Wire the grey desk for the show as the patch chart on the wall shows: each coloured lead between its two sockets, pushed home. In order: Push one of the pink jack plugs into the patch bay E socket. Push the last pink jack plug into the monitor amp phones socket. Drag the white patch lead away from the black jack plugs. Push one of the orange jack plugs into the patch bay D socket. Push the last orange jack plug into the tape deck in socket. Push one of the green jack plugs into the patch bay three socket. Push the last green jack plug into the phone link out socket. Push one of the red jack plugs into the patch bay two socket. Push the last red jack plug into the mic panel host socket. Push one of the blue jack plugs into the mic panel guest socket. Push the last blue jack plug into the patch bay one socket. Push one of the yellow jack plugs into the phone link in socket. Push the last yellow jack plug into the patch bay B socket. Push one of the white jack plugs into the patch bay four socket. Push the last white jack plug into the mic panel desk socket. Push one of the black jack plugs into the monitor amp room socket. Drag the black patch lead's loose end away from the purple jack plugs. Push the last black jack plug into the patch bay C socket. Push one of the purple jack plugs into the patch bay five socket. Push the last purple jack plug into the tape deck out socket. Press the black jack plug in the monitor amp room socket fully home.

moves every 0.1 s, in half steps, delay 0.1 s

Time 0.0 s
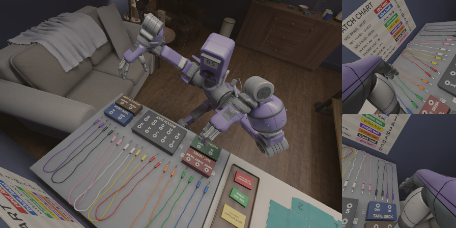C552 R468621405500600500417500444096t515488623i521606624m504606625r487607622e488622474 L553627330500600500583500556096t515512623i521394624m504394625r487393622e618636326

hold
R500496500 L500496500
R502488502e502490500 L502488502e502490502
R502478502e504480502 L502478502e502480502
R502468502e506468501 L502470502e504470504
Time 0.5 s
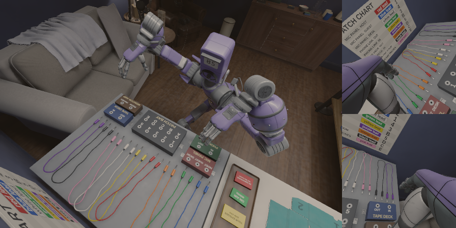C552 R469618405500600500417500444096t515488623i521606624m504606625r487607622e489620474 L554624330500600500583500556096t515512623i521394624m504394625r487393622e618633326

R502460500e508462501 L500462500e502462504
R502452500e510454501 L500452500e500456504
R500444500e512448499 L500444500e497450506
R500446500e512448499 L500446500e497452506
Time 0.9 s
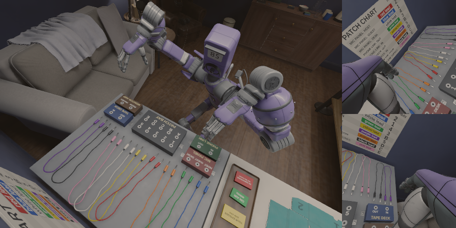C552 R469610405500600500417500444096t515488623i521606624m504606625r487607622e490613474 L554616331500600500583500556096t515512623i521394624m504394625r487393622e618627327

R500448500e512450501 L500448500e499452506
R500454500500500502500e508454501 L500454500498500500500e500456504
R500456500e508456501 L500456500e502458504
R500456500e508456501 L500456500e502458504
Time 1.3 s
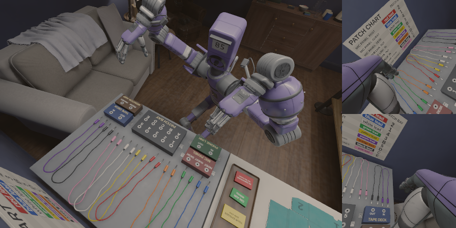C552 R469598405499600500417499444096t515488623i521606624m504606625r487607622e493601474 L554604331500600499583501556096t515512623i521394624m504394625r487393622e618615328

R500454500e508454501 L500454500e500456504
R498454500e508454501 L500454500e500456504
R498454500e508454501 L500454500e500456504
R500454500e508454501 L500452500e500454504
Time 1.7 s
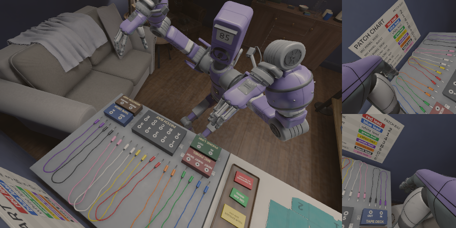C552 R469588405499600500417499444096t515488623i521606624m504606625r487607622e495591474 L554594331500600499583501556096t515512623i521394624m504394625r487393622e617605329

R500454500e508454499 L500454500e500456504
R500450498e510452499 L500452500e500454504
R500452498e508454499 L500452500e500454504
R500450500e508452501 L500450500e501452506
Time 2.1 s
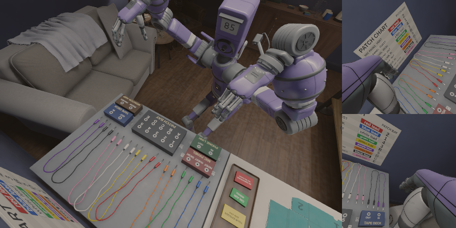C552 R469579405499600500417499444096t515488623i521606624m504606625r487607622e496583474 L554586331500600499583501556096t515512623i521394624m504394625r487393622e617598330

R500452500e508452501 L500452500e500454504
R500454500e508452501 L498454500e500456504
R500456500e508454501 L500454500e500456504
R500454500e508454503 L500454500e500456504
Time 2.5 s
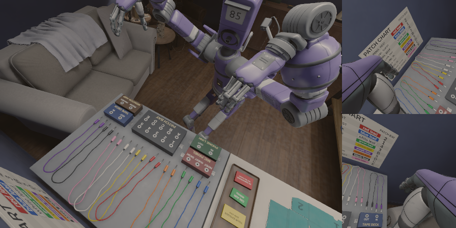C552 R469568405499600500417499444096t515488623i521606624m504606625r487607622e499571473 L554574331500600499583501556096t515512623i521394624m504394625r487393622e617585331

R500456500e508454503 L500456500e502458504
R500458500e506454503 L498460500e504458504
R498472498e503462508 L498470498e508464501
R498480498e503472506 L498478498e506474501
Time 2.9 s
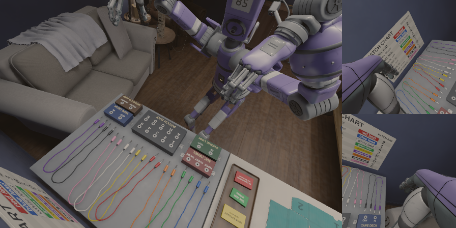C552 R469560405499600500417499444096t515488623i521606624m504606625r487607622e500561474 L554566331500600499583501556096t515512623i521394624m504394625r487393622e618577332

R498492498500500498500e502486502 L498490498502500500500
R496500498 L498500498
hold
hold
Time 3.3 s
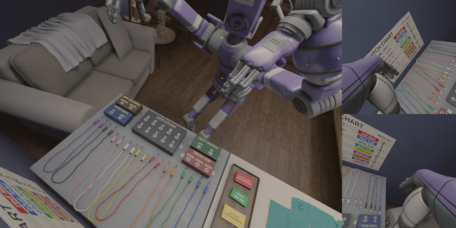C552 R468560405500600500417500444096t515488623i521606624m504606625r487607622e500560474 L553566330500600500583500556096t515512623i521394624m504394625r487393622e618576332

hold
B502499501
R502498500 B509497503
B519494508
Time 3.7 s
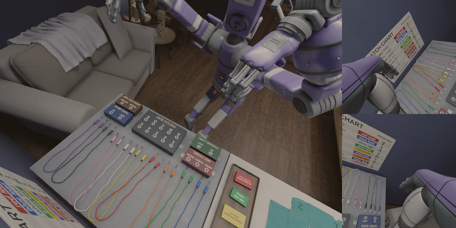C552 R468559404500600500417500444096t515488623i521606624m504606625r487607622e499560474 L553565330500600500583500556096t515512623i521394624m504394625r487393622e617575332

B531490512
B541487516
B550485519
B557483522
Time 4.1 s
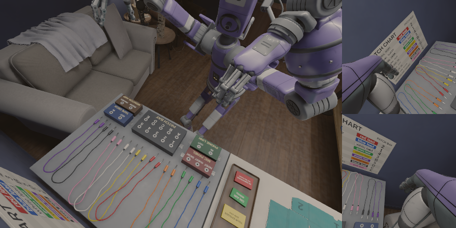C552 R454559393500600500420500440096t515488623i521606624m504606625r487607622e482560464 L542565323500600500580500560096t515512623i521394624m504394625r487393622e607575327

B562481525
B566480526
B568479527
B566480526
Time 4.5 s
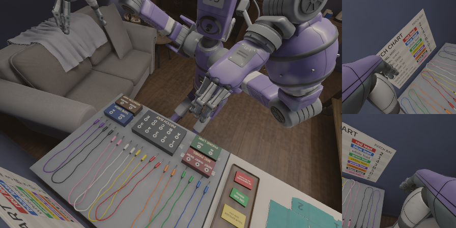C552 R435559376500600500424500435096t515488623i521606624m504606625r487607622e463560451 L528565312500600500576500565096t515512623i521394624m504394625r487393622e594575322

B563481525
B559482523
B554484521
B546486518
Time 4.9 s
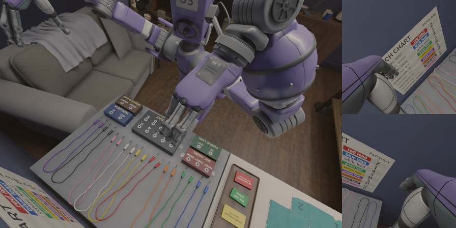C552 R413559354500600500429500429096t515488623i521606624m504606625r487607622e432560428 L510565297500600500571500571096t515512623i521394624m504394625r487393622e574575311

B536489514
B525492510
B514495506
hold
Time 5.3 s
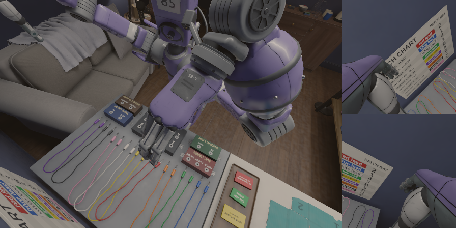C552 R404560344500600500432500427096t515488623i521606624m504606625r487607622e421560419 L504565290500600500569500573096t515512623i521394624m504394625r487393622e567575306

hold
hold
hold
hold
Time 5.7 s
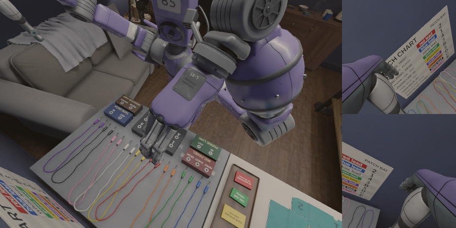C552 R405559345500600500432500427096t515488623i521606624m504606625r487607622e421560419 L505565291500600500569500573096t515512623i521394624m504394625r487393622e567575306

hold
Li499500500m500505500r500501500
Li497500500m500529496r500518501
Li496500500m501553477r501548490
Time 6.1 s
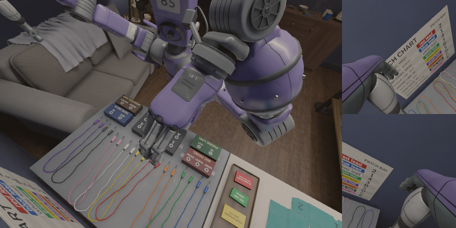C552 R405559344500600500432500427096t515488623i521606624m504606625r487607622e421560419 L504565290500600500569500573096t515512623i521394624m504398625r487394622e567575306

Li495500500m502552460r502562461
Lm502530456r502543450
Lm501510472r502516458
Lm500501489r501502480
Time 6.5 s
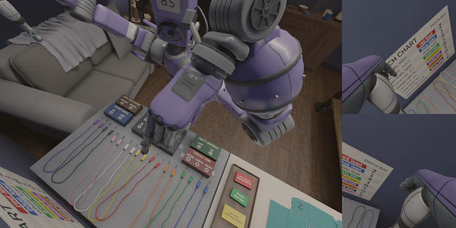C552 R405559344500600500432500427096t515488623i521606624m504606625r487607622e421560419 L504565290500600500569500573072t515512623i515395624m506456578r490459573e567575306

Lm500501497
hold
Rm500499500
Ri498500500m500488501r500494501
Ri496500500m500457488r500467498
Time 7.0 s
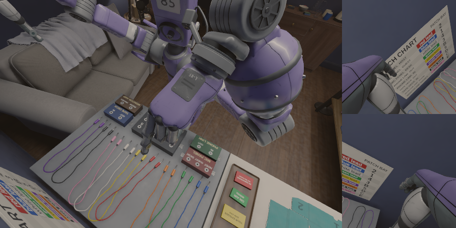C552 R405559344500600500432500427096t515488623i521606624m504605625r487607622e421560419 L504565290500600500569500573072t515512623i515395624m506457575r490460566e567575306

Ri495500500m502442464r502439474
Rm502457455r502446453
Ri498500500m502481466r505472451
Rr502493474
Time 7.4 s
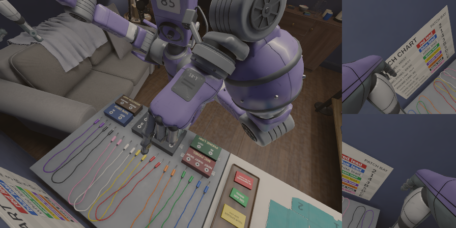C552 R405559344500600500432500427072t515488623i516604624m506545582r490541578e421560419 L504565290500600500569500573072t515512623i515395624m506457575r490460566e567575306

Rm500498493r500498492
Rm500500496r500500495
hold
hold
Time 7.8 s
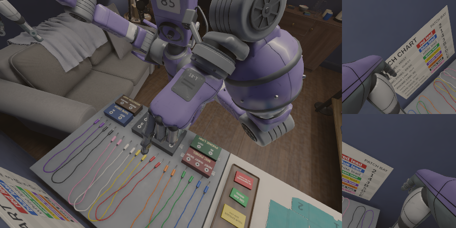C552 R405559344500600500432500427072t515488623i515606624m506543575r490540567e421560419 L504565290500600500569500573072t515512623i515395624m506457575r490460566e567575306

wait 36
R502502498500500498500
R505504493498498496500
R513508489495494491500
R518510484491492487500
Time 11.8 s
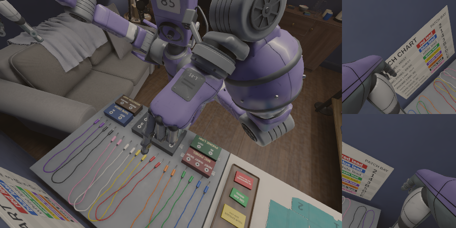C552 R406560343502600499432500426072t515488623i515606624m506544575r490540566e420561419 L504565290500600500569500573072t515512623i515395624m506457575r490460566e567575306

R526514479488490481500e489514505
R534518476485488475500e487514508
R542516475485486470500e486518504
R549516472482484464500e482526504
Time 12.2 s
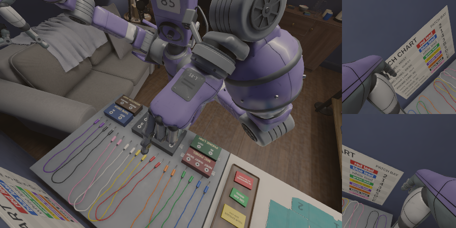C552 R412563339517598491438503421072t515488623i515606624m506544575r490540566e418564420 L504565290500600500569500573072t515512623i515395624m506457575r490460566e567575306

R557508474479482456500e481530506
R564502477478482450500e479536510
R566496483478484444500e479536506
R571484490479484436500e477542513
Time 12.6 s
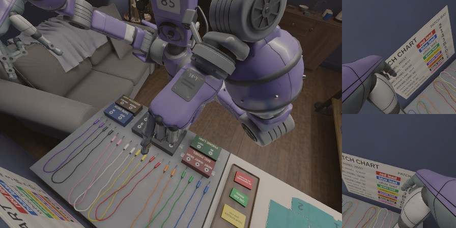C552 R424564334543588482449508414072t515488623i515606624m506544575r490540566e415569421 L504565290500600500569500573072t515512623i515395624m506457575r490460566e567575306

R568472498480484428500e477544513
R565456507481484422500e478546519
R556446516484486413500e478552517
R543430525488486407500e478554523
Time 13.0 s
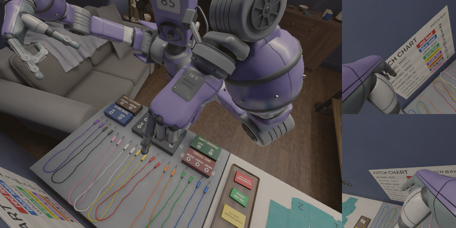C552 R439557332581554478465515408072t515488623i515606624m506544575r490540566e411577423 L504565290500600500569500573072t515512623i515395624m506457575r490460566e567575306

R524424534493486402500e478554523
R503412544496486396500e481554526
R477416545502484393500e483558528
R451416548508482388500e485556532
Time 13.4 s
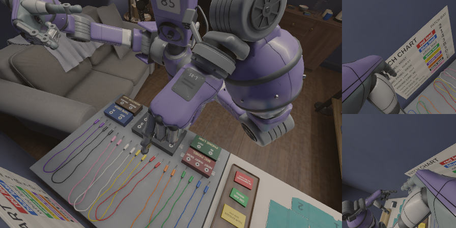C552 R446536341597480486492527404072t515488623i515606624m506544575r490540566e406590430 L504565290500600500569500573072t515512623i515395624m506457575r490460566e567575306

R424428545513482386500e488558534
R404440543519480385500e490556537
R385462537525476383500e492554539
R376490526527472384500e496554539
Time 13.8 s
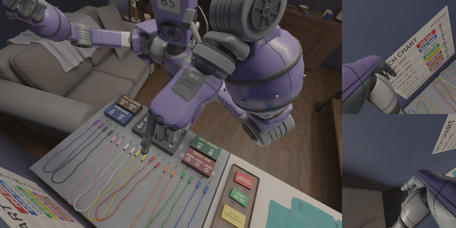C552 R431521349562422491523529407072t515488623i515606624m506544575r490540566e404598435 L504565290500600500569500573072t515512623i515395624m506457575r490460566e567575306

R373514514531470384500e499550542
R378540505536468385500e501546544
R391568496538466389500e503544544
R407590492540464389500e505540546
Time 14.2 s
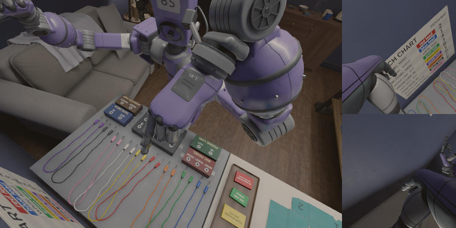C552 R399524352480406472564509424072t515488623i515606624m506544575r490540566e404610446 L504565290500600500569500573072t515512623i515395624m506457575r490460566e567575306

R428612488542464393500
R452628485545462394500
R480638486545460398500e511528545
R509646491549460400500e511524543
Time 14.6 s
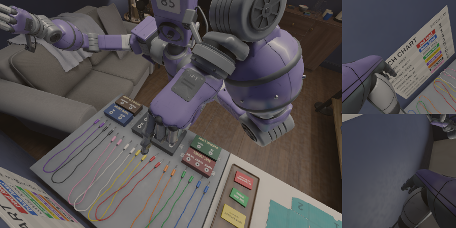C552 R384549348436455438576473440072t515488623i515606624m506544575r490540566e406617456 L504565290500600500569500573072t515512623i515395624m506457575r490460566e567575306

R530660497556464405500e513524543
R531676507563474415500e515524541
R522678518567484432500e513524531
R515674528566490444500e513526523
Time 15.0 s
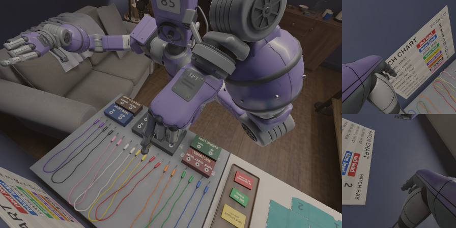C552 R390587348444526421563451440072t515488623i515606624m506544575r490540566e408622464 L504565290500600500569500573072t515512623i515395624m506457575r490460566e567575306

R519662542565494453500e512524519
R526644553562494459500e512520519
R533630563560492461500e512518517
R538616568558492461500e512518515
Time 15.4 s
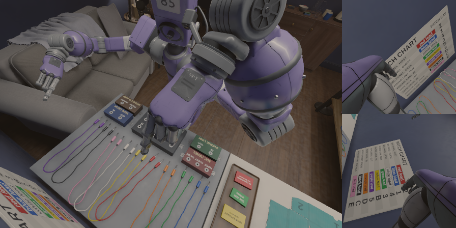C552 R394617356462569438552460425072t515488623i515606624m506544575r490540566e411626468 L504565290500600500569500573072t515512623i515395624m506457575r490460566e567575306

R540602572555494466500e512516515
R538584572549494470500e510514515
R538570570543492473500e509512513
R536556568540492475500e507508511
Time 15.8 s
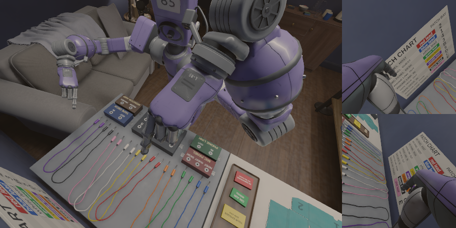C552 R405642374488595471549480415072t515488623i515606624m506544575r490540566e414630472 L504565290500600500569500573072t515512623i515395624m506457575r490460566e567575306

R531544563536494480500e507508509
R526538555532494482500e507508507
R521528548527494485500e507508505
R519520540521496490500e505506506
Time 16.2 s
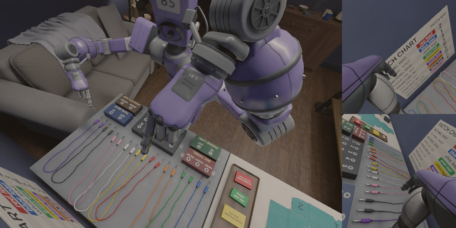C552 R412651388503600494551494414072t515488623i515606624m506544575r490540566e415631475 L504565290500600500569500573072t515512623i515395624m506457575r490460566e567575306

R515514530515498492500e503504506
R510510519511498495500e502502502
R503506512
hold
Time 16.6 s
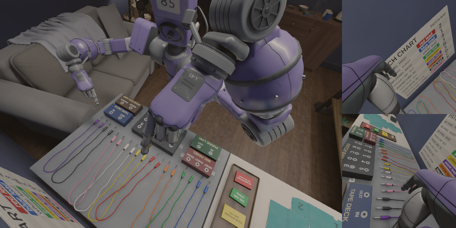C552 R414654393508600504552499415072t515488623i515606624m506544575r490540566e416632475 L504565290500600500569500573072t515512623i515395624m506457575r490460566e567575306

hold
hold
hold
Rt500502501i500498501 L485526514500502500500t500498501i500508502e512506501
Rt500507502i500493502 L469556526500506500500t500493502i500513502e524514501
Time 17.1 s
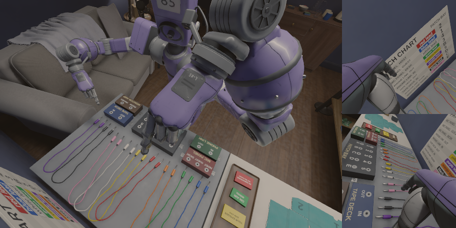C552 R415654394508600505552500415072t515488623i515606624m506544575r490540566e416632476 L504565290500600500569500573072t515512623i515395624m506457575r490460566e567575306

Rt500512501i500488501 L456578535502512500500t500488501i500516497e524520499
Rt500513501i500488501 L452584540504518502500t500487501i500512494e520528496
Ri499492498 L448590542506524501500i500510487
Ri499491490 L448592540506528501500i501511486
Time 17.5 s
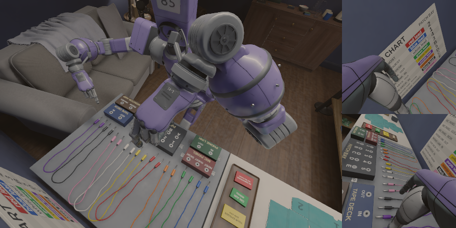C552 R415654394508600505552500415055t515498624i515592626m506544575r490540566e416632476 L496579297500600501574499567052t515501626i515413622m506457575r490460566e571579306

Ri500489483 L446592540506530501500t500498497i501510489
Rt500500497i501490484 L448588540506530503500t500495492i501510495
Rt500505492i502491491 L450588540506530503500t500490485i501509499
Rt500510485i501490498 L450590542506530501500t501489484i501505500
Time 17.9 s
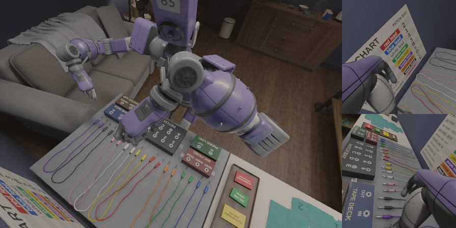C552 R414654394508600505552500415042t515504625i515578610m506544575r490540566e416632476 L485598306500600505586498551038t515494623i516426608m506457575r490460566e571587304

Rt500511484i501489500 L448590542506528501500t501490489i501505500
R500500500t501510489i501495500 L446592540506530501500t501490495
Rt501510495i500496500 L448590540506530501500t501490499i500503500
Rt501510499i500498500 L450590540504530502500t500497499i500503499m500500499
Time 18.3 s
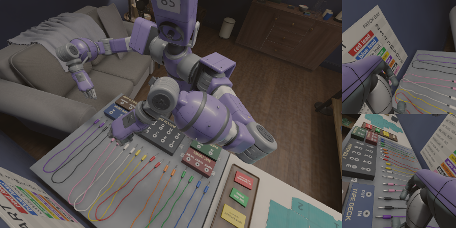C552 R415654394508600505552500415024t516517608i517567608m506543575r490540566e416632476 L475616314501600509595496531020t516480607i518434608m506457575r490460566e566595301

Rt500505499i500497499m500500499 L450588540504528504500t501492497i502511495m500500497r500500498
Rt501507497i502490495m500500497r500500498 L448590540506528503500t500499500i500501500m500499500r500500499
Rt501501500i500499500m501500500r499500500 L448590542506528501500t500498501i499497502m500500501e455540497
Rt501502500m500500501 L448590542504528502500t500499501r500500501e452540499
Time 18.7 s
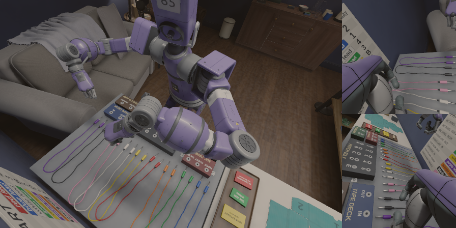C552 R415654394508600505552500415009t517528605i518561605m506543573r490541565e416632476 L463638324502599513600497508010t517472606i518439606m506456573r490460565e556606300

Rt500504499i500498500m500500501r500499500 L448588540504528502500e450544502
Rt500501500i500502500m500500501r501500500 L448592540506530501500i500499500e444550506
L448590540506530501500e443550510
L448588540504528504500e441550515
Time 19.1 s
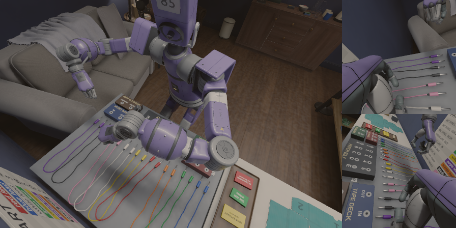C552 R415654394508600505552500415008t517530605i518563607m506543574r490540566e416632476 L453656333505599516599497487010t517471606i517435608m506457574r490460566e544616301

L446590542504528504500e438552521
L448588540504528502500e436550525
L448588542504526502500
R500502500502500498500 L450586540504520502500
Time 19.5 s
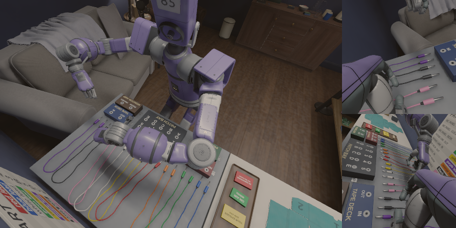C552 R415654394508600505552500415010t517529606i518565607m507543575r491540566e416632476 L442675342508598518594499467010t517471606i518435608m506457574r490460566e531626307

L456572535502512502500
L467556528500506502500
L482532516
L492512505
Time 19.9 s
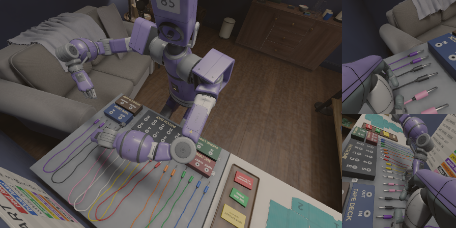C552 R414654394509599506552500415010t517529606i518565607m507543575r491540566e416632475 L434689349509598519591500459010t517471606i518435608m506457574r490460566e522633312

hold
hold
L503514506511500495500t500498500i500503500
L505530509523500489500t500498499i500503498
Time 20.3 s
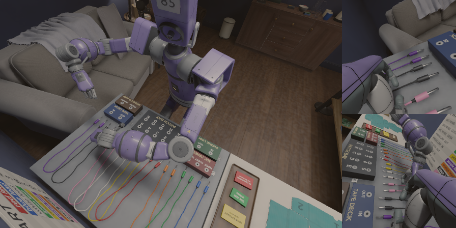C552 R415654394509599506552500415010t517529606i518565607m507543575r491540566e416632475 L433689349508598519591500459010t517471606i518435608m506457574r490460566e522634313

L505540511529500487500t501489496i502510495m500500498r500499498
L503536510529500487500t500497500i500503500m500499500r500499500
L505536509521498492500t501494498i501507498m500500499r500500499
L503534510511498495500t500504502i499498502m500500501r500501501
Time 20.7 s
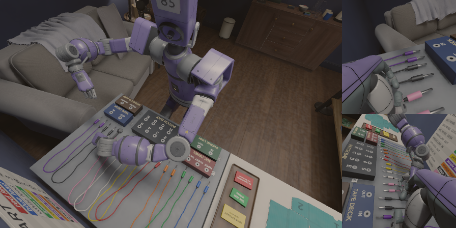C552 R415654394509599506552500415010t517529606i518565607m507543575r491540566e416632475 L434697352517591538591500459000t518464605i518441606m506456573r490459565e520641318

L503522506t501500500i500502500
Lt499503502i499496502r500500501
hold
hold
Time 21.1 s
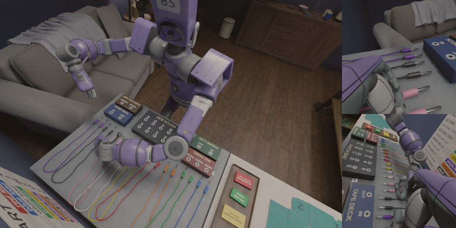C552 R415654394509599506552500415010t517529606i518565607m507543575r491540566e416632475 L435700353518589541591500460001t518465605i518442607m506457574r490460566e519643319

hold
L502504500500502502500
L504508500
L506510499
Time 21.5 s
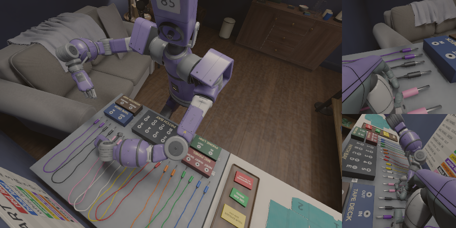C552 R415654394509599506552500415010t517529606i518565607m507543575r491540566e416632475 L435701353518590541591500459004t517466606i518439608m506457574r490460566e519643319

L504506500
L504506500
Le500496498
L500504500
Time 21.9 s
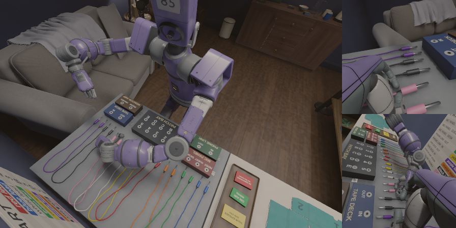C552 R415654394509599506552500415010t517529606i518565607m507543575r491540566e416632475 L436702353518590541591500459004t517466606i518439608m506457574r490460566e520643319

L498504500
L500506502
hold
L502506500t501501500
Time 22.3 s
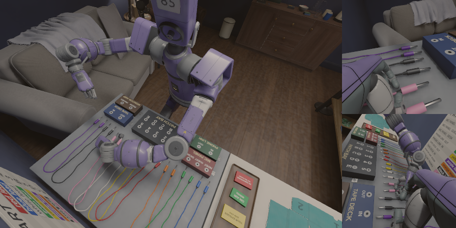C552 R415654394509599506552500415010t517529606i518565607m507543575r491540566e416632475 L436703353518590540591500459004t517466606i518439608m506457574r490460566e520643319

L500506500
L500500500
L502498502
hold
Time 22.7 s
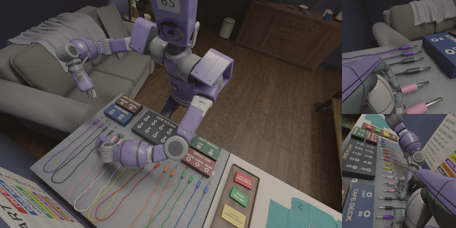C552 R415654394509599506552500415010t517529606i518565607m507543575r491540566e416632475 L436703353518590540591500459004t518467606i518439608m506457574r490460566e520643319

hold
hold
hold
Lt499500500
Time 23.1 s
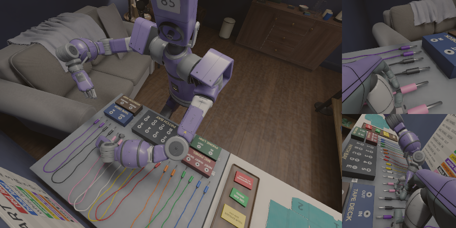C552 R415654394509599506552500415010t517529606i518565607m507543575r491540566e416632475 L436703353518590540591500459004t518467606i518439608m506457574r490460566e520643319

hold
hold
L500502500t500495500i501505500
hold
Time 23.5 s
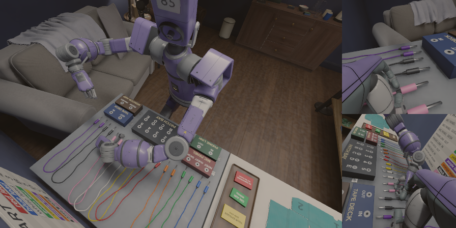C552 R415654394509599506552500415010t517529606i518565607m507543575r491540566e416632475 L436703353518590541591500459004t517467606i518439608m506457574r490460566e520643319

Li500505500
Lt500500499i500502499
Lt501494496i501508495m500500498r500500498
Lt502489492i503512491m500500497r500500497
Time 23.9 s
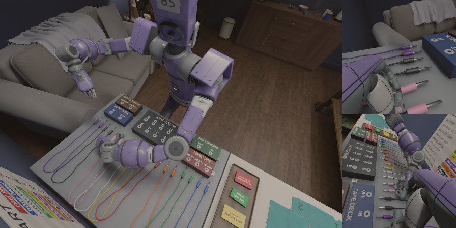C552 R415654394509599506552500415010t517529606i518565607m507543575r491540566e416632475 L436703353518590541591500459000t517465606i518442608m506457574r490460566e520643319

Lt502486492i503514491m500500497r500500497
Lt502485491i503515490m500500497r500500497
Lt501485492m500500497r500500497
Lm500500497r500500497
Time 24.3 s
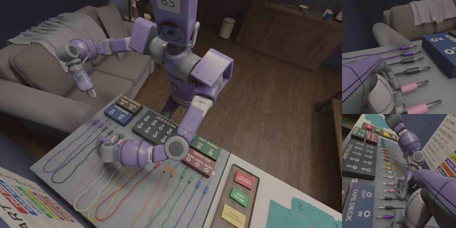C552 R415654394509599506552500415010t517529606i518565607m507543575r491540566e416632475 L436703353518590541591500459000t518464606i519442608m506457570r490460562e520643319

Lm500500497r500500497
L500488502
L502464502i503516490m500500497r500499497
L504442502498504504500
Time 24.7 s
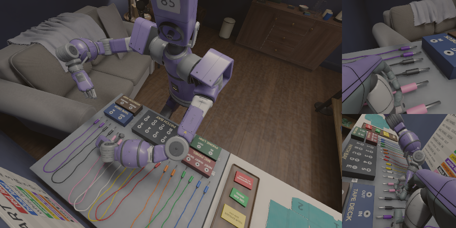C552 R415654394509599506552500415010t517529606i518565607m507543575r491540566e416632475 L436700353518590541591500459000t518464606i519442609m506457566r490459558e521642318

L504426504496512515500
L507430505492518523500m500499498r500499499
L506438503491522527500
L506450503491524529500
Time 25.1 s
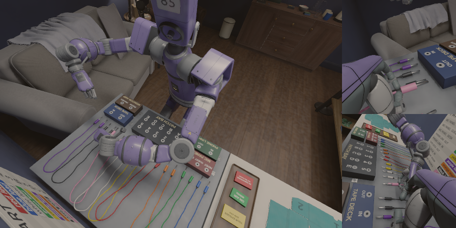C552 R415654394509599506552500415010t517529606i518565607m507543575r491540566e416632475 L437687354509593534585510449000t518464606i518442609m506456563r490458556e525638314

L504454504491526531500e517488488
L507458505491526529500
L511456507489526531500
L515460510491524529500
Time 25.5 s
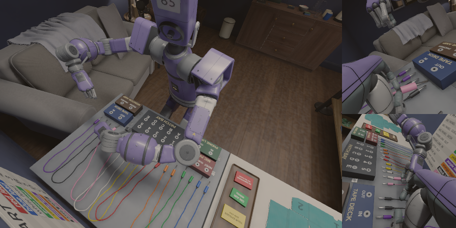C552 R415654394509599506552500415010t517529606i518565607m507543575r491540566e416632475 L438677354494596528570524433000t518464606i518442609m506456563r490458556e529636312

L518462514491524529500i504516489m500499500r500499499
L522466518491524529500
L526472521491526529500
L531478525491524529500
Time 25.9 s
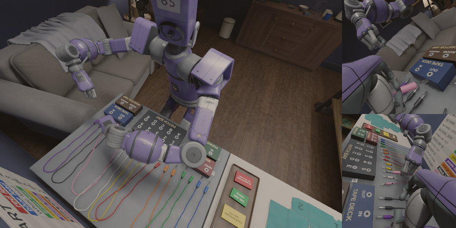C552 R415654394509599506552500415010t517529606i518565607m507543575r491540566e416632475 L442670358478595524551532420000t518462605i519445607m506455563r490457555e534637310

L533484528491524531500t502486492i503513492
L535490528489524531500
L536496530489526529500
L535498528491526529500e530510501
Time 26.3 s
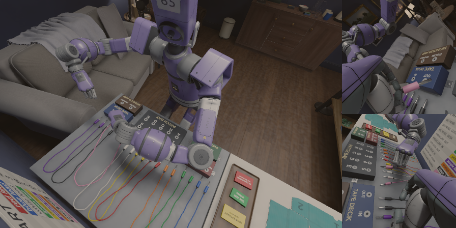C552 R415654394509599506552500415010t517529606i518565607m507543575r491540566e416632475 L449667363461589522529535411000t518462606i519446608m506455563r490457555e542640310

L536500530491526529500
L535502528491524529500
L536502530489524531500
L535504528489526531500
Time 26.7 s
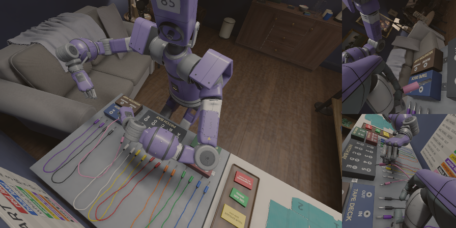C552 R415654394509599506552500415010t517529606i518565607m507543575r491540566e416632475 L454667369449582524508533406000t518462606i519446608m506455563r490457555e547642311

L535504528491526529500
L535502528491526529500
L535502528491526529500
L535504528489524529500
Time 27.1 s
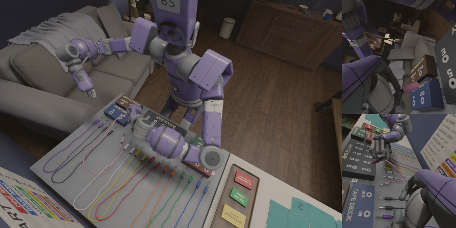C552 R415654394509599506552500415010t517529606i518565607m507543575r491540566e416632475 L461667375436571530484526405000t518462606i519446608m506455563r490457555e553645313

L535504528489524529500
L535504528489526531500
L533504527491526531500e523504506
L536508530491524529500
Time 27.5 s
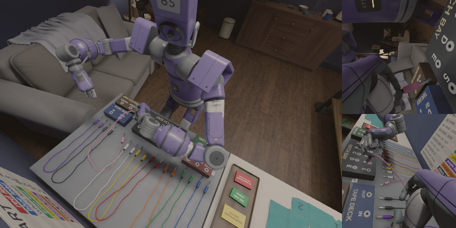C552 R415654394509599506552500415010t517529606i518565607m507543575r491540566e416632475 L468668381428559537463513408000t518462606i519446608m506455563r490457555e559648315

L542510536491522527500
L542518536492520521500
L533528528495512513500
L520528518
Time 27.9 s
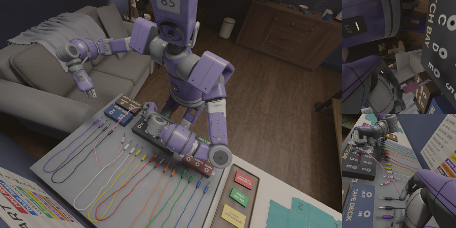C552 R415654394509599506552500415010t517529606i518565607m507543575r491540566e416632475 L476670388425548545449500414000t518462606i519446608m506455563r490457555e564649316

L509518507
hold
hold
hold
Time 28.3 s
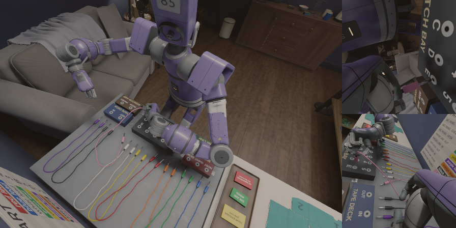C552 R415654394509599506552500415010t517529606i518565607m507543575r491540566e416632475 L478673389424547545448500414000t518462606i519446608m506455563r490457555e567650318

L495504507
L491508511
L493512509
L498514502
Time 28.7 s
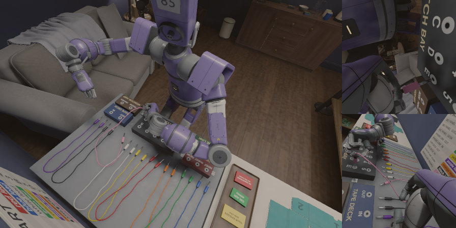C552 R415654394509599506552500415010t517529606i518565607m507543575r491540566e416632475 L477675391425548545448500414000t518462606i519446608m506455563r490457555e565652319

L504510496
L509504491
L513502489
L513506491t502485491i503515490
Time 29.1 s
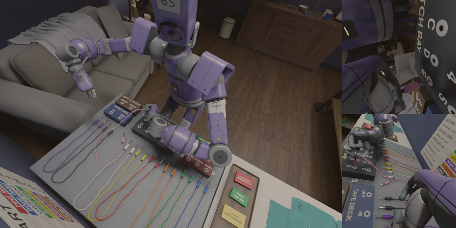C552 R415654394509599506552500415010t517529606i518565607m507543575r491540566e416632475 L479676389425547545448500414000t518461606i519446608m506455563r490457555e567651319

L507512493
L502516498i503513492
L500518500
Lt502486492
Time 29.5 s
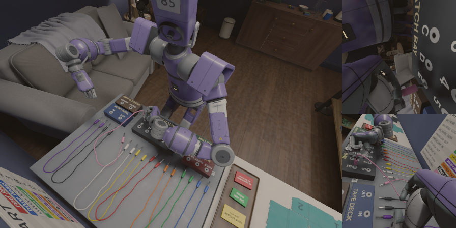C552 R415654394509599506552500415010t517529606i518565607m507543575r491540566e416632475 L480678389425547545448500414000t518459605i519448607m506455563r490457555e569651319

L500506500t502486492i503513491
Lt501489494i502511493
Lt501493497i502507496m500500499
L500500500
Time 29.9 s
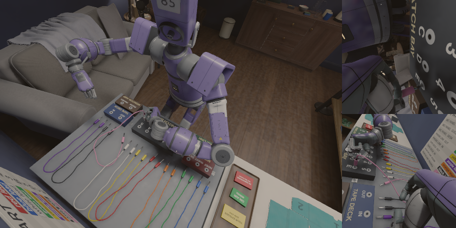C552 R415654394509599506552500415010t517529606i518565607m507543575r491540566e416632475 L480680388425547545448500414000t518459605i520449607m506455563r490457555e569652320

Lt501492496i500508496
Lt500494497i497506496m500500501
Lt500500499i497501498m500501504r500501504
Lt501507501i499491500m500502508r500503507
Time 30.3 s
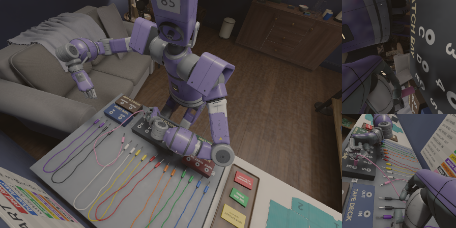C552 R415654394509599506552500415010t517529606i518565607m507543575r491540566e416632475 L480680388425547545448500414000t516459605i519449607m506455563r490457556e569651320

Lt501512503i498487501m500501510r500501506
Lt500510502r500501506
Lt500508501m500500504r500501505
Lt500503500
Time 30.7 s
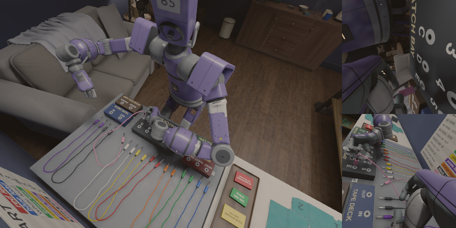C552 R415654394509599506552500415010t517529606i518565607m507543575r491540566e416632475 L480680388425547545448500414008t517469607i518437608m506456573r490459564e569652320

Lt500501500
Lt500499500
hold
hold
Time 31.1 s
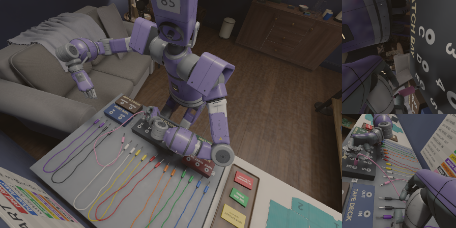C552 R415654394509599506552500415010t517529606i518565607m507543575r491540566e416632475 L480680388425547545448500414009t517470607i517436608m507457574r490460566e569652320

hold
L494496499
L488494499
L488492499
L490494499
hold
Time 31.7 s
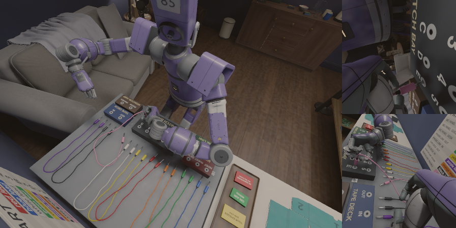C552 R415654394509599506552500415010t517529606i518565607m507543575r491540566e416632475 L478679388425547545448500414009t517470607i517436608m507457574r490460566e567652320

hold
hold
Lt500495500i501506500
hold
Li501506500
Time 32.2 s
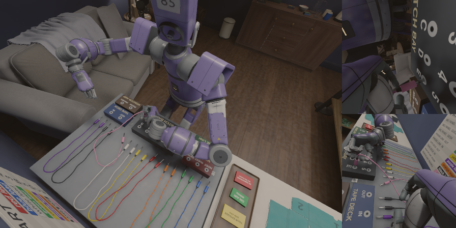C552 R415654394509599506552500415010t517529606i518565607m507543575r491540566e416632475 L477678388425547545448500414008t517469607i518437608m507457574r490460566e567652319

Li500506499
Li500506500
Lt500498500i500501500
Lt500497499
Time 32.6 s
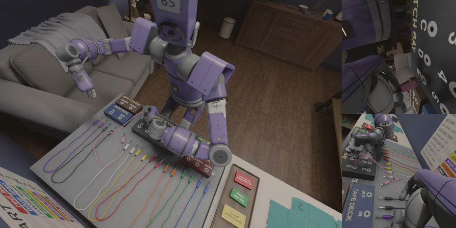C552 R415654394509599506552500415010t517529606i518565607m507543575r491540566e416632475 L477678388425547545448500414000t517465607i519445608m507457574r490460566e567652319

Lt501499498i501504497r500500499
Lt501496496i502509495m500500497r500500497
Lt501495497
Lm500500497r500500497
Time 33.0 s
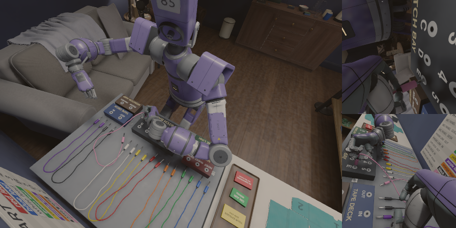C552 R415654394509599506552500415010t517529606i518565607m507543575r491540566e416632475 L477678388425547545448500414000t518464605i519446607m507457572r490460564e567652319

Li501507497m500500497r500500497
Lm500500497r500500497
Lt500494497m500500497r500500497
Li501508496m500500497r500500497
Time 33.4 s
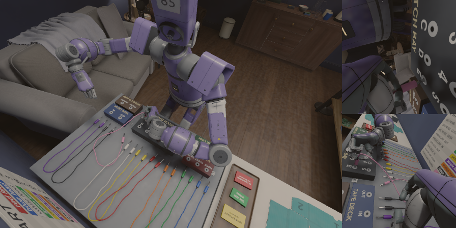C552 R415654394509599506552500415010t517529606i518565607m507543575r491540566e416632475 L477678388425547545448500414000t518464606i519447608m507457569r490460561e567652319

L500500500
L500502504t500493497i501508495m500500497r500499498
L503504506i502508495
L503506508t501492497i502509495m500499498r500499499
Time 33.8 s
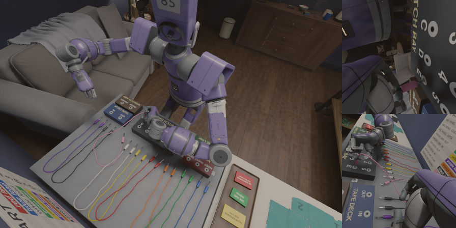C552 R415654394509599506552500415010t517529606i518565607m507543575r491540566e416632475 L477678389424547545448500414000t518464605i519447608m507456565r490460558e567652320

L503510506t501491496i502510494r500499499
L502518504t501489495i500511493m500499499
L502524500t501488494i501513492r500499499
L500526500t502487493i502514491r500499499
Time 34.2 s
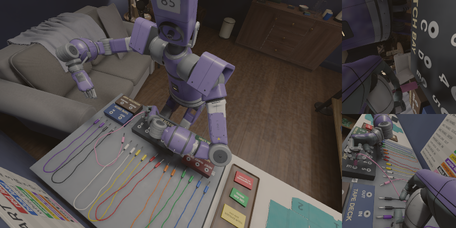C552 R415654394509599506552500415010t517529606i518565607m507543575r491540566e416632475 L478680390425548545448500414000t517463605i520447608m507455563r490458557e567653321

L500528500t502486492i502515490
L500532498t503487493
L502530498
L502518498
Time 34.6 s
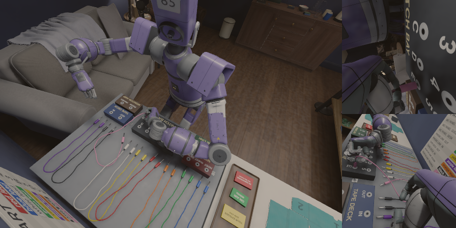C552 R415654394509599506552500415010t517529606i518565607m507543575r491540566e416632475 L478683390425547545448500414000t516462604i520448607m507455563r490457556e567654321

hold
L502514498
hold
L502510498
L502500498
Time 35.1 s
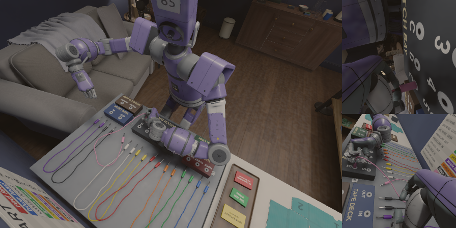C552 R415654394509599506552500415010t517529606i518565607m507543575r491540566e416632475 L478684390425547545448500414000t516462604i520448607m507455563r490457556e567654322

L502496498t503489495i502512492r500500501
L502496498t501497499i500502496m500501504r500501504
L502496498t500505502i499491500m500500506r500501505
Lt500509503i499488500m500501507r500501505
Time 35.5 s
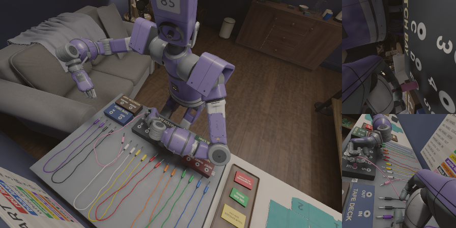C552 R415654394509599506552500415010t517529606i518565607m507543575r491540566e416632475 L478683390425548545448500414000t518463605i519445607m507456567r490458559e567654321

L502496500t500510503i499488500m500500504r500501506
L500496500t500505500i499494500m499500505r500501505
L509486493
L528470479i500501501m500500503
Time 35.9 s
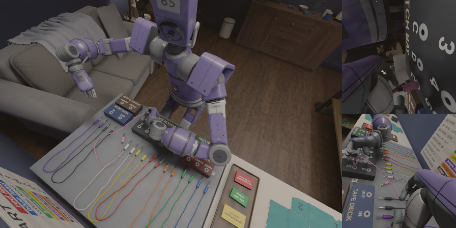C552 R415654394509599506552500415010t517529606i518565607m507543575r491540566e416632475 L478682389425548545448500414012t518472607i518434607m506456573r490460565e568653321

L533458468504494496500
L514454466509482487500i500501500
L494460468512474481500
L483474472512472479500e507478487
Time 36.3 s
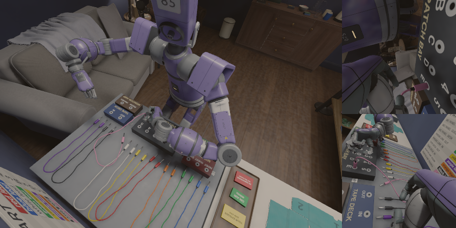C552 R415654394509599506552500415010t517529606i518565607m507543575r491540566e416632475 L482674383424550541456505411011t518471606i518435608m506456574r490460566e574648318

L479484474514470478500e505484489
L481492476514470478500
L481494476514470478500
L479494474514470478500
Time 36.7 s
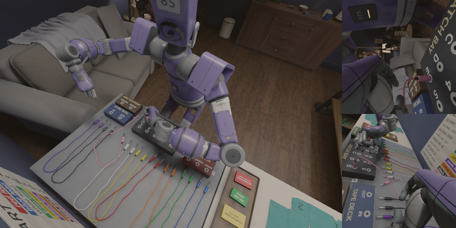C552 R415654394509599506552500415010t517529606i518565607m507543575r491540566e416632475 L478671377426561529480521404011t518471606i518435608m506456574r490460566e575644316

L479496474514470478500
L479496474512470479500
L479496474512470479500
L479498472514470478500
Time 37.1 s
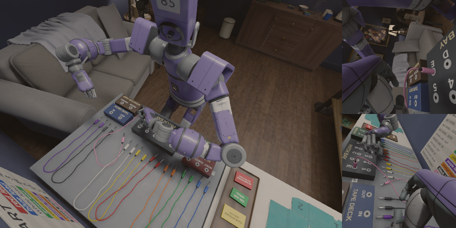C552 R415654394509599506552500415010t517529606i518565607m507543575r491540566e416632475 L474670372430569520502530405011t518471606i518435608m506456574r490460566e575643315

L479500472514470478500
L479498474512470479500
L479498474512470479500
L479498474514470478500
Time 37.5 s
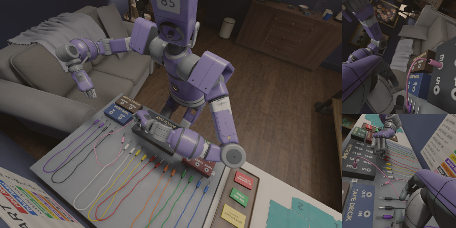C552 R415654394509599506552500415010t517529606i518565607m507543575r491540566e416632475 L469670365439579512530536412011t518471606i518435608m506456574r490460566e573641313

L479498474514470478500t499506500i499494500
L477498472514470478500t498511501i498489500
L477500472512470479500t498515505i498485505
L479502472512470479500t497515512i498486512
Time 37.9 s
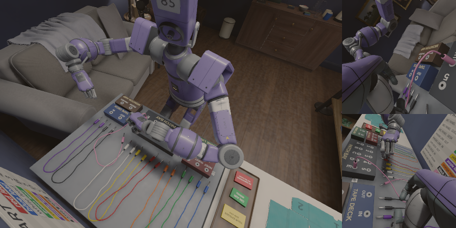C552 R415654394509599506552500415010t517529606i518565607m507543575r491540566e416632475 L466671360449586508551538423023t516479607i516427608m506456574r490460566e571641313

L479502474514470478500t498511511i499492510
L477506472514470478500i500494506
L479510472514470478500t499501502i500497502
L479512474512470479500t500501501
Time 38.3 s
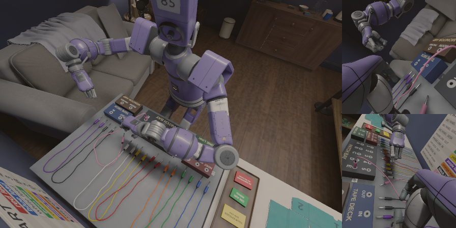C552 R415654394509599506552500415010t517529606i518565607m507543575r491540566e416632475 L461672354461592507571534439043t514493619i515414620m506456574r490460566e566642312

L479514474512468479500t501501501e474506499
L481516476514470478500
L481520476514470478500
L481520478512470479500
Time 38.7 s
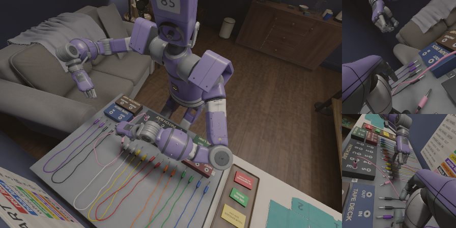C552 R415654394509599506552500415010t517529606i518565607m507543575r491540566e416632475 L457676349477597509589525462044t515493620i515413620m506456574r490460566e560645313

L484524480512470479500
L486526481514470478500
L486528481514470478500
L486530481512470479500
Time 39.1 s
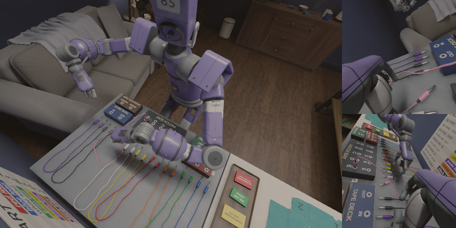C552 R415654394509599506552500415010t517529606i518565607m507543575r491540566e416632475 L455681345490598515598513484044t515493620i515413620m506456574r490460566e554648314

L486536481510472479500
L486544481510478483500
L488538483507484487500
L493520491
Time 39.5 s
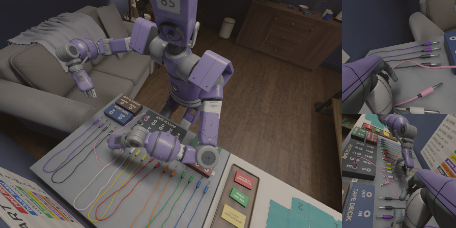C552 R415654394509599506552500415010t517529606i518565607m507543575r491540566e416632475 L452689341499598521600500501044t515493620i515413620m506456574r490460566e550650316

hold
L500500500
hold
L495502509506500501500
L483508524520500502500
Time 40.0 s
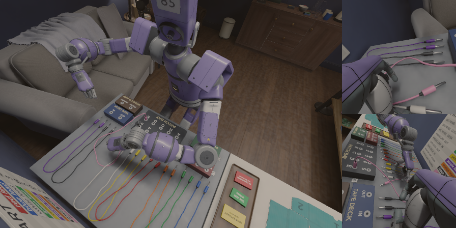C552 R415654394509599506552500415010t517529606i518565607m507543575r491540566e416632475 L452690341500598520600500502044t515493620i515413620m506456574r490460566e549651316

L473514533530500501500
L470522536534500500500
L477528529528500501500
L486534520518500502500
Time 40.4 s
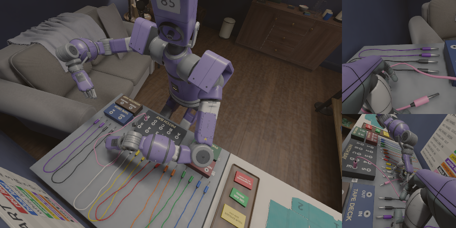C552 R415654394509599506552500415010t517529606i518565607m507543575r491540566e416632475 L447692347500593538600500502044t515493620i515413620m506456574r490460566e546654319

L495530507508500501500
L498524502
L500516500
L500512500
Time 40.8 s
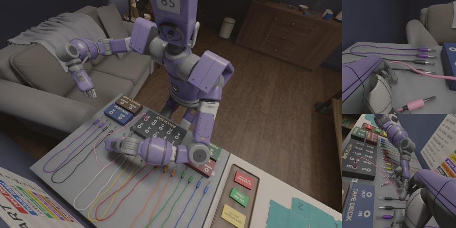C552 R415654394509599506552500415010t517529606i518565607m507543575r491540566e416632475 L445698350499589546600500501044t515493620i515413620m506456574r490460566e544657322

L496508500500502500500
L490504499500508500500
L486500500500512500500
L484498500500512500500
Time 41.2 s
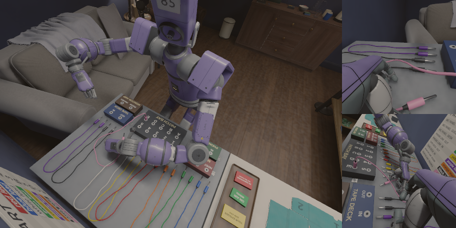C552 R415654394509599506552500415010t517529606i518565607m507543575r491540566e416632475 L445700350500589546600500499044t515493620i515413620m506456574r490460566e543657323

L488502501500512500500t500497497i500502499
L496506502498510502500t501493500i501507500m500500499r500500499
L504510502498508500500t500499498i500502497m499500500r500500501
L508510503500508500500t500497494i500503494r500500501
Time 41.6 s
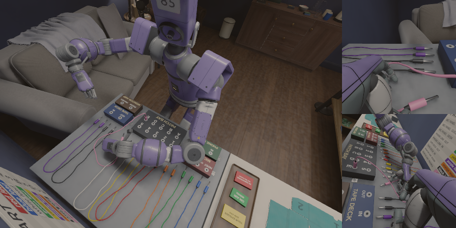C552 R415654394509599506552500415010t517529606i518565607m507543575r491540566e416632475 L443700351504589545600501490038t516490619i515417620m506456574r490460565e539656323

L508512503500508500500t499496499i500503500m500500499r500500499
L506512503500508500500t500488498i501512499m501500497r500500497
L506512503t500486498i502514497
L508516503t500481494i502519493m500500497r500500497
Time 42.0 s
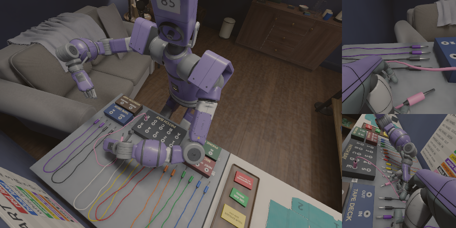C552 R415654394509599506552500415010t517529606i518565607m507543575r491540566e416632475 L444701351506589545599501485032t517486616i515421618m506456573r490460565e538656323

L508512503t499487496i501511495m500500497r500500497
L506508501t499489493i502509491m500500497r500500497
L506504501t499496495i501503494r500500499
L506502499t499503497i500497497m500500502r500500502
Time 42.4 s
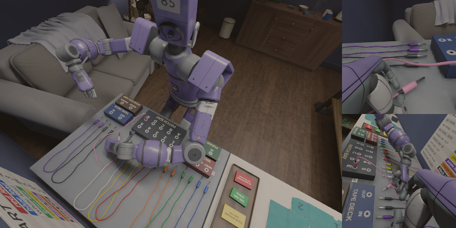C552 R415654394509599506552500415010t517529606i518565607m507543575r491540566e416632475 L445703351507589545599500484005t518467610i518439609m506456569r490460561e539657323

L508500499t500508500i499492502m500499504r500500505
L508500499t500508500i499492502r500500505
L506500501t500502500i499498501m500500504
L506500501
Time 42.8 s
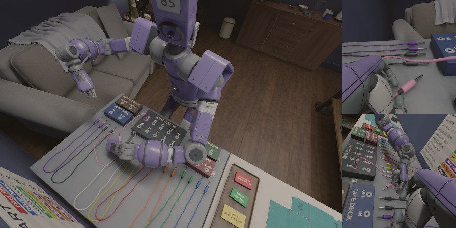C552 R415654394509599506552500415010t517529606i518565607m507543575r491540566e416632475 L447703351507589545599500484014t517473607i517433608m506455572r490460565e541657323

L506500501i500501500
L506500499t501496498i501504498m500501500r500500499
L506500499t501490496i501509496m500500497r500500497
Lt502486494i503513494m500500497
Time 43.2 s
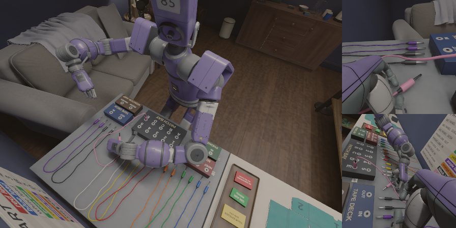C552 R415654394509599506552500415010t517529606i518565607m507543575r491540566e416632475 L448703351507589545599501484010t517471606i518435607m507456574r490460566e542657323

Lt500503501i500498502m500500501r500500501
Lt500501501i500501501m500500501r500500501
Lt499507504i498494504m500500503r500500502
Lt499503502
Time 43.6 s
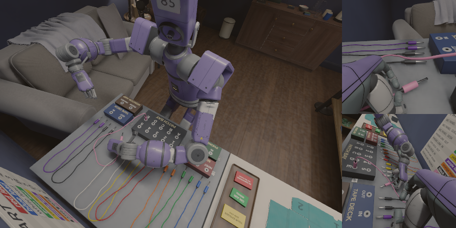C552 R415654394509599506552500415010t517529606i518565607m507543575r491540566e416632475 L448703351507589545599500484002t518466605i519441606m507457573r490460565e543657323

hold
Lt500501500i500499500
hold
hold
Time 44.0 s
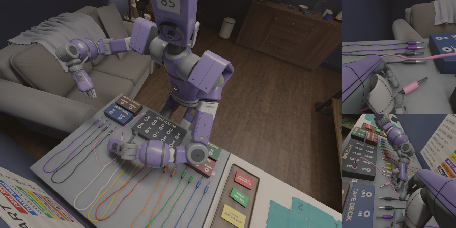C552 R415654394509599506552500415010t517529606i518565607m507543575r491540566e416632475 L448703351507589545599500484007t517469606i518437608m507456575r490460566e543657323

L502502502500490500500
L506502503500478500500
L511504505500472500500e532504502
L509502505500474500500
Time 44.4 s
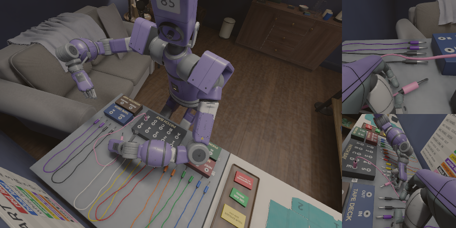C552 R414654394509599506552500415010t517529606i518565607m507543575r491540566e416632475 L449704352504589545600500492007t518469606i518437608m507456575r490460566e545658323

L504502504500484500500
hold
hold
Lt500498500i500503500
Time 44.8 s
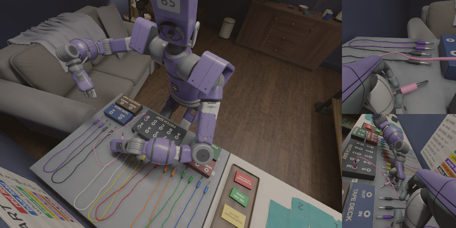C552 R415654394509599506552500415010t517529606i518565607m507543575r491540566e416632475 L450704352498589545600500504007t518469606i518437608m507456575r490460566e549658324

Lt500495500i501505500
hold
Li501505500
Li500505500
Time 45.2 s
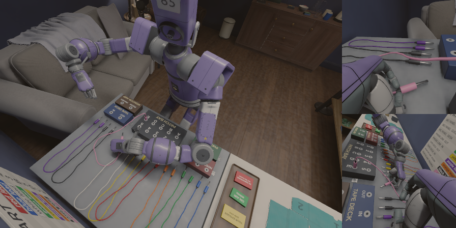C552 R415654394509599506552500415010t517529606i518565607m507543575r491540566e416632475 L450704352498589545600500504001t518465606i519442608m507456575r490460566e549658323

Lt499503500i499500500
Lt500496498i501506497m500500498r500500499
Lt501490494i502510493m500500497r500500497
Lt502485492i503514491m500500497
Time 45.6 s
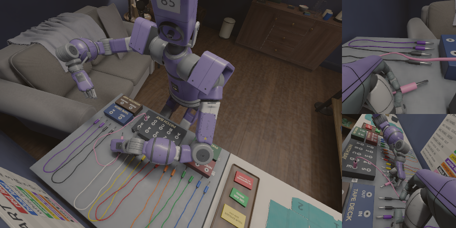C552 R415654394509599506552500415010t517529606i518565607m507543575r491540566e416632475 L450704352498589545600500504000t518465606i519444608m507456574r490460566e549658324

Lt501488494i502511494m500500497r500500497
Lt500493497i501506497m500500497r500500497
Lt500495498i500505498m500500497
Li500505498m500500497r500500497
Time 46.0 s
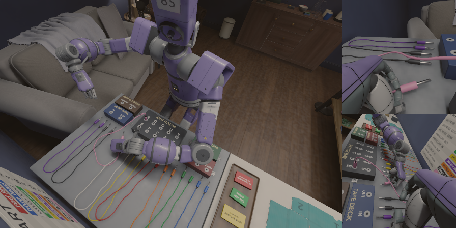C552 R415654394509599506552500415010t517529606i518565607m507543575r491540566e416632475 L450704352498589545600500504000t517463605i519446606m507456569r490459561e549658324

R498502502 L500498496m500500497
R492514515500506500500 L498484482i501506498m500500497r500499497
R485526528500510500500 L494468464
R484530534500512500500 L490454445t501494497i501506497m500500497
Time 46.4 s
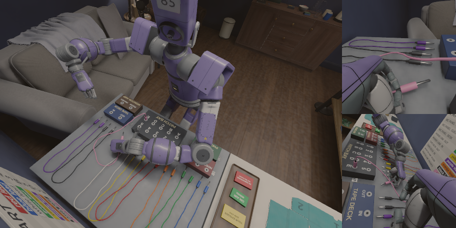C552 R413656396509599506550500413010t517529606i518565607m507543575r491540566e418630479 L449702350498589545600500504000t517463606i519446607m507456566r490459558e549657322

R485526530500510500500 L489444439t501493497i501506497m500499498r500499499
R490518519 L491422453496506504500
R497506506500502502500 L496410482493512511500
L500418500488518519500m500499499r499499499
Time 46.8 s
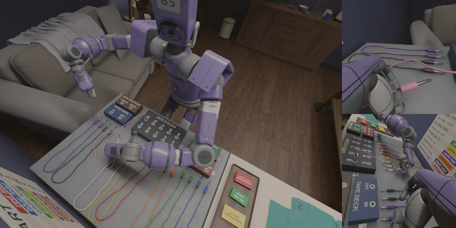C552 R411660401510599505545500411010t517529606i518565607m507543575r491540566e420628485 L448691340498590544600501502000t517463606i519446607m507456563r490458557e547652318

L501436510487522524500
L502450516485524526500
L500456520485524528500
L499460528485526528500
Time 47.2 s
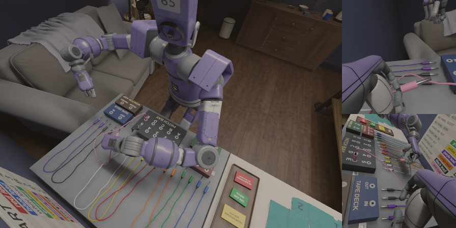C552 R411660401509599505545500411010t517529606i518565607m507543575r491540566e420628485 L447677341489592537598516487000t517463606i519446607m507455563r489457556e549648315

L498466534485526526500
L496474541485524526500
L497482545485524526500
L497490547485524528500
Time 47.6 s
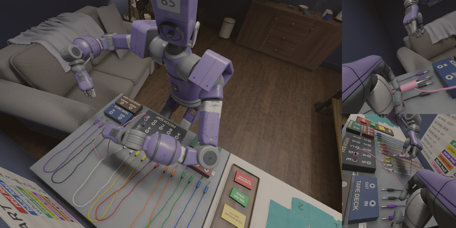C552 R411660401509599505545500411010t517529606i518565607m507543575r491540566e420628485 L446669348477593529589532468000t517463606i519446607m507455563r489457556e550648315

L495494547485526528500
L495498549485526528500
L495500549485524526500
L497502547485524526500
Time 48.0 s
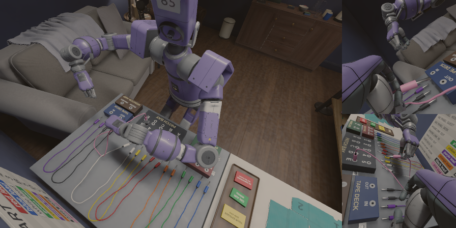C552 R411660401509599505545500411010t517529606i518565607m507543575r491540566e420628485 L445668357464590525574544449000t517463606i519446607m507455563r489457556e550651317

L497502547485526528500
L497502547485526528500e493510507
L495502549485524526500
L495502549485524526500
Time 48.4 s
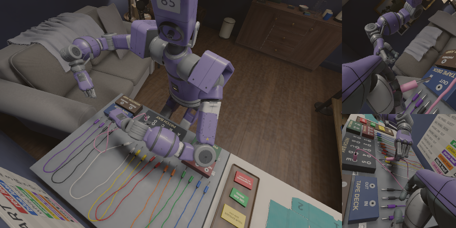C552 R411660401509599505545500411010t517529606i518565607m507543575r491540566e420628485 L444668367451584523554550432000t517463606i519446607m507455563r489457556e549654320

L495502547485524528500
L495502545485524528500
L495502547483526526500
L497502547483526526500
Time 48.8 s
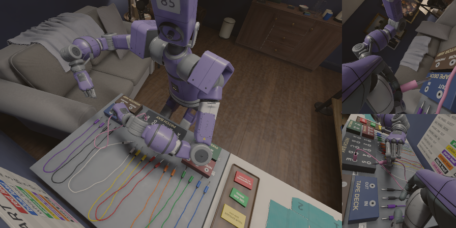C552 R411660401509599505545500411010t517529606i518565607m507543575r491540566e420628485 L443668378438575523528549418000t517463606i519446607m507455563r489457556e545657323

L497502545485524526500
L495502547485524526500
L495504545485524526500
L495502545485526528500
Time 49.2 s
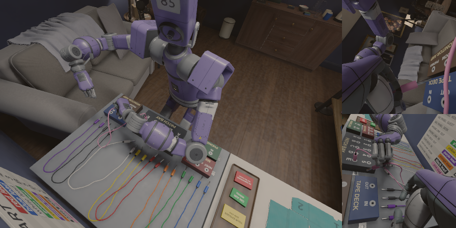C552 R411660401509599505545500411010t517529606i518565607m507543575r491540566e420628485 L442668388429565527504542410000t517463606i519446607m507455563r489457556e541660326

L495502545485526528500
L495502547483524528500
L493502547483524526500
L495504545485524526500
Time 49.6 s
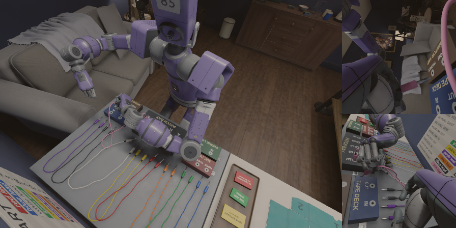C552 R411660401509599505545500411010t517529606i518565607m507543575r491540566e420628485 L440668397423554534481531407000t517463606i519446607m507455563r489457556e535662330

L493504545485526526500
L495504545485526528500
L493504547483524526500
L492508557485522524500
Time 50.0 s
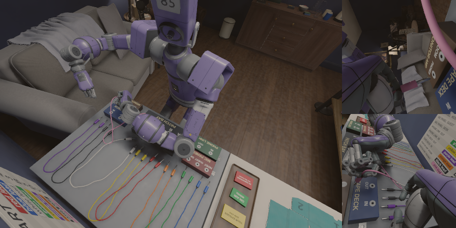C552 R411660401509599505545500411010t517529606i518565607m507543575r491540566e420628485 L439668406420544542462517409000t517463606i519446608m507455563r489457556e531663333

L491514561488518521500
L494524553493512513500
L496530535496506504500
R500500500 L498520514
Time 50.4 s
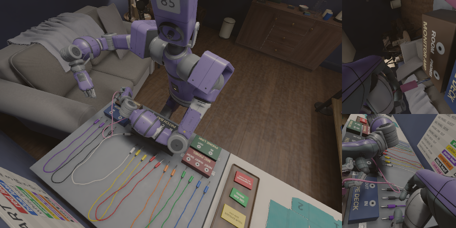C552 R411660401509599505545500411010t517529606i518565607m507543575r491540566e420628485 L438671418421536549448503414000t517463606i519446608m507455563r489457556e524664339

L498508504
hold
hold
hold
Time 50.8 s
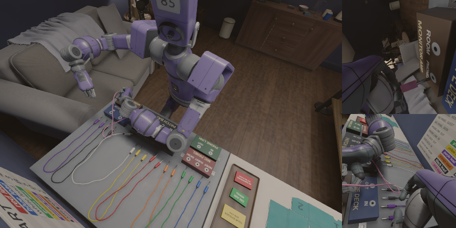C552 R411660401509599505545500411010t517529606i518565607m507543575r491540566e420628485 L437674420421536549448502415000t517463606i519446608m507455563r489457556e524665340

L498504504
L495508507
L497512506
L500514502
L504514498
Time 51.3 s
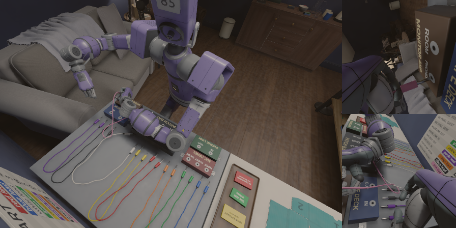C552 R411660401509599505545500411010t517529606i518565607m507543575r491540566e420628485 L437675421421536549448502415000t517463606i519446608m507455563r489457556e524666342

L504510496
L502512496
L500516498
L500520500
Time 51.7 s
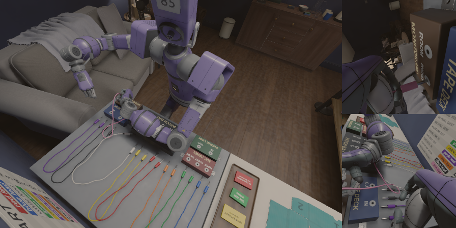C552 R411660401509599505545500411010t517529606i518565607m507543575r491540566e420628485 L437678420421536549448502415000t517463606i519446608m507455563r489457556e525667342

L502522500t501493497i501507496
L502524500t502491496i502509495e506502501
L500524498t502490495i502510494e504502502
L500528498498500500500t503488494i503512493e504504504
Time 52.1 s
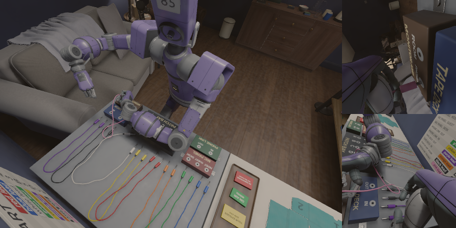C552 R411660401509599505545500411010t517529606i518565607m507543575r491540566e420628485 L437681420421536549448502415000t516463605i520446608m507455563r489457556e526667342

L500532498t503487493i502513492
L500522500t503486492i503514491
L502514500t503486493i503514491
hold
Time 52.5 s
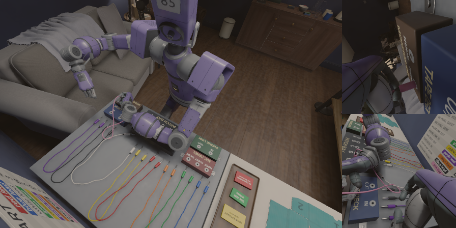C552 R411660401509599505545500411010t517529606i518565607m507543575r491540566e420628485 L437684420420535549448502415000t516462604i519447607m507455563r489457556e526668343

hold
R507514471498496500500 L502504500
R515526438498488500500 L502496500
R523534413496480502500 L502496500t503492496i502508495m500501503r501501502
R527536400496474504500 L502496500t502501500i500497499m500502507r501503506
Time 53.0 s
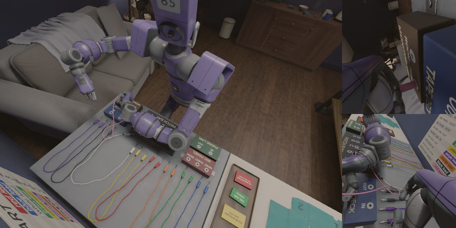C552 R413664393509600504550500413010t517529606i518565607m507543575r491540566e418636474 L437683420421536549448502415000t517462605i519447607m507455563r489457556e526667343

R531538398496470504500 L502496500t500508502i498490500m499501507r500502506
R531538398494470505500 Lt499509502i496488500m499501508r500501506
R527542402494470505500 L502496500t499509502i497491501r500500505
R526548407494470505500 L504492498t500503500i499497500m500500504
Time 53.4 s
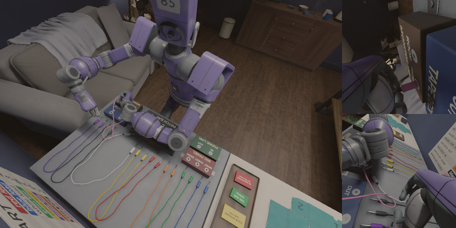C552 R419672372505600503567499425010t517529606i518565607m507543575r491540566e417646451 L437683420421536549448502415008t518470607i518436608m506457572r490459563e526667343

R525558413495470507500 L521478486
R523566419495472507500 L537458474502498498500
R519564436496480504500 L542432465503494494500
R515554452496488502500 L538414462505488487500
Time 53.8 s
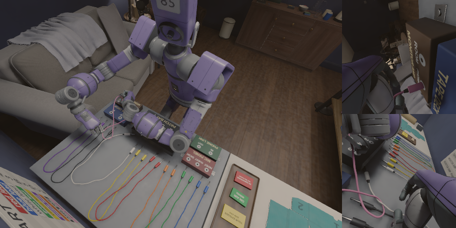C552 R423684354501600501581500441010t517529606i518565607m507543575r491540566e420650433 L442676416420537548449503414011t518471606i518435608m506457574r490459566e531665336

R507534475 L535422454506480479500
L534446446507476475500
L538466439507474473500
R500500500500500500500 L541480435507472471500
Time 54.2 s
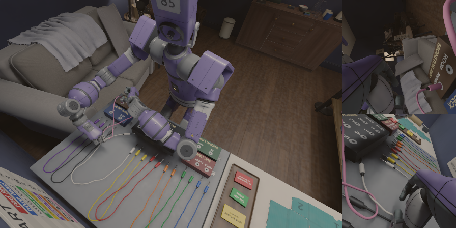C552 R424690350501600500583499444010t517529606i518565607m507543575r491540566e422651430 L449663407420545540461511409011t518471606i518435608m506457574r490459566e536661329

R500500500 L543488431509472471500
L541492431509474473500
L540492429509472471500e565466467
L541492431507472471500e563462467
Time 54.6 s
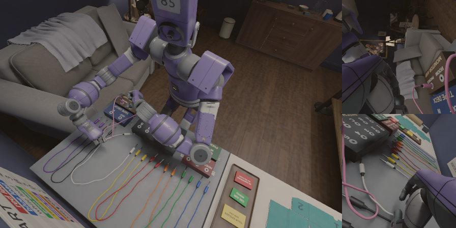C552 R424690350501600500583499444010t517529606i518565607m507543575r491540566e422651430 L457660393424559527483522404011t518471606i518435608m506457574r490459566e548656322

L541492431507472471500
L541492431507474473500
L539492431507474473500
L540492429509472471500
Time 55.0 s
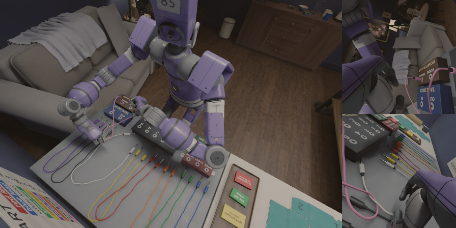C552 R424690350501600500583499444010t517529606i518565607m507543575r491540566e422651430 L467659376435574515510528405011t518471606i518435608m506457574r490459566e564646314

L538492429509472471500
L538494429507472471500
L538494429507472473500
L539494431507474473500
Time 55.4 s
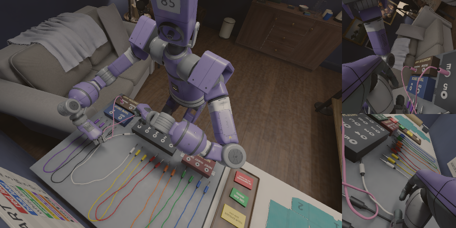C552 R424690350501600500583499444010t517529606i518565607m507543575r491540566e422651430 L475658363447585509532529410011t518471606i518435608m506457574r490459566e573639312

L538492429507474473500
L538492427507472471500
L538494429507472471500
L538494427509472471500
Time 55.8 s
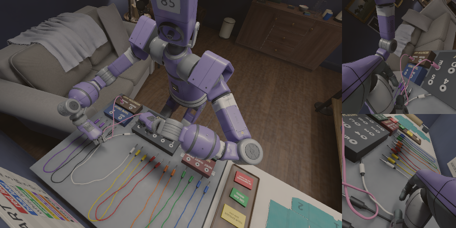C552 R424690350501600500583499444010t517529606i518565607m507543575r491540566e422651430 L484657346466594504557524421011t518471606i518435608m506457574r490459566e585626311

L538494427507472471500
L538494427507472471500
L538494429507474471500
L540494425507474471500
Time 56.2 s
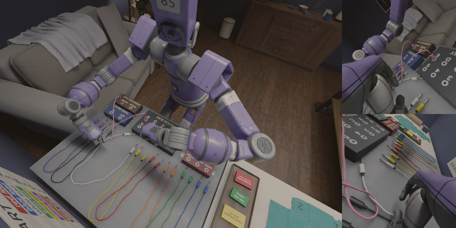C552 R424690350501600500583499444010t517529606i518565607m507543575r491540566e422651430 L493656331485599505575515436011t518471606i518435608m506457574r490459566e590620312

L542494421507474473500
L544496421507476475500e510474501
L542496425504482481500
L536496440501490490500
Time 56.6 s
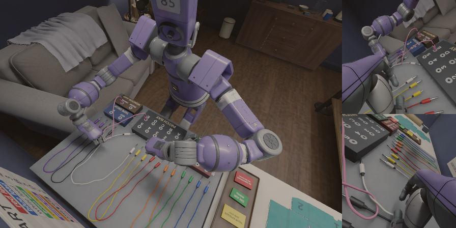C552 R424690350501600500583499444010t517529606i518565607m507543575r491540566e422651430 L502654315502600509587503451011t518471606i518435608m506457574r490459566e592615312

L522498463
hold
hold
L498500500
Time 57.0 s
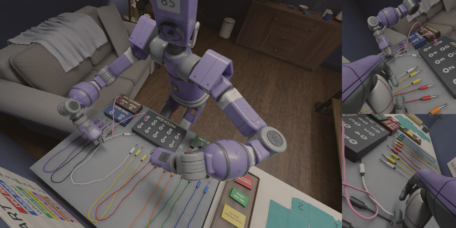C552 R424690350501600500583499444010t517529606i518565607m507543575r491540566e422651430 L506654309505599509588500453011t518471606i518435608m506457574r490459566e593614313

R500504500
R500518500
R500536502
R500546502
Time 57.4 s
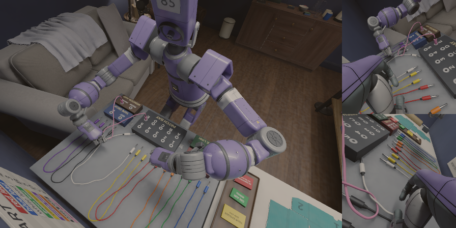C552 R424692350501600500583499444010t517529606i518565607m507543575r491540566e423652430 L506654308505599509588500453011t518471606i518435608m506457574r490459566e593614313

R500546502
R500538500
R500528500
R500516500
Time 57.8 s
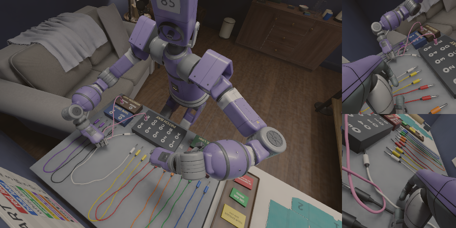C552 R424700350501600500583499444010t517529606i518565607m507543575r491540566e424654430 L506654309505600509588500453011t518471606i518435608m506457574r490459566e593614313

hold
hold
Rt500502500i500498500
Rt500505500i500496500
hold
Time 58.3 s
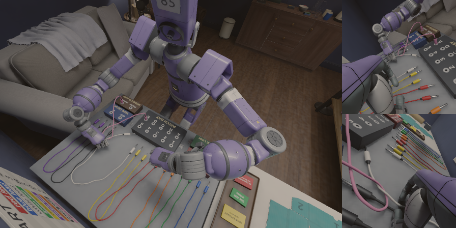C552 R424702350501600500583499444009t517530606i518564607m507543575r491540566e425654430 L506654309505600509588500453011t518471606i518435608m506457574r490459566e593614313

Ri500496500
Rt500502500i500496500
Ri500496500
Rt500502500i500496500
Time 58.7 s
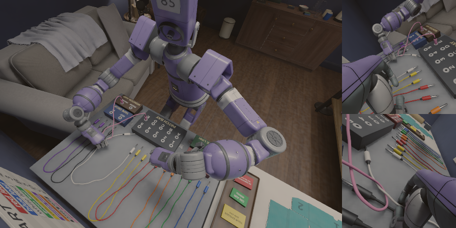C552 R424702350501600500583499444002t517534606i518559608m507543575r491540566e425654430 L506654309505599509588500453011t518471606i518435608m506457574r490459566e593614313

Rt500503500i500495500
hold
Rt500503500i501495500
Ri501495500
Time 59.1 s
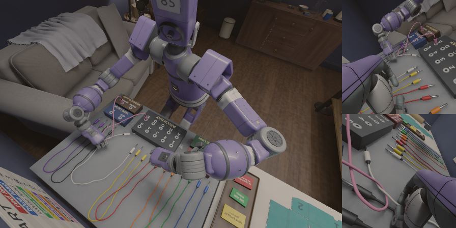C552 R424702350501600500583499444000t517537606i519555608m507543575r491540566e425654430 L506654309505599509588500453011t518471606i518435608m506457574r490459566e593614313

Rt500503500i501495499
Rt500505499i501495498
Rt500506499i500499499
Rt500504497i500495497m500500499
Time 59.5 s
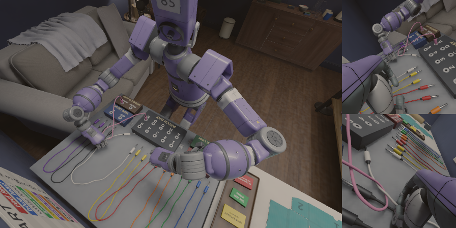C552 R424702350501600500583499444000t518537608i519552609m507543575r491540566e425654430 L506654309505600509588500453011t518471606i518435608m506457574r490459566e593614313

Rt500508495i501491495m500500497r499500497
Rt501510493i502488492
Rm500500497r500500497
Ri502490493m500500497r500500497
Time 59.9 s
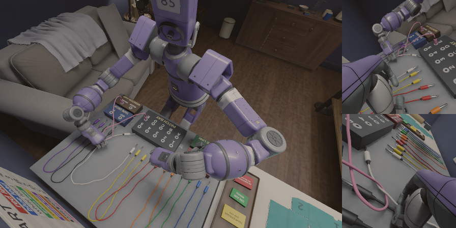C552 R424702350501600500583499444000t518538607i520551608m507543572r490540563e425654430 L506654309505599509588500453011t518471606i518435608m506457574r490459566e593614313

Rm500500497
Rm500500497r500500497
Rm500500497r500501497
R502496496m500500497
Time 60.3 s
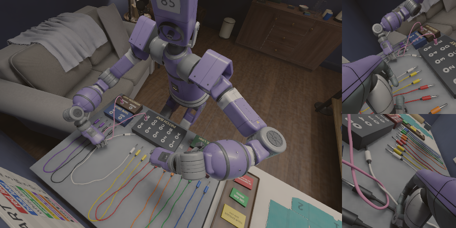C552 R424702350501600500583499444000t518538607i519551608m507543568r490541560e425654430 L506654309505599509588500453011t518471606i518435608m506457574r490459566e593614313

R504486483498500502500m500500497r500501498
R505476469496500502500m500500497r500501498
R506474461492500505500m500501498
R506476459491500507500m500501498r500501499
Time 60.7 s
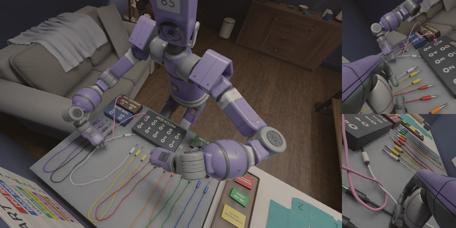C552 R425699346500600498583499444000t518538607i519551608m507544564r490542557e425653426 L506654309505600509588500453011t518471606i518435608m506457574r490459566e593614313

R507480455489500507500m500501499r500501499
R505484453491500507500
R503488451489500507500
R505492453489500507500
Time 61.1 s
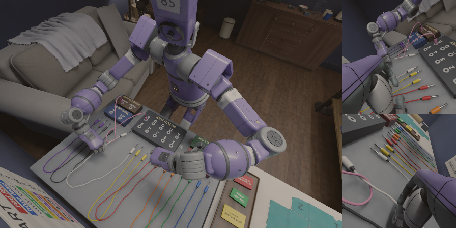C552 R426695336494599491583500444000t518538607i519551608m507545563r490543556e426652420 L506654309505600509588500453011t518471606i518435608m506457574r490459566e593614313

R503496453489500507500
R503494451489500507500
R503496451489500507500
R502496449489500507500
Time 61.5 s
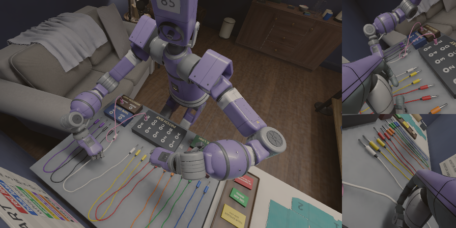C552 R426694326489598484583500444000t518538607i519551608m507545563r490543556e428651414 L506654309505600509588500453011t518471606i518435608m506457574r490459566e593614313

R502494449489500507500
R503496453491500507500
R503496453491500507500
R503496451489500507500
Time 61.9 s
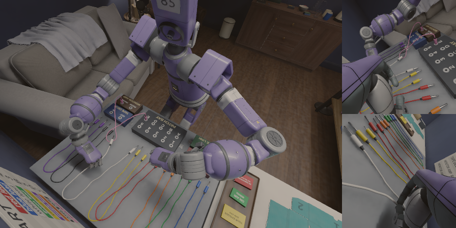C552 R426693316485596477583500444000t518538607i519551608m507545563r490543556e430649407 L506654309505600509588500453011t518471606i518435608m506457574r490459566e593614313

R503496451489500507500
R503496453491500507500
R503496455492500505500
R502496462
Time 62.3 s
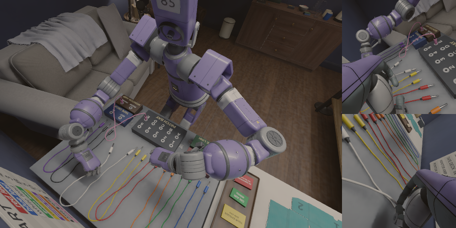C552 R427692305480593470583500444000t518538607i519551608m507545563r490543556e434646400 L506654309505600509588500453011t518471606i518435608m506457574r490459566e593614313

R500498478498500502500
hold
R500500500
hold
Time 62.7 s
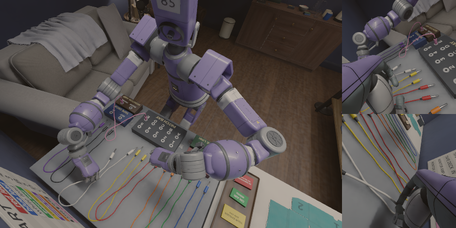C552 R427692301479593469583500444000t518538607i519551608m507545563r490543556e435644397 L506654309505600509588500453011t518471606i518435608m506457574r490459566e593614313

R500504504
R500512514
R501520524
R499522528
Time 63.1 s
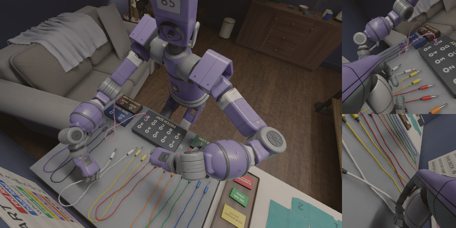C552 R427693303479593469583500444000t518538607i519551608m507545563r490543556e434646400 L506654308505599509588500453011t518471606i518435608m506457574r490459566e593614313

R499526530
R501526530
R499526530
R499524528
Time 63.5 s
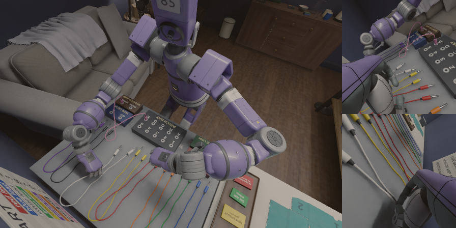C552 R427698309479593469583500444000t518538607i519551608m507545563r490543556e434651406 L506654309505599509588500453011t518471606i518435608m506457574r490459566e593614313

R498520522t501509495i502492495
R501510512t499498502i499504501m500499503r500499503
Rt498484506i497522506m499499507r500498508
Rt496476507i496530506r500499507
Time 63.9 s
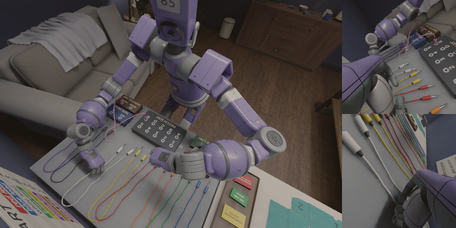C552 R427701313479593469583500444000t518538607i519552608m507544564r490543556e433653409 L506654309505599509588500453011t518471606i518435608m506457574r490459566e593614313

Rt497479504i497526504m500500504r500499506
Rt499486501i499512501m500500505r500499504
hold
hold
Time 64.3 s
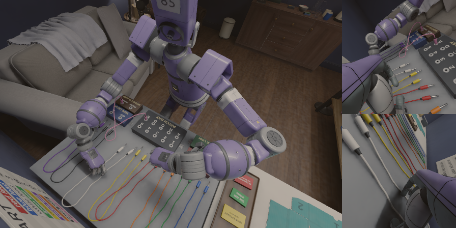C552 R427701313479593469583500444036t514512614i515583615m506543572r490540565e433653409 L506654309505600509588500453011t518471606i518435608m506457574r490459566e593614313

R500494502
R503476506
R505460509
R507452511
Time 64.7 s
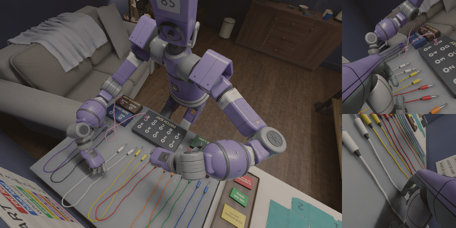C552 R427698314479593469583500444038t515511614i515583615m506543574r490540566e432653411 L506654309505599509588500453011t518471606i518435608m506457574r490459566e593614313

R505454511
R505454509
R505454509
R505458509
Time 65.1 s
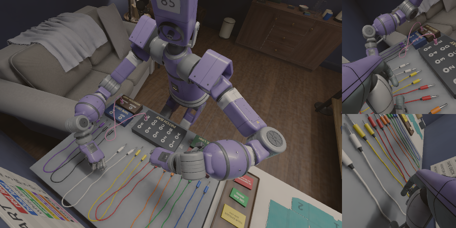C552 R428690316479593469583500444038t515510614i515583615m506543574r490540566e430652413 L506654309505599509588500453011t518471606i518435608m506457574r490459566e593614313

R505464508
R502480504
hold
hold
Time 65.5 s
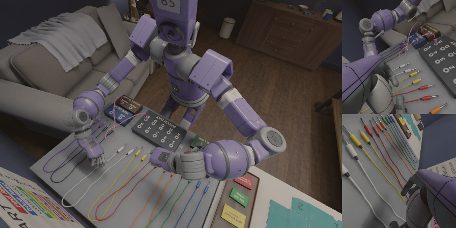C552 R429683317479593469583500444038t515510614i515583615m506543574r490540566e428651414 L506654309505599509588500453011t518471606i518435608m506457574r490459566e593614313

R499470508502502498500t500502497i500499497e486486504
R498438516504504496500t501507493i501493493
R493416531507508493500t502512494i502489494
R489416545511512489500t502511496i502489496
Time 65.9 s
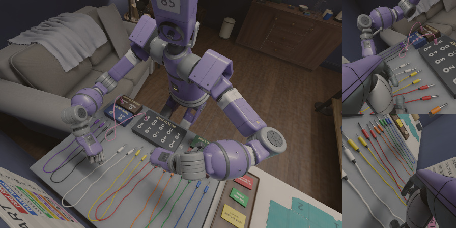C552 R429674320480594471582500443030t515515609i516578610m506543574r490540566e424647415 L506654309505600509588500453011t518471606i518435608m506457574r490459566e593614313

R485426566513516487500t502510498i501494499
R481446583515516486500t501508499i500495500
R478468593515516486500i500495500
R477482599514516484500t499495500i500497499r500500499
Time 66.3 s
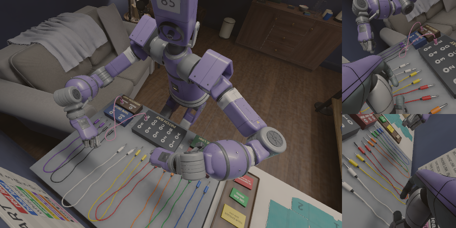C552 R427662332485597480576498435015t517527606i517569608m506543574r490540566e420645421 L506654309505599509588500453011t518471606i518435608m506457574r490459566e593614313

R479490601514516484500t499495500i500498500r501500500
R477490603515516486500t500501500r500500501
R477490601515516486500t501503500r500500501
R477490601513516487500t501504500i500499500
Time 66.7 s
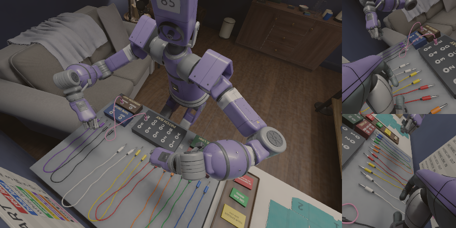C552 R422658356494599491567498425013t517526606i517566608m506543574r490540566e415644442 L506654309505599509588500453011t518471606i518435608m506457574r490459566e593614313

R477492601515514486500t500502499i501496499r500500499
R477492601514514484500t500501500i500499500
R479490599512514485500t500502499i500497499
R479490597513514487500t500500501i500501500
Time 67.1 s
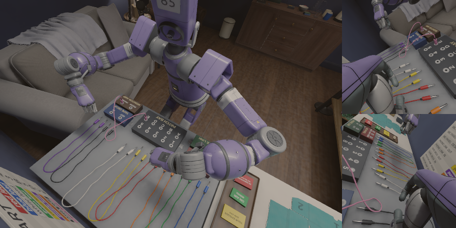C552 R418656374502600499559498419010t517529606i518564608m506543574r490540566e415642456 L506654309505599509588500453011t518471606i518435608m506457574r490459566e593614313

R481492585509510493500i500501500
R485494566506506495500
R492496539504502498500
hold
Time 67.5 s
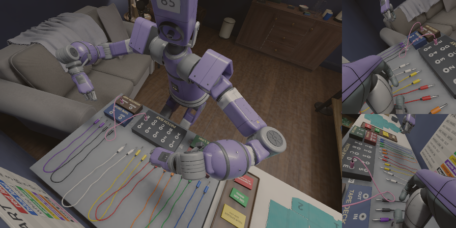C552 R415654393509599505552499415010t517529607i518565608m506543574r490540566e417635474 L506654309505599509588500453011t518471606i518435608m506457574r490459566e593614313

hold
hold
R500500500
hold
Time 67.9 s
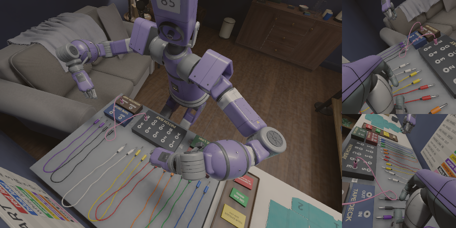C552 R415654394509599506552500415010t517529607i518565608m506543574r490540566e417635474 L506654309505600509588500453011t518471606i518435608m506457574r490459566e593614313

L500504500
L498516500502502500500
L496534500e488530499
L496550500504502498500e486546502
L498562502506502495500e487554506
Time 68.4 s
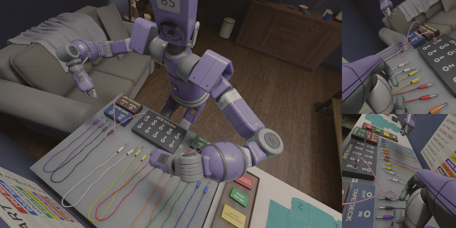C552 R415654394509599506552500415010t517529607i518565608m506543574r490540566e417635474 L506660309506599510588500452011t518471606i518435608m506457574r490459566e592619313

L502570502506500497500e489558511
L509576505508500497500e496562521
L515574506508498495500e499558524
L515562508506496495500e503548524
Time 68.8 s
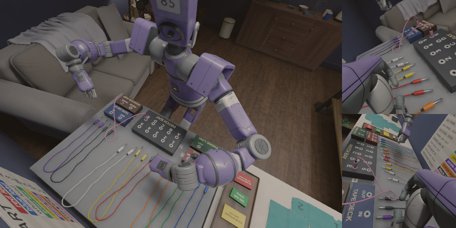C552 R415654394509599506552500415010t517529607i518565608m506543574r490540566e417635474 L507675310508598516588500452011t518471606i518435608m506457574r490459566e590631316

L515548506506496495500e504536522
L511530505e504522514
L504512502
hold
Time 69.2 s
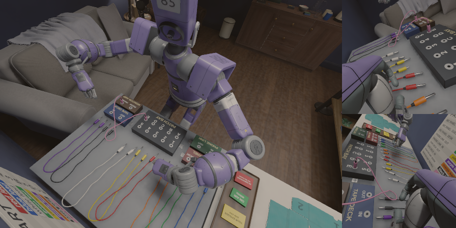C552 R415654394509599506552500415010t517529607i518565608m506543574r490540566e417635474 L509682311510598519589500453011t518471606i518435608m506457574r490459566e591636319

hold
hold
L498528502511498495500t500499500i500501500
L494556505521498490500t500494498i501506498m500500498r500500499
L492574505529498487500t500498499i500501499m500499500r500500501
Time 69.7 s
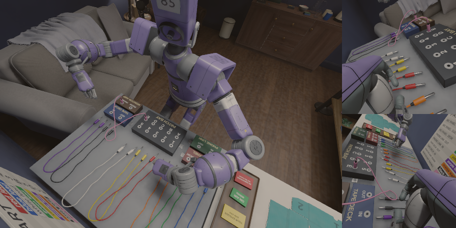C552 R415654394509599506552500415010t517529607i518565608m506543574r490540566e417635474 L510684311511597521589500454011t518471606i518435608m506457574r490459566e590637319

L494572505528500485500t501493498i501506498m500500498r500500499
L499562506521500490500t500501501i500499501m500500501r500500501
L501546508509500495500t500499500i500503500m500501500r500500499
L505530506t499503501i499498501m500500501r500500501
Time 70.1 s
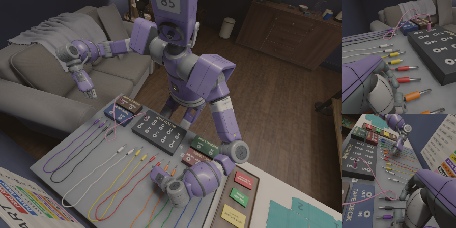C552 R415654394509599506552500415010t517529607i518565608m506543574r490540566e417635474 L509698313519590539589500454003t518466605i518439606m506457573r490459565e580647320

L506518501
L506512499t500502501i500498501
L504510500
hold
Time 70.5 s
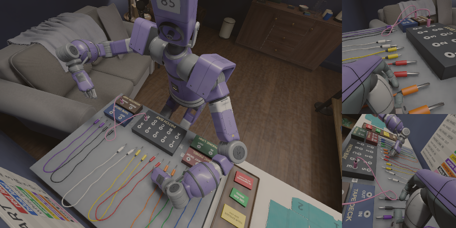C552 R415654394509599506552500415010t517529607i518565608m506543574r490540566e417635474 L510703314520590540589500454007t517468606i518437608m506457574r490459566e580648321

L502504500
hold
L500500500t500495500i500505500
hold
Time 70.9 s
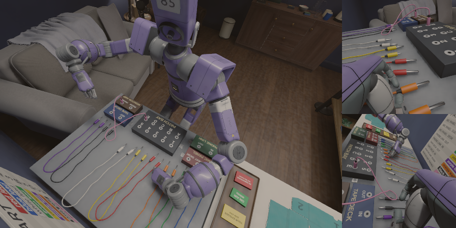C552 R415654394509599506552500415010t517529607i518565608m506543574r490540566e417635474 L510704314520590540589500455007t518468606i518437608m506457574r490459566e580649321

Li501505500
Li501505500
Li501505500
Lt500503500i500501500
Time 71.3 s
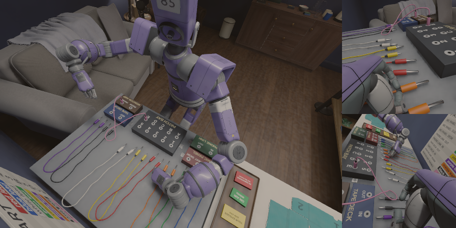C552 R415654394509599506552500415010t517529607i518565608m506543574r490540566e417635474 L510704314520590540589500454000t518464607i519443608m506457574r490459566e580649321

Lt500497497i500504497m500500499r500500499
Lt501490494i501509493m500500497r500500497
Lt501489494i502511494
Lt501491496i502509496m500500497r500500497
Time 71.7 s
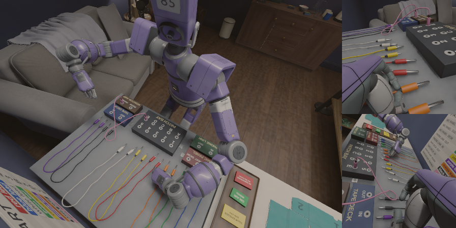C552 R415654394509599506552500415010t517529607i518565608m506543574r490540566e417635474 L510704314520590539589500454000t518463605i519446607m506457572r490459565e580649321

Lt501491496i502509496m500500497r500500497
Lt501490495i501509495m500500497
Lm500500497r500500497
Lt502490495m500500497
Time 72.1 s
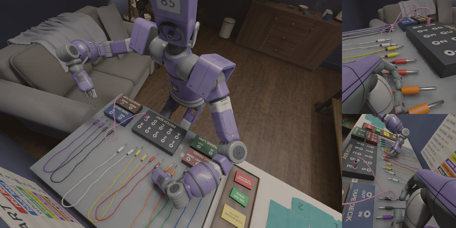C552 R415654394509599506552500415010t517529607i518565608m506543574r490540566e417635474 L510704314520590540589500455000t517463605i523448607m506457568r490459561e580649321

Li498509495m500500497r500499497
L500488500
L500464502t502490495m500499498r500499498
L500438502500502504500
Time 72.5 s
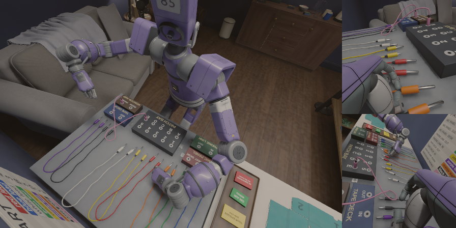C552 R415654394509599506552500415010t517529607i518565608m506543574r490540566e417635474 L510703314520590540589500454000t516463605i521447607m506457565r490459558e580648321

L500416504497508512500t503489495i501510494m500499498r500499498
L501416506494514521500
L503424506493518527500t503488494i502511493r500499499
L503436506493520531500t503487493i502512492
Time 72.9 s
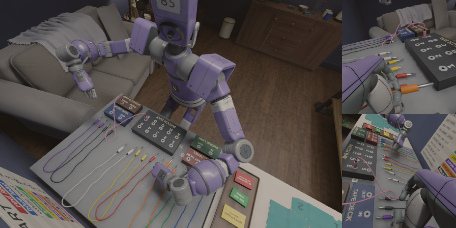C552 R415654394509599506552500415010t517529607i518565608m506543574r490540566e417635474 L510686314513593536585508448000t516462606i519447608m506455563r490457556e586642320

L502440504494520533500t503485492i503514491
L503444506494520533500
L501442510494520533500t504485491
L500446516494520533500
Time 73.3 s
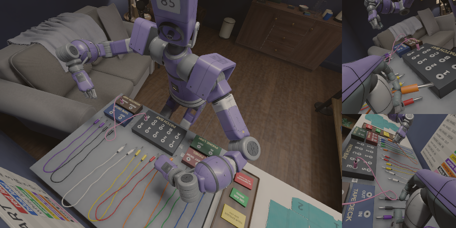C552 R415654394509599506552500415010t517529607i518565608m506543574r490540566e417635474 L510674315496595530573524436000t516462606i519447608m506455563r490457556e590639320

L496450523494520533500
L494458533494520533500e517494508
L490466541493520531500
L489476547492520533500
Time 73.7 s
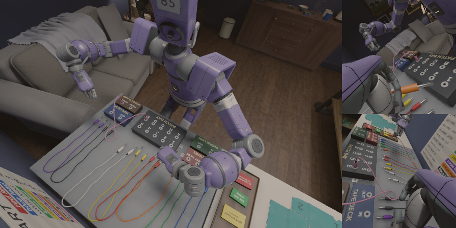C552 R415654394509599506552500415010t517529607i518565608m506543574r490540566e417635474 L509665320480594527559534427000t516462606i519447608m506455563r490457556e593638321

L488486552492520533500
L486494556494520533500
L486498554493520531500
L486502556494522533500
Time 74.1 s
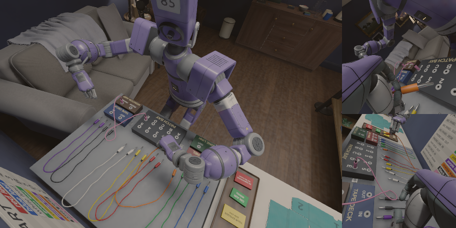C552 R415654394509599506552500415010t517529607i518565608m506543574r490540566e417635474 L506661330462589526539541417000t516462606i519447608m506455563r490457556e595641325

L486502554492520533500
L486504554492520533500
L486504554492520533500
L486502554494520533500
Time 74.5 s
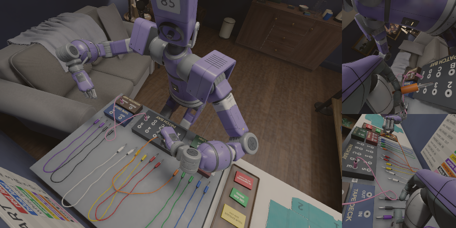C552 R415654394509599506552500415010t517529607i518565608m506543574r490540566e417635474 L502661342446579528516543411000t516462606i519447608m506455563r490457556e594648331

L486502554493520531500
L486502554493520531500
L486504554492520533500
L486504554492520533500
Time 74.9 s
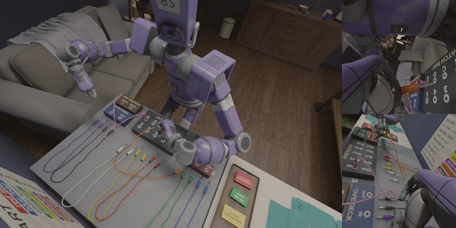C552 R415654394509599506552500415010t517529607i518565608m506543574r490540566e417635474 L499661353433567533493539408000t516462606i519447608m506455563r490457556e592655336

L486504552493520531500
L484504552493520531500
L484504552492520533500
L484506554492522533500
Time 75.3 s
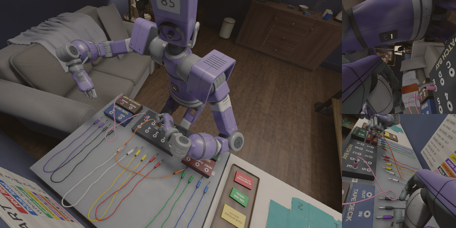C552 R415654394509599506552500415010t517529607i518565608m506543574r490540566e417635474 L495661366424550541469529409000t516462606i519447608m506455563r490457556e587663344

L484508556492522533500
L482520554491518531500
L482538556493516527500
L487550546496512519500
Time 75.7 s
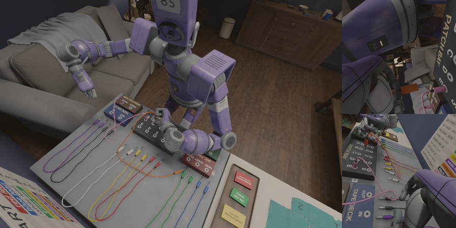C552 R415654394509599506552500415010t517529607i518565608m506543574r490540566e417635474 L491664377420534550452514413000t516462606i519447608m506455563r490457556e582669350

L493550527
L497536510
L500518502
hold
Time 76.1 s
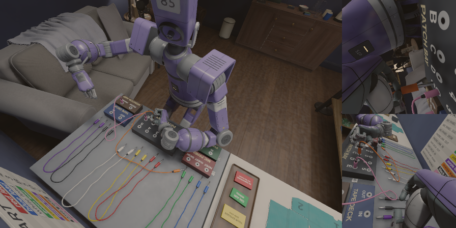C552 R415654394509599506552500415010t517529607i518565608m506543574r490540566e417635474 L490672383421530553448510415000t516462606i519447608m506455563r490457556e582671354

hold
hold
L501506506
L503514512
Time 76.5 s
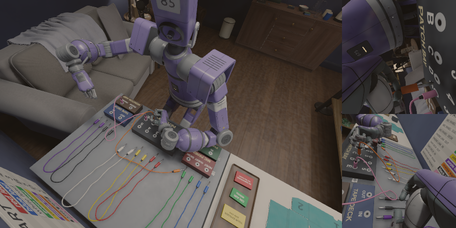C552 R415654394509599506552500415010t517529607i518565608m506543574r490540566e417635474 L490673383421530553448510415000t516462606i519447608m506455563r490457556e582671354

L503518510
L500516504
L500510496
L499506492
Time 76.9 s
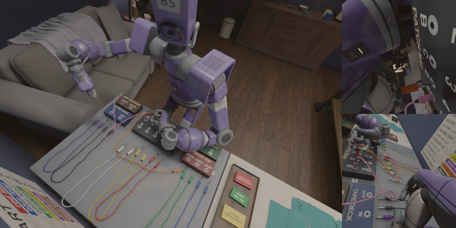C552 R415654394509599506552500415010t517529607i518565608m506543574r490540566e417635474 L490676384421530553448510415000t516462606i519447608m506455563r490457556e583671356

L501504490
L501504490
L501506494
L500508498498500500500
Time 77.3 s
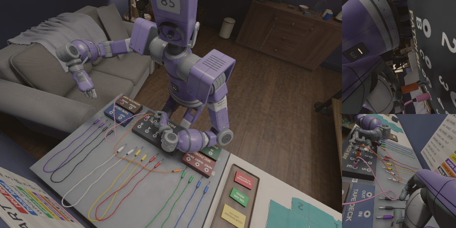C552 R415654394509599506552500415010t517529607i518565608m506543574r490540566e417635474 L490677382421530553448510415000t516462606i519447608m506455563r490457556e583671355

L500512500493502493500
L500516500490502485500
L500522500488502481500
L500524500490502481500
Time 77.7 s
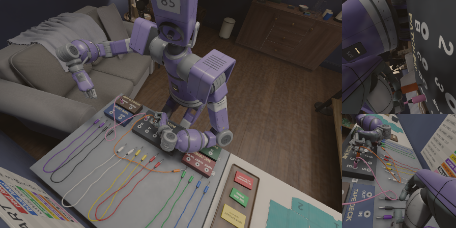C552 R415654394509599506552500415010t517529607i518565608m506543574r490540566e417635474 L490679382423538552448510415000t516462606i519447608m506455563r490457556e582670354

L500522498
L500526498495500494500
L500528498
L500522498
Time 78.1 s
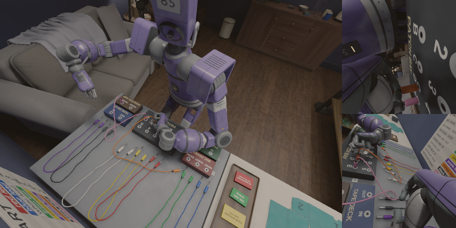C552 R415654394509599506552500415010t517529607i518565608m506543574r490540566e417635474 L490683382426544551448509415000t516462606i519447608m506455563r490457556e581670352

L502518498
hold
hold
R482496520500506500500 L502508498
R466492542500512500500 L502500500
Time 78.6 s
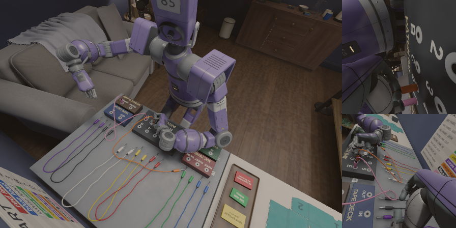C552 R415654394509599506552500415010t517529607i518565608m506543574r490540566e417634475 L490683382426544551448510415000t516462606i519447608m506455563r490457556e581670352

R453488562500518500500 L502498500t503490495i502509494m500500502r500501502
R447486568500522500500 L500496498t502500499i500497498m500501508r500501505
R445484570500524500500 Lt502508501i499489500m500501506r500502509
R447486566500524500500 L500496500t501510502i498488500m500500508r500502508
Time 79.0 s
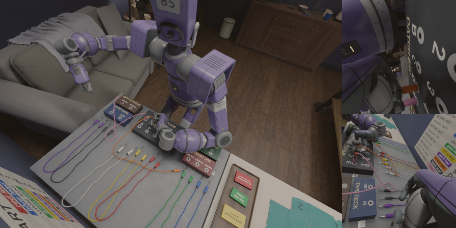C552 R405652407510599504540500408010t517529607i518565608m506543574r490540566e421627488 L490683382426545550448509415000t517463606i519445607m506456567r490458559e581670352

R454488557502518500500 Lt500509502m500500505r500501505
R465492546502512500500 L504494498t500503499i500497500m500500504
R481496526502506500500 L519480486t500500499
L533460474i500501500
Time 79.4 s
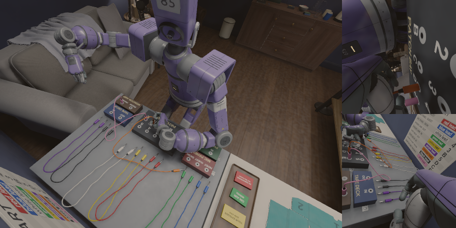C552 R397649418511599503529500404010t517529607i518565608m506543574r490540566e425628491 L491682382426545550448509415012t518472607i518434608m506457574r490460566e582669351

L525432471
R500498500500500502500 L505410471
R498500500 L483406470
L470410465
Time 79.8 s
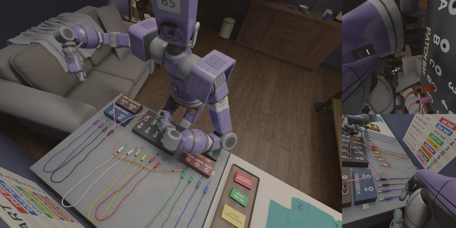C552 R396649418510599503529500404010t517529607i518565608m506543574r490540566e425628491 L494667376426545550448509415011t518471607i517435608m506457574r490460566e581666343

L468426465
L472440469
L482466482
L493488495
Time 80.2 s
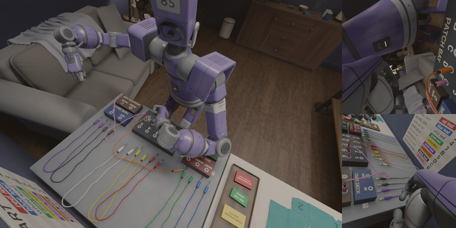C552 R396649418510599503529500404010t517529607i518565608m506543574r490540566e425628491 L488652369426545550448509415011t518471607i517435608m506457574r490460566e571664334

hold
hold
hold
L500504498500500496500
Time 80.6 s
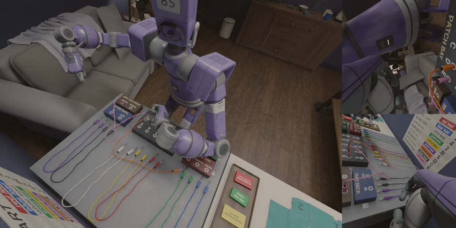C552 R396649418510599503529500404010t517529607i518565608m506543574r490540566e425628491 L488652369426545550448509415011t518471607i517435608m506457574r490460566e571664334

L499514492496502486500e498486482
L500530482493502475500e496474464
L502546468489500459500e494460450
L509560451484496447500e493448440
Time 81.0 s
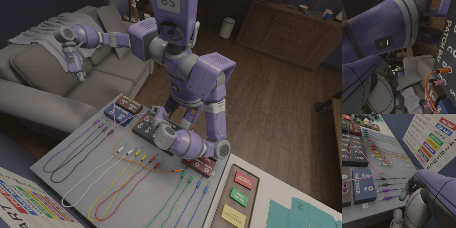C552 R396649418510599503529500404010t517529607i518565608m506543574r490540566e425628491 L488655367431553550448512415011t518471607i517435608m506457574r490460566e570662331

L517568432479492436500e497434434
L530574412474484428500e503424433
L545568396472476427500e510418441
L559560383470470427500e515414450
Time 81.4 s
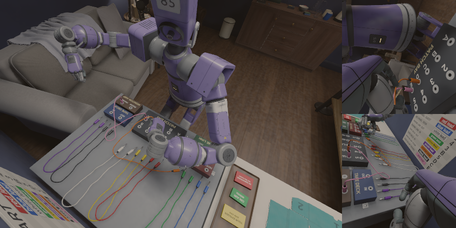C552 R396649418510599503529500404010t517529607i518565608m506543574r490540566e425628491 L494672351463587534464520409011t518471607i517435608m506457574r490460566e570645315

L569546380470464431500e520416460
L575534381471460435500e523424469
L575522397474462447500e526438481
L567510416479468458500e521448488
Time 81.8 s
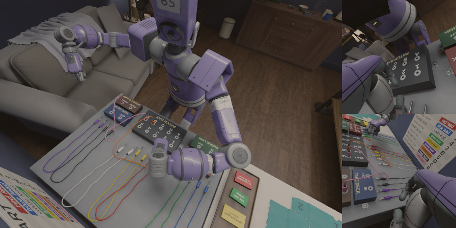C552 R396649418510599503529500404010t517529607i518565608m506543574r490540566e425628491 L510681325504599510497510401011t518471607i517435608m506457574r490460566e575629308

L548504444485478472500e515464492
L527502471492488483500
L511500489
L502500498
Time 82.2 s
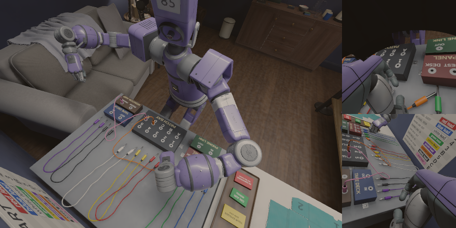C552 R396649418510599503529500404010t517529607i518565608m506543574r490540566e425628491 L519682315520598503512501401011t518471607i517435608m506457574r490460566e577625307

hold
hold
hold
L500524500501498492500t500499500i500501500
L502550500502496484500t500498499i500502499
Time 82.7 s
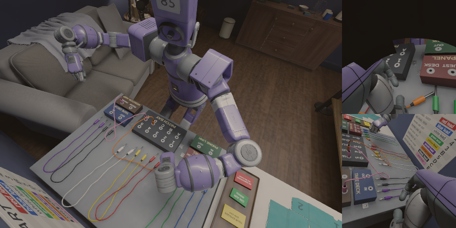C552 R396649418510599503529500404010t517529607i518565608m506543574r490540566e425628491 L519682315521598503512500401011t518471607i517435608m506457574r490460566e577625307

L502568500503496475500t500493497i501506497m500500498r500500498
L502568500503496473500t500499500i500501500m500500501r500500501
L504564502503496473500t501495498i501505498m500500499r500500499
L504556500502496480500t500502502i500498502m500500501r500500501
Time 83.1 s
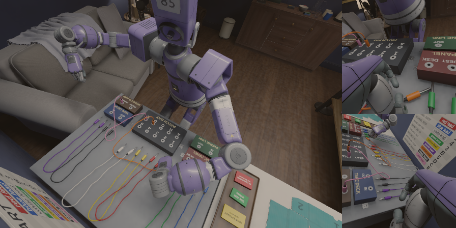C552 R396649418510599503529500404010t517529607i518565608m506543574r490540566e425628491 L520696315538592506515500401005t518467605i518438607m506457573r490460565e567633308

L506542499t500502501
L506530501500500496500
L504516502
hold
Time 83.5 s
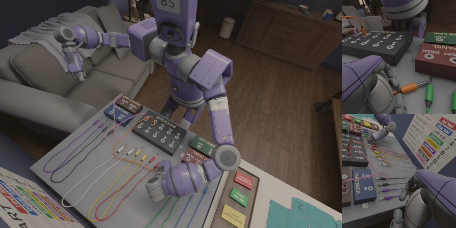C552 R396649418510599503529500404010t517529607i518565608m506543574r490540566e425628491 L522704315545589507516500401007t518469606i518437608m506457574r490460566e564637309

hold
Lt500495500i500505500
hold
Li500505500
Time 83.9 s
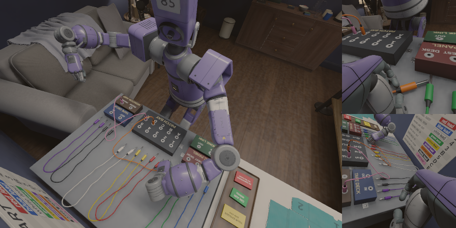C552 R396649418510599503529500404010t517529607i518565608m506543574r490540566e425628491 L522704315545589507516500401006t518468606i518438608m506457574r490460566e564637309

Li500505500
hold
Lt499503500i500501500
Lt500496497i501506497m500500499r500500499
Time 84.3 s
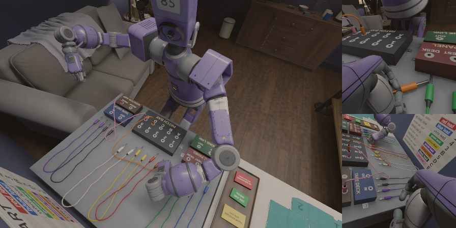C552 R396649418510599503529500404010t517529607i518565608m506543574r490540566e425628491 L522704315544589507516500401000t518465606i519444608m506457574r490460566e564637309

Lt501489494i502511494m500500497r500500497
Lt502485492i503514492
Lt501490495i502509495m500500497r500500497
Lt500495498i501505498m500500497r500500497
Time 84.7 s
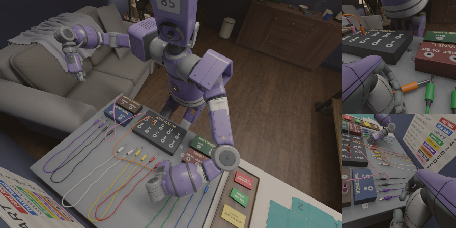C552 R396649418510599503529500404010t517529607i518565608m506543574r490540566e425628491 L522704315544589507516500401000t518463605i519446606m507457571r490460563e564637309

Lm500500497
Lt500494497m500500497r500500497
Li501506497m500500497
Lm500500497r500499497
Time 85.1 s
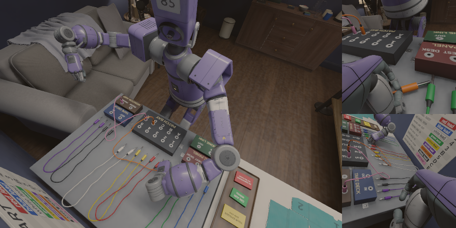C552 R396649418510599503529500404010t517529607i518565608m506543574r490540566e425628491 L522704315544589507516500401000t518463606i519446607m507457567r490459559e565637309

L500488500
L498466500m500499498r500499498e507480493
L496438502500500502500
L496414502500500504500
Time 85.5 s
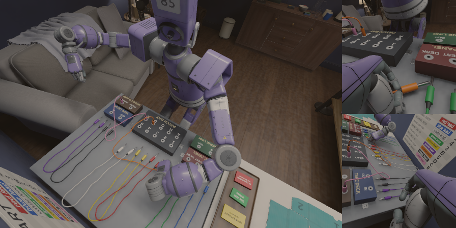C552 R396649418510599503529500404010t517529607i518565608m506543574r490540566e425628491 L521699315544589507516499401000t518463606i519446607m507456564r490458557e566633308

L498400504499500510500m500499499r500499499
L498392504498502520500t501492496i502508496
L495394509499502526500t501490495i502509495
L485394514499502530500t501488494i501511494
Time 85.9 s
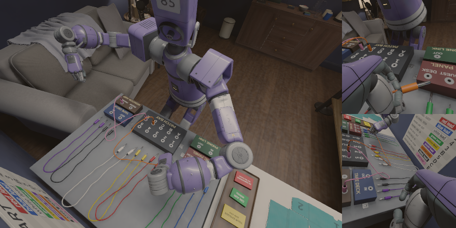C552 R396649418510599503529500404010t517529607i518565608m506543574r490540566e425628491 L520679316535594505515500401000t518463606i521447607m507455563r490457556e574624306

L465412526500502532500t502487493i500512493e522464498
L442438537500504534500t502486492i499512492
L425464547498504534500t503485491i501514491
L415484552498502534500
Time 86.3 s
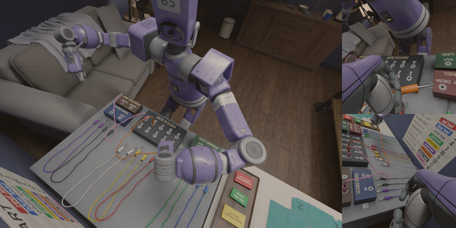C552 R396649418510599503529500404010t517529607i518565608m506543574r490540566e425628491 L511663322512599504513502401000t516462606i520447607m507455563r490457556e575620306

L413496554500502532500
L410500556500502534500
L412502556498504534500e461522496
L413502554498502534500
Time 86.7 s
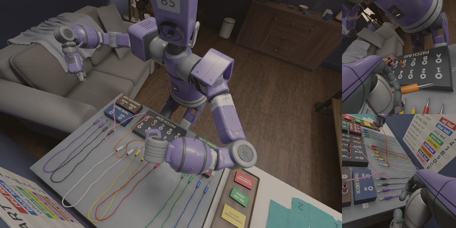C552 R396649418510599503529500404010t517529607i518565608m506543574r490540566e425628491 L492662333488599503510504401000t516462606i519447607m507455563r490457556e567625305

L413502554498502534500
L413502554498502536500
L410502556498504536500
L412504556498504536500
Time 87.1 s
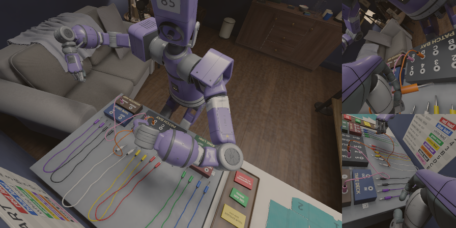C552 R396649418510599503529500404010t517529607i518565608m506543574r490540566e425628491 L473662344465593501507504400000t516462606i519447607m507455563r490457556e557631306

L411504554498502534500e447532512
L411504554498502534500e447530514
L409504554496502537500
L413504554496502535500
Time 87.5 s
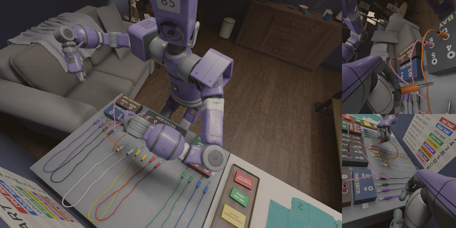C552 R396649418510599503529500404010t517529607i518565608m506543574r490540566e425628491 L456662355446584501504504400000t516462606i519447607m507455563r490457556e548636308

L414504556498502534500
L417506564498504536500
L430508572498502534500
L441506583496502535500
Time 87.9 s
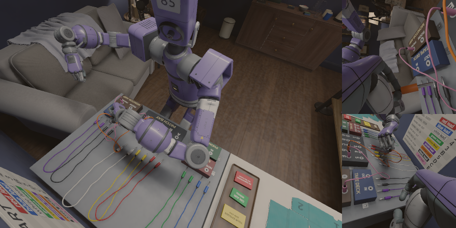C552 R396649418510599503529500404010t517529607i518565608m506543574r490540566e425628491 L436662369425566502501503400000t516462606i519447607m507455563r490457556e534647316

L456508591496502533500
L469512602498502532500
L481524597499502526500
L485540578498502516500
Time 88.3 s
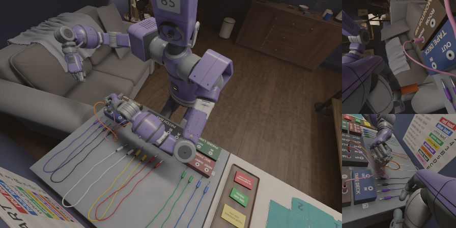C552 R396649418510599503529500404010t517529607i518565608m506543574r490540566e425628491 L427662386413549502499502400000t516462606i519447607m507455563r490457556e529654324

L488552556499502510500t504486493i503512492
L493552527t503487493i502511493r500499500
L497538506t503489494i502510494m500500499
L498518500t502493497i501506497
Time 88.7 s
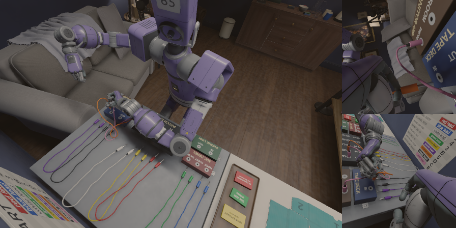C552 R396649418510599503529500404010t517529607i518565608m506543574r490540566e425628491 L425672398409542503498501400000t516462606i519447608m507455563r490457556e528662334

hold
hold
hold
hold
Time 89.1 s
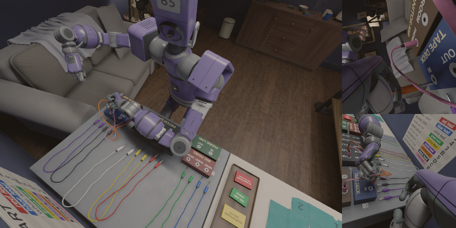C552 R396649418510599503529500404010t517529607i518565608m506543574r490540566e425628491 L425673398409542503498501400000t516463606i519447608m507455562r490456556e528662334

L500500502
L496500504
L495502509
L493504509
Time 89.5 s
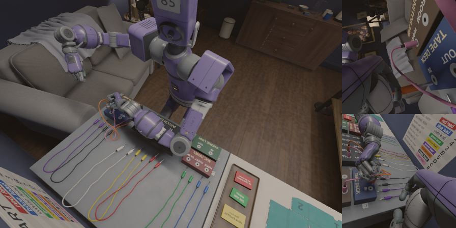C552 R396649418510599503529500404010t517529607i518565608m506543574r490540566e425628491 L424673398409542503498501400000t516463606i519447608m507455562r490456556e527662334

L493506509
L495506507
L495508507
L496510504
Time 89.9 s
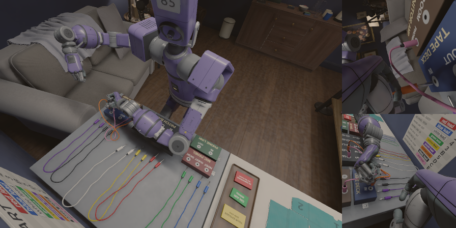C552 R396649418510599503529500404010t517529607i518565608m506543574r490540566e425628491 L423675400409542503498501400000t516463606i519447608m507455562r490456556e526663336

L498510502
L502510498
L504506496
L507502493
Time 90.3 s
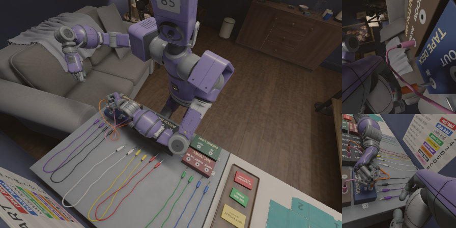C552 R396649418510599503529500404010t517529607i518565608m506543574r490540566e425628491 L423676401409542503498501400000t516463606i519447608m507455562r490456556e526663336

L509500491
L509502491
L507502491
L507504491
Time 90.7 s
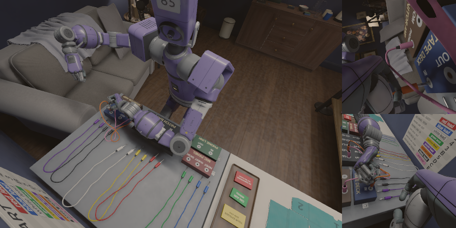C552 R396649418510599503529500404010t517529607i518565608m506543574r490540566e425628491 L425677399409542503498501400000t516463606i519447608m507455562r490456556e528663334

L507502493
hold
Lt502491496i502508495
Lt502492496
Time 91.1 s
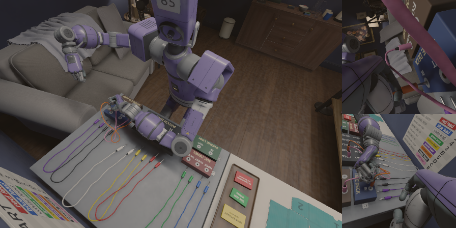C552 R396649418510599503529500404010t517529607i518565608m506543574r490540566e425628491 L426677398409542503498501400000t517463606i519447608m507455562r490456556e529663333

hold
Lt501491495i500509494m500500501
Lt501489494i500511493
L500504500t501487493i501512492
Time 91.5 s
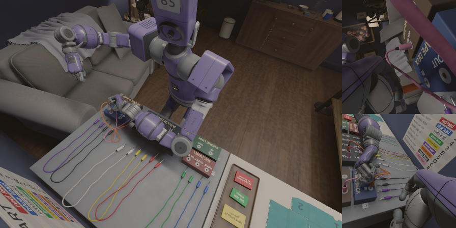C552 R396649418510599503529500404010t517529607i518565608m506543574r490540566e425628491 L426677398409542503498502400000t518463606i520446609m507455563r490456556e529663333

L500512498t501492496i502508495m500500499
L500518498
L500522498
L502526498t500490495i499510494
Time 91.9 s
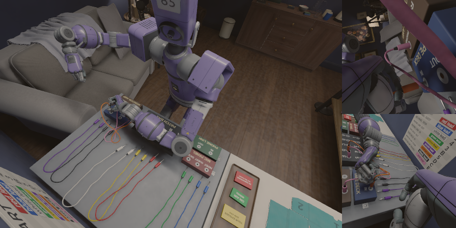C552 R396649418510599503529500404010t517529607i518565608m506543574r490540566e425628491 L425679398409541503498502400000t519463606i522446609m507455562r490456556e529663333

L502528498t500488494i499512493m500500501
L504532496t500487493i499513492
L504536496t501485491i500514490
L502534498t503484491i503515490
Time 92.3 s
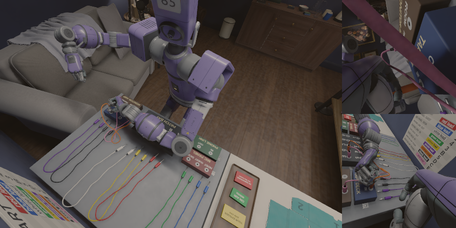C552 R396649418510599503529500404010t517529607i518565608m506543574r490540566e425628491 L425681398409540503498502400000t516462606i519446608m507455563r490456556e530663334

hold
hold
hold
L504506498
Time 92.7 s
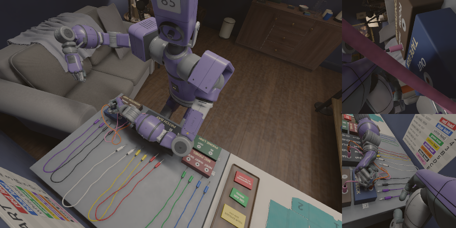C552 R396649418510599503529500404010t517529607i518565608m506543574r490540566e425628491 L425683398409541503498502400000t516462606i519446608m507455563r490456556e530663334

L504498498t503485491i503515490
L502496498t503490494i502509493m500501502r500501502
L502494500t502500498i500498497m500502507r500501505
Lt501508500i499490499m500503508r500503509
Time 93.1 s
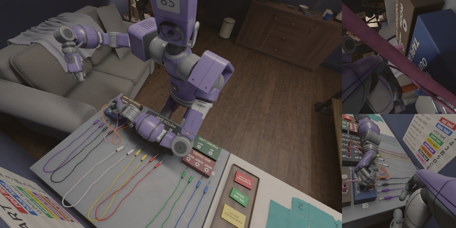C552 R396649418510599503529500404010t517529607i518565608m506543574r490540566e425628491 L425683397409542503498501400000t518462606i519445608m507456565r490457558e530663334

L502494500t500510501i499489500m499500508
Lt499509501i498489501r500501505
L504494500t500504500i499493500m500500502r500500502
L524482499i499496500m500500502
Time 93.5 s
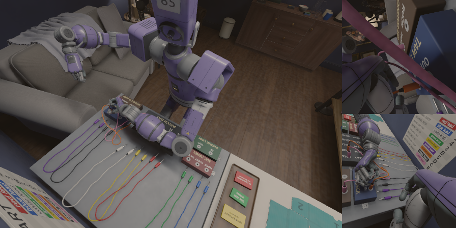C552 R396649418510599503529500404010t517529607i518565608m506543574r490540566e425628491 L426682397409542503498501400012t517472606i517433607m506457573r490459566e530663333

L548464495500498498500t500499500m500500501
L560446477503494494500
L558438459507490489500i500501500
L556448443512484481500i500503500
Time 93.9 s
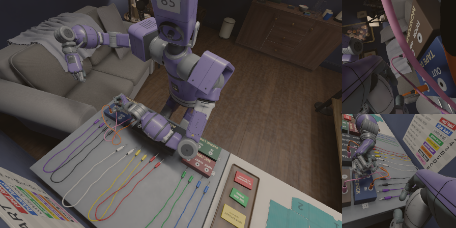C552 R396649418510599503529500404010t517529607i518565608m506543574r490540566e425628491 L437672393411545500501503400012t518471606i517431608m506457574r490459566e539662330

L553466438513480476500e552490478
L553478434515478472500i500503500
L553482434515476472500
L553484434517476472500i500501500
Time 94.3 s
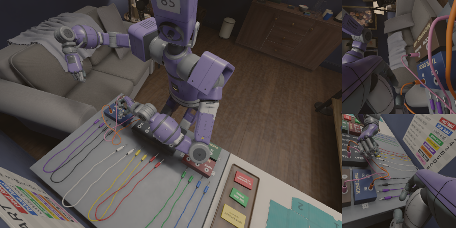C552 R396649418510599503529500404010t517529607i518565608m506543574r490540566e425628491 L448667379421561493518512402010t518471606i517435608m506457574r490459566e550659324

L553486434517476474500
L551486434515478474500
L553486434515478472500
L553484432515478472500
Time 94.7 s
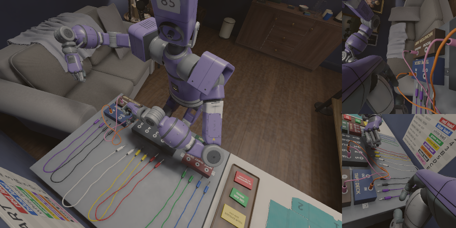C552 R396649418510599503529500404010t517529607i518565608m506543574r490540566e425628491 L459664365436576489536518408010t517471606i517435608m506457574r490459566e561652318

L553486432515478472500
L551484434515478474500
L551486434515476474500
L553486432515476472500
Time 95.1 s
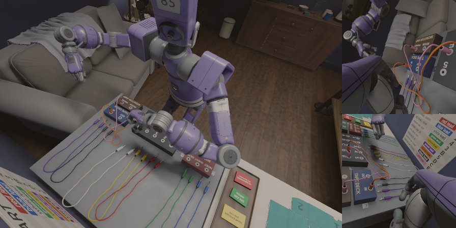C552 R396649418510599503529500404010t517529607i518565608m506543574r490540566e425628491 L470662353451587489552519417010t517471606i517435608m506457574r490459566e569644314

L551486432515478472500
L551486430517478472500
L551488430517478472500
L553488432515476472500
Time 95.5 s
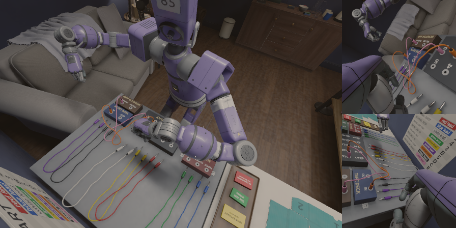C552 R396649418510599503529500404010t517529607i518565608m506543574r490540566e425628491 L481659339471595493568516428010t517471606i517435608m506457574r490459566e579634312

L553486432515476472500
L551488432515478474500
L553488430515478472500
L554488428513480474500
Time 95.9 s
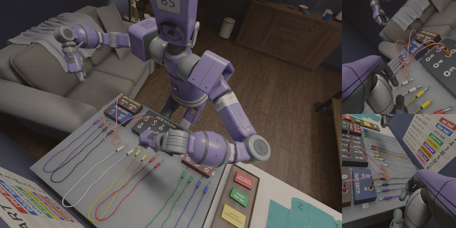C552 R396649418510599503529500404010t517529607i518565608m506543574r490540566e425628491 L492657325490600501581508442010t517471606i517435608m506457574r490459566e586625312

L555488430513482476500
L551488436508486483500
L542490447505492491500
L525494469
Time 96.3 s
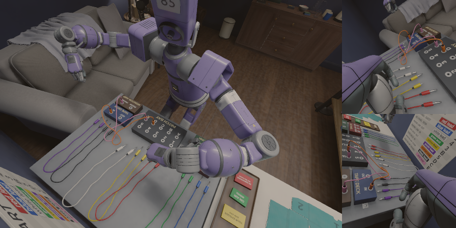C552 R396649418510599503529500404010t517529607i518565608m506543574r490540566e425628491 L504654311504600508588500452010t517471606i517435608m506457574r490459566e590619312

L509500489500500498500
R500500500
hold
B500500501
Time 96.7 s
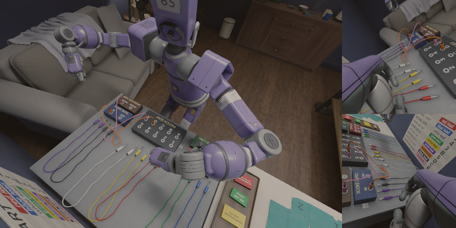C552 R396649418510599503529500404010t517529607i518565608m506543574r490540566e425628491 L506654309505599509588500453010t517471606i517435608m506457574r490459566e592618313

B500502509
B499505523
B498508539
B497511554
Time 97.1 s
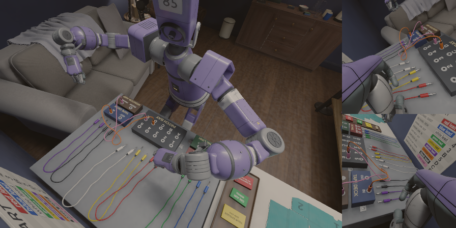C552 R398649410510599504534500406010t517529607i518565608m506543574r490540566e422628484 L514654307505599509591499458010t517471606i517435608m506457574r490459566e600618316

B496512564
B496514571
B496514573
B497514570
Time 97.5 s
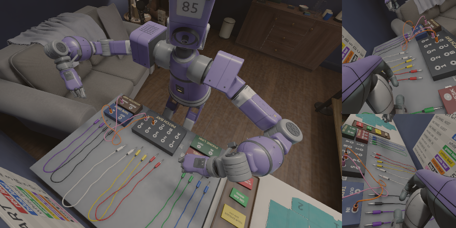C552 R407649386509599505550500413010t517529607i518565608m506543574r490540566e418628467 L538654304503599510597500474010t517471606i517435608m506457574r490459566e618618325

B497512563
B497510551
B498507538
B499504521
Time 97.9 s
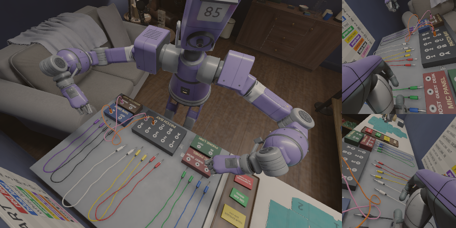C552 R420649363508599507565500424010t517529607i518565608m506543574r490540566e417628441 L564654305501599510600500492010t517471606i517435608m506457574r490459566e641618343

hold
hold
hold
hold
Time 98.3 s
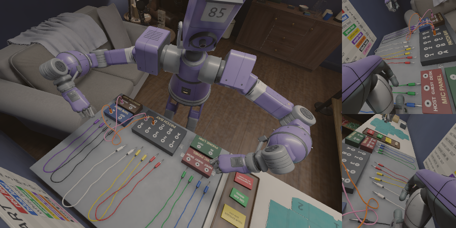C552 R421649361508599507565500424010t517529607i518565608m506543574r490540566e417628439 L566654306501599510600500493010t517471606i517435608m506457574r490459566e643618345

hold
L476524499500506500500t500503500i500497500
L452548499500514500500t499509501i499492500
L431566498502524500500t498514502i498487501
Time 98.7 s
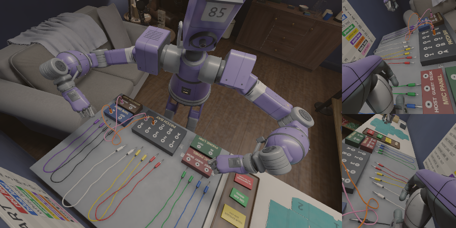C552 R421649361508599507565500424010t517529607i518565608m506543574r490540566e417628439 L563657306501599510599500490013t517472606i517433608m506457574r490459566e642619344

L427570496502530500500t497516509i498484509
L423578498502534500500t498514512i499487512
L423578498500534500500
L427578498500532500500t498504505i500497504
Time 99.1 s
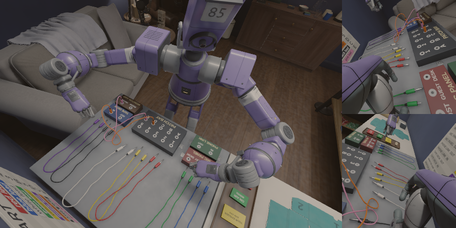C552 R421649361508599507565500424010t517529607i518565608m506543574r490540566e417628439 L546674305504599511594500466042t515492619i515414619m506457574r490459566e623636333

L431578498500532500500
L441570498500524500500t501500500
L454556499500516500500
L476532501
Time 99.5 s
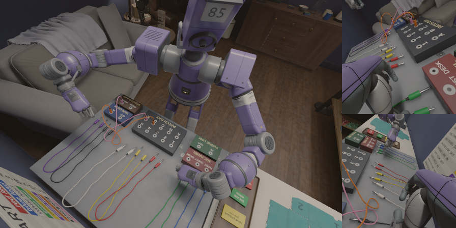C552 R421649361508599507565500424010t517529607i518565608m506543574r490540566e417628439 L535687305506599511587500451043t514493620i515413621m506457574r490459566e611643329

hold
L500500500498500500500
hold
L498500500502500500500
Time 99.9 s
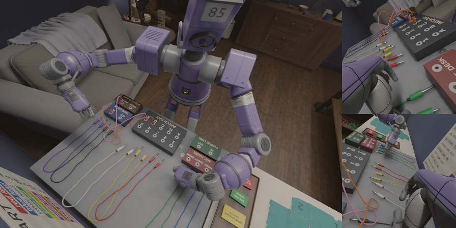C552 R421649361508599507565500424010t517529607i518565608m506543574r490540566e417628439 L533690305506599510586500449043t515493620i515413621m506457574r490459566e607645328

L489506505511500495500
L477514511521500488500
L473520513526500483500
L477524511526500483500
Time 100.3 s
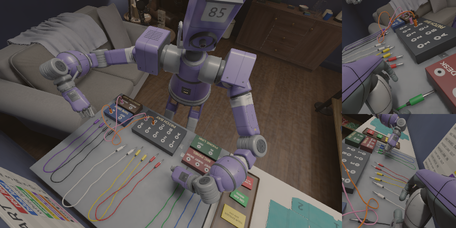C552 R421649361508599507565500424010t517529607i518565608m506543574r490540566e417628439 L529692307514596523586500449044t515493620i515413621m506457574r490459566e599646326

L487528508521500490500
L494532503511500495500
L498528502
L500520500
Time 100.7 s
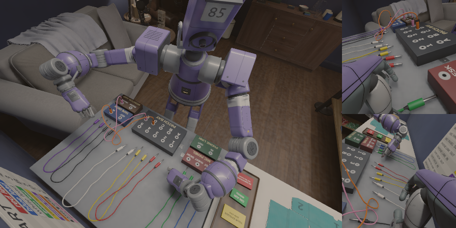C552 R421649361508599507565500424010t517529607i518565608m506543574r490540566e417628439 L528698309519593532586500449044t515493620i515413621m506457574r490459566e592648325

L500514500
L500510498
L504506498
L508500495
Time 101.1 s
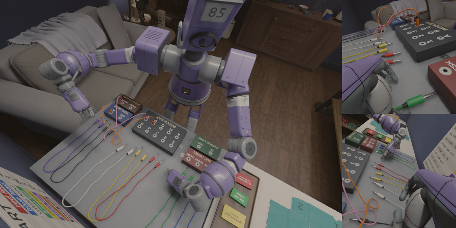C552 R421649361508599507565500424010t517529607i518565608m506543574r490540566e417628439 L528700309519593532586500449044t515493620i515413621m506457574r490459566e592648326

L504500498500502500500
L494500503
L489500507500504500500
L489500507500504500500t500499498i500503496
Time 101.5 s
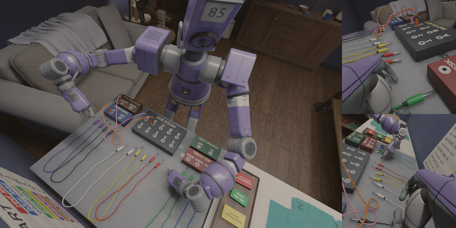C552 R421649361508599507565500424010t517529607i518565608m506543574r490540566e417628439 L528700309519593532585500448044t515493620i515413621m506457574r490459566e592648326

L494504503500504500500t500497500i500504500
L502508500500504500500t500490499i500510500m500500497r500500498e498494496
L508510499t500497494i500503494m500499500r500501500
L508512501500502500500t499496498i500502499m501500500
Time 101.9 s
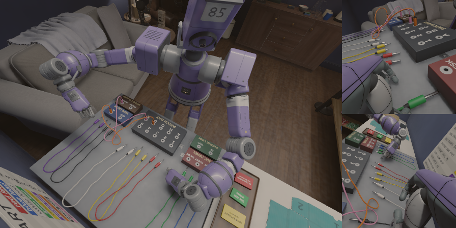C552 R421649361508599507565500424010t517529607i518565608m506543574r490540566e417628439 L527700309520593531584500445036t516489618i515420620m506457573r490459565e590648325

L508514501500504500500t500492500i501506499m500500499r500500498
L508512499t500489499i501510498m500500497r500500497
L510516499t500482496i502517494m500500497r500500497
L508516501t500483496i502513494m500500497r500500497
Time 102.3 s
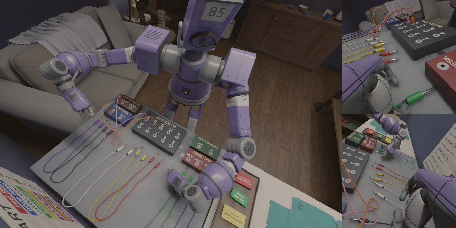C552 R421649361508599507565500424010t517529607i518565608m506543574r490540566e417628439 L529702308521593530583499444021t518479614i516431614m506456571r490460563e590647325

L506512501t499488497i501507496m500500497r500500497
L506508499t499505493i499493496m500500504r500500504
L506506499t498510493i499491497
L506502497t499506494i500497498
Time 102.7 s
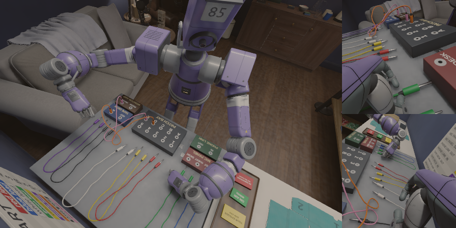C552 R421649361508599507565500424010t517529607i518565608m506543574r490540566e417628439 L530703308521593530583500444013t518473608i517433609m506457571r490460563e591648325

L506500497t499500499i500501499
L506500495t500499502i500503500
L506500495t500497502i500503500
L506500497t501496501i501505500
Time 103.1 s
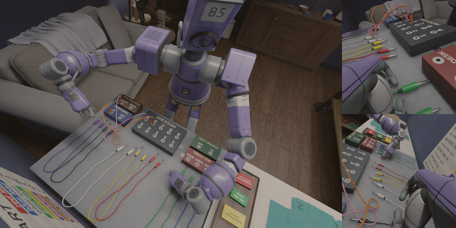C552 R421649361508599507565500424010t517529607i518565608m506543574r490540566e417628439 L531703308521593531583500444016t517476606i517433608m506456574r490460566e591648325

L506500497
L506502497t500496500
Lt500497500i500501500
Lt500499500
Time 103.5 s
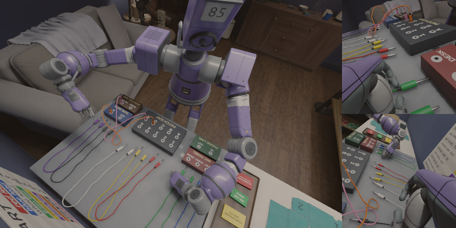C552 R421649361508599507565500424010t517529607i518565608m506543574r490540566e417628439 L532704307521593530583500444009t517471606i518437607m506456574r490460566e592648325

Lt500499499i500504499r500500499
Lt501494497i502509497m500500497r500500497
Lt500499500i500499500m500500501r500500501
Lm500500501
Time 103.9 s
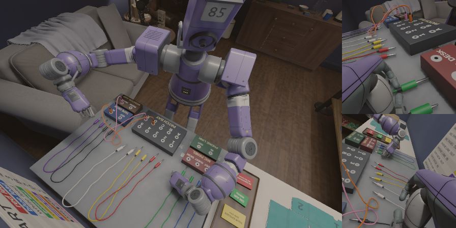C552 R421649361508599507565500424010t517529607i518565608m506543574r490540566e417628439 L532704307521593531583500444002t518466605i519442606m506456572r490460564e592648325

Lr500500502
Li499498501
hold
hold
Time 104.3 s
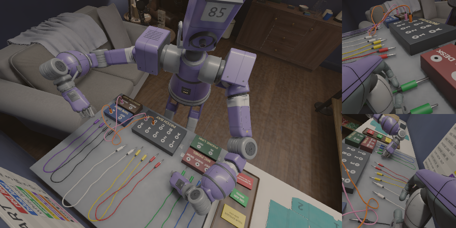C552 R421649361508599507565500424010t517529607i518565608m506543574r490540566e417628439 L532704307521593531583500444007t517469606i518437608m506456574r490460566e592648325

L498502504
L499504506t500498500i500503500
Lt500495500i500505500
L500502502
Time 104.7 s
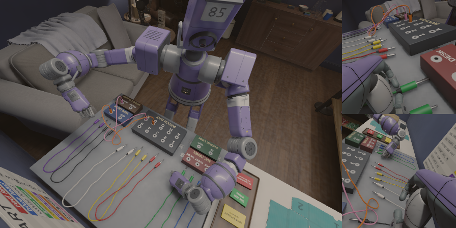C552 R421649361508599507565500424010t517529607i518565608m506543574r490540566e417628439 L532704308521593531583500444004t517467606i518439608m506456574r490460566e592648326

Li501505500
Li501505500
Li501505500
Lt500501499i500502499
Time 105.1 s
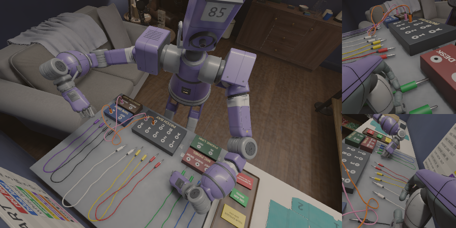C552 R421649361508599507565500424010t517529607i518565608m506543574r490540566e417628439 L532704308521593531583500444000t517464606i519444608m506456574r490460566e592648326

L500502500t501495497i501506496m500500498r500499498
Lt502489493i502511492m500500497r500500497
Lt501489495i502510494m500500497r500500497
Lt501495498i501505498m500500497r500500497
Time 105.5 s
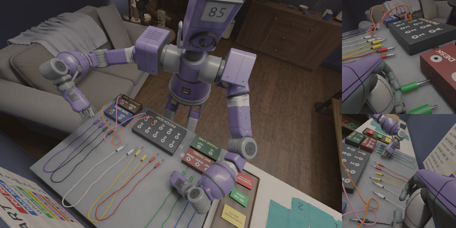C552 R421649361508599507565500424010t517529607i518565608m506543574r490540566e417628439 L532704308521593531583500444000t518463605i520446606m506456571r490460564e592648326

Li500505498m500500497r500500497
Lm500500497r500500497
Lt500494498i500506497m500500497r500500497
hold
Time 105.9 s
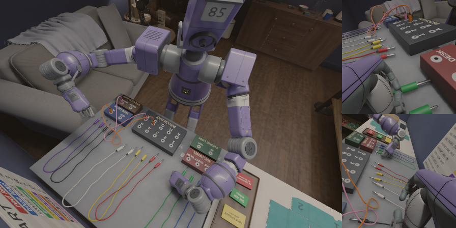C552 R421649361508599507565500424010t517529607i518565608m506543574r490540566e417628439 L532704308521593531583500444000t518463605i519446607m507456568r490460560e592648326

L500496500m500500497r500499497
L498478498
L497452494i501507497m500500497
L498426496495502507500m500499498r500499499
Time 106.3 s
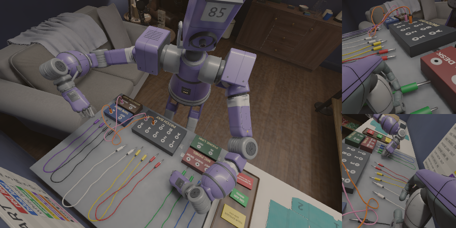C552 R421649361508599507565500424010t517529607i518565608m506543574r490540566e417628439 L531699307521593530583500444000t517463606i519446608m507456564r490459557e593647325

L498412500490506515500
L501412506485510524500t501493496m500499499r500499499
L503422508483512528500t502491495i502508495r500499499
L503432510481512528500t502489495i502510494
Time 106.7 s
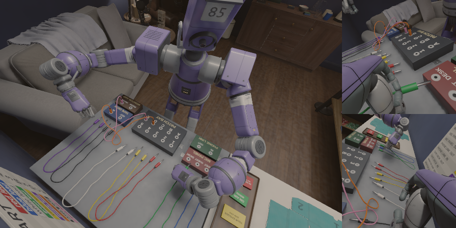C552 R421649361508599507565500424010t517529607i518565608m506543574r490540566e417628439 L531683308508598520579506439000t517463606i519447608m507455563r490457556e601643325

L501432510479512530500t502488494i502511493e545482507
L498436516479512530500t501487493i501512492
L492440523479514530500t502485492i502514491
L486450534481514528500t502487493i502513492
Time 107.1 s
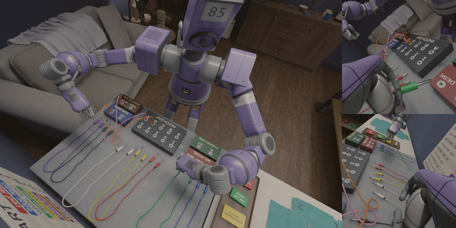C552 R421649361508599507565500424010t517529607i518565608m506543574r490540566e417628439 L530669310488599505571512430000t517462606i519447608m507455563r490457555e610640327

L478456541481512530500t501491495i501509495
L471472547481512530500t501493497i501507496
L466484554479514530500t501492496i500508495
L464494556479514530500t502493497i499507496
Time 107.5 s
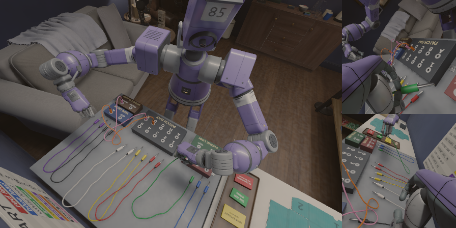C552 R421649361508599507565500424010t517529607i518565608m506543574r490540566e417628439 L524662318469595494562515423000t516462606i520447608m507455563r490457555e613641329

L464498554479512530500t502492496i502508495
L462502557479512530500t502493497i502508496
L462504557479514530500
L462504555479514530500
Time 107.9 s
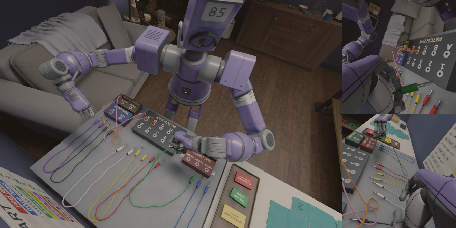C552 R421649361508599507565500424010t517529607i518565608m506543574r490540566e417628439 L515662331446583483550515415000t517463606i521447609m507455563r490457555e616648336

L464504552479512530500
L464504554479512530500
L464504554479514530500
L462504557479514530500
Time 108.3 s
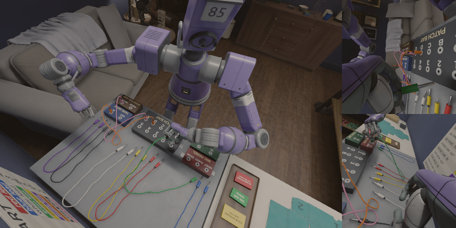C552 R421649361508599507565500424010t517529607i518565608m506543574r490540566e417628439 L507662342428566478539512409000t517463607i521447609m507455563r490457555e615655343

L462506555479512530500
L462510553479512530500
L462516553479512528500
L463530550483512524500
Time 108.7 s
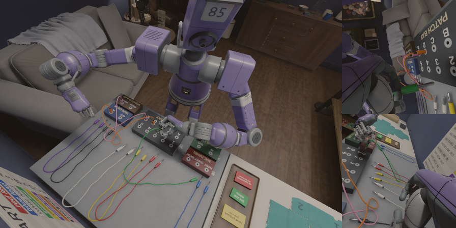C552 R421649361508599507565500424010t517529607i518565608m506543574r490540566e417628439 L498663353414546476529505404000t517463607i521447609m507455563r490457555e613662351

L467546546486510520500
L477550531491506513500
L490544515
L496528504
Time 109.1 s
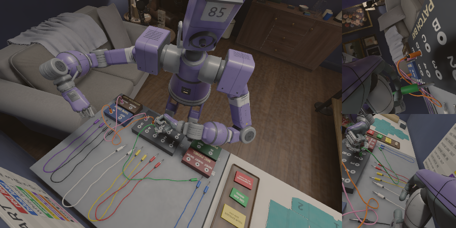C552 R421649361508599507565500424010t517529607i518565608m506543574r490540566e417628439 L493671360409535478524501403000t517463607i521447609m507455563r490457555e612666357

hold
hold
L502500500
L500500500
L496500502
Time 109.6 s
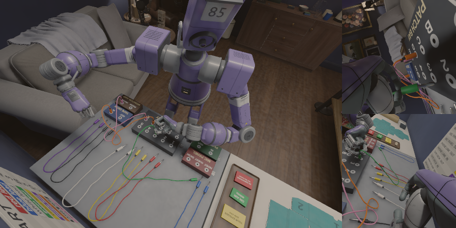C552 R421649361508599507565500424010t517529607i518565608m506543574r490540566e417628439 L493673360409535478524501403000t517463607i521447609m507455563r490457555e612667358

L493500507
L491500507
L491502509
L493502507
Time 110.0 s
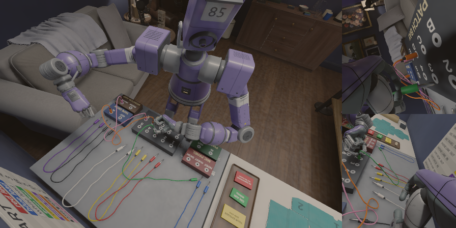C552 R421649361508599507565500424010t517529607i518565608m506543574r490540566e417628439 L491673361409536478524501403000t517463607i521447609m507455563r490457555e610668359

L493504509
L493504509
L491506507
L492508505
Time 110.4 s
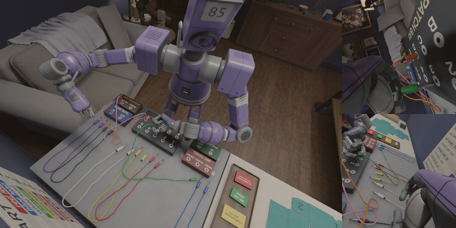C552 R421649361508599507565500424010t517529607i518565608m506543574r490540566e417628439 L490674363409536478524501403000t517463607i521447609m507455563r490457555e609669360

L494508505
L498510502
L500510500
L504508498
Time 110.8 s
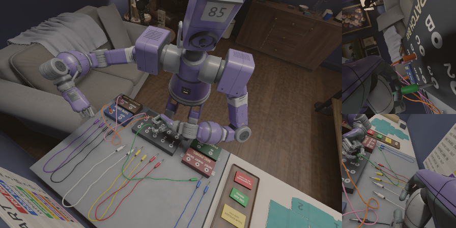C552 R421649361508599507565500424010t517529607i518565608m506543574r490540566e417628439 L489676363409535478524501403000t517463607i521447609m507455563r490457555e608669360

L508502495
L509498493
L509498493
L509500493
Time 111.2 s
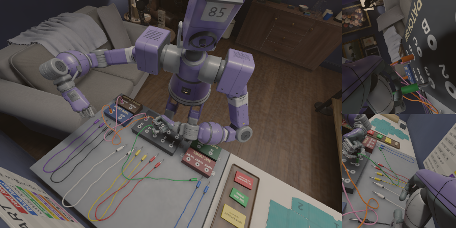C552 R421649361508599507565500424010t517529607i518565608m506543574r490540566e417628439 L491677362409536478524501403000t517463607i521447609m507455563r490457555e610668360

L509502493
L509502493
L509502493t501491495i499509494
L511502493t501489494i499510493
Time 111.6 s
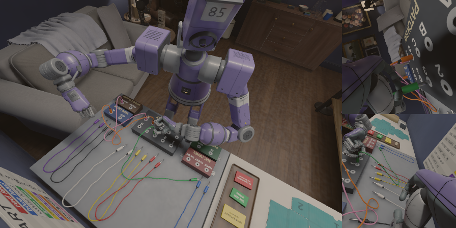C552 R421649361508599507565500424010t517529607i518565608m506543574r490540566e417628439 L492677361409535478524501403000t518463607i522447609m507455563r490457555e612667359

L509504495t501488493i499512492
Lt501486492i499513491
Lt501485492i500514490
Lt502484490i502516488
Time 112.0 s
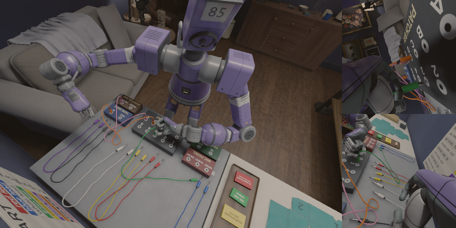C552 R421649361508599507565500424010t517529607i518565608m506543574r490540566e417628439 L494677360409535478524501403000t518462606i520447609m507455563r490457555e613667359

L500498500t501488494i502512492
Lt501492496i502508495
hold
L498506500t501492496
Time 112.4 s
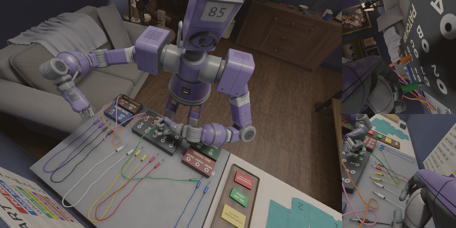C552 R421649361508599507565500424010t517529607i518565608m506543574r490540566e417628439 L494677360409535478524501403000t518463607i521446609m507455563r490457555e613667359

L498514500t501491495i500510494
L498518500t501489494i500511493
L500520500t501487493i501513491
L500522500t502486492i503514491
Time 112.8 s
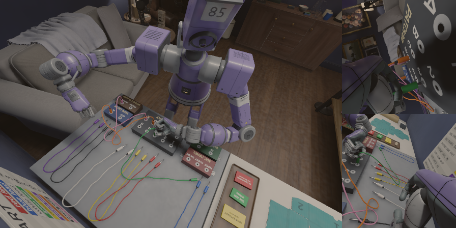C552 R421649361508599507565500424010t517529607i518565608m506543574r490540566e417628439 L493680360409535478524501403000t517462606i519447609m507455563r490457555e613667360

L500522500t503485491i504515490
L500524500t503484490i503516489
L500526500
L502522500
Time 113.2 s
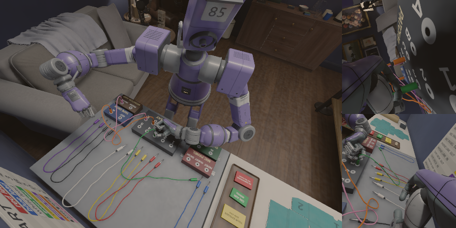C552 R421649361508599507565500424010t517529607i518565608m506543574r490540566e417628439 L493682360409535478524501403000t516462606i519447608m507455563r490457555e613667361

hold
hold
L502506500
L502498500t503485491i503515490
L500496500t503490494i502509493m500501503r500501502
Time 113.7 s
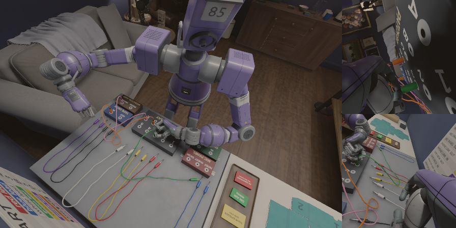C552 R421649361508599507565500424010t517529607i518565608m506543574r490540566e417628439 L493683360409535478524501403000t516462606i519447608m507455563r490457555e613668361

L500494500t502500498i500498497m500502507r500501505
Lt501508502i499489500m500501509r500503509
L500494500t500509501i499488501m500500505r500502508
Lt499509501m500500502
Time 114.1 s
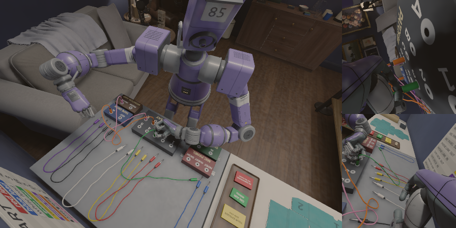C552 R421649361508599507565500424010t517529607i518565608m506543574r490540566e417628439 L493682360409535478524501403003t518466607i518440607m507457570r490460563e613667361

L504494500t499503499i499497500m499500503r500500502
L522476500
L536454498t500499500
L524432479
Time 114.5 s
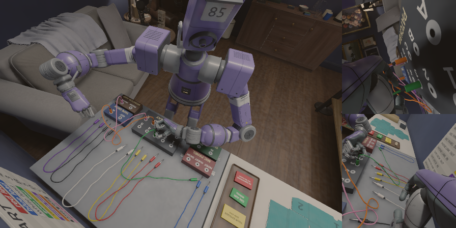C552 R421649361508599507565500424010t517529607i518565608m506543574r490540566e417628439 L495680360409536478524501403011t517471606i517435608m506457573r490460566e615666360

L497420454
L474430430
L462450414
L465474401502498500500
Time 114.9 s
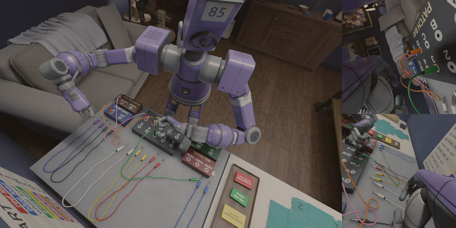C552 R421649361508599507565500424010t517529607i518565608m506543574r490540566e417628439 L495664349409536478524501403010t517471606i517434608m506457574r490460566e610662348

L479486400506494497500
L519488417511486495500
L557484437519478492500
L581484465523474489500
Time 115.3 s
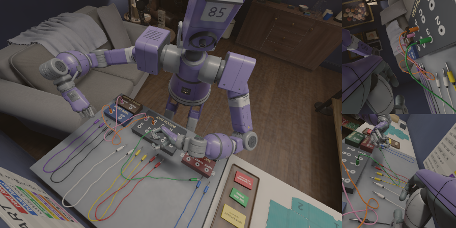C552 R421649361508599507565500424010t517529607i518565608m506543574r490540566e417628439 L494660331412540475530506405010t517471607i517434608m506457574r490460566e611658343

L584482479525472487500
L583484485525470487500
L583484487527470487500
L583484487527472487500
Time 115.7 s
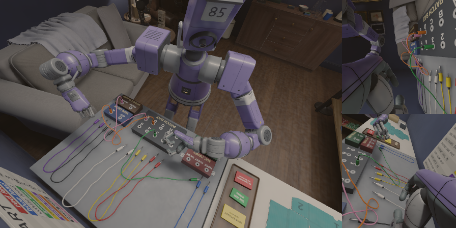C552 R421649361508599507565500424010t517529607i518565608m506543574r490540566e417628439 L512657325422553466550519415010t517471607i517434608m506457574r490460566e627649348

L585484485527472487500e581422527
L585484485525472487500
L583484485525472487500
L583482487527472487500
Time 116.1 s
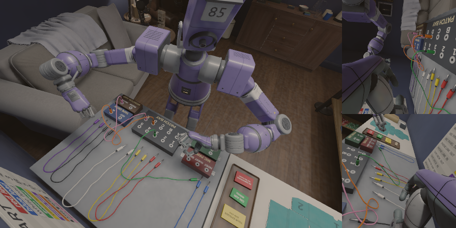C552 R421649361508599507565500424010t517529607i518565608m506543574r490540566e417628439 L530654322435566462568527432010t517471607i517434608m506457574r490460566e644631354

L575484490525476489500e555346520
L562486493521480490500e532308498
L551490488517482490500e506328497
L551492484513482491500
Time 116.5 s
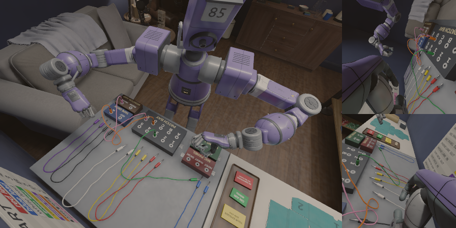C552 R421649361508599507565500424010t517529607i518565608m506543574r490540566e417628439 L545652320447577464580531449010t517471607i517434608m506457574r490460566e651598356

L555490486515480492500
L567486487521476490500e505434544
L579484485525472489500e506442554
L583484483527472487500e504450552
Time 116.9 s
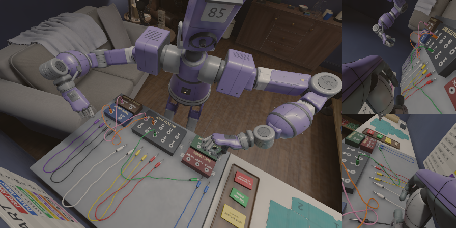C552 R421649361508599507565500424010t517529607i518565608m506543574r490540566e417628439 L555650317456584466588531463010t517471607i517434608m506457574r490460566e651586361

L583484483527472487500e501458548
L583486483527472487500e501468544
L585484483527472487500e501474542
L585484483527472485500e500480534
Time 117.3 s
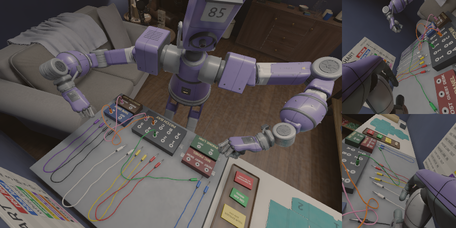C552 R421649361508599507565500424010t517529607i518565608m506543574r490540566e417628439 L575647314472593477596527490010t517471607i517434608m506457574r490460566e652576373

L583486483525472485500e499486528
L582486481525472485500e500492522
L584486481527472487500e502498516
L584484481527472487500e503504512
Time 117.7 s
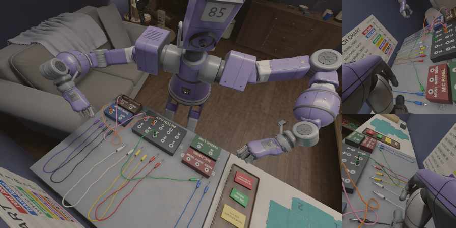C552 R421649361508599507565500424010t517529607i518565608m506543574r490540566e417628439 L593644310485598490598517514010t517471607i517434608m506457574r490460566e652574378

L585486483525472487500e505510506
L591486482525474487500e502506500
L592484480521478490500e499500492
L581488483513486492500e497498490
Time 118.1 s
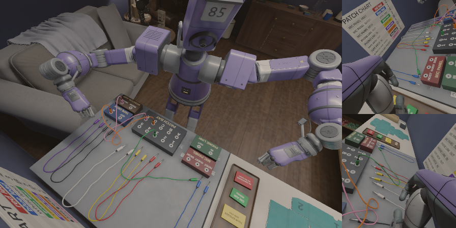C552 R421649361508599507565500424010t517529607i518565608m506543574r490540566e417628439 L612640307494600506594504535010t517471607i517434608m506457574r490460566e652575379

L563490487
L534494494502498498500
hold
hold
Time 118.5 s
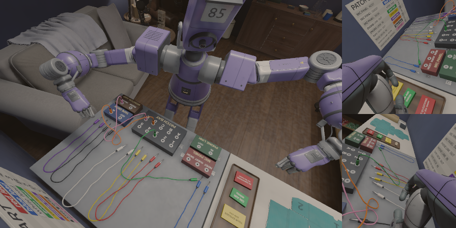C552 R421649361508599507565500424010t517529607i518565608m506543574r490540566e417628439 L623639305495599510592500539010t517471607i517434608m506457574r490460566e652576378

hold
hold
hold
R500502500
R504510496502504498500
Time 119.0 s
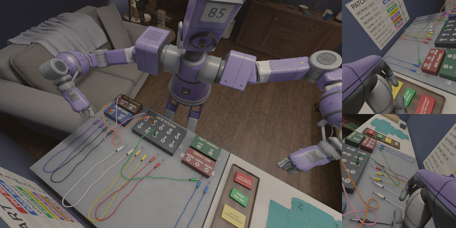C552 R421649361508599507565500424010t517529607i518565608m506543574r490540566e417628439 L623639305496599510592500539010t517471607i517434608m506457574r490460566e652576378

R507520491506508495500e503514494
R513532487509514493500e507524487
R520544482513518491500e510532483
R527554473515520490500e511538477
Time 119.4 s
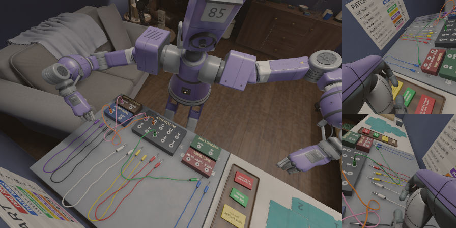C552 R423654359512599511560501420010t517529607i518565608m506543574r490540566e418631438 L623639305496599510592500539010t517471607i517434608m506457574r490460566e652576378

R538564466519524490500e515544468
R549568456521526488500e518548462
R565570447521526488500e521552453
R580572437521526490500e524554443
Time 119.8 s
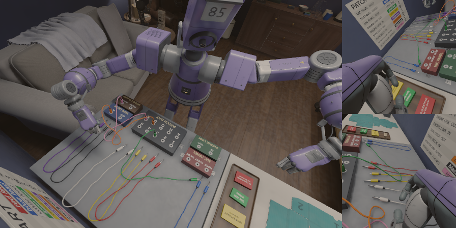C552 R432667352523595521546509412010t517529607i518565608m506543574r490540566e420639432 L623639305496599510592500539010t517471607i517434608m506457574r490460566e652575378

R595568429521526492500e529552434
R608560424519524494500e532546426
R624554420518522496500e537540417
R634544419514520500500e540534411 L500502500
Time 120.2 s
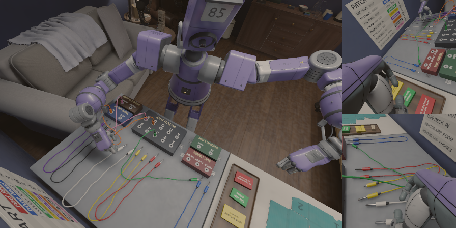C552 R452681337533589531531521407010t517529607i518565608m506543574r490540566e426650418 L623639305496599510592500539010t517471607i517434608m506457574r490460566e652575378

R646534417511518505500e544526405
R648522423505516508500e546516402
R651510429501514510500e548504402
R650502437495514511500e548496404
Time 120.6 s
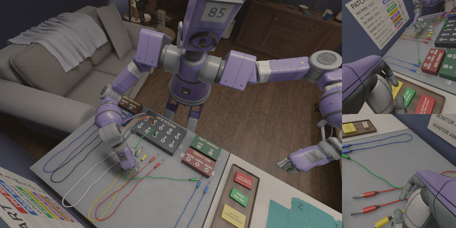C552 R482687321534588534519529406010t517529607i518565608m506543574r490540566e435655398 L623639305496599510592500539010t517471607i517434608m506457574r490460566e652576378

R645494446489512511500e548488410
R638490457485508512500e549482416
R627486466481506510500e548474422
R618486475479506508500e545472431
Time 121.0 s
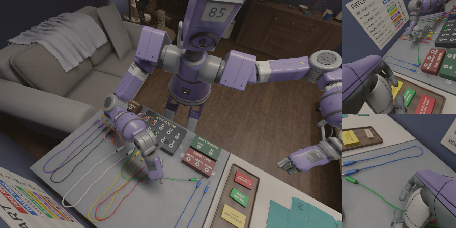C552 R514686308527593523509522403010t517529607i518565608m506543574r490540566e447651374 L623639305496599510592500539010t517471607i517434608m506457574r490460566e652575378

R605486482479504508500e544470439
R587488490481502506500e539470449
R576490494480500504500e533472456
R560492497484498504500e528476465
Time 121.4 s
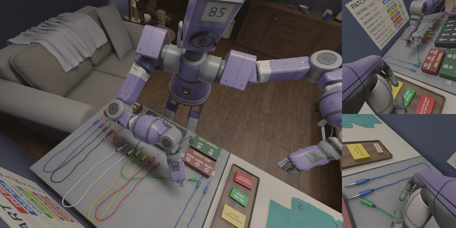C552 R533683305522597509507508401010t517529607i518565608m506543574r490540566e455645363 L623639305496599510592500539010t517471607i517434608m506457574r490460566e652575378

R546492499486498504500e523480473
R532494500490500501500e516484482
R520498500494500501500e509492489
R508500501e504496496
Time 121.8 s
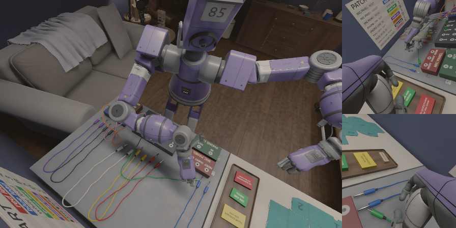C552 R540682305521598502507501400010t517529607i518565608m506543574r490540566e459642359 L623639305496599510592500539010t517471607i517434608m506457574r490460566e652575378

hold
R500498500
hold
Rt500502499i500499500
Rt500505499i500495500
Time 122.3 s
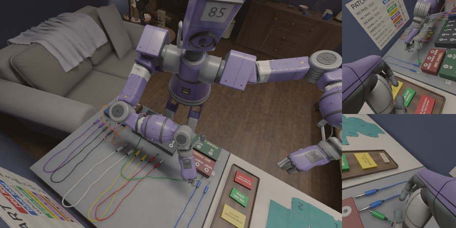C552 R541682304520598502507500400010t517529607i518565608m506543574r490540566e459642358 L623639305496599510592500539010t517471607i517434608m506457574r490460566e652575378

Rt500505500
Ri500495500
Ri501495500
Rt500501500i501495500
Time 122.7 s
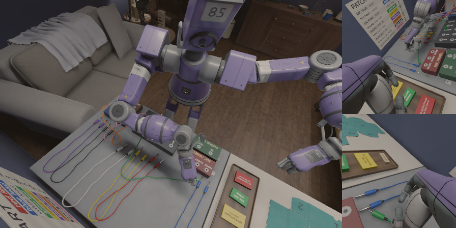C552 R541682304520598502507500400003t517534607i518560608m506543574r490540566e459642358 L623639305496599510592500539010t517471607i517434608m506457574r490460566e652575378

Rt500502500i501495500
Rt500503500i500495500
Rt500503500i500495500
Rt500503500
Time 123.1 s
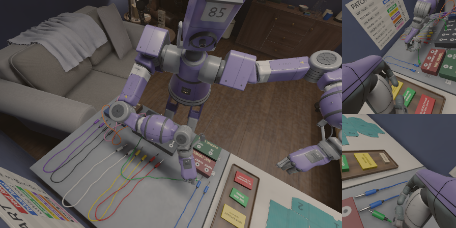C552 R541682304520598502507500400000t517537607i519553608m506543574r490540566e459642358 L623639305496599510592500539010t517471607i517434608m506457574r490460566e652575378

R500502500500500498500t500503499
R500522500501500490500t500504499
R498546500502500478500t500505499
R498564500501500470500t500501499i500498498
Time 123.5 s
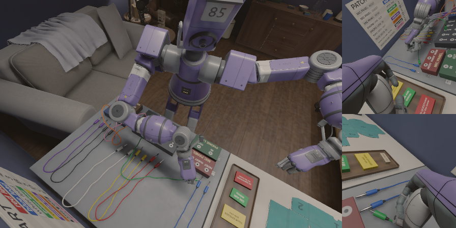C552 R541686304527596502507500400000t517540607i519552609m506543574r490540566e458645361 L623639305496599510592500539010t517471607i517434608m506457574r490460566e652575378

R500566500502502466500t501501499i501497498m500500498r500500498
R504560500501502474500m500500497r500500497
R508548499500500486500e502524520
R508530501500500496500t500500499i500500499r500500499e505510506
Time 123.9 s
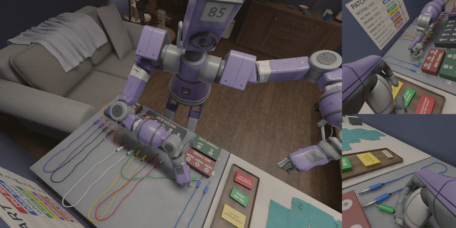C552 R543698304544590503507500400000t518539606i520551608m506543571r490540563e456653369 L623639305496599510592500539010t517471607i517434608m506457574r490460566e652576378

Rt500496500i499506500m500500502r500500502
R500502500t500492500i499511500r500500503
Rt500492501i498510500m500500502
Rt500495500m500500502
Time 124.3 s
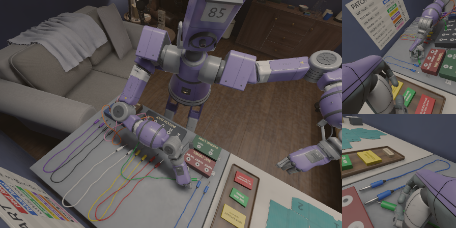C552 R543700305544590503507500400002t518534606i519559608m506543573r490540565e456653369 L623639305496599510592500539010t517471607i517434608m506457574r490460566e652576378

hold
R500502500
R500504500
R500506500
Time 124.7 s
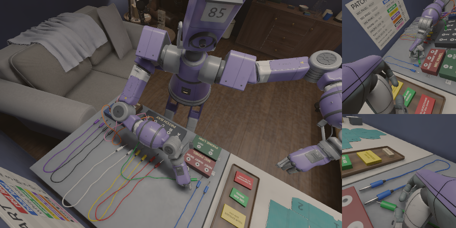C552 R543700304544590503507500400007t518531606i518563608m506543574r490540566e456654369 L623639305496599510592500539010t517471607i517434608m506457574r490460566e652576378

R500506500
R500508500
R500508500
R500506500
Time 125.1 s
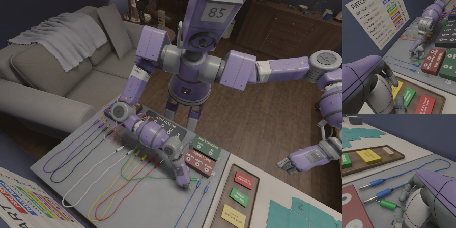C552 R543702304544590503507500400007t518531606i518563608m506543574r490540566e457654370 L623639305496599510592500539010t517471607i517434608m506457574r490460566e652576378

hold
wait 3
R502502502
R502504502
R502506502
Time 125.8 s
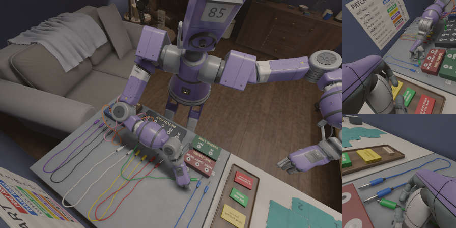C552 R543702305544590503507500400007t518531606i518563608m506543574r490540566e457655370 L623639305496599510592500539010t517471607i517434608m506457574r490460566e652576378

R502506502
hold
R502504500
hold
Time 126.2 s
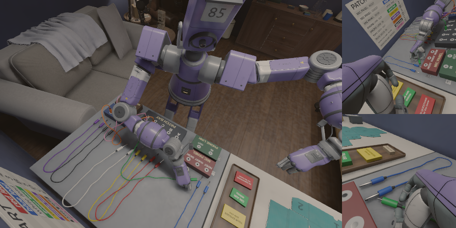C552 R544703305544590503507500400007t518531606i518563608m506543574r490540566e458655370 L623639305496599510592500539010t517471607i517434608m506457574r490460566e652576378

R500504500
hold
R500504500
R500504500
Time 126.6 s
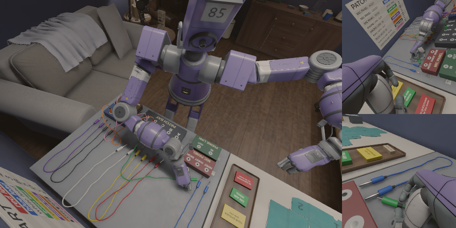C552 R544704305544590503507500400007t518531606i518563607m506543574r490540566e458655370 L623639305496599510592500539010t517471607i517434608m506457574r490460566e652576378

R500500500
Rt499500501
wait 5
R498502500
Rt500503500i500498500
Rt500505500i501496500
Ri501495500
Ri500495500
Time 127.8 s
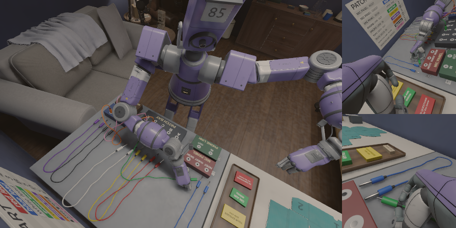C552 R543704305544590503507500400003t518534606i518560608m506543574r490540566e458655370 L623639305496599510592500539010t517471607i517434608m506457574r490460566e652576378

Ri500495500
Rt500498500i499500500
Rt500503497i501495497m500500499r500500499
Rt501509494i502491494m500500497r500500497
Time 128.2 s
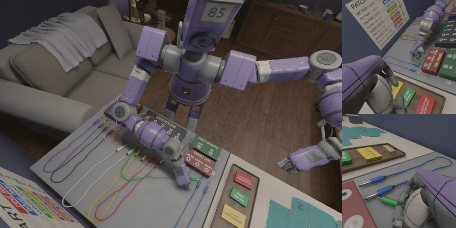C552 R543704305544590503507500400000t518535606i518557608m506543574r490540566e458655370 L623639305496599510592500539010t517471607i517434608m506457574r490460566e652576378

Rt501513492i503487492
Rt501509496i502490496m500500497r500500497
Rt500505499i501495499m500500497r500500497
Rm500500497
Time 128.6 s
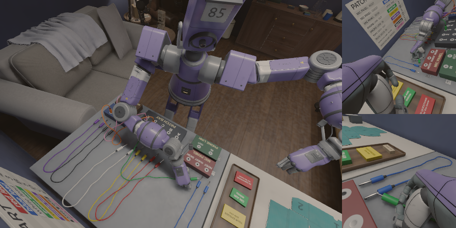C552 R543704305544590503507500400000t518537605i520554606m506543571r490540562e458655370 L623639305496599510592500539010t517471607i517434608m506457574r490460566e652576378

Rt500506498i500494498m500500497r500500497
Rm500500497
R501494494t501507497m500500497r500501497 L492508497502500502500
R502478482 L469524491508500503500
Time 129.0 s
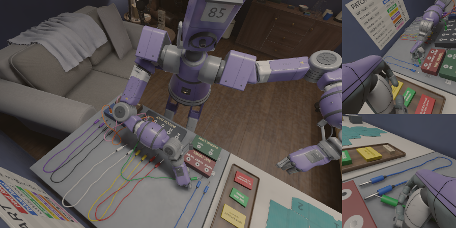C552 R543704305544590503507500400000t518537606i519554608m506543567r490540559e458655370 L623639305496599510592500539010t517471607i517434608m506457574r490460566e652576377

R503456470i501493496m500501497r500501498 L446542484517502506500
R504432467498498500500 L429556480523504510500
R505422473494494505500 L421564477528504513500
R505432489485488514500m500501499r500501499e495460470 L421564477530502513500
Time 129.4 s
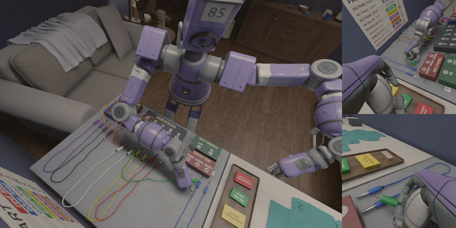C552 R544695300544590502507499400000t518537606i520554608m506544564r490542557e458651366 L613646303492598520593500538010t517471607i517434608m506457574r490460566e653582369

R504446500478484521500 L425560478527502511500
R505458506474480523500 L438550483521502508500
R505464509474480523500 L452536487513502507500
R505466511474480523500 L475518493
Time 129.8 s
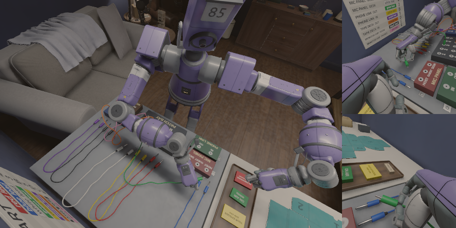C552 R544683299531595492521486403000t518537606i520554608m506545563r490543556e457643361 L596659299485590540593500536010t517471607i517434608m506457574r490460566e649608354

R506468513476482523500 L492504499500500500500
R508470517476482523500
R509474523474480523500e496478486
R509478527474480523500
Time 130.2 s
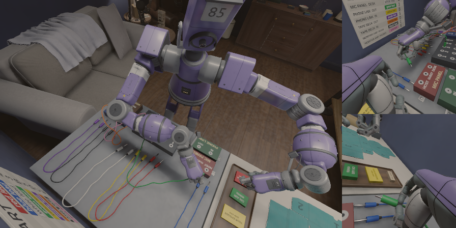C552 R545676301517596479536474411000t518537606i520554608m506545563r490543556e456639358 L594660299484590541593500536010t517471607i517434608m506457574r490460566e649609353

R509480529476480523500
R511482531476480523500
R512488533474480523500
R512492535474482523500
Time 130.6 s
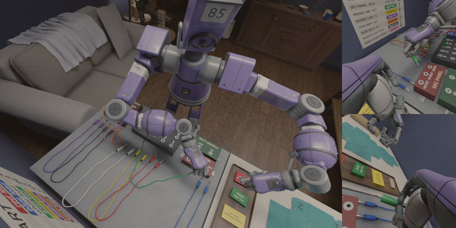C552 R547672307505593463554466423000t518537606i520554608m506545563r490543556e456637357 L594660299484590541593500536010t517471607i517434608m506457574r490460566e649609353

R512496535476482523500
R512498537476480523500e509490491
R510500537474480523500e509488491
R510502535474480523500
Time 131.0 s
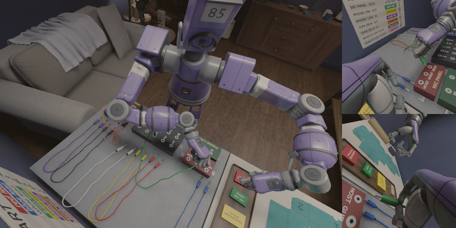C552 R549671314497585447569464437000t518537606i520554608m506545563r490543556e458636355 L594660299484590541593500536010t517471607i517434608m506457574r490460566e649609353

R510502535476482523500
R512504537477482525500
R510504537474480523500
R510504535474480523500
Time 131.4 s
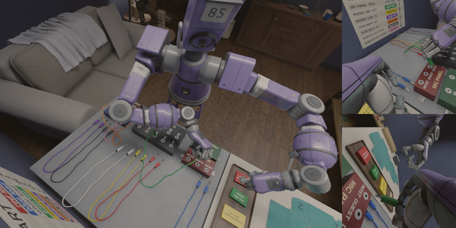C552 R551671320491573432582467454000t518537606i520554608m506545563r490543556e461635354 L594660299484590541593500536010t517471606i517434608m506457574r490460566e649609353

R510504535474480523500e517492490 L500500500
R510502535476482523500e516504496
R510504535476482523500e507526511
R508506535476482523500e500542522
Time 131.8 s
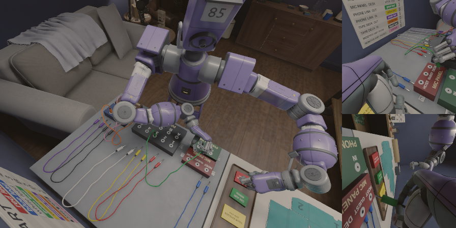C552 R553671327491558419592475471000t518537606i520554608m506545563r490543556e463637354 L594660299484590541593500536010t517471607i517434608m506457574r490460566e649609353

R508506535474480523500e497546528
R508506535474480523500e495546531
R508508537474480523500e495542531
R509512543476482523500e499540530
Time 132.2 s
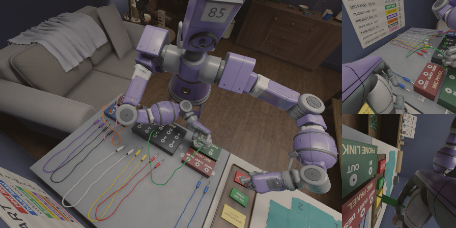C552 R555672333494543410598485486000t518537606i520554608m506545563r490543556e463644358 L594660299484590541593500536010t517471607i517434608m506457574r490460566e649609353

R511518545480484518500e502542532
R512526535487490511500e502546538
R507528523e500540538
R503516512e499522524
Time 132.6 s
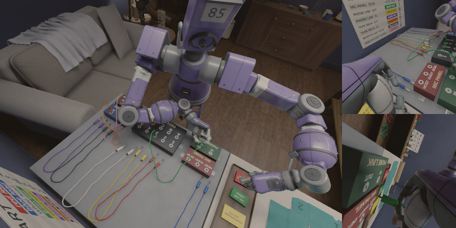C552 R558676342499530405600498498000t518537606i520554608m506545563r490543556e463655367 L594660299484590541593500536010t517471607i517434608m506457574r490460566e649609353

hold
hold
hold
R502506498
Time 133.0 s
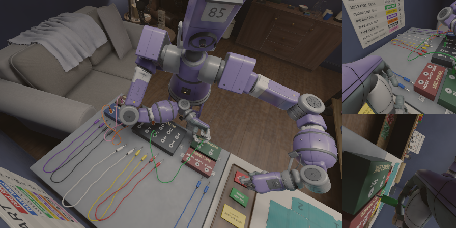C552 R558677343499530405600498499000t518537606i520554608m506545563r490543556e463656368 L594660299484590541593500536010t517471607i517434608m506457574r490460566e649609353

R506514495e500514514
R506516497e498520522
R502514500e494518523
R498510504e492514521
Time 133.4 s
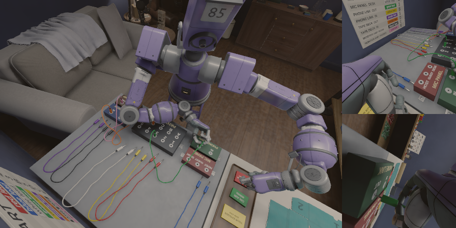C552 R559680342499530405600498498000t518537606i520554608m506545563r490543556e462659372 L594660299484590541593500536010t517471607i517434608m506457574r490460566e649609353

R495506507e490514521
Re492514521
R498504502t501508496
R500506500508500499500t501510495i501491495
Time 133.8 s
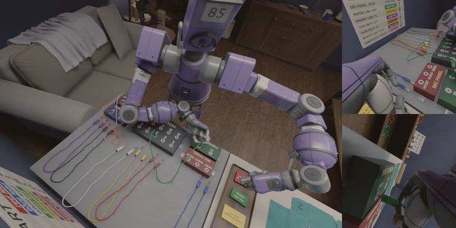C552 R558680343499530405600498499000t518537606i520554608m506545563r490543556e461661375 L594660299484590541593500536010t517471607i517434608m506457574r490460566e649609353

R500510500518500500500t501511494i501490494
R498512500522500502500t502513493i502488493
R498512500520500502500t503514492i502487491
R498516500514500500500t502515492i501485490
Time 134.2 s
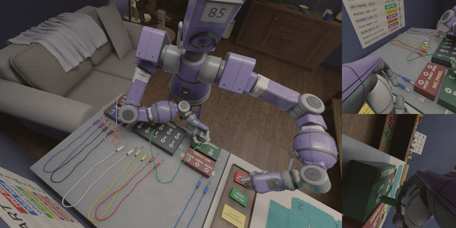C552 R558682343499540408600498498000t517538605i521554608m506545563r490543556e461661375 L594660299484590541593500536010t517471607i517434608m506457574r490460566e649609353

R498518500
R498520500
R498522500502500502500
R498522500
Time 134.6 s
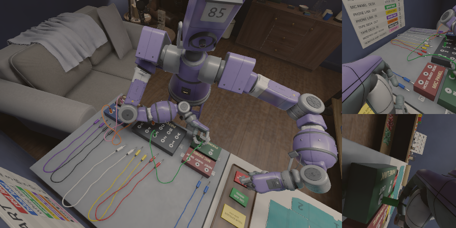C552 R558683343500543410600497499000t515539605i519554608m506545563r490543556e461660374 L594660299484590541593500536010t517471607i517434608m506457574r490460566e649609353

R496522500
hold
hold
R496516500t505512494i503486492
R496510500t505511494i503487492
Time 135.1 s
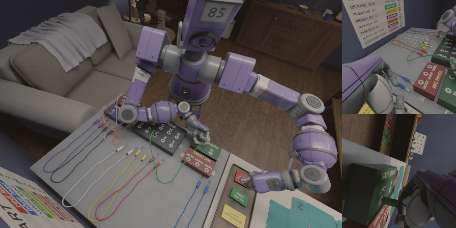C552 R558683343500544410600496499000t514539605i519554608m506545563r490543556e461660375 L594660299484590541593500536010t517471607i517434608m506457574r490460566e649609353

R496506498t505511495i503488493
R498502498t504510495i502489493
R498506500
R498512500i502489494
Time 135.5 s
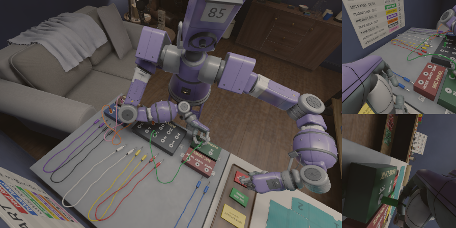C552 R558683343500544410600497498000t516538605i520554608m506545563r490543556e461660374 L594660299484590541593500536010t517471607i517434608m506457574r490460566e649609353

R498520502
R498524502
Rt503509496i501490494
R498518500
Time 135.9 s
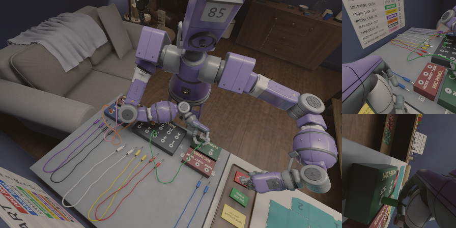C552 R558684343500544410600496499000t515538605i519554608m506545563r490543556e460661375 L594660299485590541593500536010t517471607i517434608m506457574r490460566e649609353

hold
hold
R498518500
R496520500
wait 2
R498518500
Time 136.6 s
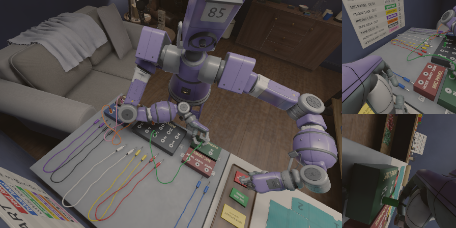C552 R558684343500544410600496499000t515538605i519554607m506545563r490543556e460661375 L594660299484590541593500536010t517471607i517434608m506457574r490460566e649609353

R498514500
R498502500
R498496500t504508496i502492495m500500501r500500501
R498496498t503502499i501499498m500499504r500499504
R498496500t501495502i499507500m500499506r500498508
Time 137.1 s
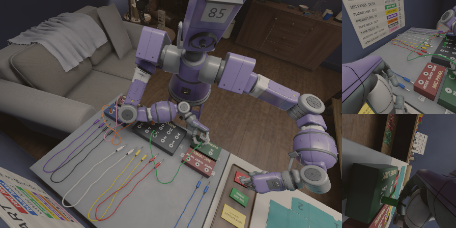C552 R558683343500544410600498498000t517537605i520555608m506545564r490542557e460661375 L594660299484590541593500536010t517471607i517434608m506457574r490460566e649609353

Rt500491502i498510500m500498508r500498508
R500496500t499491502i498510501m500499508
Rt500495500i499505500r500500503
R501488508
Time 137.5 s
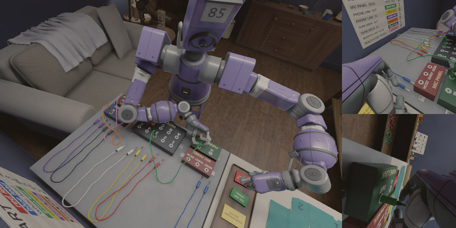C552 R558683343500544410600498498010t517529607i518565608m506543573r490540565e460660375 L594660299484590541593500536010t517471607i517434608m506457574r490460566e649609353

R501472526
R500452522e511494489
R500438486e508474467
R500438444e501458452
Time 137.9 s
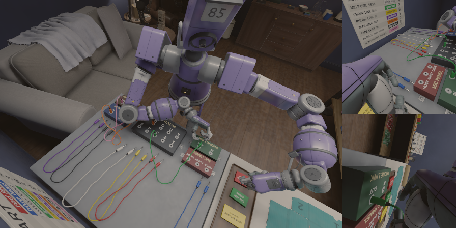C552 R558674345500544410600498498011t518529607i518565608m506543574r490540566e462659372 L594660299484590541593500536010t517471607i517434608m506457574r490460566e649609353

R501452415e493452453
R498470406t500505500i500495500e487452459
R493478402e482450464
R483470423i500495500
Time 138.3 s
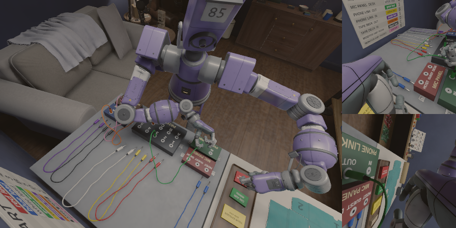C552 R557667329499544410600498498007t518531607i518563608m506543574r490540566e460651365 L594660299484590541593500536010t517471607i517434608m506457574r490460566e649609353

R470446469t500502500i501495500
R465434508i501495500
R467440530t500502500i501495500
R477458529t500503500i500495500
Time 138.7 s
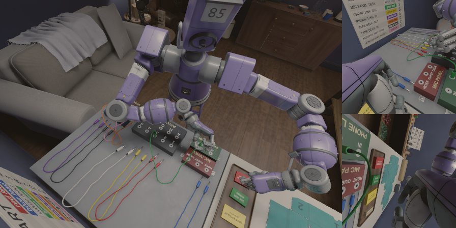C552 R551655325500544410600498499000t518534607i519556608m506543574r490540566e453641361 L594660299484590541593500536010t517471607i517434608m506457574r490460566e649609353

R490480515t500503500i500495500
Rt500503500
Rt500503500
Rt500504500
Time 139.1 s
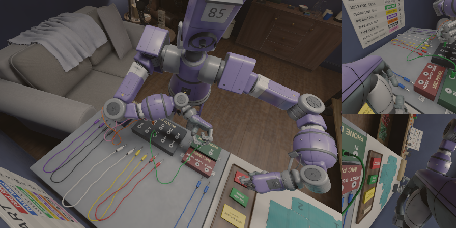C552 R549652327500544410600498498000t518537607i519552608m506543574r490540566e453640360 L594660299484590541593500536010t517471607i517434608m506457574r490460566e649609353

Rt500505500
R493508495504502502500t500501499i500498499
R480518486512506503500t501502498i501497498m500500498r500500499
R461532478521512504500m500500497r500500497
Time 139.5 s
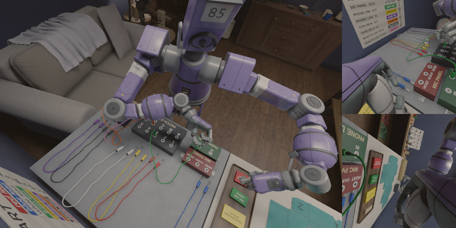C552 R548654326498547412600499497000t518540607i519552608m507543574r490540566e452640361 L594660299484590541593500536010t517471607i517434608m506457574r490460566e649609353

R445546474531516505500t500503498m500500497e466500524
R430556471539520504500i500497499m500500497r500500497e461504532
R415562473547524503500t500502499r500501498e454504539
R405562478550528498500m500501498r500501498e448500542
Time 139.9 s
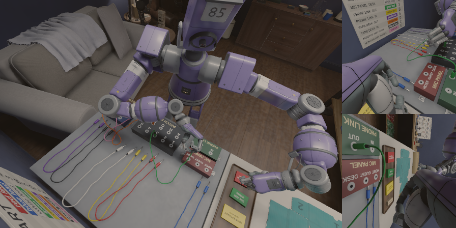C552 R533665321485568428599504483000t517540606i519551608m507543570r490541562e444640367 L594660299484590541593500536010t517471607i517434608m506457574r490460566e649609353

R396560487556530494500e445498548
R391552498559532489500e444494555
R390540506559534483500i500498499m500500499e444490561
R399524513554534478500e450488560
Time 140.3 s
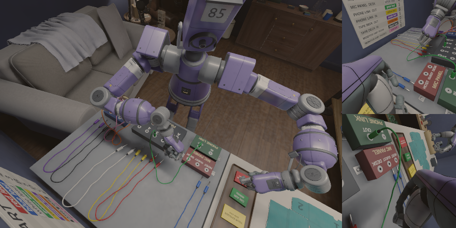C552 R511677322480592466593507463000t517540606i519551608m507544569r490541561e432639378 L594660299484590541593500536010t517471607i517434608m506457574r490460566e649609353

R407512516551534474500e454486559
R413500518547534471500e456484559
R425488516539532472500e462482555
R433480515533530472500t500502499i500499499
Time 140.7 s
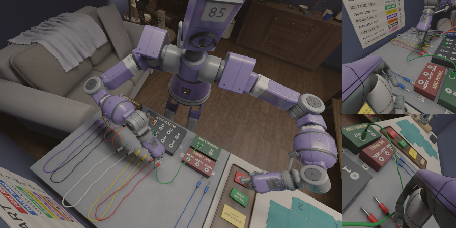C552 R496678326493600497584505447000t517540606i519551608m507544568r490541561e425636388 L594660299484590541593500536010t517471607i517434608m506457574r490460566e649609353

R445474510525526475500
R458478507518520478500
R470480505512514483500t500501499
R482488504507508491500i501499499
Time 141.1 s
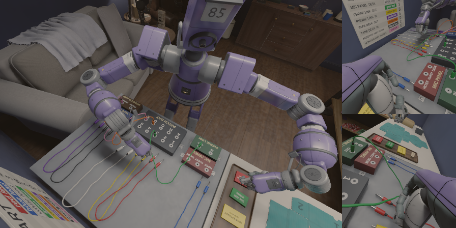C552 R485673329513598514574500433000t517540606i519551608m507544568r490541561e419632398 L594660299484590541593500536010t517471607i517434608m506457574r490460566e649609353

hold
R500500500502500500500
Ri500498499
hold
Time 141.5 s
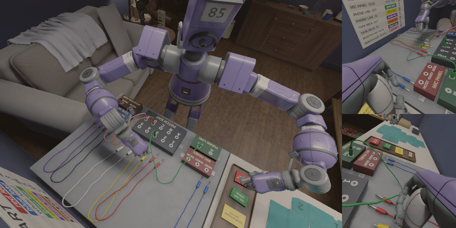C552 R484672329514598515573500432000t517539606i520551608m507544568r490541561e419632399 L594660299484590541593500536010t517471607i517434608m506457574r490460566e649609353

R498502498
R495522494502500498500
R491546489506500495500
R488562485509500491500
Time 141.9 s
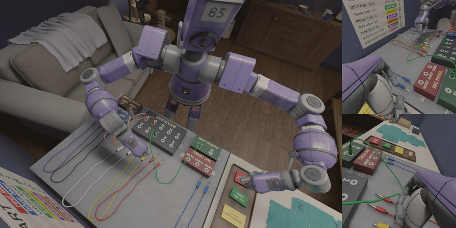C552 R484675329515597516573500432000t517539606i520551607m507544568r490541561e419632399 L594660299484590541593500536010t517471607i517434608m506457574r490460566e649609353

R486566483511500491500
R486566483511500491500
R486564485509500491500
R493566491511500489500t500502499
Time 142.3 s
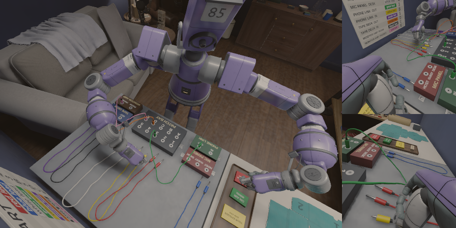C552 R481690325523594525573500432000t517539606i520551607m507544568r490541561e423640396 L594660299484590541593500536010t517471607i517434608m506457574r490460566e649609353

R504560498511500489500
R526546501511500491500
R546526499509500493500
R554510498506500495500
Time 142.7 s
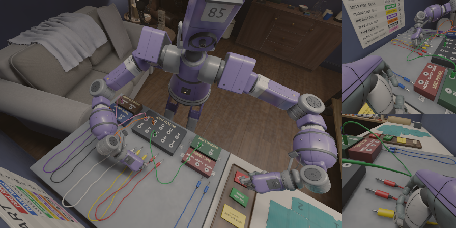C552 R486700325529590532573500432000t517539606i520551607m507544568r490541561e428646393 L594660299485590541593500536010t517471607i517434608m506457574r490460566e649609353

R546502497
R530500499
hold
Rt501503498i501496498
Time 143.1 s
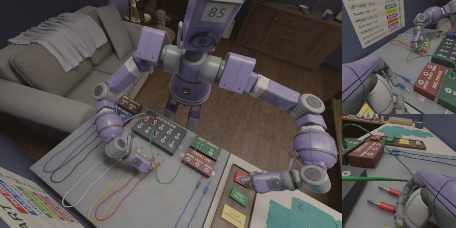C552 R492700325530590533573500432000t517539606i520551607m507544568r490541561e431647391 L594660299484590541593500536010t517471607i517434608m506457574r490460566e649609353

Rt501508496i501492496r500500499
Rt501510495i501491495m500500499r500500498
R500500500500500498500t501506496i500495496m499500500r499500500
Rt501499499i498504499m500500504r500499503
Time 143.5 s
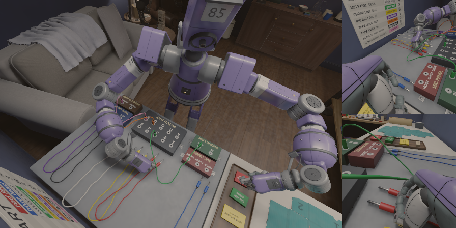C552 R492700325531589533573500432000t517540606i520550607m506544568r490541560e431647391 L594660299484590541593500536010t517471607i517434608m506457574r490460566e649609353

R500502500t501494501i498510501m500500506r500499506
R500504500t500493501i498510501m500500505
R500506500t500495501i499507501r500500503
R500508500m500500501
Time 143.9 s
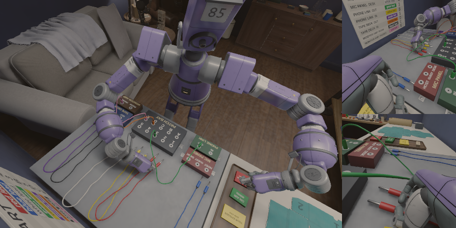C552 R492701325531589532573499432003t517534606i518560608m506544573r490540565e431648391 L594660299484590541593500536010t517471607i517434608m506457574r490460566e649609353

R498510502
R498512504
R498512504
R497516506
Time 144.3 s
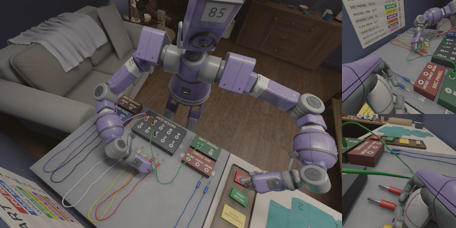C552 R492702325531589532573499432002t518535606i518561608m506544574r490540566e431648391 L594660299484590541593500536010t517471607i517434608m506457574r490460566e649609353

R497514508t499501501i500498500
Rt499504500i500495500
hold
Ri501495500
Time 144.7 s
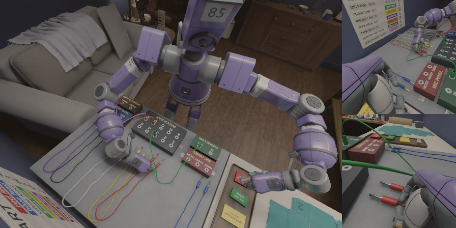C552 R492704326531589532573499432000t518537606i518558608m506544574r490540566e431649392 L594660299484590541593500536010t517471607i517434608m506457574r490460566e649609353

Rt500499499i500499499
Rt501505497i501494496m500500498r500500498
Rt501511493i502488492m500500497r500500497
Rt501510495i502489495m500500497
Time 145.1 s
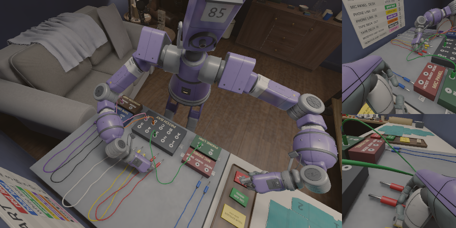C552 R492704326531589533573499432000t518538605i520555607m507544572r490541564e431649392 L594660299484590541593500536010t517471607i517434608m506457574r490460566e649609353

Rt500505498i500494498m500500497r500500497
Rt501505498m500500497r500500497
Rm500500497
Rt501506497i501494497m500500497r500500497
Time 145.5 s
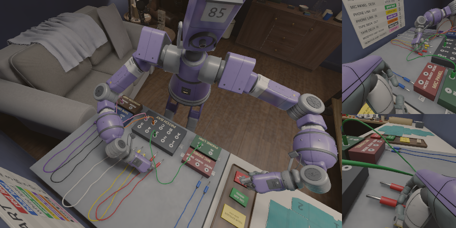C552 R492704326531589532573499432000t517538605i519554607m507544568r490541561e431649392 L594660299484590541593500536010t517471607i517434608m506457574r490460566e649609353

hold
R498500498m500500497r500501497
R483488494
R464472488e485478496
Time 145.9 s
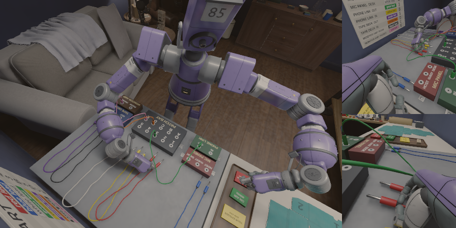C552 R491703326531589533573500432000t517537605i519554607m507544565r490541557e431648392 L594660299484590541593500536010t517471607i517434608m506457574r490460566e649609353

R443456480t501507497m500501498r500501499
R429448476
R446430482496496498500
R471412493488492499500
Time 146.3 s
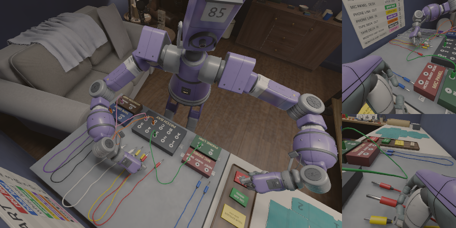C552 R480694322531589532573499432000t517538606i519554608m507545563r490542556e428644391 L594660299484590541593500536010t517471607i517434608m506457574r490460566e649609353

R492414501478486500500
R501434506472482499500
R503448506468478500500r500501499
R503452506466478500500
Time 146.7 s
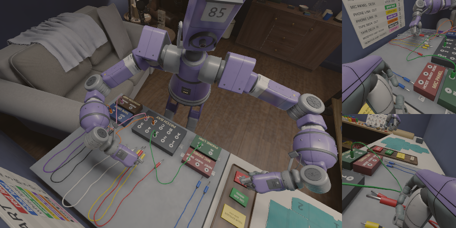C552 R478679322528594520580488441000t517538606i519554608m507545563r490542556e423638394 L594660299484590541593500536010t517471607i517434608m506457574r490460566e649609353

R503452506466478498500e486486520
R503454508468478498500e486486518
R505454508466478498500
R507456511466478500500
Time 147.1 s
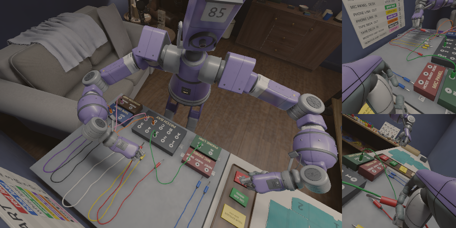C552 R478668322527596498589474462000t517538606i519554608m507545563r490543556e420635399 L594661299484590541593500536010t517471607i517434608m506457574r490460566e649609353

R512456515466478500500
R516460518468480498500
R521466524466480498500
R525474527466478498500
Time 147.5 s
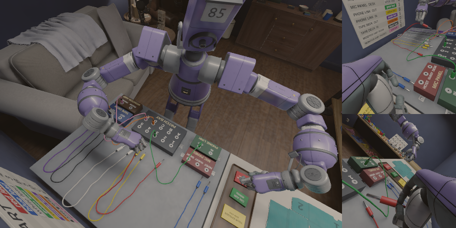C552 R482659325529593478593467483000t517538606i519554608m507545563r490543556e418634404 L594660299484590541593500536010t517471607i517434608m506457574r490460566e649609353

R528480531466478500500
R532486535466478500500
R534494536468478498500
R532498535468478498500
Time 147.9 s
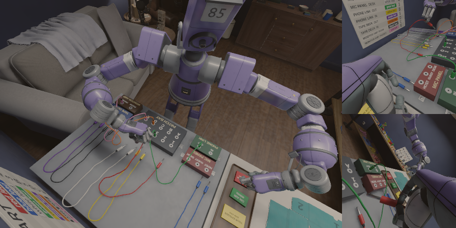C552 R487656331533587463594466503000t517538606i519554608m507545563r490543556e418635409 L594660299484590541593500536010t517471607i517434608m506457574r490460566e649609353

R532502535466478498500
R532502535466478500500e499504530
R534504534466478500500e499504528
R534504534466478500500
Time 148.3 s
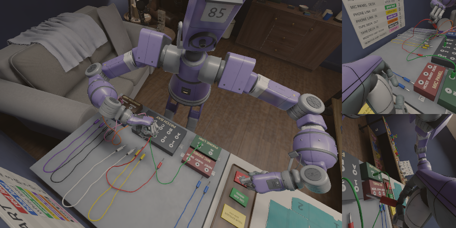C552 R495656338541574447591470528000t517538606i519554608m507545563r490543556e418637416 L594660299484590541593500536010t517471607i517434608m506457574r490460566e649609353

R534506534466478498500
R532506533468478498500
R530512533468478498500
R530518531466478500500
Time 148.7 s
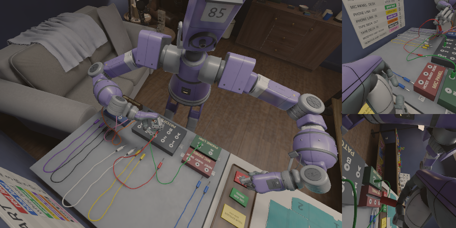C552 R502656344550562439585477546000t517538606i519554608m507545563r490543556e419639420 L594660299484590541593500536010t517471607i517434608m506457574r490460566e649609353

R527526529466478500500
R525534525466480500500
R520548520468480500500
R516560516470480499500
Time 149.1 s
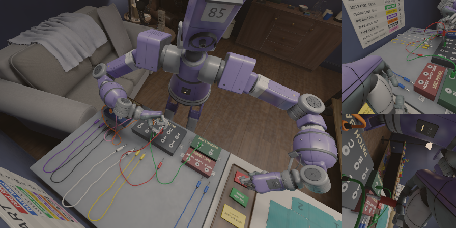C552 R508663350561544434576492564000t517538606i519554608m507545563r490543556e423645426 L594660299484590541593500536010t517471607i517434608m506457574r490460566e649609353

R509560511480486500500
R505552506e513516509
R502532502e504506504
hold
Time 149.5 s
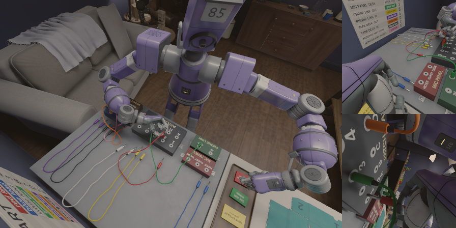C552 R510673351565537434572498570000t517538606i519554608m507545563r490543556e426649428 L594660299484590541593500536010t517471607i517434608m506457574r490460566e649609353

R500502500500500500500
hold
hold
hold
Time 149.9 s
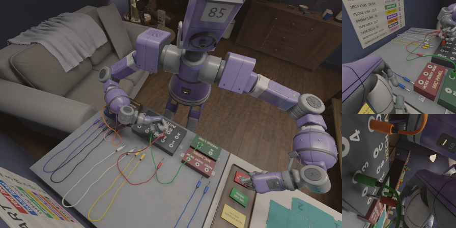C552 R510673351565537434572498570000t517538606i519554608m507545563r490543556e426650428 L594660299484590541593500536010t517471607i517434608m506457574r490460566e649609353

hold
hold
hold
hold
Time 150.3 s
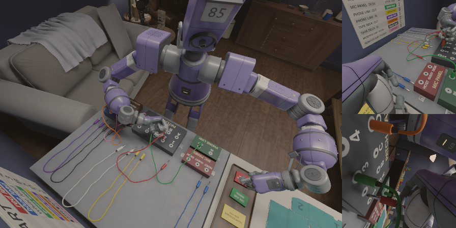C552 R510673351565537434572498569000t517538606i519554608m507545563r490543556e426650428 L594660299484590541593500536010t517471607i517434608m506457574r490460566e649609353

hold
hold
hold
hold
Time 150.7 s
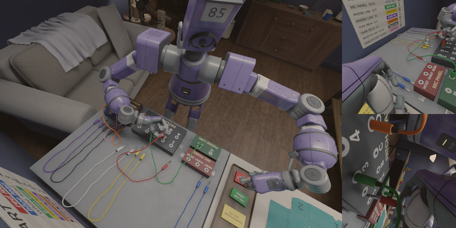C552 R510673351565537434572498569000t517538606i519554608m507545563r490543556e426650428 L594660299484590541593500536010t517471607i517434608m506457574r490460566e649609353

R502504504
R507508505
R507512505
R502514502
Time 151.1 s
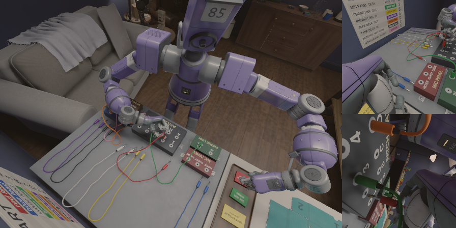C552 R511675352565537434572498569000t517538606i519554608m507545563r490543556e427650428 L594660299484590541593500536010t517471607i517434608m506457574r490460566e649609353

R496514500
R492510499
R492508499
R496508500500500502500
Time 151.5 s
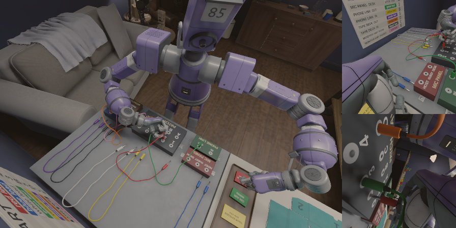C552 R509677352565537434572498570000t517538606i519554608m507545563r490543556e427651429 L594660299484590541593500536010t517471607i517434608m506457574r490460566e649609353

R500512500507500507500
R500516500511500511500
R500520498514500515500t501508497i501493496
R500522500514500515500t501509496i501491495
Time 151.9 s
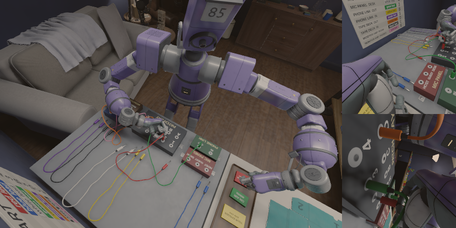C552 R509680352563544436572498570000t517538606i519554608m507545563r490543556e427650428 L594660299484590541593500536010t517471606i517434608m506457574r490460566e649609353

R500522500511500511500t502511495i502490494
R500526502t502512494i502488493
R500526500t503513493i503487492
R498524502t503515491i503485490
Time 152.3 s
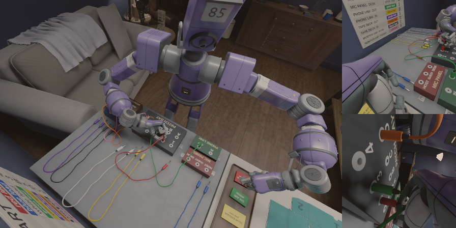C552 R509683352560551439572498570000t517538606i519555608m507545563r490543556e427651425 L594660299484590541593500536010t517471607i517434608m506457574r490460566e649609353

R498522502
Ri503485491
hold
hold
R498510502 L468500504500502500500t500496500i501505500
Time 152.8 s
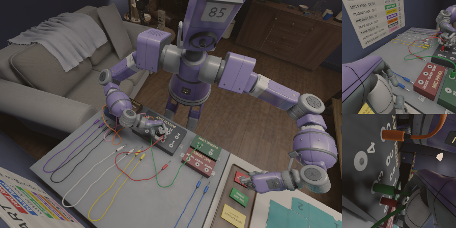C552 R509683352561551439572498570000t517538606i519555607m507545563r490543556e427651425 L594660299484590541593500536010t517471607i517434608m506457574r490460566e649609353

R498502502 L436502507498506500500
R498498502t502509494i502491494m500500502r500499502 L409502512496514500500t500496500i500505500
Rt501499500i500502498m500500506r500497506 L399502513492522503500i500505500
R500498500t501492501i499510499m500499510r500499507 L393504516490528503500i500505500
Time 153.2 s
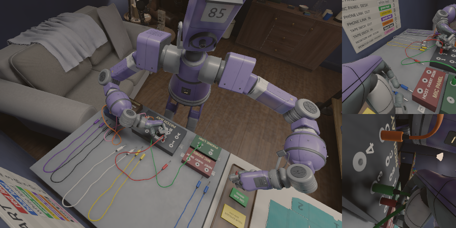C552 R509683352560552439572498570000t517538606i519555608m507545565r490542558e427651425 L578661301488591540596501527003t517467607i518440608m506457574r490460566e645617349

R500496500t500490502i498511500m500499508r500498508 L393504516490530501500t500498500i501505500
Rt500490502m500499505 L393504516490530501500t500497500i501506500
R496494502t500494500i499503501r500499503 L393502516490530503500t500497500i501506500
R481478514t500497499 L397504515490530503500t500497499i500505499e432538445
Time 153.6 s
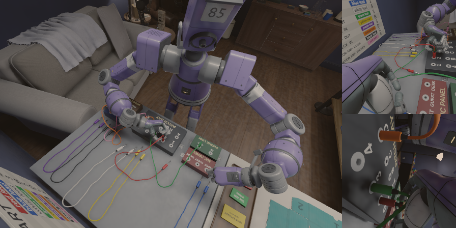C552 R509682352560552439572498570013t517527608i517566608m507543574r490540566e427651425 L556662304495593535600504505000t517464607i519447609m506457574r490460566e633629338

R468456524i500499500 L395504516490530503500t500497500
R467430512t500502500e465446512 L397504515490530501500t500497500
R472412487t500503500 L395502516490530501500t500496500
R475422454504504500500 L395504516490530503500t500495500
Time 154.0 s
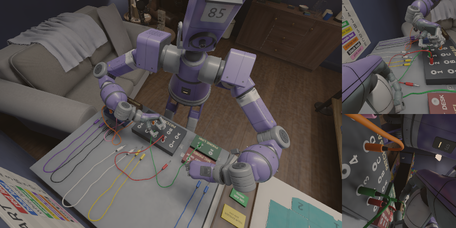C552 R503669354560552439572499569012t517527607i517565608m507543574r490540566e421641427 L535663308501596529598504483000t517461607i519448608m506457574r490460566e616635327

R473446437510510499500 L395504516490530503500t501497498i501504498
R468468443518518500500 L393504516490530503500i501504498m500500498r500500498
R466486468524524501500 L397504515490528501500m501500497r500500497
R464492484527528503500 L397514517490530503500m501500497r500500497
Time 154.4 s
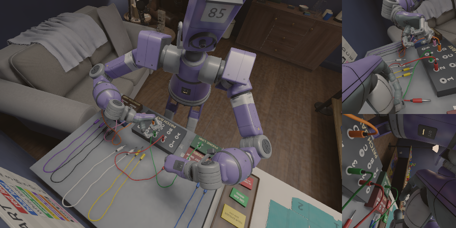C552 R496661343553559439579491560011t517529607i517565608m507543574r490540566e419640420 L513664311505597522592504462000t518460606i520449608m506457572r490460564e595638320

R463492492527528503500 L403524517490530503500t500498499m500500497r500500497
R461492494527528503500 L411544516490530503500r500499498
R462492498527526503500 L425562512490528501500i500502499
R462492500528528503500 L441580511490526501500r500499499
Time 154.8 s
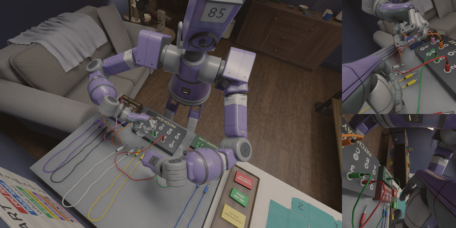C552 R489660342541570442589484543011t517529607i517565608m507543574r490540566e417635422 L497670313507599516583502445000t518460606i520449608m506457569r490459561e579639318

R462492502528528503500 L453588507492522503500t500498499m500499499e445514514
R462492502528528503500 L466580506494516503500
R462492502527528503500 L476564503i500501499
R460492502527528503500 L486536504
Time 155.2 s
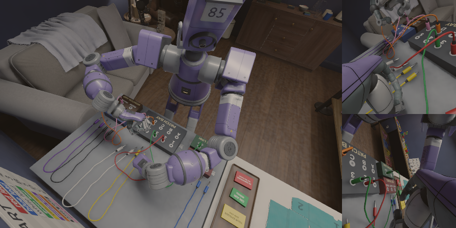C552 R479659343527583452596479518011t517529607i517565608m507543574r490540566e414627426 L487688315508599510575500433000t517460606i519449608m506456568r490459561e565642322

R460492502528526503500 Lt500499499
R460492502528526503500 L500500500
R462492502529528505500
R462492502529528505500
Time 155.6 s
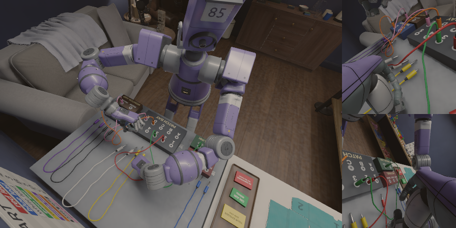C552 R471658344517592466598480494011t517529607i517565608m507543574r490540566e413621427 L487690315508599510575500434000t517461606i519449608m506456568r490459561e565643323

R462492500527528503500 L500500500
R460494500527528503500 L500500500500502500500
R460494500527526503500
R460494502528526503500 Li501502499
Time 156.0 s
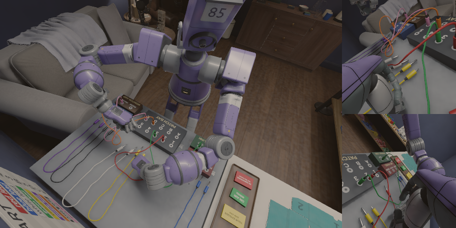C552 R463657345511597479595484474011t517529607i517565608m507543574r490540566e412619428 L487690315508599509574500433000t517461606i519449608m506456568r490459561e564643323

R460494502528528503500
R460494500528528503500 Lt500498499
R458494501527528503500
R452492501525524503500
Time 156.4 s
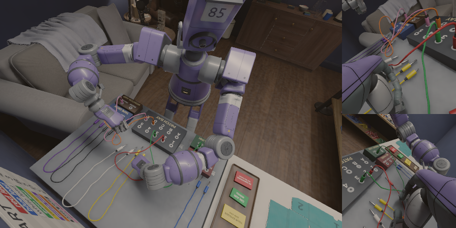C552 R455655346507600498588493454011t517529607i517565608m507543574r490540566e412617427 L487690315508599509574500433000t517461606i520449608m506456568r490459561e564643323

R448492504519518504500
R466494504510510503500
hold
R498500500
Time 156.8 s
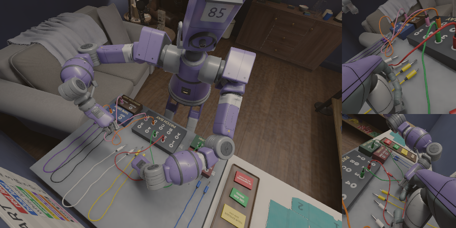C552 R447654347505599508582500443011t517529607i517565608m507543574r490540566e411616426 L487690315508599509574500433000t517461606i520449608m506456568r490459561e564643323

hold
L504502498
L521506490502500498500
L542512479506500495500
R502500500 L553516472509500491500
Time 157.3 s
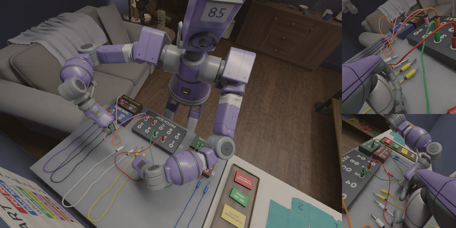C552 R446654347505600508583500444011t517529607i517565608m507543574r490540566e411616426 L489690314509599510574500433000t517461606i520449608m506456568r490459561e567643322

L557518470511502489500i500502499
L555516470513502489500
L553518474513502489500
L548528481511502489500
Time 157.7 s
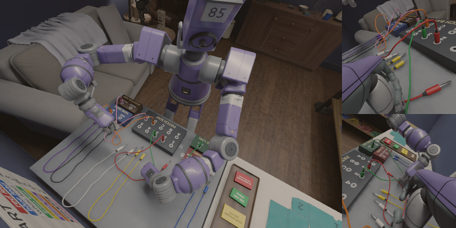C552 R447654347505600508583500444011t517529607i517565608m507543574r490540566e411616426 L500693308515597517574500432000t517461606i520449608m506456568r490459561e568642321

L540536494511502489500
L521530522511502491500
L507520545509502491500
L500510552505500493500
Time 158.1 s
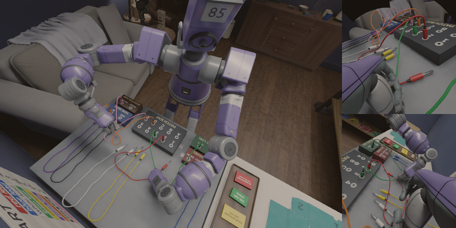C552 R447654347505600508583500444011t517529607i517565608m507543574r490540566e411616426 L508700309523594526573501431000t517461606i520449608m506456568r490459561e568644323

L499504544
L499500526
hold
hold
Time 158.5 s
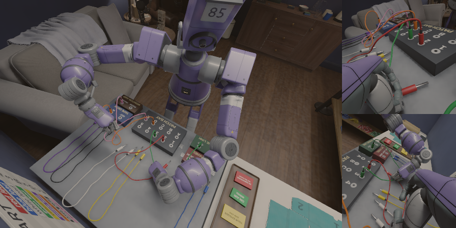C552 R447654347505600508583500444011t517529607i517565608m507543574r490540566e411616426 L508700317526593527573500432000t517461606i520449608m506456568r490459561e571647324

hold
L498500500500502500500t501499499i500500499m500500501
L498502498502502500500t500503500i499495500m500501503r500501502
L500504498t500507501i499489500m500501505r500501505
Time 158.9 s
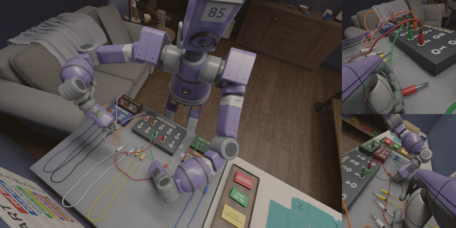C552 R447654347505600508583500444011t517529607i517565608m507543574r490540566e411616426 L508701317526593527572500431000t518461606i520448607m506456569r490459561e570647324

L500504500t500508501i498489500m500500505r500501505
L502508500m500500502
L500514500t500503500m500500501
L500516500t500501500m500500501
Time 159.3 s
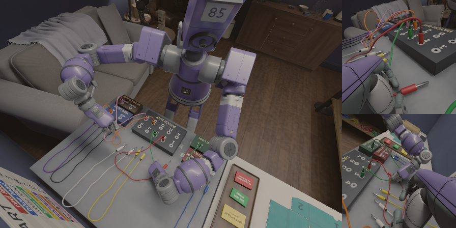C552 R447654347505600508583500444011t517529607i517565608m507543574r490540566e411616426 L508702316526593528572500431007t517469607i518437607m506457573r490460566e570647324

L500516500
L500510500
hold
hold
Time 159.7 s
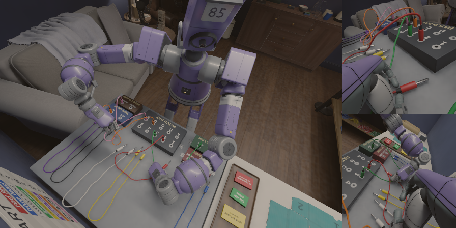C552 R447654347505600508583500444011t517529607i517565608m507543574r490540566e411616426 L508704316526593528572500431008t518469606i518437607m506457574r490460566e569648325

Lt500495500i501505500
hold
hold
Li500504501
Li500504501
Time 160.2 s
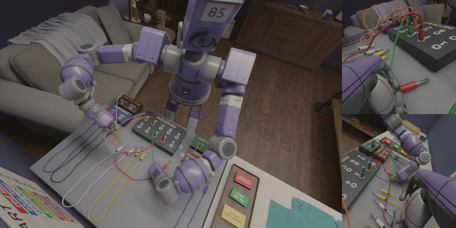C552 R447654347505600508583500444011t517529607i517565608m507543574r490540566e411616426 L508704316526593528572500431001t518465606i519441607m506457574r490460566e569648325

Lt499499500i500505500
Lt499502500i500501500
Lt500495497i501506497m500500498r500500499
Lt501489494i502511493m500500497r500500497
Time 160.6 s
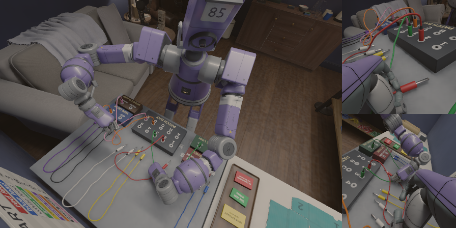C552 R447654347505600508583500444011t517529607i517565608m507543574r490540566e411616426 L508704317526593528572501431000t518465606i519444608m506457574r490460566e569648325

Lt501485492i503514491m500500497
Lm500500497r500500497
Li500512493m500500497r500500497
Lt502486493m500500497
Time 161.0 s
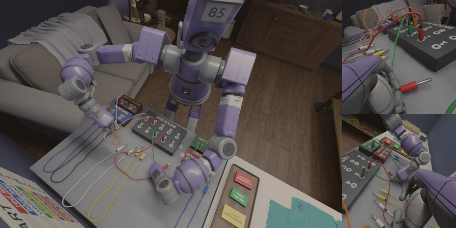C552 R447654347505600508583500444011t517529607i517565608m507543574r490540566e411616426 L508704317526593528572500431000t517463605i519447606m506456570r490460562e569648325

Lm500500497r500500497
Lm500500497
L501494492i503513492m500500497r500499497
L502478478
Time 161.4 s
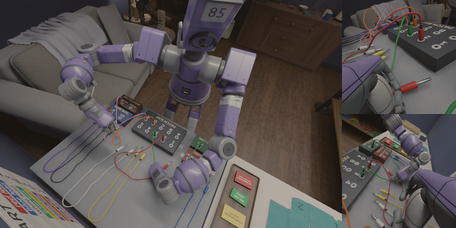C552 R447654347505600508583500444011t517529607i517565608m507543574r490540566e411616426 L508704317526593528572500431000t517463605i519447607m506456567r490460559e569648325

L500456460t502487493i502512493m500500497r500499498e488464479
L500440448t501491496i501508496r500499498
L501424454t501493497i501506497m500499498
L501408476r500498499
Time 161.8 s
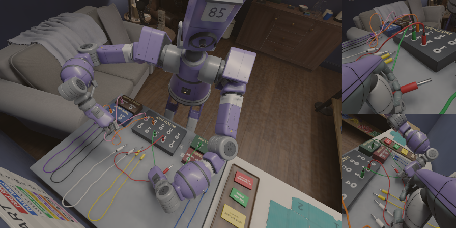C552 R447654347505600508583500444011t517529607i517565608m507543574r490540566e411616426 L508693307526593528572501431000t517463606i519447608m506456563r490458556e566640320

L501398490
L502400498
L500412500
L500434502t502492496i502507496
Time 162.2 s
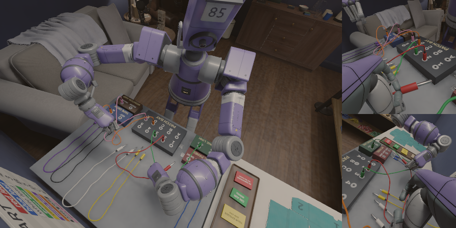C552 R447654347505600508583500444011t517529607i517565608m507543574r490540566e411616426 L508672306526593527572500431000t517463606i519447608m506455563r490457555e569633317

L500458500t502490495i502509495
Lt502489494i502510494
L500496500t501493496i499507496
Lt501493497
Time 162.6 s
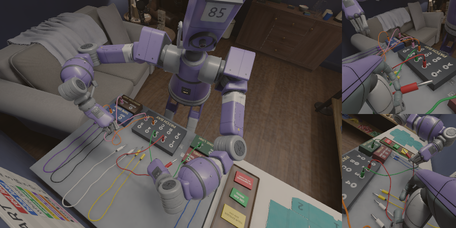C552 R447654347505600508583500444011t517529607i517565608m507543574r490540566e411616426 L508667306526593527572500431000t517463606i519447608m506455563r490457555e569632316

hold
hold
B500501508
B500504522
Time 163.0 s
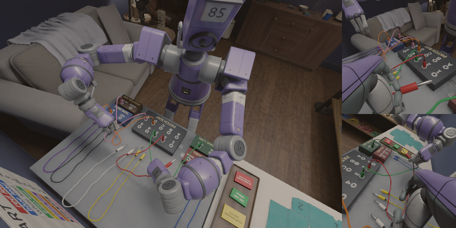C552 R447654347505600508583500444011t517529607i517565608m507543574r490540566e411616426 L508667306526593528572500431000t516463606i519447608m506455563r490457555e569632316

B500507539
B501511554
B501513565
B501513570
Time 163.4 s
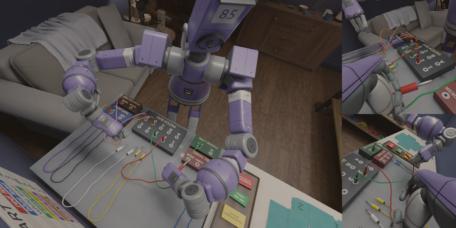C552 R462654333504600509590500456011t517529607i517565608m507543574r490540566e415616406 L529667301522593531582500442000t516463606i519447608m506455563r490457555e587632320

B500513573
B500513570
B500512564
B500510554
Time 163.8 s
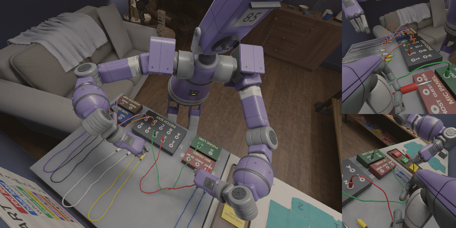C552 R485654318502600510597500475011t517529607i517565608m507543574r490540566e425616380 L557667300515593535592500460000t516463606i519447608m506455563r490457555e611632330

B500507539
B500504520
hold
hold
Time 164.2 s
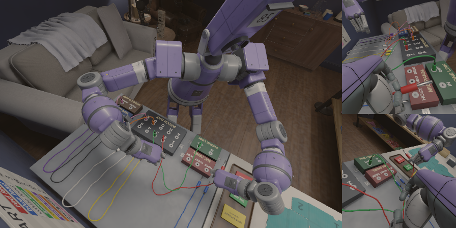C552 R495654313501600510598501483011t517529607i517565608m507543574r490540566e431616371 L568667301512593536594501467000t516463606i519447608m506455563r490457555e620632335

hold
hold
hold
L495482511e510490499
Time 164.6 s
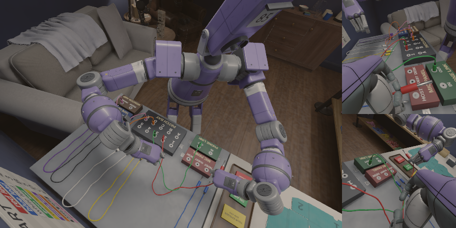C552 R495654314501600510598500482011t517529607i517565608m507543574r490540566e430616371 L568667301512593536594500466000t516463606i519447608m506455563r490457555e619632335

L488464519498500500500e522484502
L487468524487502508500e535494510
L490486523478506517500e545512521
L496494521470508521500t502491496
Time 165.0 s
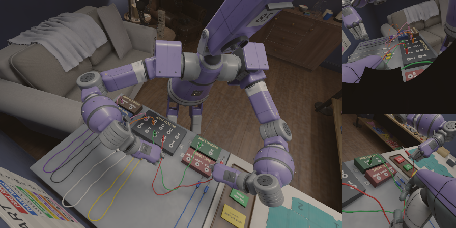C552 R495654314501600510598500482011t517529607i517565608m507543574r490540566e430616371 L565662305510595530594501465000t516463606i519447608m506455563r490457555e623630336

L498496516468508522500
L498496514468506520500t502492496
L498500514470506519500
L498502514470508521500e530532537
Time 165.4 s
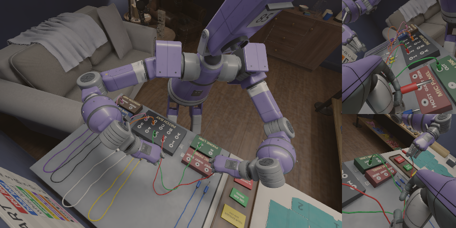C552 R495654314502600510598500482011t517529607i517565608m507543574r490540566e430616371 L564661308494600505591507459000t517463606i519447608m506455563r490457555e635635343

L497502512468508522500e528534539
L497504512468508522500
L500506514468508522500
L500506514468508522500
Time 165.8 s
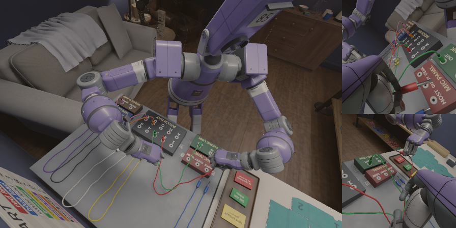C552 R495654314502600510598500482011t517529607i517565608m507543574r490540566e430616371 L563662309478596483587511451000t517463606i519447608m506455563r490457555e641642351

L499508512468508520500
L499508510470508519500
L499510510468508522500
L499512510468508522500
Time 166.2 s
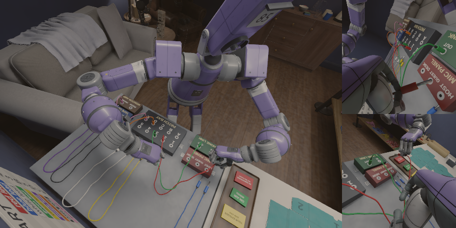C552 R495654314502600510598500482011t517529607i517565608m507543574r490540566e430616371 L562663311463586464582511444000t517463606i519447608m506455563r490457555e646647361

L501514510468506522500
L501514508468506522500
L501514506468508520500
L501514506468508520500
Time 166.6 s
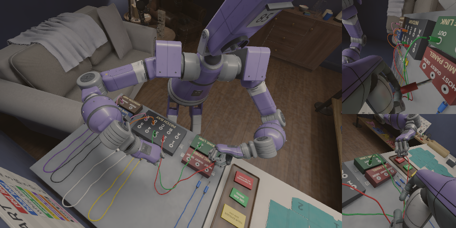C552 R495654314501600510598500482011t517529607i517565608m507543574r490540566e430616371 L562665312449569449577510437000t517463606i519447608m506455563r490457555e650652372

L501516506468508520500
L501516506468508522500
L500516504468508522500
L500516502468506520500
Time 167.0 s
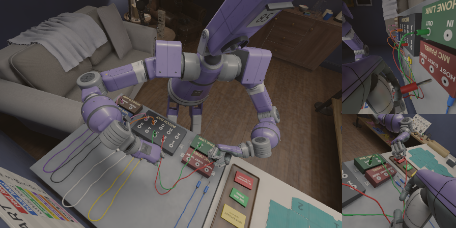C552 R495654314501600510598500482011t517529607i517565608m507543574r490540566e430616371 L562668313437548438572507431000t517463606i519447608m506455563r490457555e650658382

L500520502468506520500
L500526502477506515500
L500532502487504508500
L498522502
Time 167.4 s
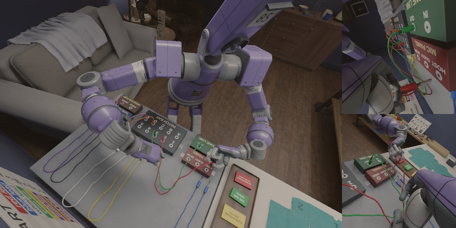C552 R495654314501600510598500482011t517529607i517565608m507543574r490540566e430616371 L561671313431531435569503428000t517463606i519447608m506455563r490457555e647662388

hold
L500500500
hold
L500500500
L494502501
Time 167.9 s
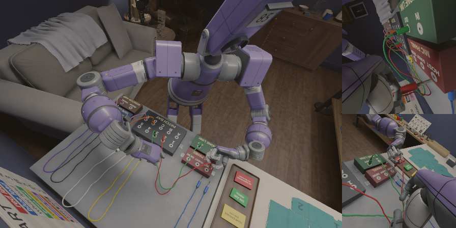C552 R495654314501600510598500482011t517529607i517565608m507543574r490540566e430616371 L561673313431529434569502428000t517463606i519447608m506455563r490457555e646663389

L488502501
L486506500
L488510501
L492514501
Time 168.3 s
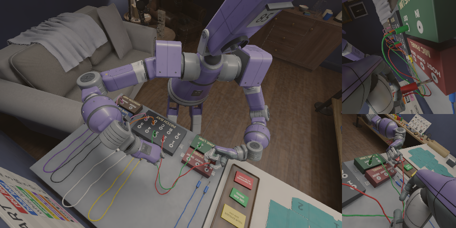C552 R495654314501600510598500482011t517529607i517565608m507543574r490540566e430616371 L559674313431529434569502428000t517463606i519447608m506455563r490457555e645664389

L498514500
L504510500
L508504501
L512502501
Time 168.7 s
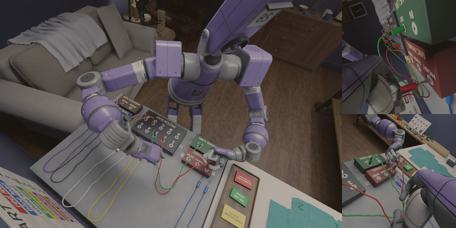C552 R495654314501600510598500482011t517529607i517565608m507543574r490540566e430616371 L559676313431530434569502428000t517463606i519447608m506455563r490457555e644665389

L512502501
L512504501
L510504501e508494503
L508510499e504496502
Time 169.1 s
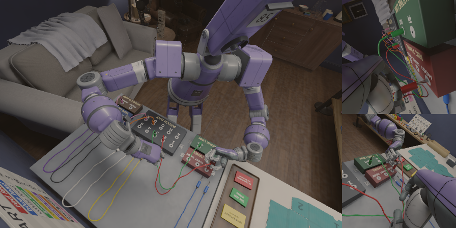C552 R495654314501600510598500482011t517529607i517565608m507543574r490540566e430616371 L562677314431530434569502428000t517463606i519447608m506455563r490457555e645664390

L504516500e498502502
L500520500e494506503
L500524500i502508495e494506503
L500522500t502490495i502509494
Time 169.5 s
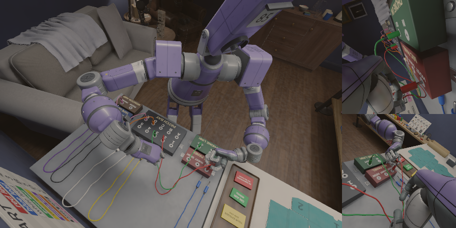C552 R495654314501600510598500482011t517529607i517565608m507543574r490540566e430616371 L562680313430529434569502428000t517463606i519446608m506455563r490457555e645664391

L500526500t502488494i502511493
L502530500t502487493i501513492
L502528500t502486492i502514491
Lt503484491i503515490
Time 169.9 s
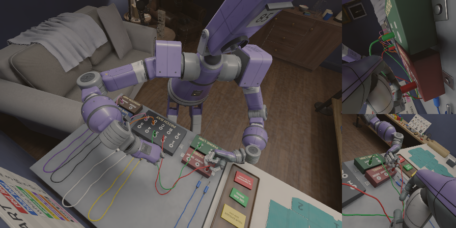C552 R495654314501600510598500482011t517529607i517565608m507543574r490540566e430616371 L562683313430529434569502428000t517462606i519446608m506455563r490457555e644665391

hold
hold
hold
R533506486500504500500 L502510500
R566514475502506500500 L502500500t503485491
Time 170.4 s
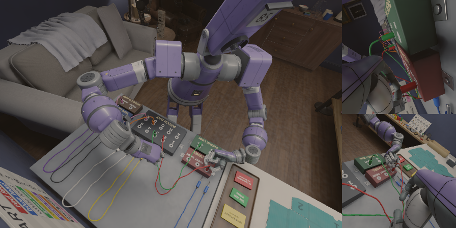C552 R495654314501600510598500482011t517529607i517565608m507543574r490540566e431617370 L562683313430529434569502428000t516462606i519446608m506455563r490457555e644665391

R593520466504512498500 L500498500t502490494i502509493m500500502r500501502
R600522463504518498500 L500496500t501500498i500498497m500501506r500503506
R607522464504520498500 Lt501508500i499490499m500503509r500501507
R603522464504520498500 L502496500t500510501i497489500m500501509r500502508
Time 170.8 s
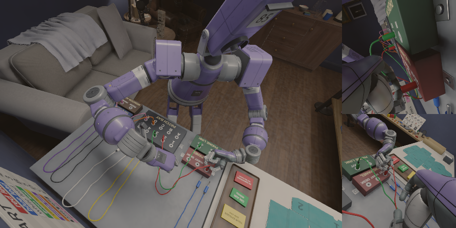C552 R511658307503599512597500474011t517529607i517565608m507543574r490540566e439626359 L562683313431530434569502428000t517462606i520445608m506456565r490458558e644665391

R603528464504520498500 Lt500509501i498491501
R599536465504520498500 L502494504t500504501i499497501
R591552468504520498500 L516480516t500501500
R581572471504522498500 L533462528502498500500t500499500
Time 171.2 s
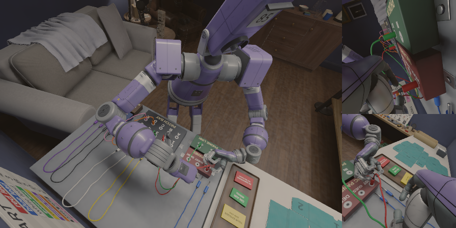C552 R532663300506599515592500461011t517529607i517565608m507543574r490540566e452635347 L562682314431530434569502428011t517472607i517434608m506457574r490460566e644665391

R562588477504520498500e543540491 L537448528512492499500
R548598483504520498500 L530438521522486496500
R535590488502514498500 L521442512529482493500e548452501
R525574491502510498500 L521452504531480492500e544452493
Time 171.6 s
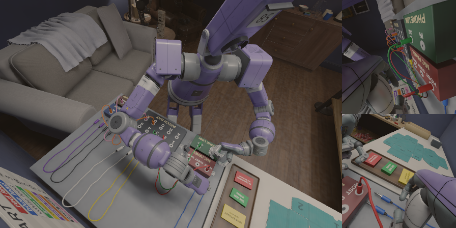C552 R546680295510598517586500448011t517529607i517565608m507543574r490540566e463644343 L569672319435536433573506432011t517471607i517435608m506457574r490460566e653659396

R513544494 L523462504532480494500e538454494
L528466503532478494500
R500502500498500500500 L533470504532478494500
L537478504531478492500
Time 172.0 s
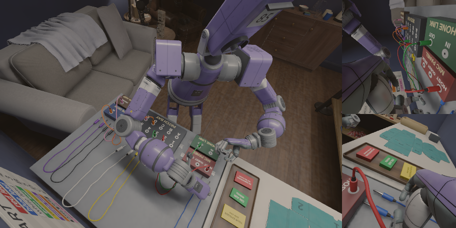C552 R550690293512598518583500445011t517529607i517565608m507543574r490540566e467648344 L575663320449556435584516448011t517471607i517435608m506457574r490460566e663646394

L539482504531480492500
L540484502531480492500
L541486504531480492500
L541488504531478492500
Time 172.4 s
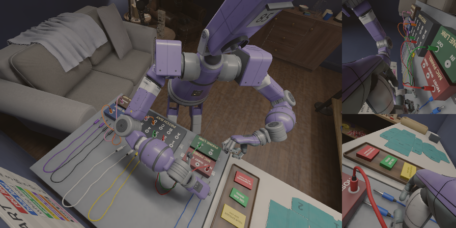C552 R550690294511598517583500445011t517529607i517565608m507543574r490540566e467648344 L584660320462573443592521466011t517471607i517435608m506457574r490460566e669637395

L539490504531478492500
L540492502531478492500
L542492501531480492500
L542492501531480492500
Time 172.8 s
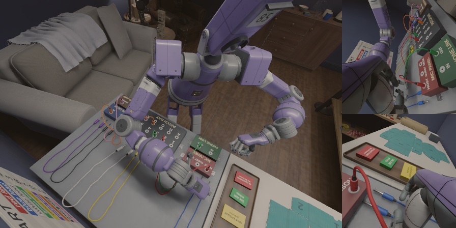C552 R550690294511598517583500445011t517529607i517565608m507543574r490540566e467648344 L592659321473584454596522483011t517471607i517435608m506457574r490460566e671631395

L542492501531478492500
L540492502531478492500
L540492502531480492500
L540492502531480492500
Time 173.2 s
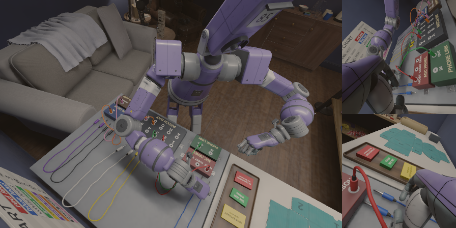C552 R550690294511598517583500445011t517529607i517565608m507543574r490540566e467648344 L602657322485595473598517505011t517471607i517435608m506457574r490460566e673625394

L540492502531480492500
L542492501531478492500
L542494501531478492500
L544494501529480493500
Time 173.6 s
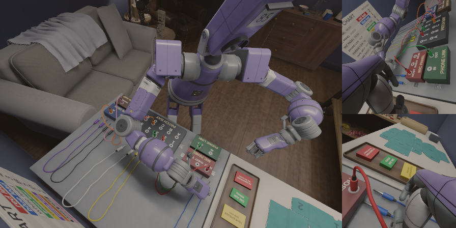C552 R550690294511598517583500445011t517529607i517565608m507543574r490540566e467648344 L610656323491599491597510520011t517471607i517435608m506457574r490460566e674623392

L549492503526484495500
L551492504520488496500
L535494504512492497500
L514498502
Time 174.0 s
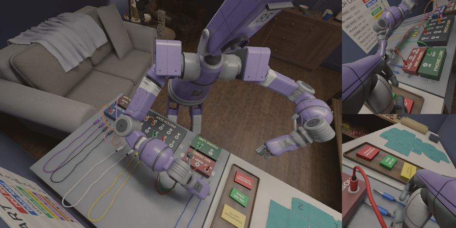C552 R550690294511598517583500445011t517529607i517565608m507543574r490540566e467648344 L621654325496599509594501534011t517471607i517435608m506457574r490460566e674620392

hold
hold
hold
R500520502511502493500t500501500i500498500
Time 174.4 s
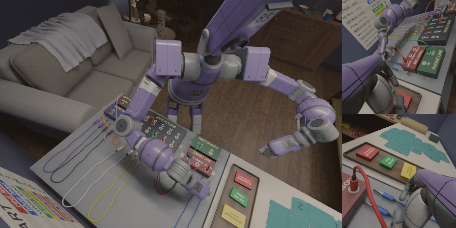C552 R550690294511598517583500445011t517529607i517565608m507543574r490540566e467648344 L622654325496599510594500534011t517471607i517435608m506457574r490460566e674620392

R498542504523502485500t500501499i500498499
R498556504528502481500t500506497i501493497m500500498r500500498
R500552504526502481500t500500499i500499500m499500500r500501500
R503546506519502488500t501505499i501495499m500500499r500500499
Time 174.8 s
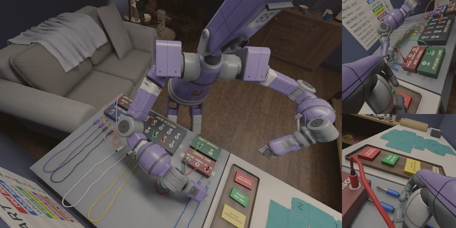C552 R550699295523591534583500444005t517532605i518560606m506543573r490540565e470652346 L621654325496599510594500534011t517471607i517435608m506457574r490460566e674620392

R503536506509502495500t500499502i499503502m500500502r500500501
R502518504
hold
R500502500
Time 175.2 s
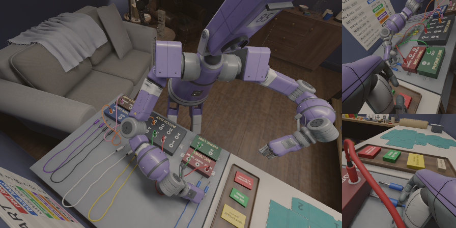C552 R551704296526589537582500443006t518532606i518562608m506543575r490540566e471654347 L621654325496599510594500534011t517471607i517435608m506457574r490460566e674620392

Rt500502500i500497500
Rt500505500i501495500
hold
Ri501495500
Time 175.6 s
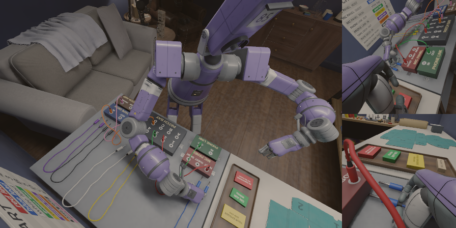C552 R551704296526589537582500443001t518535606i518559608m506543575r490540566e471654347 L621654325496599510594500534011t517471607i517435608m506457574r490460566e674620392

Ri500495500
Rt500499499i500497499m500500499
Rt500506495i501493495m500500497r500500498
Rt502512492i503488492r500500497
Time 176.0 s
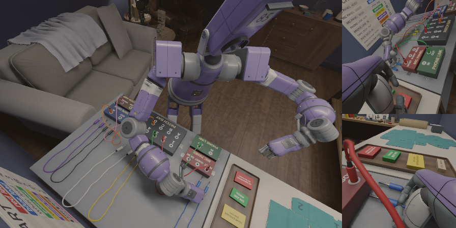C552 R551704296525589537582500443000t518535606i518556608m506543574r490540566e472654347 L622654325496599510594500534011t517471607i517435608m506457574r490460566e674620392

Rt502514492i503488492m500500497
Rt502516492i503486492m500500497r500500497
Rt500511495i502489495m500500497r500500497
Rt500506498i501493498m500500497
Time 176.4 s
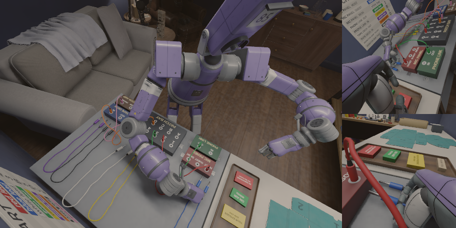C552 R551704296525589537582500443000t519539604i519554606m507543570r490540562e471654347 L621654325496599510594500534011t517471607i517435608m506457574r490460566e674620392

Rt500504499i501495498m500500497r500500497
R500496500t500505498i501494497m500500497
R500478498m500500497r500501497
R500454498498498498500m500500497
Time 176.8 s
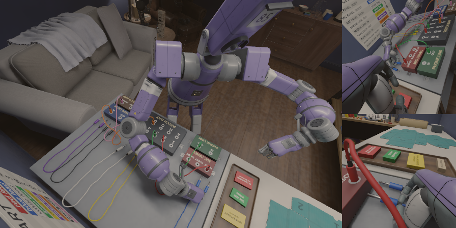C552 R551702296525589537582500443000t518538605i519554607m507543566r490541558e471654347 L621654325496599510594500534011t517471607i517435608m506457574r490460566e674620392

R498432500490492497500
R498424502481488496500m500501498r500501499
R500430504473484493500
R501446506471480493500
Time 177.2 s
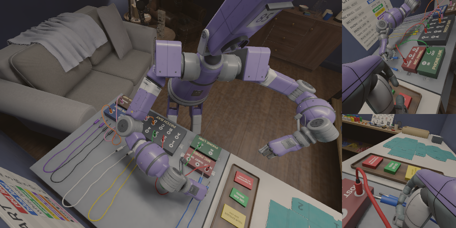C552 R551690296525592530585494448000t517538605i519554607m507544563r490542557e468651346 L621654325496599510594500534011t517471607i517435608m506457574r490460566e674620392

R501454506469478493500m500501500r500501499
R500456504469478491500
R499456506469478491500
R499456508469478493500
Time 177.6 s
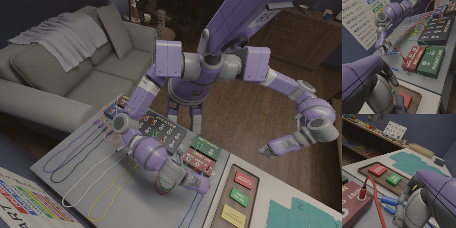C552 R551679296527596510592477467000t517538605i519554607m507545563r490543556e463648348 L621654325496599510594500534011t517471607i517435608m506457574r490460566e674620392

R499456506469478493500
R501458506469478491500
R501458506469480491500e482488504
R499458508469478493500
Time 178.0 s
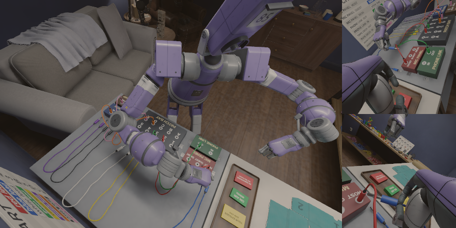C552 R551671297531595495594468485000t517538605i519554607m507545563r490543556e460647349 L621654325496599510594500534011t517471607i517435608m506457574r490460566e674620392

R499456508469478493500
R499458506469480491500
R501458508469480491500
R501458512469478493500
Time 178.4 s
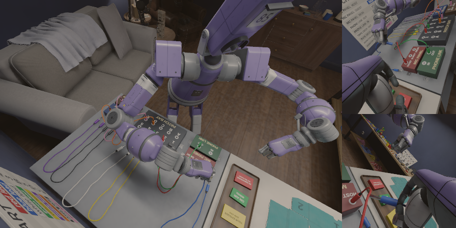C552 R551661298539589477592462510000t517537605i519554607m507545563r490543556e456645350 L621654325496599510594500534011t517471607i517435608m506457574r490460566e674620392

R500460514469478493500
R500464520469478493500t501508497i501492496
R503468526469478491500t502509496i502490495
R506472532469480491500t501511494i502489493
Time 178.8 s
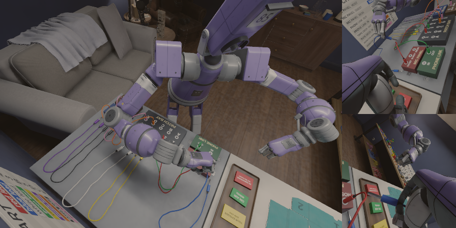C552 R551654301546582466588463530000t517538606i519554608m507545563r490543556e455644351 L621654325496599510594500534011t517471607i517435608m506457574r490460566e674620392

R506480536469480491500t501507497i502493496
R507490542469478493500
R507500544469478493500
R507508544469478493500
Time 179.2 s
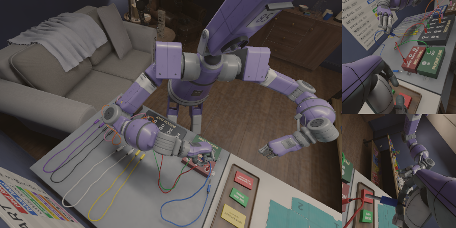C552 R553650308556570456580468551000t517538606i521554608m507545563r490543556e453645355 L621654325496599510594500534011t517471607i517435608m506457574r490460566e674620392

R506518540469478491500
R506526536469478491500
R503536528469478493500
R502540522469478493500
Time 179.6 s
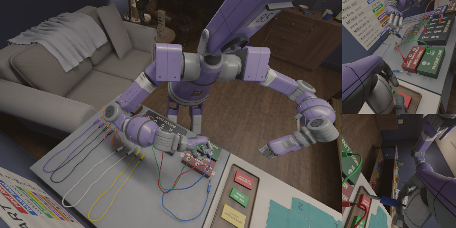C552 R555653316567556451569477569000t517538606i521554608m507545563r490543556e451649362 L621654325496599510594500534011t517471607i517435608m506457574r490460566e674620392

R502544516469480493500
R501548512467480494500
R501556508469480493500
R500562504473482495500e512522521
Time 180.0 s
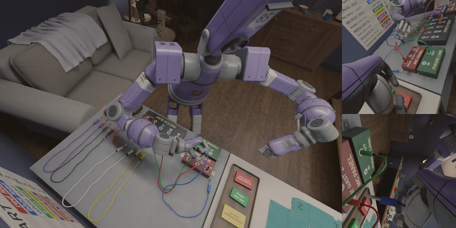C552 R556664319577540451556493583000t517538606i521554608m507545563r490543556e453656369 L621654325496599510594500534011t517471607i517435608m506457574r490460566e674620392

R500560502483488496500e510518517
R500550502
R500528502
hold
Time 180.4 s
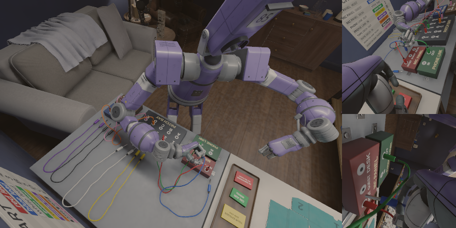C552 R556673320581535453551498586000t517538606i521554608m507545563r490543556e455659372 L621654325496599510594500534011t517471607i517435608m506457574r490460566e674620392

R500500500
hold
R500500500
R504500504
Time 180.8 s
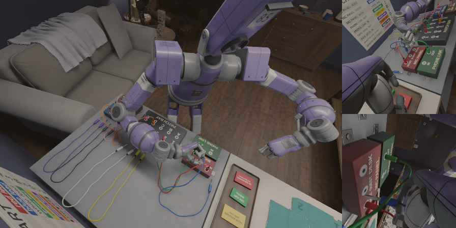C552 R556673320581535452551498586000t517538606i521554608m507545563r490543556e455659372 L621654325496599510594500534011t517471607i517435608m506457574r490460566e674620392

R509502507
R511506511
R509510511
R505512508
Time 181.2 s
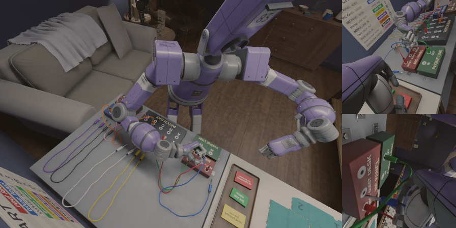C552 R558674321581535452551498586000t517538606i521554608m507545563r490543556e455659372 L621654325496599510594500534011t517471607i517435608m506457574r490460566e674620392

R500514502
R496510496
R491506493
R489502491
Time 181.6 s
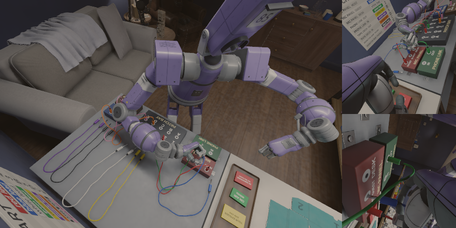C552 R557677321581535452551498586000t518538606i521554608m507545563r490543556e456660373 L621654325496599510594500534011t517471607i517435608m506457574r490460566e674620392

R489506491
R493512495
R498518498t501509495i500491494
R500520500t501511494i500489493
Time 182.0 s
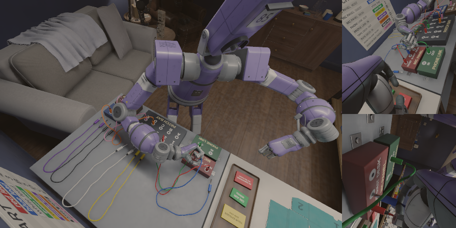C552 R556678320581535452551498586000t518538606i521554608m507545563r490543556e456660374 L621654325496599510594500534011t517471607i517435608m506457574r490460566e674620392

R500524500t502512494i501488493
R500524498t501513493i501487492
R500526500t502515492i502485491
R500530500
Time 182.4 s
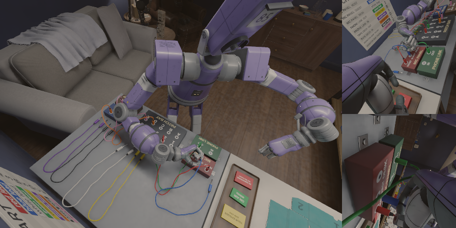C552 R556682320581535452551498586000t516539605i519554608m507545563r490543556e457661375 L621654325496599510594500534011t517471607i517435608m506457574r490460566e674620392

R500530500t503514493
R498524500
hold
hold
R498516502498500502500
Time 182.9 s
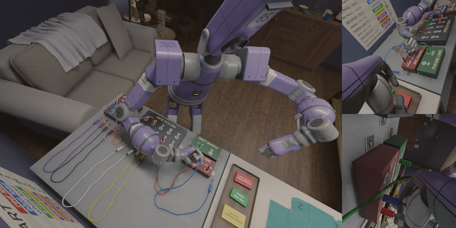C552 R556683320581535452551498586000t516539604i519554608m507545563r490543556e458662375 L621654325496599510594500534011t517471607i517435608m506457574r490460566e674620392

hold
hold
R498506502
R498496502i503485490
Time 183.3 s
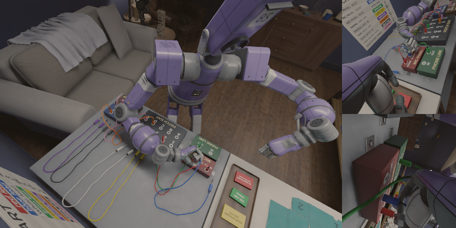C552 R556683320581535452552499586000t516539604i519554608m507545563r490543556e457662375 L621654325496599510594500534011t517471607i517435608m506457574r490460566e674620392

R498494502t503508496i502491493m500499502r500499502
Rt501498500i500502498m500499506r500499505
R500496500t500491503i499510500m500499510r500498509
R500496500t500490502i499511500r500498508
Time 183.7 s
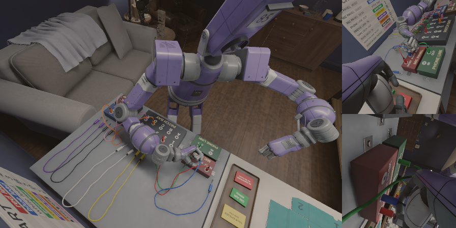C552 R556683320580535452552499586000t518538605i519555608m507544565r490542558e457662375 L621654325496599510594500534011t517471607i517435608m506457574r490460566e674620392

R500496500t500491501i499509500r500499505
R496494502t500497500m499500502
R479480512
R464462520502502500500m500500501e457468515
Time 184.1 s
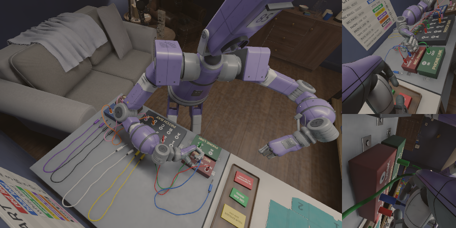C552 R555681320580535452551499586012t518529607i518566607m506544574r490540566e455661376 L621654325496599510594500534011t517471607i517435608m506457574r490460566e674620392

R462444518511508505500i500499500
R469434511519516510500
R480438504525520511500
R488444501527522511500i500499500
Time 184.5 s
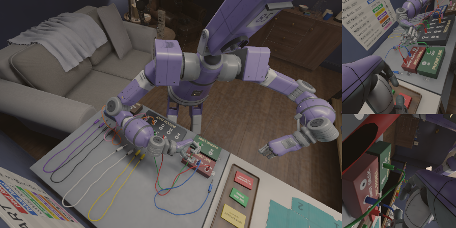C552 R548670323575543450558494581011t518529607i518566607m506544574r490540566e445651376 L621654325496599510594500534011t517471607i517435608m506457574r490460566e674620392

R490452497527522511500
R485454496530522513500
R477458494530522513500
R471464495528522513500
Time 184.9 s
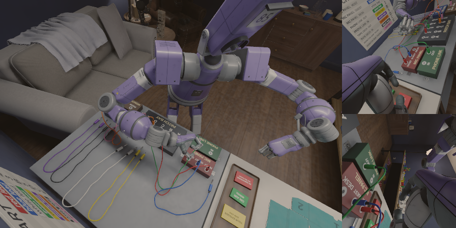C552 R545662323564557449570485570011t518529607i518565607m506544574r490540566e442645373 L621654325496599510594500534011t517471607i517435608m506457574r490460566e674620392

R467470494528522513500
R463474490530524513500
R461484490528522513500
R457490491528522513500
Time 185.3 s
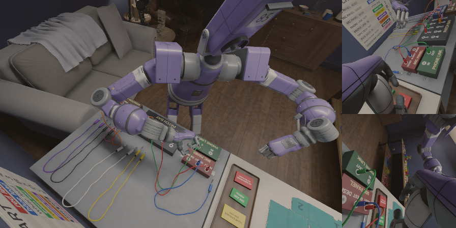C552 R538656322550573453581480555010t518529607i518565607m506544574r490540566e437636371 L621654325496599510594500534011t517471607i517435608m506457574r490460566e674620392

R456494489528522513500
R456494489530524513500
R456496487530524513500
R458498489528522513500
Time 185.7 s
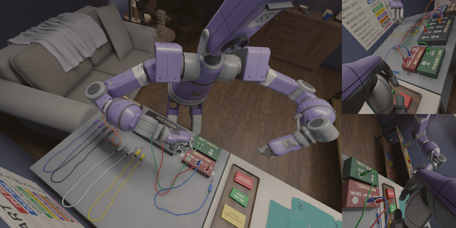C552 R528654320535586462591478536010t518529607i518565607m506544574r490540566e434628372 L621654325496599510594500534011t517471607i517435608m506457574r490460566e674620392

R456498489528522515500
R456498489528522515500
R456500487528522513500
R456500487528522513500
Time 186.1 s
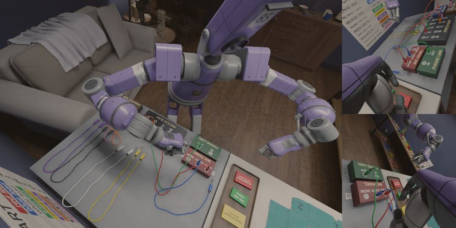C552 R519654318521595476597482517010t518529607i518565607m506544574r490540566e432624372 L621654325496599510594500534011t517471607i517435608m506457574r490460566e674620392

R456498487528522513500
R456498487528522515500
R456500487528524515500
R454500487526522513500
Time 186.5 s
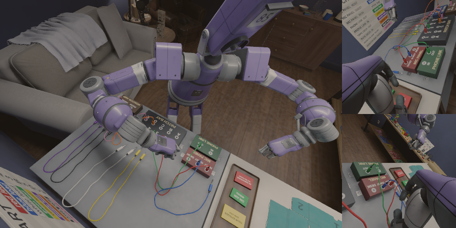C552 R508654316508600496600491496010t518529607i518565607m506544574r490540566e432621370 L621654325496599510594500534011t517471607i517435608m506457574r490460566e674620392

R448500488521518512500
R446500488517512508500
R465500492511508505500
R486500498
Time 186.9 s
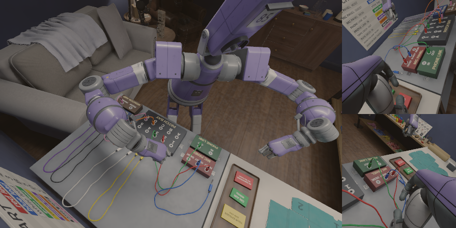C552 R499654315502600508599499484010t518529607i518565607m506544574r490540566e432620370 L621654325496599510594500534011t517471607i517435608m506457574r490460566e674620392

hold
hold
B500500499
B500498489
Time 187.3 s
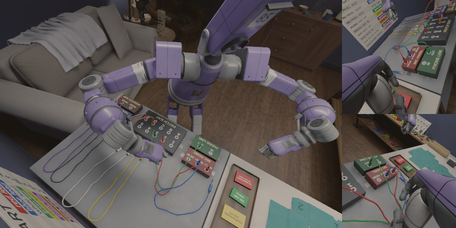C552 R497654314502599510598500482010t518529607i518565607m506544574r490540566e431619370 L622654325496599510594500534011t517471607i517435608m506457574r490460566e674620392

B501495472
B501491453
B501489443
B501489443
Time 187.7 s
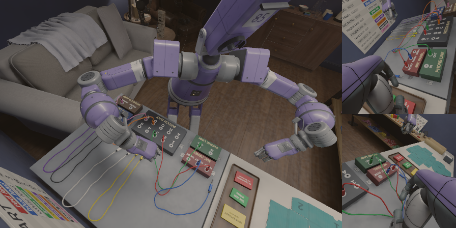C552 R485654319502599510596500473010t518529607i518565607m506544574r490540566e424619383 L610654318497599510597500526011t517471607i517435608m506457574r490460566e668620377

R500500500 B501491451
B500494467
hold
hold
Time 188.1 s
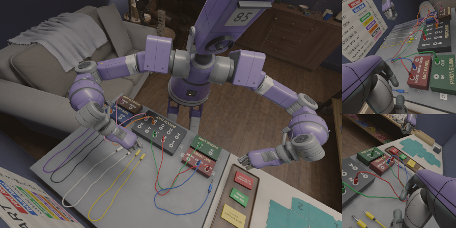C552 R470654327504599510592500462010t518529607i518565607m506544574r490540566e418619396 L594654311499599511599500513011t517471607i517435608m506457574r490460566e660620365

hold
hold
hold
L500500500
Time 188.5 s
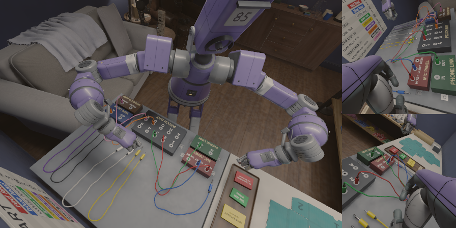C552 R471654327504599510592500462010t518529607i518565607m506544574r490540566e419619396 L595654311498599511599500514011t517471607i517435608m506457574r490460566e661620365

hold
hold
hold
R528508485t500503499i500497500
R561516467t500505499i500495500
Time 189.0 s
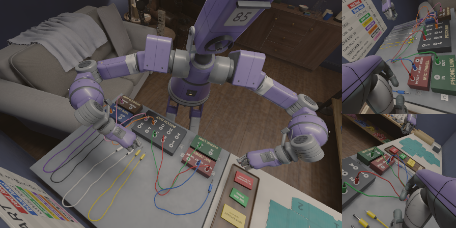C552 R471654327504599510592500462010t518529607i518565607m506544574r490540566e419621394 L595654311498599511599500514011t517471607i517435608m506457574r490460566e661620365

R585524454498502500500
R593526449i501495500
R595526451498502500500i501495500
R595526449498502500500t500501500i501495500
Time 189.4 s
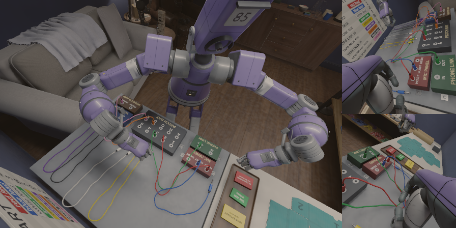C552 R486659319504600509592500461003t518534606i518560608m506544574r490540566e425630382 L595654311499599511599500514011t517471607i517435608m506457574r490460566e661620365

R595526449496504500500t500502500i500495500
R597526449t500503500i500495500
R597526449496502500500t500503500i500496500
R595528449496502500500t500503500
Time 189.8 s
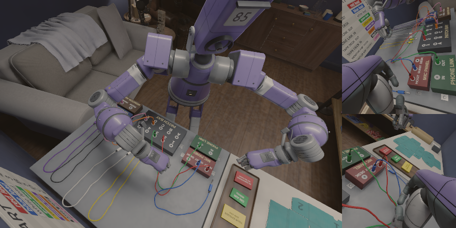C552 R508665307503600508591500459000t518536606i519553608m507544574r490540566e441640363 L595654311499599511599500514011t517471607i517435608m506457574r490460566e661620365

R597528449496504500500t500503500
R597528449496504500500t500504500i500499500
R599528447t500504500
R597528447496502500500t500500499
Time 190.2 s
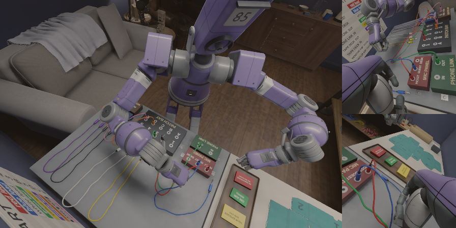C552 R525669297503600506591500458000t518539606i519552608m507544574r490540566e453643354 L595654311499599511599500514011t517471607i517435608m506457574r490460566e661620365

R593530449496504500500t501502499i501496498m500500499r500500499
R593538451496504500500m500500497r500500497e584498462
R587550454t500502499
R576560457496502500500m500500497r500500497
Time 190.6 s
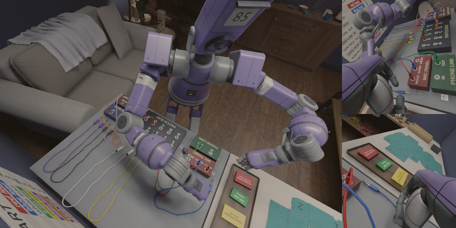C552 R545676287502600505590500456000t518540606i519551608m507544573r490540564e471644344 L595654311499599511599500514011t517471607i517435608m506457574r490460566e661620365

R559564467m500500497r500501498
R542556475498502500500r500501498
R523536485
Rm500500499
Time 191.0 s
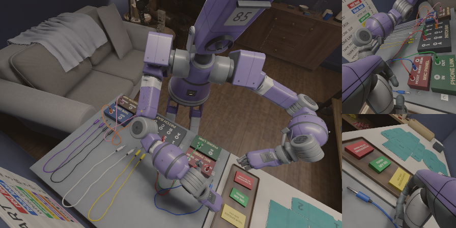C552 R559689279501600504589501455000t517539606i520551608m507544569r490541561e487644341 L595654311498599511599500514011t517471607i517435608m506457574r490460566e661620365

Ri500498499
hold
R500504504i500499499
R510520521511500495500t500499499i500502499m500500501r500500501
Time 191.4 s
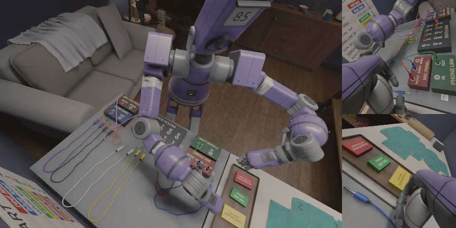C552 R559689279502600503589500455000t517539606i519551608m507544568r490541561e487645341 L595654311498599511599500514011t517471607i517435608m506457574r490460566e661620365

R519540542523500487500t500494501i499508500m500500502r500499504
R522554554530500485500t500491501i499511500r500499505
R522556550530500485500i498510500m500500502
R514548533519500490500t500496500m500500502
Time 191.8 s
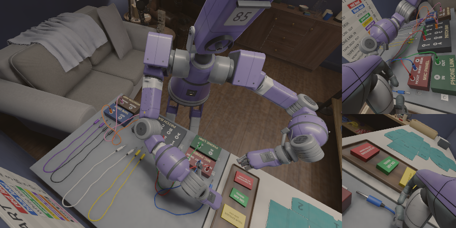C552 R563698288510598519589500455004t517533607i518560608m507544570r490540565e490650344 L595654311498599511599500514011t517471607i517435608m506457574r490460566e661620365

R508540517509500495500m500500502
R503524508i500499500m500500502
Ri500499500m499500502
hold
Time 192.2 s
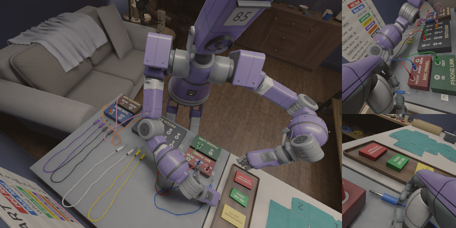C552 R565704291513596526589500455008t517531606i518563608m507544573r490540566e492652346 L595654311498599511599500514011t517471607i517435608m506457574r490460566e661620365

Rt500502500i500498500m500500501
Rt500505500i500495500m500500501
hold
Ri501495500
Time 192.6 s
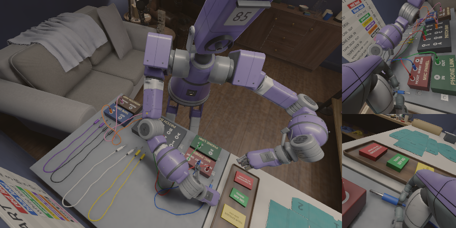C552 R565704291513596526589500455002t517534606i518559608m506543574r490540566e492652346 L595654311498599511599500514011t517471607i517435608m506457574r490460566e661620365

Ri501495500
Rt500501501
Rt500502501
Rt500500499i500498499
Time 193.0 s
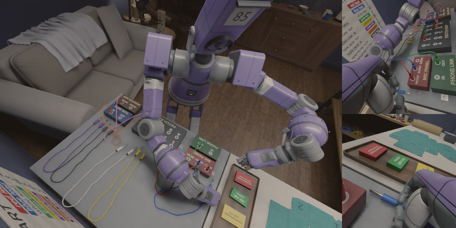C552 R565704291513596525589499455000t518536606i519556608m506543574r490540566e492652346 L595654311498599511599500514011t517471607i517435608m506457574r490460566e661620365

Rt501507496i501491495m500500497r500500498
Rt502513493i503486492r500500497
Rt502514493i503486492m500500497
Rm500500497r500500497
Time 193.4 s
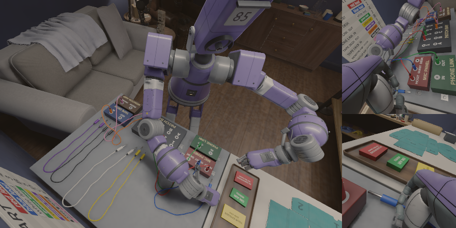C552 R565704291513596526589500455000t518537605i519553607m506543571r490540563e492652346 L595654311498599511599500514011t517471607i517435608m506457574r490460566e661620365

Rm500500497r500500497
Rt502514492i503487492m500500497
Rm500500497r500500497
R500498500
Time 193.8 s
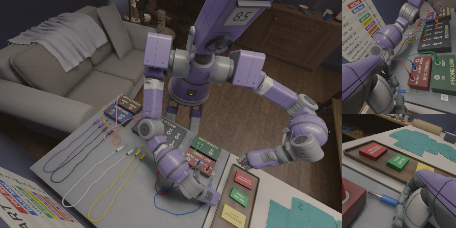C552 R565704291513596526589500455000t518538605i519553607m506543567r490540560e492652346 L595654311498599511599500514011t517471607i517435608m506457574r490460566e661620365

R498478500m500500497r500501497
R498450500498500500500t501512494i502488493m500500497
R496422502492494497500t501508496i502492496r500501498
R497408506485488494500t500506497i501494497m500501498r500501499
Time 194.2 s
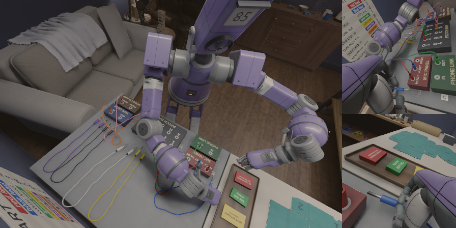C552 R565695292513596523590498456000t518537605i521553608m506543564r490542557e489651345 L595654311498599511599500514011t517471607i517435608m506457574r490460566e661620365

R497414506479482490500r500501499e461484492
R497428506475478489500t501508496i499492495m500501499r500501499
R496434504472474487500t502510495i501490494m500501500
R497436506472474487500t501507497i500493496
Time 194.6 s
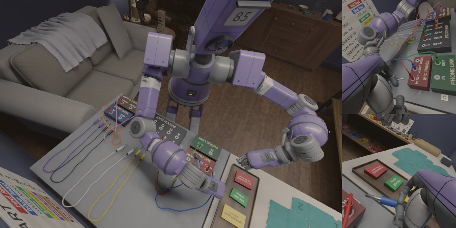C552 R564679292518598508595485472000t517537605i521553608m506545562r490543555e481648344 L595654311498599511599500514011t517471607i517435608m506457574r490460566e661620365

R497438506472474487500
R495438509472476487500i501493496
R491442511472476487500
R486442518472476487500
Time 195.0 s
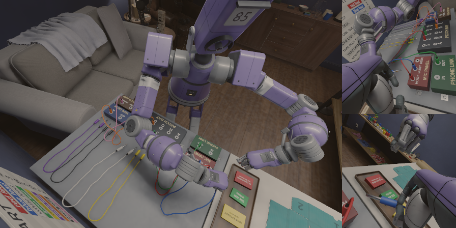C552 R564668293526596494596474490000t517537606i519553608m506545563r490543555e478648344 L595654311498599511599500514011t517471607i517435608m506457574r490460566e661620365

R479448525472474487500
R472458533472474487500i501492495
R466470542472474487500
R461482549472476487500t502509495i500491494
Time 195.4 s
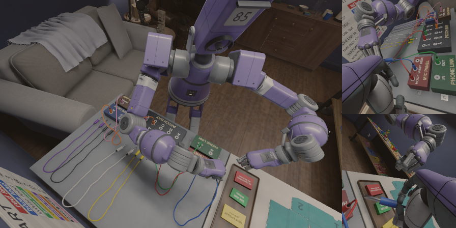C552 R559657299538590479592465517000t517537606i522553608m506545563r490543555e469649349 L595654311498599511599500514011t517471607i517435608m506457574r490460566e661620365

R459492551472476487500t502511494i499490493
R457498549472476487500t503512494i499489493
R459502549472474487500t503513493i498488492
R459504549472474487500t503515492i501486490
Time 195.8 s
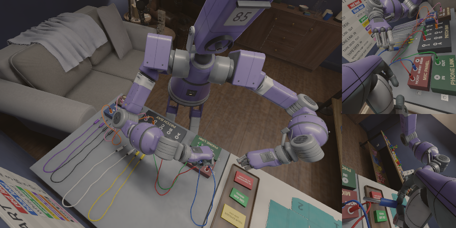C552 R551655308549582470585463537000t516538605i520553608m506545563r490543555e461652356 L595654311498599511599500514011t517471607i517435608m506457574r490460566e661620365

R459504549472476487500
R457504551472476487500
R457504551470474487500
R459504549470474487500
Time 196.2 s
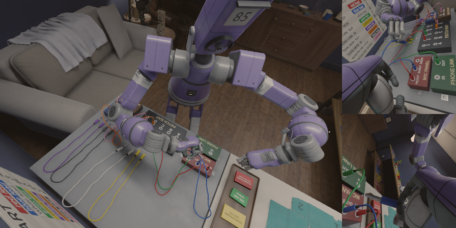C552 R542656320564568463572466561000t516538605i519553608m506545563r490543555e451657371 L595654311498599511599500514011t517471607i517435608m506457574r490460566e661620365

R461504547472476487500
R459504547472476487500
R459504547473474489500
R459504547473474489500
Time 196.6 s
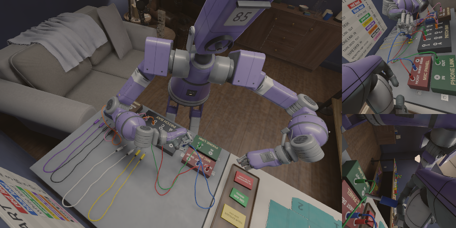C552 R534656330575554463557475578000t516538605i519553608m506545563r490543555e445658381 L595654311498599511599500514011t517471607i517435608m506457574r490460566e661620365

R459508547470476487500
R459512547470476487500
R461522545470474487500
R464534540472474487500
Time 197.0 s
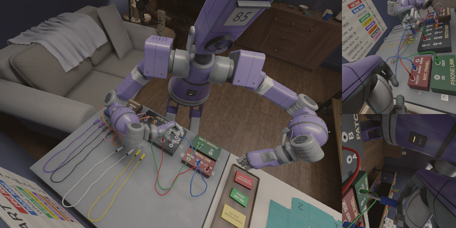C552 R527657339585541466542487590000t516538605i519553608m506545563r490543555e442658390 L595654311498599511599500514011t517471607i517435608m506457574r490460566e661620365

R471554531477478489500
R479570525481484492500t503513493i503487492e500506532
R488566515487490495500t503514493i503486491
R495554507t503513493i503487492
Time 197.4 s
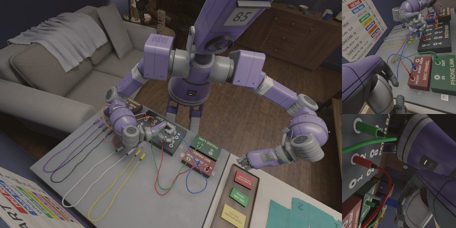C552 R522668345592529473529499596000t516538605i519553608m506545563r490543555e441659398 L595654311498599511599500514011t517471607i517435608m506457574r490460566e661620365

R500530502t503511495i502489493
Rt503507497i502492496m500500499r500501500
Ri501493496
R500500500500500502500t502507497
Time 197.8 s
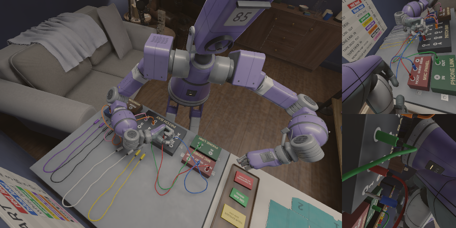C552 R522673346592529473528500596000t517538606i521553609m506545562r490543555e442660400 L595654311498599511599500514011t517471607i517435608m506457574r490460566e661620365

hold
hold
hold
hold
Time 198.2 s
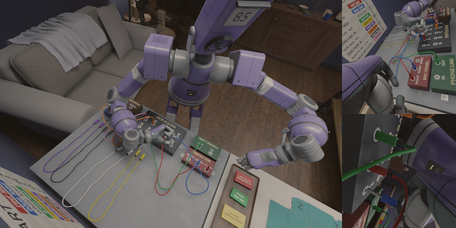C552 R522674346592529474528500596000t516538606i519553609m506545562r490544555e442660400 L595654311498599511599500514011t517471607i517435608m506457574r490460566e661620365

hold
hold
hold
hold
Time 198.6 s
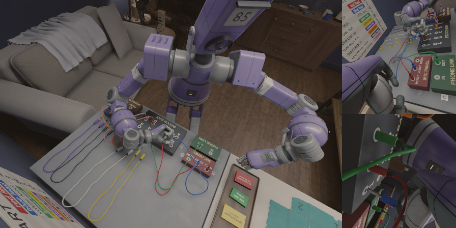C552 R522674346592529474528500596000t516538606i519553609m506545562r490544555e442660400 L595654311498599511599500514011t517471607i517435608m506457574r490460566e661620365

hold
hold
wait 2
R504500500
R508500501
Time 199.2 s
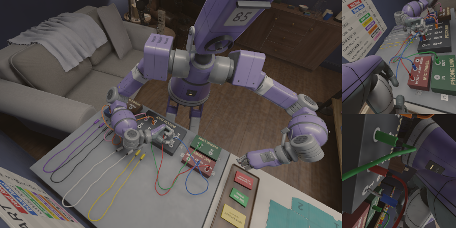C552 R522674346592529474528500596000t516538606i519553609m506545562r490544555e442660400 L595654311498599511599500514011t517471607i517435608m506457574r490460566e661620365

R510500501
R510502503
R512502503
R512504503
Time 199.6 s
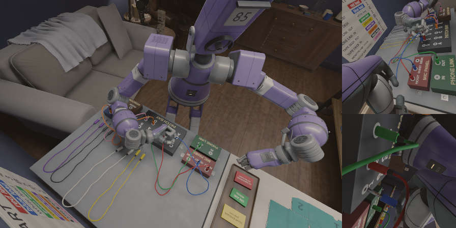C552 R524674346592529474528500596000t516538606i519553609m506545562r490544555e443661399 L595654311498599511599500514011t517471607i517435608m506457574r490460566e661620365

R510506501
R508508501
R504510500
R502512500
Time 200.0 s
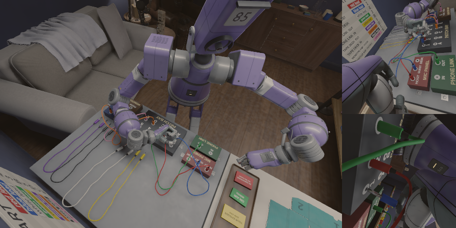C552 R526675346592529474528500596000t516538606i519553609m506545562r490544555e444662399 L595654311498599511599500514011t517471607i517435608m506457574r490460566e661620365

R498510500
R492504501
R488500499
R486500500
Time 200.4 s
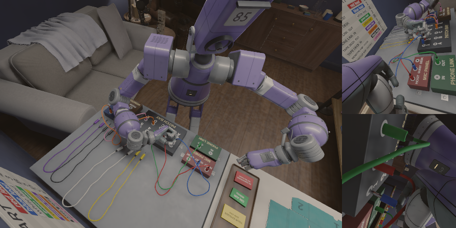C552 R525677346592529474528500596000t516538606i519553609m506545562r490544555e444662399 L595654311498599511599500514011t517471607i517435608m506457574r490460566e661620365

R488500499
R488500499
R488502499
R488504499
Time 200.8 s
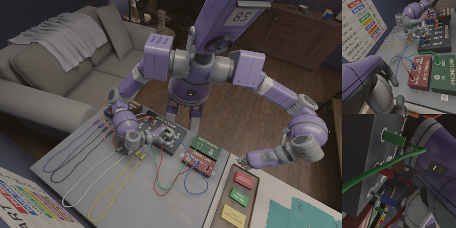C552 R523677346592529474528500596000t516538606i519553609m506545562r490544555e443661400 L595654311498599511599500514011t517471607i517435608m506457574r490460566e661620365

R488502499
hold
R498500500
hold
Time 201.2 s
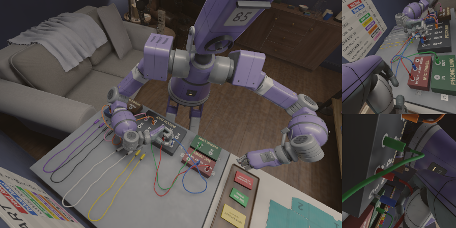C552 R521677346592529474528500596000t517537606i519553609m506545562r490544555e442661401 L595654311498599511599500514011t517471607i517435608m506457574r490460566e661620365

hold
hold
hold
R500508502
R500516502
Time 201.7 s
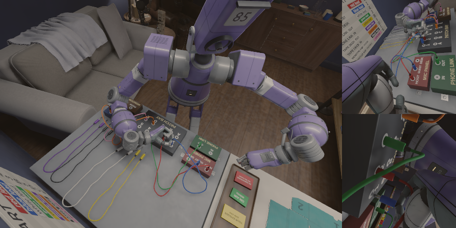C552 R521677346592529474528500596000t517537606i519553609m506545562r490544555e442661400 L595654311498599511599500514011t517471607i517435608m506457574r490460566e661620365

R500522502
R500522502t502509495i502491494m500500501
R498522500t502511494i502489493
R498526500t504512493i503488492
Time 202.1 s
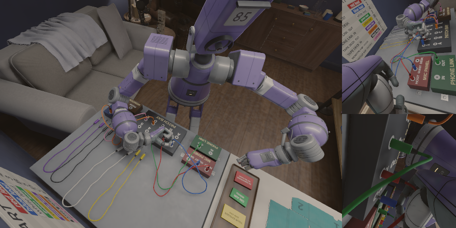C552 R521680346592529473528500596000t515537606i519553609m506545562r490544555e443662401 L595654311498599511599500514011t517471607i517435608m506457574r490460566e661620365

R498530500t504514492i503486490
R498526500t504515491i503485489
Rt504516491i504484489
R498518502
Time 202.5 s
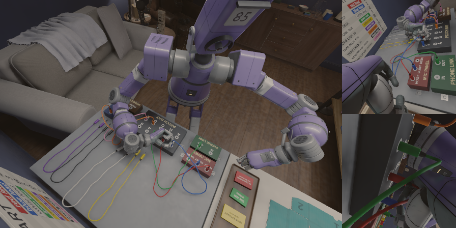C552 R521683346592529474527500596000t515538606i519554609m506545563r490544555e444662401 L595654311498599511599500514011t517471607i517435608m506457574r490460566e661620365

hold
hold
R498508502
R498498502i503485489
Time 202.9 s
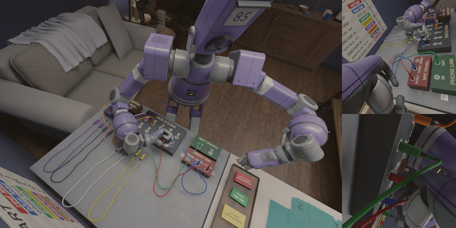C552 R521683346592529474528500596000t515538606i519553609m506545563r490544555e444662401 L595654311498599511599500514011t517471607i517435608m506457574r490460566e661620365

R500496502t503510494i502491493m500500502r500498503
R500496500t502500499i500502497m500499507r500499505
R498496500t501492501i498510499r500497508
Rt501490501i497512499m500499509r500499505
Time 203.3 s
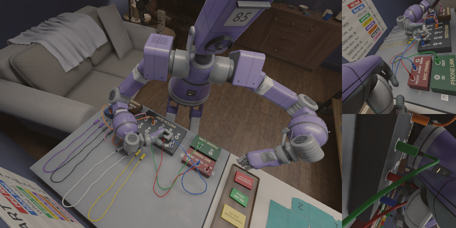C552 R521682346592530474528500596000t517536606i519556607m506543568r490542561e444662401 L595654311498599511599500514011t517471607i517435608m506457574r490460566e661620365

R500496500t500491502m500500507r500499505
R498494500t500497499i499503500m500500502
R476480505t500500499m500501501
R457464511502502500500
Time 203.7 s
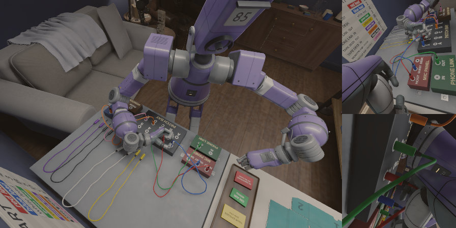C552 R520681347592529474528500596011t517528607i517565608m506543574r490541565e444662401 L595654311498599511599500514011t517471607i517435608m506457574r490460566e661620365

R455452509511510505500e456458521
R468448504519520510500e456456521
R480452498525524511500e464460518
R488462497527526511500
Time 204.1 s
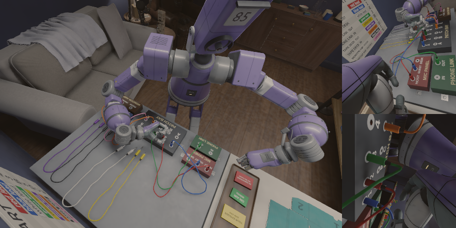C552 R512671348587537468537493593011t518529606i517565608m506544574r490541565e436654405 L595654311498599511599500514011t517471607i517435608m506457574r490460566e661620365

R487468493525526511500
R483470494526526513500
R481474492525526511500
R479478488525526511500
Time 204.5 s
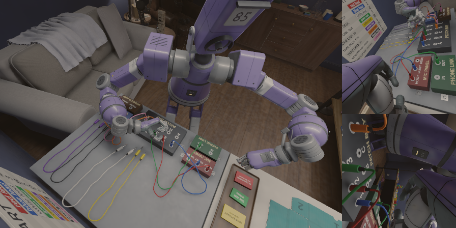C552 R508665346575552460557479580011t518529606i517565608m506544574r490541565e429645409 L595654311498599511599500514011t517471607i517435608m506457574r490460566e661620365

R476480487525526511500
R474482487526526513500
R474486487526526513500
R474486487525526511500e476450503
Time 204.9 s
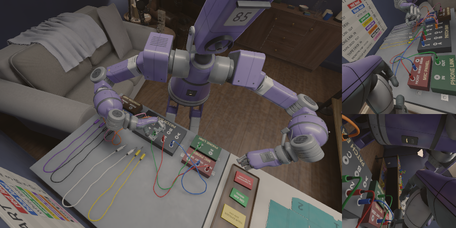C552 R502661343562567459572471563011t518529606i517565608m506544574r490541565e424636410 L595654311498599511599500514011t517471607i517435608m506457574r490460566e661620365

R474488485525526511500
R474490485525526511500
R472490483526526513500
R472492485526526513500
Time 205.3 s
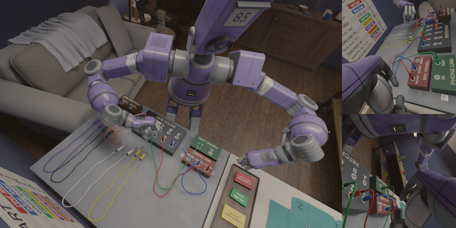C552 R496660340548579462585468542011t518529606i517565608m506544574r490541565e420626410 L595654311498599511599500514011t517471607i517435608m506457574r490460566e661620365

R474492485524526513500
R474492483526526513500
R474492483525526511500
R472492483526526513500
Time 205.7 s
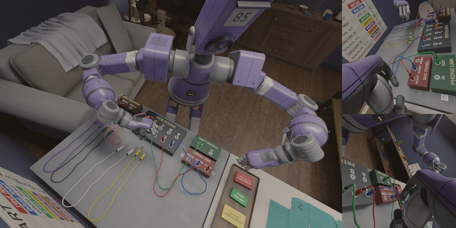C552 R490658337534589470594471519011t518529606i517565608m506544574r490541565e418619409 L595654311498599511599500514011t517471607i517435608m506457574r490460566e661620365

R472492483526526513500
R472494483526526513500
R472494483526526513500
R472494483526526513500
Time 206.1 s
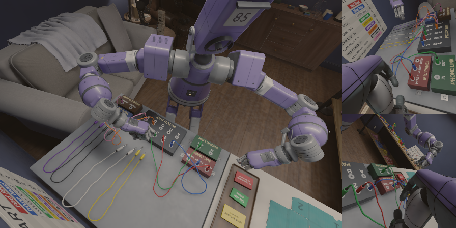C552 R484657334521596482598478497011t518529606i517565608m506544574r490541565e417617406 L595654311498599511599500514011t517471607i517435608m506457574r490460566e661620365

R474492481526526513500
R474494481526526513500
R472494481526526513500
R470494481525526511500
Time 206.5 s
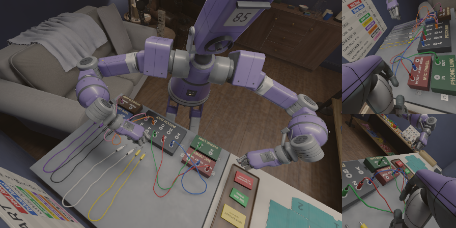C552 R479656332511599495597488478011t518529606i517565608m506544574r490541565e418619402 L595654311498599511599500514011t517471607i517435608m506457574r490460566e661620365

R463492478523524510500
R459492478519518510500
R472494485511510507500
R489498495
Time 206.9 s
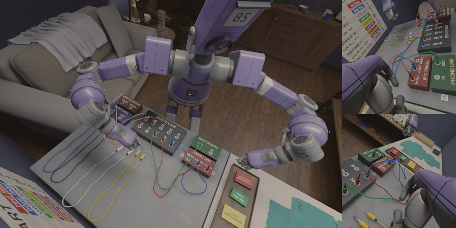C552 R470654328504599510593500462011t518529606i517565608m506544574r490541565e419622396 L595654311498599511599500514011t517471607i517435608m506457574r490460566e661620365

hold
hold
B500500498
B500498490
B500495478
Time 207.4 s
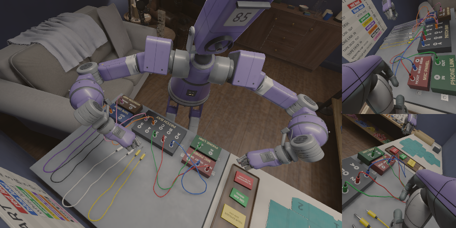C552 R470654328504599510593500462011t518529606i517565608m506544574r490541565e419622396 L595654311498599511599500513011t517471607i517435608m506457574r490460566e661620365

B500493466
B500491456
B499489446
B499486436
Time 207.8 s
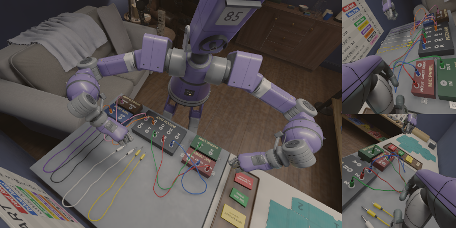C552 R458654337505599509588500453011t518529606i517565608m506544574r490541565e414622413 L580654307500599511600500503011t517471607i517435608m506457574r490460566e649620351

B499485430
B499484425
B499484421
B499483419
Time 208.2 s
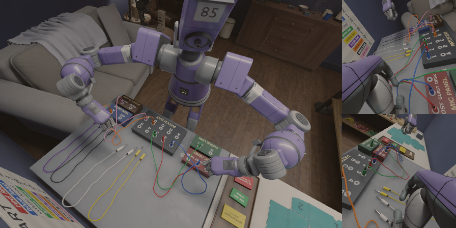C552 R440654355507599508578500438011t518529606i517565608m506544574r490541565e410622435 L555654303502599511599500485011t517471607i517435608m506457574r490460566e633620337

R500500500 B498483416
B498483418
B499484421
B499485426
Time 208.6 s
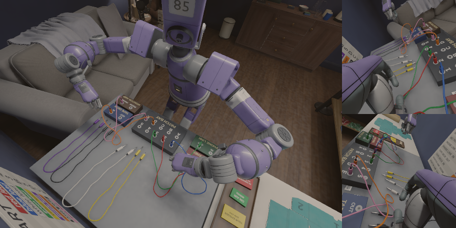C552 R422654382508599506561500421011t518529606i517565608m506544574r490541565e412622467 L521654306504599510593500462011t517471607i517435608m506457574r490460566e606620320

B499486434
B499487440
B500489449
B500492459
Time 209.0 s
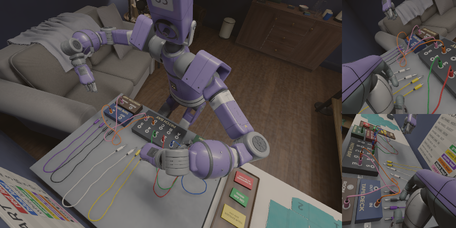C552 R412654409509599504545500410011t518529606i517565608m506544574r490541565e419622494 L494654314506599509583500445011t517471607i517435608m506457574r490460566e580620311

B500494471
B500497483
hold
hold
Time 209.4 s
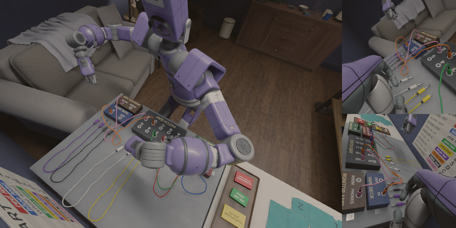C552 R409654422510599503536500407011t518529606i517565608m506544574r490541565e424622505 L482654319507599508578500437011t517471607i517435608m506457574r490460566e567620308

hold
hold
hold
L495532507502496498500
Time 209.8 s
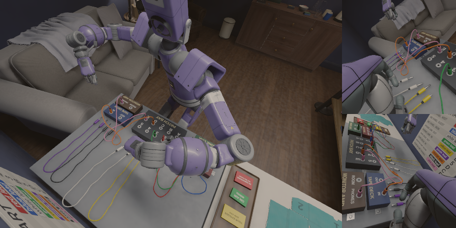C552 R409654421510599504536500407011t518529606i517565608m506544574r490541565e424622505 L483654319507599508578500437011t517471607i517435608m506457574r490460566e567620308

L491564511504492498500
L488590517506488497500
L486596518506486495500
L486602520508486495500
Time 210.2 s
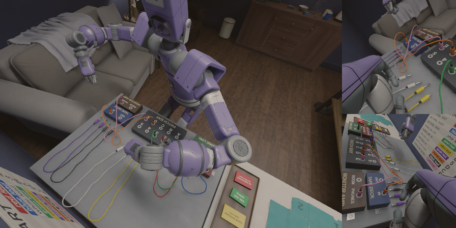C552 R409654421510599504536500407011t518529606i517565608m506544574r490541565e424622505 L481665321508599511581500441011t517471607i517435608m506457574r490460566e567624309

L486598518508486495500
L488586515506488497500
L489568513504492498500
L495538509
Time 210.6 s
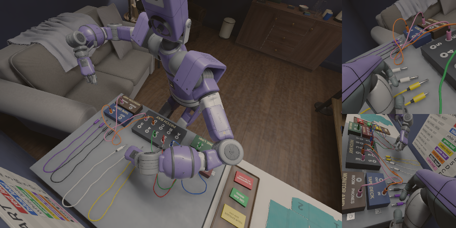C552 R409654421510599504536500407011t518529606i517565608m506544574r490541565e424622505 L478687325510598518586500450011t517471607i517435608m506457574r490460566e565635313

L498514504500498500500
hold
hold
hold
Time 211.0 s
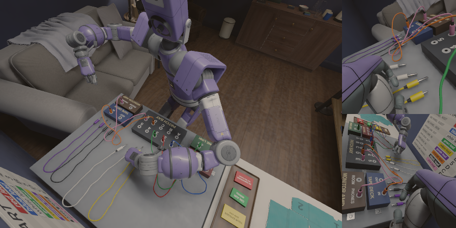C552 R409654421510599504536500407011t518529606i517565608m506544574r490541565e424622505 L478690326510598518587500451011t517471607i517435608m506457574r490460566e565635313

hold
L504516498511500493500t500499499i500502499
L508534495521500488500t500494497i501507497m500500498r500499499
L509542495527500485500t500499499i500502499m500499500r500499500
L508540499527500485500t501494498i501506498m500500499r500500499
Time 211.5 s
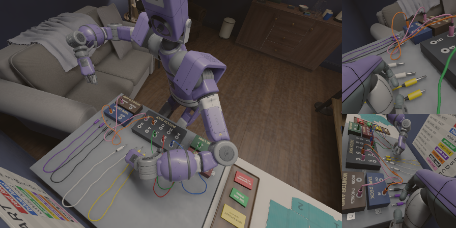C552 R409654421510599504536500407011t518529606i517565608m506544574r490541565e424622505 L479694326516595527587500451005t517468605i518439606m506457573r490460565e561640314

L506538503521500490500t500501502i500498502m500500501r500500501
L505534506511500495500
L503526506r500500501
L498518504
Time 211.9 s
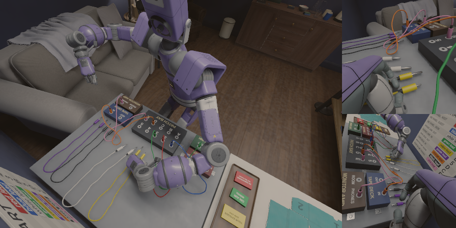C552 R409654421510599504536500407011t518529606i517565608m506544574r490541565e424622505 L480701327522589539587500451006t518468606i518438608m506457574r490459566e558644316

L496512504t500501500
L496510504
L498508502
hold
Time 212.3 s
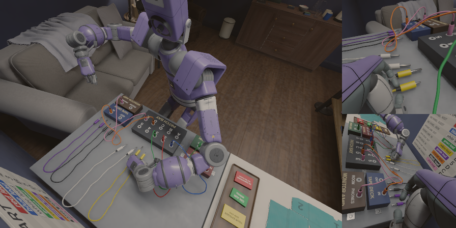C552 R409654421510599504536500407011t518529606i517565608m506544574r490541565e424622505 L480704328522589539587500451007t518469606i518437608m506457574r490460566e557645316

hold
Lt500497500i500503500
Lt500495500i500505500
Li500505500
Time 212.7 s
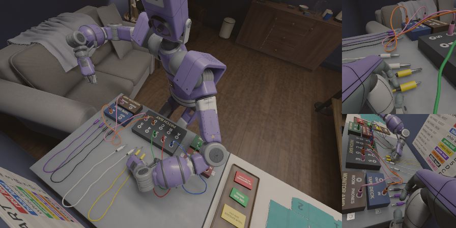C552 R409654421510599504536500407011t518529606i517565608m506544574r490541565e424622505 L480704328522590539587500451005t518468606i518439608m506457574r490460566e557645316

Li500505500
Li500505500
Lt499499500i500505500
Lt500500499i501502499
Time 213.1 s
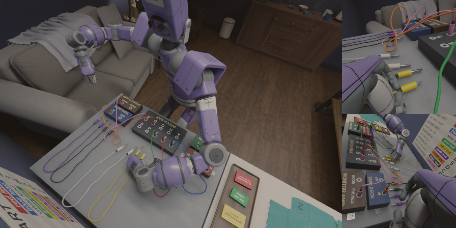C552 R409654421510599504536500407011t518529606i517565608m506544574r490541565e424622505 L480704328521590539587500451000t518464606i519445608m507457574r490460566e557645316

Lt500494496i501506496m500500498r500500497
Lt501488492i502511492m500500497
Lt501485492i503514492m500500497r500500497
L500500500t500490496i501509495m500500497r500500497
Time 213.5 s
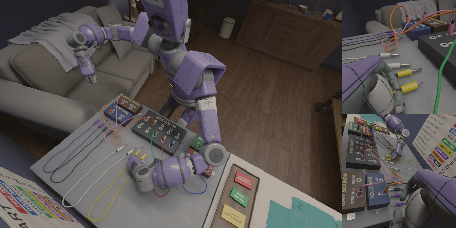C552 R409654421510599504536500407011t518529606i517565608m506544574r490541565e424622505 L480704328522590539587500451000t518463604i520447606m507457571r490460563e557645316

Lt500495498i499505498m500500497r500500497
Lt500493497i500507497m500500497r500500497
Lt501491496i501509496m500500497r500500497
Lt501492497i502507497m500500497
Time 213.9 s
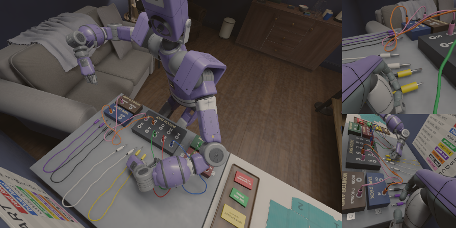C552 R409654421510599504536500407011t518529606i517565608m506544574r490541565e424622505 L480704328522590539587500451000t518463605i519447607m507456567r490459559e557645316

L500498500t501489495i502510495m500500497r500499497
L500482500t501488494i501511493m500500497
L500460500m500499498
L500434500t501493497i501507497m500499498r500499499e512466483
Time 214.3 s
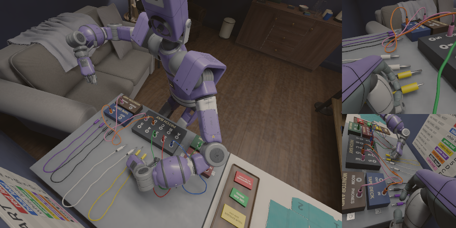C552 R409654421510599504536500407011t518529606i517565608m506544574r490541565e424622505 L480700328522590539587500451000t517463606i520447607m507456564r490459557e558644315

L500418502m500499499
L500406500i501507496r499498499
L500404500t501490495i501509495
L500408498t502489494i501510494
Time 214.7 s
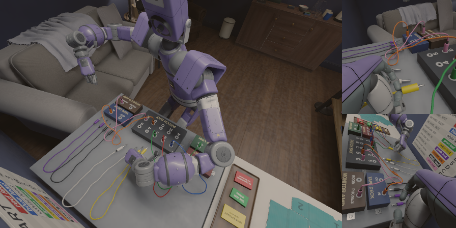C552 R409654421510599504536500407011t518529606i517565608m506544574r490541565e424622505 L480682328521590538587500451000t517463606i520447608m507455563r489457555e560636312

L500420500t502487493i501511493
L498436500t502488494
L500452500t501492496i501507496
L500474500
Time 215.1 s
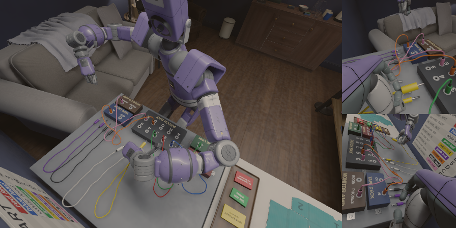C552 R409654421510599504536500407011t518529606i517565608m506544574r490541565e424622505 L480668328522590539587500451000t517463606i519447608m507455563r489456555e561631310

hold
hold
hold
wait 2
B500501505
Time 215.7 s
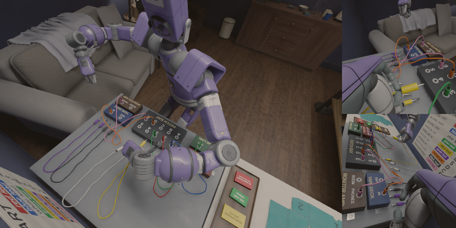C552 R409654421510599504536500407011t518529606i517565608m506544574r490541565e424622505 L480667328522590539587500451000t517463606i519447608m507455563r489456555e561631310

B500503514
B500505524
B500507534
B499509544
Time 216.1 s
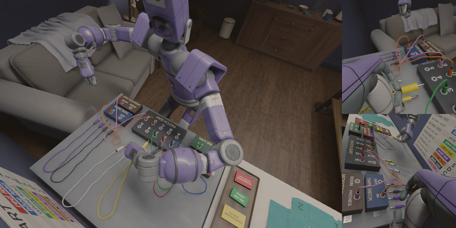C552 R410654415510599504540500409011t518529606i517565608m506544574r490541565e420622497 L485667325520590540589500455000t517463606i519447608m507455563r489456555e569631311

B499510552
B499512560
B499513566
L500500500 B499515573
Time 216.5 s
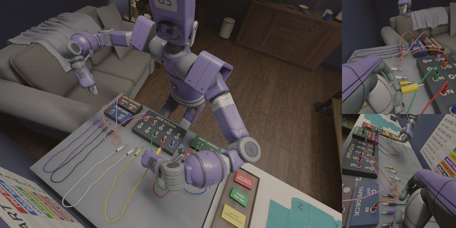C552 R415654397509599505552500415011t518529606i517565608m506544574r490541565e415622483 L501667318514590542594500467000t517463606i519447608m507455563r489456555e584631314

B499516579
B499516582
B498516584
B498516585
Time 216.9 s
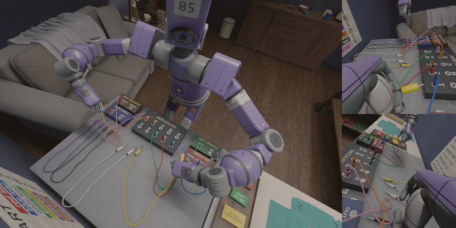C552 R429654369508599507570500428011t518529606i517565608m506544574r490541565e410622452 L530667311505590544599500489000t517463606i519447608m507455563r489456555e612631325

B498517585
B499517583
B499516582
B499515577
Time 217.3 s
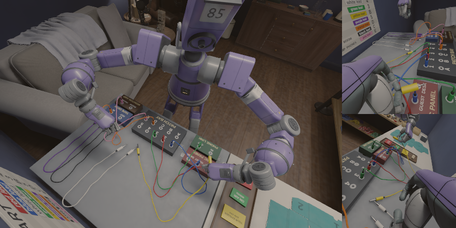C552 R451654343506599509585500447011t518529606i517565608m506544574r490541565e412622419 L563667311494590544599500513000t517463606i519447608m507455563r489456555e639631345

B499515574
B499513566
B499512560
B499510553
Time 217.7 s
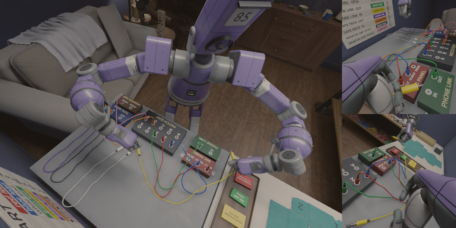C552 R474654325504599510594500466011t518529606i517565608m506544574r490541565e421622391 L591667318485590542594500534000t517463606i519447608m507455563r489456555e658631367

B499509543
B500507534
B500505525
B500502514
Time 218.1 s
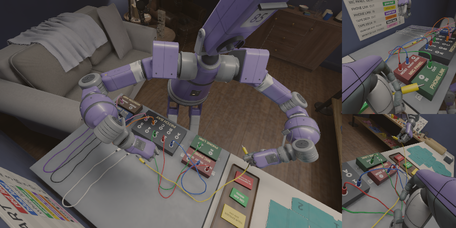C552 R492654316502599510598500480011t518529606i517565608m506544574r490541565e430622373 L609667325479590539588500547000t517463606i519447608m507455563r489456555e668631384

hold
hold
hold
hold
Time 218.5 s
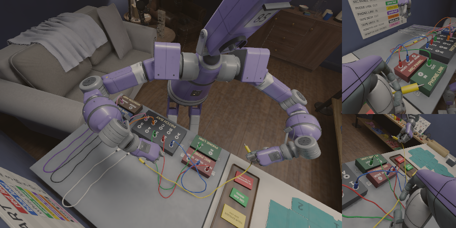C552 R494654316502599510598500481011t518529606i517565608m506544574r490541565e430622373 L610667326478590539588500548000t517463606i519447608m507455563r489456555e669631385

hold
hold
L477496507
L455492511498502500500
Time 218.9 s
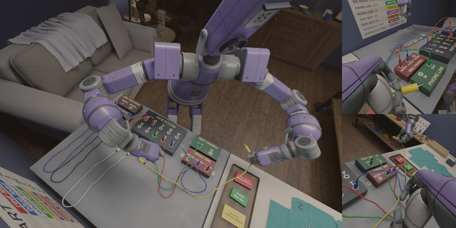C552 R494654315502599510598500481011t518529606i517565608m506544574r490541565e430622373 L609667327478590539588500548000t517463606i519447608m507455563r489456555e669631385

L449492514488508503500
L455496513477514507500
L465498512471520509500
L475498511469522509500
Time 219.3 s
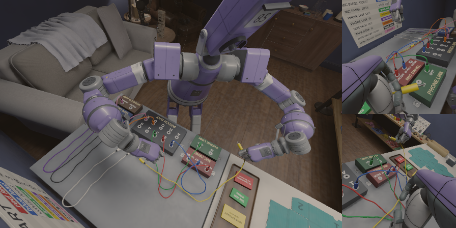C552 R494654315502599510598500481011t518529606i517565608m506544574r490541565e430622372 L600666329478593531591508541000t517463606i519447608m507455563r489456555e668632385

L479498508469522509500
L481500508469520509500
L481500508469520509500
L481500510469522509500
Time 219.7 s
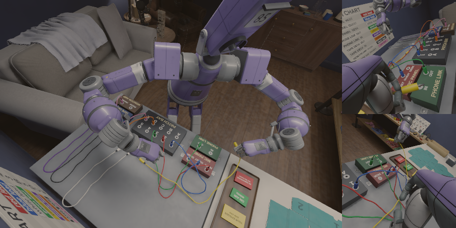C552 R494654315502599510598500481011t518529606i517565608m506544574r490541565e430622373 L595666330475596513595521524000t517463606i519447608m507455563r489456555e668633388

L479500508469522509500
L479500508469522509500
L479500508469522509500
L481500510469520509500
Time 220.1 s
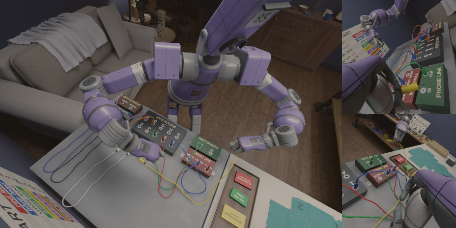C552 R494654315502599510598500481011t518529606i517565608m506544574r490541565e430622373 L591666331469595495595531502000t517463606i519447608m507455563r489456555e668635391

L481502508469520509500
L481502508467522510500
L481502508467522510500e495510511
L481502508469522509500
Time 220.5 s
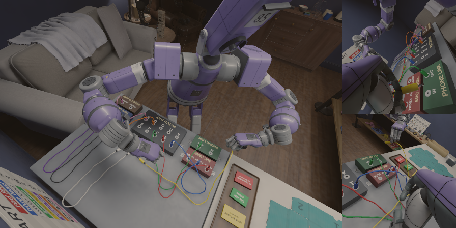C552 R494654315502599510598500481011t518529606i517565608m506544574r490541565e430622373 L586666332460589477591536478000t517463606i519447608m507455563r489456555e667638395

L481502508469522509500
L481502508469522509500
L481504508469520508500
L481506508469520508500
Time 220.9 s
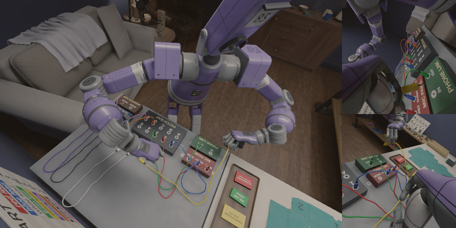C552 R494654315502599510598500481011t518529606i517565608m506544574r490541565e430622373 L582666334450579465583534456000t517463606i519447608m507455563r489456555e665642397

L481506506469522509500
L481506506469522509500
L483508506469520509500
L483510506469520508500
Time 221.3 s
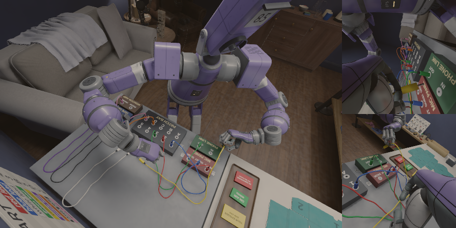C552 R494654315502599510598500481011t518529606i517565608m506544574r490541565e430622373 L577667335439566457573527437000t517463606i519447608m507455563r489456555e662648398

L483512506469522508500
L483512506469522508500
L485514506469522509500
L484516504469522509500
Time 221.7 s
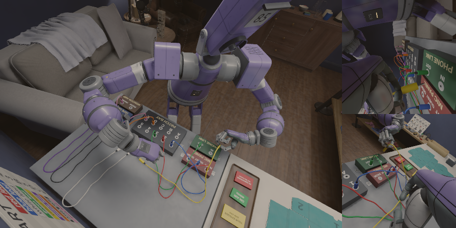C552 R494654315502599510598500481011t518529606i517565608m506544574r490541565e430622373 L574668336430554454562517424000t517463606i519447608m507455563r489456555e659652399

L486522504469522509500
L486528504471520507500
L490536503478514504500
L492540501488506503500
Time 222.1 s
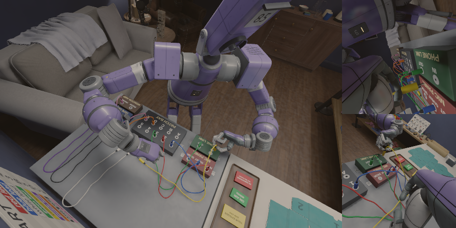C552 R494654315502599510598500481011t518529606i517565608m506544574r490541565e430622373 L570674337419539455549502413000t517463606i519447608m507455563r489456555e653658399

L496528500
L498510500500500500500
L500500500
hold
L500500500
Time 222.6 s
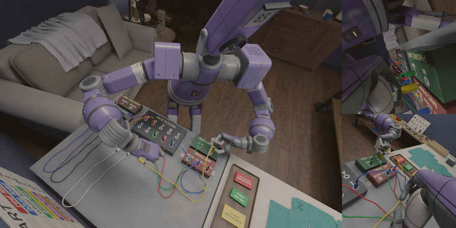C552 R494654315502599510598500481011t518529606i517565608m506544574r490541565e430622373 L570677337419537456548501412000t517463606i519447608m507455563r489456555e652659400

L494504503
L491508505
L492512505
L498512502
L504508500
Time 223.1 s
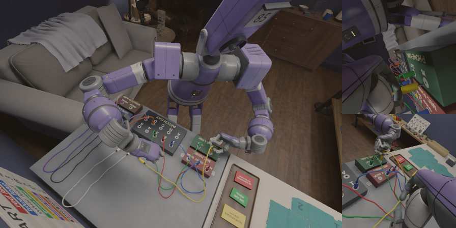C552 R494654316502599510598500481011t518529606i517565608m506544574r490541565e430622373 L568679337419537455548501412000t517463606i519447608m507455563r489456555e651660401

L508504497
L510504497e508492497
L510504497
L506510497
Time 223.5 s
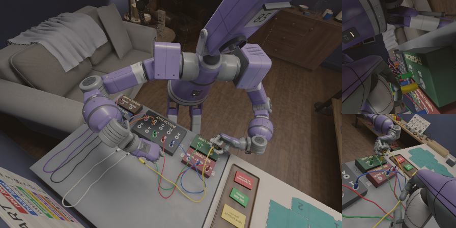C552 R494654316502599510598500481011t518529606i517565608m506544574r490541565e430622373 L570680337419537456548501412000t517463606i519447608m507455563r489456555e652659400

L502514500t502491495i502509494
L500520500t502489494i502511493
L500520500t502487493i502512492
L502524500t502486492i502513491
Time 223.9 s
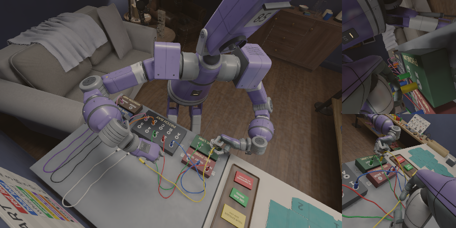C552 R494654316502599510598500481011t518529606i517565608m506544574r490541565e430622373 L570682337418537455548501412000t517463606i519447608m507455563r489456555e652659401

L502528500t502485491i502515490
Lt502484491
hold
hold
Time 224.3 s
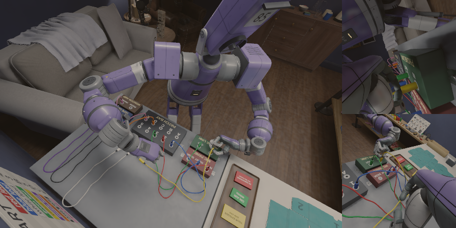C552 R494654316502599510598500481011t518529606i517565608m506544574r490541565e430622373 L570683337418537455548501412000t516462606i519447608m507455563r489456555e651660401

L502508500
L502500500t503485491
L502496500t503490494i502509494m500500503r501501503
L502496500t502500499i500497498m500501506r500501505
L502496500t501508501i499489500m500501510r500503508
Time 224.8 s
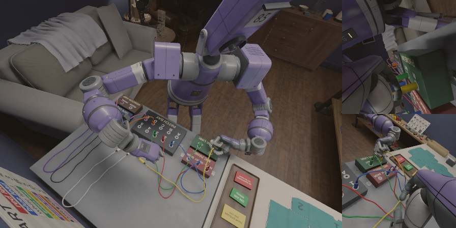C552 R494655315502599510598500481011t518529606i517565608m506544574r490541565e430622372 L570683337419538456548501412000t517462606i519447608m507455563r490457556e651660401

L500496500t500510502i499488500r500501506
L500496500r500501505
L504494502t499503499i499497500m500500502r500501503
L523480511
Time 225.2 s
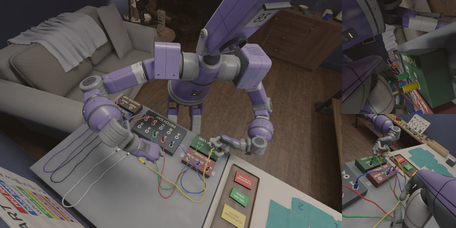C552 R494654315502599510598500481011t518529606i517565608m506544574r490541565e430622373 L570682337419537456548501412012t518472608i518434608m507456573r490459565e652659401

L542464519502498500500t500499499
L546456515511490495500
L537456506521480492500
L528462497527476491500
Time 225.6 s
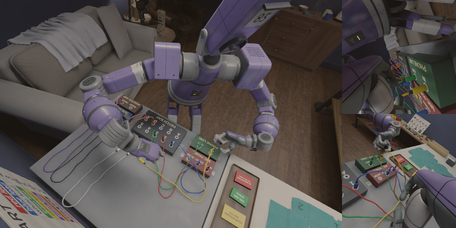C552 R494654316502599510598500481011t518529606i517565608m506544574r490541565e430622373 L578675339422542454553504415011t517471607i517434608m507457574r490460566e659652405

L523470493529474491500
L523476491529474489500
L525480489527474489500e530454499
L525482489527474491500
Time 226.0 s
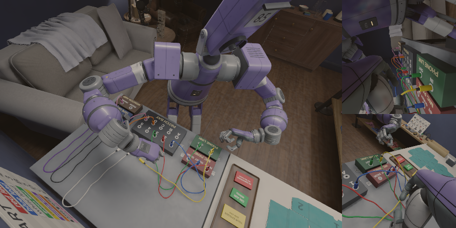C552 R494654316502599510598500481011t518529606i517565608m506544574r490541565e430622373 L584669338435557450568515428011t517471607i517434608m507457574r490460566e665643406

L527480487529474491500
L525482489529476489500
L525484487527474489500
L527484487527474489500
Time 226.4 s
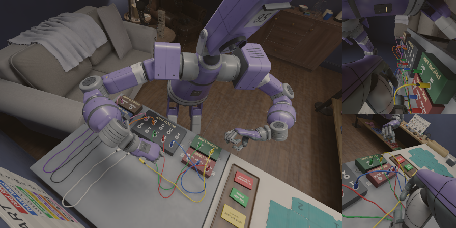C552 R494654315502599510598500481011t518529606i517565608m506544574r490541565e430622372 L590666336449572453581522446011t517471607i517434608m507457574r490460566e670634405

L529484487527474491500
L527484487527474491500
L527486487529474489500
L527486487529474489500
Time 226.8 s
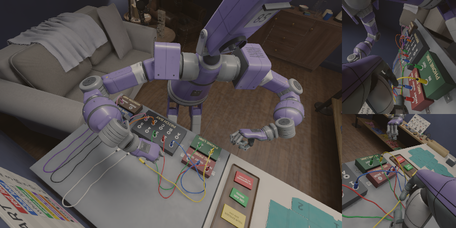C552 R494654315502599510598500481011t518529606i517565608m506544574r490541565e430622372 L595664333461583459590525465011t517471607i517434608m507457574r490460566e672627404

L528486485529474489500
L527486485527474489500
L527486485527474489500
L529486487529474489500
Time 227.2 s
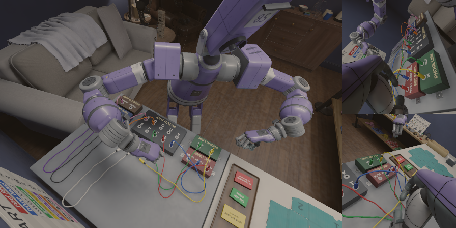C552 R494654316502599510598500481011t518529606i517565608m506544574r490541565e430622372 L601661331475592471597522487011t517471607i517434608m507457574r490460566e674621401

L528486485529474491500
L527486485527474491500
L528488485527474489500
L528488485529476489500
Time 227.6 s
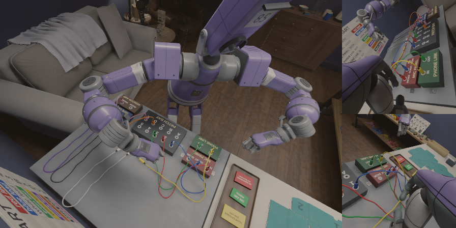C552 R494654315502599510598500481011t518529606i517565608m506544574r490541565e430622372 L608658328486598487598515509011t517471607i517434608m507457574r490460566e674621397

L528488485529476489500
L536484482525478489500
L540482481519480492500
L527488489511488495500
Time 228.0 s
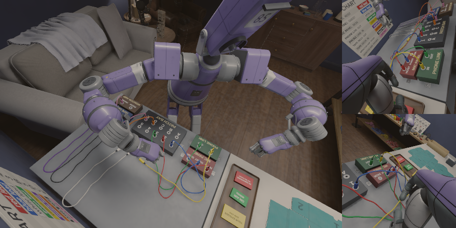C552 R494654315502599510598500481011t518529606i517565608m506544574r490541565e430622372 L616655325496600506596502529011t517471607i517434608m507457574r490460566e673623390

hold
hold
L500500500
B500500499
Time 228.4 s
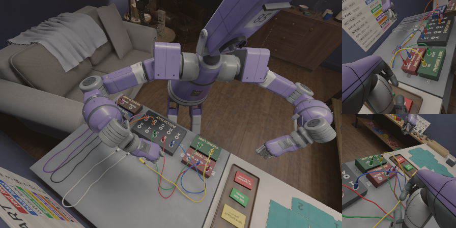C552 R494654316502599510598500481011t518529606i517565608m506544574r490541565e430622372 L618654324497599510594500533011t517471607i517434608m507457574r490460566e672623390

B500498489
B501496472
B502494454
B502493445
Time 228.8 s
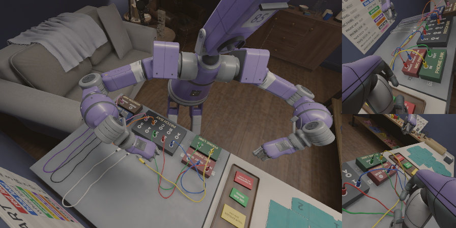C552 R488654318503599510597500476011t518529606i517565608m506544574r490541565e428622376 L612654321498599510596500528011t517471607i517434608m507457574r490460566e671623385

B501493445
B501494456
B501497475
hold
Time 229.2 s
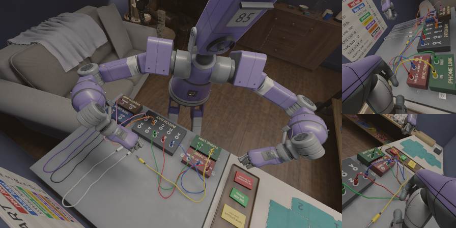C552 R471654327504599509593500462011t518529606i517565608m506544574r490541565e420622396 L595654312499599510599499513011t517471607i517434608m507457574r490460566e661623365

hold
hold
hold
hold
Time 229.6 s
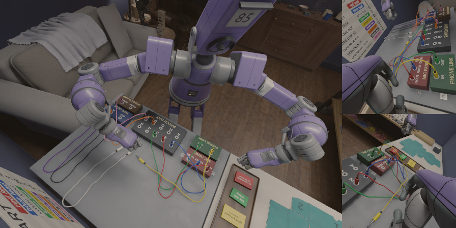C552 R472654327504599510593500463011t518529606i517565608m506544574r490541565e421622395 L595654312499599510599500514011t517471607i517434608m507457574r490460566e661623365

hold
hold
hold
R496500500
R490498499500502500500e500504504
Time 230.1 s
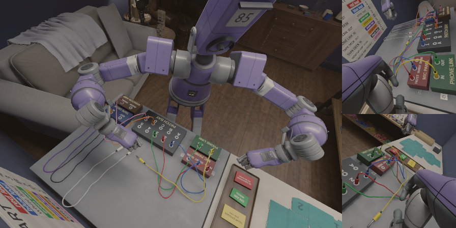C552 R472654327504599510593500463011t518529606i517565608m506544574r490541565e421622395 L595654312499599510599500514011t517471607i517434608m507457574r490460566e661623365

R480494498500506500500e501510508
R472492499498508500500e503516512
R460490500498510500500e504518516
R450488504498512500500e504518520
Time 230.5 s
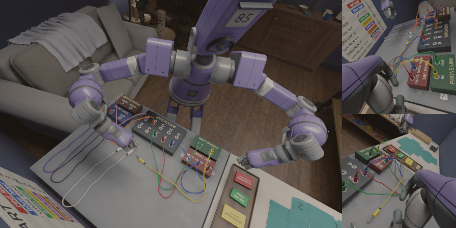C552 R466653327505600508591499458011t518529606i517565608m506544574r490541565e421625398 L595654312499600510599500514011t517471607i517434608m507457574r490460566e661623365

R443490508500514500500e503518524
R437490513500516500500e503518528
R436492517502516500500e504516532
R436492521502516500500e505514530
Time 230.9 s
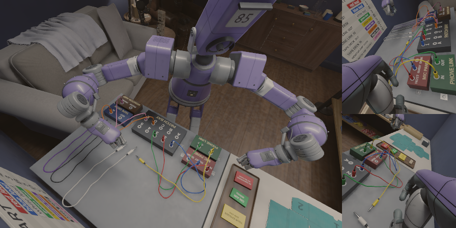C552 R453651329506600508585499448011t518529606i517565608m506544574r490541565e422629404 L595654312499599510599500514011t517471607i517434608m507457574r490460566e661623365

R442492525502514502500e503510528
R452494523502512502500
R466496518502510502500
R477496511
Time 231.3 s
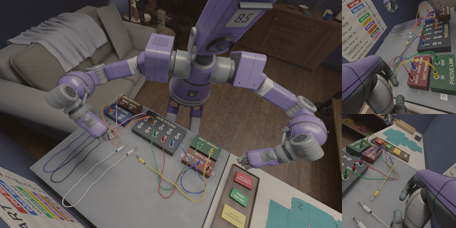C552 R443649334507599508580499441011t518529606i517565608m506544574r490541565e423631409 L595654312499599510599500514011t517471607i517434608m507457574r490460566e661623365

hold
hold
hold
Lt500496500i501505500
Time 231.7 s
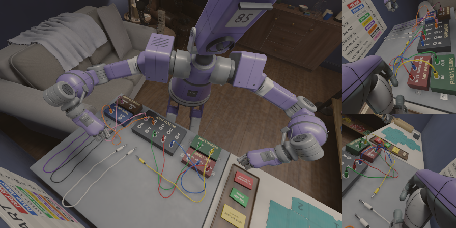C552 R442649335506599508580500440011t518529606i517565608m506544574r490541565e423631409 L595654312499599510599500514011t517471607i517434608m507457574r490460566e661623365

R500500502500502500500
Lt500496500i501505500
R500502500500500500500 Li500505500
Li500505500
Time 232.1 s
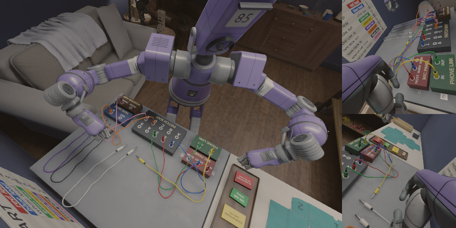C552 R442649335506599508580500439011t518529606i517565608m506544574r490541565e423631409 L595654312499599510599500514003t518467607i518441608m507457574r490460566e661623365

Lt500498500i500505500
Lt500497500i501505500
Lt500497500i501505500
Lt500497500
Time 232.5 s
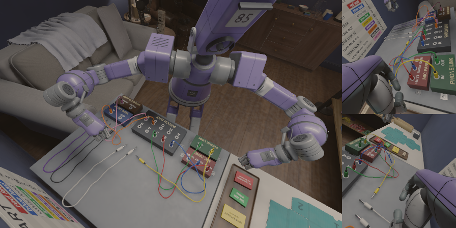C552 R442649335506599508580500440011t518529606i517565608m506544574r490541565e423631409 L595654312499599510599500514000t518464607i519446608m507457574r490460566e661623365

Lt500497500
Lt500496500
Lt500495500
Lt500499499i500502499
Lt500498498i500504498m500500498r500500498
Lm500500497r500500497
Lm500500497
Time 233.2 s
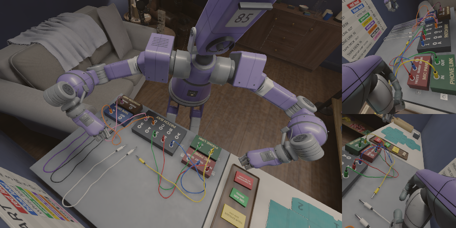C552 R442649335506599508580500440011t518529606i517565608m506544574r490541565e423631409 L595654312499599510599500514000t517461607i519449608m507457573r490460565e661623365

L494506497502498500500m500500497r500499497
L483514494506492499500
L471526489510488499500m500500498
L456536483514482498500r500500499
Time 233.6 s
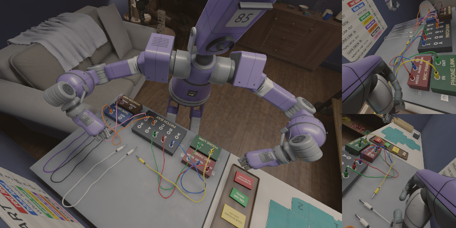C552 R442649335506599508580500440011t518529606i517565608m506544574r490541565e423631409 L593656311499599513599499517000t517461607i519449608m507456569r490459561e659626363

L437544479516478498500
L417550477518474498500e450548449
L397552477520472496500i501501499e437548441
L377552479519472492500e422546432
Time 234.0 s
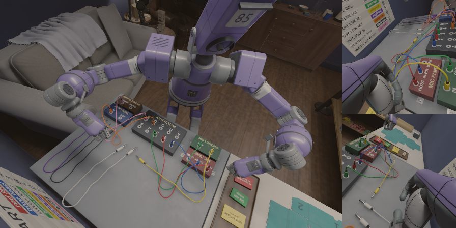C552 R442649335506599508580500440011t518529606i517565608m506544574r490541565e423631409 L582664308498597523595495530000t517461607i519449608m507456569r490459561e653633356

L363546483515472490500e410542430
R500500500 L346540489511470489500i500502499e397534427
L339530496505472489500e390524430
L329522503499472490500e380512433
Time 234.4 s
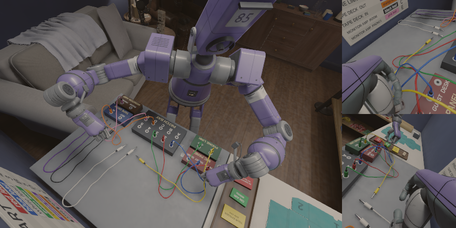C552 R442649335506599508580500440011t518529606i517565608m506544574r490541565e423631409 L554674305499594535587484547000t517460606i520449608m507456569r490459561e634642341

L334514510493474491500e379500441
L337502520487474493500e377490447
L342496526483476496500e376482455
L360490530480480500500t500499499e388476468
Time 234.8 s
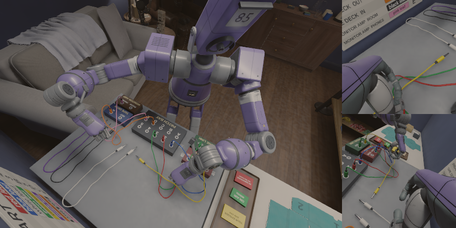C552 R442649335506599508580500440011t518529606i517565608m506544574r490541565e423631409 L515677308499595530573480565000t517460606i520449608m507456569r490459561e602641326

L375486532478484502500e399472479
L389484532477486507500e408472486
L409484530479488508500e425474492
L432486526483492508500i500501499e443480496
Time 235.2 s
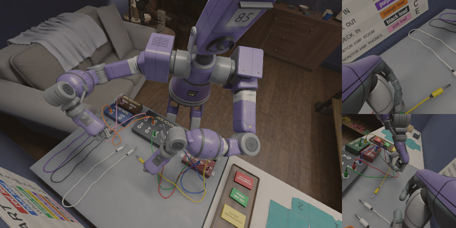C552 R442649335506599508580500440011t518529606i517565608m506544574r490541565e423631409 L490674314495599515566492575000t517461606i520449608m507456569r490459561e583636323

L454490519489494505500t501498499e460484498
L471494511492498505500e476490499
hold
hold
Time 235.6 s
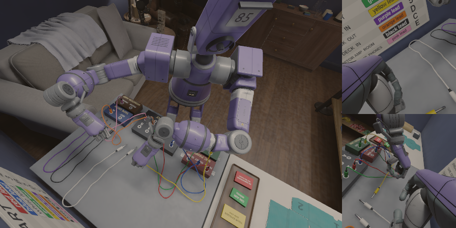C552 R442649335506599508580500440011t518529606i517565608m506544574r490541565e423631409 L481672317491599508563500577000t518461606i519449607m507456569r490459561e577633323

Lt500498499
L500500500
L498502502
L494522505502500502500
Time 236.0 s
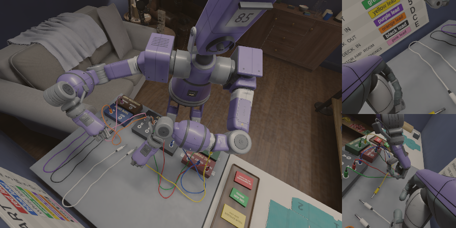C552 R442649335506599508580500440011t518529606i517565608m506544574r490541565e423631409 L481672317490599508564500577000t517461606i519449607m507456569r490459561e577633323

L491546509507498505500
L487562511509498509500
L485564512509500513500i500502499
L487564509509500513500
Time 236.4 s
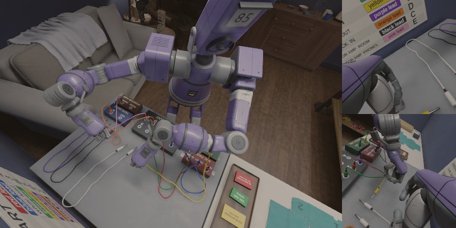C552 R442649335506599508580500440011t518529606i517565608m506544574r490541565e423631409 L479682319486598512563500578000t517461606i519449607m507456569r490459561e578641327

L487564509509500513500e508536521
L485566512509500513500e506534521
L489562511509500513500
L511548513511500513500
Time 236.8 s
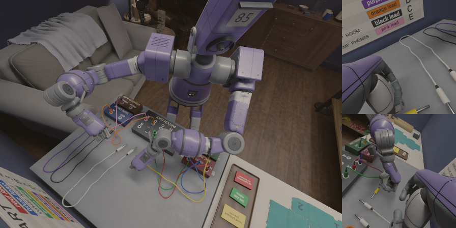C552 R442649335506599508580500440011t518529606i517565608m506544574r490541565e423631409 L476695322477596519563500577000t517461606i519449607m507456569r490459561e579648331

L537530510509500513500
L549514507
L545504505502500504500
L527500503
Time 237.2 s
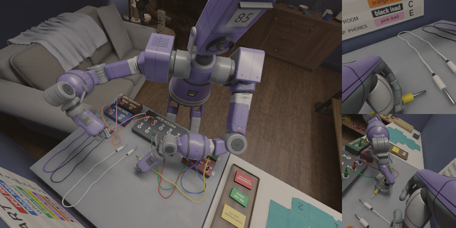C552 R442649335506599508580500440011t518529606i517565608m506544574r490541565e423631409 L483700323471593524563500577000t517461606i519449607m507456569r490459561e589652333

L510500501
hold
hold
hold
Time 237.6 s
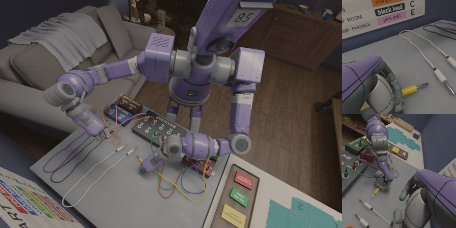C552 R442649335506599508580500440011t518529606i517565608m506544574r490541565e423631409 L485700324470592524563500577000t517461606i519449607m507457569r490459561e591653333

hold
L500502498t500500499i500500499
L500504498t500504500i499494500m499500502r500500503
L500506500t500508501i499489500m499500505r500501505
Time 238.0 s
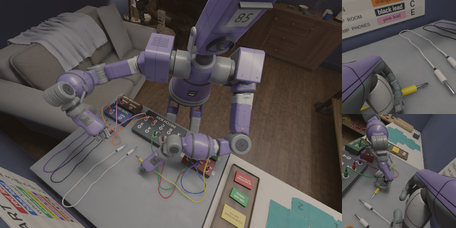C552 R442649335506599508580500440011t518529606i517565608m506544574r490541565e423631409 L485701324470592524563500577000t517461606i519449607m507456569r490459561e591652333

L498510500t500508501i498489501m500500505
L500514500t500505500i499493501m500500502
L500516500m500500501
L502516500i500499500m500500501
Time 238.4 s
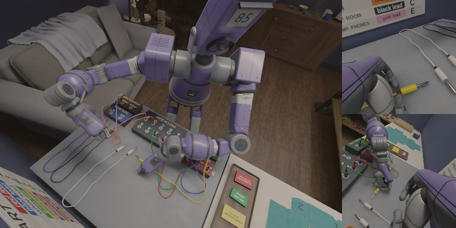C552 R442649335506599508580500440011t518529606i517565608m506544574r490541565e423631409 L485703324470592525563500577007t517469606i518437608m506457573r490460566e590654334

hold
Li500501500
Lt500498500i500503500
Lt500496500i500505500
hold
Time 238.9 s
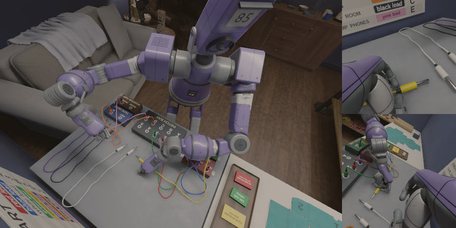C552 R442649335506599508580500440011t518529606i517565608m506544574r490541565e423631409 L485704323470592524563500577007t517469606i518437608m506457574r490460566e590654334

Lt500497500i501505500
Li501504501
Lt500498501i501504501
L500504500t500498500i500505500
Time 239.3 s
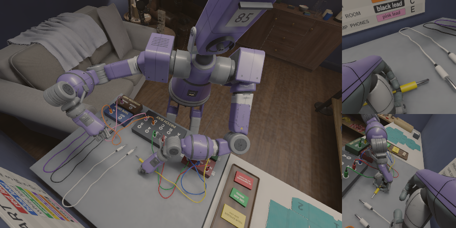C552 R442649335506599508580500440011t518529606i517565608m506544574r490541565e423631409 L485704323470592524563500577000t518465606i519444608m506457574r490460566e590654334

Li500503498
Lt501492496i502509495m500500497r500499498
Lt502486492i503513491r500500497
Lt501485492i502514491m500500497
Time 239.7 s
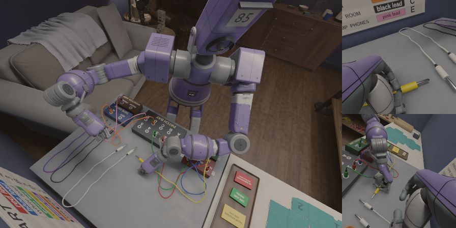C552 R442649335506599508580500440011t518529606i517565608m506544574r490541565e423631409 L485704323470592524563500577000t518464606i520446607m506457574r490460565e590654334

Lm500500497r500500497
L500502500m500500497r500500497
Lm500500497
Lm500500497r500499497
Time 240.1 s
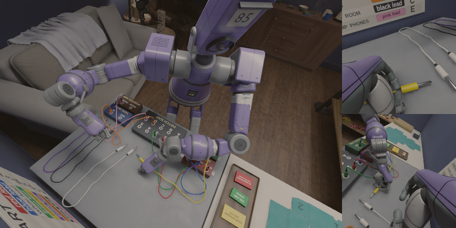C552 R442649335506599508580500440011t518529606i517565608m506544574r490541565e423631409 L485704324470592524563500577000t518463605i520447607m506456569r490460561e590654335

L498500500
L484486498m500500497r500499497
L467466496e470480485
L453442497t502490495i502510495m500500497r500499498e457470479
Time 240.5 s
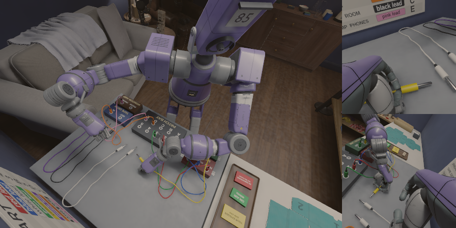C552 R442649335506599508580500440011t518529606i517565608m506544574r490541565e423631409 L483702323470592524563500577000t517463605i520447607m507456565r490459557e587652333

L451430497500504500500t501494498i501506498m500499498
L466422500502514502500i501506497r500499499
L486426500502528504500i501507496m500499499r500499499
L498438498502536504500t501492496i501508495
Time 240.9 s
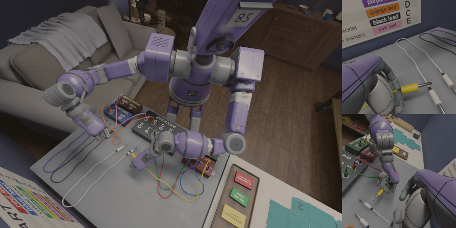C552 R442649335506599508580500440011t518529606i517565608m506544574r490541565e423631409 L475690323471592526566500575000t517463606i519447608m507456563r490458556e581647330

L502452498500538504500
L502458500499540506500t501493497i501507496
L500462502497540506500
L500462502495540507500
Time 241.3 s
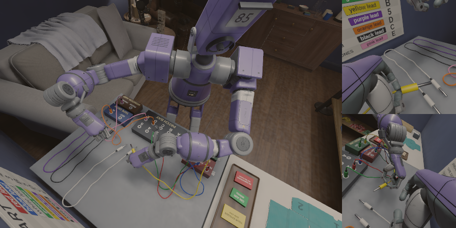C552 R442649335506599508580500440011t518529606i517565608m506544574r490541565e423631409 L475678324477591534585502552000t517463606i519447608m507455562r490457555e583637324

L503462506491538507500
L505462508489538509500
L509464511487538509500e505480491
L512468515485536510500
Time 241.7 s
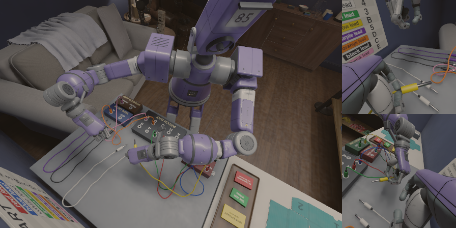C552 R442649335506599508580500440011t518529606i517565608m506544574r490541565e423631409 L476670325481592533596510527000t517463606i519447608m507455562r490457555e583632322

L514470519481534510500
L519474522481532512500
L521478526479532512500
L523484528477532513500
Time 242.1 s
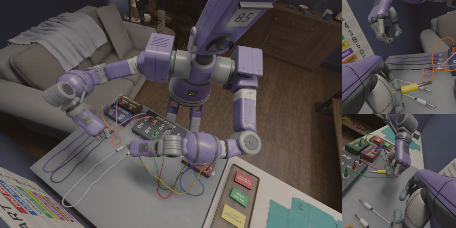C552 R442649335506599508580500440011t518529606i517565608m506544574r490541565e423631409 L479665328480595526598520501000t517463606i519447608m507455562r490457555e586631321

L523488530477530513500
L525492529477528515500
L526496531477528515500
L526500531477526515500
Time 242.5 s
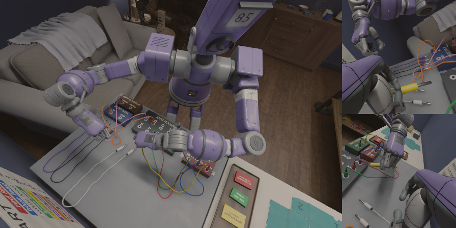C552 R442649335506599508580500440011t518529606i517565608m506544574r490541565e423631409 L484662334475596514593528477000t517463606i519447608m507455562r490457555e592632321

L526502531476526517500
L528502531474526517500e535506504
L528500533474524517500e535504504
L528500531474522517500e535506508
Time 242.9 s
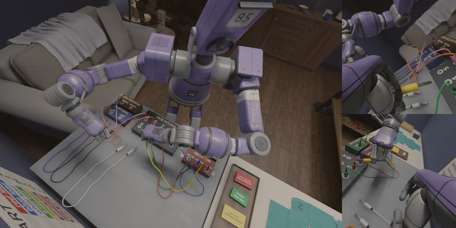C552 R442649335507599508580500440011t518529606i517565608m506544574r490541565e423631409 L489662339466594504585532457000t517463606i519447608m507455562r490457555e597634322

L526502531474522519500e535510510
L528502531474524519500e536510512
L528502531474522519500
L528502531474522519500
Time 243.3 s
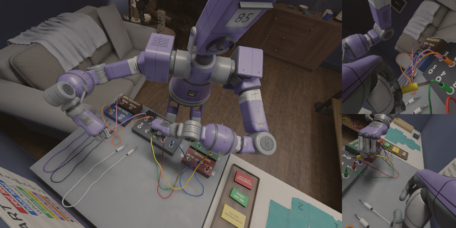C552 R442649335506599508580500440011t518529606i517565608m506544574r490541565e423631409 L494662345454588493572532438000t517463606i519447608m507455562r490457555e605636324

L528504531472522519500
L527502529472520521500
L528504531472520521500
L527504529474518521500
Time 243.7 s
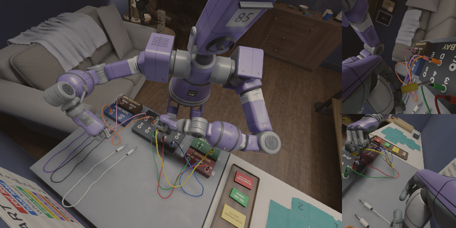C552 R442649335506599508580500440011t518529606i517565608m506544574r490541565e423631409 L500662352438576483555527421000t517463606i519447608m507455562r490457555e615638328

L527504529474518521500
L527506529472518521500
L527510529472520523500
L525512529472518523500
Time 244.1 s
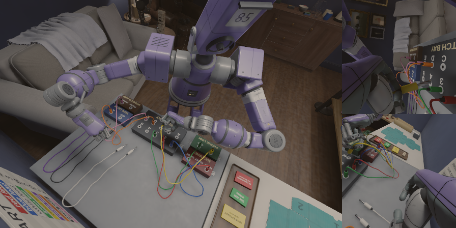C552 R442649335506599508580500440011t518529606i517565608m506544574r490541565e423631409 L505663358424562479540518410000t517463606i519447608m507455562r490457555e623640332

L525516527474516523500
L528528531474516521500
L527540529476516519500
L521548522483510514500
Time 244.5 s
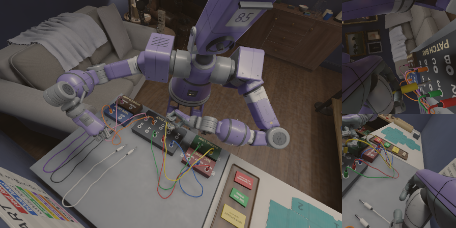C552 R442649335506599508580500440011t518529606i517565608m506544574r490541565e423631409 L510667364413545479527506404000t517463606i519447608m507455562r490457555e630641338

L511544511e509508513
L505528506498502500500
hold
hold
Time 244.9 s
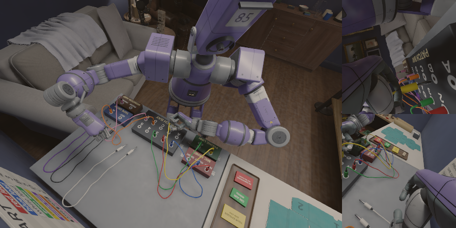C552 R442649335506599508580500440011t518529606i517565608m506544574r490541565e423631409 L512674366411540479524502403000t517463606i519447608m507455562r490457555e632642339

L500500500
hold
L496502502
L493506507
L493510507
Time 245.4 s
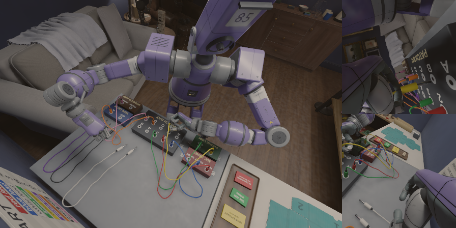C552 R442649335506599508580500440011t518529606i517565608m506544574r490541565e423631409 L512674366411540479523502403000t517463606i519447608m507455562r490457555e631643339

L496514504
L502514500
L508512495
L507508493
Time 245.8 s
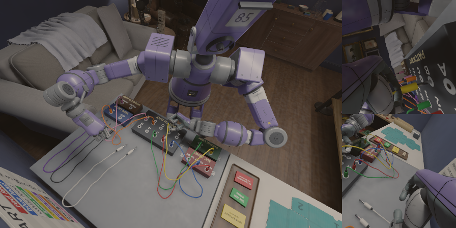C552 R442649335506599508580500440011t518529606i517565608m506544574r490541565e423631409 L511677367411540479523502403000t517463606i519447608m507455562r490457555e631644340

L506508495
L502510500502500498500
L500514500503500490500
L500518500504500481500
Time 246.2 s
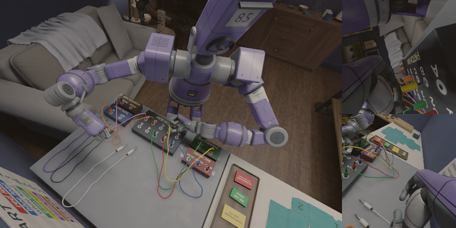C552 R442649335506599508580500440011t518529606i517565608m506544574r490541565e423631409 L512678366411540479524503403000t517463606i519447608m507455562r490457555e631644341

L500522498506500477500t502491496i502509495
L500522498504500481500t501490495i502510494
L500524498t502488494i503512493
L502524498t501487493i502514491
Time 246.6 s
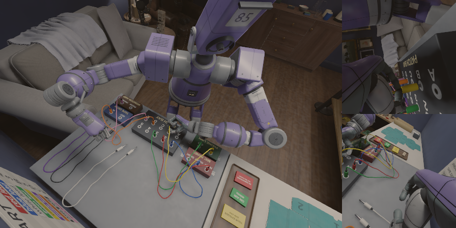C552 R442649335506599508580500440011t518529606i517565608m506544574r490541565e423631409 L512682367417552481524503403000t518463606i520446608m507455562r490457555e628643338

L502524500500500498500t502486492i503515490
L502522500t502485492
hold
Lt502485492
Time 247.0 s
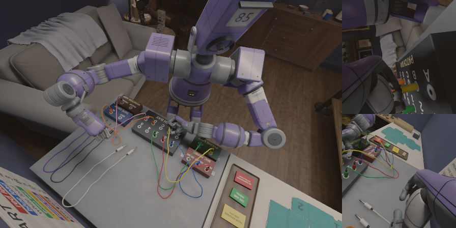C552 R442649335506599508580500440011t518529606i517565608m506544574r490541565e423631409 L512683366417552481524502403000t518462605i519446608m507455562r490457555e627644338

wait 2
L502512500
L502502502r500500501
L502500500t501491495i502509494m500500502r500501503
L502498500t500501499i500498498m500501507r501503506
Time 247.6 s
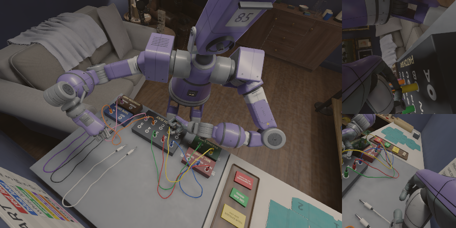C552 R442649335506599508580500440011t518529606i517565608m506544574r490541565e423631409 L512683366418553481524502403000t518462606i519446608m507455562r490457555e627644338

L502498500500500500500t500508502i499490499m500501510r500501507
Lt500509501i499489500r500501506
L500496500t500508501i499491501m500500505r500501505
L504494502t500503500i500497501r500501503
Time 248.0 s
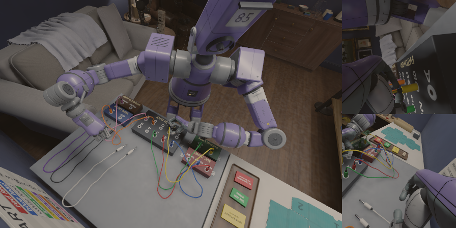C552 R442649335506599508580500440011t518529606i517565608m506544574r490541565e423631409 L513683366418554481524502403006t518468607i518438607m507456572r490459563e627643338

L523478504
L540460502
L530442477
L510436449
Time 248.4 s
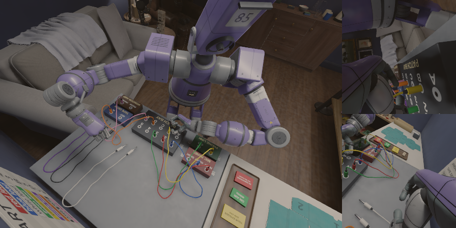C552 R442649335506599508580500440011t518529606i517565608m506544574r490541565e423631409 L518677366418554481524502403011t518471607i518435608m507456574r490460566e634638338

L504452423502498500500
L514474412506494497500
L534484426513486492500e533470510
L551486448519476488500
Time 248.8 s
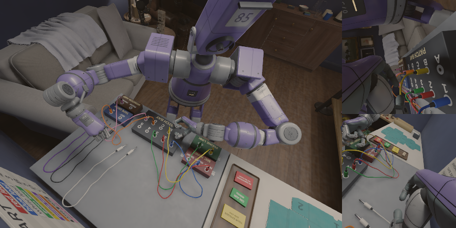C552 R442649335506599508580500440011t518529606i517565608m506544574r490541565e423631409 L519669353419555480526503403011t518471607i518435608m507456574r490460566e636632337

L556486464521472486500
L553488472521472486500
L551488474522472483500
L551490474522472483500
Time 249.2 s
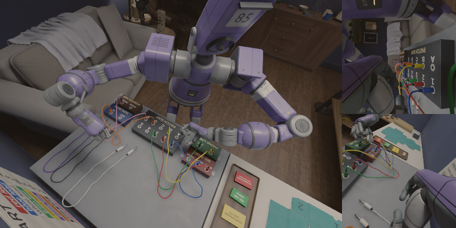C552 R442649335506599508580500440011t518529606i517565608m506544574r490541565e423631409 L532666343430567474546514412011t518471607i518435608m507456574r490460566e648623343

L551490472521472486500
L551488472521470486500
L551486474523470485500e532462531
L551488472522472483500
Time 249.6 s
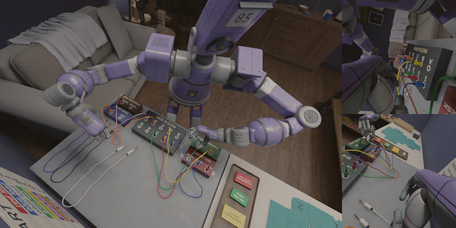C552 R442649335506599508580500440011t518529606i517565608m506544574r490541565e423631409 L542665338442576472562520424011t518471607i518435608m507456574r490460566e653619349

L551490472522472483500
L551488472523472485500
L553488472521472486500
L553488470523472485500
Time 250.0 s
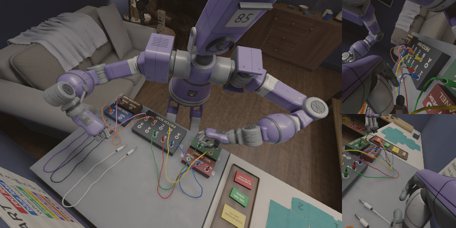C552 R442649335506599508580500440011t518529606i517565608m506544574r490541565e423631409 L554662331458587476580523445011t518471607i518435608m507456574r490460566e660611357

L551490470522472483500
L551488470522472483500
L553488470520472484500
L553490472521472486500
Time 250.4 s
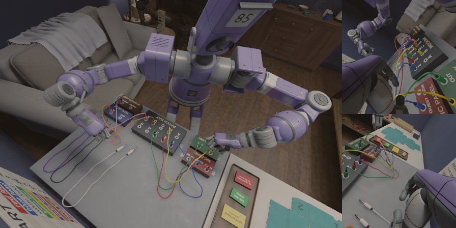C552 R442649335506599508580500440011t518529606i517565608m506544574r490541565e423631409 L564660326471594482591521463011t518471607i518435608m507456574r490460566e662609360

L553490472523472485500
L551490470522472483500
L551488468522472483500
L553488468520470484500
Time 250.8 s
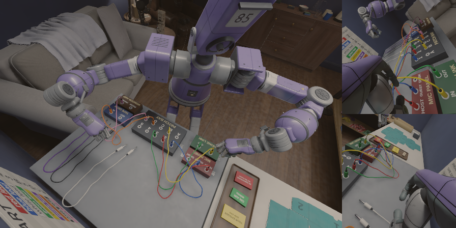C552 R442649335506599508580500440011t518529606i517565608m506544574r490541565e423631409 L577658320486599494598514488011t518471607i518435608m507456574r490460566e663606364

L557490470522470483500
L557490468521472486500
L559488467517480488500
L555490470509488493500e500490500
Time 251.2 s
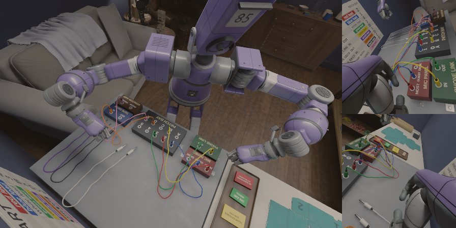C552 R442649335506599508580500440011t518529606i517565608m506544574r490541565e423631409 L589655313496600507599503510011t518471607i518435608m507456574r490460566e664605364

L536494482506494495500
L515498492
hold
hold
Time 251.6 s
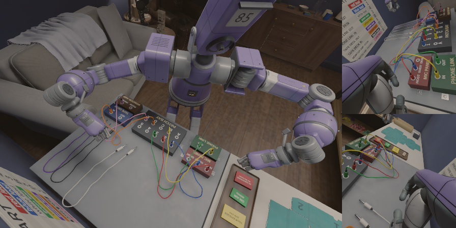C552 R442649335506599508580500440011t518529606i517565608m506544574r490541565e423631409 L595654310498599511599500514011t518471607i518435608m507456574r490460566e664604364

B499500499
B490501490
B475502473
B460504455
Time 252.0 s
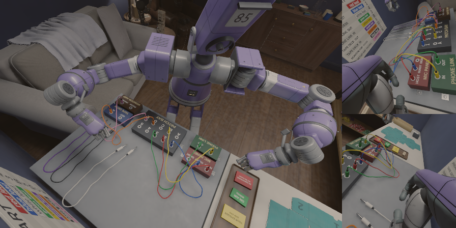C552 R440650341507599509578500437011t518529606i517565608m506544574r490541565e423631417 L593655312499599511599500510011t518471607i518435608m507456574r490460566e663604365

B450505445
B448506443
B456505451
B471503467
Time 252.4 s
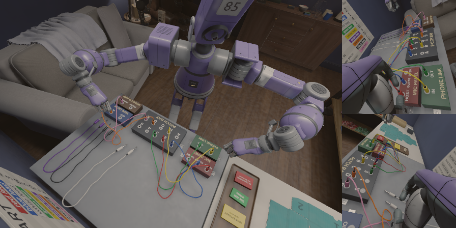C552 R436649375508599507568500427011t518529606i517565608m506544574r490541565e428631447 L583654325500599511600500496011t518471607i518435608m507456574r490460566e660604366

L499502494
hold
hold
hold
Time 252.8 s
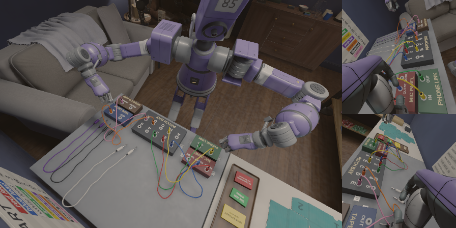C552 R435650383508599507566500424011t518529606i517565608m506544574r490541565e432631460 L580655328501599511600500493011t518471607i518435608m507456574r490460566e658604367

hold
hold
hold
R505522471
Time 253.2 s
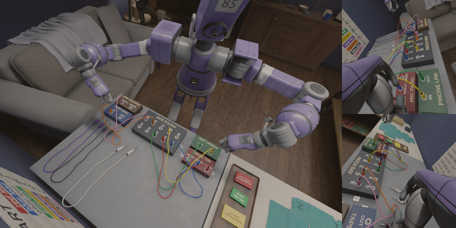C552 R435649383508599507566500425011t518529606i517565608m506544574r490541565e432631460 L580654328501599511600500493011t518471607i518435608m507456574r490460566e658604367

R512542446502500498500
R514558426504500498500
R515566414504502496500e502532427
R516570408502502496500
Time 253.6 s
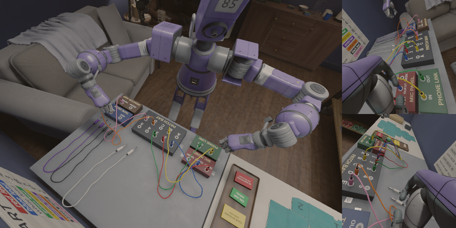C552 R437658372509599509566501425011t518529606i517565608m506544574r490541565e430630455 L580654328501599510600500493011t518471607i518435608m507456574r490460566e658604367

R518568409502502496500
R518568411504502496500
R519572413
R517578418504500498500
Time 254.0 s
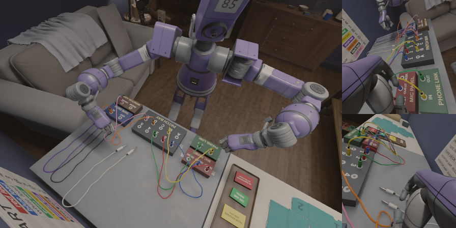C552 R441672354514598512565500424011t518529606i517565608m506544574r490541565e434640436 L580654328501599510600500493011t518471607i518435608m507456574r490460566e658604367

R514576426504500498500
R513572436502502498500
R511558453
R505536475500500500500
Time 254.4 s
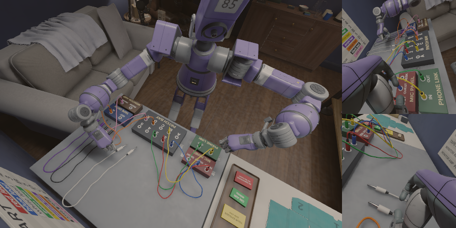C552 R444687340516598514564500423011t518529606i517565608m506544574r490541565e440645420 L580654328501599511600500493011t518471607i518435608m507456574r490460566e658604367

R503514490
hold
R500500500
R498504500500500498500t500502500i500498500
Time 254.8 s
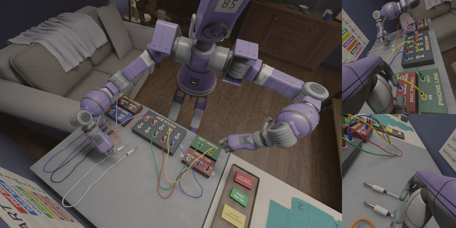C552 R444690338516598514564500423011t518529606i517565608m506544574r490541565e443646416 L580654328501599511600500493011t518471607i518435608m507456574r490460566e658604367

R500522502507502491500t500504499i500497499m500500499
R502542502516502480500t500502500i500498500m500499500
R504554502521500475500t500504498i501496498m500500499
R504552502521500475500t500500501i500500501m500500501
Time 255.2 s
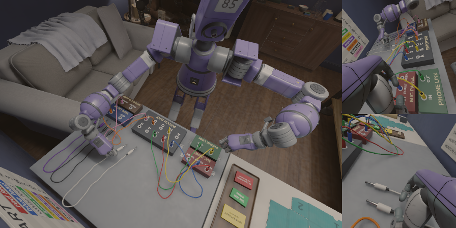C552 R445697339527594522564500423006t518532606i518562607m506543574r490541565e446646409 L580654328501599511600500493011t518471607i518435608m507456574r490460566e658604367

R506542503514500484500t500502499i500497499m500500499
R507534505505500493500t500498501i500501501m500500501
R503520506
Ri500502501
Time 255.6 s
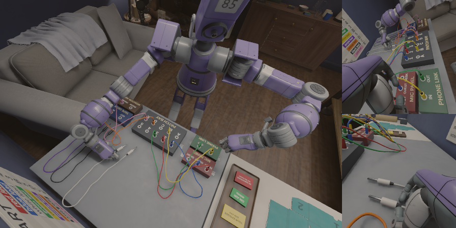C552 R446704339535590528564499423005t518532606i518562607m506543574r490541565e449644402 L580654328501599511600500493011t518471607i518435608m507456574r490460566e658604367

hold
Rt500501501i500498501
Rt500504501i500495501
Ri500495500
Ri500495500
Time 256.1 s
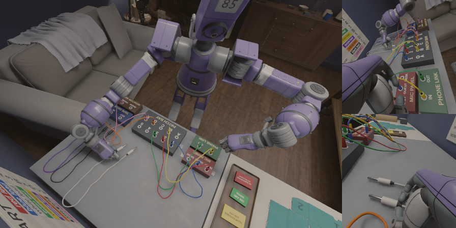C552 R446704339534590528564499423001t518535607i518559608m506543574r490541565e449645402 L580654328501599511600500493011t518471607i518435608m507456574r490460566e658604367

Rt499502500i500495500
Ri500495500
R500504500t500503497i501495497m500500499
Rt501509494i502491493m500500497r500500497
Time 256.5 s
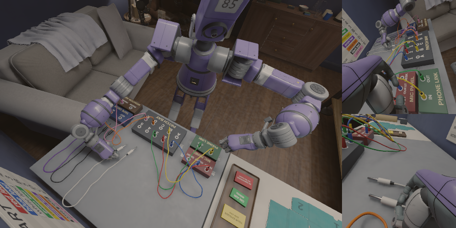C552 R446704339534590528564499423000t518535607i519556608m506543574r490541565e449644402 L580654328501599511600500493011t518471607i518435608m507456574r490460566e658604367

Rt501514491i503487490
Rt501513493i503488493m500500497r500500497
Rt500507497i501493498m500500497r500500497
Rt500505498i501495499m500500497
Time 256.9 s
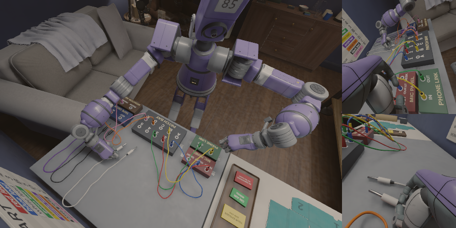C552 R446704339534590528564500423000t518537605i519553606m507543570r490541562e449645402 L580654328501599511600500493011t518471607i518435608m507456574r490460566e658604367

Rm500500497r500500497
R500498500t501508496i502492496m500500497r500501497
R500478502t501510495i502490495m500500497
R500454502i501491495m500500497r500501498
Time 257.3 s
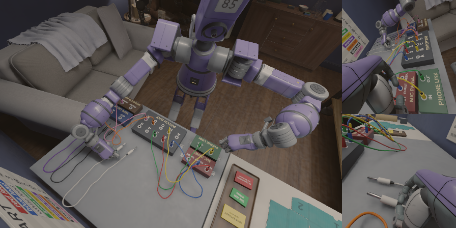C552 R446702339534590528564500423000t518537605i520553607m507543566r490542558e449645403 L580654328501599511600500493011t518471607i518435608m507456574r490460566e658604367

R502432502490498503500t501507497i500494497m500500497r500501498
R506422503481492508500m500501498
R507430507473490513500i501493496r500501499
R505442508469488513500t501509495i501491495m500501499
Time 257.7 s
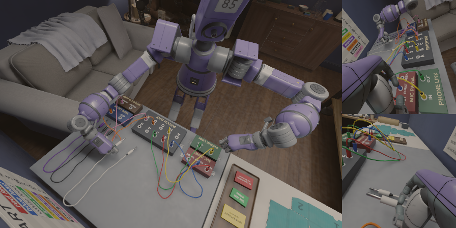C552 R447688340527594519567495426000t518536606i519553607m507544563r490543556e444646413 L580654328501599511600500493011t518471607i518435608m507456574r490460566e658604367

R505450506467488514500t501511494i501490494
R505450506467486514500t502513494i502489493
R505452506467486514500t501511495i501490494e483496544
R507452507468486516500t501507497i499494496
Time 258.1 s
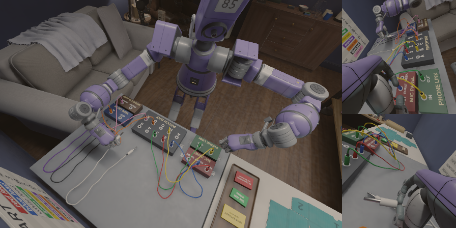C552 R447678340516599498575486435000t517537606i519553608m507545563r490543556e440647423 L580654328501599511600500493011t518471607i518435608m507456574r490460566e658604367

R509454509468488516500
R513454511467488514500
R516458514467488514500
R520460518467486514500
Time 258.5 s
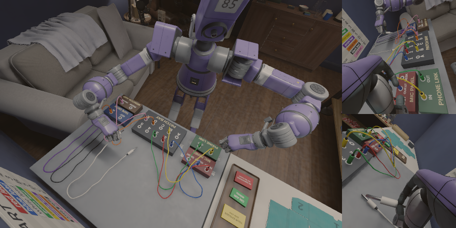C552 R449670341507597479581482444000t517537606i519554608m507545563r490543556e438646430 L580654328501599511600500493011t518471607i518435608m507456574r490460566e658604367

R529468523468486516500
R533474525468486516500
R537484528468486516500
R540490530467488514500
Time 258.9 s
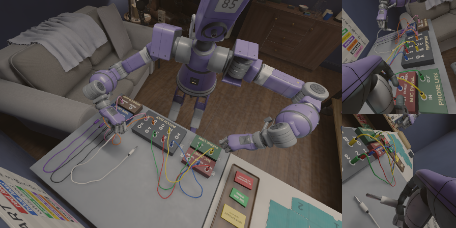C552 R456663346498589454589480459000t517537606i519554608m507545563r490543556e439648443 L580654328501599511600500493011t518471607i518435608m507456574r490460566e658604367

R542496530467488514500
R542500530468486516500
R542504530468486516500
R540504530467488514500
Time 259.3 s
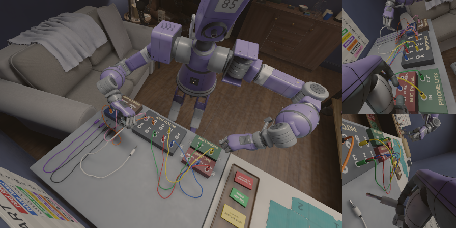C552 R464662351494575435594483472000t517537606i519554608m507545563r490543556e443652456 L580654328501599511600500493011t518471607i518435608m507456574r490460566e658604367

R542504530467488514500
R542504530468486516500
R541506528468486516500
R539510528468486516500
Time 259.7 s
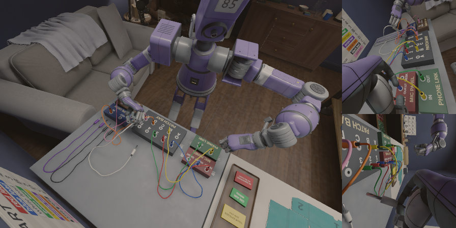C552 R472662356493559420598487483000t517537606i519554608m507545563r490543556e450657464 L580654328501599511600500493011t518471607i518435608m507456574r490460566e658604367

R537514528468488516500
R537518528470488515500
R539530528469488513500
R537542524473490513500
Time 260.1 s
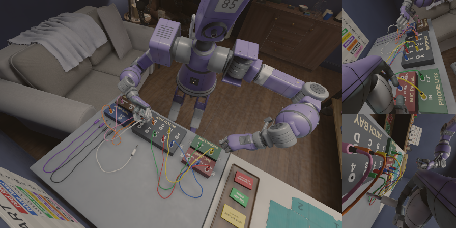C552 R481665362496537407600496495000t517537606i519554608m507545563r490543556e465662477 L580654328501599511600500493011t518471607i518435608m507456574r490460566e658604367

R526548517485494508500
R513544509494496505500
R504526502
R500512500
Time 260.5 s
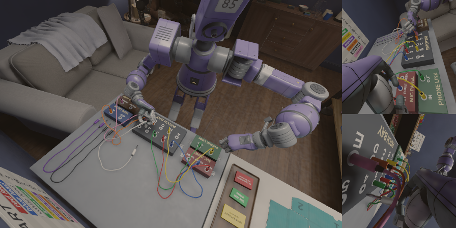C552 R485673364498530404600500498000t517537606i519554608m507545563r490543556e473664481 L580654328501599511600500493011t518471607i518435608m507456574r490460566e658604367

hold
hold
hold
hold
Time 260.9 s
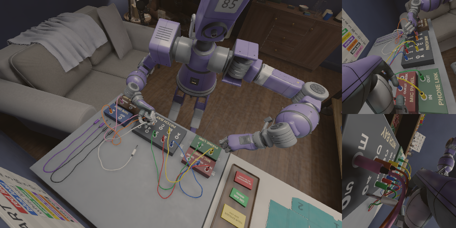C552 R485674364498530405600500498000t517537606i519554608m507545563r490543556e473664481 L580654328501599511600500493011t518471607i518435608m507456574r490460566e658604367

hold
hold
R504500498
R509502495
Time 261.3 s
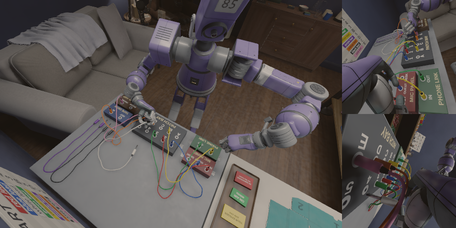C552 R485673364498530405600500498000t517537606i519554608m507545563r490543556e472664481 L580654328501599511600500493011t518471607i518435608m507456574r490460566e658604367

R511504495
R511508495
R508512497
R502514500
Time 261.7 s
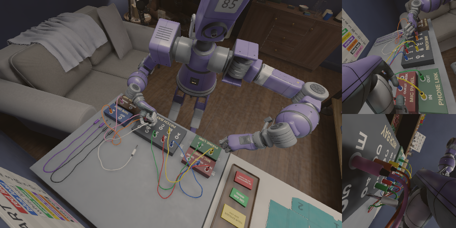C552 R487675363498530405600500498000t517537606i519554608m507545563r490543556e473665480 L580654328501599511600500493011t518471607i518435608m507456574r490460566e658604367

R494510503
R491506505
R489504507
R491506507
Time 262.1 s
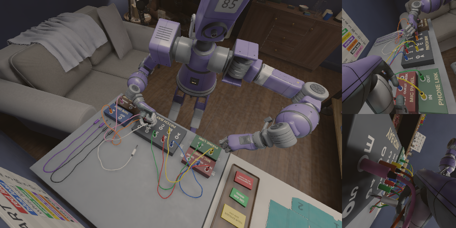C552 R485677364498530405600500498000t517537606i519554608m507545563r490543556e474665480 L580654328501599511600500493011t518471607i518435608m507456574r490460566e658604367

R494506505
R496508500
R498510500508500499500
R500512500518500500500
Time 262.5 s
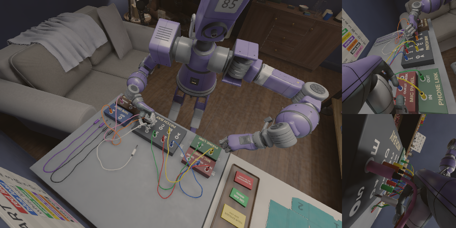C552 R485678364498532405600500498000t517537606i519554608m507545563r490543556e473664481 L580654328501599511600500493011t518471607i518435608m507456574r490460566e658604367

R500514498524500499500t502509496i502491495e474494487
R500514498524500499500t502510495i502490494
R500516498526500501500t502511494i502488493
R498518500524500501500t501513493i501486491
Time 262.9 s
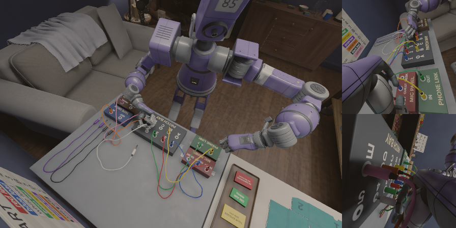C552 R485681364498547412600500498000t518538605i520554608m507545563r490543556e467663477 L580654328501599511600500493011t518471607i518435608m507456574r490460566e658604367

R498522502516500500500t501514492i502485490
R500524502t502514492
R502524502
R500524502i503485490
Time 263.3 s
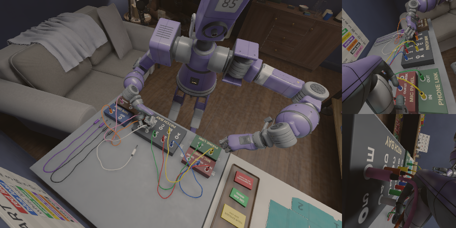C552 R485683364498552415600500498000t518538605i519554608m507545563r490543556e465662476 L580654328501599511600500493011t518471607i518435608m507456574r490460566e658604367

R500524502
hold
hold
R500512502
R500504502
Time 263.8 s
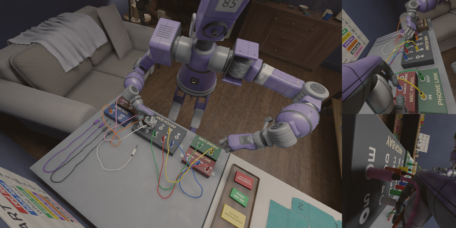C552 R485683364498552415600500498000t518538605i519554608m507545563r490543556e465663476 L580654328501599511600500493011t518471607i518435608m507456574r490460566e658604367

R500500502t501509496i502491494m500500502r500499502
R500500502500500500500t500499500i500502498m500499504r500499505
R500498502t500492501i499510499m500499509r500497509
Rt500490502i499511500m500499506
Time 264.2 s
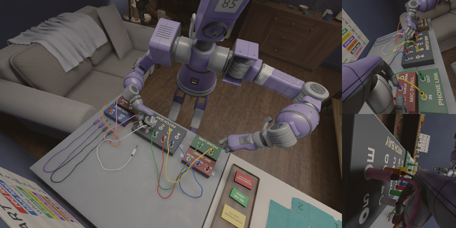C552 R485683364498553415600500498000t518537605i519556607m507544566r490542559e465662476 L580654328501599511600500493011t518471607i518435608m507456574r490460566e658604367

R500498500t500491502i499510501r500499505
R500494502t500497500i499506500m500500504
R498474518
R496450533
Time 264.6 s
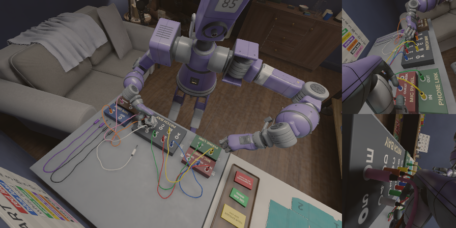C552 R485683365498553415600500498012t518528607i518567608m507543571r490540566e465662476 L580654328501599511600500493011t518471607i518435608m507456574r490460566e658604367

R490422521t500504498i501495499m500500499r500500499
R488402497t499500500i500498500m499500500r499500500
R481396472t500503500i500498500r500500499e440484446
R477402454504502500500t501506498i501495498m500500498r500500498
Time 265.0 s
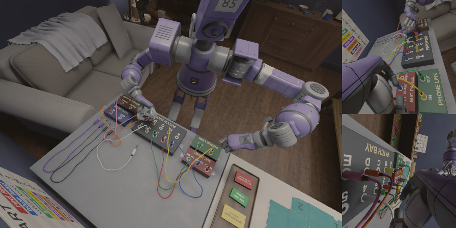C552 R483668368498553415600500498009t518531605i518565607m506543573r490540566e459657478 L580654328501599510600500493011t518471607i518435608m507456574r490460566e658604367

R471420441516504496500t500499500i500499500m500501500r501500500
R468440431528506495500i500501501m500500501r500500501
R466466427536510494500m500500502
R466482425538512494500t500498501
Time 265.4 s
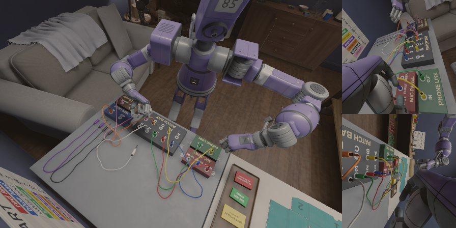C552 R476651355497565424600498495009t518530606i518565607m506543574r490540565e438646453 L580654328501599510600500493011t518471607i518435608m507456574r490460566e658604367

R470494429537512492500
R479504434537510492500
R489530453538510494500
R495556470538510494500
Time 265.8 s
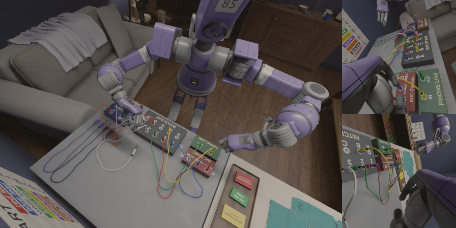C552 R471651342496583445599495486010t518529606i518565608m506543574r490540566e436642432 L580654328501599510600500493011t518471607i518435608m507456574r490460566e658604367

R498574480538510494500
R496576478538510494500
R493576477540510494500
R491574477540512494500
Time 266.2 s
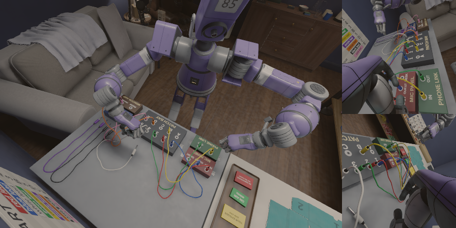C552 R470665339497594467598495478010t518529606i518565608m506543574r490540566e438644425 L580654328501599510600500493011t518471607i518435608m507456574r490460566e658604367

R491574477538512496500
R491576477536510496500
R492572479528508497500
R492566481520506498500
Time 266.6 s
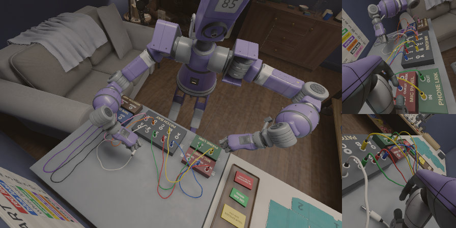C552 R468682335501600497595499469010t518529606i518565608m506543574r490540566e445646411 L580654328501599510600500493011t518471607i518435608m507456574r490460566e658604367

R497542490
R500516496502500500500
hold
hold
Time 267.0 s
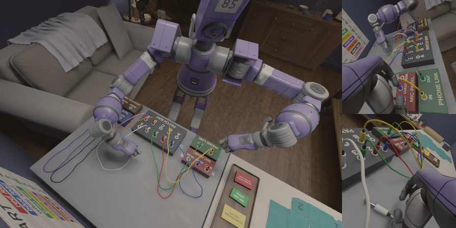C552 R467690333502600503595500468010t518529606i518565608m506543574r490540566e447647408 L580654328501599511600500493011t518471607i518435608m507456574r490460566e658604367

hold
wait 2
R498500498
hold
hold
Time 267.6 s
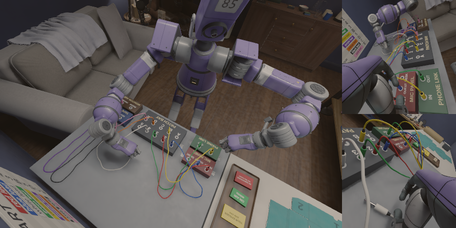C552 R467690333501600503595500468010t518529606i518565608m506543574r490540566e447647408 L580654328501599511600500493011t518471607i518435608m507456574r490460566e658604367

hold
Rt500505500i500495500
hold
Ri500495500
Ri501495500
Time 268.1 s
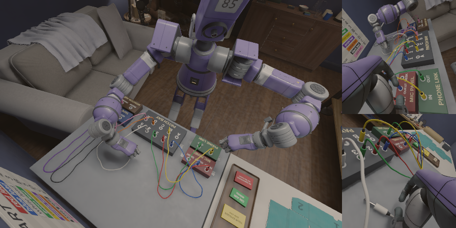C552 R467690333501600503595500468004t518534606i518561608m506543574r490540566e447647408 L580654328501599511600500493011t518471607i518435608m507456574r490460566e658604367

Rt500501500i501495500
Rt500501500i501495500
Rt500502500i500495500
Rt500503500i500495500
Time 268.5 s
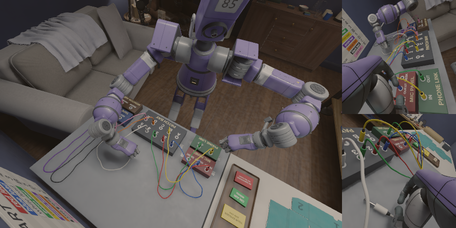C552 R467690333501600503595500468000t518535606i519556608m506543574r490540566e447647408 L580654328501599511600500493011t518471607i518435608m507456574r490460566e658604367

Rt500503500
Rt500503500
R513506505504500500500t500504500
R532518513512500497500t500504500
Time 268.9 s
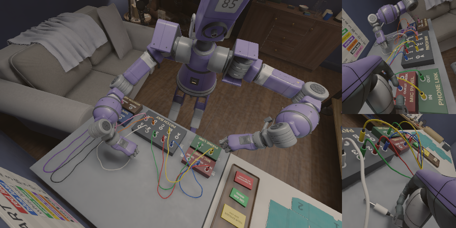C552 R468690333502600504595500468000t518539607i519552608m506543574r490540566e448647408 L580654328501599511600500493011t518471607i518435608m507456574r490460566e658604367

R544532519517500494500t500502499
R544540519519500494500t500502498i501496498m500500499r500500499
R521542510523500493500m500500497r500500497
R485534494523500491500m500500497
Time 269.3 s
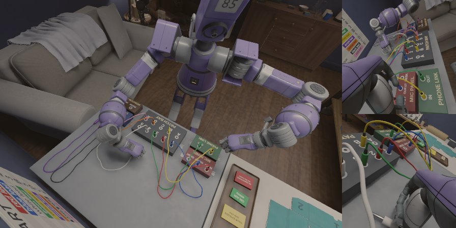C552 R476696337505599516595500468000t518540606i519552608m506543573r490540565e451650407 L580654328501599511600500493011t518471607i518435608m507456574r490460566e658604367

R460522482519500494500m500500497r500500497
R455508479510500497500m500500497r500501498
R468500483504500500500r500501498
R485498492
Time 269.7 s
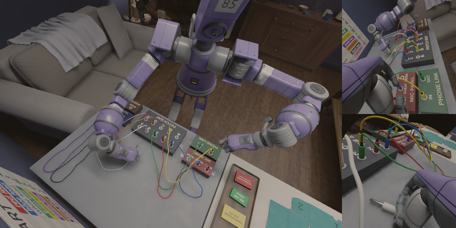C552 R469700334510596527595499468000t517540606i520551608m506543569r490541562e455646397 L580654328501599511600500493011t518471607i518435608m507456574r490460566e658604367

R496500498
hold
Ri500498499
Rt500502499
Rt500501499
R500502500t500499499i500502499m500500501r500500501
R498502498t500494501i499508500m500500502r500499503
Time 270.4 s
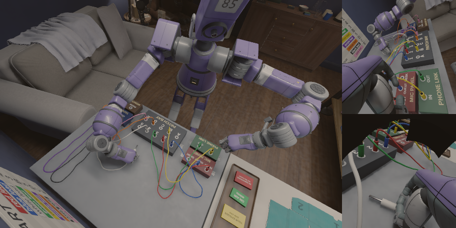C552 R467700334509596527595500468000t517539606i519551608m506543569r490541561e456644395 L580654328501599511600500493011t518471607i518435608m507456574r490460566e658604367

R498504498t500492501i499512500m500500502r500499505
R500504500m500500502
R500510500t500496500i499505500m500500502
R500514500m500500503
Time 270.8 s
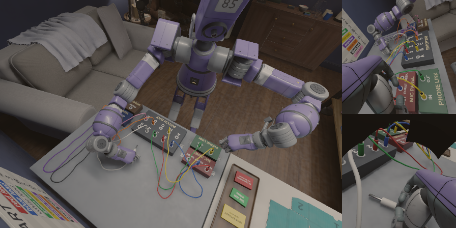C552 R467701334509596527595500468006t517532607i518562608m506543571r490540566e456644394 L580654328501599511600500493011t518471607i518435608m507456574r490460566e658604367

R500516500
R500514500
R500510500
hold
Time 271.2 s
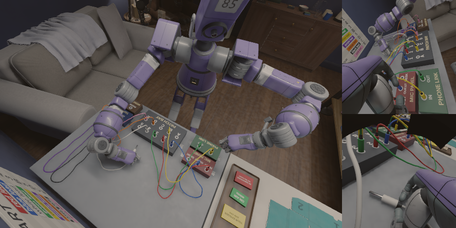C552 R467704334509596527595500468007t517531606i518563608m506543574r490540566e457644394 L580654328501599511600500493011t518471607i518435608m507456574r490460566e658604367

hold
Rt500503500i500497500
R500502500500502500500t500505500i501495500
hold
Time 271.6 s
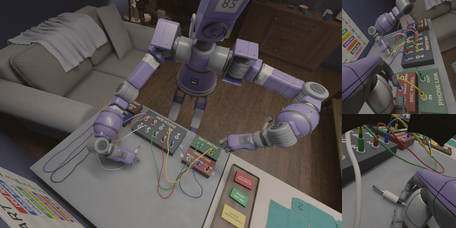C552 R467704334509596527595500468007t518531606i518563608m506543574r490540566e457644394 L580654328501599511600500493011t518471607i518435608m507456574r490460566e658604367

Ri501495500
Ri500495500
Rt500501500i500495500
Rt500502500i499500500
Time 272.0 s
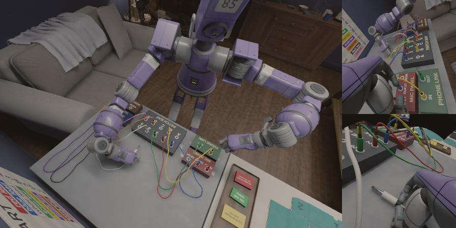C552 R467704333509596527594500467000t518536606i519557608m506543574r490540566e457645394 L580654328501599511600500493011t518471607i518435608m507456574r490460566e658604367

Rt500501499i501497499
Rt501507496i502492496m500500498r500500498
Rt501513493i503486492m500500497r500500497
Rm500500497
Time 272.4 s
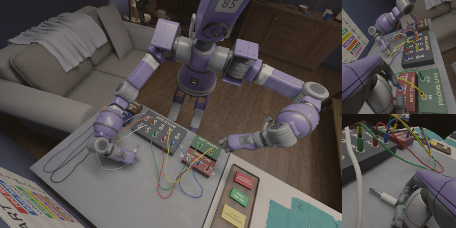C552 R467704334509596527594500467000t518537605i520554607m506543573r490540565e457645394 L580654328501599511600500493011t518471607i518435608m507456574r490460566e658604367

Rt501508496i501492496m500500497r500500497
Rt501505498i501494498m500500497r500500497
Ri501494497m500500497
Rt500506497m500500497r500501497
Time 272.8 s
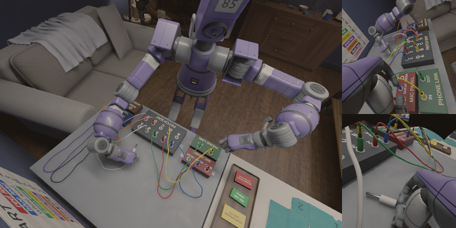C552 R467704334509596527594500467000t518537606i519553607m506543569r490540561e457645394 L580654328501599511600500493011t518471607i518435608m507456574r490460566e658604367

R502500502m500500497 L500502496
R515486506m500500497r500501497 L504508479500496500500
R530466515m500500497 L508514459500494500500
R543444521m500501498r500501498 L510520445500492500500
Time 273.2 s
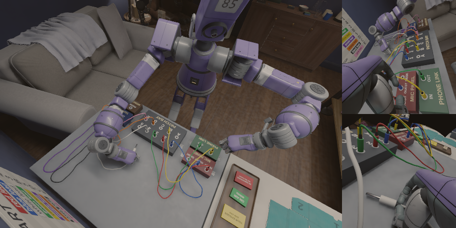C552 R469702334509596527594500467000t517537606i519553607m507543565r490542558e455647397 L581655325501599511600500495011t518471607i518435608m507456574r490460566e657604365

R547430523498500500500t501507497i501493496 L510522441500490500500
R536412516492500501500t501509496i501491495m500501499r500501499 L510520447498490500500
R521396510486498504500t501511495i502490494 L509518455498492500500
R509392505477498507500t502512494i502488493 L505510473
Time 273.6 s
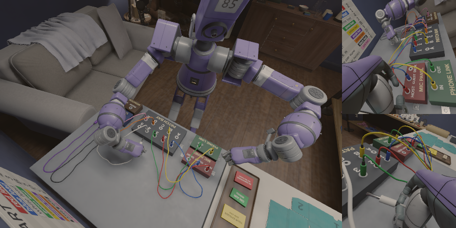C552 R477689338508597524594500467000t517537606i520553608m507544563r490542556e451648403 L582659315500599511600500500011t518471607i518435608m507456574r490460566e655606362

R506398503467500508500t502513493i500487492
R507402505463500508500t503515492i502486491
R511402505461498510500t503515491
R522410496463498510500 L500500500
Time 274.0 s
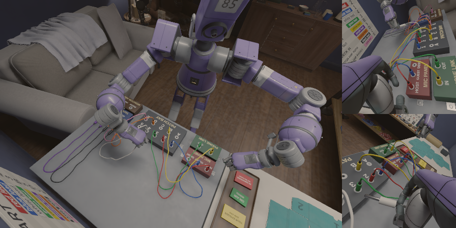C552 R478665338501600500595499468000t516538606i519553608m507545563r490543556e444644410 L583660312499599510600500502011t518471607i518435608m507456574r490460566e654606360

R535418486463498510500i503486490
R554442476463498510500
R569464466463498510500
R580484459463500510500t503513493i503487492
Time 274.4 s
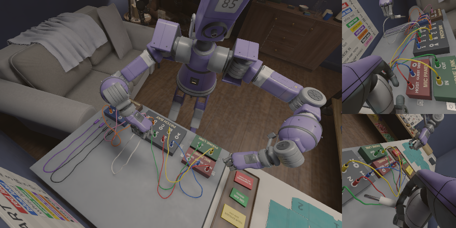C552 R487650334492596473595499469000t516538606i519553608m507545563r490543556e445643408 L583660312499599510600500502011t518471607i518435608m507456574r490460566e654606360

R580498457463500510500t502512494i502489493
R582504459461498510500t503513493i503488492
R582504459461498510500t503515492i503486491
R582504463461498512500t503515491i503486490
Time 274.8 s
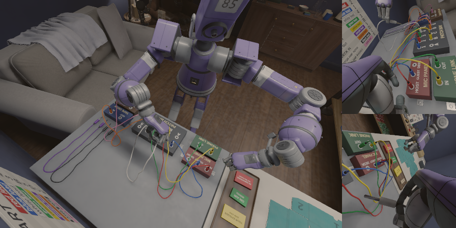C552 R501649325486586451595498470000t516538606i519553608m507545563r490543556e450647404 L583660312500599510600500502011t518471607i518435608m507456574r490460566e654606360

R585506468461500512500
R589506486461500510500
R589506506461498510500
R586510531461498512500
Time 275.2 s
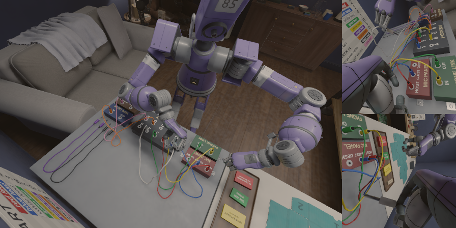C552 R518649318480568430596498471000t516538606i519553608m507545563r490543556e460653400 L583660312500599510600500502011t518471607i518435608m507456574r490460566e654606360

R578520548461498512500t502511494i502489493m500501500
R564544549461500510500t502507497i501493496
R549568539463500510500i501492496
R531588525469500509500t502508496
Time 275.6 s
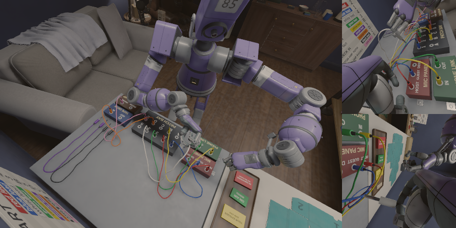C552 R536655326475542413596498472000t516537606i519553608m507545563r490543556e471668412 L583660312499599510600500502011t518471607i518435608m507456574r490460566e654606360

R517590510479498506500t502507497i502493496
R506576503488498503500
R502558500
R500530500t502508496
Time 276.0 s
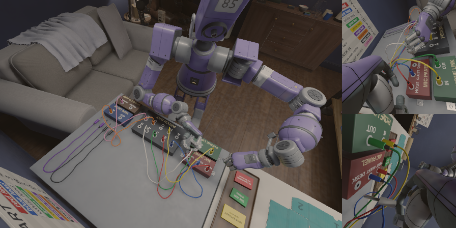C552 R539671328475529408596498473000t517537606i521553608m507545563r490543556e474673425 L583660312499599510600500502011t518471607i518435608m507456574r490460566e654606360

hold
hold
hold
R509500491
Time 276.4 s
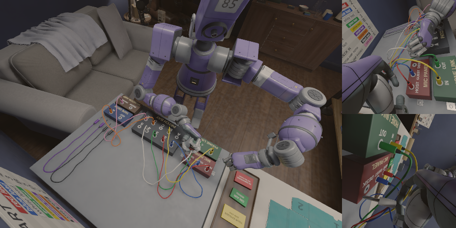C552 R539673328475529408596498473000t517537606i521553608m507545563r490543556e474674425 L583660312499599510600500502011t518471607i518435608m507456574r490460566e654606360

R518500482
R524500479
R520500482
R513500489
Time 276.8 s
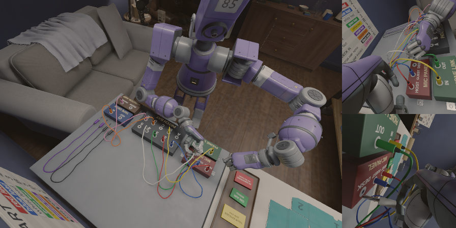C552 R543673324475529408596499473000t517537606i521553608m507545563r490543556e477674422 L583661312499599510600500502011t518471607i518435608m507456574r490460566e654606360

hold
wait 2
R502500500
R504504496
R504508496
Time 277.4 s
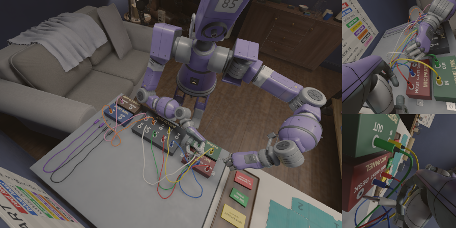C552 R544673323475529408596498473000t517537606i521553608m507545563r490543556e479674421 L583660312499599510600500502011t518471607i518435608m507456574r490460566e654606360

R502510496
R502512500
R500510502
R496506504
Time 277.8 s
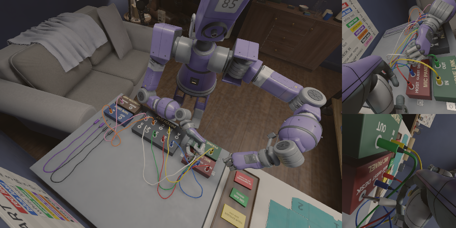C552 R544675323475529408596498473000t517537606i521553608m507545563r490543556e479675421 L583660312499599510600500502011t518471607i518435608m507456574r490460566e654606360

R491502507
R489504509t502509495i499491494
R489506509t502511494i500489493
R489508509t502513493i499488492
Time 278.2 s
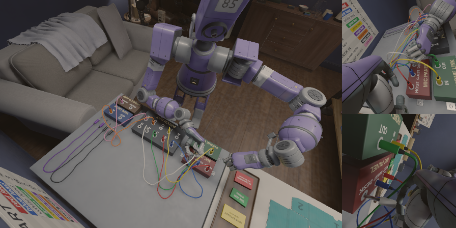C552 R543675324475529408596498473000t517538606i522553608m507545563r490543556e478675422 L583660312499599510600500502011t518471607i518435608m507456574r490460566e654606360

R502502496t503514492i499487491
Ri502486491
hold
hold
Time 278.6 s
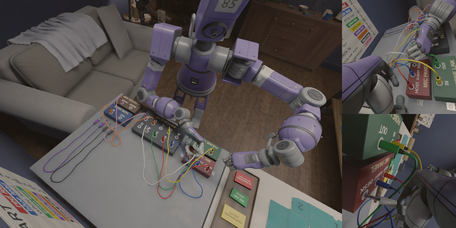C552 R543675324475529408596498473000t516538606i519552608m507545563r490543556e478675422 L583661312499599510600500502011t518471607i518435608m507456574r490460566e654606360

hold
hold
Rt503510495i502491494
Rt503507497i501493496
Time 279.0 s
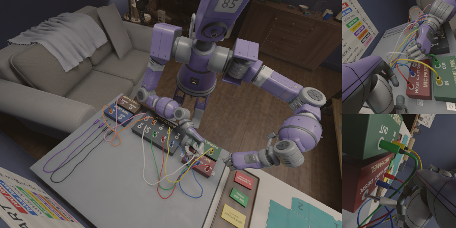C552 R543675324475529408596498473000t516538606i519552608m507545563r490543556e478675422 L583660312499599510600500502011t518471607i518435608m507456574r490460566e654606360

hold
R500498500
R502496498
hold
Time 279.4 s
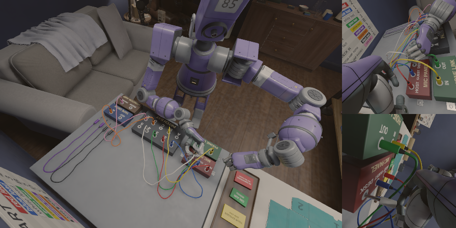C552 R543675324475529408596498473000t516537606i519553609m507545563r490543556e478674422 L583660312499599510600500502011t518471607i518435608m507456574r490460566e654606360

R502504498
R502510500
R498510502
R494506505
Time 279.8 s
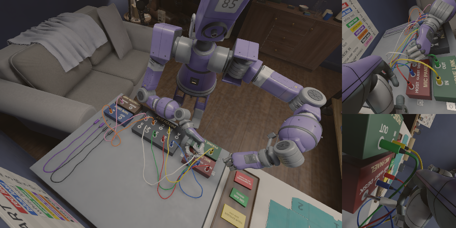C552 R543676323475529408596498473000t516537606i519553609m507545563r490543556e479675422 L583660312499599510600500502011t518471607i518435608m507456574r490460566e654606360

R493502507
R493502509
R493504509
R495504509
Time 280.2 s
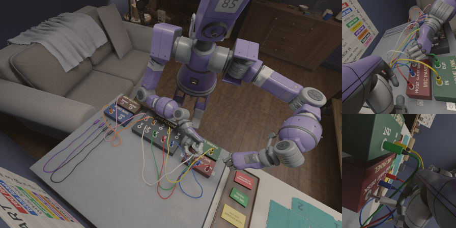C552 R542677325475529408596498473000t516537606i519553609m507545563r490543556e477675424 L583660312499599510600500502011t518471607i518435608m507456574r490460566e654606360

Rt502509496i502491495
Rt502510495i502490494
R500500500t503512493i503489492
Rt503514492i503487491
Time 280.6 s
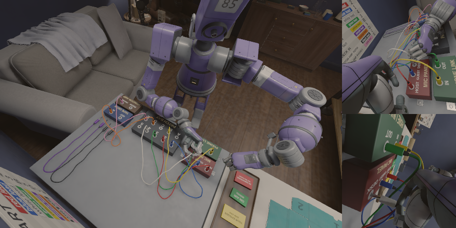C552 R542677326475529408596498473000t516537606i519553609m507545563r490543556e477675425 L583660312499599510600500502011t518471607i518435608m507456574r490460566e654606360

Rt503515491i503486490
Rt503512494i503489493
Rt502508496i502492495
hold
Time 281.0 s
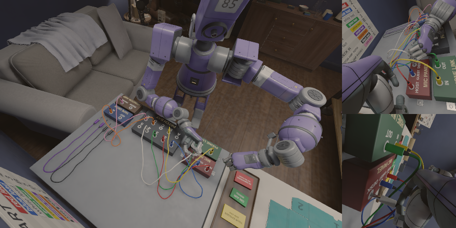C552 R542677325475529408596498473000t516537606i519553609m507545563r490543556e477675425 L583660312499599510600500502011t518471607i518435608m507456574r490460566e654606360

R498502502
R498508504504500500500t501510495i499490493
R498516502514500498500t501511494i498489492
R498520500520500496500t501513493i499487491
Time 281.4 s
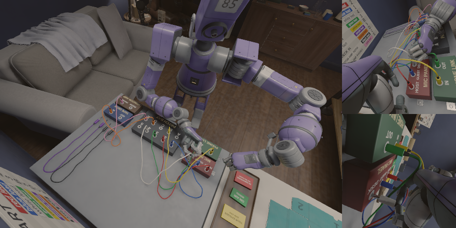C552 R542678326475531408596498473000t517537606i522553609m507545563r490543556e477675425 L583660312499599510600500502011t518471607i518435608m507456574r490460566e654606360

R498522500522500496500t502514492i501486490
R498524502518500496500t503516491i502485489
R500526502i503484488
R498528500
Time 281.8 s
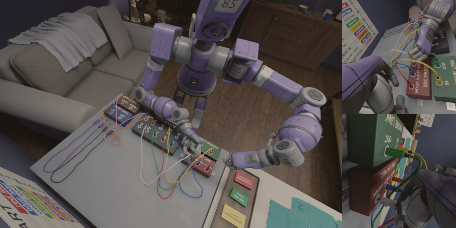C552 R541681326476543413596498473000t516538606i519553609m507545563r490543556e475673422 L583660312499599510600500502011t518471607i518435608m507456574r490460566e654606360

R500526500
R498522502
R500520502
hold
hold
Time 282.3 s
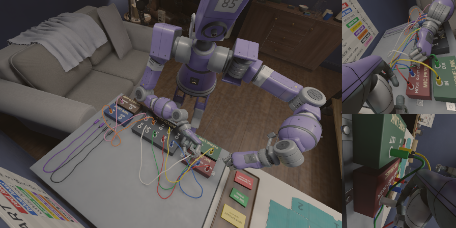C552 R541683326476543413596498473000t515538606i519553609m507545563r490543556e476674422 L583660312499599510600500502011t518471607i518435608m507456574r490460566e654606360

R500510502
R500500502t504516491i503485489
R500498500t503510494i502490493m500500502r500499502
R500498500t502500498i500502497m500498507r500498506
R500498502t502492502i499511499m500500508r500498506
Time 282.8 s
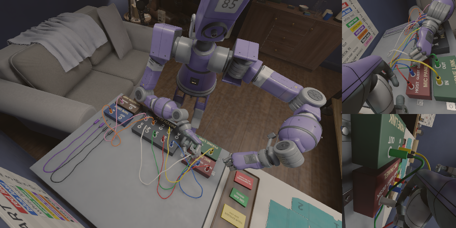C552 R541683326476544413596499473000t516538606i520553609m507545563r490543556e475673422 L583661312499599510600500502011t518471607i518435608m507456574r490460566e654606360

R500496502t501491501i498512499m500498508r500499506
R500496500t500491501i498510501m500500505r500499505
R500494502t500497499i499503500m500499503
R504478520r500500502
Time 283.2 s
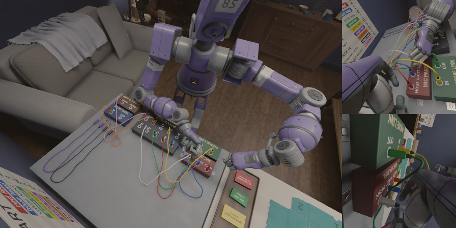C552 R541682326476544413596499473011t517528607i518566608m507544573r490540565e475673422 L583660312499599510600500502011t518471607i518435608m507456574r490460566e654606360

R510456535t500501500i500499500
R508430521
R503416492
R493424453502500500500
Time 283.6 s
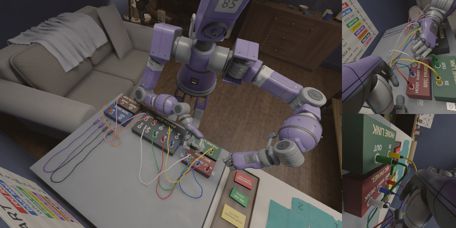C552 R543671330476543413596499473010t517529606i518565608m507543574r490540566e476672418 L583660312499599510600500502011t518471607i518435608m507456574r490460566e654606360

R481448434506500497500
R451468457513504492500
R425480496523506489500
R417486529531508487500
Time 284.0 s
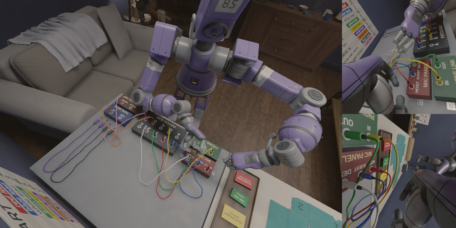C552 R538662321476548416596498472010t517529606i518565608m507543574r490540566e473667409 L583661312499599510600500502011t518471607i518435608m507456574r490460566e654606360

R416486542534508484500
R423490547534508484500
R423490547535508486500
R421488547537510486500
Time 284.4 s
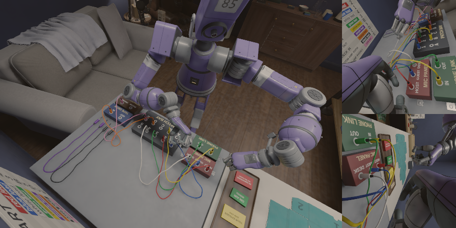C552 R522660329478568430594495466010t517529606i518565608m507543574r490540566e460662412 L583660312499599510600500502011t518471607i518435608m507456574r490460566e654606360

R422490545535510486500
R421490547534510484500
R423492547534508484500
R422492545537508486500
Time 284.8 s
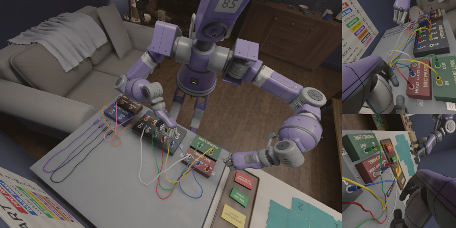C552 R505658340483585450591494459010t517529606i518565608m507543574r490540566e448654419 L583660312499599510600500502011t518471607i518435608m507456574r490460566e654606360

R420490545537508486500
R420490545536508484500
R421492547534508484500
R422492545535510486500
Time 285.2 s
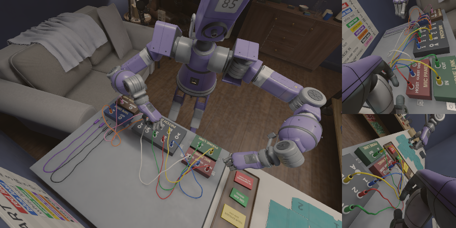C552 R488656352492597476588495452010t517529606i518565608m507543574r490540566e437644430 L583660312499599510600500502011t518471607i518435608m507456574r490460566e654606360

R422494545537510486500
R422494545535508486500
R421494547531506487500
R428494544523504489500
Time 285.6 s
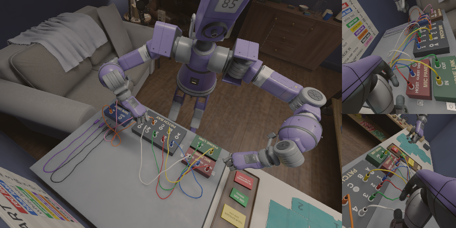C552 R472655362502600500584499446010t517529606i518565608m507543574r490540566e432636438 L583661312499599510600500502011t518471607i518435608m507456574r490460566e654606360

R444496536513504494500
R466496522506502499500
R489498507
hold
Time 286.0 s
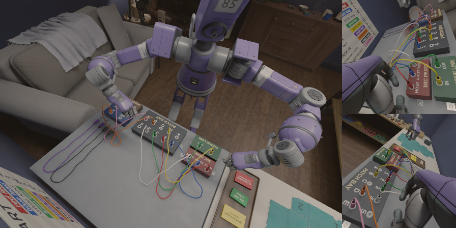C552 R463654369506600508583500444010t517529606i518565608m507543574r490540566e430632444 L583660312499599510600500502011t518471607i518435608m507456574r490460566e654606360

hold
hold
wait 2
R500502500
hold
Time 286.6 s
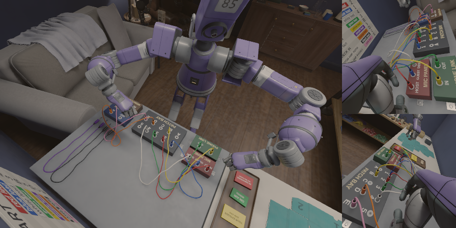C552 R463654369505600508583500444010t517529606i518565608m507543574r490540566e430632443 L583660312499599510600500502011t518471607i518435608m507456574r490460566e654606360

hold
hold
B504499495
B515494482
B531488465
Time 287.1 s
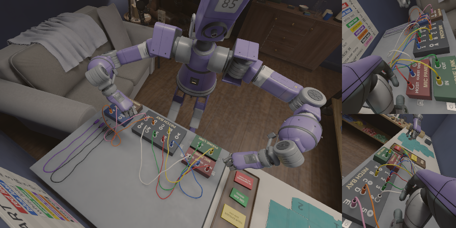C552 R462654369505600508583500444010t517529606i518565608m507543574r490540566e430632444 L582660311499599510600500501011t518471607i518435608m507456574r490460566e653606360

B543483451
B549481444
R498502498 B547481446
B538485456
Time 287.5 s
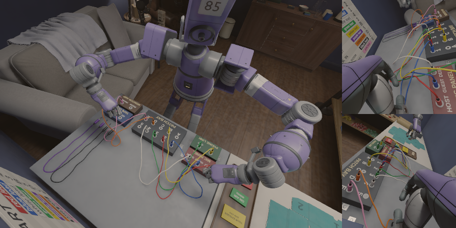C552 R443654368506600507575500434010t517529606i518565608m507543574r490540566e420632447 L555661296501599510599500489011t518471607i518435608m507456574r490460566e631606336

B522492474
hold
hold
hold
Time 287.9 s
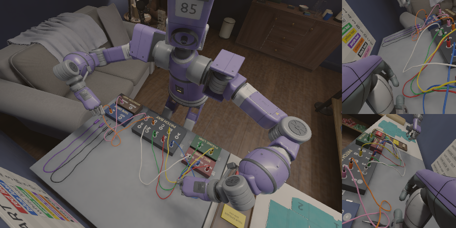C552 R429654369507599507569500428010t517529606i518565608m507543574r490540566e414632449 L535661288502599510598500480011t518471607i518435608m507456574r490460566e615606321

hold
hold
hold
hold
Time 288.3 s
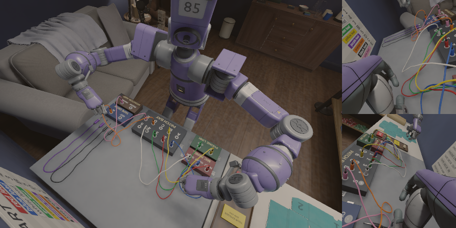C552 R430654369507600507569500428010t517529606i518565608m507543574r490540566e414632449 L536661288502599510598500481011t518471607i518435608m507456574r490460566e615606321

R486530504500494500500t500502500i500497500
R468564506498488500500t500504500i500495500
R457588509498482502500t500504500i501495500
R453594509496478504500t500503500i501495500
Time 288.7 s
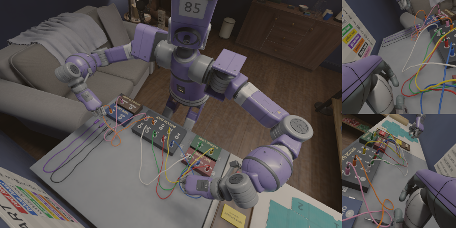C552 R426662370506600506573500432006t517532607i518562608m507543574r490540566e415635450 L536661288502599510598500481011t518471607i518435608m507456574r490460566e615606321

R455600509496476504500t500502500i501495500
R457598509496478502500t500502500i500495500
R465586508498482502500t500502500i500495500
R472568505498488502500t500503500i500495500
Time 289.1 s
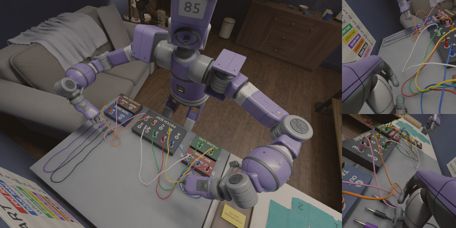C552 R417682372504600505583499444000t517535607i519556608m507543574r490540566e418641448 L536660288502599510598500481011t518471607i518435608m507456574r490460566e615606321

R484538502498494502500t500503500
R494514501t500503500
Rt500504500
Rt500504500i500499500
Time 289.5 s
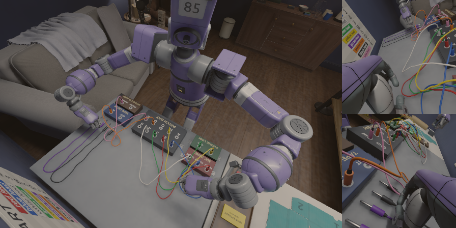C552 R414689373503600504585499448000t517538607i519552608m507543574r490540566e419643447 L536660288502599510598500481011t518471607i518435608m507456574r490460566e615606321

Rt500505500
Rt501504497i501495497r500500499
R498512498506500497500t501502498i501496498m500500497r500500497
R495530492517500490500
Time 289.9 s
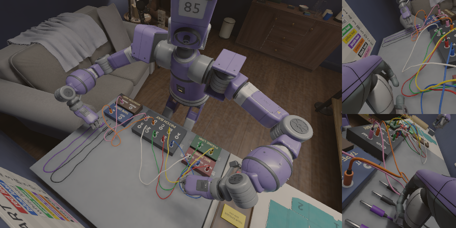C552 R414689373503600504585500448000t518541607i519552608m507543574r490540566e419643446 L536660288502599510598500481011t518471607i518435608m507456574r490460566e615606321

R497542492527500485500m500500497r500500497
R499544494532500482500m500500497r500501498
R509538495532500482500r500501498
R523528487532500480500
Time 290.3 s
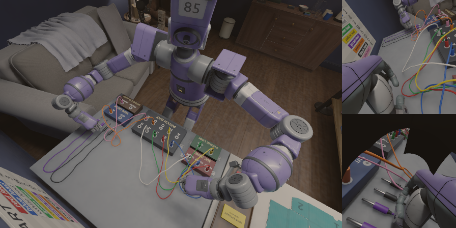C552 R414698372514596523585500448000t518540607i520551608m507543569r490541562e420647432 L536660288502599510598500481011t518471607i518435608m507456574r490460566e615606321

R530514481527500485500i500498498r500500499
R533504474517500492500
R526502481510500497500t500501499i500499499
R513502491t500498499i500504500m500500502r500500502
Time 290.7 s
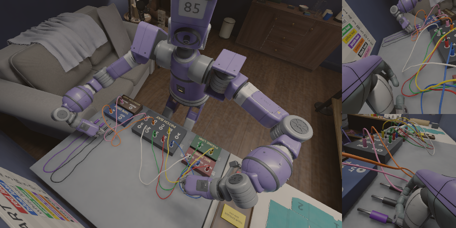C552 R420700369523590538585500448000t518540607i519551608m507543569r490541561e422649422 L536660288502599510598500481011t518471607i518435608m507456574r490460566e615606321

R504502498t500494500i499508500m499500505r500499504
R500504500t500493500i499509500r500499505
R500506500t500496500i499506500m500500502
R500508500m500500501
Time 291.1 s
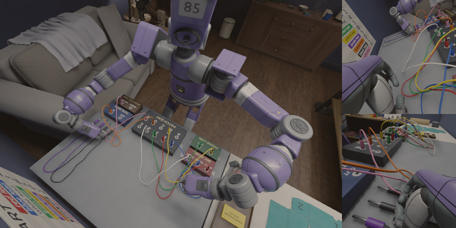C552 R421701368523589539585501448002t518534606i518559608m506543573r490540565e422649422 L536660288502599510598500481011t518471607i518435608m507456574r490460566e615606321

R500508502
R498510504
R496512504
R496514504i500500501
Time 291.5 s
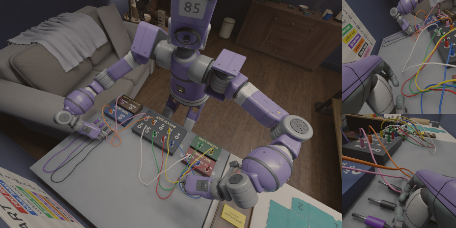C552 R421702368523589539585500448003t518534606i518561607m506543574r490540566e422649422 L536660288502599510598500481011t518471607i518435608m507456574r490460566e615606321

R496510504
Rt500499501
R498504502
Rt500502500i500497500
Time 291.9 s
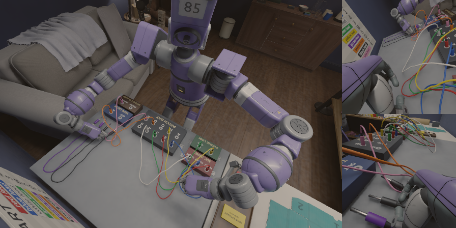C552 R421704369523589539585500448003t518534606i518561608m506543574r490540566e423650422 L536660288502599510598500481011t518471607i518435608m507456574r490460566e615606321

Rt500505500i500495500
hold
R500504502i500495500
Rt500499499i501498499
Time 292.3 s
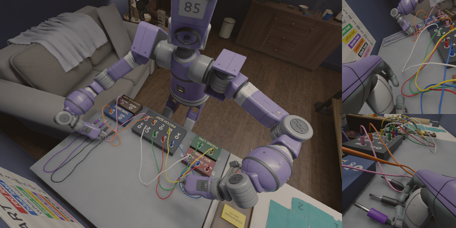C552 R421704369523589539585500448000t518537606i518557608m506543574r490540566e423650422 L536660288502599510598500481011t518471607i518435608m507456574r490460566e615606321

Rt500506496i501492496m500500498r500501498
Rt501512492i503488492m500500497r500500497
Rt502514492i503487492m500500497r500500497
Rm500500497r500500497
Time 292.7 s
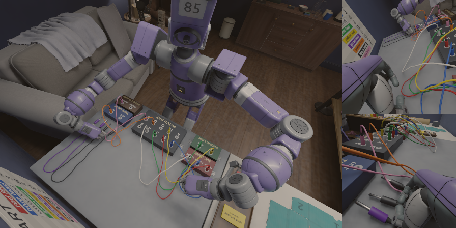C552 R421704369523589539585501448000t518538605i519554606m506543571r490540564e423650422 L536660288502599510598500481011t518471607i518435608m507456574r490460566e615606321

Rm500500497r500500497
Rm500500497r500500497
Rt501514493i502488493m500500497r500500497
hold
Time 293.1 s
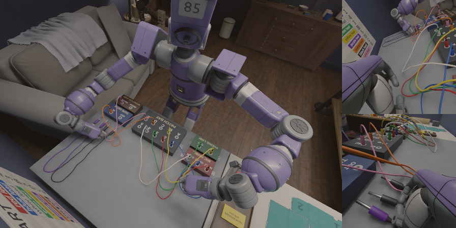C552 R421704369523589539585501448000t518538605i519554606m506543568r490540560e423650422 L536660288502599510598500481011t518471607i518435608m507456574r490460566e615606321

Rm500500497r500501497
Ri502487492
hold
Rm500501498r500501499
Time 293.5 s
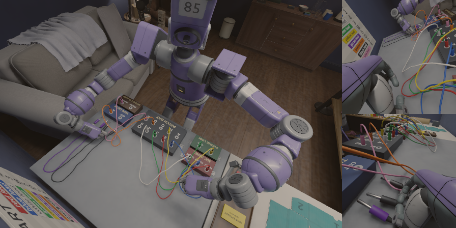C552 R421704369523589539585501448000t518538605i520554607m506543565r490541557e423650422 L536660288502599510598500481011t518471607i518435608m507456574r490460566e615606321

hold
hold
R490492497
R475476493
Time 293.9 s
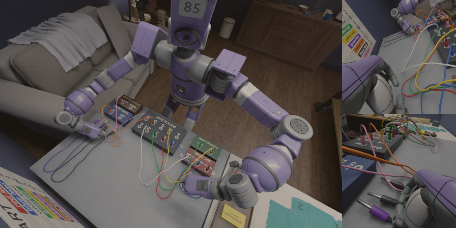C552 R420704369523589539585501448000t518538605i519554607m506544563r490542556e423650422 L536660288502599510598500481011t518471607i518435608m507456574r490460566e615606321

R461452490t501512494i502488494m500501500r500501499
R453434489t501507497i502492497e474452479
R461418492492498501500t501506497i501494497e472456499
R480408500482496504500t501507496i500493496
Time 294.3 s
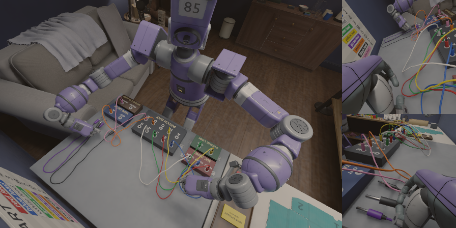C552 R412693367523589538585501448000t518538606i521554608m506545563r490543555e419644418 L536660288502599510598500481011t518471607i518435608m507456574r490460566e615606321

R497408506473492509500
R503420510467492510500t501508496i501492496
R505428509463492510500t502510495i502491495
R505436509463492508500t502511494i502490494
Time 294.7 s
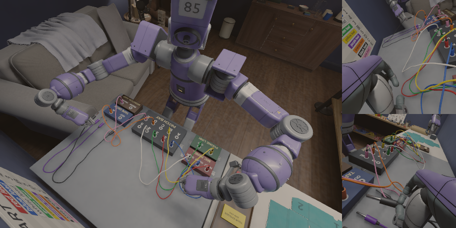C552 R411676368516597520588496452000t517537606i519554608m506545563r490543555e415639428 L536660288502599510598500481011t518471607i518435608m507456574r490460566e615606321

R509436511463490508500t502513493i501488493
R514438517463490508500t502514492i500487492
R523444526463492510500t502513493i501488493
R530454533465492508500t502511494i501490494
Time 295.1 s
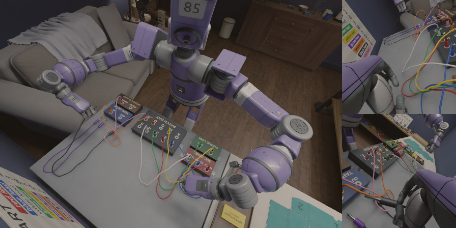C552 R414662370507599491592491461000t517538606i519553608m506545563r490543555e414635445 L536660288502599510598500481011t518471607i518435608m507456574r490460566e615606321

R541466542463490508500t502513493i502488493
R547478545463490508500t503515492i502487491e531496597
R551490547463490510500t503516491i502485490e548526587
R550498549463492508500t503514492i503487491
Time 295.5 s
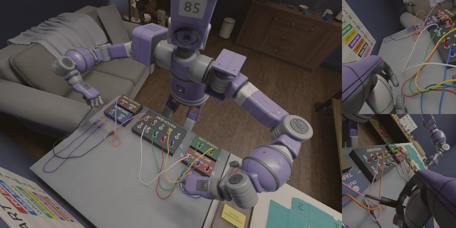C552 R422656377502595469594488469000t517538606i519553608m506545563r490543555e417632460 L536660288501599510598500481011t518471607i518435608m507456574r490460566e615606321

R548504551463492508500t503516490i503485490
R548504551463492510500
R548504551463490510500
R548504549465490510500
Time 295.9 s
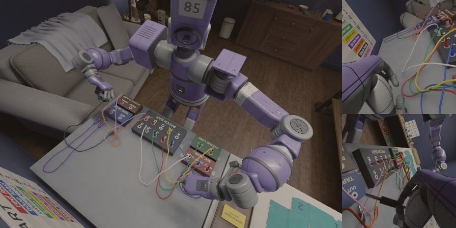C552 R433656387497581441597489480000t517538606i519553608m506545563r490543555e439650475 L536660288502599510598500481011t518471607i518435608m507456574r490460566e615606321

R547506547465492510500t503514492i503487492
R549506547465492510500t503516490i503485490
R549508547463490510500t503514492i503487492
R549512545465490510500t502512493i502489493
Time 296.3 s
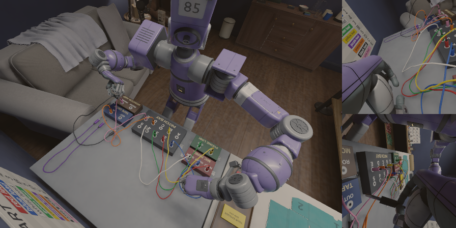C552 R442656395495565424599492487000t517538606i519553608m506545563r490543555e457658480 L536660288502599510598500481011t518471607i518435608m507456574r490460566e615606321

R547522543465490508500t503514492i503487492e617514519
R543532540463490510500t503515491i503486491e611496524
R534550534465490510500t502514492i502487492e597486523
R527566525471492509500t502512493i502489493e573480520
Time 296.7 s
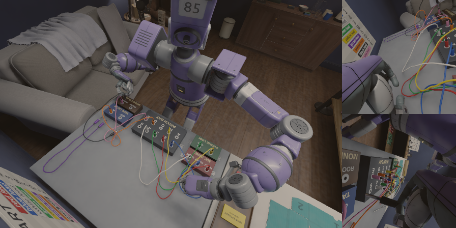C552 R452662404497540408600497496000t517538606i519553608m506545563r490543555e486661484 L536660288502599510598500481011t518471607i518435608m507456574r490460566e615606321

R518570516481494506500t502511494i502490494e543476521
R509558509t503512493i502488493e518484516
R504538504t503514492i502487491e507494505
R502516502500500500500t503515491i503486490e502500500
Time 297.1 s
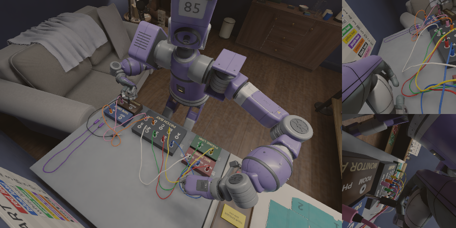C552 R455673406499531405600500498000t517538606i519553608m506545563r490543555e492658487 L536661288502599510598500481011t518471607i518435608m507456574r490460566e615606321

R500504500t503514492i503487492
Rt502509495i502491495
Rt502507496i502493496
hold
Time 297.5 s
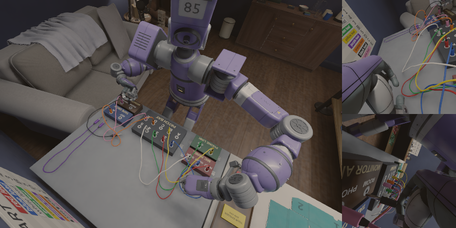C552 R455674406498531405600500498000t517538606i519553608m506545563r490543555e493658487 L536660288502599510598500481011t518471607i518435608m507456574r490460566e615606321

hold
Rt501508496
hold
hold
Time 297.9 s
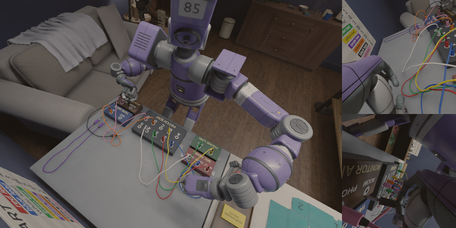C552 R455674406498531405600500498000t517538606i521553608m506545563r490543555e492658487 L536660288502599510598500481011t518471607i518435608m507456574r490460566e615606321

R504500498e499492506
R510500497e499486512
R514500496e502484516
R514500496e501486512
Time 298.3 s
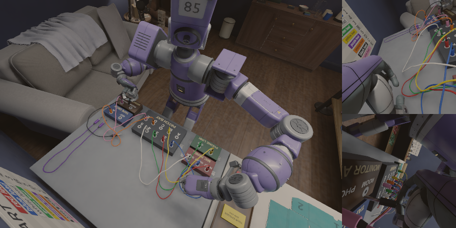C552 R456674406499531405600500498000t517538606i521553608m506545563r490543555e492657488 L536660288502599510598500481011t518471607i518435608m507456574r490460566e615606321

R511500495
R511504495
R508510497
R502512500
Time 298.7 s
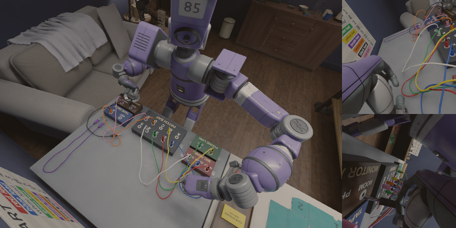C552 R459675405498531405600500498000t517538606i521553608m506545563r490543555e494655490 L536661288502599510598500481011t518471607i518435608m507456574r490460566e615606321

R494508503
R491504505
R489502505
R487502506
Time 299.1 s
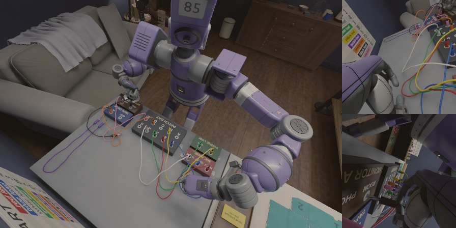C552 R458676405499531405600500498000t517538606i521553608m506545563r490543555e493655489 L536660288502599510598500481011t518471607i518435608m507456574r490460566e615606321

R487502506t501509496i499492495
R489504505t501511495i499490494
R494510505t502512494i501489493
R498518502t501510495i500490494
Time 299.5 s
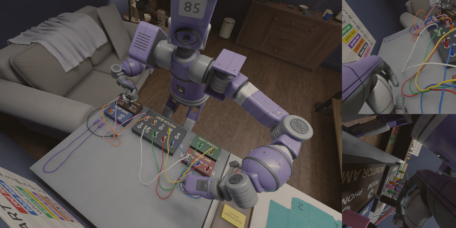C552 R455677406499531405600500498000t518538607i522554609m506545563r490543555e491656489 L536660288502599510598500481011t518471607i518435608m507456574r490460566e615606321

R500522500t501512493i500488492
R500522500t502513492i501487491
R498522500t502515491i501485490
R500524500t503516490i503484489
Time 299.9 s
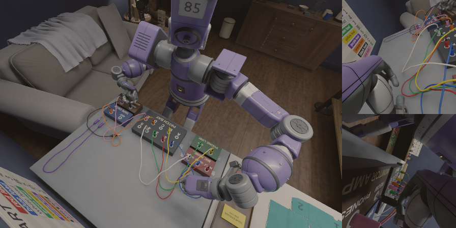C552 R455680406499531405600500498000t516538606i519554608m506545563r490543555e492657489 L536660288502599510598500481011t518471607i518435608m507456574r490460566e615606321

R500528502
R500526500
hold
hold
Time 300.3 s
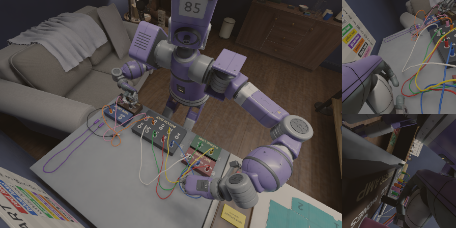C552 R455683406499531405600500499000t516538606i519554608m506545563r490543555e492657488 L536661288502599510598500481011t518471607i518435608m507456574r490460566e615606321

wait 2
R498506500
R498498500i503485490
R498494500t503510494i502491493m500499502r500499503
Rt502499498i500502497m500499506r500497506
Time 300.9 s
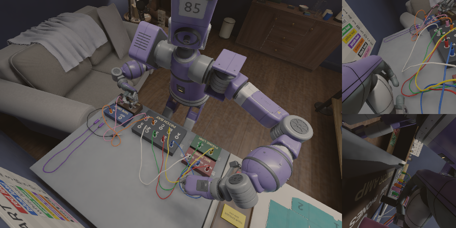C552 R455682406499532405600500498000t517539606i519554608m506545563r490543555e492657488 L536661288502599510598500481011t518471607i518435608m507456574r490460566e615606321

R500494500t501491500i499510499m500500507r500498506
Rt500490501i499511500m500500505r500498507
Rt499491501i498509501r500500506
R500494504t499497501i499503501m500500502r500500504
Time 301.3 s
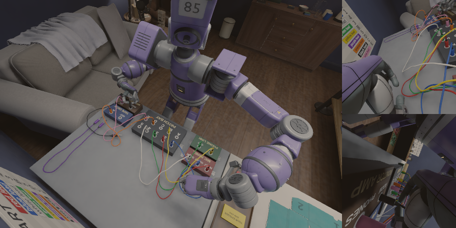C552 R455682406498531405600500498009t518530606i518564607m506544570r490540564e492657488 L536660288502599510598500481011t518471607i518435608m507456574r490460566e615606321

R498476522m500500504
R498454538502502500500t500501500
R493428529508508495500
R488414503513516491500m500500501
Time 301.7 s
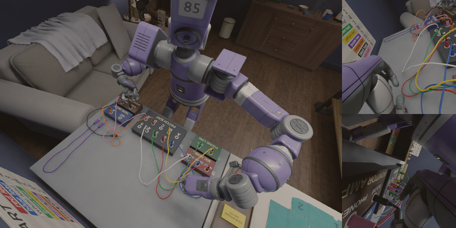C552 R455675411497533406600499497011t517529607i517565608m506544573r490540566e493652492 L536660288502599510598500481011t518471607i518435608m507456574r490460566e615606321

R479420476519524486500
R474438461520528484500e464482516
R464456450520530484500e445488510
R459472442520530484500
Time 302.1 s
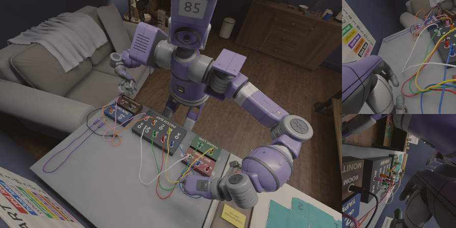C552 R450661407486546412598491480011t517529606i517565608m506544574r490540566e486648496 L536661288502599510598500481011t518471607i518435608m507456574r490460566e615606321

R455484439520530484500
R455492437520530484500
R455496437520528484500
R455498435522530483500
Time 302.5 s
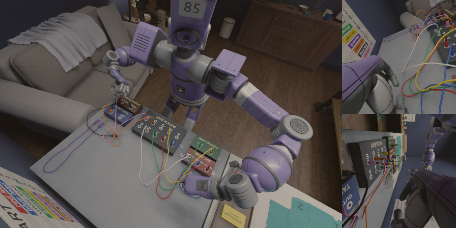C552 R440658395476561425590485458011t517529606i517565608m506544574r490540566e468647495 L536660288502599510598500481011t518471607i518435608m507456574r490460566e615606321

R455498437522530483500
R455498437522530483500
R453500437523530485500
R453506435523530485500e391448458
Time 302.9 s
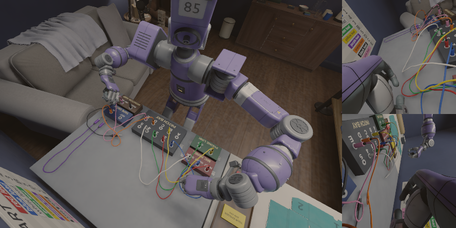C552 R431658382470575441577483439011t517529606i517565608m506544574r490540566e446641489 L536660288502599510598500481011t518471607i518435608m507456574r490460566e615606321

R453516437522530483500
R457528442520528484500
R462542450520530484500
R469556455523530485500
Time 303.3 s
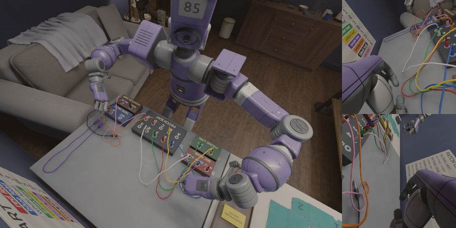C552 R422663371470587461561486422011t517529606i517565608m506544574r490540566e427629478 L536660288502599510598500481011t518471607i518435608m507456574r490460566e615606321

R476562466523528485500e441444444
R477564476521528486500e466492451
R480568482521528486500e493552455
R482576480521526486500
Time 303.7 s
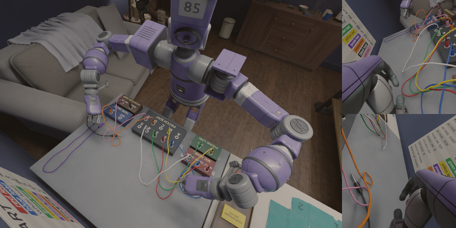C552 R418674366473594478545492411011t517529606i517565608m506544574r490540566e419623470 L536661288502599510598500481011t518471607i518435608m507456574r490460566e615606321

R485574477517520488500
R488570479511514493500
R492546487
R498518496502502500500
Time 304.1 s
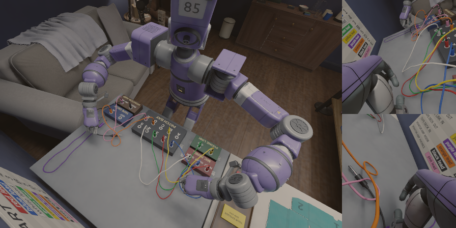C552 R414690362480598494530500404011t517529606i517565608m506544574r490540566e421640460 L536661288502599510598500481011t518471607i518435608m507456574r490460566e615606321

hold
hold
R504520504t500501500i500498500
R509538505i500498499
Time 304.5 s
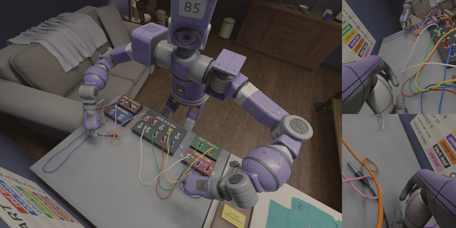C552 R414691361480598495529501404011t517529606i517565608m506544574r490540566e421640460 L536660288502599510598500481011t518471607i518435608m507456574r490460566e615606321

R509548505t501504499i501496498m500500499r500500498
R506546503t500502500i500499500m500500501r500499500
R504540504t500502499i500497499m500500499r500500499
R502530502t500500501i500499501m500500501r500500501
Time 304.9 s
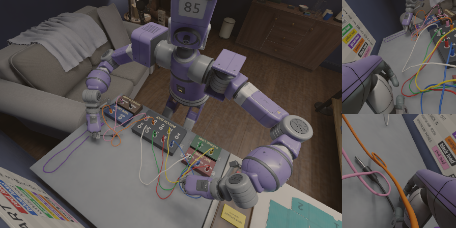C552 R416700362480598494529501404006t518532606i518562607m506544574r490540565e424644460 L536660288502599510598500481011t518471607i518435608m507456574r490460566e615606321

R502514500t500500499i500498500
R500506500t500504498i501495498m500500498r500500498
Rt500501500i500499500m499500500r500501500
Rt500501501i500499501m500500501r500500501
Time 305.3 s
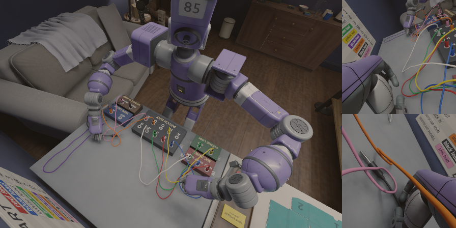C552 R416704362480598494529500404002t518534605i518559606m506544573r490540565e425645460 L536660288502599510598500481011t518471607i518435608m507456574r490460566e615606321

Rt500502502i500497502
Rt500503501
Rt500504500i501496501
Ri501495500
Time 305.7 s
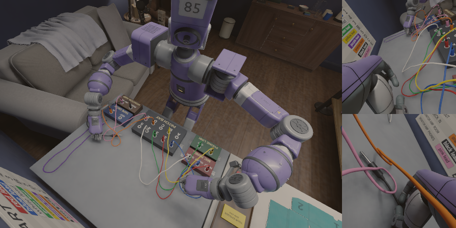C552 R416703362480598494529500404000t518536607i519556608m507543574r490540566e425645460 L536660288502599510598500481011t518471607i518435608m507456574r490460566e615606321

Rt500503500
Ri500495500
Rt500504499i500495499
Rt500505499
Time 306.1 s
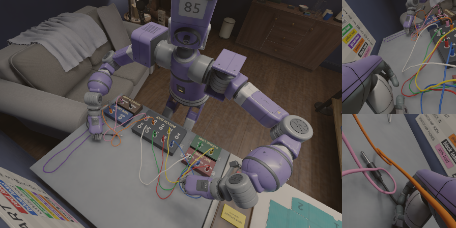C552 R416703362480598494529500404000t517537607i519553608m507544575r490540566e425645460 L536660288502599510598500481011t518471607i518435608m507456574r490460566e615606321

Rt501502498i501498499
Rt501506496i501495497m500500498r500500498
Rt502510494i502491495m500500497r500500497
Rt502511494i502491495m500500497r500500497
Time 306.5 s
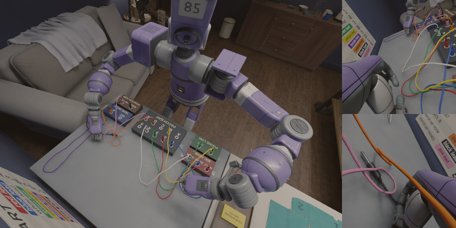C552 R416703362480598494529500404000t517538607i519552607m507544573r490540565e425645460 L536661288502599510598500481011t518471607i518435608m507456574r490460566e615606321

Rm500500497r500500497
Rm500500497r500500497
Rm500500497r500500497
Rm500500497r500500497
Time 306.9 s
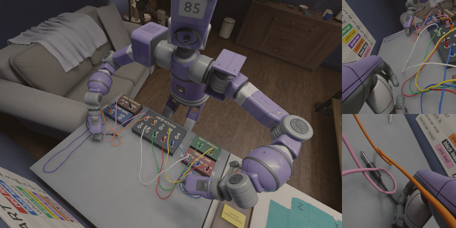C552 R416703362480598494529500404000t517538607i519552607m507544569r490540561e425645460 L536660288502599510598500481011t518471607i518435608m507456574r490460566e615606321

R498502498m500500497r500501497
R493492489500494500500m500500497r500501497
R487484475500486500500m500500497
R481482460500478500500t502509495i502493496m500500497r500501498
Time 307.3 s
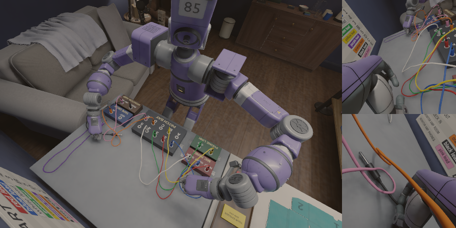C552 R415702360480598493534500406000t517538607i519552607m507544565r490541557e423645458 L536660288502599510598500481011t518471607i518435608m507456574r490460566e615606321

R481488454502472498500t501506497i501495498m500501498
R481492452502468498500t500505497i499496498r500502499
R480494450502468498500t500506497i498495498
R482496450500468498500t501507496i500494497
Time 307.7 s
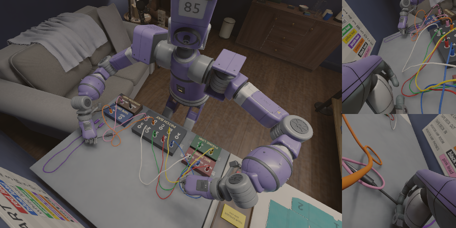C552 R411700350483598491553501415000t517538607i519552608m507545563r490543556e421647445 L536660288502599510598500481011t518471607i518435608m507456574r490460566e615606321

R482496448500468498500t501508495i501493496
R482498450500468500500t502510495i502492495
R482498450502470500500t502510494i502491495
R483498454502474500500t502511494m500500499
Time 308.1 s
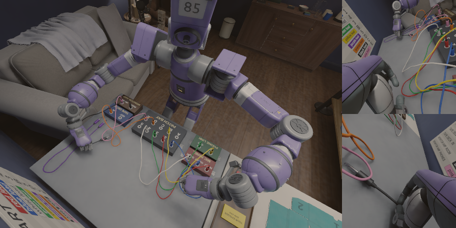C552 R407700340487598488570500429000t517538607i519552608m507545563r490543556e421648428 L536660288502599510598500481011t518471607i518435608m507456574r490460566e615606321

R485498457500482500500
R491498473500490500500i502491494
Rt502509495i502492495
Rt501507497i501495497
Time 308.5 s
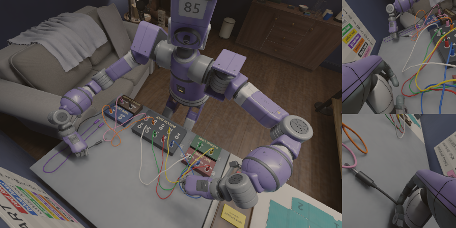C552 R405699334489598487577500436000t517538607i519552608m507545562r490543556e421647418 L536660288502599510598500481011t518471607i518435608m507456574r490460566e615606321

Rt501506497i501496498
Rm500500501
hold
R500500498
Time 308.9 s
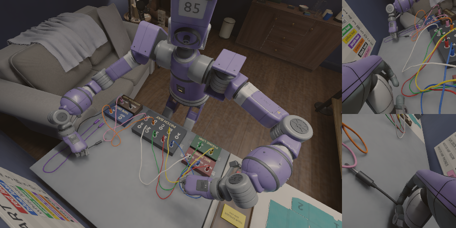C552 R405699334488598487576500436000t517538607i519552608m507545563r490543556e421647419 L536660288502599510598500481011t518471607i518435608m507456574r490460566e615606321

R502488486500498500500
R507474471r500499501
R522464461500494500500
R536464462502490498500
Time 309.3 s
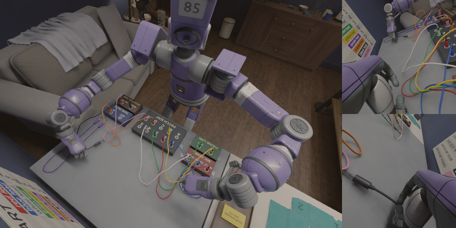C552 R406696330489598487577500436000t517538607i519552608m507545563r490543556e421646416 L536660288502599510598500481011t518471607i518435608m507456574r490460566e615606321

R550466464504486498500
R557470468504486500500
R561470471502486500500
R562472475502486498500
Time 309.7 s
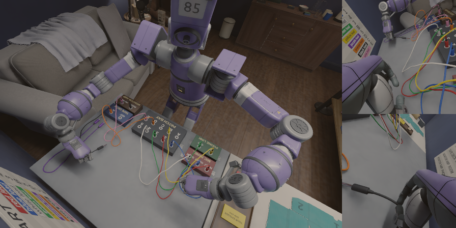C552 R416689323490599488583501444000t517538607i519552608m507545563r490542557e422644409 L536660288502599510598500481011t518471607i518435608m507456574r490460566e615606321

R564476481502486498500
R567480489502486498500
R569486502504486498500
R568494517504486498500
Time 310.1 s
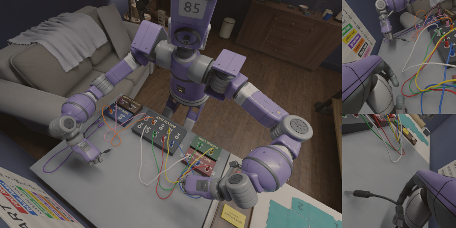C552 R432684320493599489589501454000t517538607i519552608m507545563r490542557e425645404 L536660288502599510598500481011t518471607i518435608m507456574r490460566e615606321

R565502527504484498500
R562510531502486498500
R553526526502486498500
R542546515504486498500
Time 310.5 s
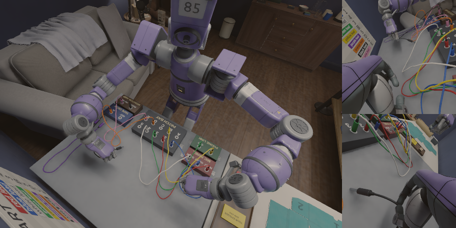C552 R445686325495599490593501463000t517538607i519552608m507545563r490542557e426649408 L536660288502599510598500481011t518471607i518435608m507456574r490460566e615606321

R524560501504486498500
R509566491502488498500
R501560488502490498500
R499548490t501506497
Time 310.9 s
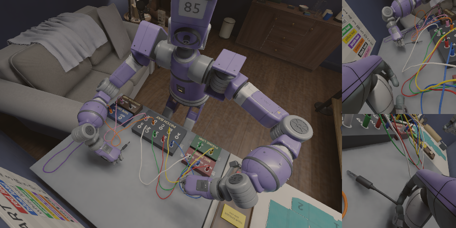C552 R448698325497600491596500471000t517538607i519552608m507545563r490542557e430652406 L536660288502599510598500481011t518471607i518435608m507456574r490460566e615606321

R497530494t500500499i499502500m500500502r500500502
Rt499487503i497516503m499499507r500499505
Rt498478503i496526503m499498508r500498508
Rt498480502i497523501m500499505r500498507
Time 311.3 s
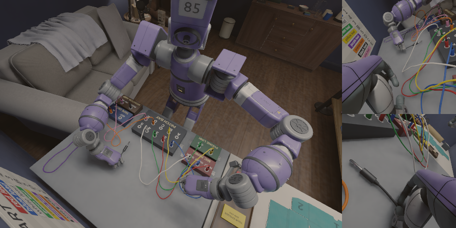C552 R448703324498600492596500472014t516527610i517567611m506543569r490541562e432653403 L536660288502599510598500481011t518471607i518435608m507456574r490460566e615606321

Rt499486501i498514500m500500505
Rt500494499i499507499
Ri500502500
R500498500
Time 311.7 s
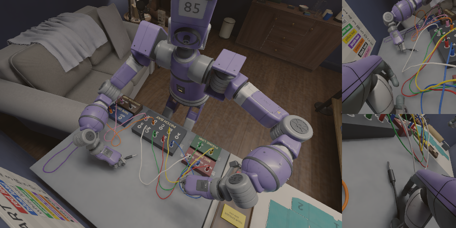C552 R448703324498600492596500472034t516513609i515581610m506543574r490540566e432653403 L536660288502599510598500481011t518471607i518435608m507456574r490460566e615606321

R500476500
R500452500e482482500
R500436498
R500434500
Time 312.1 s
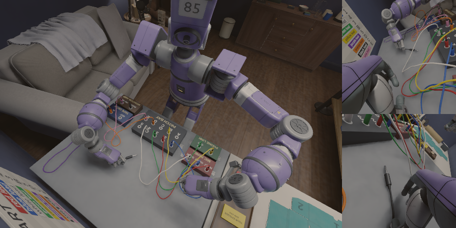C552 R448695324498600491596500472034t516513609i515581611m506543574r490540566e429650404 L536661288502599510598500481011t518471607i518435608m507456574r490460566e615606321

R500438500
R500446500
R500466500
hold
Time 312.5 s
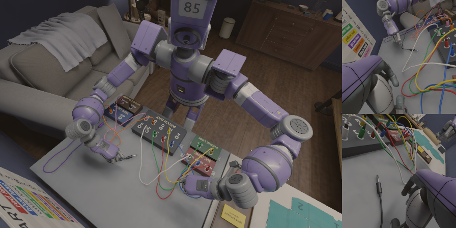C552 R448684324498600491596500472034t516513609i515581611m506543574r490540566e427648403 L536660288502599510598500481011t518471607i518435608m507456574r490460566e615606321

R500500500
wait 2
R500500498500502502500
R502498496502510504500e494492503
R503496494504520504500e485482506
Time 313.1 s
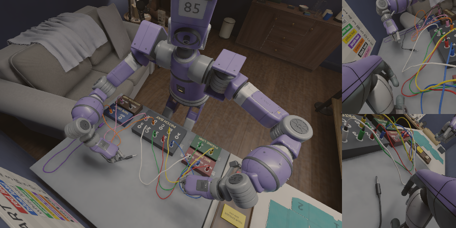C552 R448684323497600492596501471034t516513609i515581611m506543574r490540566e426647403 L536660288502599510598500481011t518471607i518435608m507456574r490460566e615606321

R505496493506530503500e477474509
R509498493508538503500e473470511
R511498495508546499500e470464515
R514502498508550495500e468460520
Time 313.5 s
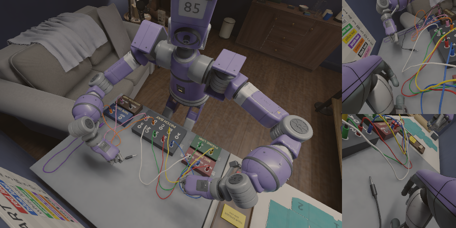C552 R449683322493600498586505450034t516513609i515581611m506543574r490540566e421640405 L536661288502599510598500481011t518471607i518435608m507456574r490460566e615606321

R517504504507554489500e466456524
R519508512508554485500e469458528
R520510518508552481500e473460529
R518510520508548479500e477464527
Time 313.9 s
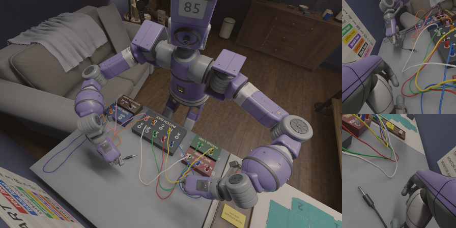C552 R452684323500600504566504425034t516513609i515581611m506543574r490540566e416634409 L536660288502599510598500481011t518471607i518435608m507456574r490460566e615606321

R514508521508540479500e481470524
R510506519506530481500e486478520
R508504513504520485500e491486513
R505502506503510492500e497494506
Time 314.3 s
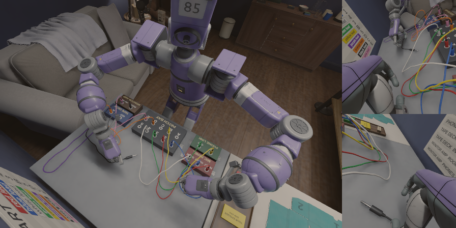C552 R456686328517598507540500408034t516513609i515581611m506543574r490540566e412627415 L536660288502599510598500481011t518471607i518435608m507456574r490460566e615606321

hold
hold
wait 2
Rt501506497i501494497
Rt502512497i502489497
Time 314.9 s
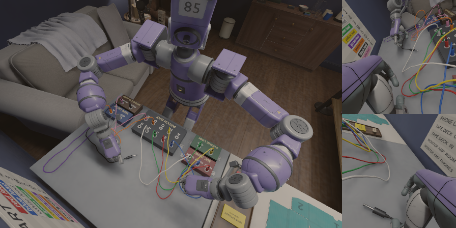C552 R457686328519598508537500407034t516513609i515581610m506543574r490540566e412627415 L536660288502599510598500481011t518471607i518435608m507456574r490460566e615606321

Rt501512498i501489498
Rt501511499i501490499
Ri500495500
Ri501495500
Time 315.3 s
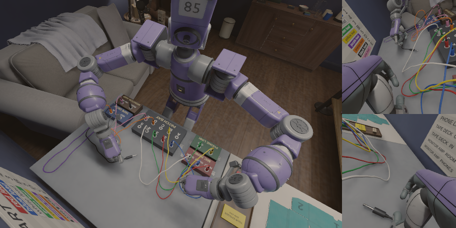C552 R457686328519598508538500407013t517527606i517567608m506543574r490540566e412627415 L536660288502599510598500481011t518471607i518435608m507456574r490460566e615606321

Rt500501500
Rt500497499i501495498m500500499
Rt500497500i500499500m500501500
Rt500499500i500499500m500501500
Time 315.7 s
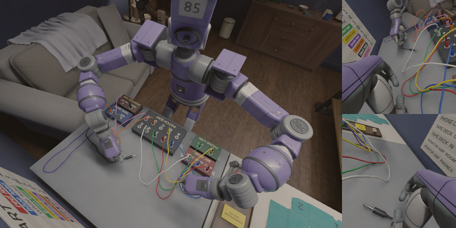C552 R457686328519598508538500407010t517528606i518562607m506543574r490540566e412627415 L536660288502599510598500481011t518471607i518435608m507456574r490460566e615606321

Rt501507498i501495498m500500499r500500498
Rt500501500i500500501m500500501r500500501
Rt500502500i500499500m500499500r500500501
Rt499499501i499503501m500500501
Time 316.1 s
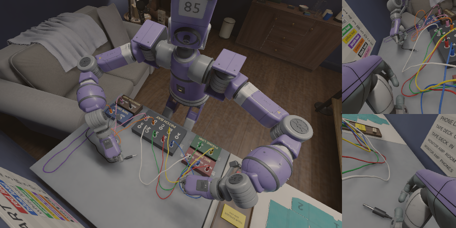C552 R457686328519598508538500407007t518530605i518561607m506544574r490540566e412627415 L536660288502599510598500481011t518471607i518435608m507456574r490460566e615606321

R502516500501500494500
R502542502506500483500t500500501
R504564504511500473500
R506570501512500466500
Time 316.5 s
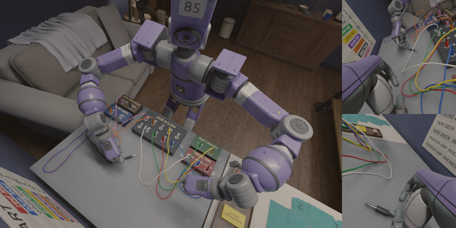C552 R458693329530595512538500407007t517531607i518563607m506544574r490540566e414631414 L536660288502599510598500481011t518471607i518435608m507456574r490460566e615606321

R506564501511500473500
R506548503506500485500
R506532503
hold
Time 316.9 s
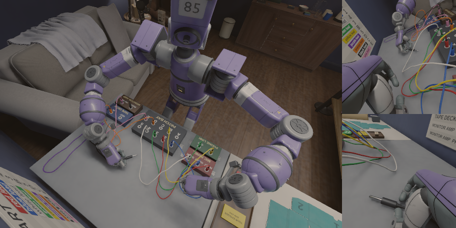C552 R459703329542589517538500407007t518531607i518563607m506544574r490540566e418638412 L536660288502599510598500481011t518471607i518435608m507456574r490460566e615606321

hold
hold
R500502500t500505500i501495500
hold
hold
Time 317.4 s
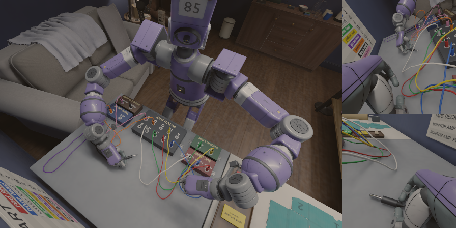C552 R460704329542589517538500407002t518534606i519559608m506544574r490540566e418639412 L536660288502599510598500481011t518471607i518435608m507456574r490460566e615606321

Ri500495500
hold
Rt499497500i499500500
Rt500504497i501496497m500500498r500500498
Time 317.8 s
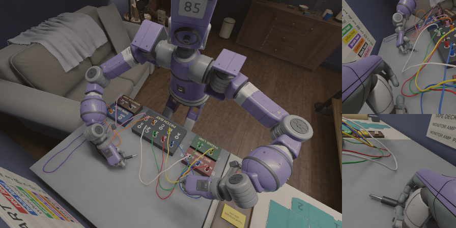C552 R460704329542589517538500407000t518535607i518557608m506544574r490540566e418639412 L536660288502599510598500481011t518471607i518435608m507456574r490460566e615606321

Rt501509494i502490494m500500497r500500497
Rt501515492i503486492m500500497r500500497
Rm500500497r500500497
Ri503485491m500500497r500500497
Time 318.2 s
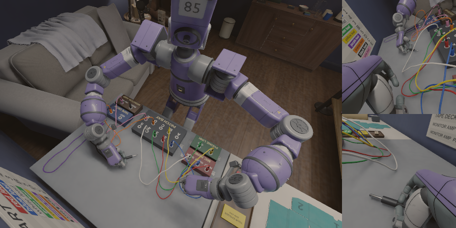C552 R460704329542589517538500407000t518535606i518557608m506544571r490540563e418639412 L536660288502599510598500481011t518471607i518435608m507456574r490460566e615606321

Rm500500497r500500497
Rt501508496i502491496m500500497r500500497
Rt500504499i500495498m500500497r500501497
Ri501495498m500500497r500501497
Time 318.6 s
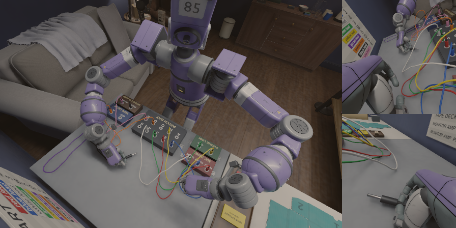C552 R460704329542589517538500407000t518538605i519553607m506544567r490540559e418639412 L536660288502599510598500481011t518471607i518435608m507456574r490460566e615606321

Rt501505498m500500497
R500498500t501506498i501494497r500501498
R500476500m500501498
R502450502498500500500e483472506
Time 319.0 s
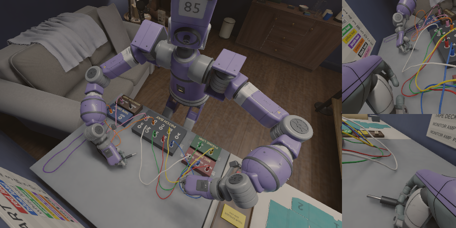C552 R460702329542589517538500407000t517537605i519554607m506544564r490542556e418638412 L536661288502599510598500481011t518471607i518435608m507456574r490460566e615606321

R502426502492494501500r500501499e477464513
R503416506484486500500e480466518
R503422506476478501500
R505436506472474501500t501507497i501493496
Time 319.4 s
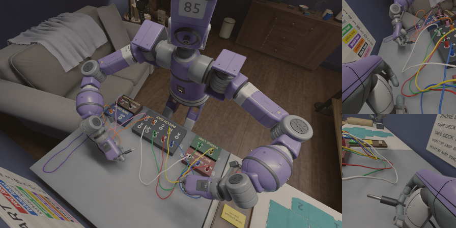C552 R460686330540591510545490411000t517537606i519554607m506545563r490543555e414632416 L536660288502599510598500481011t518471607i518435608m507456574r490460566e615606321

R505446506472474501500
R502448504470474501500
R500448504470474501500t501506497
R502450504470474501500
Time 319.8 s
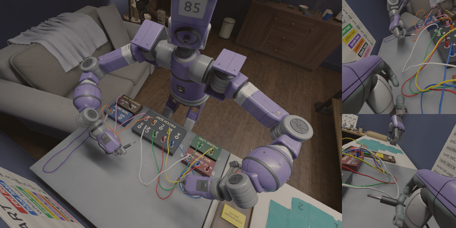C552 R461677330537593500560476423000t517537605i519554607m506545563r490543555e413631419 L536660288502599510598500481011t518471607i518435608m507456574r490460566e615606321

R503450506470474501500
R505450508470474501500
R509452511472474501500
R516452514470474501500e495494511
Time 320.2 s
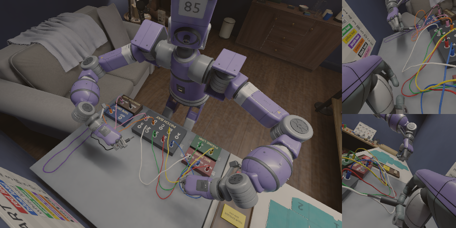C552 R461666331537592486572462442000t517537605i519554607m506545563r490543555e412631421 L536660288502599510598500481011t518471607i518435608m507456574r490460566e615606321

R521460522470474501500
R525466525470474501500
R530476531472474501500
R534484534472474501500
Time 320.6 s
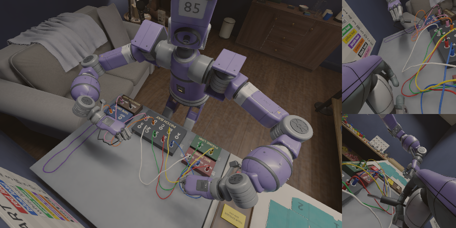C552 R466658335539588474582453466000t517537605i519554607m506545563r490543555e412631424 L536660288502599510598500481011t518471607i518435608m507456574r490460566e615606321

R536490536472474501500
R536496534470474501500
R538500536470474501500
R538502536472474501500
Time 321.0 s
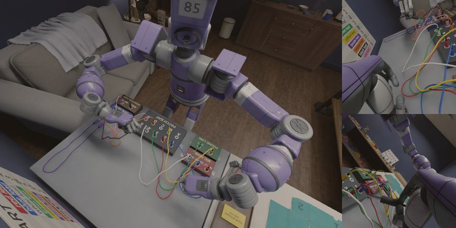C552 R474656342544582463586450492000t517537605i519554607m506545563r490543555e412634428 L536660288502599510598500481011t518471607i518435608m507456574r490460566e615606321

R536502536470474501500e504510514
R536504536470474501500
R536502536470474501500
R538502534472474501500
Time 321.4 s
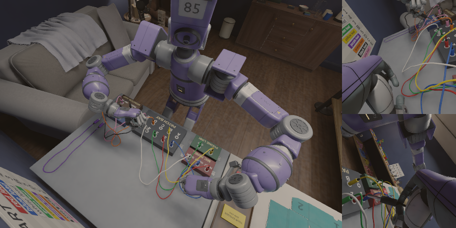C552 R482656349550574455586453519000t517537605i519554607m506545563r490543555e413636432 L536661288502599510598500481011t518471607i518435608m507456574r490460566e615606321

R536502534472474501500
R536504534470474501500
R538502536470474501500
R536502534470474503500
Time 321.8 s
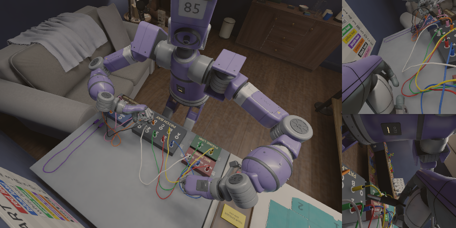C552 R490656356558564450581461544000t518537605i519554607m506545563r490543555e415640434 L536660288502599510598500481011t518471607i518435608m507456574r490460566e615606321

R536502534470474503500e506508499
R536506534472474501500e506508499
R536510534472474501500
R536514532470474501500
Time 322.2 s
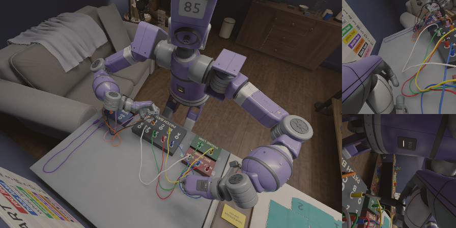C552 R499657364568553449570476568000t518537605i519554607m506545563r490543555e417643434 L536660288502599510598500481011t518471607i518435608m507456574r490460566e615606321

R534522530470474501500
R529532527472474503500
R525550523474476503500
R520564518478480502500t501507497
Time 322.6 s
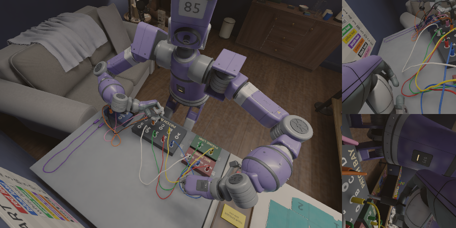C552 R505663370576544452556493583000t518537605i519554607m506545563r490543555e421648434 L536660288502599510598500481011t518471607i518435608m507456574r490460566e615606321

R513564513486488502500t501506497
R507552505t501508497i502492496
R500528502t501510496i502491495
Rt501506497i501494496
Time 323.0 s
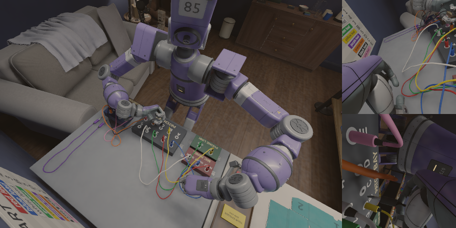C552 R507674372579541454551498586000t517538606i521554608m506545563r490543555e424652435 L536660288502599510598500481011t518471607i518435608m507456574r490460566e615606321

Rt501506497i499493496
hold
R500500500
hold
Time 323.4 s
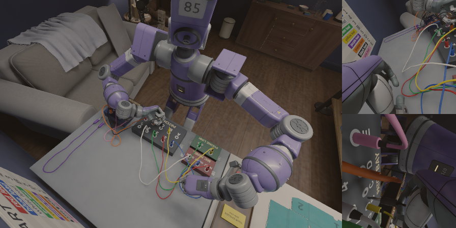C552 R507674372578542454552498586000t517538606i519554608m506545563r490543555e424652435 L536660288502599510598500481011t518471607i518435608m507456574r490460566e615606321

hold
R499502506e494492505
R495506511
R495512511
R498516504
R502514496
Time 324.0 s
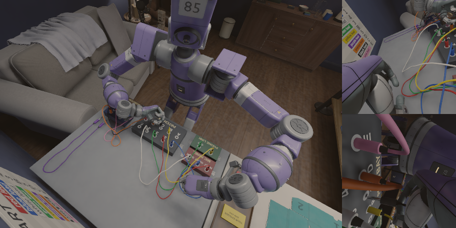C552 R507675373578542454552498586000t517538606i519554608m506545563r490543555e423651437 L536660288502599510598500481011t518471607i518435608m507456574r490460566e615606321

R505510489
R505512491
R502516496
R500520500
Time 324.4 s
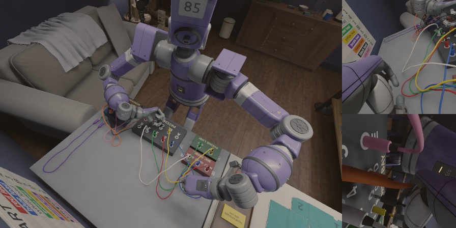C552 R507678372578542454552498586000t517538606i519554608m506545563r490543555e424652436 L536660288502599510598500481011t518471607i518435608m507456574r490460566e615606321

R500524500t502508496i502492495
R500524500t502510495i502490494
R498524500t502511495i502489494
R498530498t502512494i501488493
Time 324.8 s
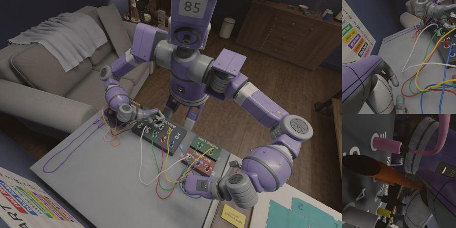C552 R507681372579541454551498586000t517538605i520554607m506545563r490543555e425654436 L536660288502599510598500481011t518471607i518435608m507456574r490460566e615606321

R498532498t503514493i502486492
R498522500i502486491
R498518500
hold
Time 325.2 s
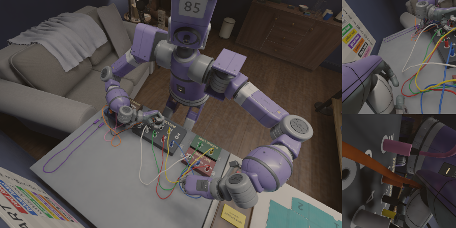C552 R507684372579542454551498586000t516539604i519554607m506545563r490543555e426654436 L536660288502599510598500481011t518471607i518435608m507456574r490460566e615606321

hold
R498506500
R498498500i503486492r500500501
R498496500t503508496i502492495m500500502r500499503
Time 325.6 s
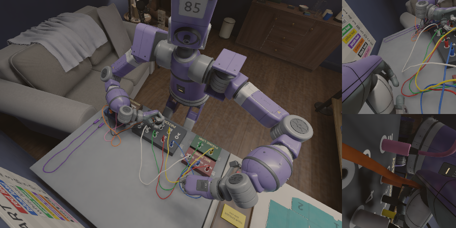C552 R507684372578542454551498586000t516539605i519554607m506545563r490543555e426654436 L536661288502599510598500481011t518471607i518435608m507456574r490460566e615606321

R498496500t501498500i499503499m500499507r500499505
R498496500t500491502i498510500m500498508r500499505
R498498500t499490502i495511500m500499508r500499506
Rt499491502i497509501m500500505r500499505
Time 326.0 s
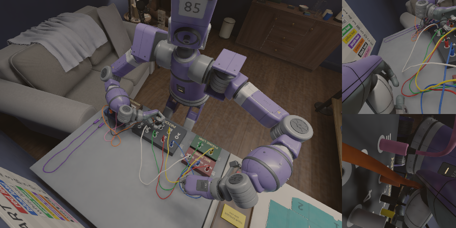C552 R507683372578542454552498586003t518534606i519560607m506543570r490541561e426654436 L536660288502599510598500481011t518471607i518435608m507456574r490460566e615606321

R498494502t500497500i499503500m500501504r500499504
R479478510m500501503
R462460518502502500500i500499500
R455436515508508503500m499500500r500500501e462450524
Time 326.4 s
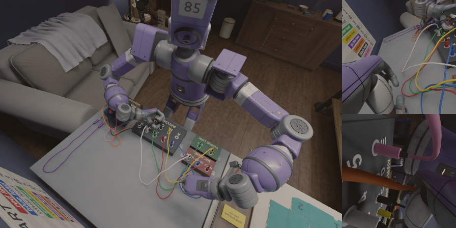C552 R504680373578542454552498585011t517529607i517566608m507544575r490540565e425653437 L536660288502599510598500481011t518471607i518435608m507456574r490460566e615606321

R460422504517514506500m500500499e461444514
R465426494523520510500m500500499
R466444486527522509500
R462462480529524509500
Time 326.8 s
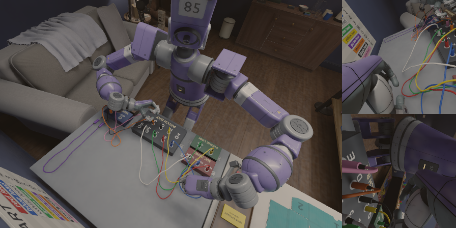C552 R495665373569554451563489577011t518529606i517565608m506544574r490540566e416640441 L536660288502599510598500481011t518471607i518435608m507456574r490460566e615606321

R455472477529524509500
R451482473529524511500
R449488471529524511500
R449494473527524511500
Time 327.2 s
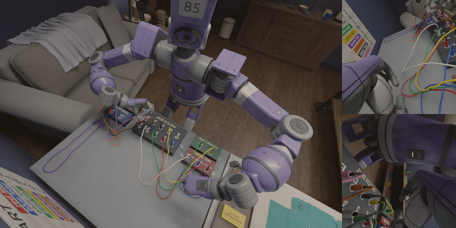C552 R486661369558567453575480563011t518529606i517565608m506544574r490540566e414636441 L536660288502599510598500481011t518471607i518435608m507456574r490460566e615606321

R449496473527524511500
R447498472527524511500
R449498471527524511500
R447498472529524511500
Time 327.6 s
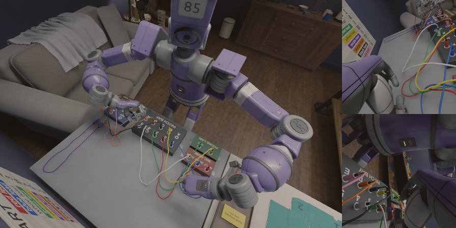C552 R475661364545579459586475545011t518529606i517565608m506544574r490540566e412632439 L536660288502599510598500481011t518471607i518435608m507456574r490460566e615606321

R449498471529524511500e492480479
R449498471527524511500
R449498471527524511500
R449500471529524511500
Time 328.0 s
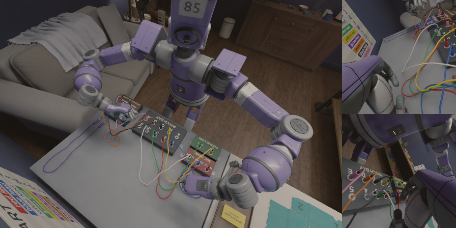C552 R463660358532590470594474524011t518529606i517565608m506544574r490540566e411629435 L536660288502599510598500481011t518471607i518435608m507456574r490460566e615606321

R448500470530524513500
R449498471527524511500
R449498471527524511500
R446500470529524511500
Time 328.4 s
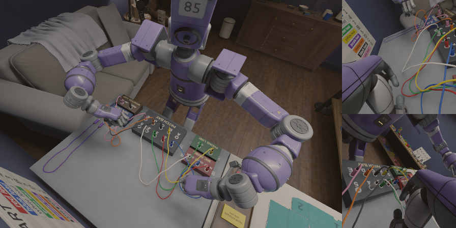C552 R451661352520597487598480500011t518529606i517565608m506544574r490540566e410626427 L536660288502599510598500481011t518471607i518435608m507456574r490460566e615606321

R446500470528522513500
R446500470528524513500
R447500472527524511500
R444500468529524511500e503478453
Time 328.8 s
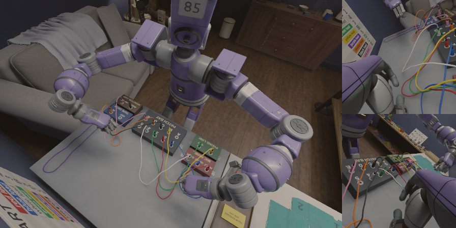C552 R439661347512599505597489480011t518529606i517565608m506544574r490540566e410624418 L536660288502599510598500481011t518471607i518435608m507456574r490460566e615606321

R442500468527522511500
R442500468519518510500
R444500470513512507500
R464500482
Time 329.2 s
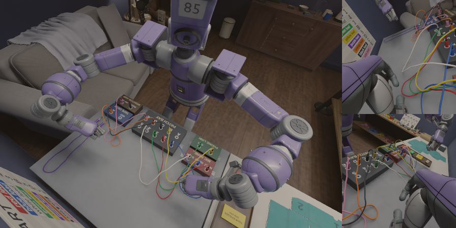C552 R427661341508598519594499466011t518529606i517565608m506544574r490540566e412620408 L536660288502599510598500481011t518471607i518435608m507456574r490460566e615606321

R485500494
hold
hold
B500500499
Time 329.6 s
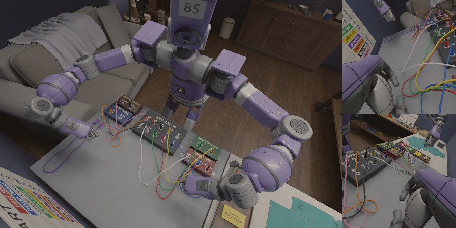C552 R425661341508598519594500466011t518529606i517565608m506544574r490540566e412620406 L536660288502599510598500481011t518471607i518435608m507456574r490460566e615606321

B500498489
B500494472
B500491455
B500489444
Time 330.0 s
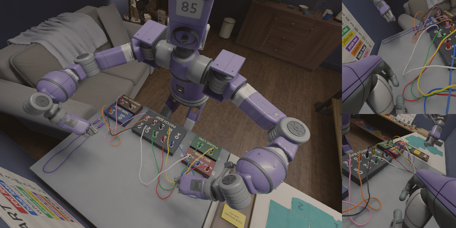C552 R420661347508598519592500462011t518529606i517565608m506544574r490540566e411620411 L528661289502599510597501476011t518471607i518435608m507456574r490460566e611606319

B500488443
B500490451
B500493468
B499497486
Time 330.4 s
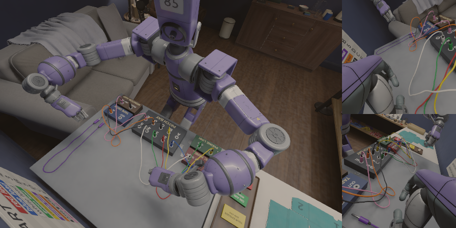C552 R406661367511598517585499448011t518529606i517565608m506544574r490540566e407620433 L504660294504599510592500462011t518471607i518435608m507456574r490460566e590606311

hold
hold
hold
hold
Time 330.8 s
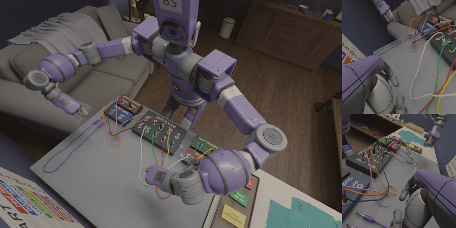C552 R406661369511598517585500447011t518529606i517565608m506544574r490540566e407620436 L503660294504599510592500461011t518471607i518435608m507456574r490460566e587606310

hold
hold
R506524503
R511552507
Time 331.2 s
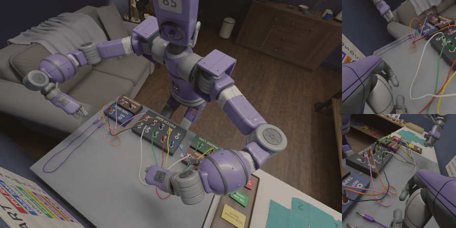C552 R406662369511598517585500447011t518529606i517565608m506544574r490540566e407621437 L503660294504599510592500461011t518471607i518435608m507456574r490460566e587606310

R513574513
R515582512
R517584512
R517580510
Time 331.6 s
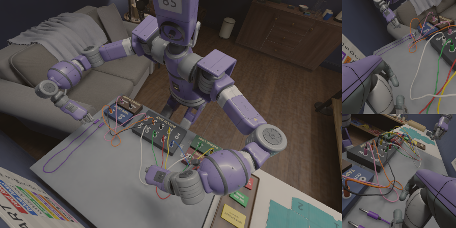C552 R409676371511598517585500447011t518529606i517565608m506544574r490540566e408626439 L503660294504599510592500461011t518471607i518435608m507456574r490460566e587606310

R513566509
R511556509e505516506
R505530506500500502500
R502512502
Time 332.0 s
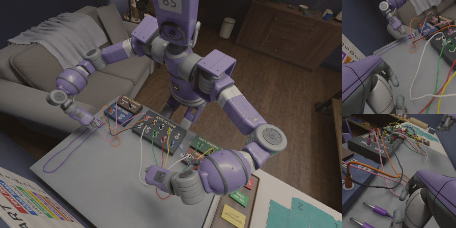C552 R412689373511598518585500447011t518529606i517565608m506544574r490540566e410632441 L503661294504599510592500461011t518471607i518435608m507456574r490460566e587606310

R500500500500500500500
R500500500
hold
hold
hold
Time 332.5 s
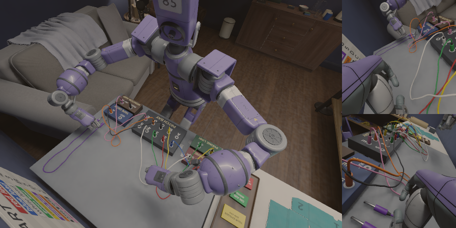C552 R412690373511598518585500447011t518529606i517565608m506544574r490540566e410632441 L503660294504599510592500461011t518471607i518435608m507456574r490460566e587606310

R504516498511500493500t500502499i500498499
R508534497521500488500t500506498i501494498m500500498r500500498
R510542497527500485500t500502499i500498499m499500500r500500499
R506540499528500485500t501506498i501494498m500500498r500500498
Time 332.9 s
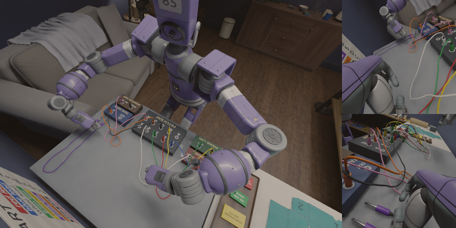C552 R413695373518594529585500447005t518532605i518561606m506544573r490540565e412634432 L503661294504599510592500461011t518471607i518435608m507456574r490460566e587606310

R506536501521500488500t500499501i500502501m500500501r500500501
R504534504
R503528506504500500500
R499518506
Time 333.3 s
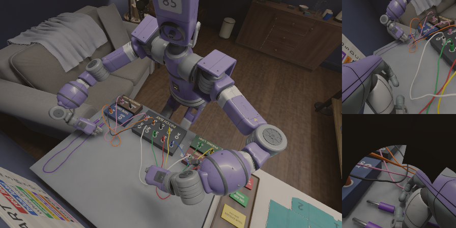C552 R414702374524589538585500447006t518532606i518563607m506544574r490540566e416637424 L503660294504599510592500461011t518471607i518435608m507456574r490460566e587606310

R496512504500500500500
R496510504
R498506502
hold
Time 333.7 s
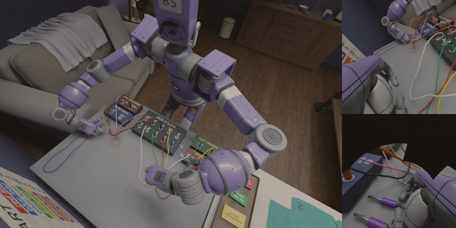C552 R414704375524589538585500447007t518532606i518563607m506544574r490540566e416638424 L503660294504599510592500461011t518471607i518435608m507456574r490460566e587606310

Rt500502501i500498501
Rt500504501i500496501
Ri500495500
Ri500495500
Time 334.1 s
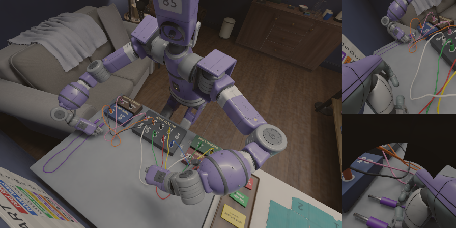C552 R414704375524589538585500447003t518534607i518561608m506544574r490540566e416638424 L503660294504599510592500461011t518471607i518435608m507456574r490460566e587606310

Rt499502500i500495500
Ri501495500
Rt499500500i501495500
Rt500503497i501496497m500500499r500500499
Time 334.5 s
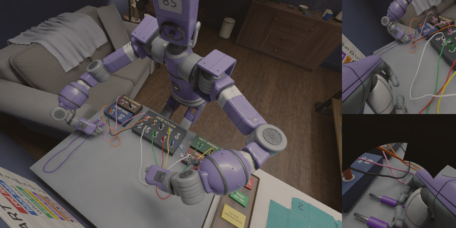C552 R414704375524589538585500447000t518536607i519556608m506544574r490540566e416638424 L503660294504599510592500461011t518471607i518435608m507456574r490460566e587606310

Rt501509494i502491494m500500497r500500497
Rt501514493i502487492
Rt501508496i501492496m500500497r500500497
Rt501506497i500494497m500500497r500500497
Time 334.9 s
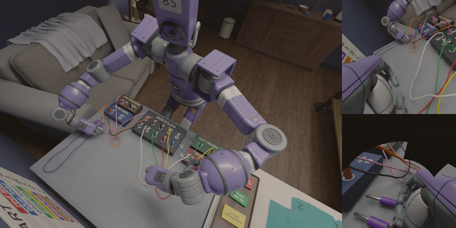C552 R413704375524589538585500447000t518537606i520553607m506544571r490540563e416638424 L503660294504599510592500461011t518471607i518435608m507456574r490460566e587606310

R500502500m500500497
Rm500500497r500500497
Rm500500497
R498498500t501509496i501492495m500500497r500501497
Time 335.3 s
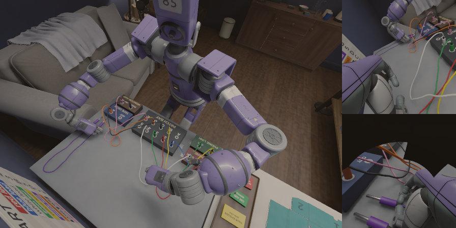C552 R414704375524589538585500447000t518537606i520553607m506544567r490540559e417638424 L503660294504599510592500461011t518471607i518435608m507456574r490460566e587606310

R494478497t501511495i501490494m500500497
R489454491t501510495i499491495m500500497r500501498
R487426489t501506497i497494497m500501498r500501498
R489410491498498500500e478460517
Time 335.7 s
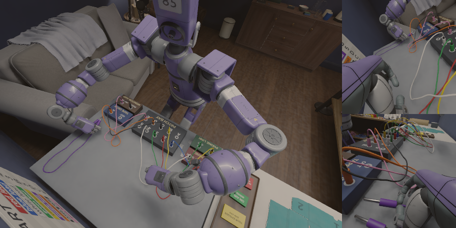C552 R412695374524589538585500447000t517537606i521553608m506544563r490542557e415635424 L503660294504599510592500461011t518471607i518435608m507456574r490460566e587606310

R493404495486496502500m500501499r500501499e472458535
R496410498476492503500t502507497
R496422502468488504500t502508497i502492496
R498432504464486504500t502507497i502493496
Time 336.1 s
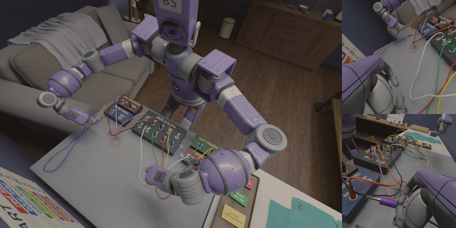C552 R410677372520595526588495452000t517537606i519553608m506545562r490543556e410627433 L503660294504599510592500461011t518471607i518435608m507456574r490460566e587606310

R502438504464488504500i501493496
R506440503464488504500t502509496i500492495
R514444502464488504500t501508496i500493496
R522448502462486504500i501492495
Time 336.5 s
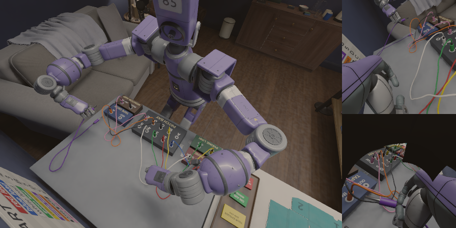C552 R411665372514599502592488462000t517537606i521553608m506545562r490543556e408625444 L503660294504599510592500461011t518471607i518435608m507456574r490460566e587606310

R536458502464486502500i499493496
R547470503464488504500t502508496i500492495e502498554
R555482504464488504500i499492495e504500556
R559492504464486504500
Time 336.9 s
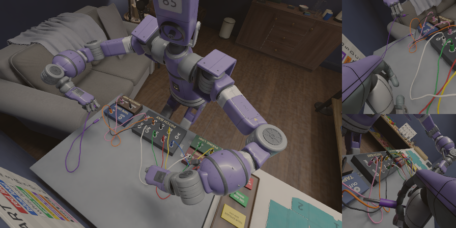C552 R420658372511597478595483475000t517537606i522553608m506545562r490543556e408624455 L503660294504599510592500461011t518471607i518435608m507456574r490460566e587606310

R561500503464486502500t502510495i499491495
R559502504462488504500t502508496i500492495
R559504504462488504500t502510495i502491494
R557504504464486504500t502512494i502489493
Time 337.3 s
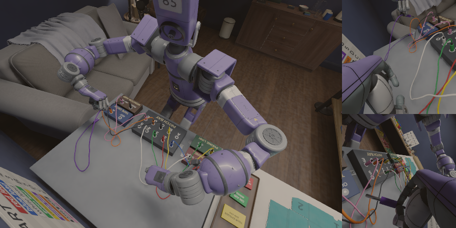C552 R433658371511588454598482489000t516537606i519553608m506545562r490543556e411627464 L503660294504599510592500461011t518471607i518435608m507456574r490460566e587606310

R559504504464486504500t502511495i502490494
R561506503462486504500t503511494i502489493
R559504502464488504500t502510495i501490494r500501500
R559504502464488502500t502508496i501492495
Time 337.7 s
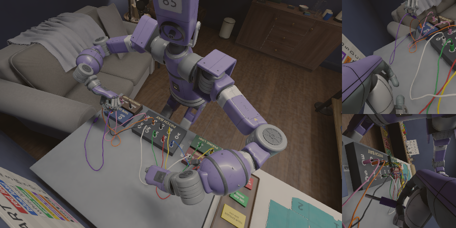C552 R445658371513574434599484503000t516537606i519553608m506545562r490543556e414629471 L503660294504599510592500461011t518471607i518435608m507456574r490460566e587606310

R557506502464486504500i502493496e511506527
R559506504462486504500i502492495e515512523
R559506502462488504500e516518518
R561506501462488504500
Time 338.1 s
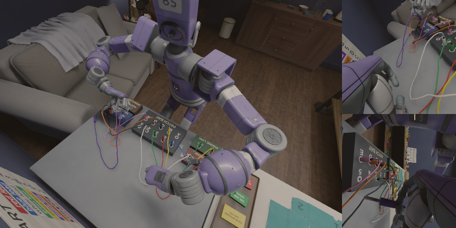C552 R456658371518558420598489514000t517537606i522553608m506545562r490544556e416631475 L503660294504599510592500461011t518471607i518435608m507456574r490460566e587606310

R563506501466488504500
R566504501468488504500
R562504499478492502500
R550502498490496501500
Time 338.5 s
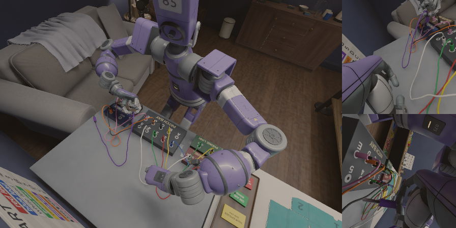C552 R470659370523537410597497524000t517537606i522553608m506545562r490544556e420638477 L503660294504599510592500461011t518471607i518435608m507456574r490460566e587606310

R530500499496498500500
R512500501
hold
hold
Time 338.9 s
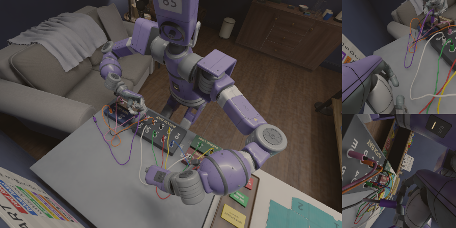C552 R474659370524536410597498525000t517537606i522553608m506545562r490544556e421640477 L503660294504599510592500461011t518471607i518435608m507456574r490460566e587606310

R515504494
R531508491
R539512490
R535520492
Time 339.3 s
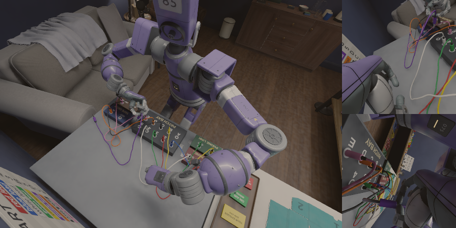C552 R479660368524536410597498525000t517537606i522553608m506545562r490544556e421643474 L503660294504599510592500461011t518471607i518435608m507456574r490460566e587606310

R524530495
R508542501
R496546504e509508509
R493546507
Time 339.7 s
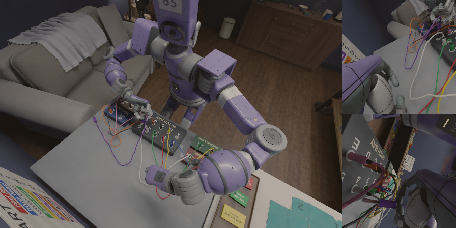C552 R482667368524536410597497525000t517537606i522553608m506545562r490544556e423646473 L503660294504599510592500461011t518471607i518435608m507456574r490460566e587606310

R491540507
R491532507
R494518505
hold
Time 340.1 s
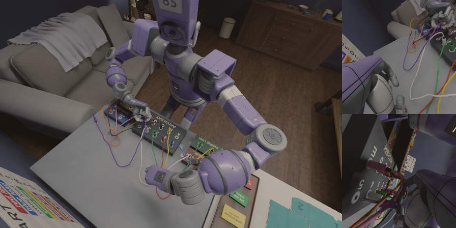C552 R480675369524536410597498525000t517537606i522553608m506545562r490544556e425647475 L503660294504599510592500461011t518471607i518435608m507456574r490460566e587606310

hold
hold
R498502502
R494504505
R495508507
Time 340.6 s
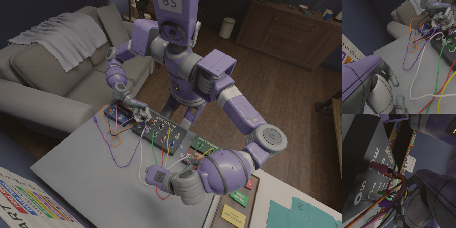C552 R480675370524536410597497525000t517537606i522553608m506545562r490544556e425647476 L503660294504599510592500461011t518471607i518435608m507456574r490460566e587606310

R496510504
R498512502
R496508500
R494502501t502510495i499491494
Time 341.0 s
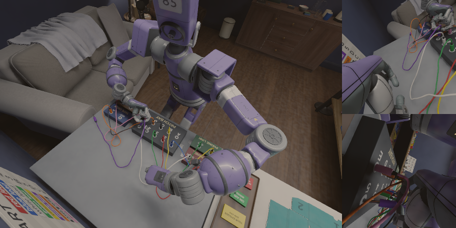C552 R479677371524536410597497525000t517537606i522553608m506545562r490544556e426648477 L503660294504599510592500461011t518471607i518435608m507456574r490460566e587606310

R490498503t502512494i499489493
R488498503t503513493i501488492
R488498503t503508496i502492495
R488500503i502493496
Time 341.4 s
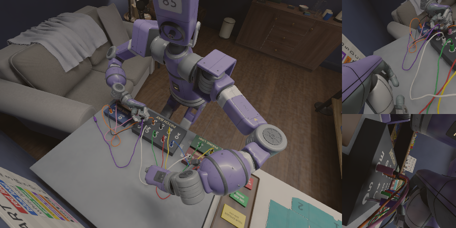C552 R477677371524536410597498525000t516538606i520553608m506545562r490544556e426647477 L503660294504599510592500461011t518471607i518435608m507456574r490460566e587606310

R488500503
R488502503
R488502503t502509495i499491494
R486502504t502511494i500489493
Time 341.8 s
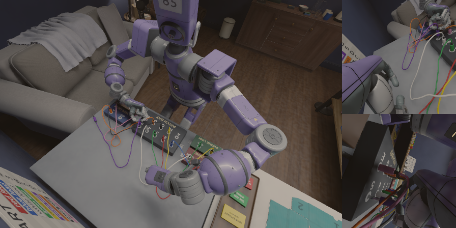C552 R475677372524536410597497525000t517537606i522553609m506545562r490544556e426646478 L503660294504599510592500461011t518471607i518435608m507456574r490460566e587606310

R488502503t502513492i500487491
Rt502515491i501486490
Rt502513492i503487491
Rt502509496i502491495
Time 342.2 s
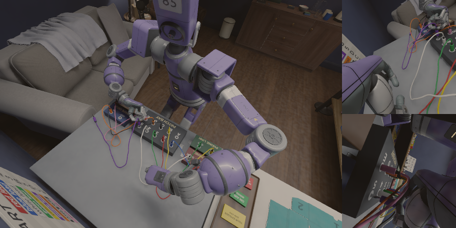C552 R474677372524536410597497525000t517538606i519553608m506545562r490544556e426645479 L503660294504599510592500461011t518471607i518435608m507456574r490460566e587606310

Rt501507497i501492496
R500502500
R500504500i502492495
R500506500506500503500
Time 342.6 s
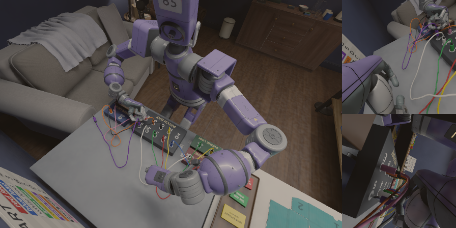C552 R474677372524536410597497525000t517537607i519553609m506545562r490544556e426646479 L503660294504599510592500461011t518471607i518435608m507456574r490460566e587606310

R500510498517500506500t502509495i502491494
R500514498525500507500t502510494i501490493
R500516500529500507500t502512493i501488492
R500516500529500507500t502513493i502487491e478490468
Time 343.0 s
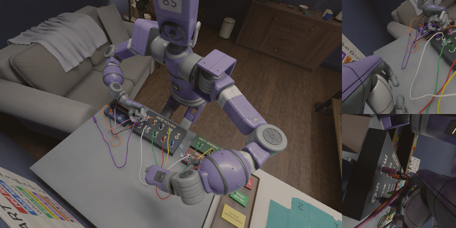C552 R474680372522550416597498524000t517537606i519553609m506545562r490544556e423644475 L503660294504599510592500461011t518471607i518435608m507456574r490460566e587606310

R502516500529498509500t502515491i503486490
R500518500525498507500t503516490i504484489
R500522502
R500524502
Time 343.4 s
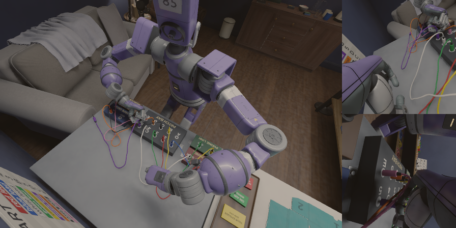C552 R474682372521562425597498525000t517537606i519554609m506545562r490544556e420643470 L503661294504599510592500461011t518471607i518435608m507456574r490460566e587607310

R500526504
R500524504
hold
R498522504
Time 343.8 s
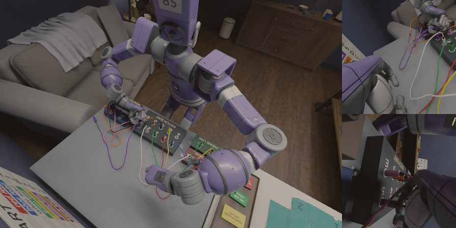C552 R474683372521562425597497525000t517537606i519554608m506545562r490544556e420644469 L503660294504599510592500461011t518471607i518435608m507456574r490460566e587606310

hold
hold
R500512504
R500502504t503516491
R500500504t502511494i502491493m500500502r500499502
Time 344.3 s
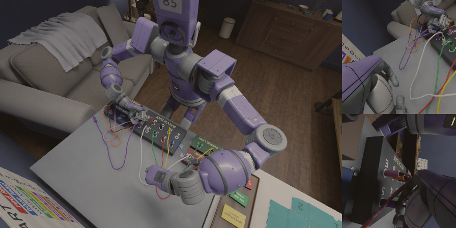C552 R474683372521563425597497525000t517537606i519553609m506545562r490544556e420644469 L503661294504599510592500461011t518471607i518435608m507456574r490460566e587607310

R500498502t501500498i500502497m500499507r500499505
Rt501493501i499510499m500500508r500497507
R500498502t500491500i498511499m500501507r500499506
Rt500491501i498511501m500500503r500499505
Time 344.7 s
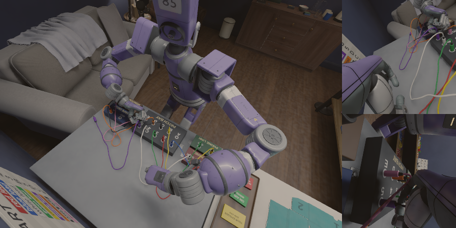C552 R474683372521563425597497525006t518532606i518561607m506545570r490541562e420644469 L503660294504599510592500461011t518471607i518435608m507456574r490460566e587607310

R500494504t499496500i498508500m500500502r500499504
R494478521m500500502
R486456536t500501500m500499503
R479428526i500499500
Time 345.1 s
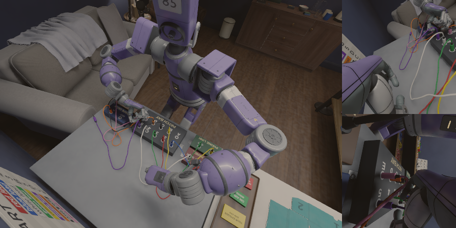C552 R472678376521563425597498525014t517528606i517569607m506544573r490540566e419639473 L503660294504599510592500461011t518471607i518435608m507456574r490460566e587607310

R474412503i500497500
R463418472504504500500i500496500
R449434453510508499500e477484458
R441462462518514496500e482486464
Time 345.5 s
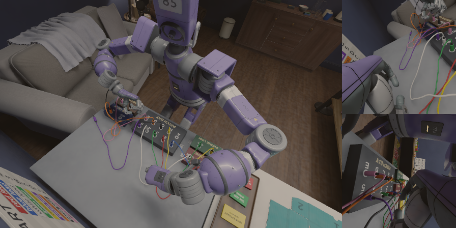C552 R466664374519564426597497523011t518529606i517566608m506544575r490540566e416634473 L503660294504599510592500461011t518471607i518435608m507456574r490460566e587606310

R442484484524522495500e488480485
R447496508527526493500e493474511
R450496522528526495500
R453496529530526495500
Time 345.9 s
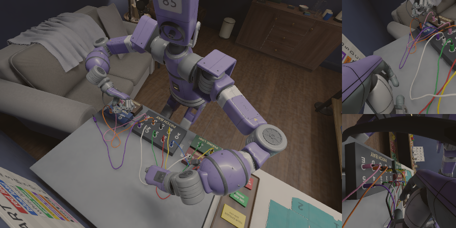C552 R453660373511577437599490504011t518529606i517565607m506543575r490540566e413628471 L503660294504599510592500461011t518471607i518435608m507456574r490460566e587606310

R453496531530526495500
R453496533529526493500
R453496533529526493500
R453494533530524495500
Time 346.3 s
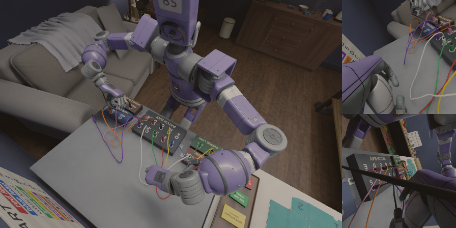C552 R445661380505587452597485483007t519532605i517565608m506543575r490540566e414623477 L503660294504599510592500461011t518471607i518435608m507456574r490460566e587606310

R445490534532524496500t499496501
R437486535534524496500t497493502
R430482536536524496500t496490503
R496502500498498500500t494487504
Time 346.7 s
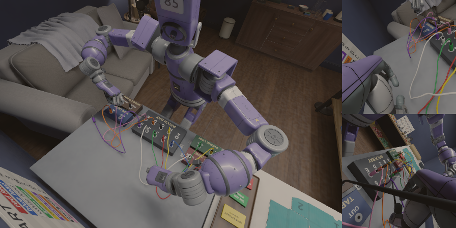C552 R441662386503593465592483464001t522538603i517565607m506543575r490540566e415619482 L504660294503599510592501461011t518471607i518435608m507456574r490460566e588606310

R501500492492488503500t492483505
Rt490482504
Rt492484503
Rt492482504
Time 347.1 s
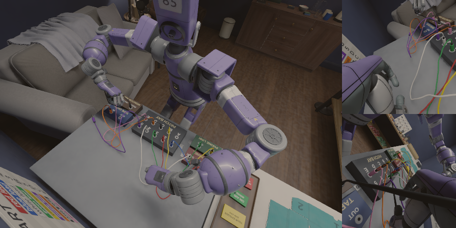C552 R442663386504592461592481465006t519534604i517565608m506543574r490540566e416618483 L503660294504599510592500461011t518471607i518435608m507456574r490460566e587606310

Rt493483503
hold
Rt495488501
Rt496491500
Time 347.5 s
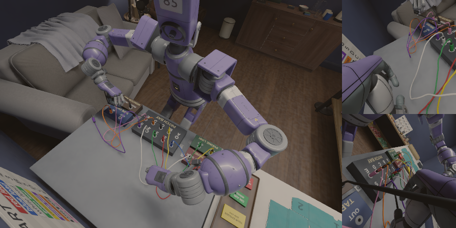C552 R443663386504592462592482466010t517530606i517565608m506543574r490540566e415619483 L503660294504599510592501461011t518471607i518435608m507456574r490460566e587606310

hold
hold
R482492502502498502500
Rt497490501
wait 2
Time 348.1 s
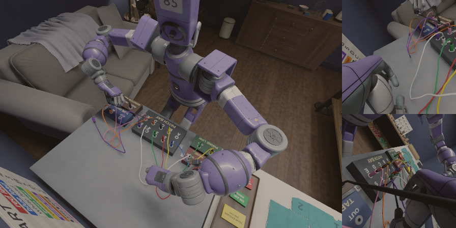C552 R443663386504592462592482466009t518530604i517565608m506543574r490540566e415619483 L503660294504599510592501461011t518471607i518435608m507456574r490460566e587606310

Rt496490502
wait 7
Rt497490502
hold
hold
hold
Rt496490501
hold
hold
Rt495490502
hold
hold
Rt496490502
R484492500t496488502
R496492496t498494502
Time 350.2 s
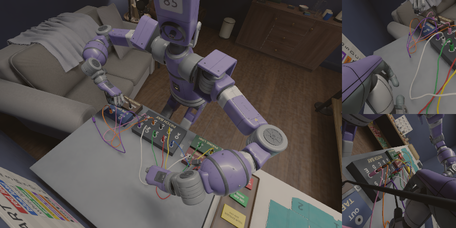C552 R442663386504592462592482465009t519530604i517565608m506543574r490540566e415619483 L503660294504599510592501461011t518471607i518435608m507456574r490460566e587606310

R511494491t498495502
R523494487t498496502
R531496487t499499501
R539498486t499500500i500497499m500500499r500500499
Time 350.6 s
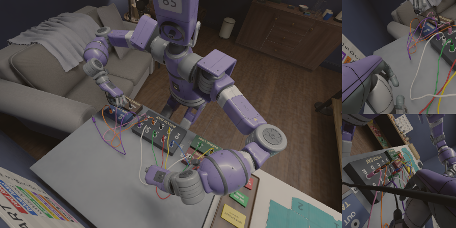C552 R447663384503593462592483465012t517527606i517565608m506543574r490540566e414621480 L503660294504599510592500461011t518471607i518435608m507456574r490460566e587606310

R543500485i500500501m499500500
R543500485t500501500i500501500m499500500
R543500485i500501500m500500501
R541500485r500500501
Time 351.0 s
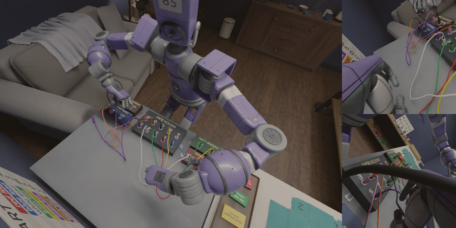C552 R454663381503593463593483466011t517528606i518565608m506543574r490540565e414624476 L503661294504599510592500461011t518471607i518435608m507456574r490460566e587606310

R537500486
R525500491
hold
hold
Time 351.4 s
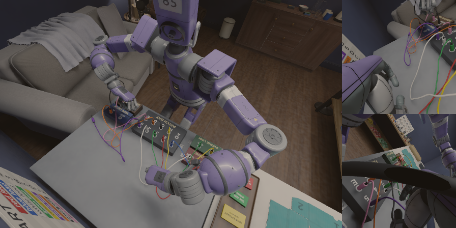C552 R461663378503593463593483466010t517529606i518565607m506543575r490540566e413628471 L503661294504599510592500461011t518471607i518435608m507456574r490460566e587606310

hold
R502488486487502493500
R507476469474502487500e503500508
R507468455468502483500
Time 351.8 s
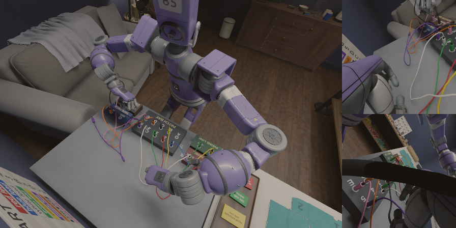C552 R461660375507589455591476467010t517529606i518565607m506543575r490540566e413628472 L503660294504599510592500461011t518471607i518435608m507456574r490460566e587606310

R504468447468504485500
R503472439468504485500
R503472433468502483500
R500470430468502483500
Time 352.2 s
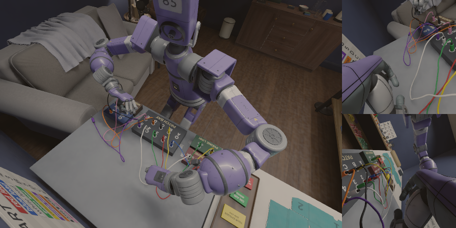C552 R462654364514577438588462472010t517529606i518565607m506543575r490540566e414632470 L503660294504599510592500461011t518471607i518435608m507456574r490460566e587606310

R500472428468504483500
R498472424466504484500
R496472426468504485500
R496470428468504485500
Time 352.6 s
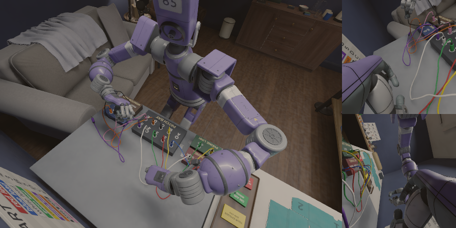C552 R462647346521557421581445482010t517529606i518565607m506543575r490540566e418646458 L503660294504599510592500461011t518471607i518435608m507456574r490460566e587606310

R494470432468504485500
R493470438468502483500e540556445
R494470442468502483500
R492468449468504485500
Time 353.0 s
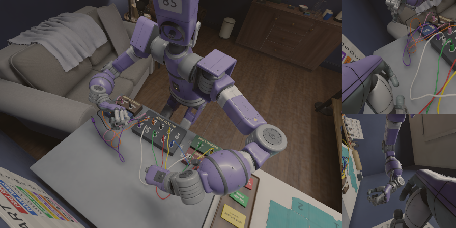C552 R461640334525538411575434493010t517529606i518565607m506543575r490540566e424655449 L503661294504599510592500461011t518471607i518435608m507456574r490460566e587606310

R491468459468504485500
R491468471468504485500
R490468483468504483500
R490464497468504483500
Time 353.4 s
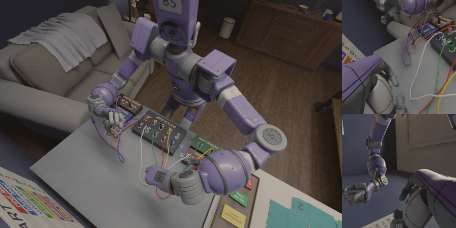C552 R459632326526511404567426509010t517529606i518565607m506543575r490540566e438666437 L503660294504599510592500461011t518471607i518435608m507456574r490460566e587606310

R489462507468502483500
R488464515468502485500e545522485
R488470517470502485500e541518487
R491480513481502490500
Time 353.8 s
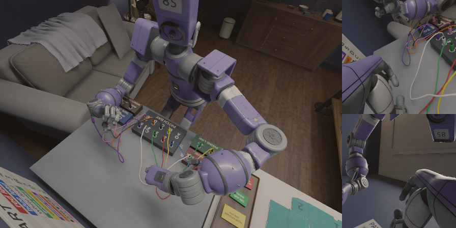C552 R456623329524486404558423526010t517529606i518565607m506543575r490540566e448672433 L503660294504599510592500461011t518471607i518435608m507456574r490460566e587606310

hold
hold
hold
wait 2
R502500498
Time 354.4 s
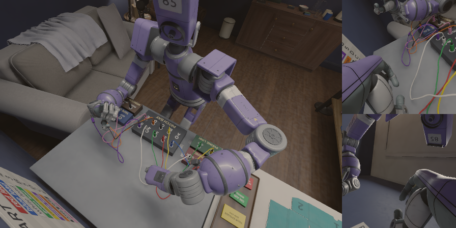C552 R456622329523483404557423528010t517529606i518565607m506543575r490540566e449672433 L503660294504599510592500461011t518471607i518435608m507456574r490460566e587606310

R504500498
hold
hold
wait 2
R506504499504494504500
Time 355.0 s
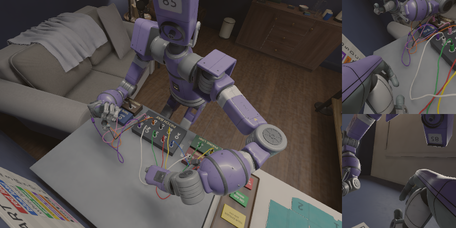C552 R456622329523483404557423528010t517529606i518565607m506543575r490540566e449672432 L503660294504599510592500461011t518471607i518435608m507456574r490460566e587606310

R516514500515482508500
R522526502526470513500
R521542508538462520500
R510560515555458524500
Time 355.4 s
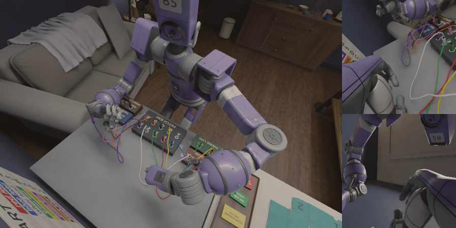C552 R460627329538496407558423527010t517529606i518565607m506543575r490540566e440667433 L503660294504599510592500461011t518471607i518435608m507456574r490460566e587606310

R489576529572458528500e399420515
R457586545586468529500e398404523
R417588566600480531500e399390535
R384576583606496527500e414384544
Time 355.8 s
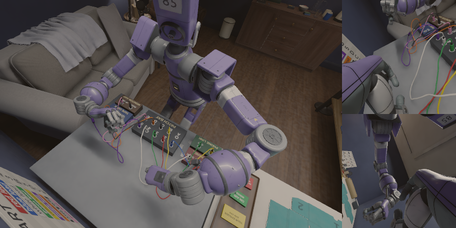C552 R456645337555550433569427502010t517529606i518565607m506543575r490540566e420648438 L503660294504599510592500461011t518471607i518435608m507456574r490460566e587606310

R360558600607512522500e429384552
R344536614605528521500e446386560
R343518626598540515500e461396567
R361498626586546511500e477410567
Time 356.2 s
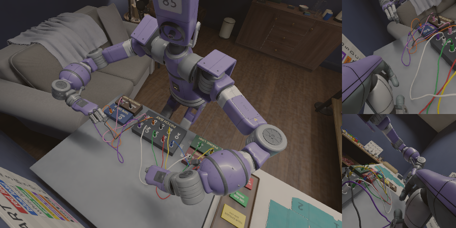C552 R426657361540590483573457447010t517529606i518565607m506543575r490540566e408625450 L503660294504599510592500461011t518471607i518435608m507456574r490460566e587606310

R382490620573548506500e489426562
R409482603557544504500e496444553
R434486580542536501500e500460540
R463490548526522499500e500478522 L500500500
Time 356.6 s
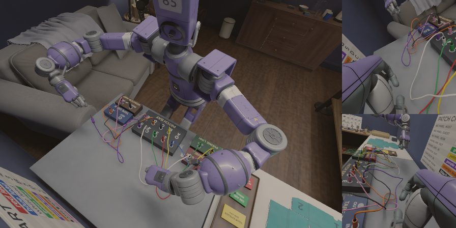C552 R404655386538591515551493414010t517529606i518565607m506543575r490540566e407613462 L503661294504599510592500461011t518471607i518435608m507456574r490460566e587606310

R482494522
R497500506504502500500
hold
hold
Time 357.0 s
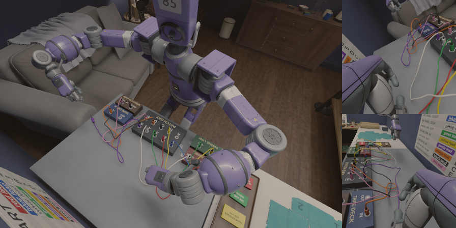C552 R400654391540590520544500410010t517529606i518565607m506543575r490540566e407612463 L503660294504599510592500461011t518471607i518435608m507456574r490460566e587607310

hold
B499500493
B499500478
B498500459
B498500446
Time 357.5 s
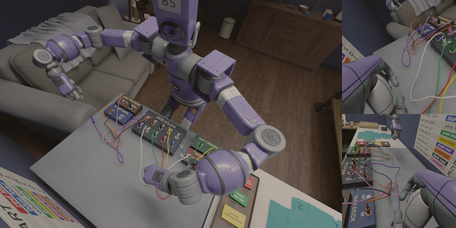C552 R400654396540590518541500409010t517529606i518565607m506543575r490540566e410612471 L498660296504599509590500457011t518471607i518435608m507456574r490460566e581607307

B497500443
B498500451
B499499466
B500500486
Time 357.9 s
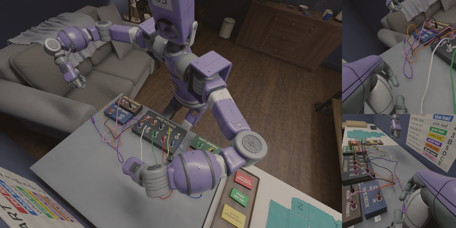C552 R397654415542590512528500404010t517529606i518565607m506543575r490540566e416612485 L481660302505599509584500445011t518471607i518435608m507456574r490460566e567607302

hold
R500500498
hold
hold
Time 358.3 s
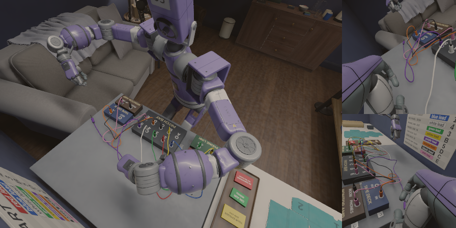C552 R397654418543590511526500403010t517529606i518565607m506543575r490540566e418612488 L478660303506599509582500443011t518471607i518435608m507456574r490460566e564607301

L476506523500496500500t500499500i500502500
L451510544500492500500t500495500i500506500
L432514562502484500500
L425516567504474500500i501506500
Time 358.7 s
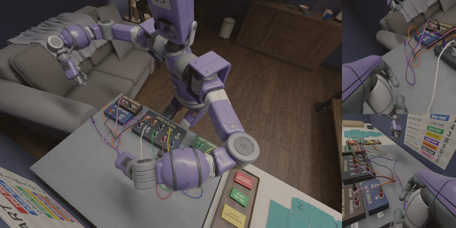C552 R397654418543590511526500403010t517529606i518565607m506543575r490540566e418612488 L474661307505599509584500445008t518470607i518437608m507456574r490460566e561607301

L423518571504468500500t500498500i501506500
L423518571502466502500i501506500e445502494
L421518571502464502500t500498499i500506499e437498495
L421516571504464502500t500497499i500504499e429500498
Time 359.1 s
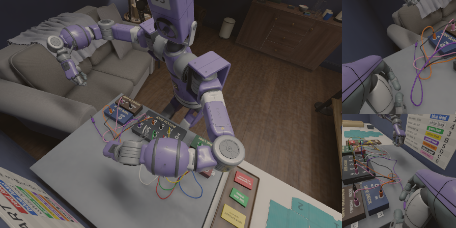C552 R397654418542590511526500403010t517529606i518565607m506543575r490540566e418612488 L456666324503599512594501466000t518466607i519446608m507456574r490460566e547609299

L421518571504466502500t500496500e424504500
L423518571504466502500t500496500e416512507
L422518573504464500500t500496500
L421516571502464500500t500496500
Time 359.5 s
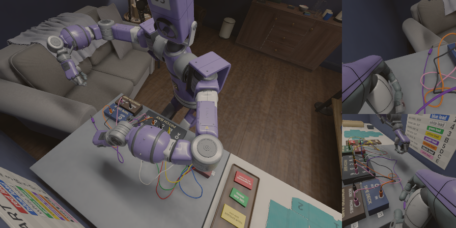C552 R397654418543590512526500403010t517529606i518565607m506543575r490540566e418612488 L442669337500599515599501487000t518462607i519448608m507457574r490460566e535610300

L423518569502464500500t500498500
L421516569504464502500t500498498i500503498m500500499r500500499
L421518571504464502500m500500497r500500497e401530547
L421520571502462502500e400528557
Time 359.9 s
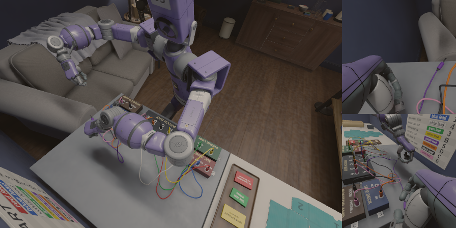C552 R397654418543590512526500403010t517529606i518565607m506543575r490540566e418612488 L426672351497598517599501512000t517460607i519448608m507457574r490460566e515616305

L423524569502464500500m500500497r500500497e405530565
L425532569504464500500m500500497r500499498e412536574
L432546562504468500500r500499498e424540577
L440554555502470502500i500502499e436542579
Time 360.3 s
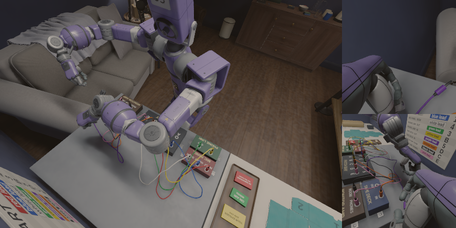C552 R397654418543590512526500403010t517529606i518565607m506543575r490540566e418612488 L408678368492598518592500539000t517460606i519449607m507456569r490459562e492624323

L453560544500480500500e453540570
L465552532500488500500e470530554
L482536516
hold
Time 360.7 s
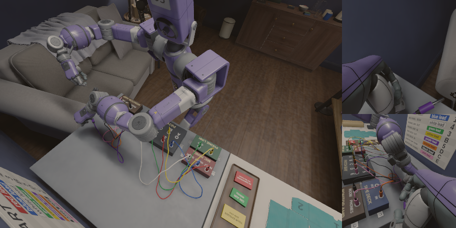C552 R397654418543590511526500403010t517529606i518565607m506543575r490540566e418612488 L399688376490598518587499550000t517460606i519449607m507456568r490459561e485630333

hold
hold
hold
hold
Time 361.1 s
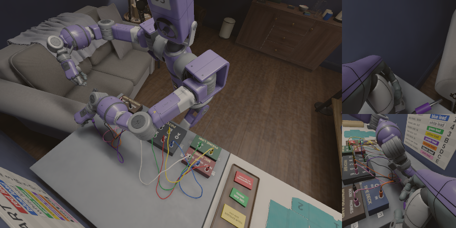C552 R397654418543590511526500403010t517529606i518565607m506543575r490540566e418612488 L399690377490598518586500551000t517460606i519449607m507456568r490459561e485630335

L498526500511500507500
L496548504522500514500
L505558511528500519500
L514544519528500519500t500499499
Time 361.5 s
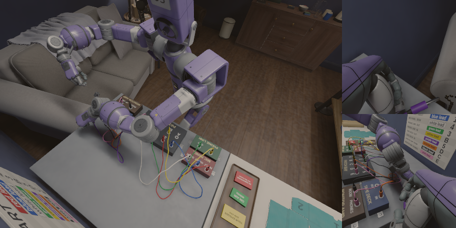C552 R397654418543590511526500403010t517529606i518565607m506543575r490540566e418612488 L398696378484595527586500551000t517460606i519449607m507456568r490459561e487635334

L526526521522502514500
L530508521513502509500e528520485
L521502512504500504500t500501500i500498500m499500501r500500501
Lt500505501i499492501m499500502r500501503
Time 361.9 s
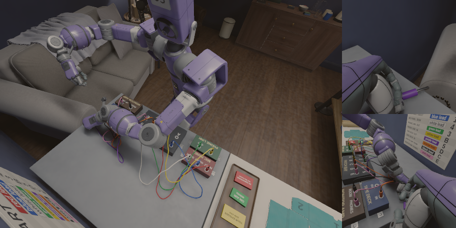C552 R397654418543590511526500403010t517529606i518565607m506543575r490540566e418612488 L403700382476589540587501550000t517461606i519449607m507456568r490459561e495643331

L502504500t500508502i498488501m500499504r500501505
L500506500t500507501
L500510500t500504500m500500502
L500514500m500500502
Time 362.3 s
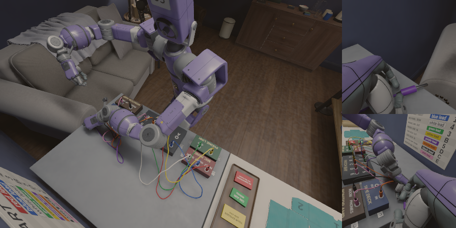C552 R397654418543590511526500403010t517529606i518565607m506543575r490540566e418612488 L404702383477589540587501550007t517469607i518437608m507456572r490460566e496644331

L500516500
L500514500m500501501
L500510500
hold
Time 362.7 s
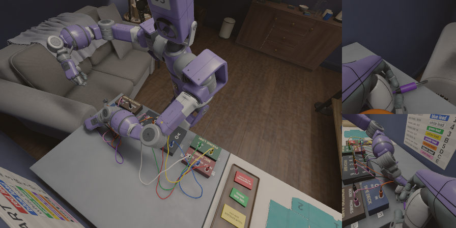C552 R397654418542590511526500403010t517529606i518565607m506543575r490540566e418612488 L403704383476589540587501550007t517469606i518437608m506457574r490460566e496645332

L500506500
Lt500497500i500503500
Lt500495500i501505500
Li501505500
Li501505500
Li500505500
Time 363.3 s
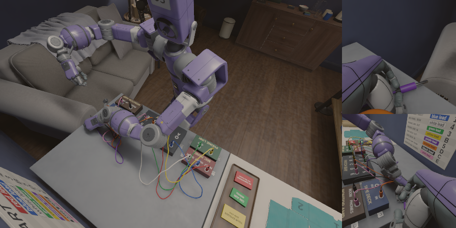C552 R397654418543590511526500403010t517529606i518565607m506543575r490540566e418612488 L403704383476589540587501550001t518465606i519441608m506457574r490460566e496645332

Lt500503500i499500500
Lt500497498i501506497m500500499r500500499
Lt501490495i502511494m500500497r500500497
Lt501485493i503514492
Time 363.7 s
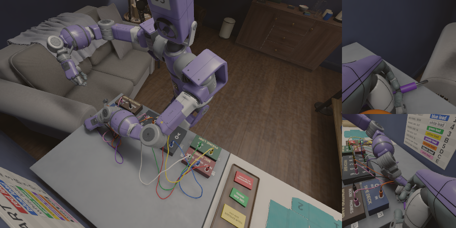C552 R397654418543590511526500403010t517529606i518565607m506543575r490540566e418612488 L403704383476589540587501550000t518465605i519444607m506457573r490460565e496645332

Lt501486493i503513493m500500497r500500497
Lt501486493m500500497r500500497
Lm500500497
Lm500500497r500500497
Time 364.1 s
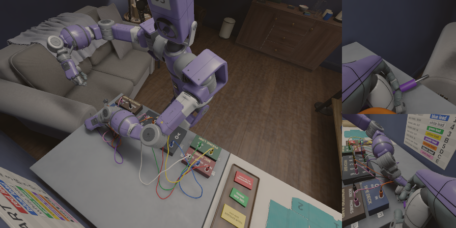C552 R397654418543590511526500403010t517529606i518565607m506543575r490540566e418612488 L404704383477589540587501550000t518463605i519447606m507457570r490460562e496645332

L500500498i503513492m500500497r500499497
L493480495
L489454491t501487493i502512493m500500497r500499498
L487424493t501492496i502508496r500499498e487456477
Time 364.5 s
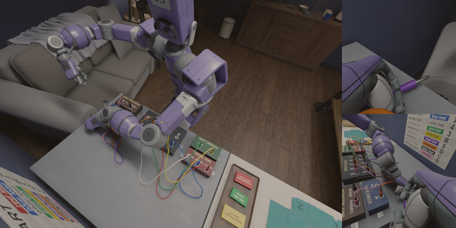C552 R397654418543590511526500403010t517529606i518565607m506543575r490540566e418612488 L403702382477589540586501550000t518463605i519447607m507457566r490459558e495643331

L491408495500504500500t501494497i501506497m500499498e485446473
L492416497500518500500r500499499e491442471
L494434497502532500500m500499499r500499499
L496452496502538498500t501492497i500507496m500499499
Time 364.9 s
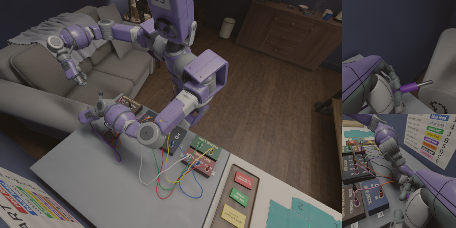C552 R397654418543590511526500403010t517529606i518565607m506543575r490540566e418612488 L401687381478589540589501546000t517463606i520446607m507456563r490458556e493635327

L496464498500540498500t501491496i501509495
L496466498498540500500t501492496i501508496
L496466498498538500500t501493497i501507497
L496466498496538500500
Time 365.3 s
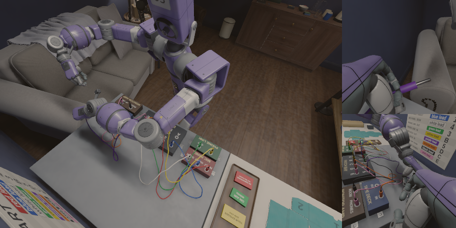C552 R397654418543590511526500403010t517529606i518565607m506543575r490540566e418612488 L401677381492589545599500516000t517463606i519446608m507455562r490457556e491623323

L496466500492540503500
L496468500490538503500
L498468502488538503500
L498466504487538506500
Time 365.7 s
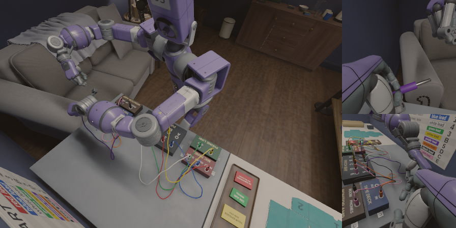C552 R397654418543590511526500403010t517529606i518565607m506543575r490540566e418612488 L400670381503591540599502489000t517463606i519447608m507455562r490457556e489618324

L500468502485536506500e487478509
L502466502481534508500
L506466503479532508500
L511470505477528511500
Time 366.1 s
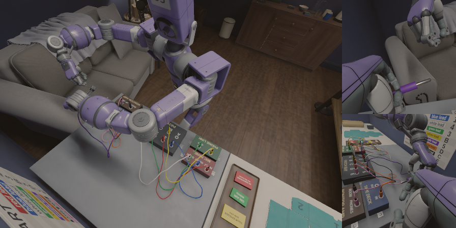C552 R397654418543590511526500403010t517529606i518565607m506543575r490540566e418612488 L400664381506595530594504467000t517463606i519447608m507455562r490457556e487614325

L513470505475526513500
L519474504473524513500
L523474506472524515500
L527478507472520517500
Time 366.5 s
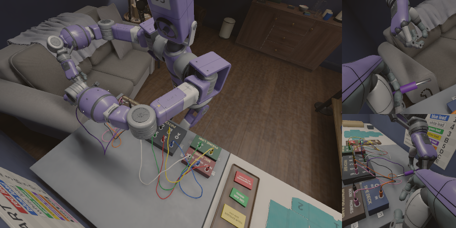C552 R397654418543590511526500403010t517529606i518565607m506543575r490540566e418612488 L403658381501600509585504447000t517463606i519447608m507455562r490457556e487607324

L531482507472518517500t502491496i502509495
L533488506470516519500t502489495i502510494e513462487
L535492506470516519500t502487494i502511493
L535496508470512521500t502486492i501513491
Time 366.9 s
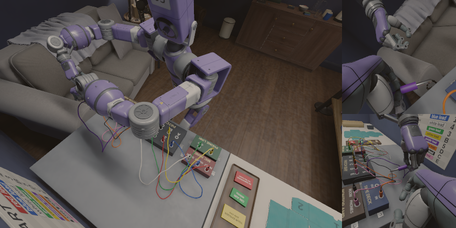C552 R397654418543590511526500403010t517529606i518565607m506543575r490540566e418612488 L409654381487599489577503436000t517463606i520447608m507455562r490457556e489600321

L537498506470510521500t503485491i502514490
L537502508470508523500t502484491i502515490
L537504506470508523500
L535504506470506523500t503485491
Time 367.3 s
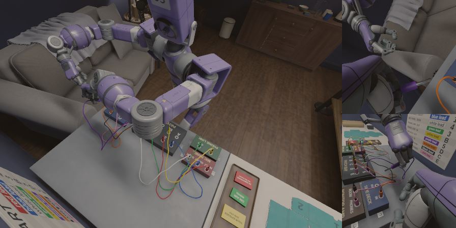C552 R397654418543590511526500403010t517529606i518565607m506543575r490540566e418612488 L416654382470591470572501430000t517462606i519447608m507455562r490457556e492598319

L535504506470504523500
L535504508471504525500
L535504506471504527500
L535506506471502527500e485512514
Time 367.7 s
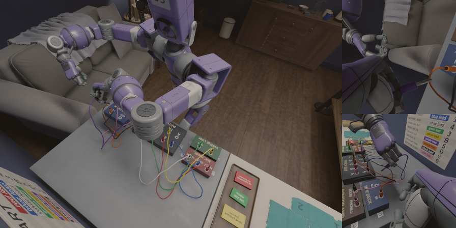C552 R397654418543590511526500403010t517529606i518565607m506543575r490540566e418612488 L423654383453576454569499428000t517462606i519447608m507455562r490457556e491600320

L537506506471500527500e480512518
L535506506471500527500e476516523
L535506504473500527500e477524527
L537506506473500529500e477536527
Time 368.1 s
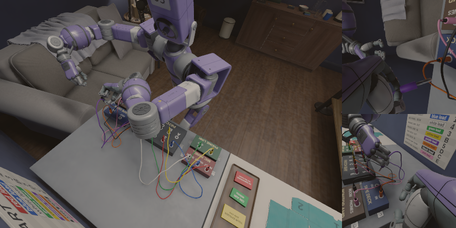C552 R397654418543590511526500403010t517529606i518565607m506543575r490540566e418612488 L429654383441557443569498428000t517462606i519447608m507455562r490457556e488602323

L543506505475500529500e485556524
L547504505480498520500e496568515
L547502505487498513500e505564508
L530502503t502486493i502513492e504538504
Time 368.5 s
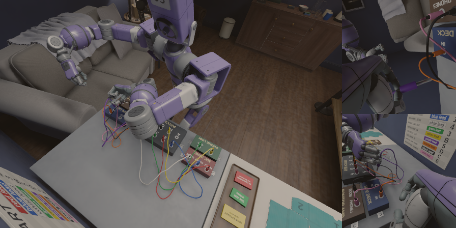C552 R397654418543590511526500403010t517529606i518565607m506543575r490540566e418612488 L437654384432535435569500428000t517462606i519447608m507455562r490457556e485612326

Lt502488494i502512493
Lt502493497i501508496r500499500
hold
L498504500498500500500
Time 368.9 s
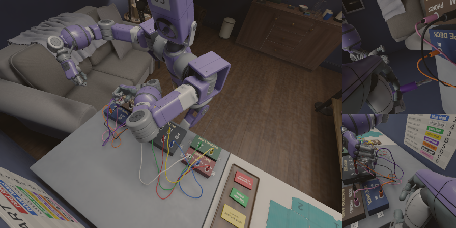C552 R397654418543590511526500403010t517529606i518565607m506543575r490540566e418612488 L441654384432532434570500428000t517463606i519447609m507455562r490457555e486617327

L496520500e508526501
L494538503e518550498
L492550503e524564499
L491552505e524564501
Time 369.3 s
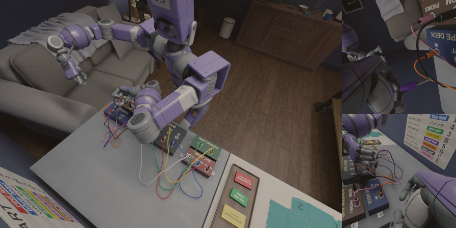C552 R397654418543590511526500403010t517529606i518565607m506543575r490540566e418612488 L440660384432531434570499428000t517463607i519447609m507455562r490456556e489625327

L491552505e527560503
L491552505e527556505
L489546505e519542506
L491538505e517534506
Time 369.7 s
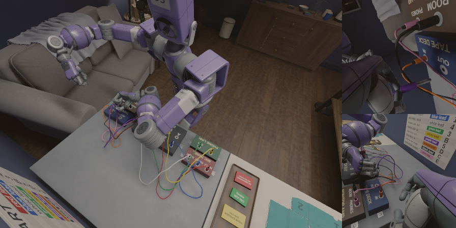C552 R397654418543590511526500403010t517529606i518565607m506543575r490540566e418612488 L438670385432531433570499428000t517463607i519447609m507455562r490456556e493637328

L494520503e511520505
L498508500
hold
hold
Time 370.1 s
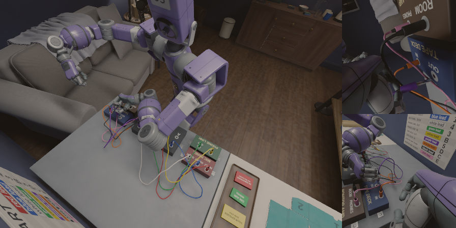C552 R397654418543590511526500403010t517529606i518565607m506543575r490540566e418612488 L437674386432531434570499428000t517463607i519447609m507455562r490456556e495639328

hold
L502500504
L507502507
L507506507
L504508504
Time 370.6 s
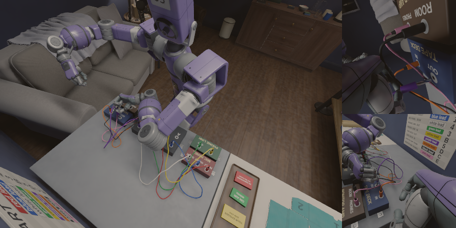C552 R397654418543590511526500403010t517529606i518565607m506543575r490540566e418612488 L438675387432531434569499428000t517463607i519447609m507455562r490456556e495640329

L502510502
L502510500
L506508499
L510504499
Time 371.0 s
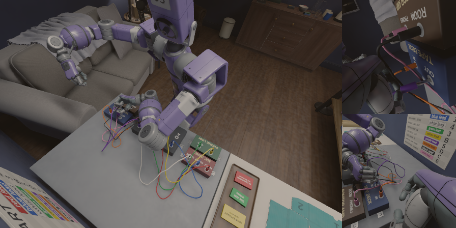C552 R397654418543590511526500403010t517529606i518565607m506543575r490540566e418612488 L438676387432531434570499428000t517463607i519447609m507455562r490456556e495641329

L512504499
L510504499
hold
Lt501490495i502509494
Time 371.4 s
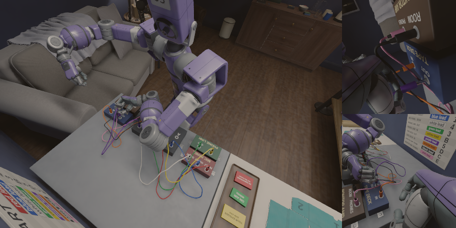C552 R397654418543590511526500403010t517529606i518565607m506543575r490540566e418612488 L440677387432531434570499428000t517463607i519447609m507455562r490456556e496642329

Lt501489494i502511493r500501500
Lt501492496i502508495
Lt501490495i501510494
L500504500t501488493i501512492
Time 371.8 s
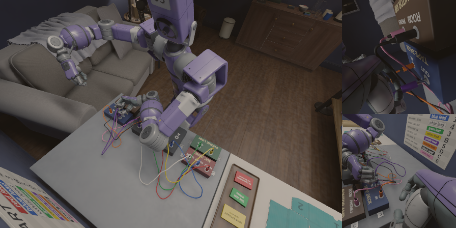C552 R397654418543590511526500403010t517529606i518565607m506543575r490540566e418612488 L440677387432531434570499428000t519463607i522446609m507455562r490457556e496642329

L502508500502500500500t500486493i499513491
L504514500507500493500t500485492i499514490
L502518500511500487500t502484491i503516489
L500522500514500484500e505496491
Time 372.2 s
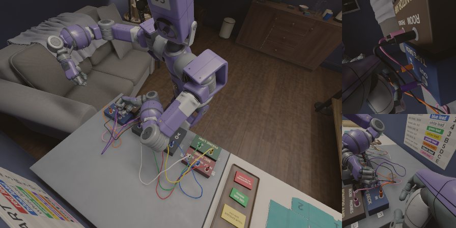C552 R397654418543590511526500403010t517529606i518565607m506543575r490540566e418612488 L440679387433537435570500428000t517462606i519446609m507455562r490457556e497642328

L500522500515500486500i503516489
L502524500509500489500
L504530500
L502534502
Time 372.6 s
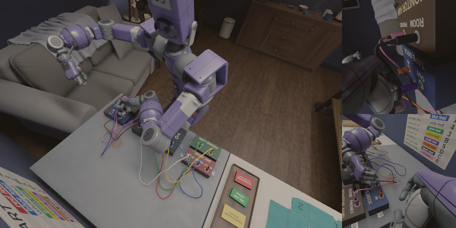C552 R397654418543590511526500403010t517529606i518565607m506543575r490540566e418612488 L440683386436545438570500428000t517462606i519446609m507455562r490457556e498642327

L502526502
hold
hold
hold
L504510502
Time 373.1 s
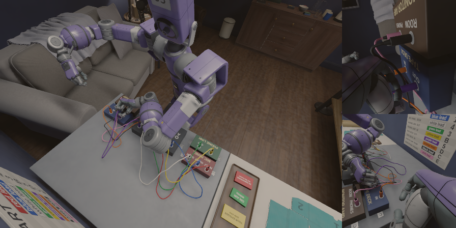C552 R397654418542590511526500403010t517529606i518565607m506543575r490540566e418612488 L440683386436545438570501429000t517462606i519446608m507455562r490457556e499643327

L504502502i503515490
L502500502t502490495i502509493m500501503r500501502
L502498502t501501498i500498497m500502507r500501505
Lt500508502i498490499m500500508r500500507
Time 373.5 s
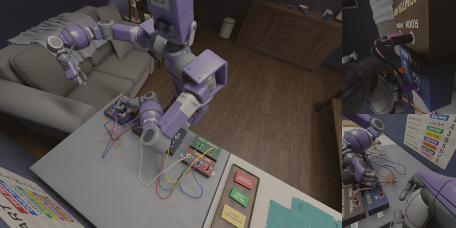C552 R397654418543590511526500403010t517529606i518565607m506543575r490540566e418612488 L440683386436546438570500428000t518462606i519446609m507456564r490458557e499642327

L502496504t499509501i498489500m499499507r500500507
Lt500508501i499491501m499500505r500501505
L502496502t500503500i500497500r500502503
L511488511e493498507
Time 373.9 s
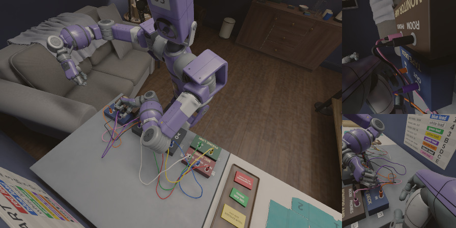C552 R397654418543590511526500403010t517529606i518565607m506543575r490540566e418612488 L440683387436546438570500428011t517471607i518434608m506456573r490459565e499642327

L523478524m500500501e487500513
L528464533500502500500e484502518
L530458535502504498500e494514517
L528456535502506498500e504524516
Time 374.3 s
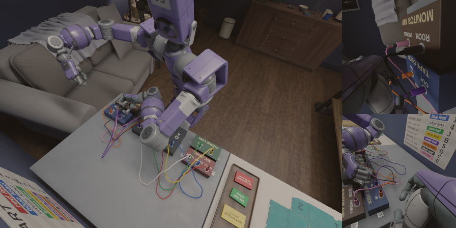C552 R397654418543590511526500403010t517529606i518565607m506543575r490540566e418612488 L445677392436546439569500428011t518471607i518435608m506457574r490460566e497642329

L528460537504508496500e508532519
L529470545504510496500e517546526
L534484549506510495500e526558535
L536496552506510495500e535566542
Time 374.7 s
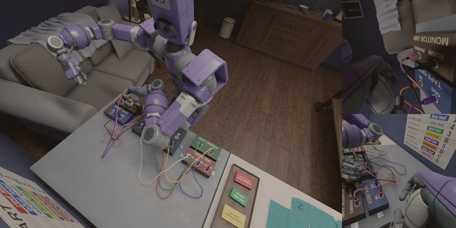C552 R397654418543590511526500403010t517529606i518565607m506543575r490540566e418612488 L452670402434551445564500423011t517471607i518435608m506457574r490460566e500652336

L534506549504510496500e539562542
L526524539504510496500e544552529
L517540528504510498500e539530508
L506550513504508498500e529512491
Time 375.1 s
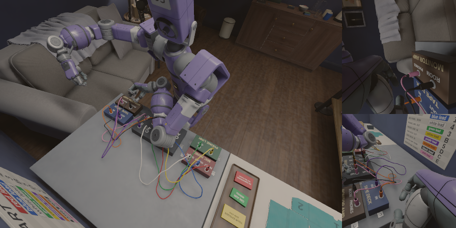C552 R397654418543590511526500403010t517529606i518565607m506543575r490540566e418612488 L457673410432554450559500419011t517471607i518435608m506457574r490460566e506661341

L498544502504506498500e518500484
L498530496
hold
hold
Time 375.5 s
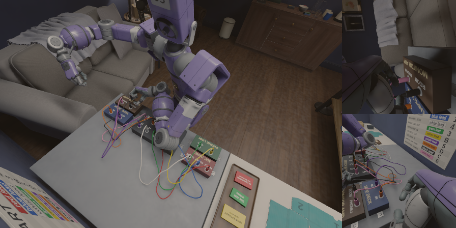C552 R397654418543590511526500403010t517529606i518565607m506543575r490540566e418612488 L457680410431556454556500417011t517471607i518435608m506457574r490460566e511663339

hold
L498500500e484490498
Le457470493
Le439452493
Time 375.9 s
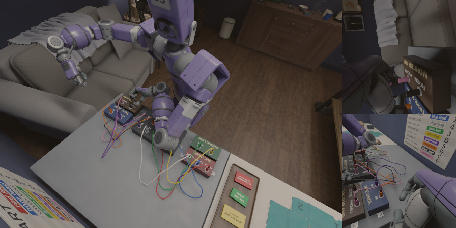C552 R397654418543590511526500403010t517529606i518565607m506543575r490540566e418612488 L457680410431556454556501417011t517471607i518435608m506457574r490460566e507660339

Le433444495
Le432440502
Le434440507
Le445446510
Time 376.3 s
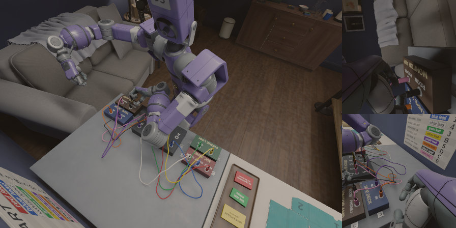C552 R397654418543590511526500403010t517529606i518565607m506543575r490540566e418612488 L457680410431555454556501417011t517471607i518435608m506457574r490460566e493648339

hold
hold
hold
L493506495
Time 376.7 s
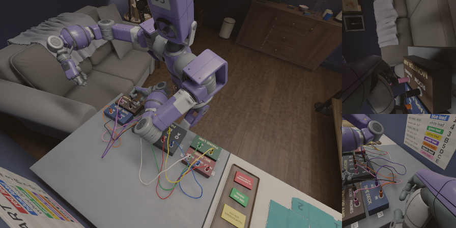C552 R397654418543590511526500403010t517529606i518565607m506543575r490540566e418612488 L457680410431556454556501417011t517471607i518435608m506457574r490460566e490645339

L485514492e515504486
L481516488e520508484
L481512488e520508484
L483506490e517508486
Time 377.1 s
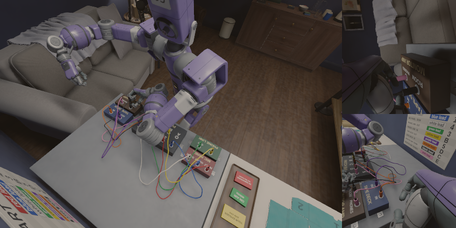C552 R397654418543590511526500403010t517529606i518565607m506543575r490540566e418612488 L454683409431556454556500417011t517471607i518435608m506457574r490460566e492645337

L487502491e515508488
L493500495e509506493
hold
hold
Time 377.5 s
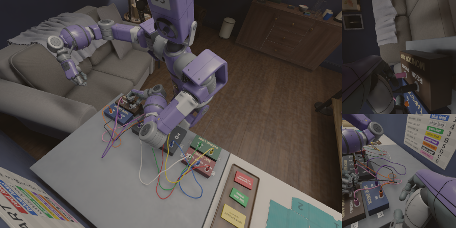C552 R397654418543590511526500403010t517529606i518565607m506543575r490540566e418612488 L452683407431556454556500417011t517471607i518435608m506457574r490460566e495647335

Lt500497499i500503500
Lt500495499i500505500
Li500505500
Lt500497500i500505500
Li501505500
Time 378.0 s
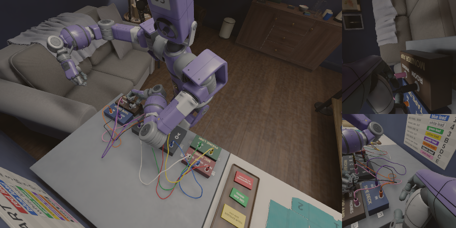C552 R397654418543590511526500403010t517529606i518565607m506543575r490540566e418612488 L452683407431556454556500417004t518467606i518439608m506457574r490460566e495647335

Lt500499500i501505500
Lt500498500i501505500
Lt500497500i500505500
Lt500497500i500505499
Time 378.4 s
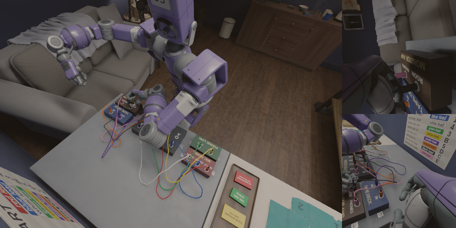C552 R397654418543590511526500403010t517529606i518565607m506543575r490540566e418612488 L452683407431556454556500417000t517465607i519445609m506457574r490460566e495647335

Lt500498499i500504498
Lt501492496i502509495m500500498r500500498
Lt502487492i503513491m500500497r500500497
Lt502485491i503514490m500500497r500500497
Lt502488493i503512492m500500497r500500497
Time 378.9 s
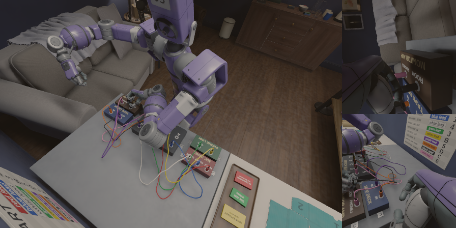C552 R397654418543590511526500403010t517529606i518565607m506543575r490540566e418612488 L452683407431556454556500417000t517463605i519447608m506457571r490460563e495647335

Lt501493497i501508496m500500497r500500497
Lt501494497i501507496m500500497
Lm500500497r500499497
Lm500500497
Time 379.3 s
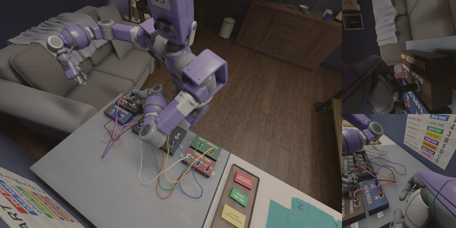C552 R397654418543590511526500403010t517529606i518565607m506543575r490540566e418612488 L452683407431556454556500417000t517463606i519447608m506456568r490460560e495647335

Lm500500497r500499497
Lm500500497r500499498
L500502500
L500508500t501493497m500499498r500499499e510510499
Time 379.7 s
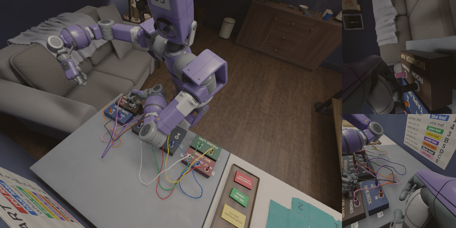C552 R397654418543590511526500403010t517529606i518565607m506543575r490540566e418612488 L452683407431556454556500417000t517463606i519447608m506456564r490458557e495647335

L502514500t501491496i502509495r500499499e518518500
L502520500t502490495i502511493m500499499e522522500
L502522500t503488494i503512492e520520500
Lt504487493i503513491
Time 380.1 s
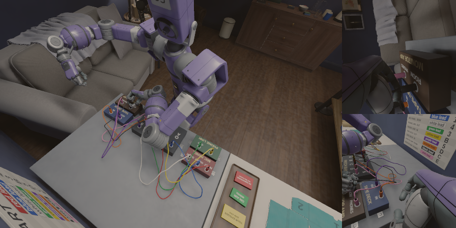C552 R397654418543590511526500403010t517529606i518565607m506543575r490540566e418612488 L452684407430555454556501417000t516463605i519447608m506455563r490457556e497649335

Lt504485492i503515490
hold
hold
L504520500t504486493e510512501
L504522500e516518502
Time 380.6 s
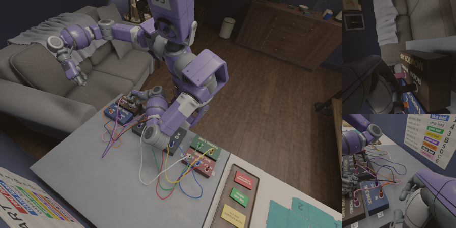C552 R397654418543590511526500403010t517529606i518565607m506543575r490540566e418612488 L452684407430555454556502417000t515462605i519447607m506455563r490457556e498650334

L504522500e514516502
hold
hold
L504518500
L504512500e512514503
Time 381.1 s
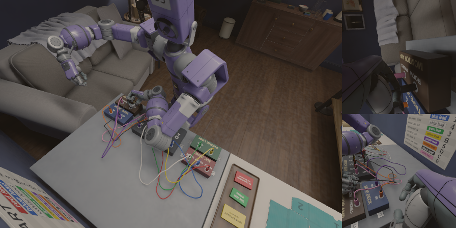C552 R397654418543590511526500403010t517529606i518565607m506543575r490540566e418612488 L452684407430555455556502417000t515462604i519447607m506455563r490457556e500652334

L504508500e519518504
L504504500e519518504
hold
hold
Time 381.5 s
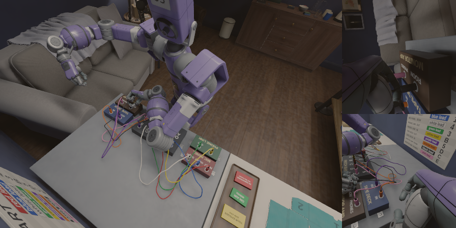C552 R397654418543590511526500403010t517529606i518565607m506543575r490540566e418612488 L452684407431556454556501417000t516462605i519447608m506455563r490457556e503654334

hold
Le488492501
Le466472502
Le450454504
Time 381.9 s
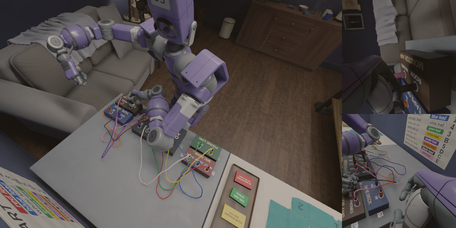C552 R397654418543590511526500403010t517529606i518565607m506543575r490540566e418612488 L452684407431556454556501417000t516462605i519447608m506455563r490457556e500652334

Le444446506
Le443444512
Le457458513
hold
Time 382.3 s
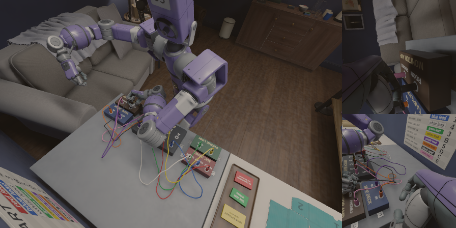C552 R397654418543590511526500403010t517529606i518565607m506543575r490540566e418612488 L452684407431555454556501417000t516462605i519447608m506455563r490457556e492643335

hold
hold
L502504502
L502502502e510512499
L502500500e516516496
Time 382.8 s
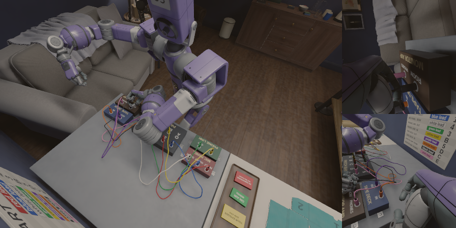C552 R397654418543590511526500403010t517529606i518565607m506543575r490540566e418612488 L452684407431556454556501417000t516462605i519447608m506455563r490457556e490641336

L502498500e516516496
Le508510499
hold
hold
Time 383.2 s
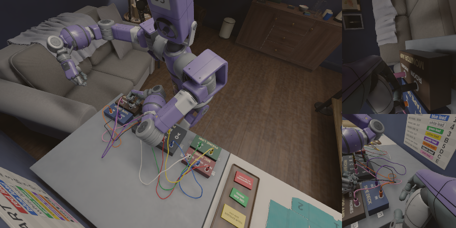C552 R397654418543590511526500403010t517529606i518565607m506543575r490540566e418612488 L452684407431556454556500417000t517462605i519448608m506455563r490457556e492643335

hold
hold
L502498502e506506499
L502496502e510512499
Le508510499
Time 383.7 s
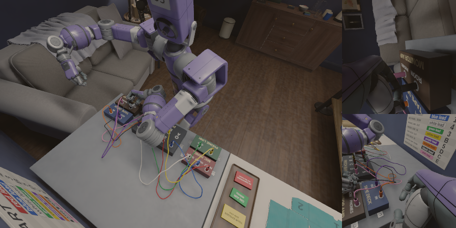C552 R397654418543590511526500403010t517529606i518565607m506543575r490540566e418612488 L452684407431556454556500417000t517462605i519448608m506455563r490457556e492644335

L502496502
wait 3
Lt502488493i503512491m500500501r500500501
Lt501496498i501503496m500499504r500501504e508508499
Lt500506500i499492499m500501508r500502508
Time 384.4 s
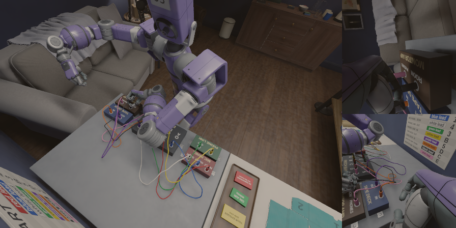C552 R397654418543590511526500403010t517529606i518565607m506543575r490540566e418612488 L452684407431556454556500417000t517462605i519448608m506455563r490457556e493645335

L502496502t500509503i499488500m500501506r500500507
Lt500510503i499488500m500501504r500501505
Lt500505501i499494501m500500504r500501503
Lm500500505
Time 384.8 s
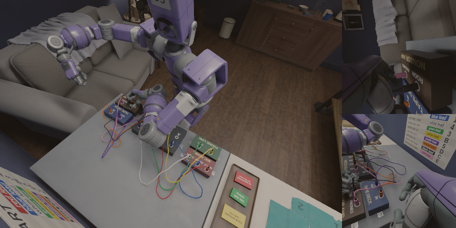C552 R397654418543590511526500403010t517529606i518565607m506543575r490540566e418612488 L452683407431556454556500417011t518472608i518434608m506456571r490459565e494646335

Lm500500505
Lm500500504e508508499
hold
L505486506e518522502
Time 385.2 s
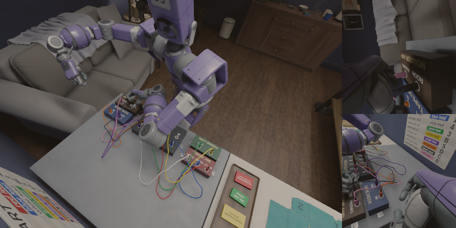C552 R397654418543590511526500403010t517529606i518565607m506543575r490540566e418612488 L452683407431556454556501417011t517471607i517434608m506457575r490460566e495647335

L514462515e517530512
L504436516
L477416507m500500499
L455414497505498493500
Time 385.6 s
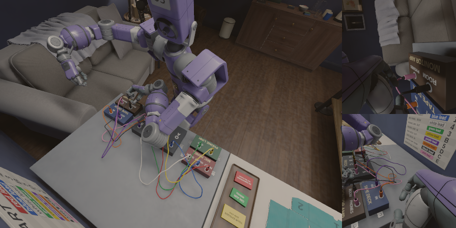C552 R397654418543590511526500403010t517529606i518565607m506543575r490540566e418612488 L453674410431556454556501417011t517471607i517434608m506457576r490460566e497651337

L453428491514494482500m500500498
L461444490521492475500e483468490
L466450488527492473500e484460484
L472456481527490471500e490462479
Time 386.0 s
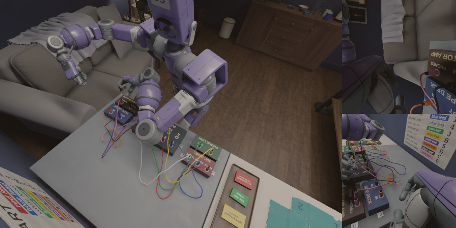C552 R397654418543590511526500403010t517529606i518565607m506543575r490540566e418612488 L443659408443571459560502420011t517471607i517435608m506457574r490460566e490641335

L475458477527490471500
L481458472527492471500
L486460467527492471500
L490464463527490471500
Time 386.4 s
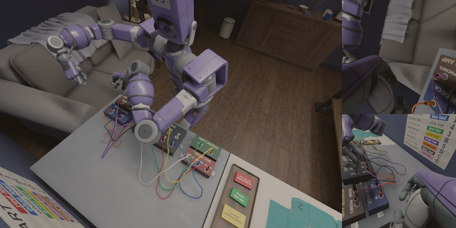C552 R397654418543590511526500403010t517529606i518565607m506543575r490540566e418612488 L440651403462588472566504425011t517471607i517435608m506457574r490460566e491637331

L494468460527490471500
L499470458527490471500
L503474455527492471500
L505476455527492471500
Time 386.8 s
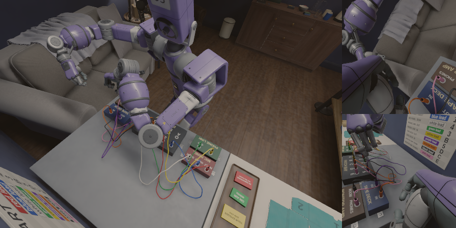C552 R397654418543590511526500403010t517529606i518565607m506543575r490540566e418612488 L440645395483598488571503430011t517471607i517435608m506457574r490460566e494635326

L505478453527490471500
L505478453523490473500
L508476449521492475500
L508480459514496482500
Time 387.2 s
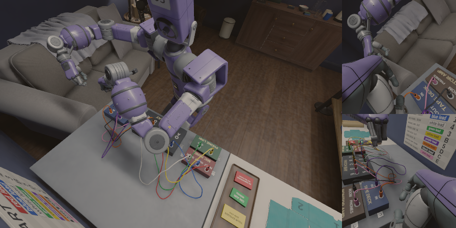C552 R397654418543590511526500403010t517529606i518565607m506543575r490540566e418612488 L442641387501600503576501435011t517471607i517435608m506457574r490460566e498635323

L504490479507498491500
hold
L500502500
hold
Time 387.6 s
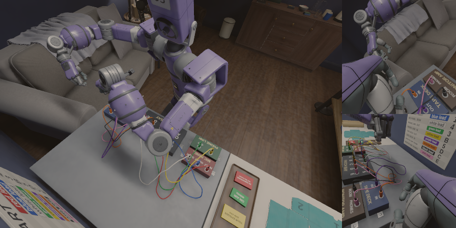C552 R397654418543590511526500403010t517529606i518565607m506543575r490540566e418612488 L443639383507599508577500436011t517471607i517435608m506457574r490460566e500634320

hold
hold
hold
hold
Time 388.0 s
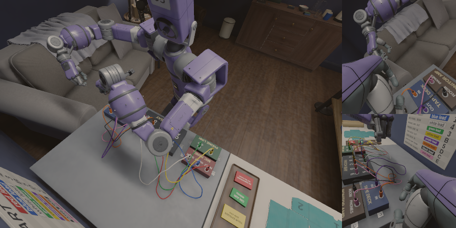C552 R397654418543590511526500403010t517529606i518565607m506543575r490540566e418612488 L443639383507599508577500436011t517471607i517435608m506457574r490460566e500634320

hold
hold
hold
hold
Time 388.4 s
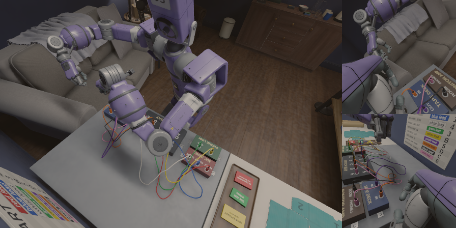C552 R397654418543590511526500403010t517529606i518565607m506543575r490540566e418612488 L443639383507599508577500436011t517471607i517435608m506457574r490460566e500634320

done
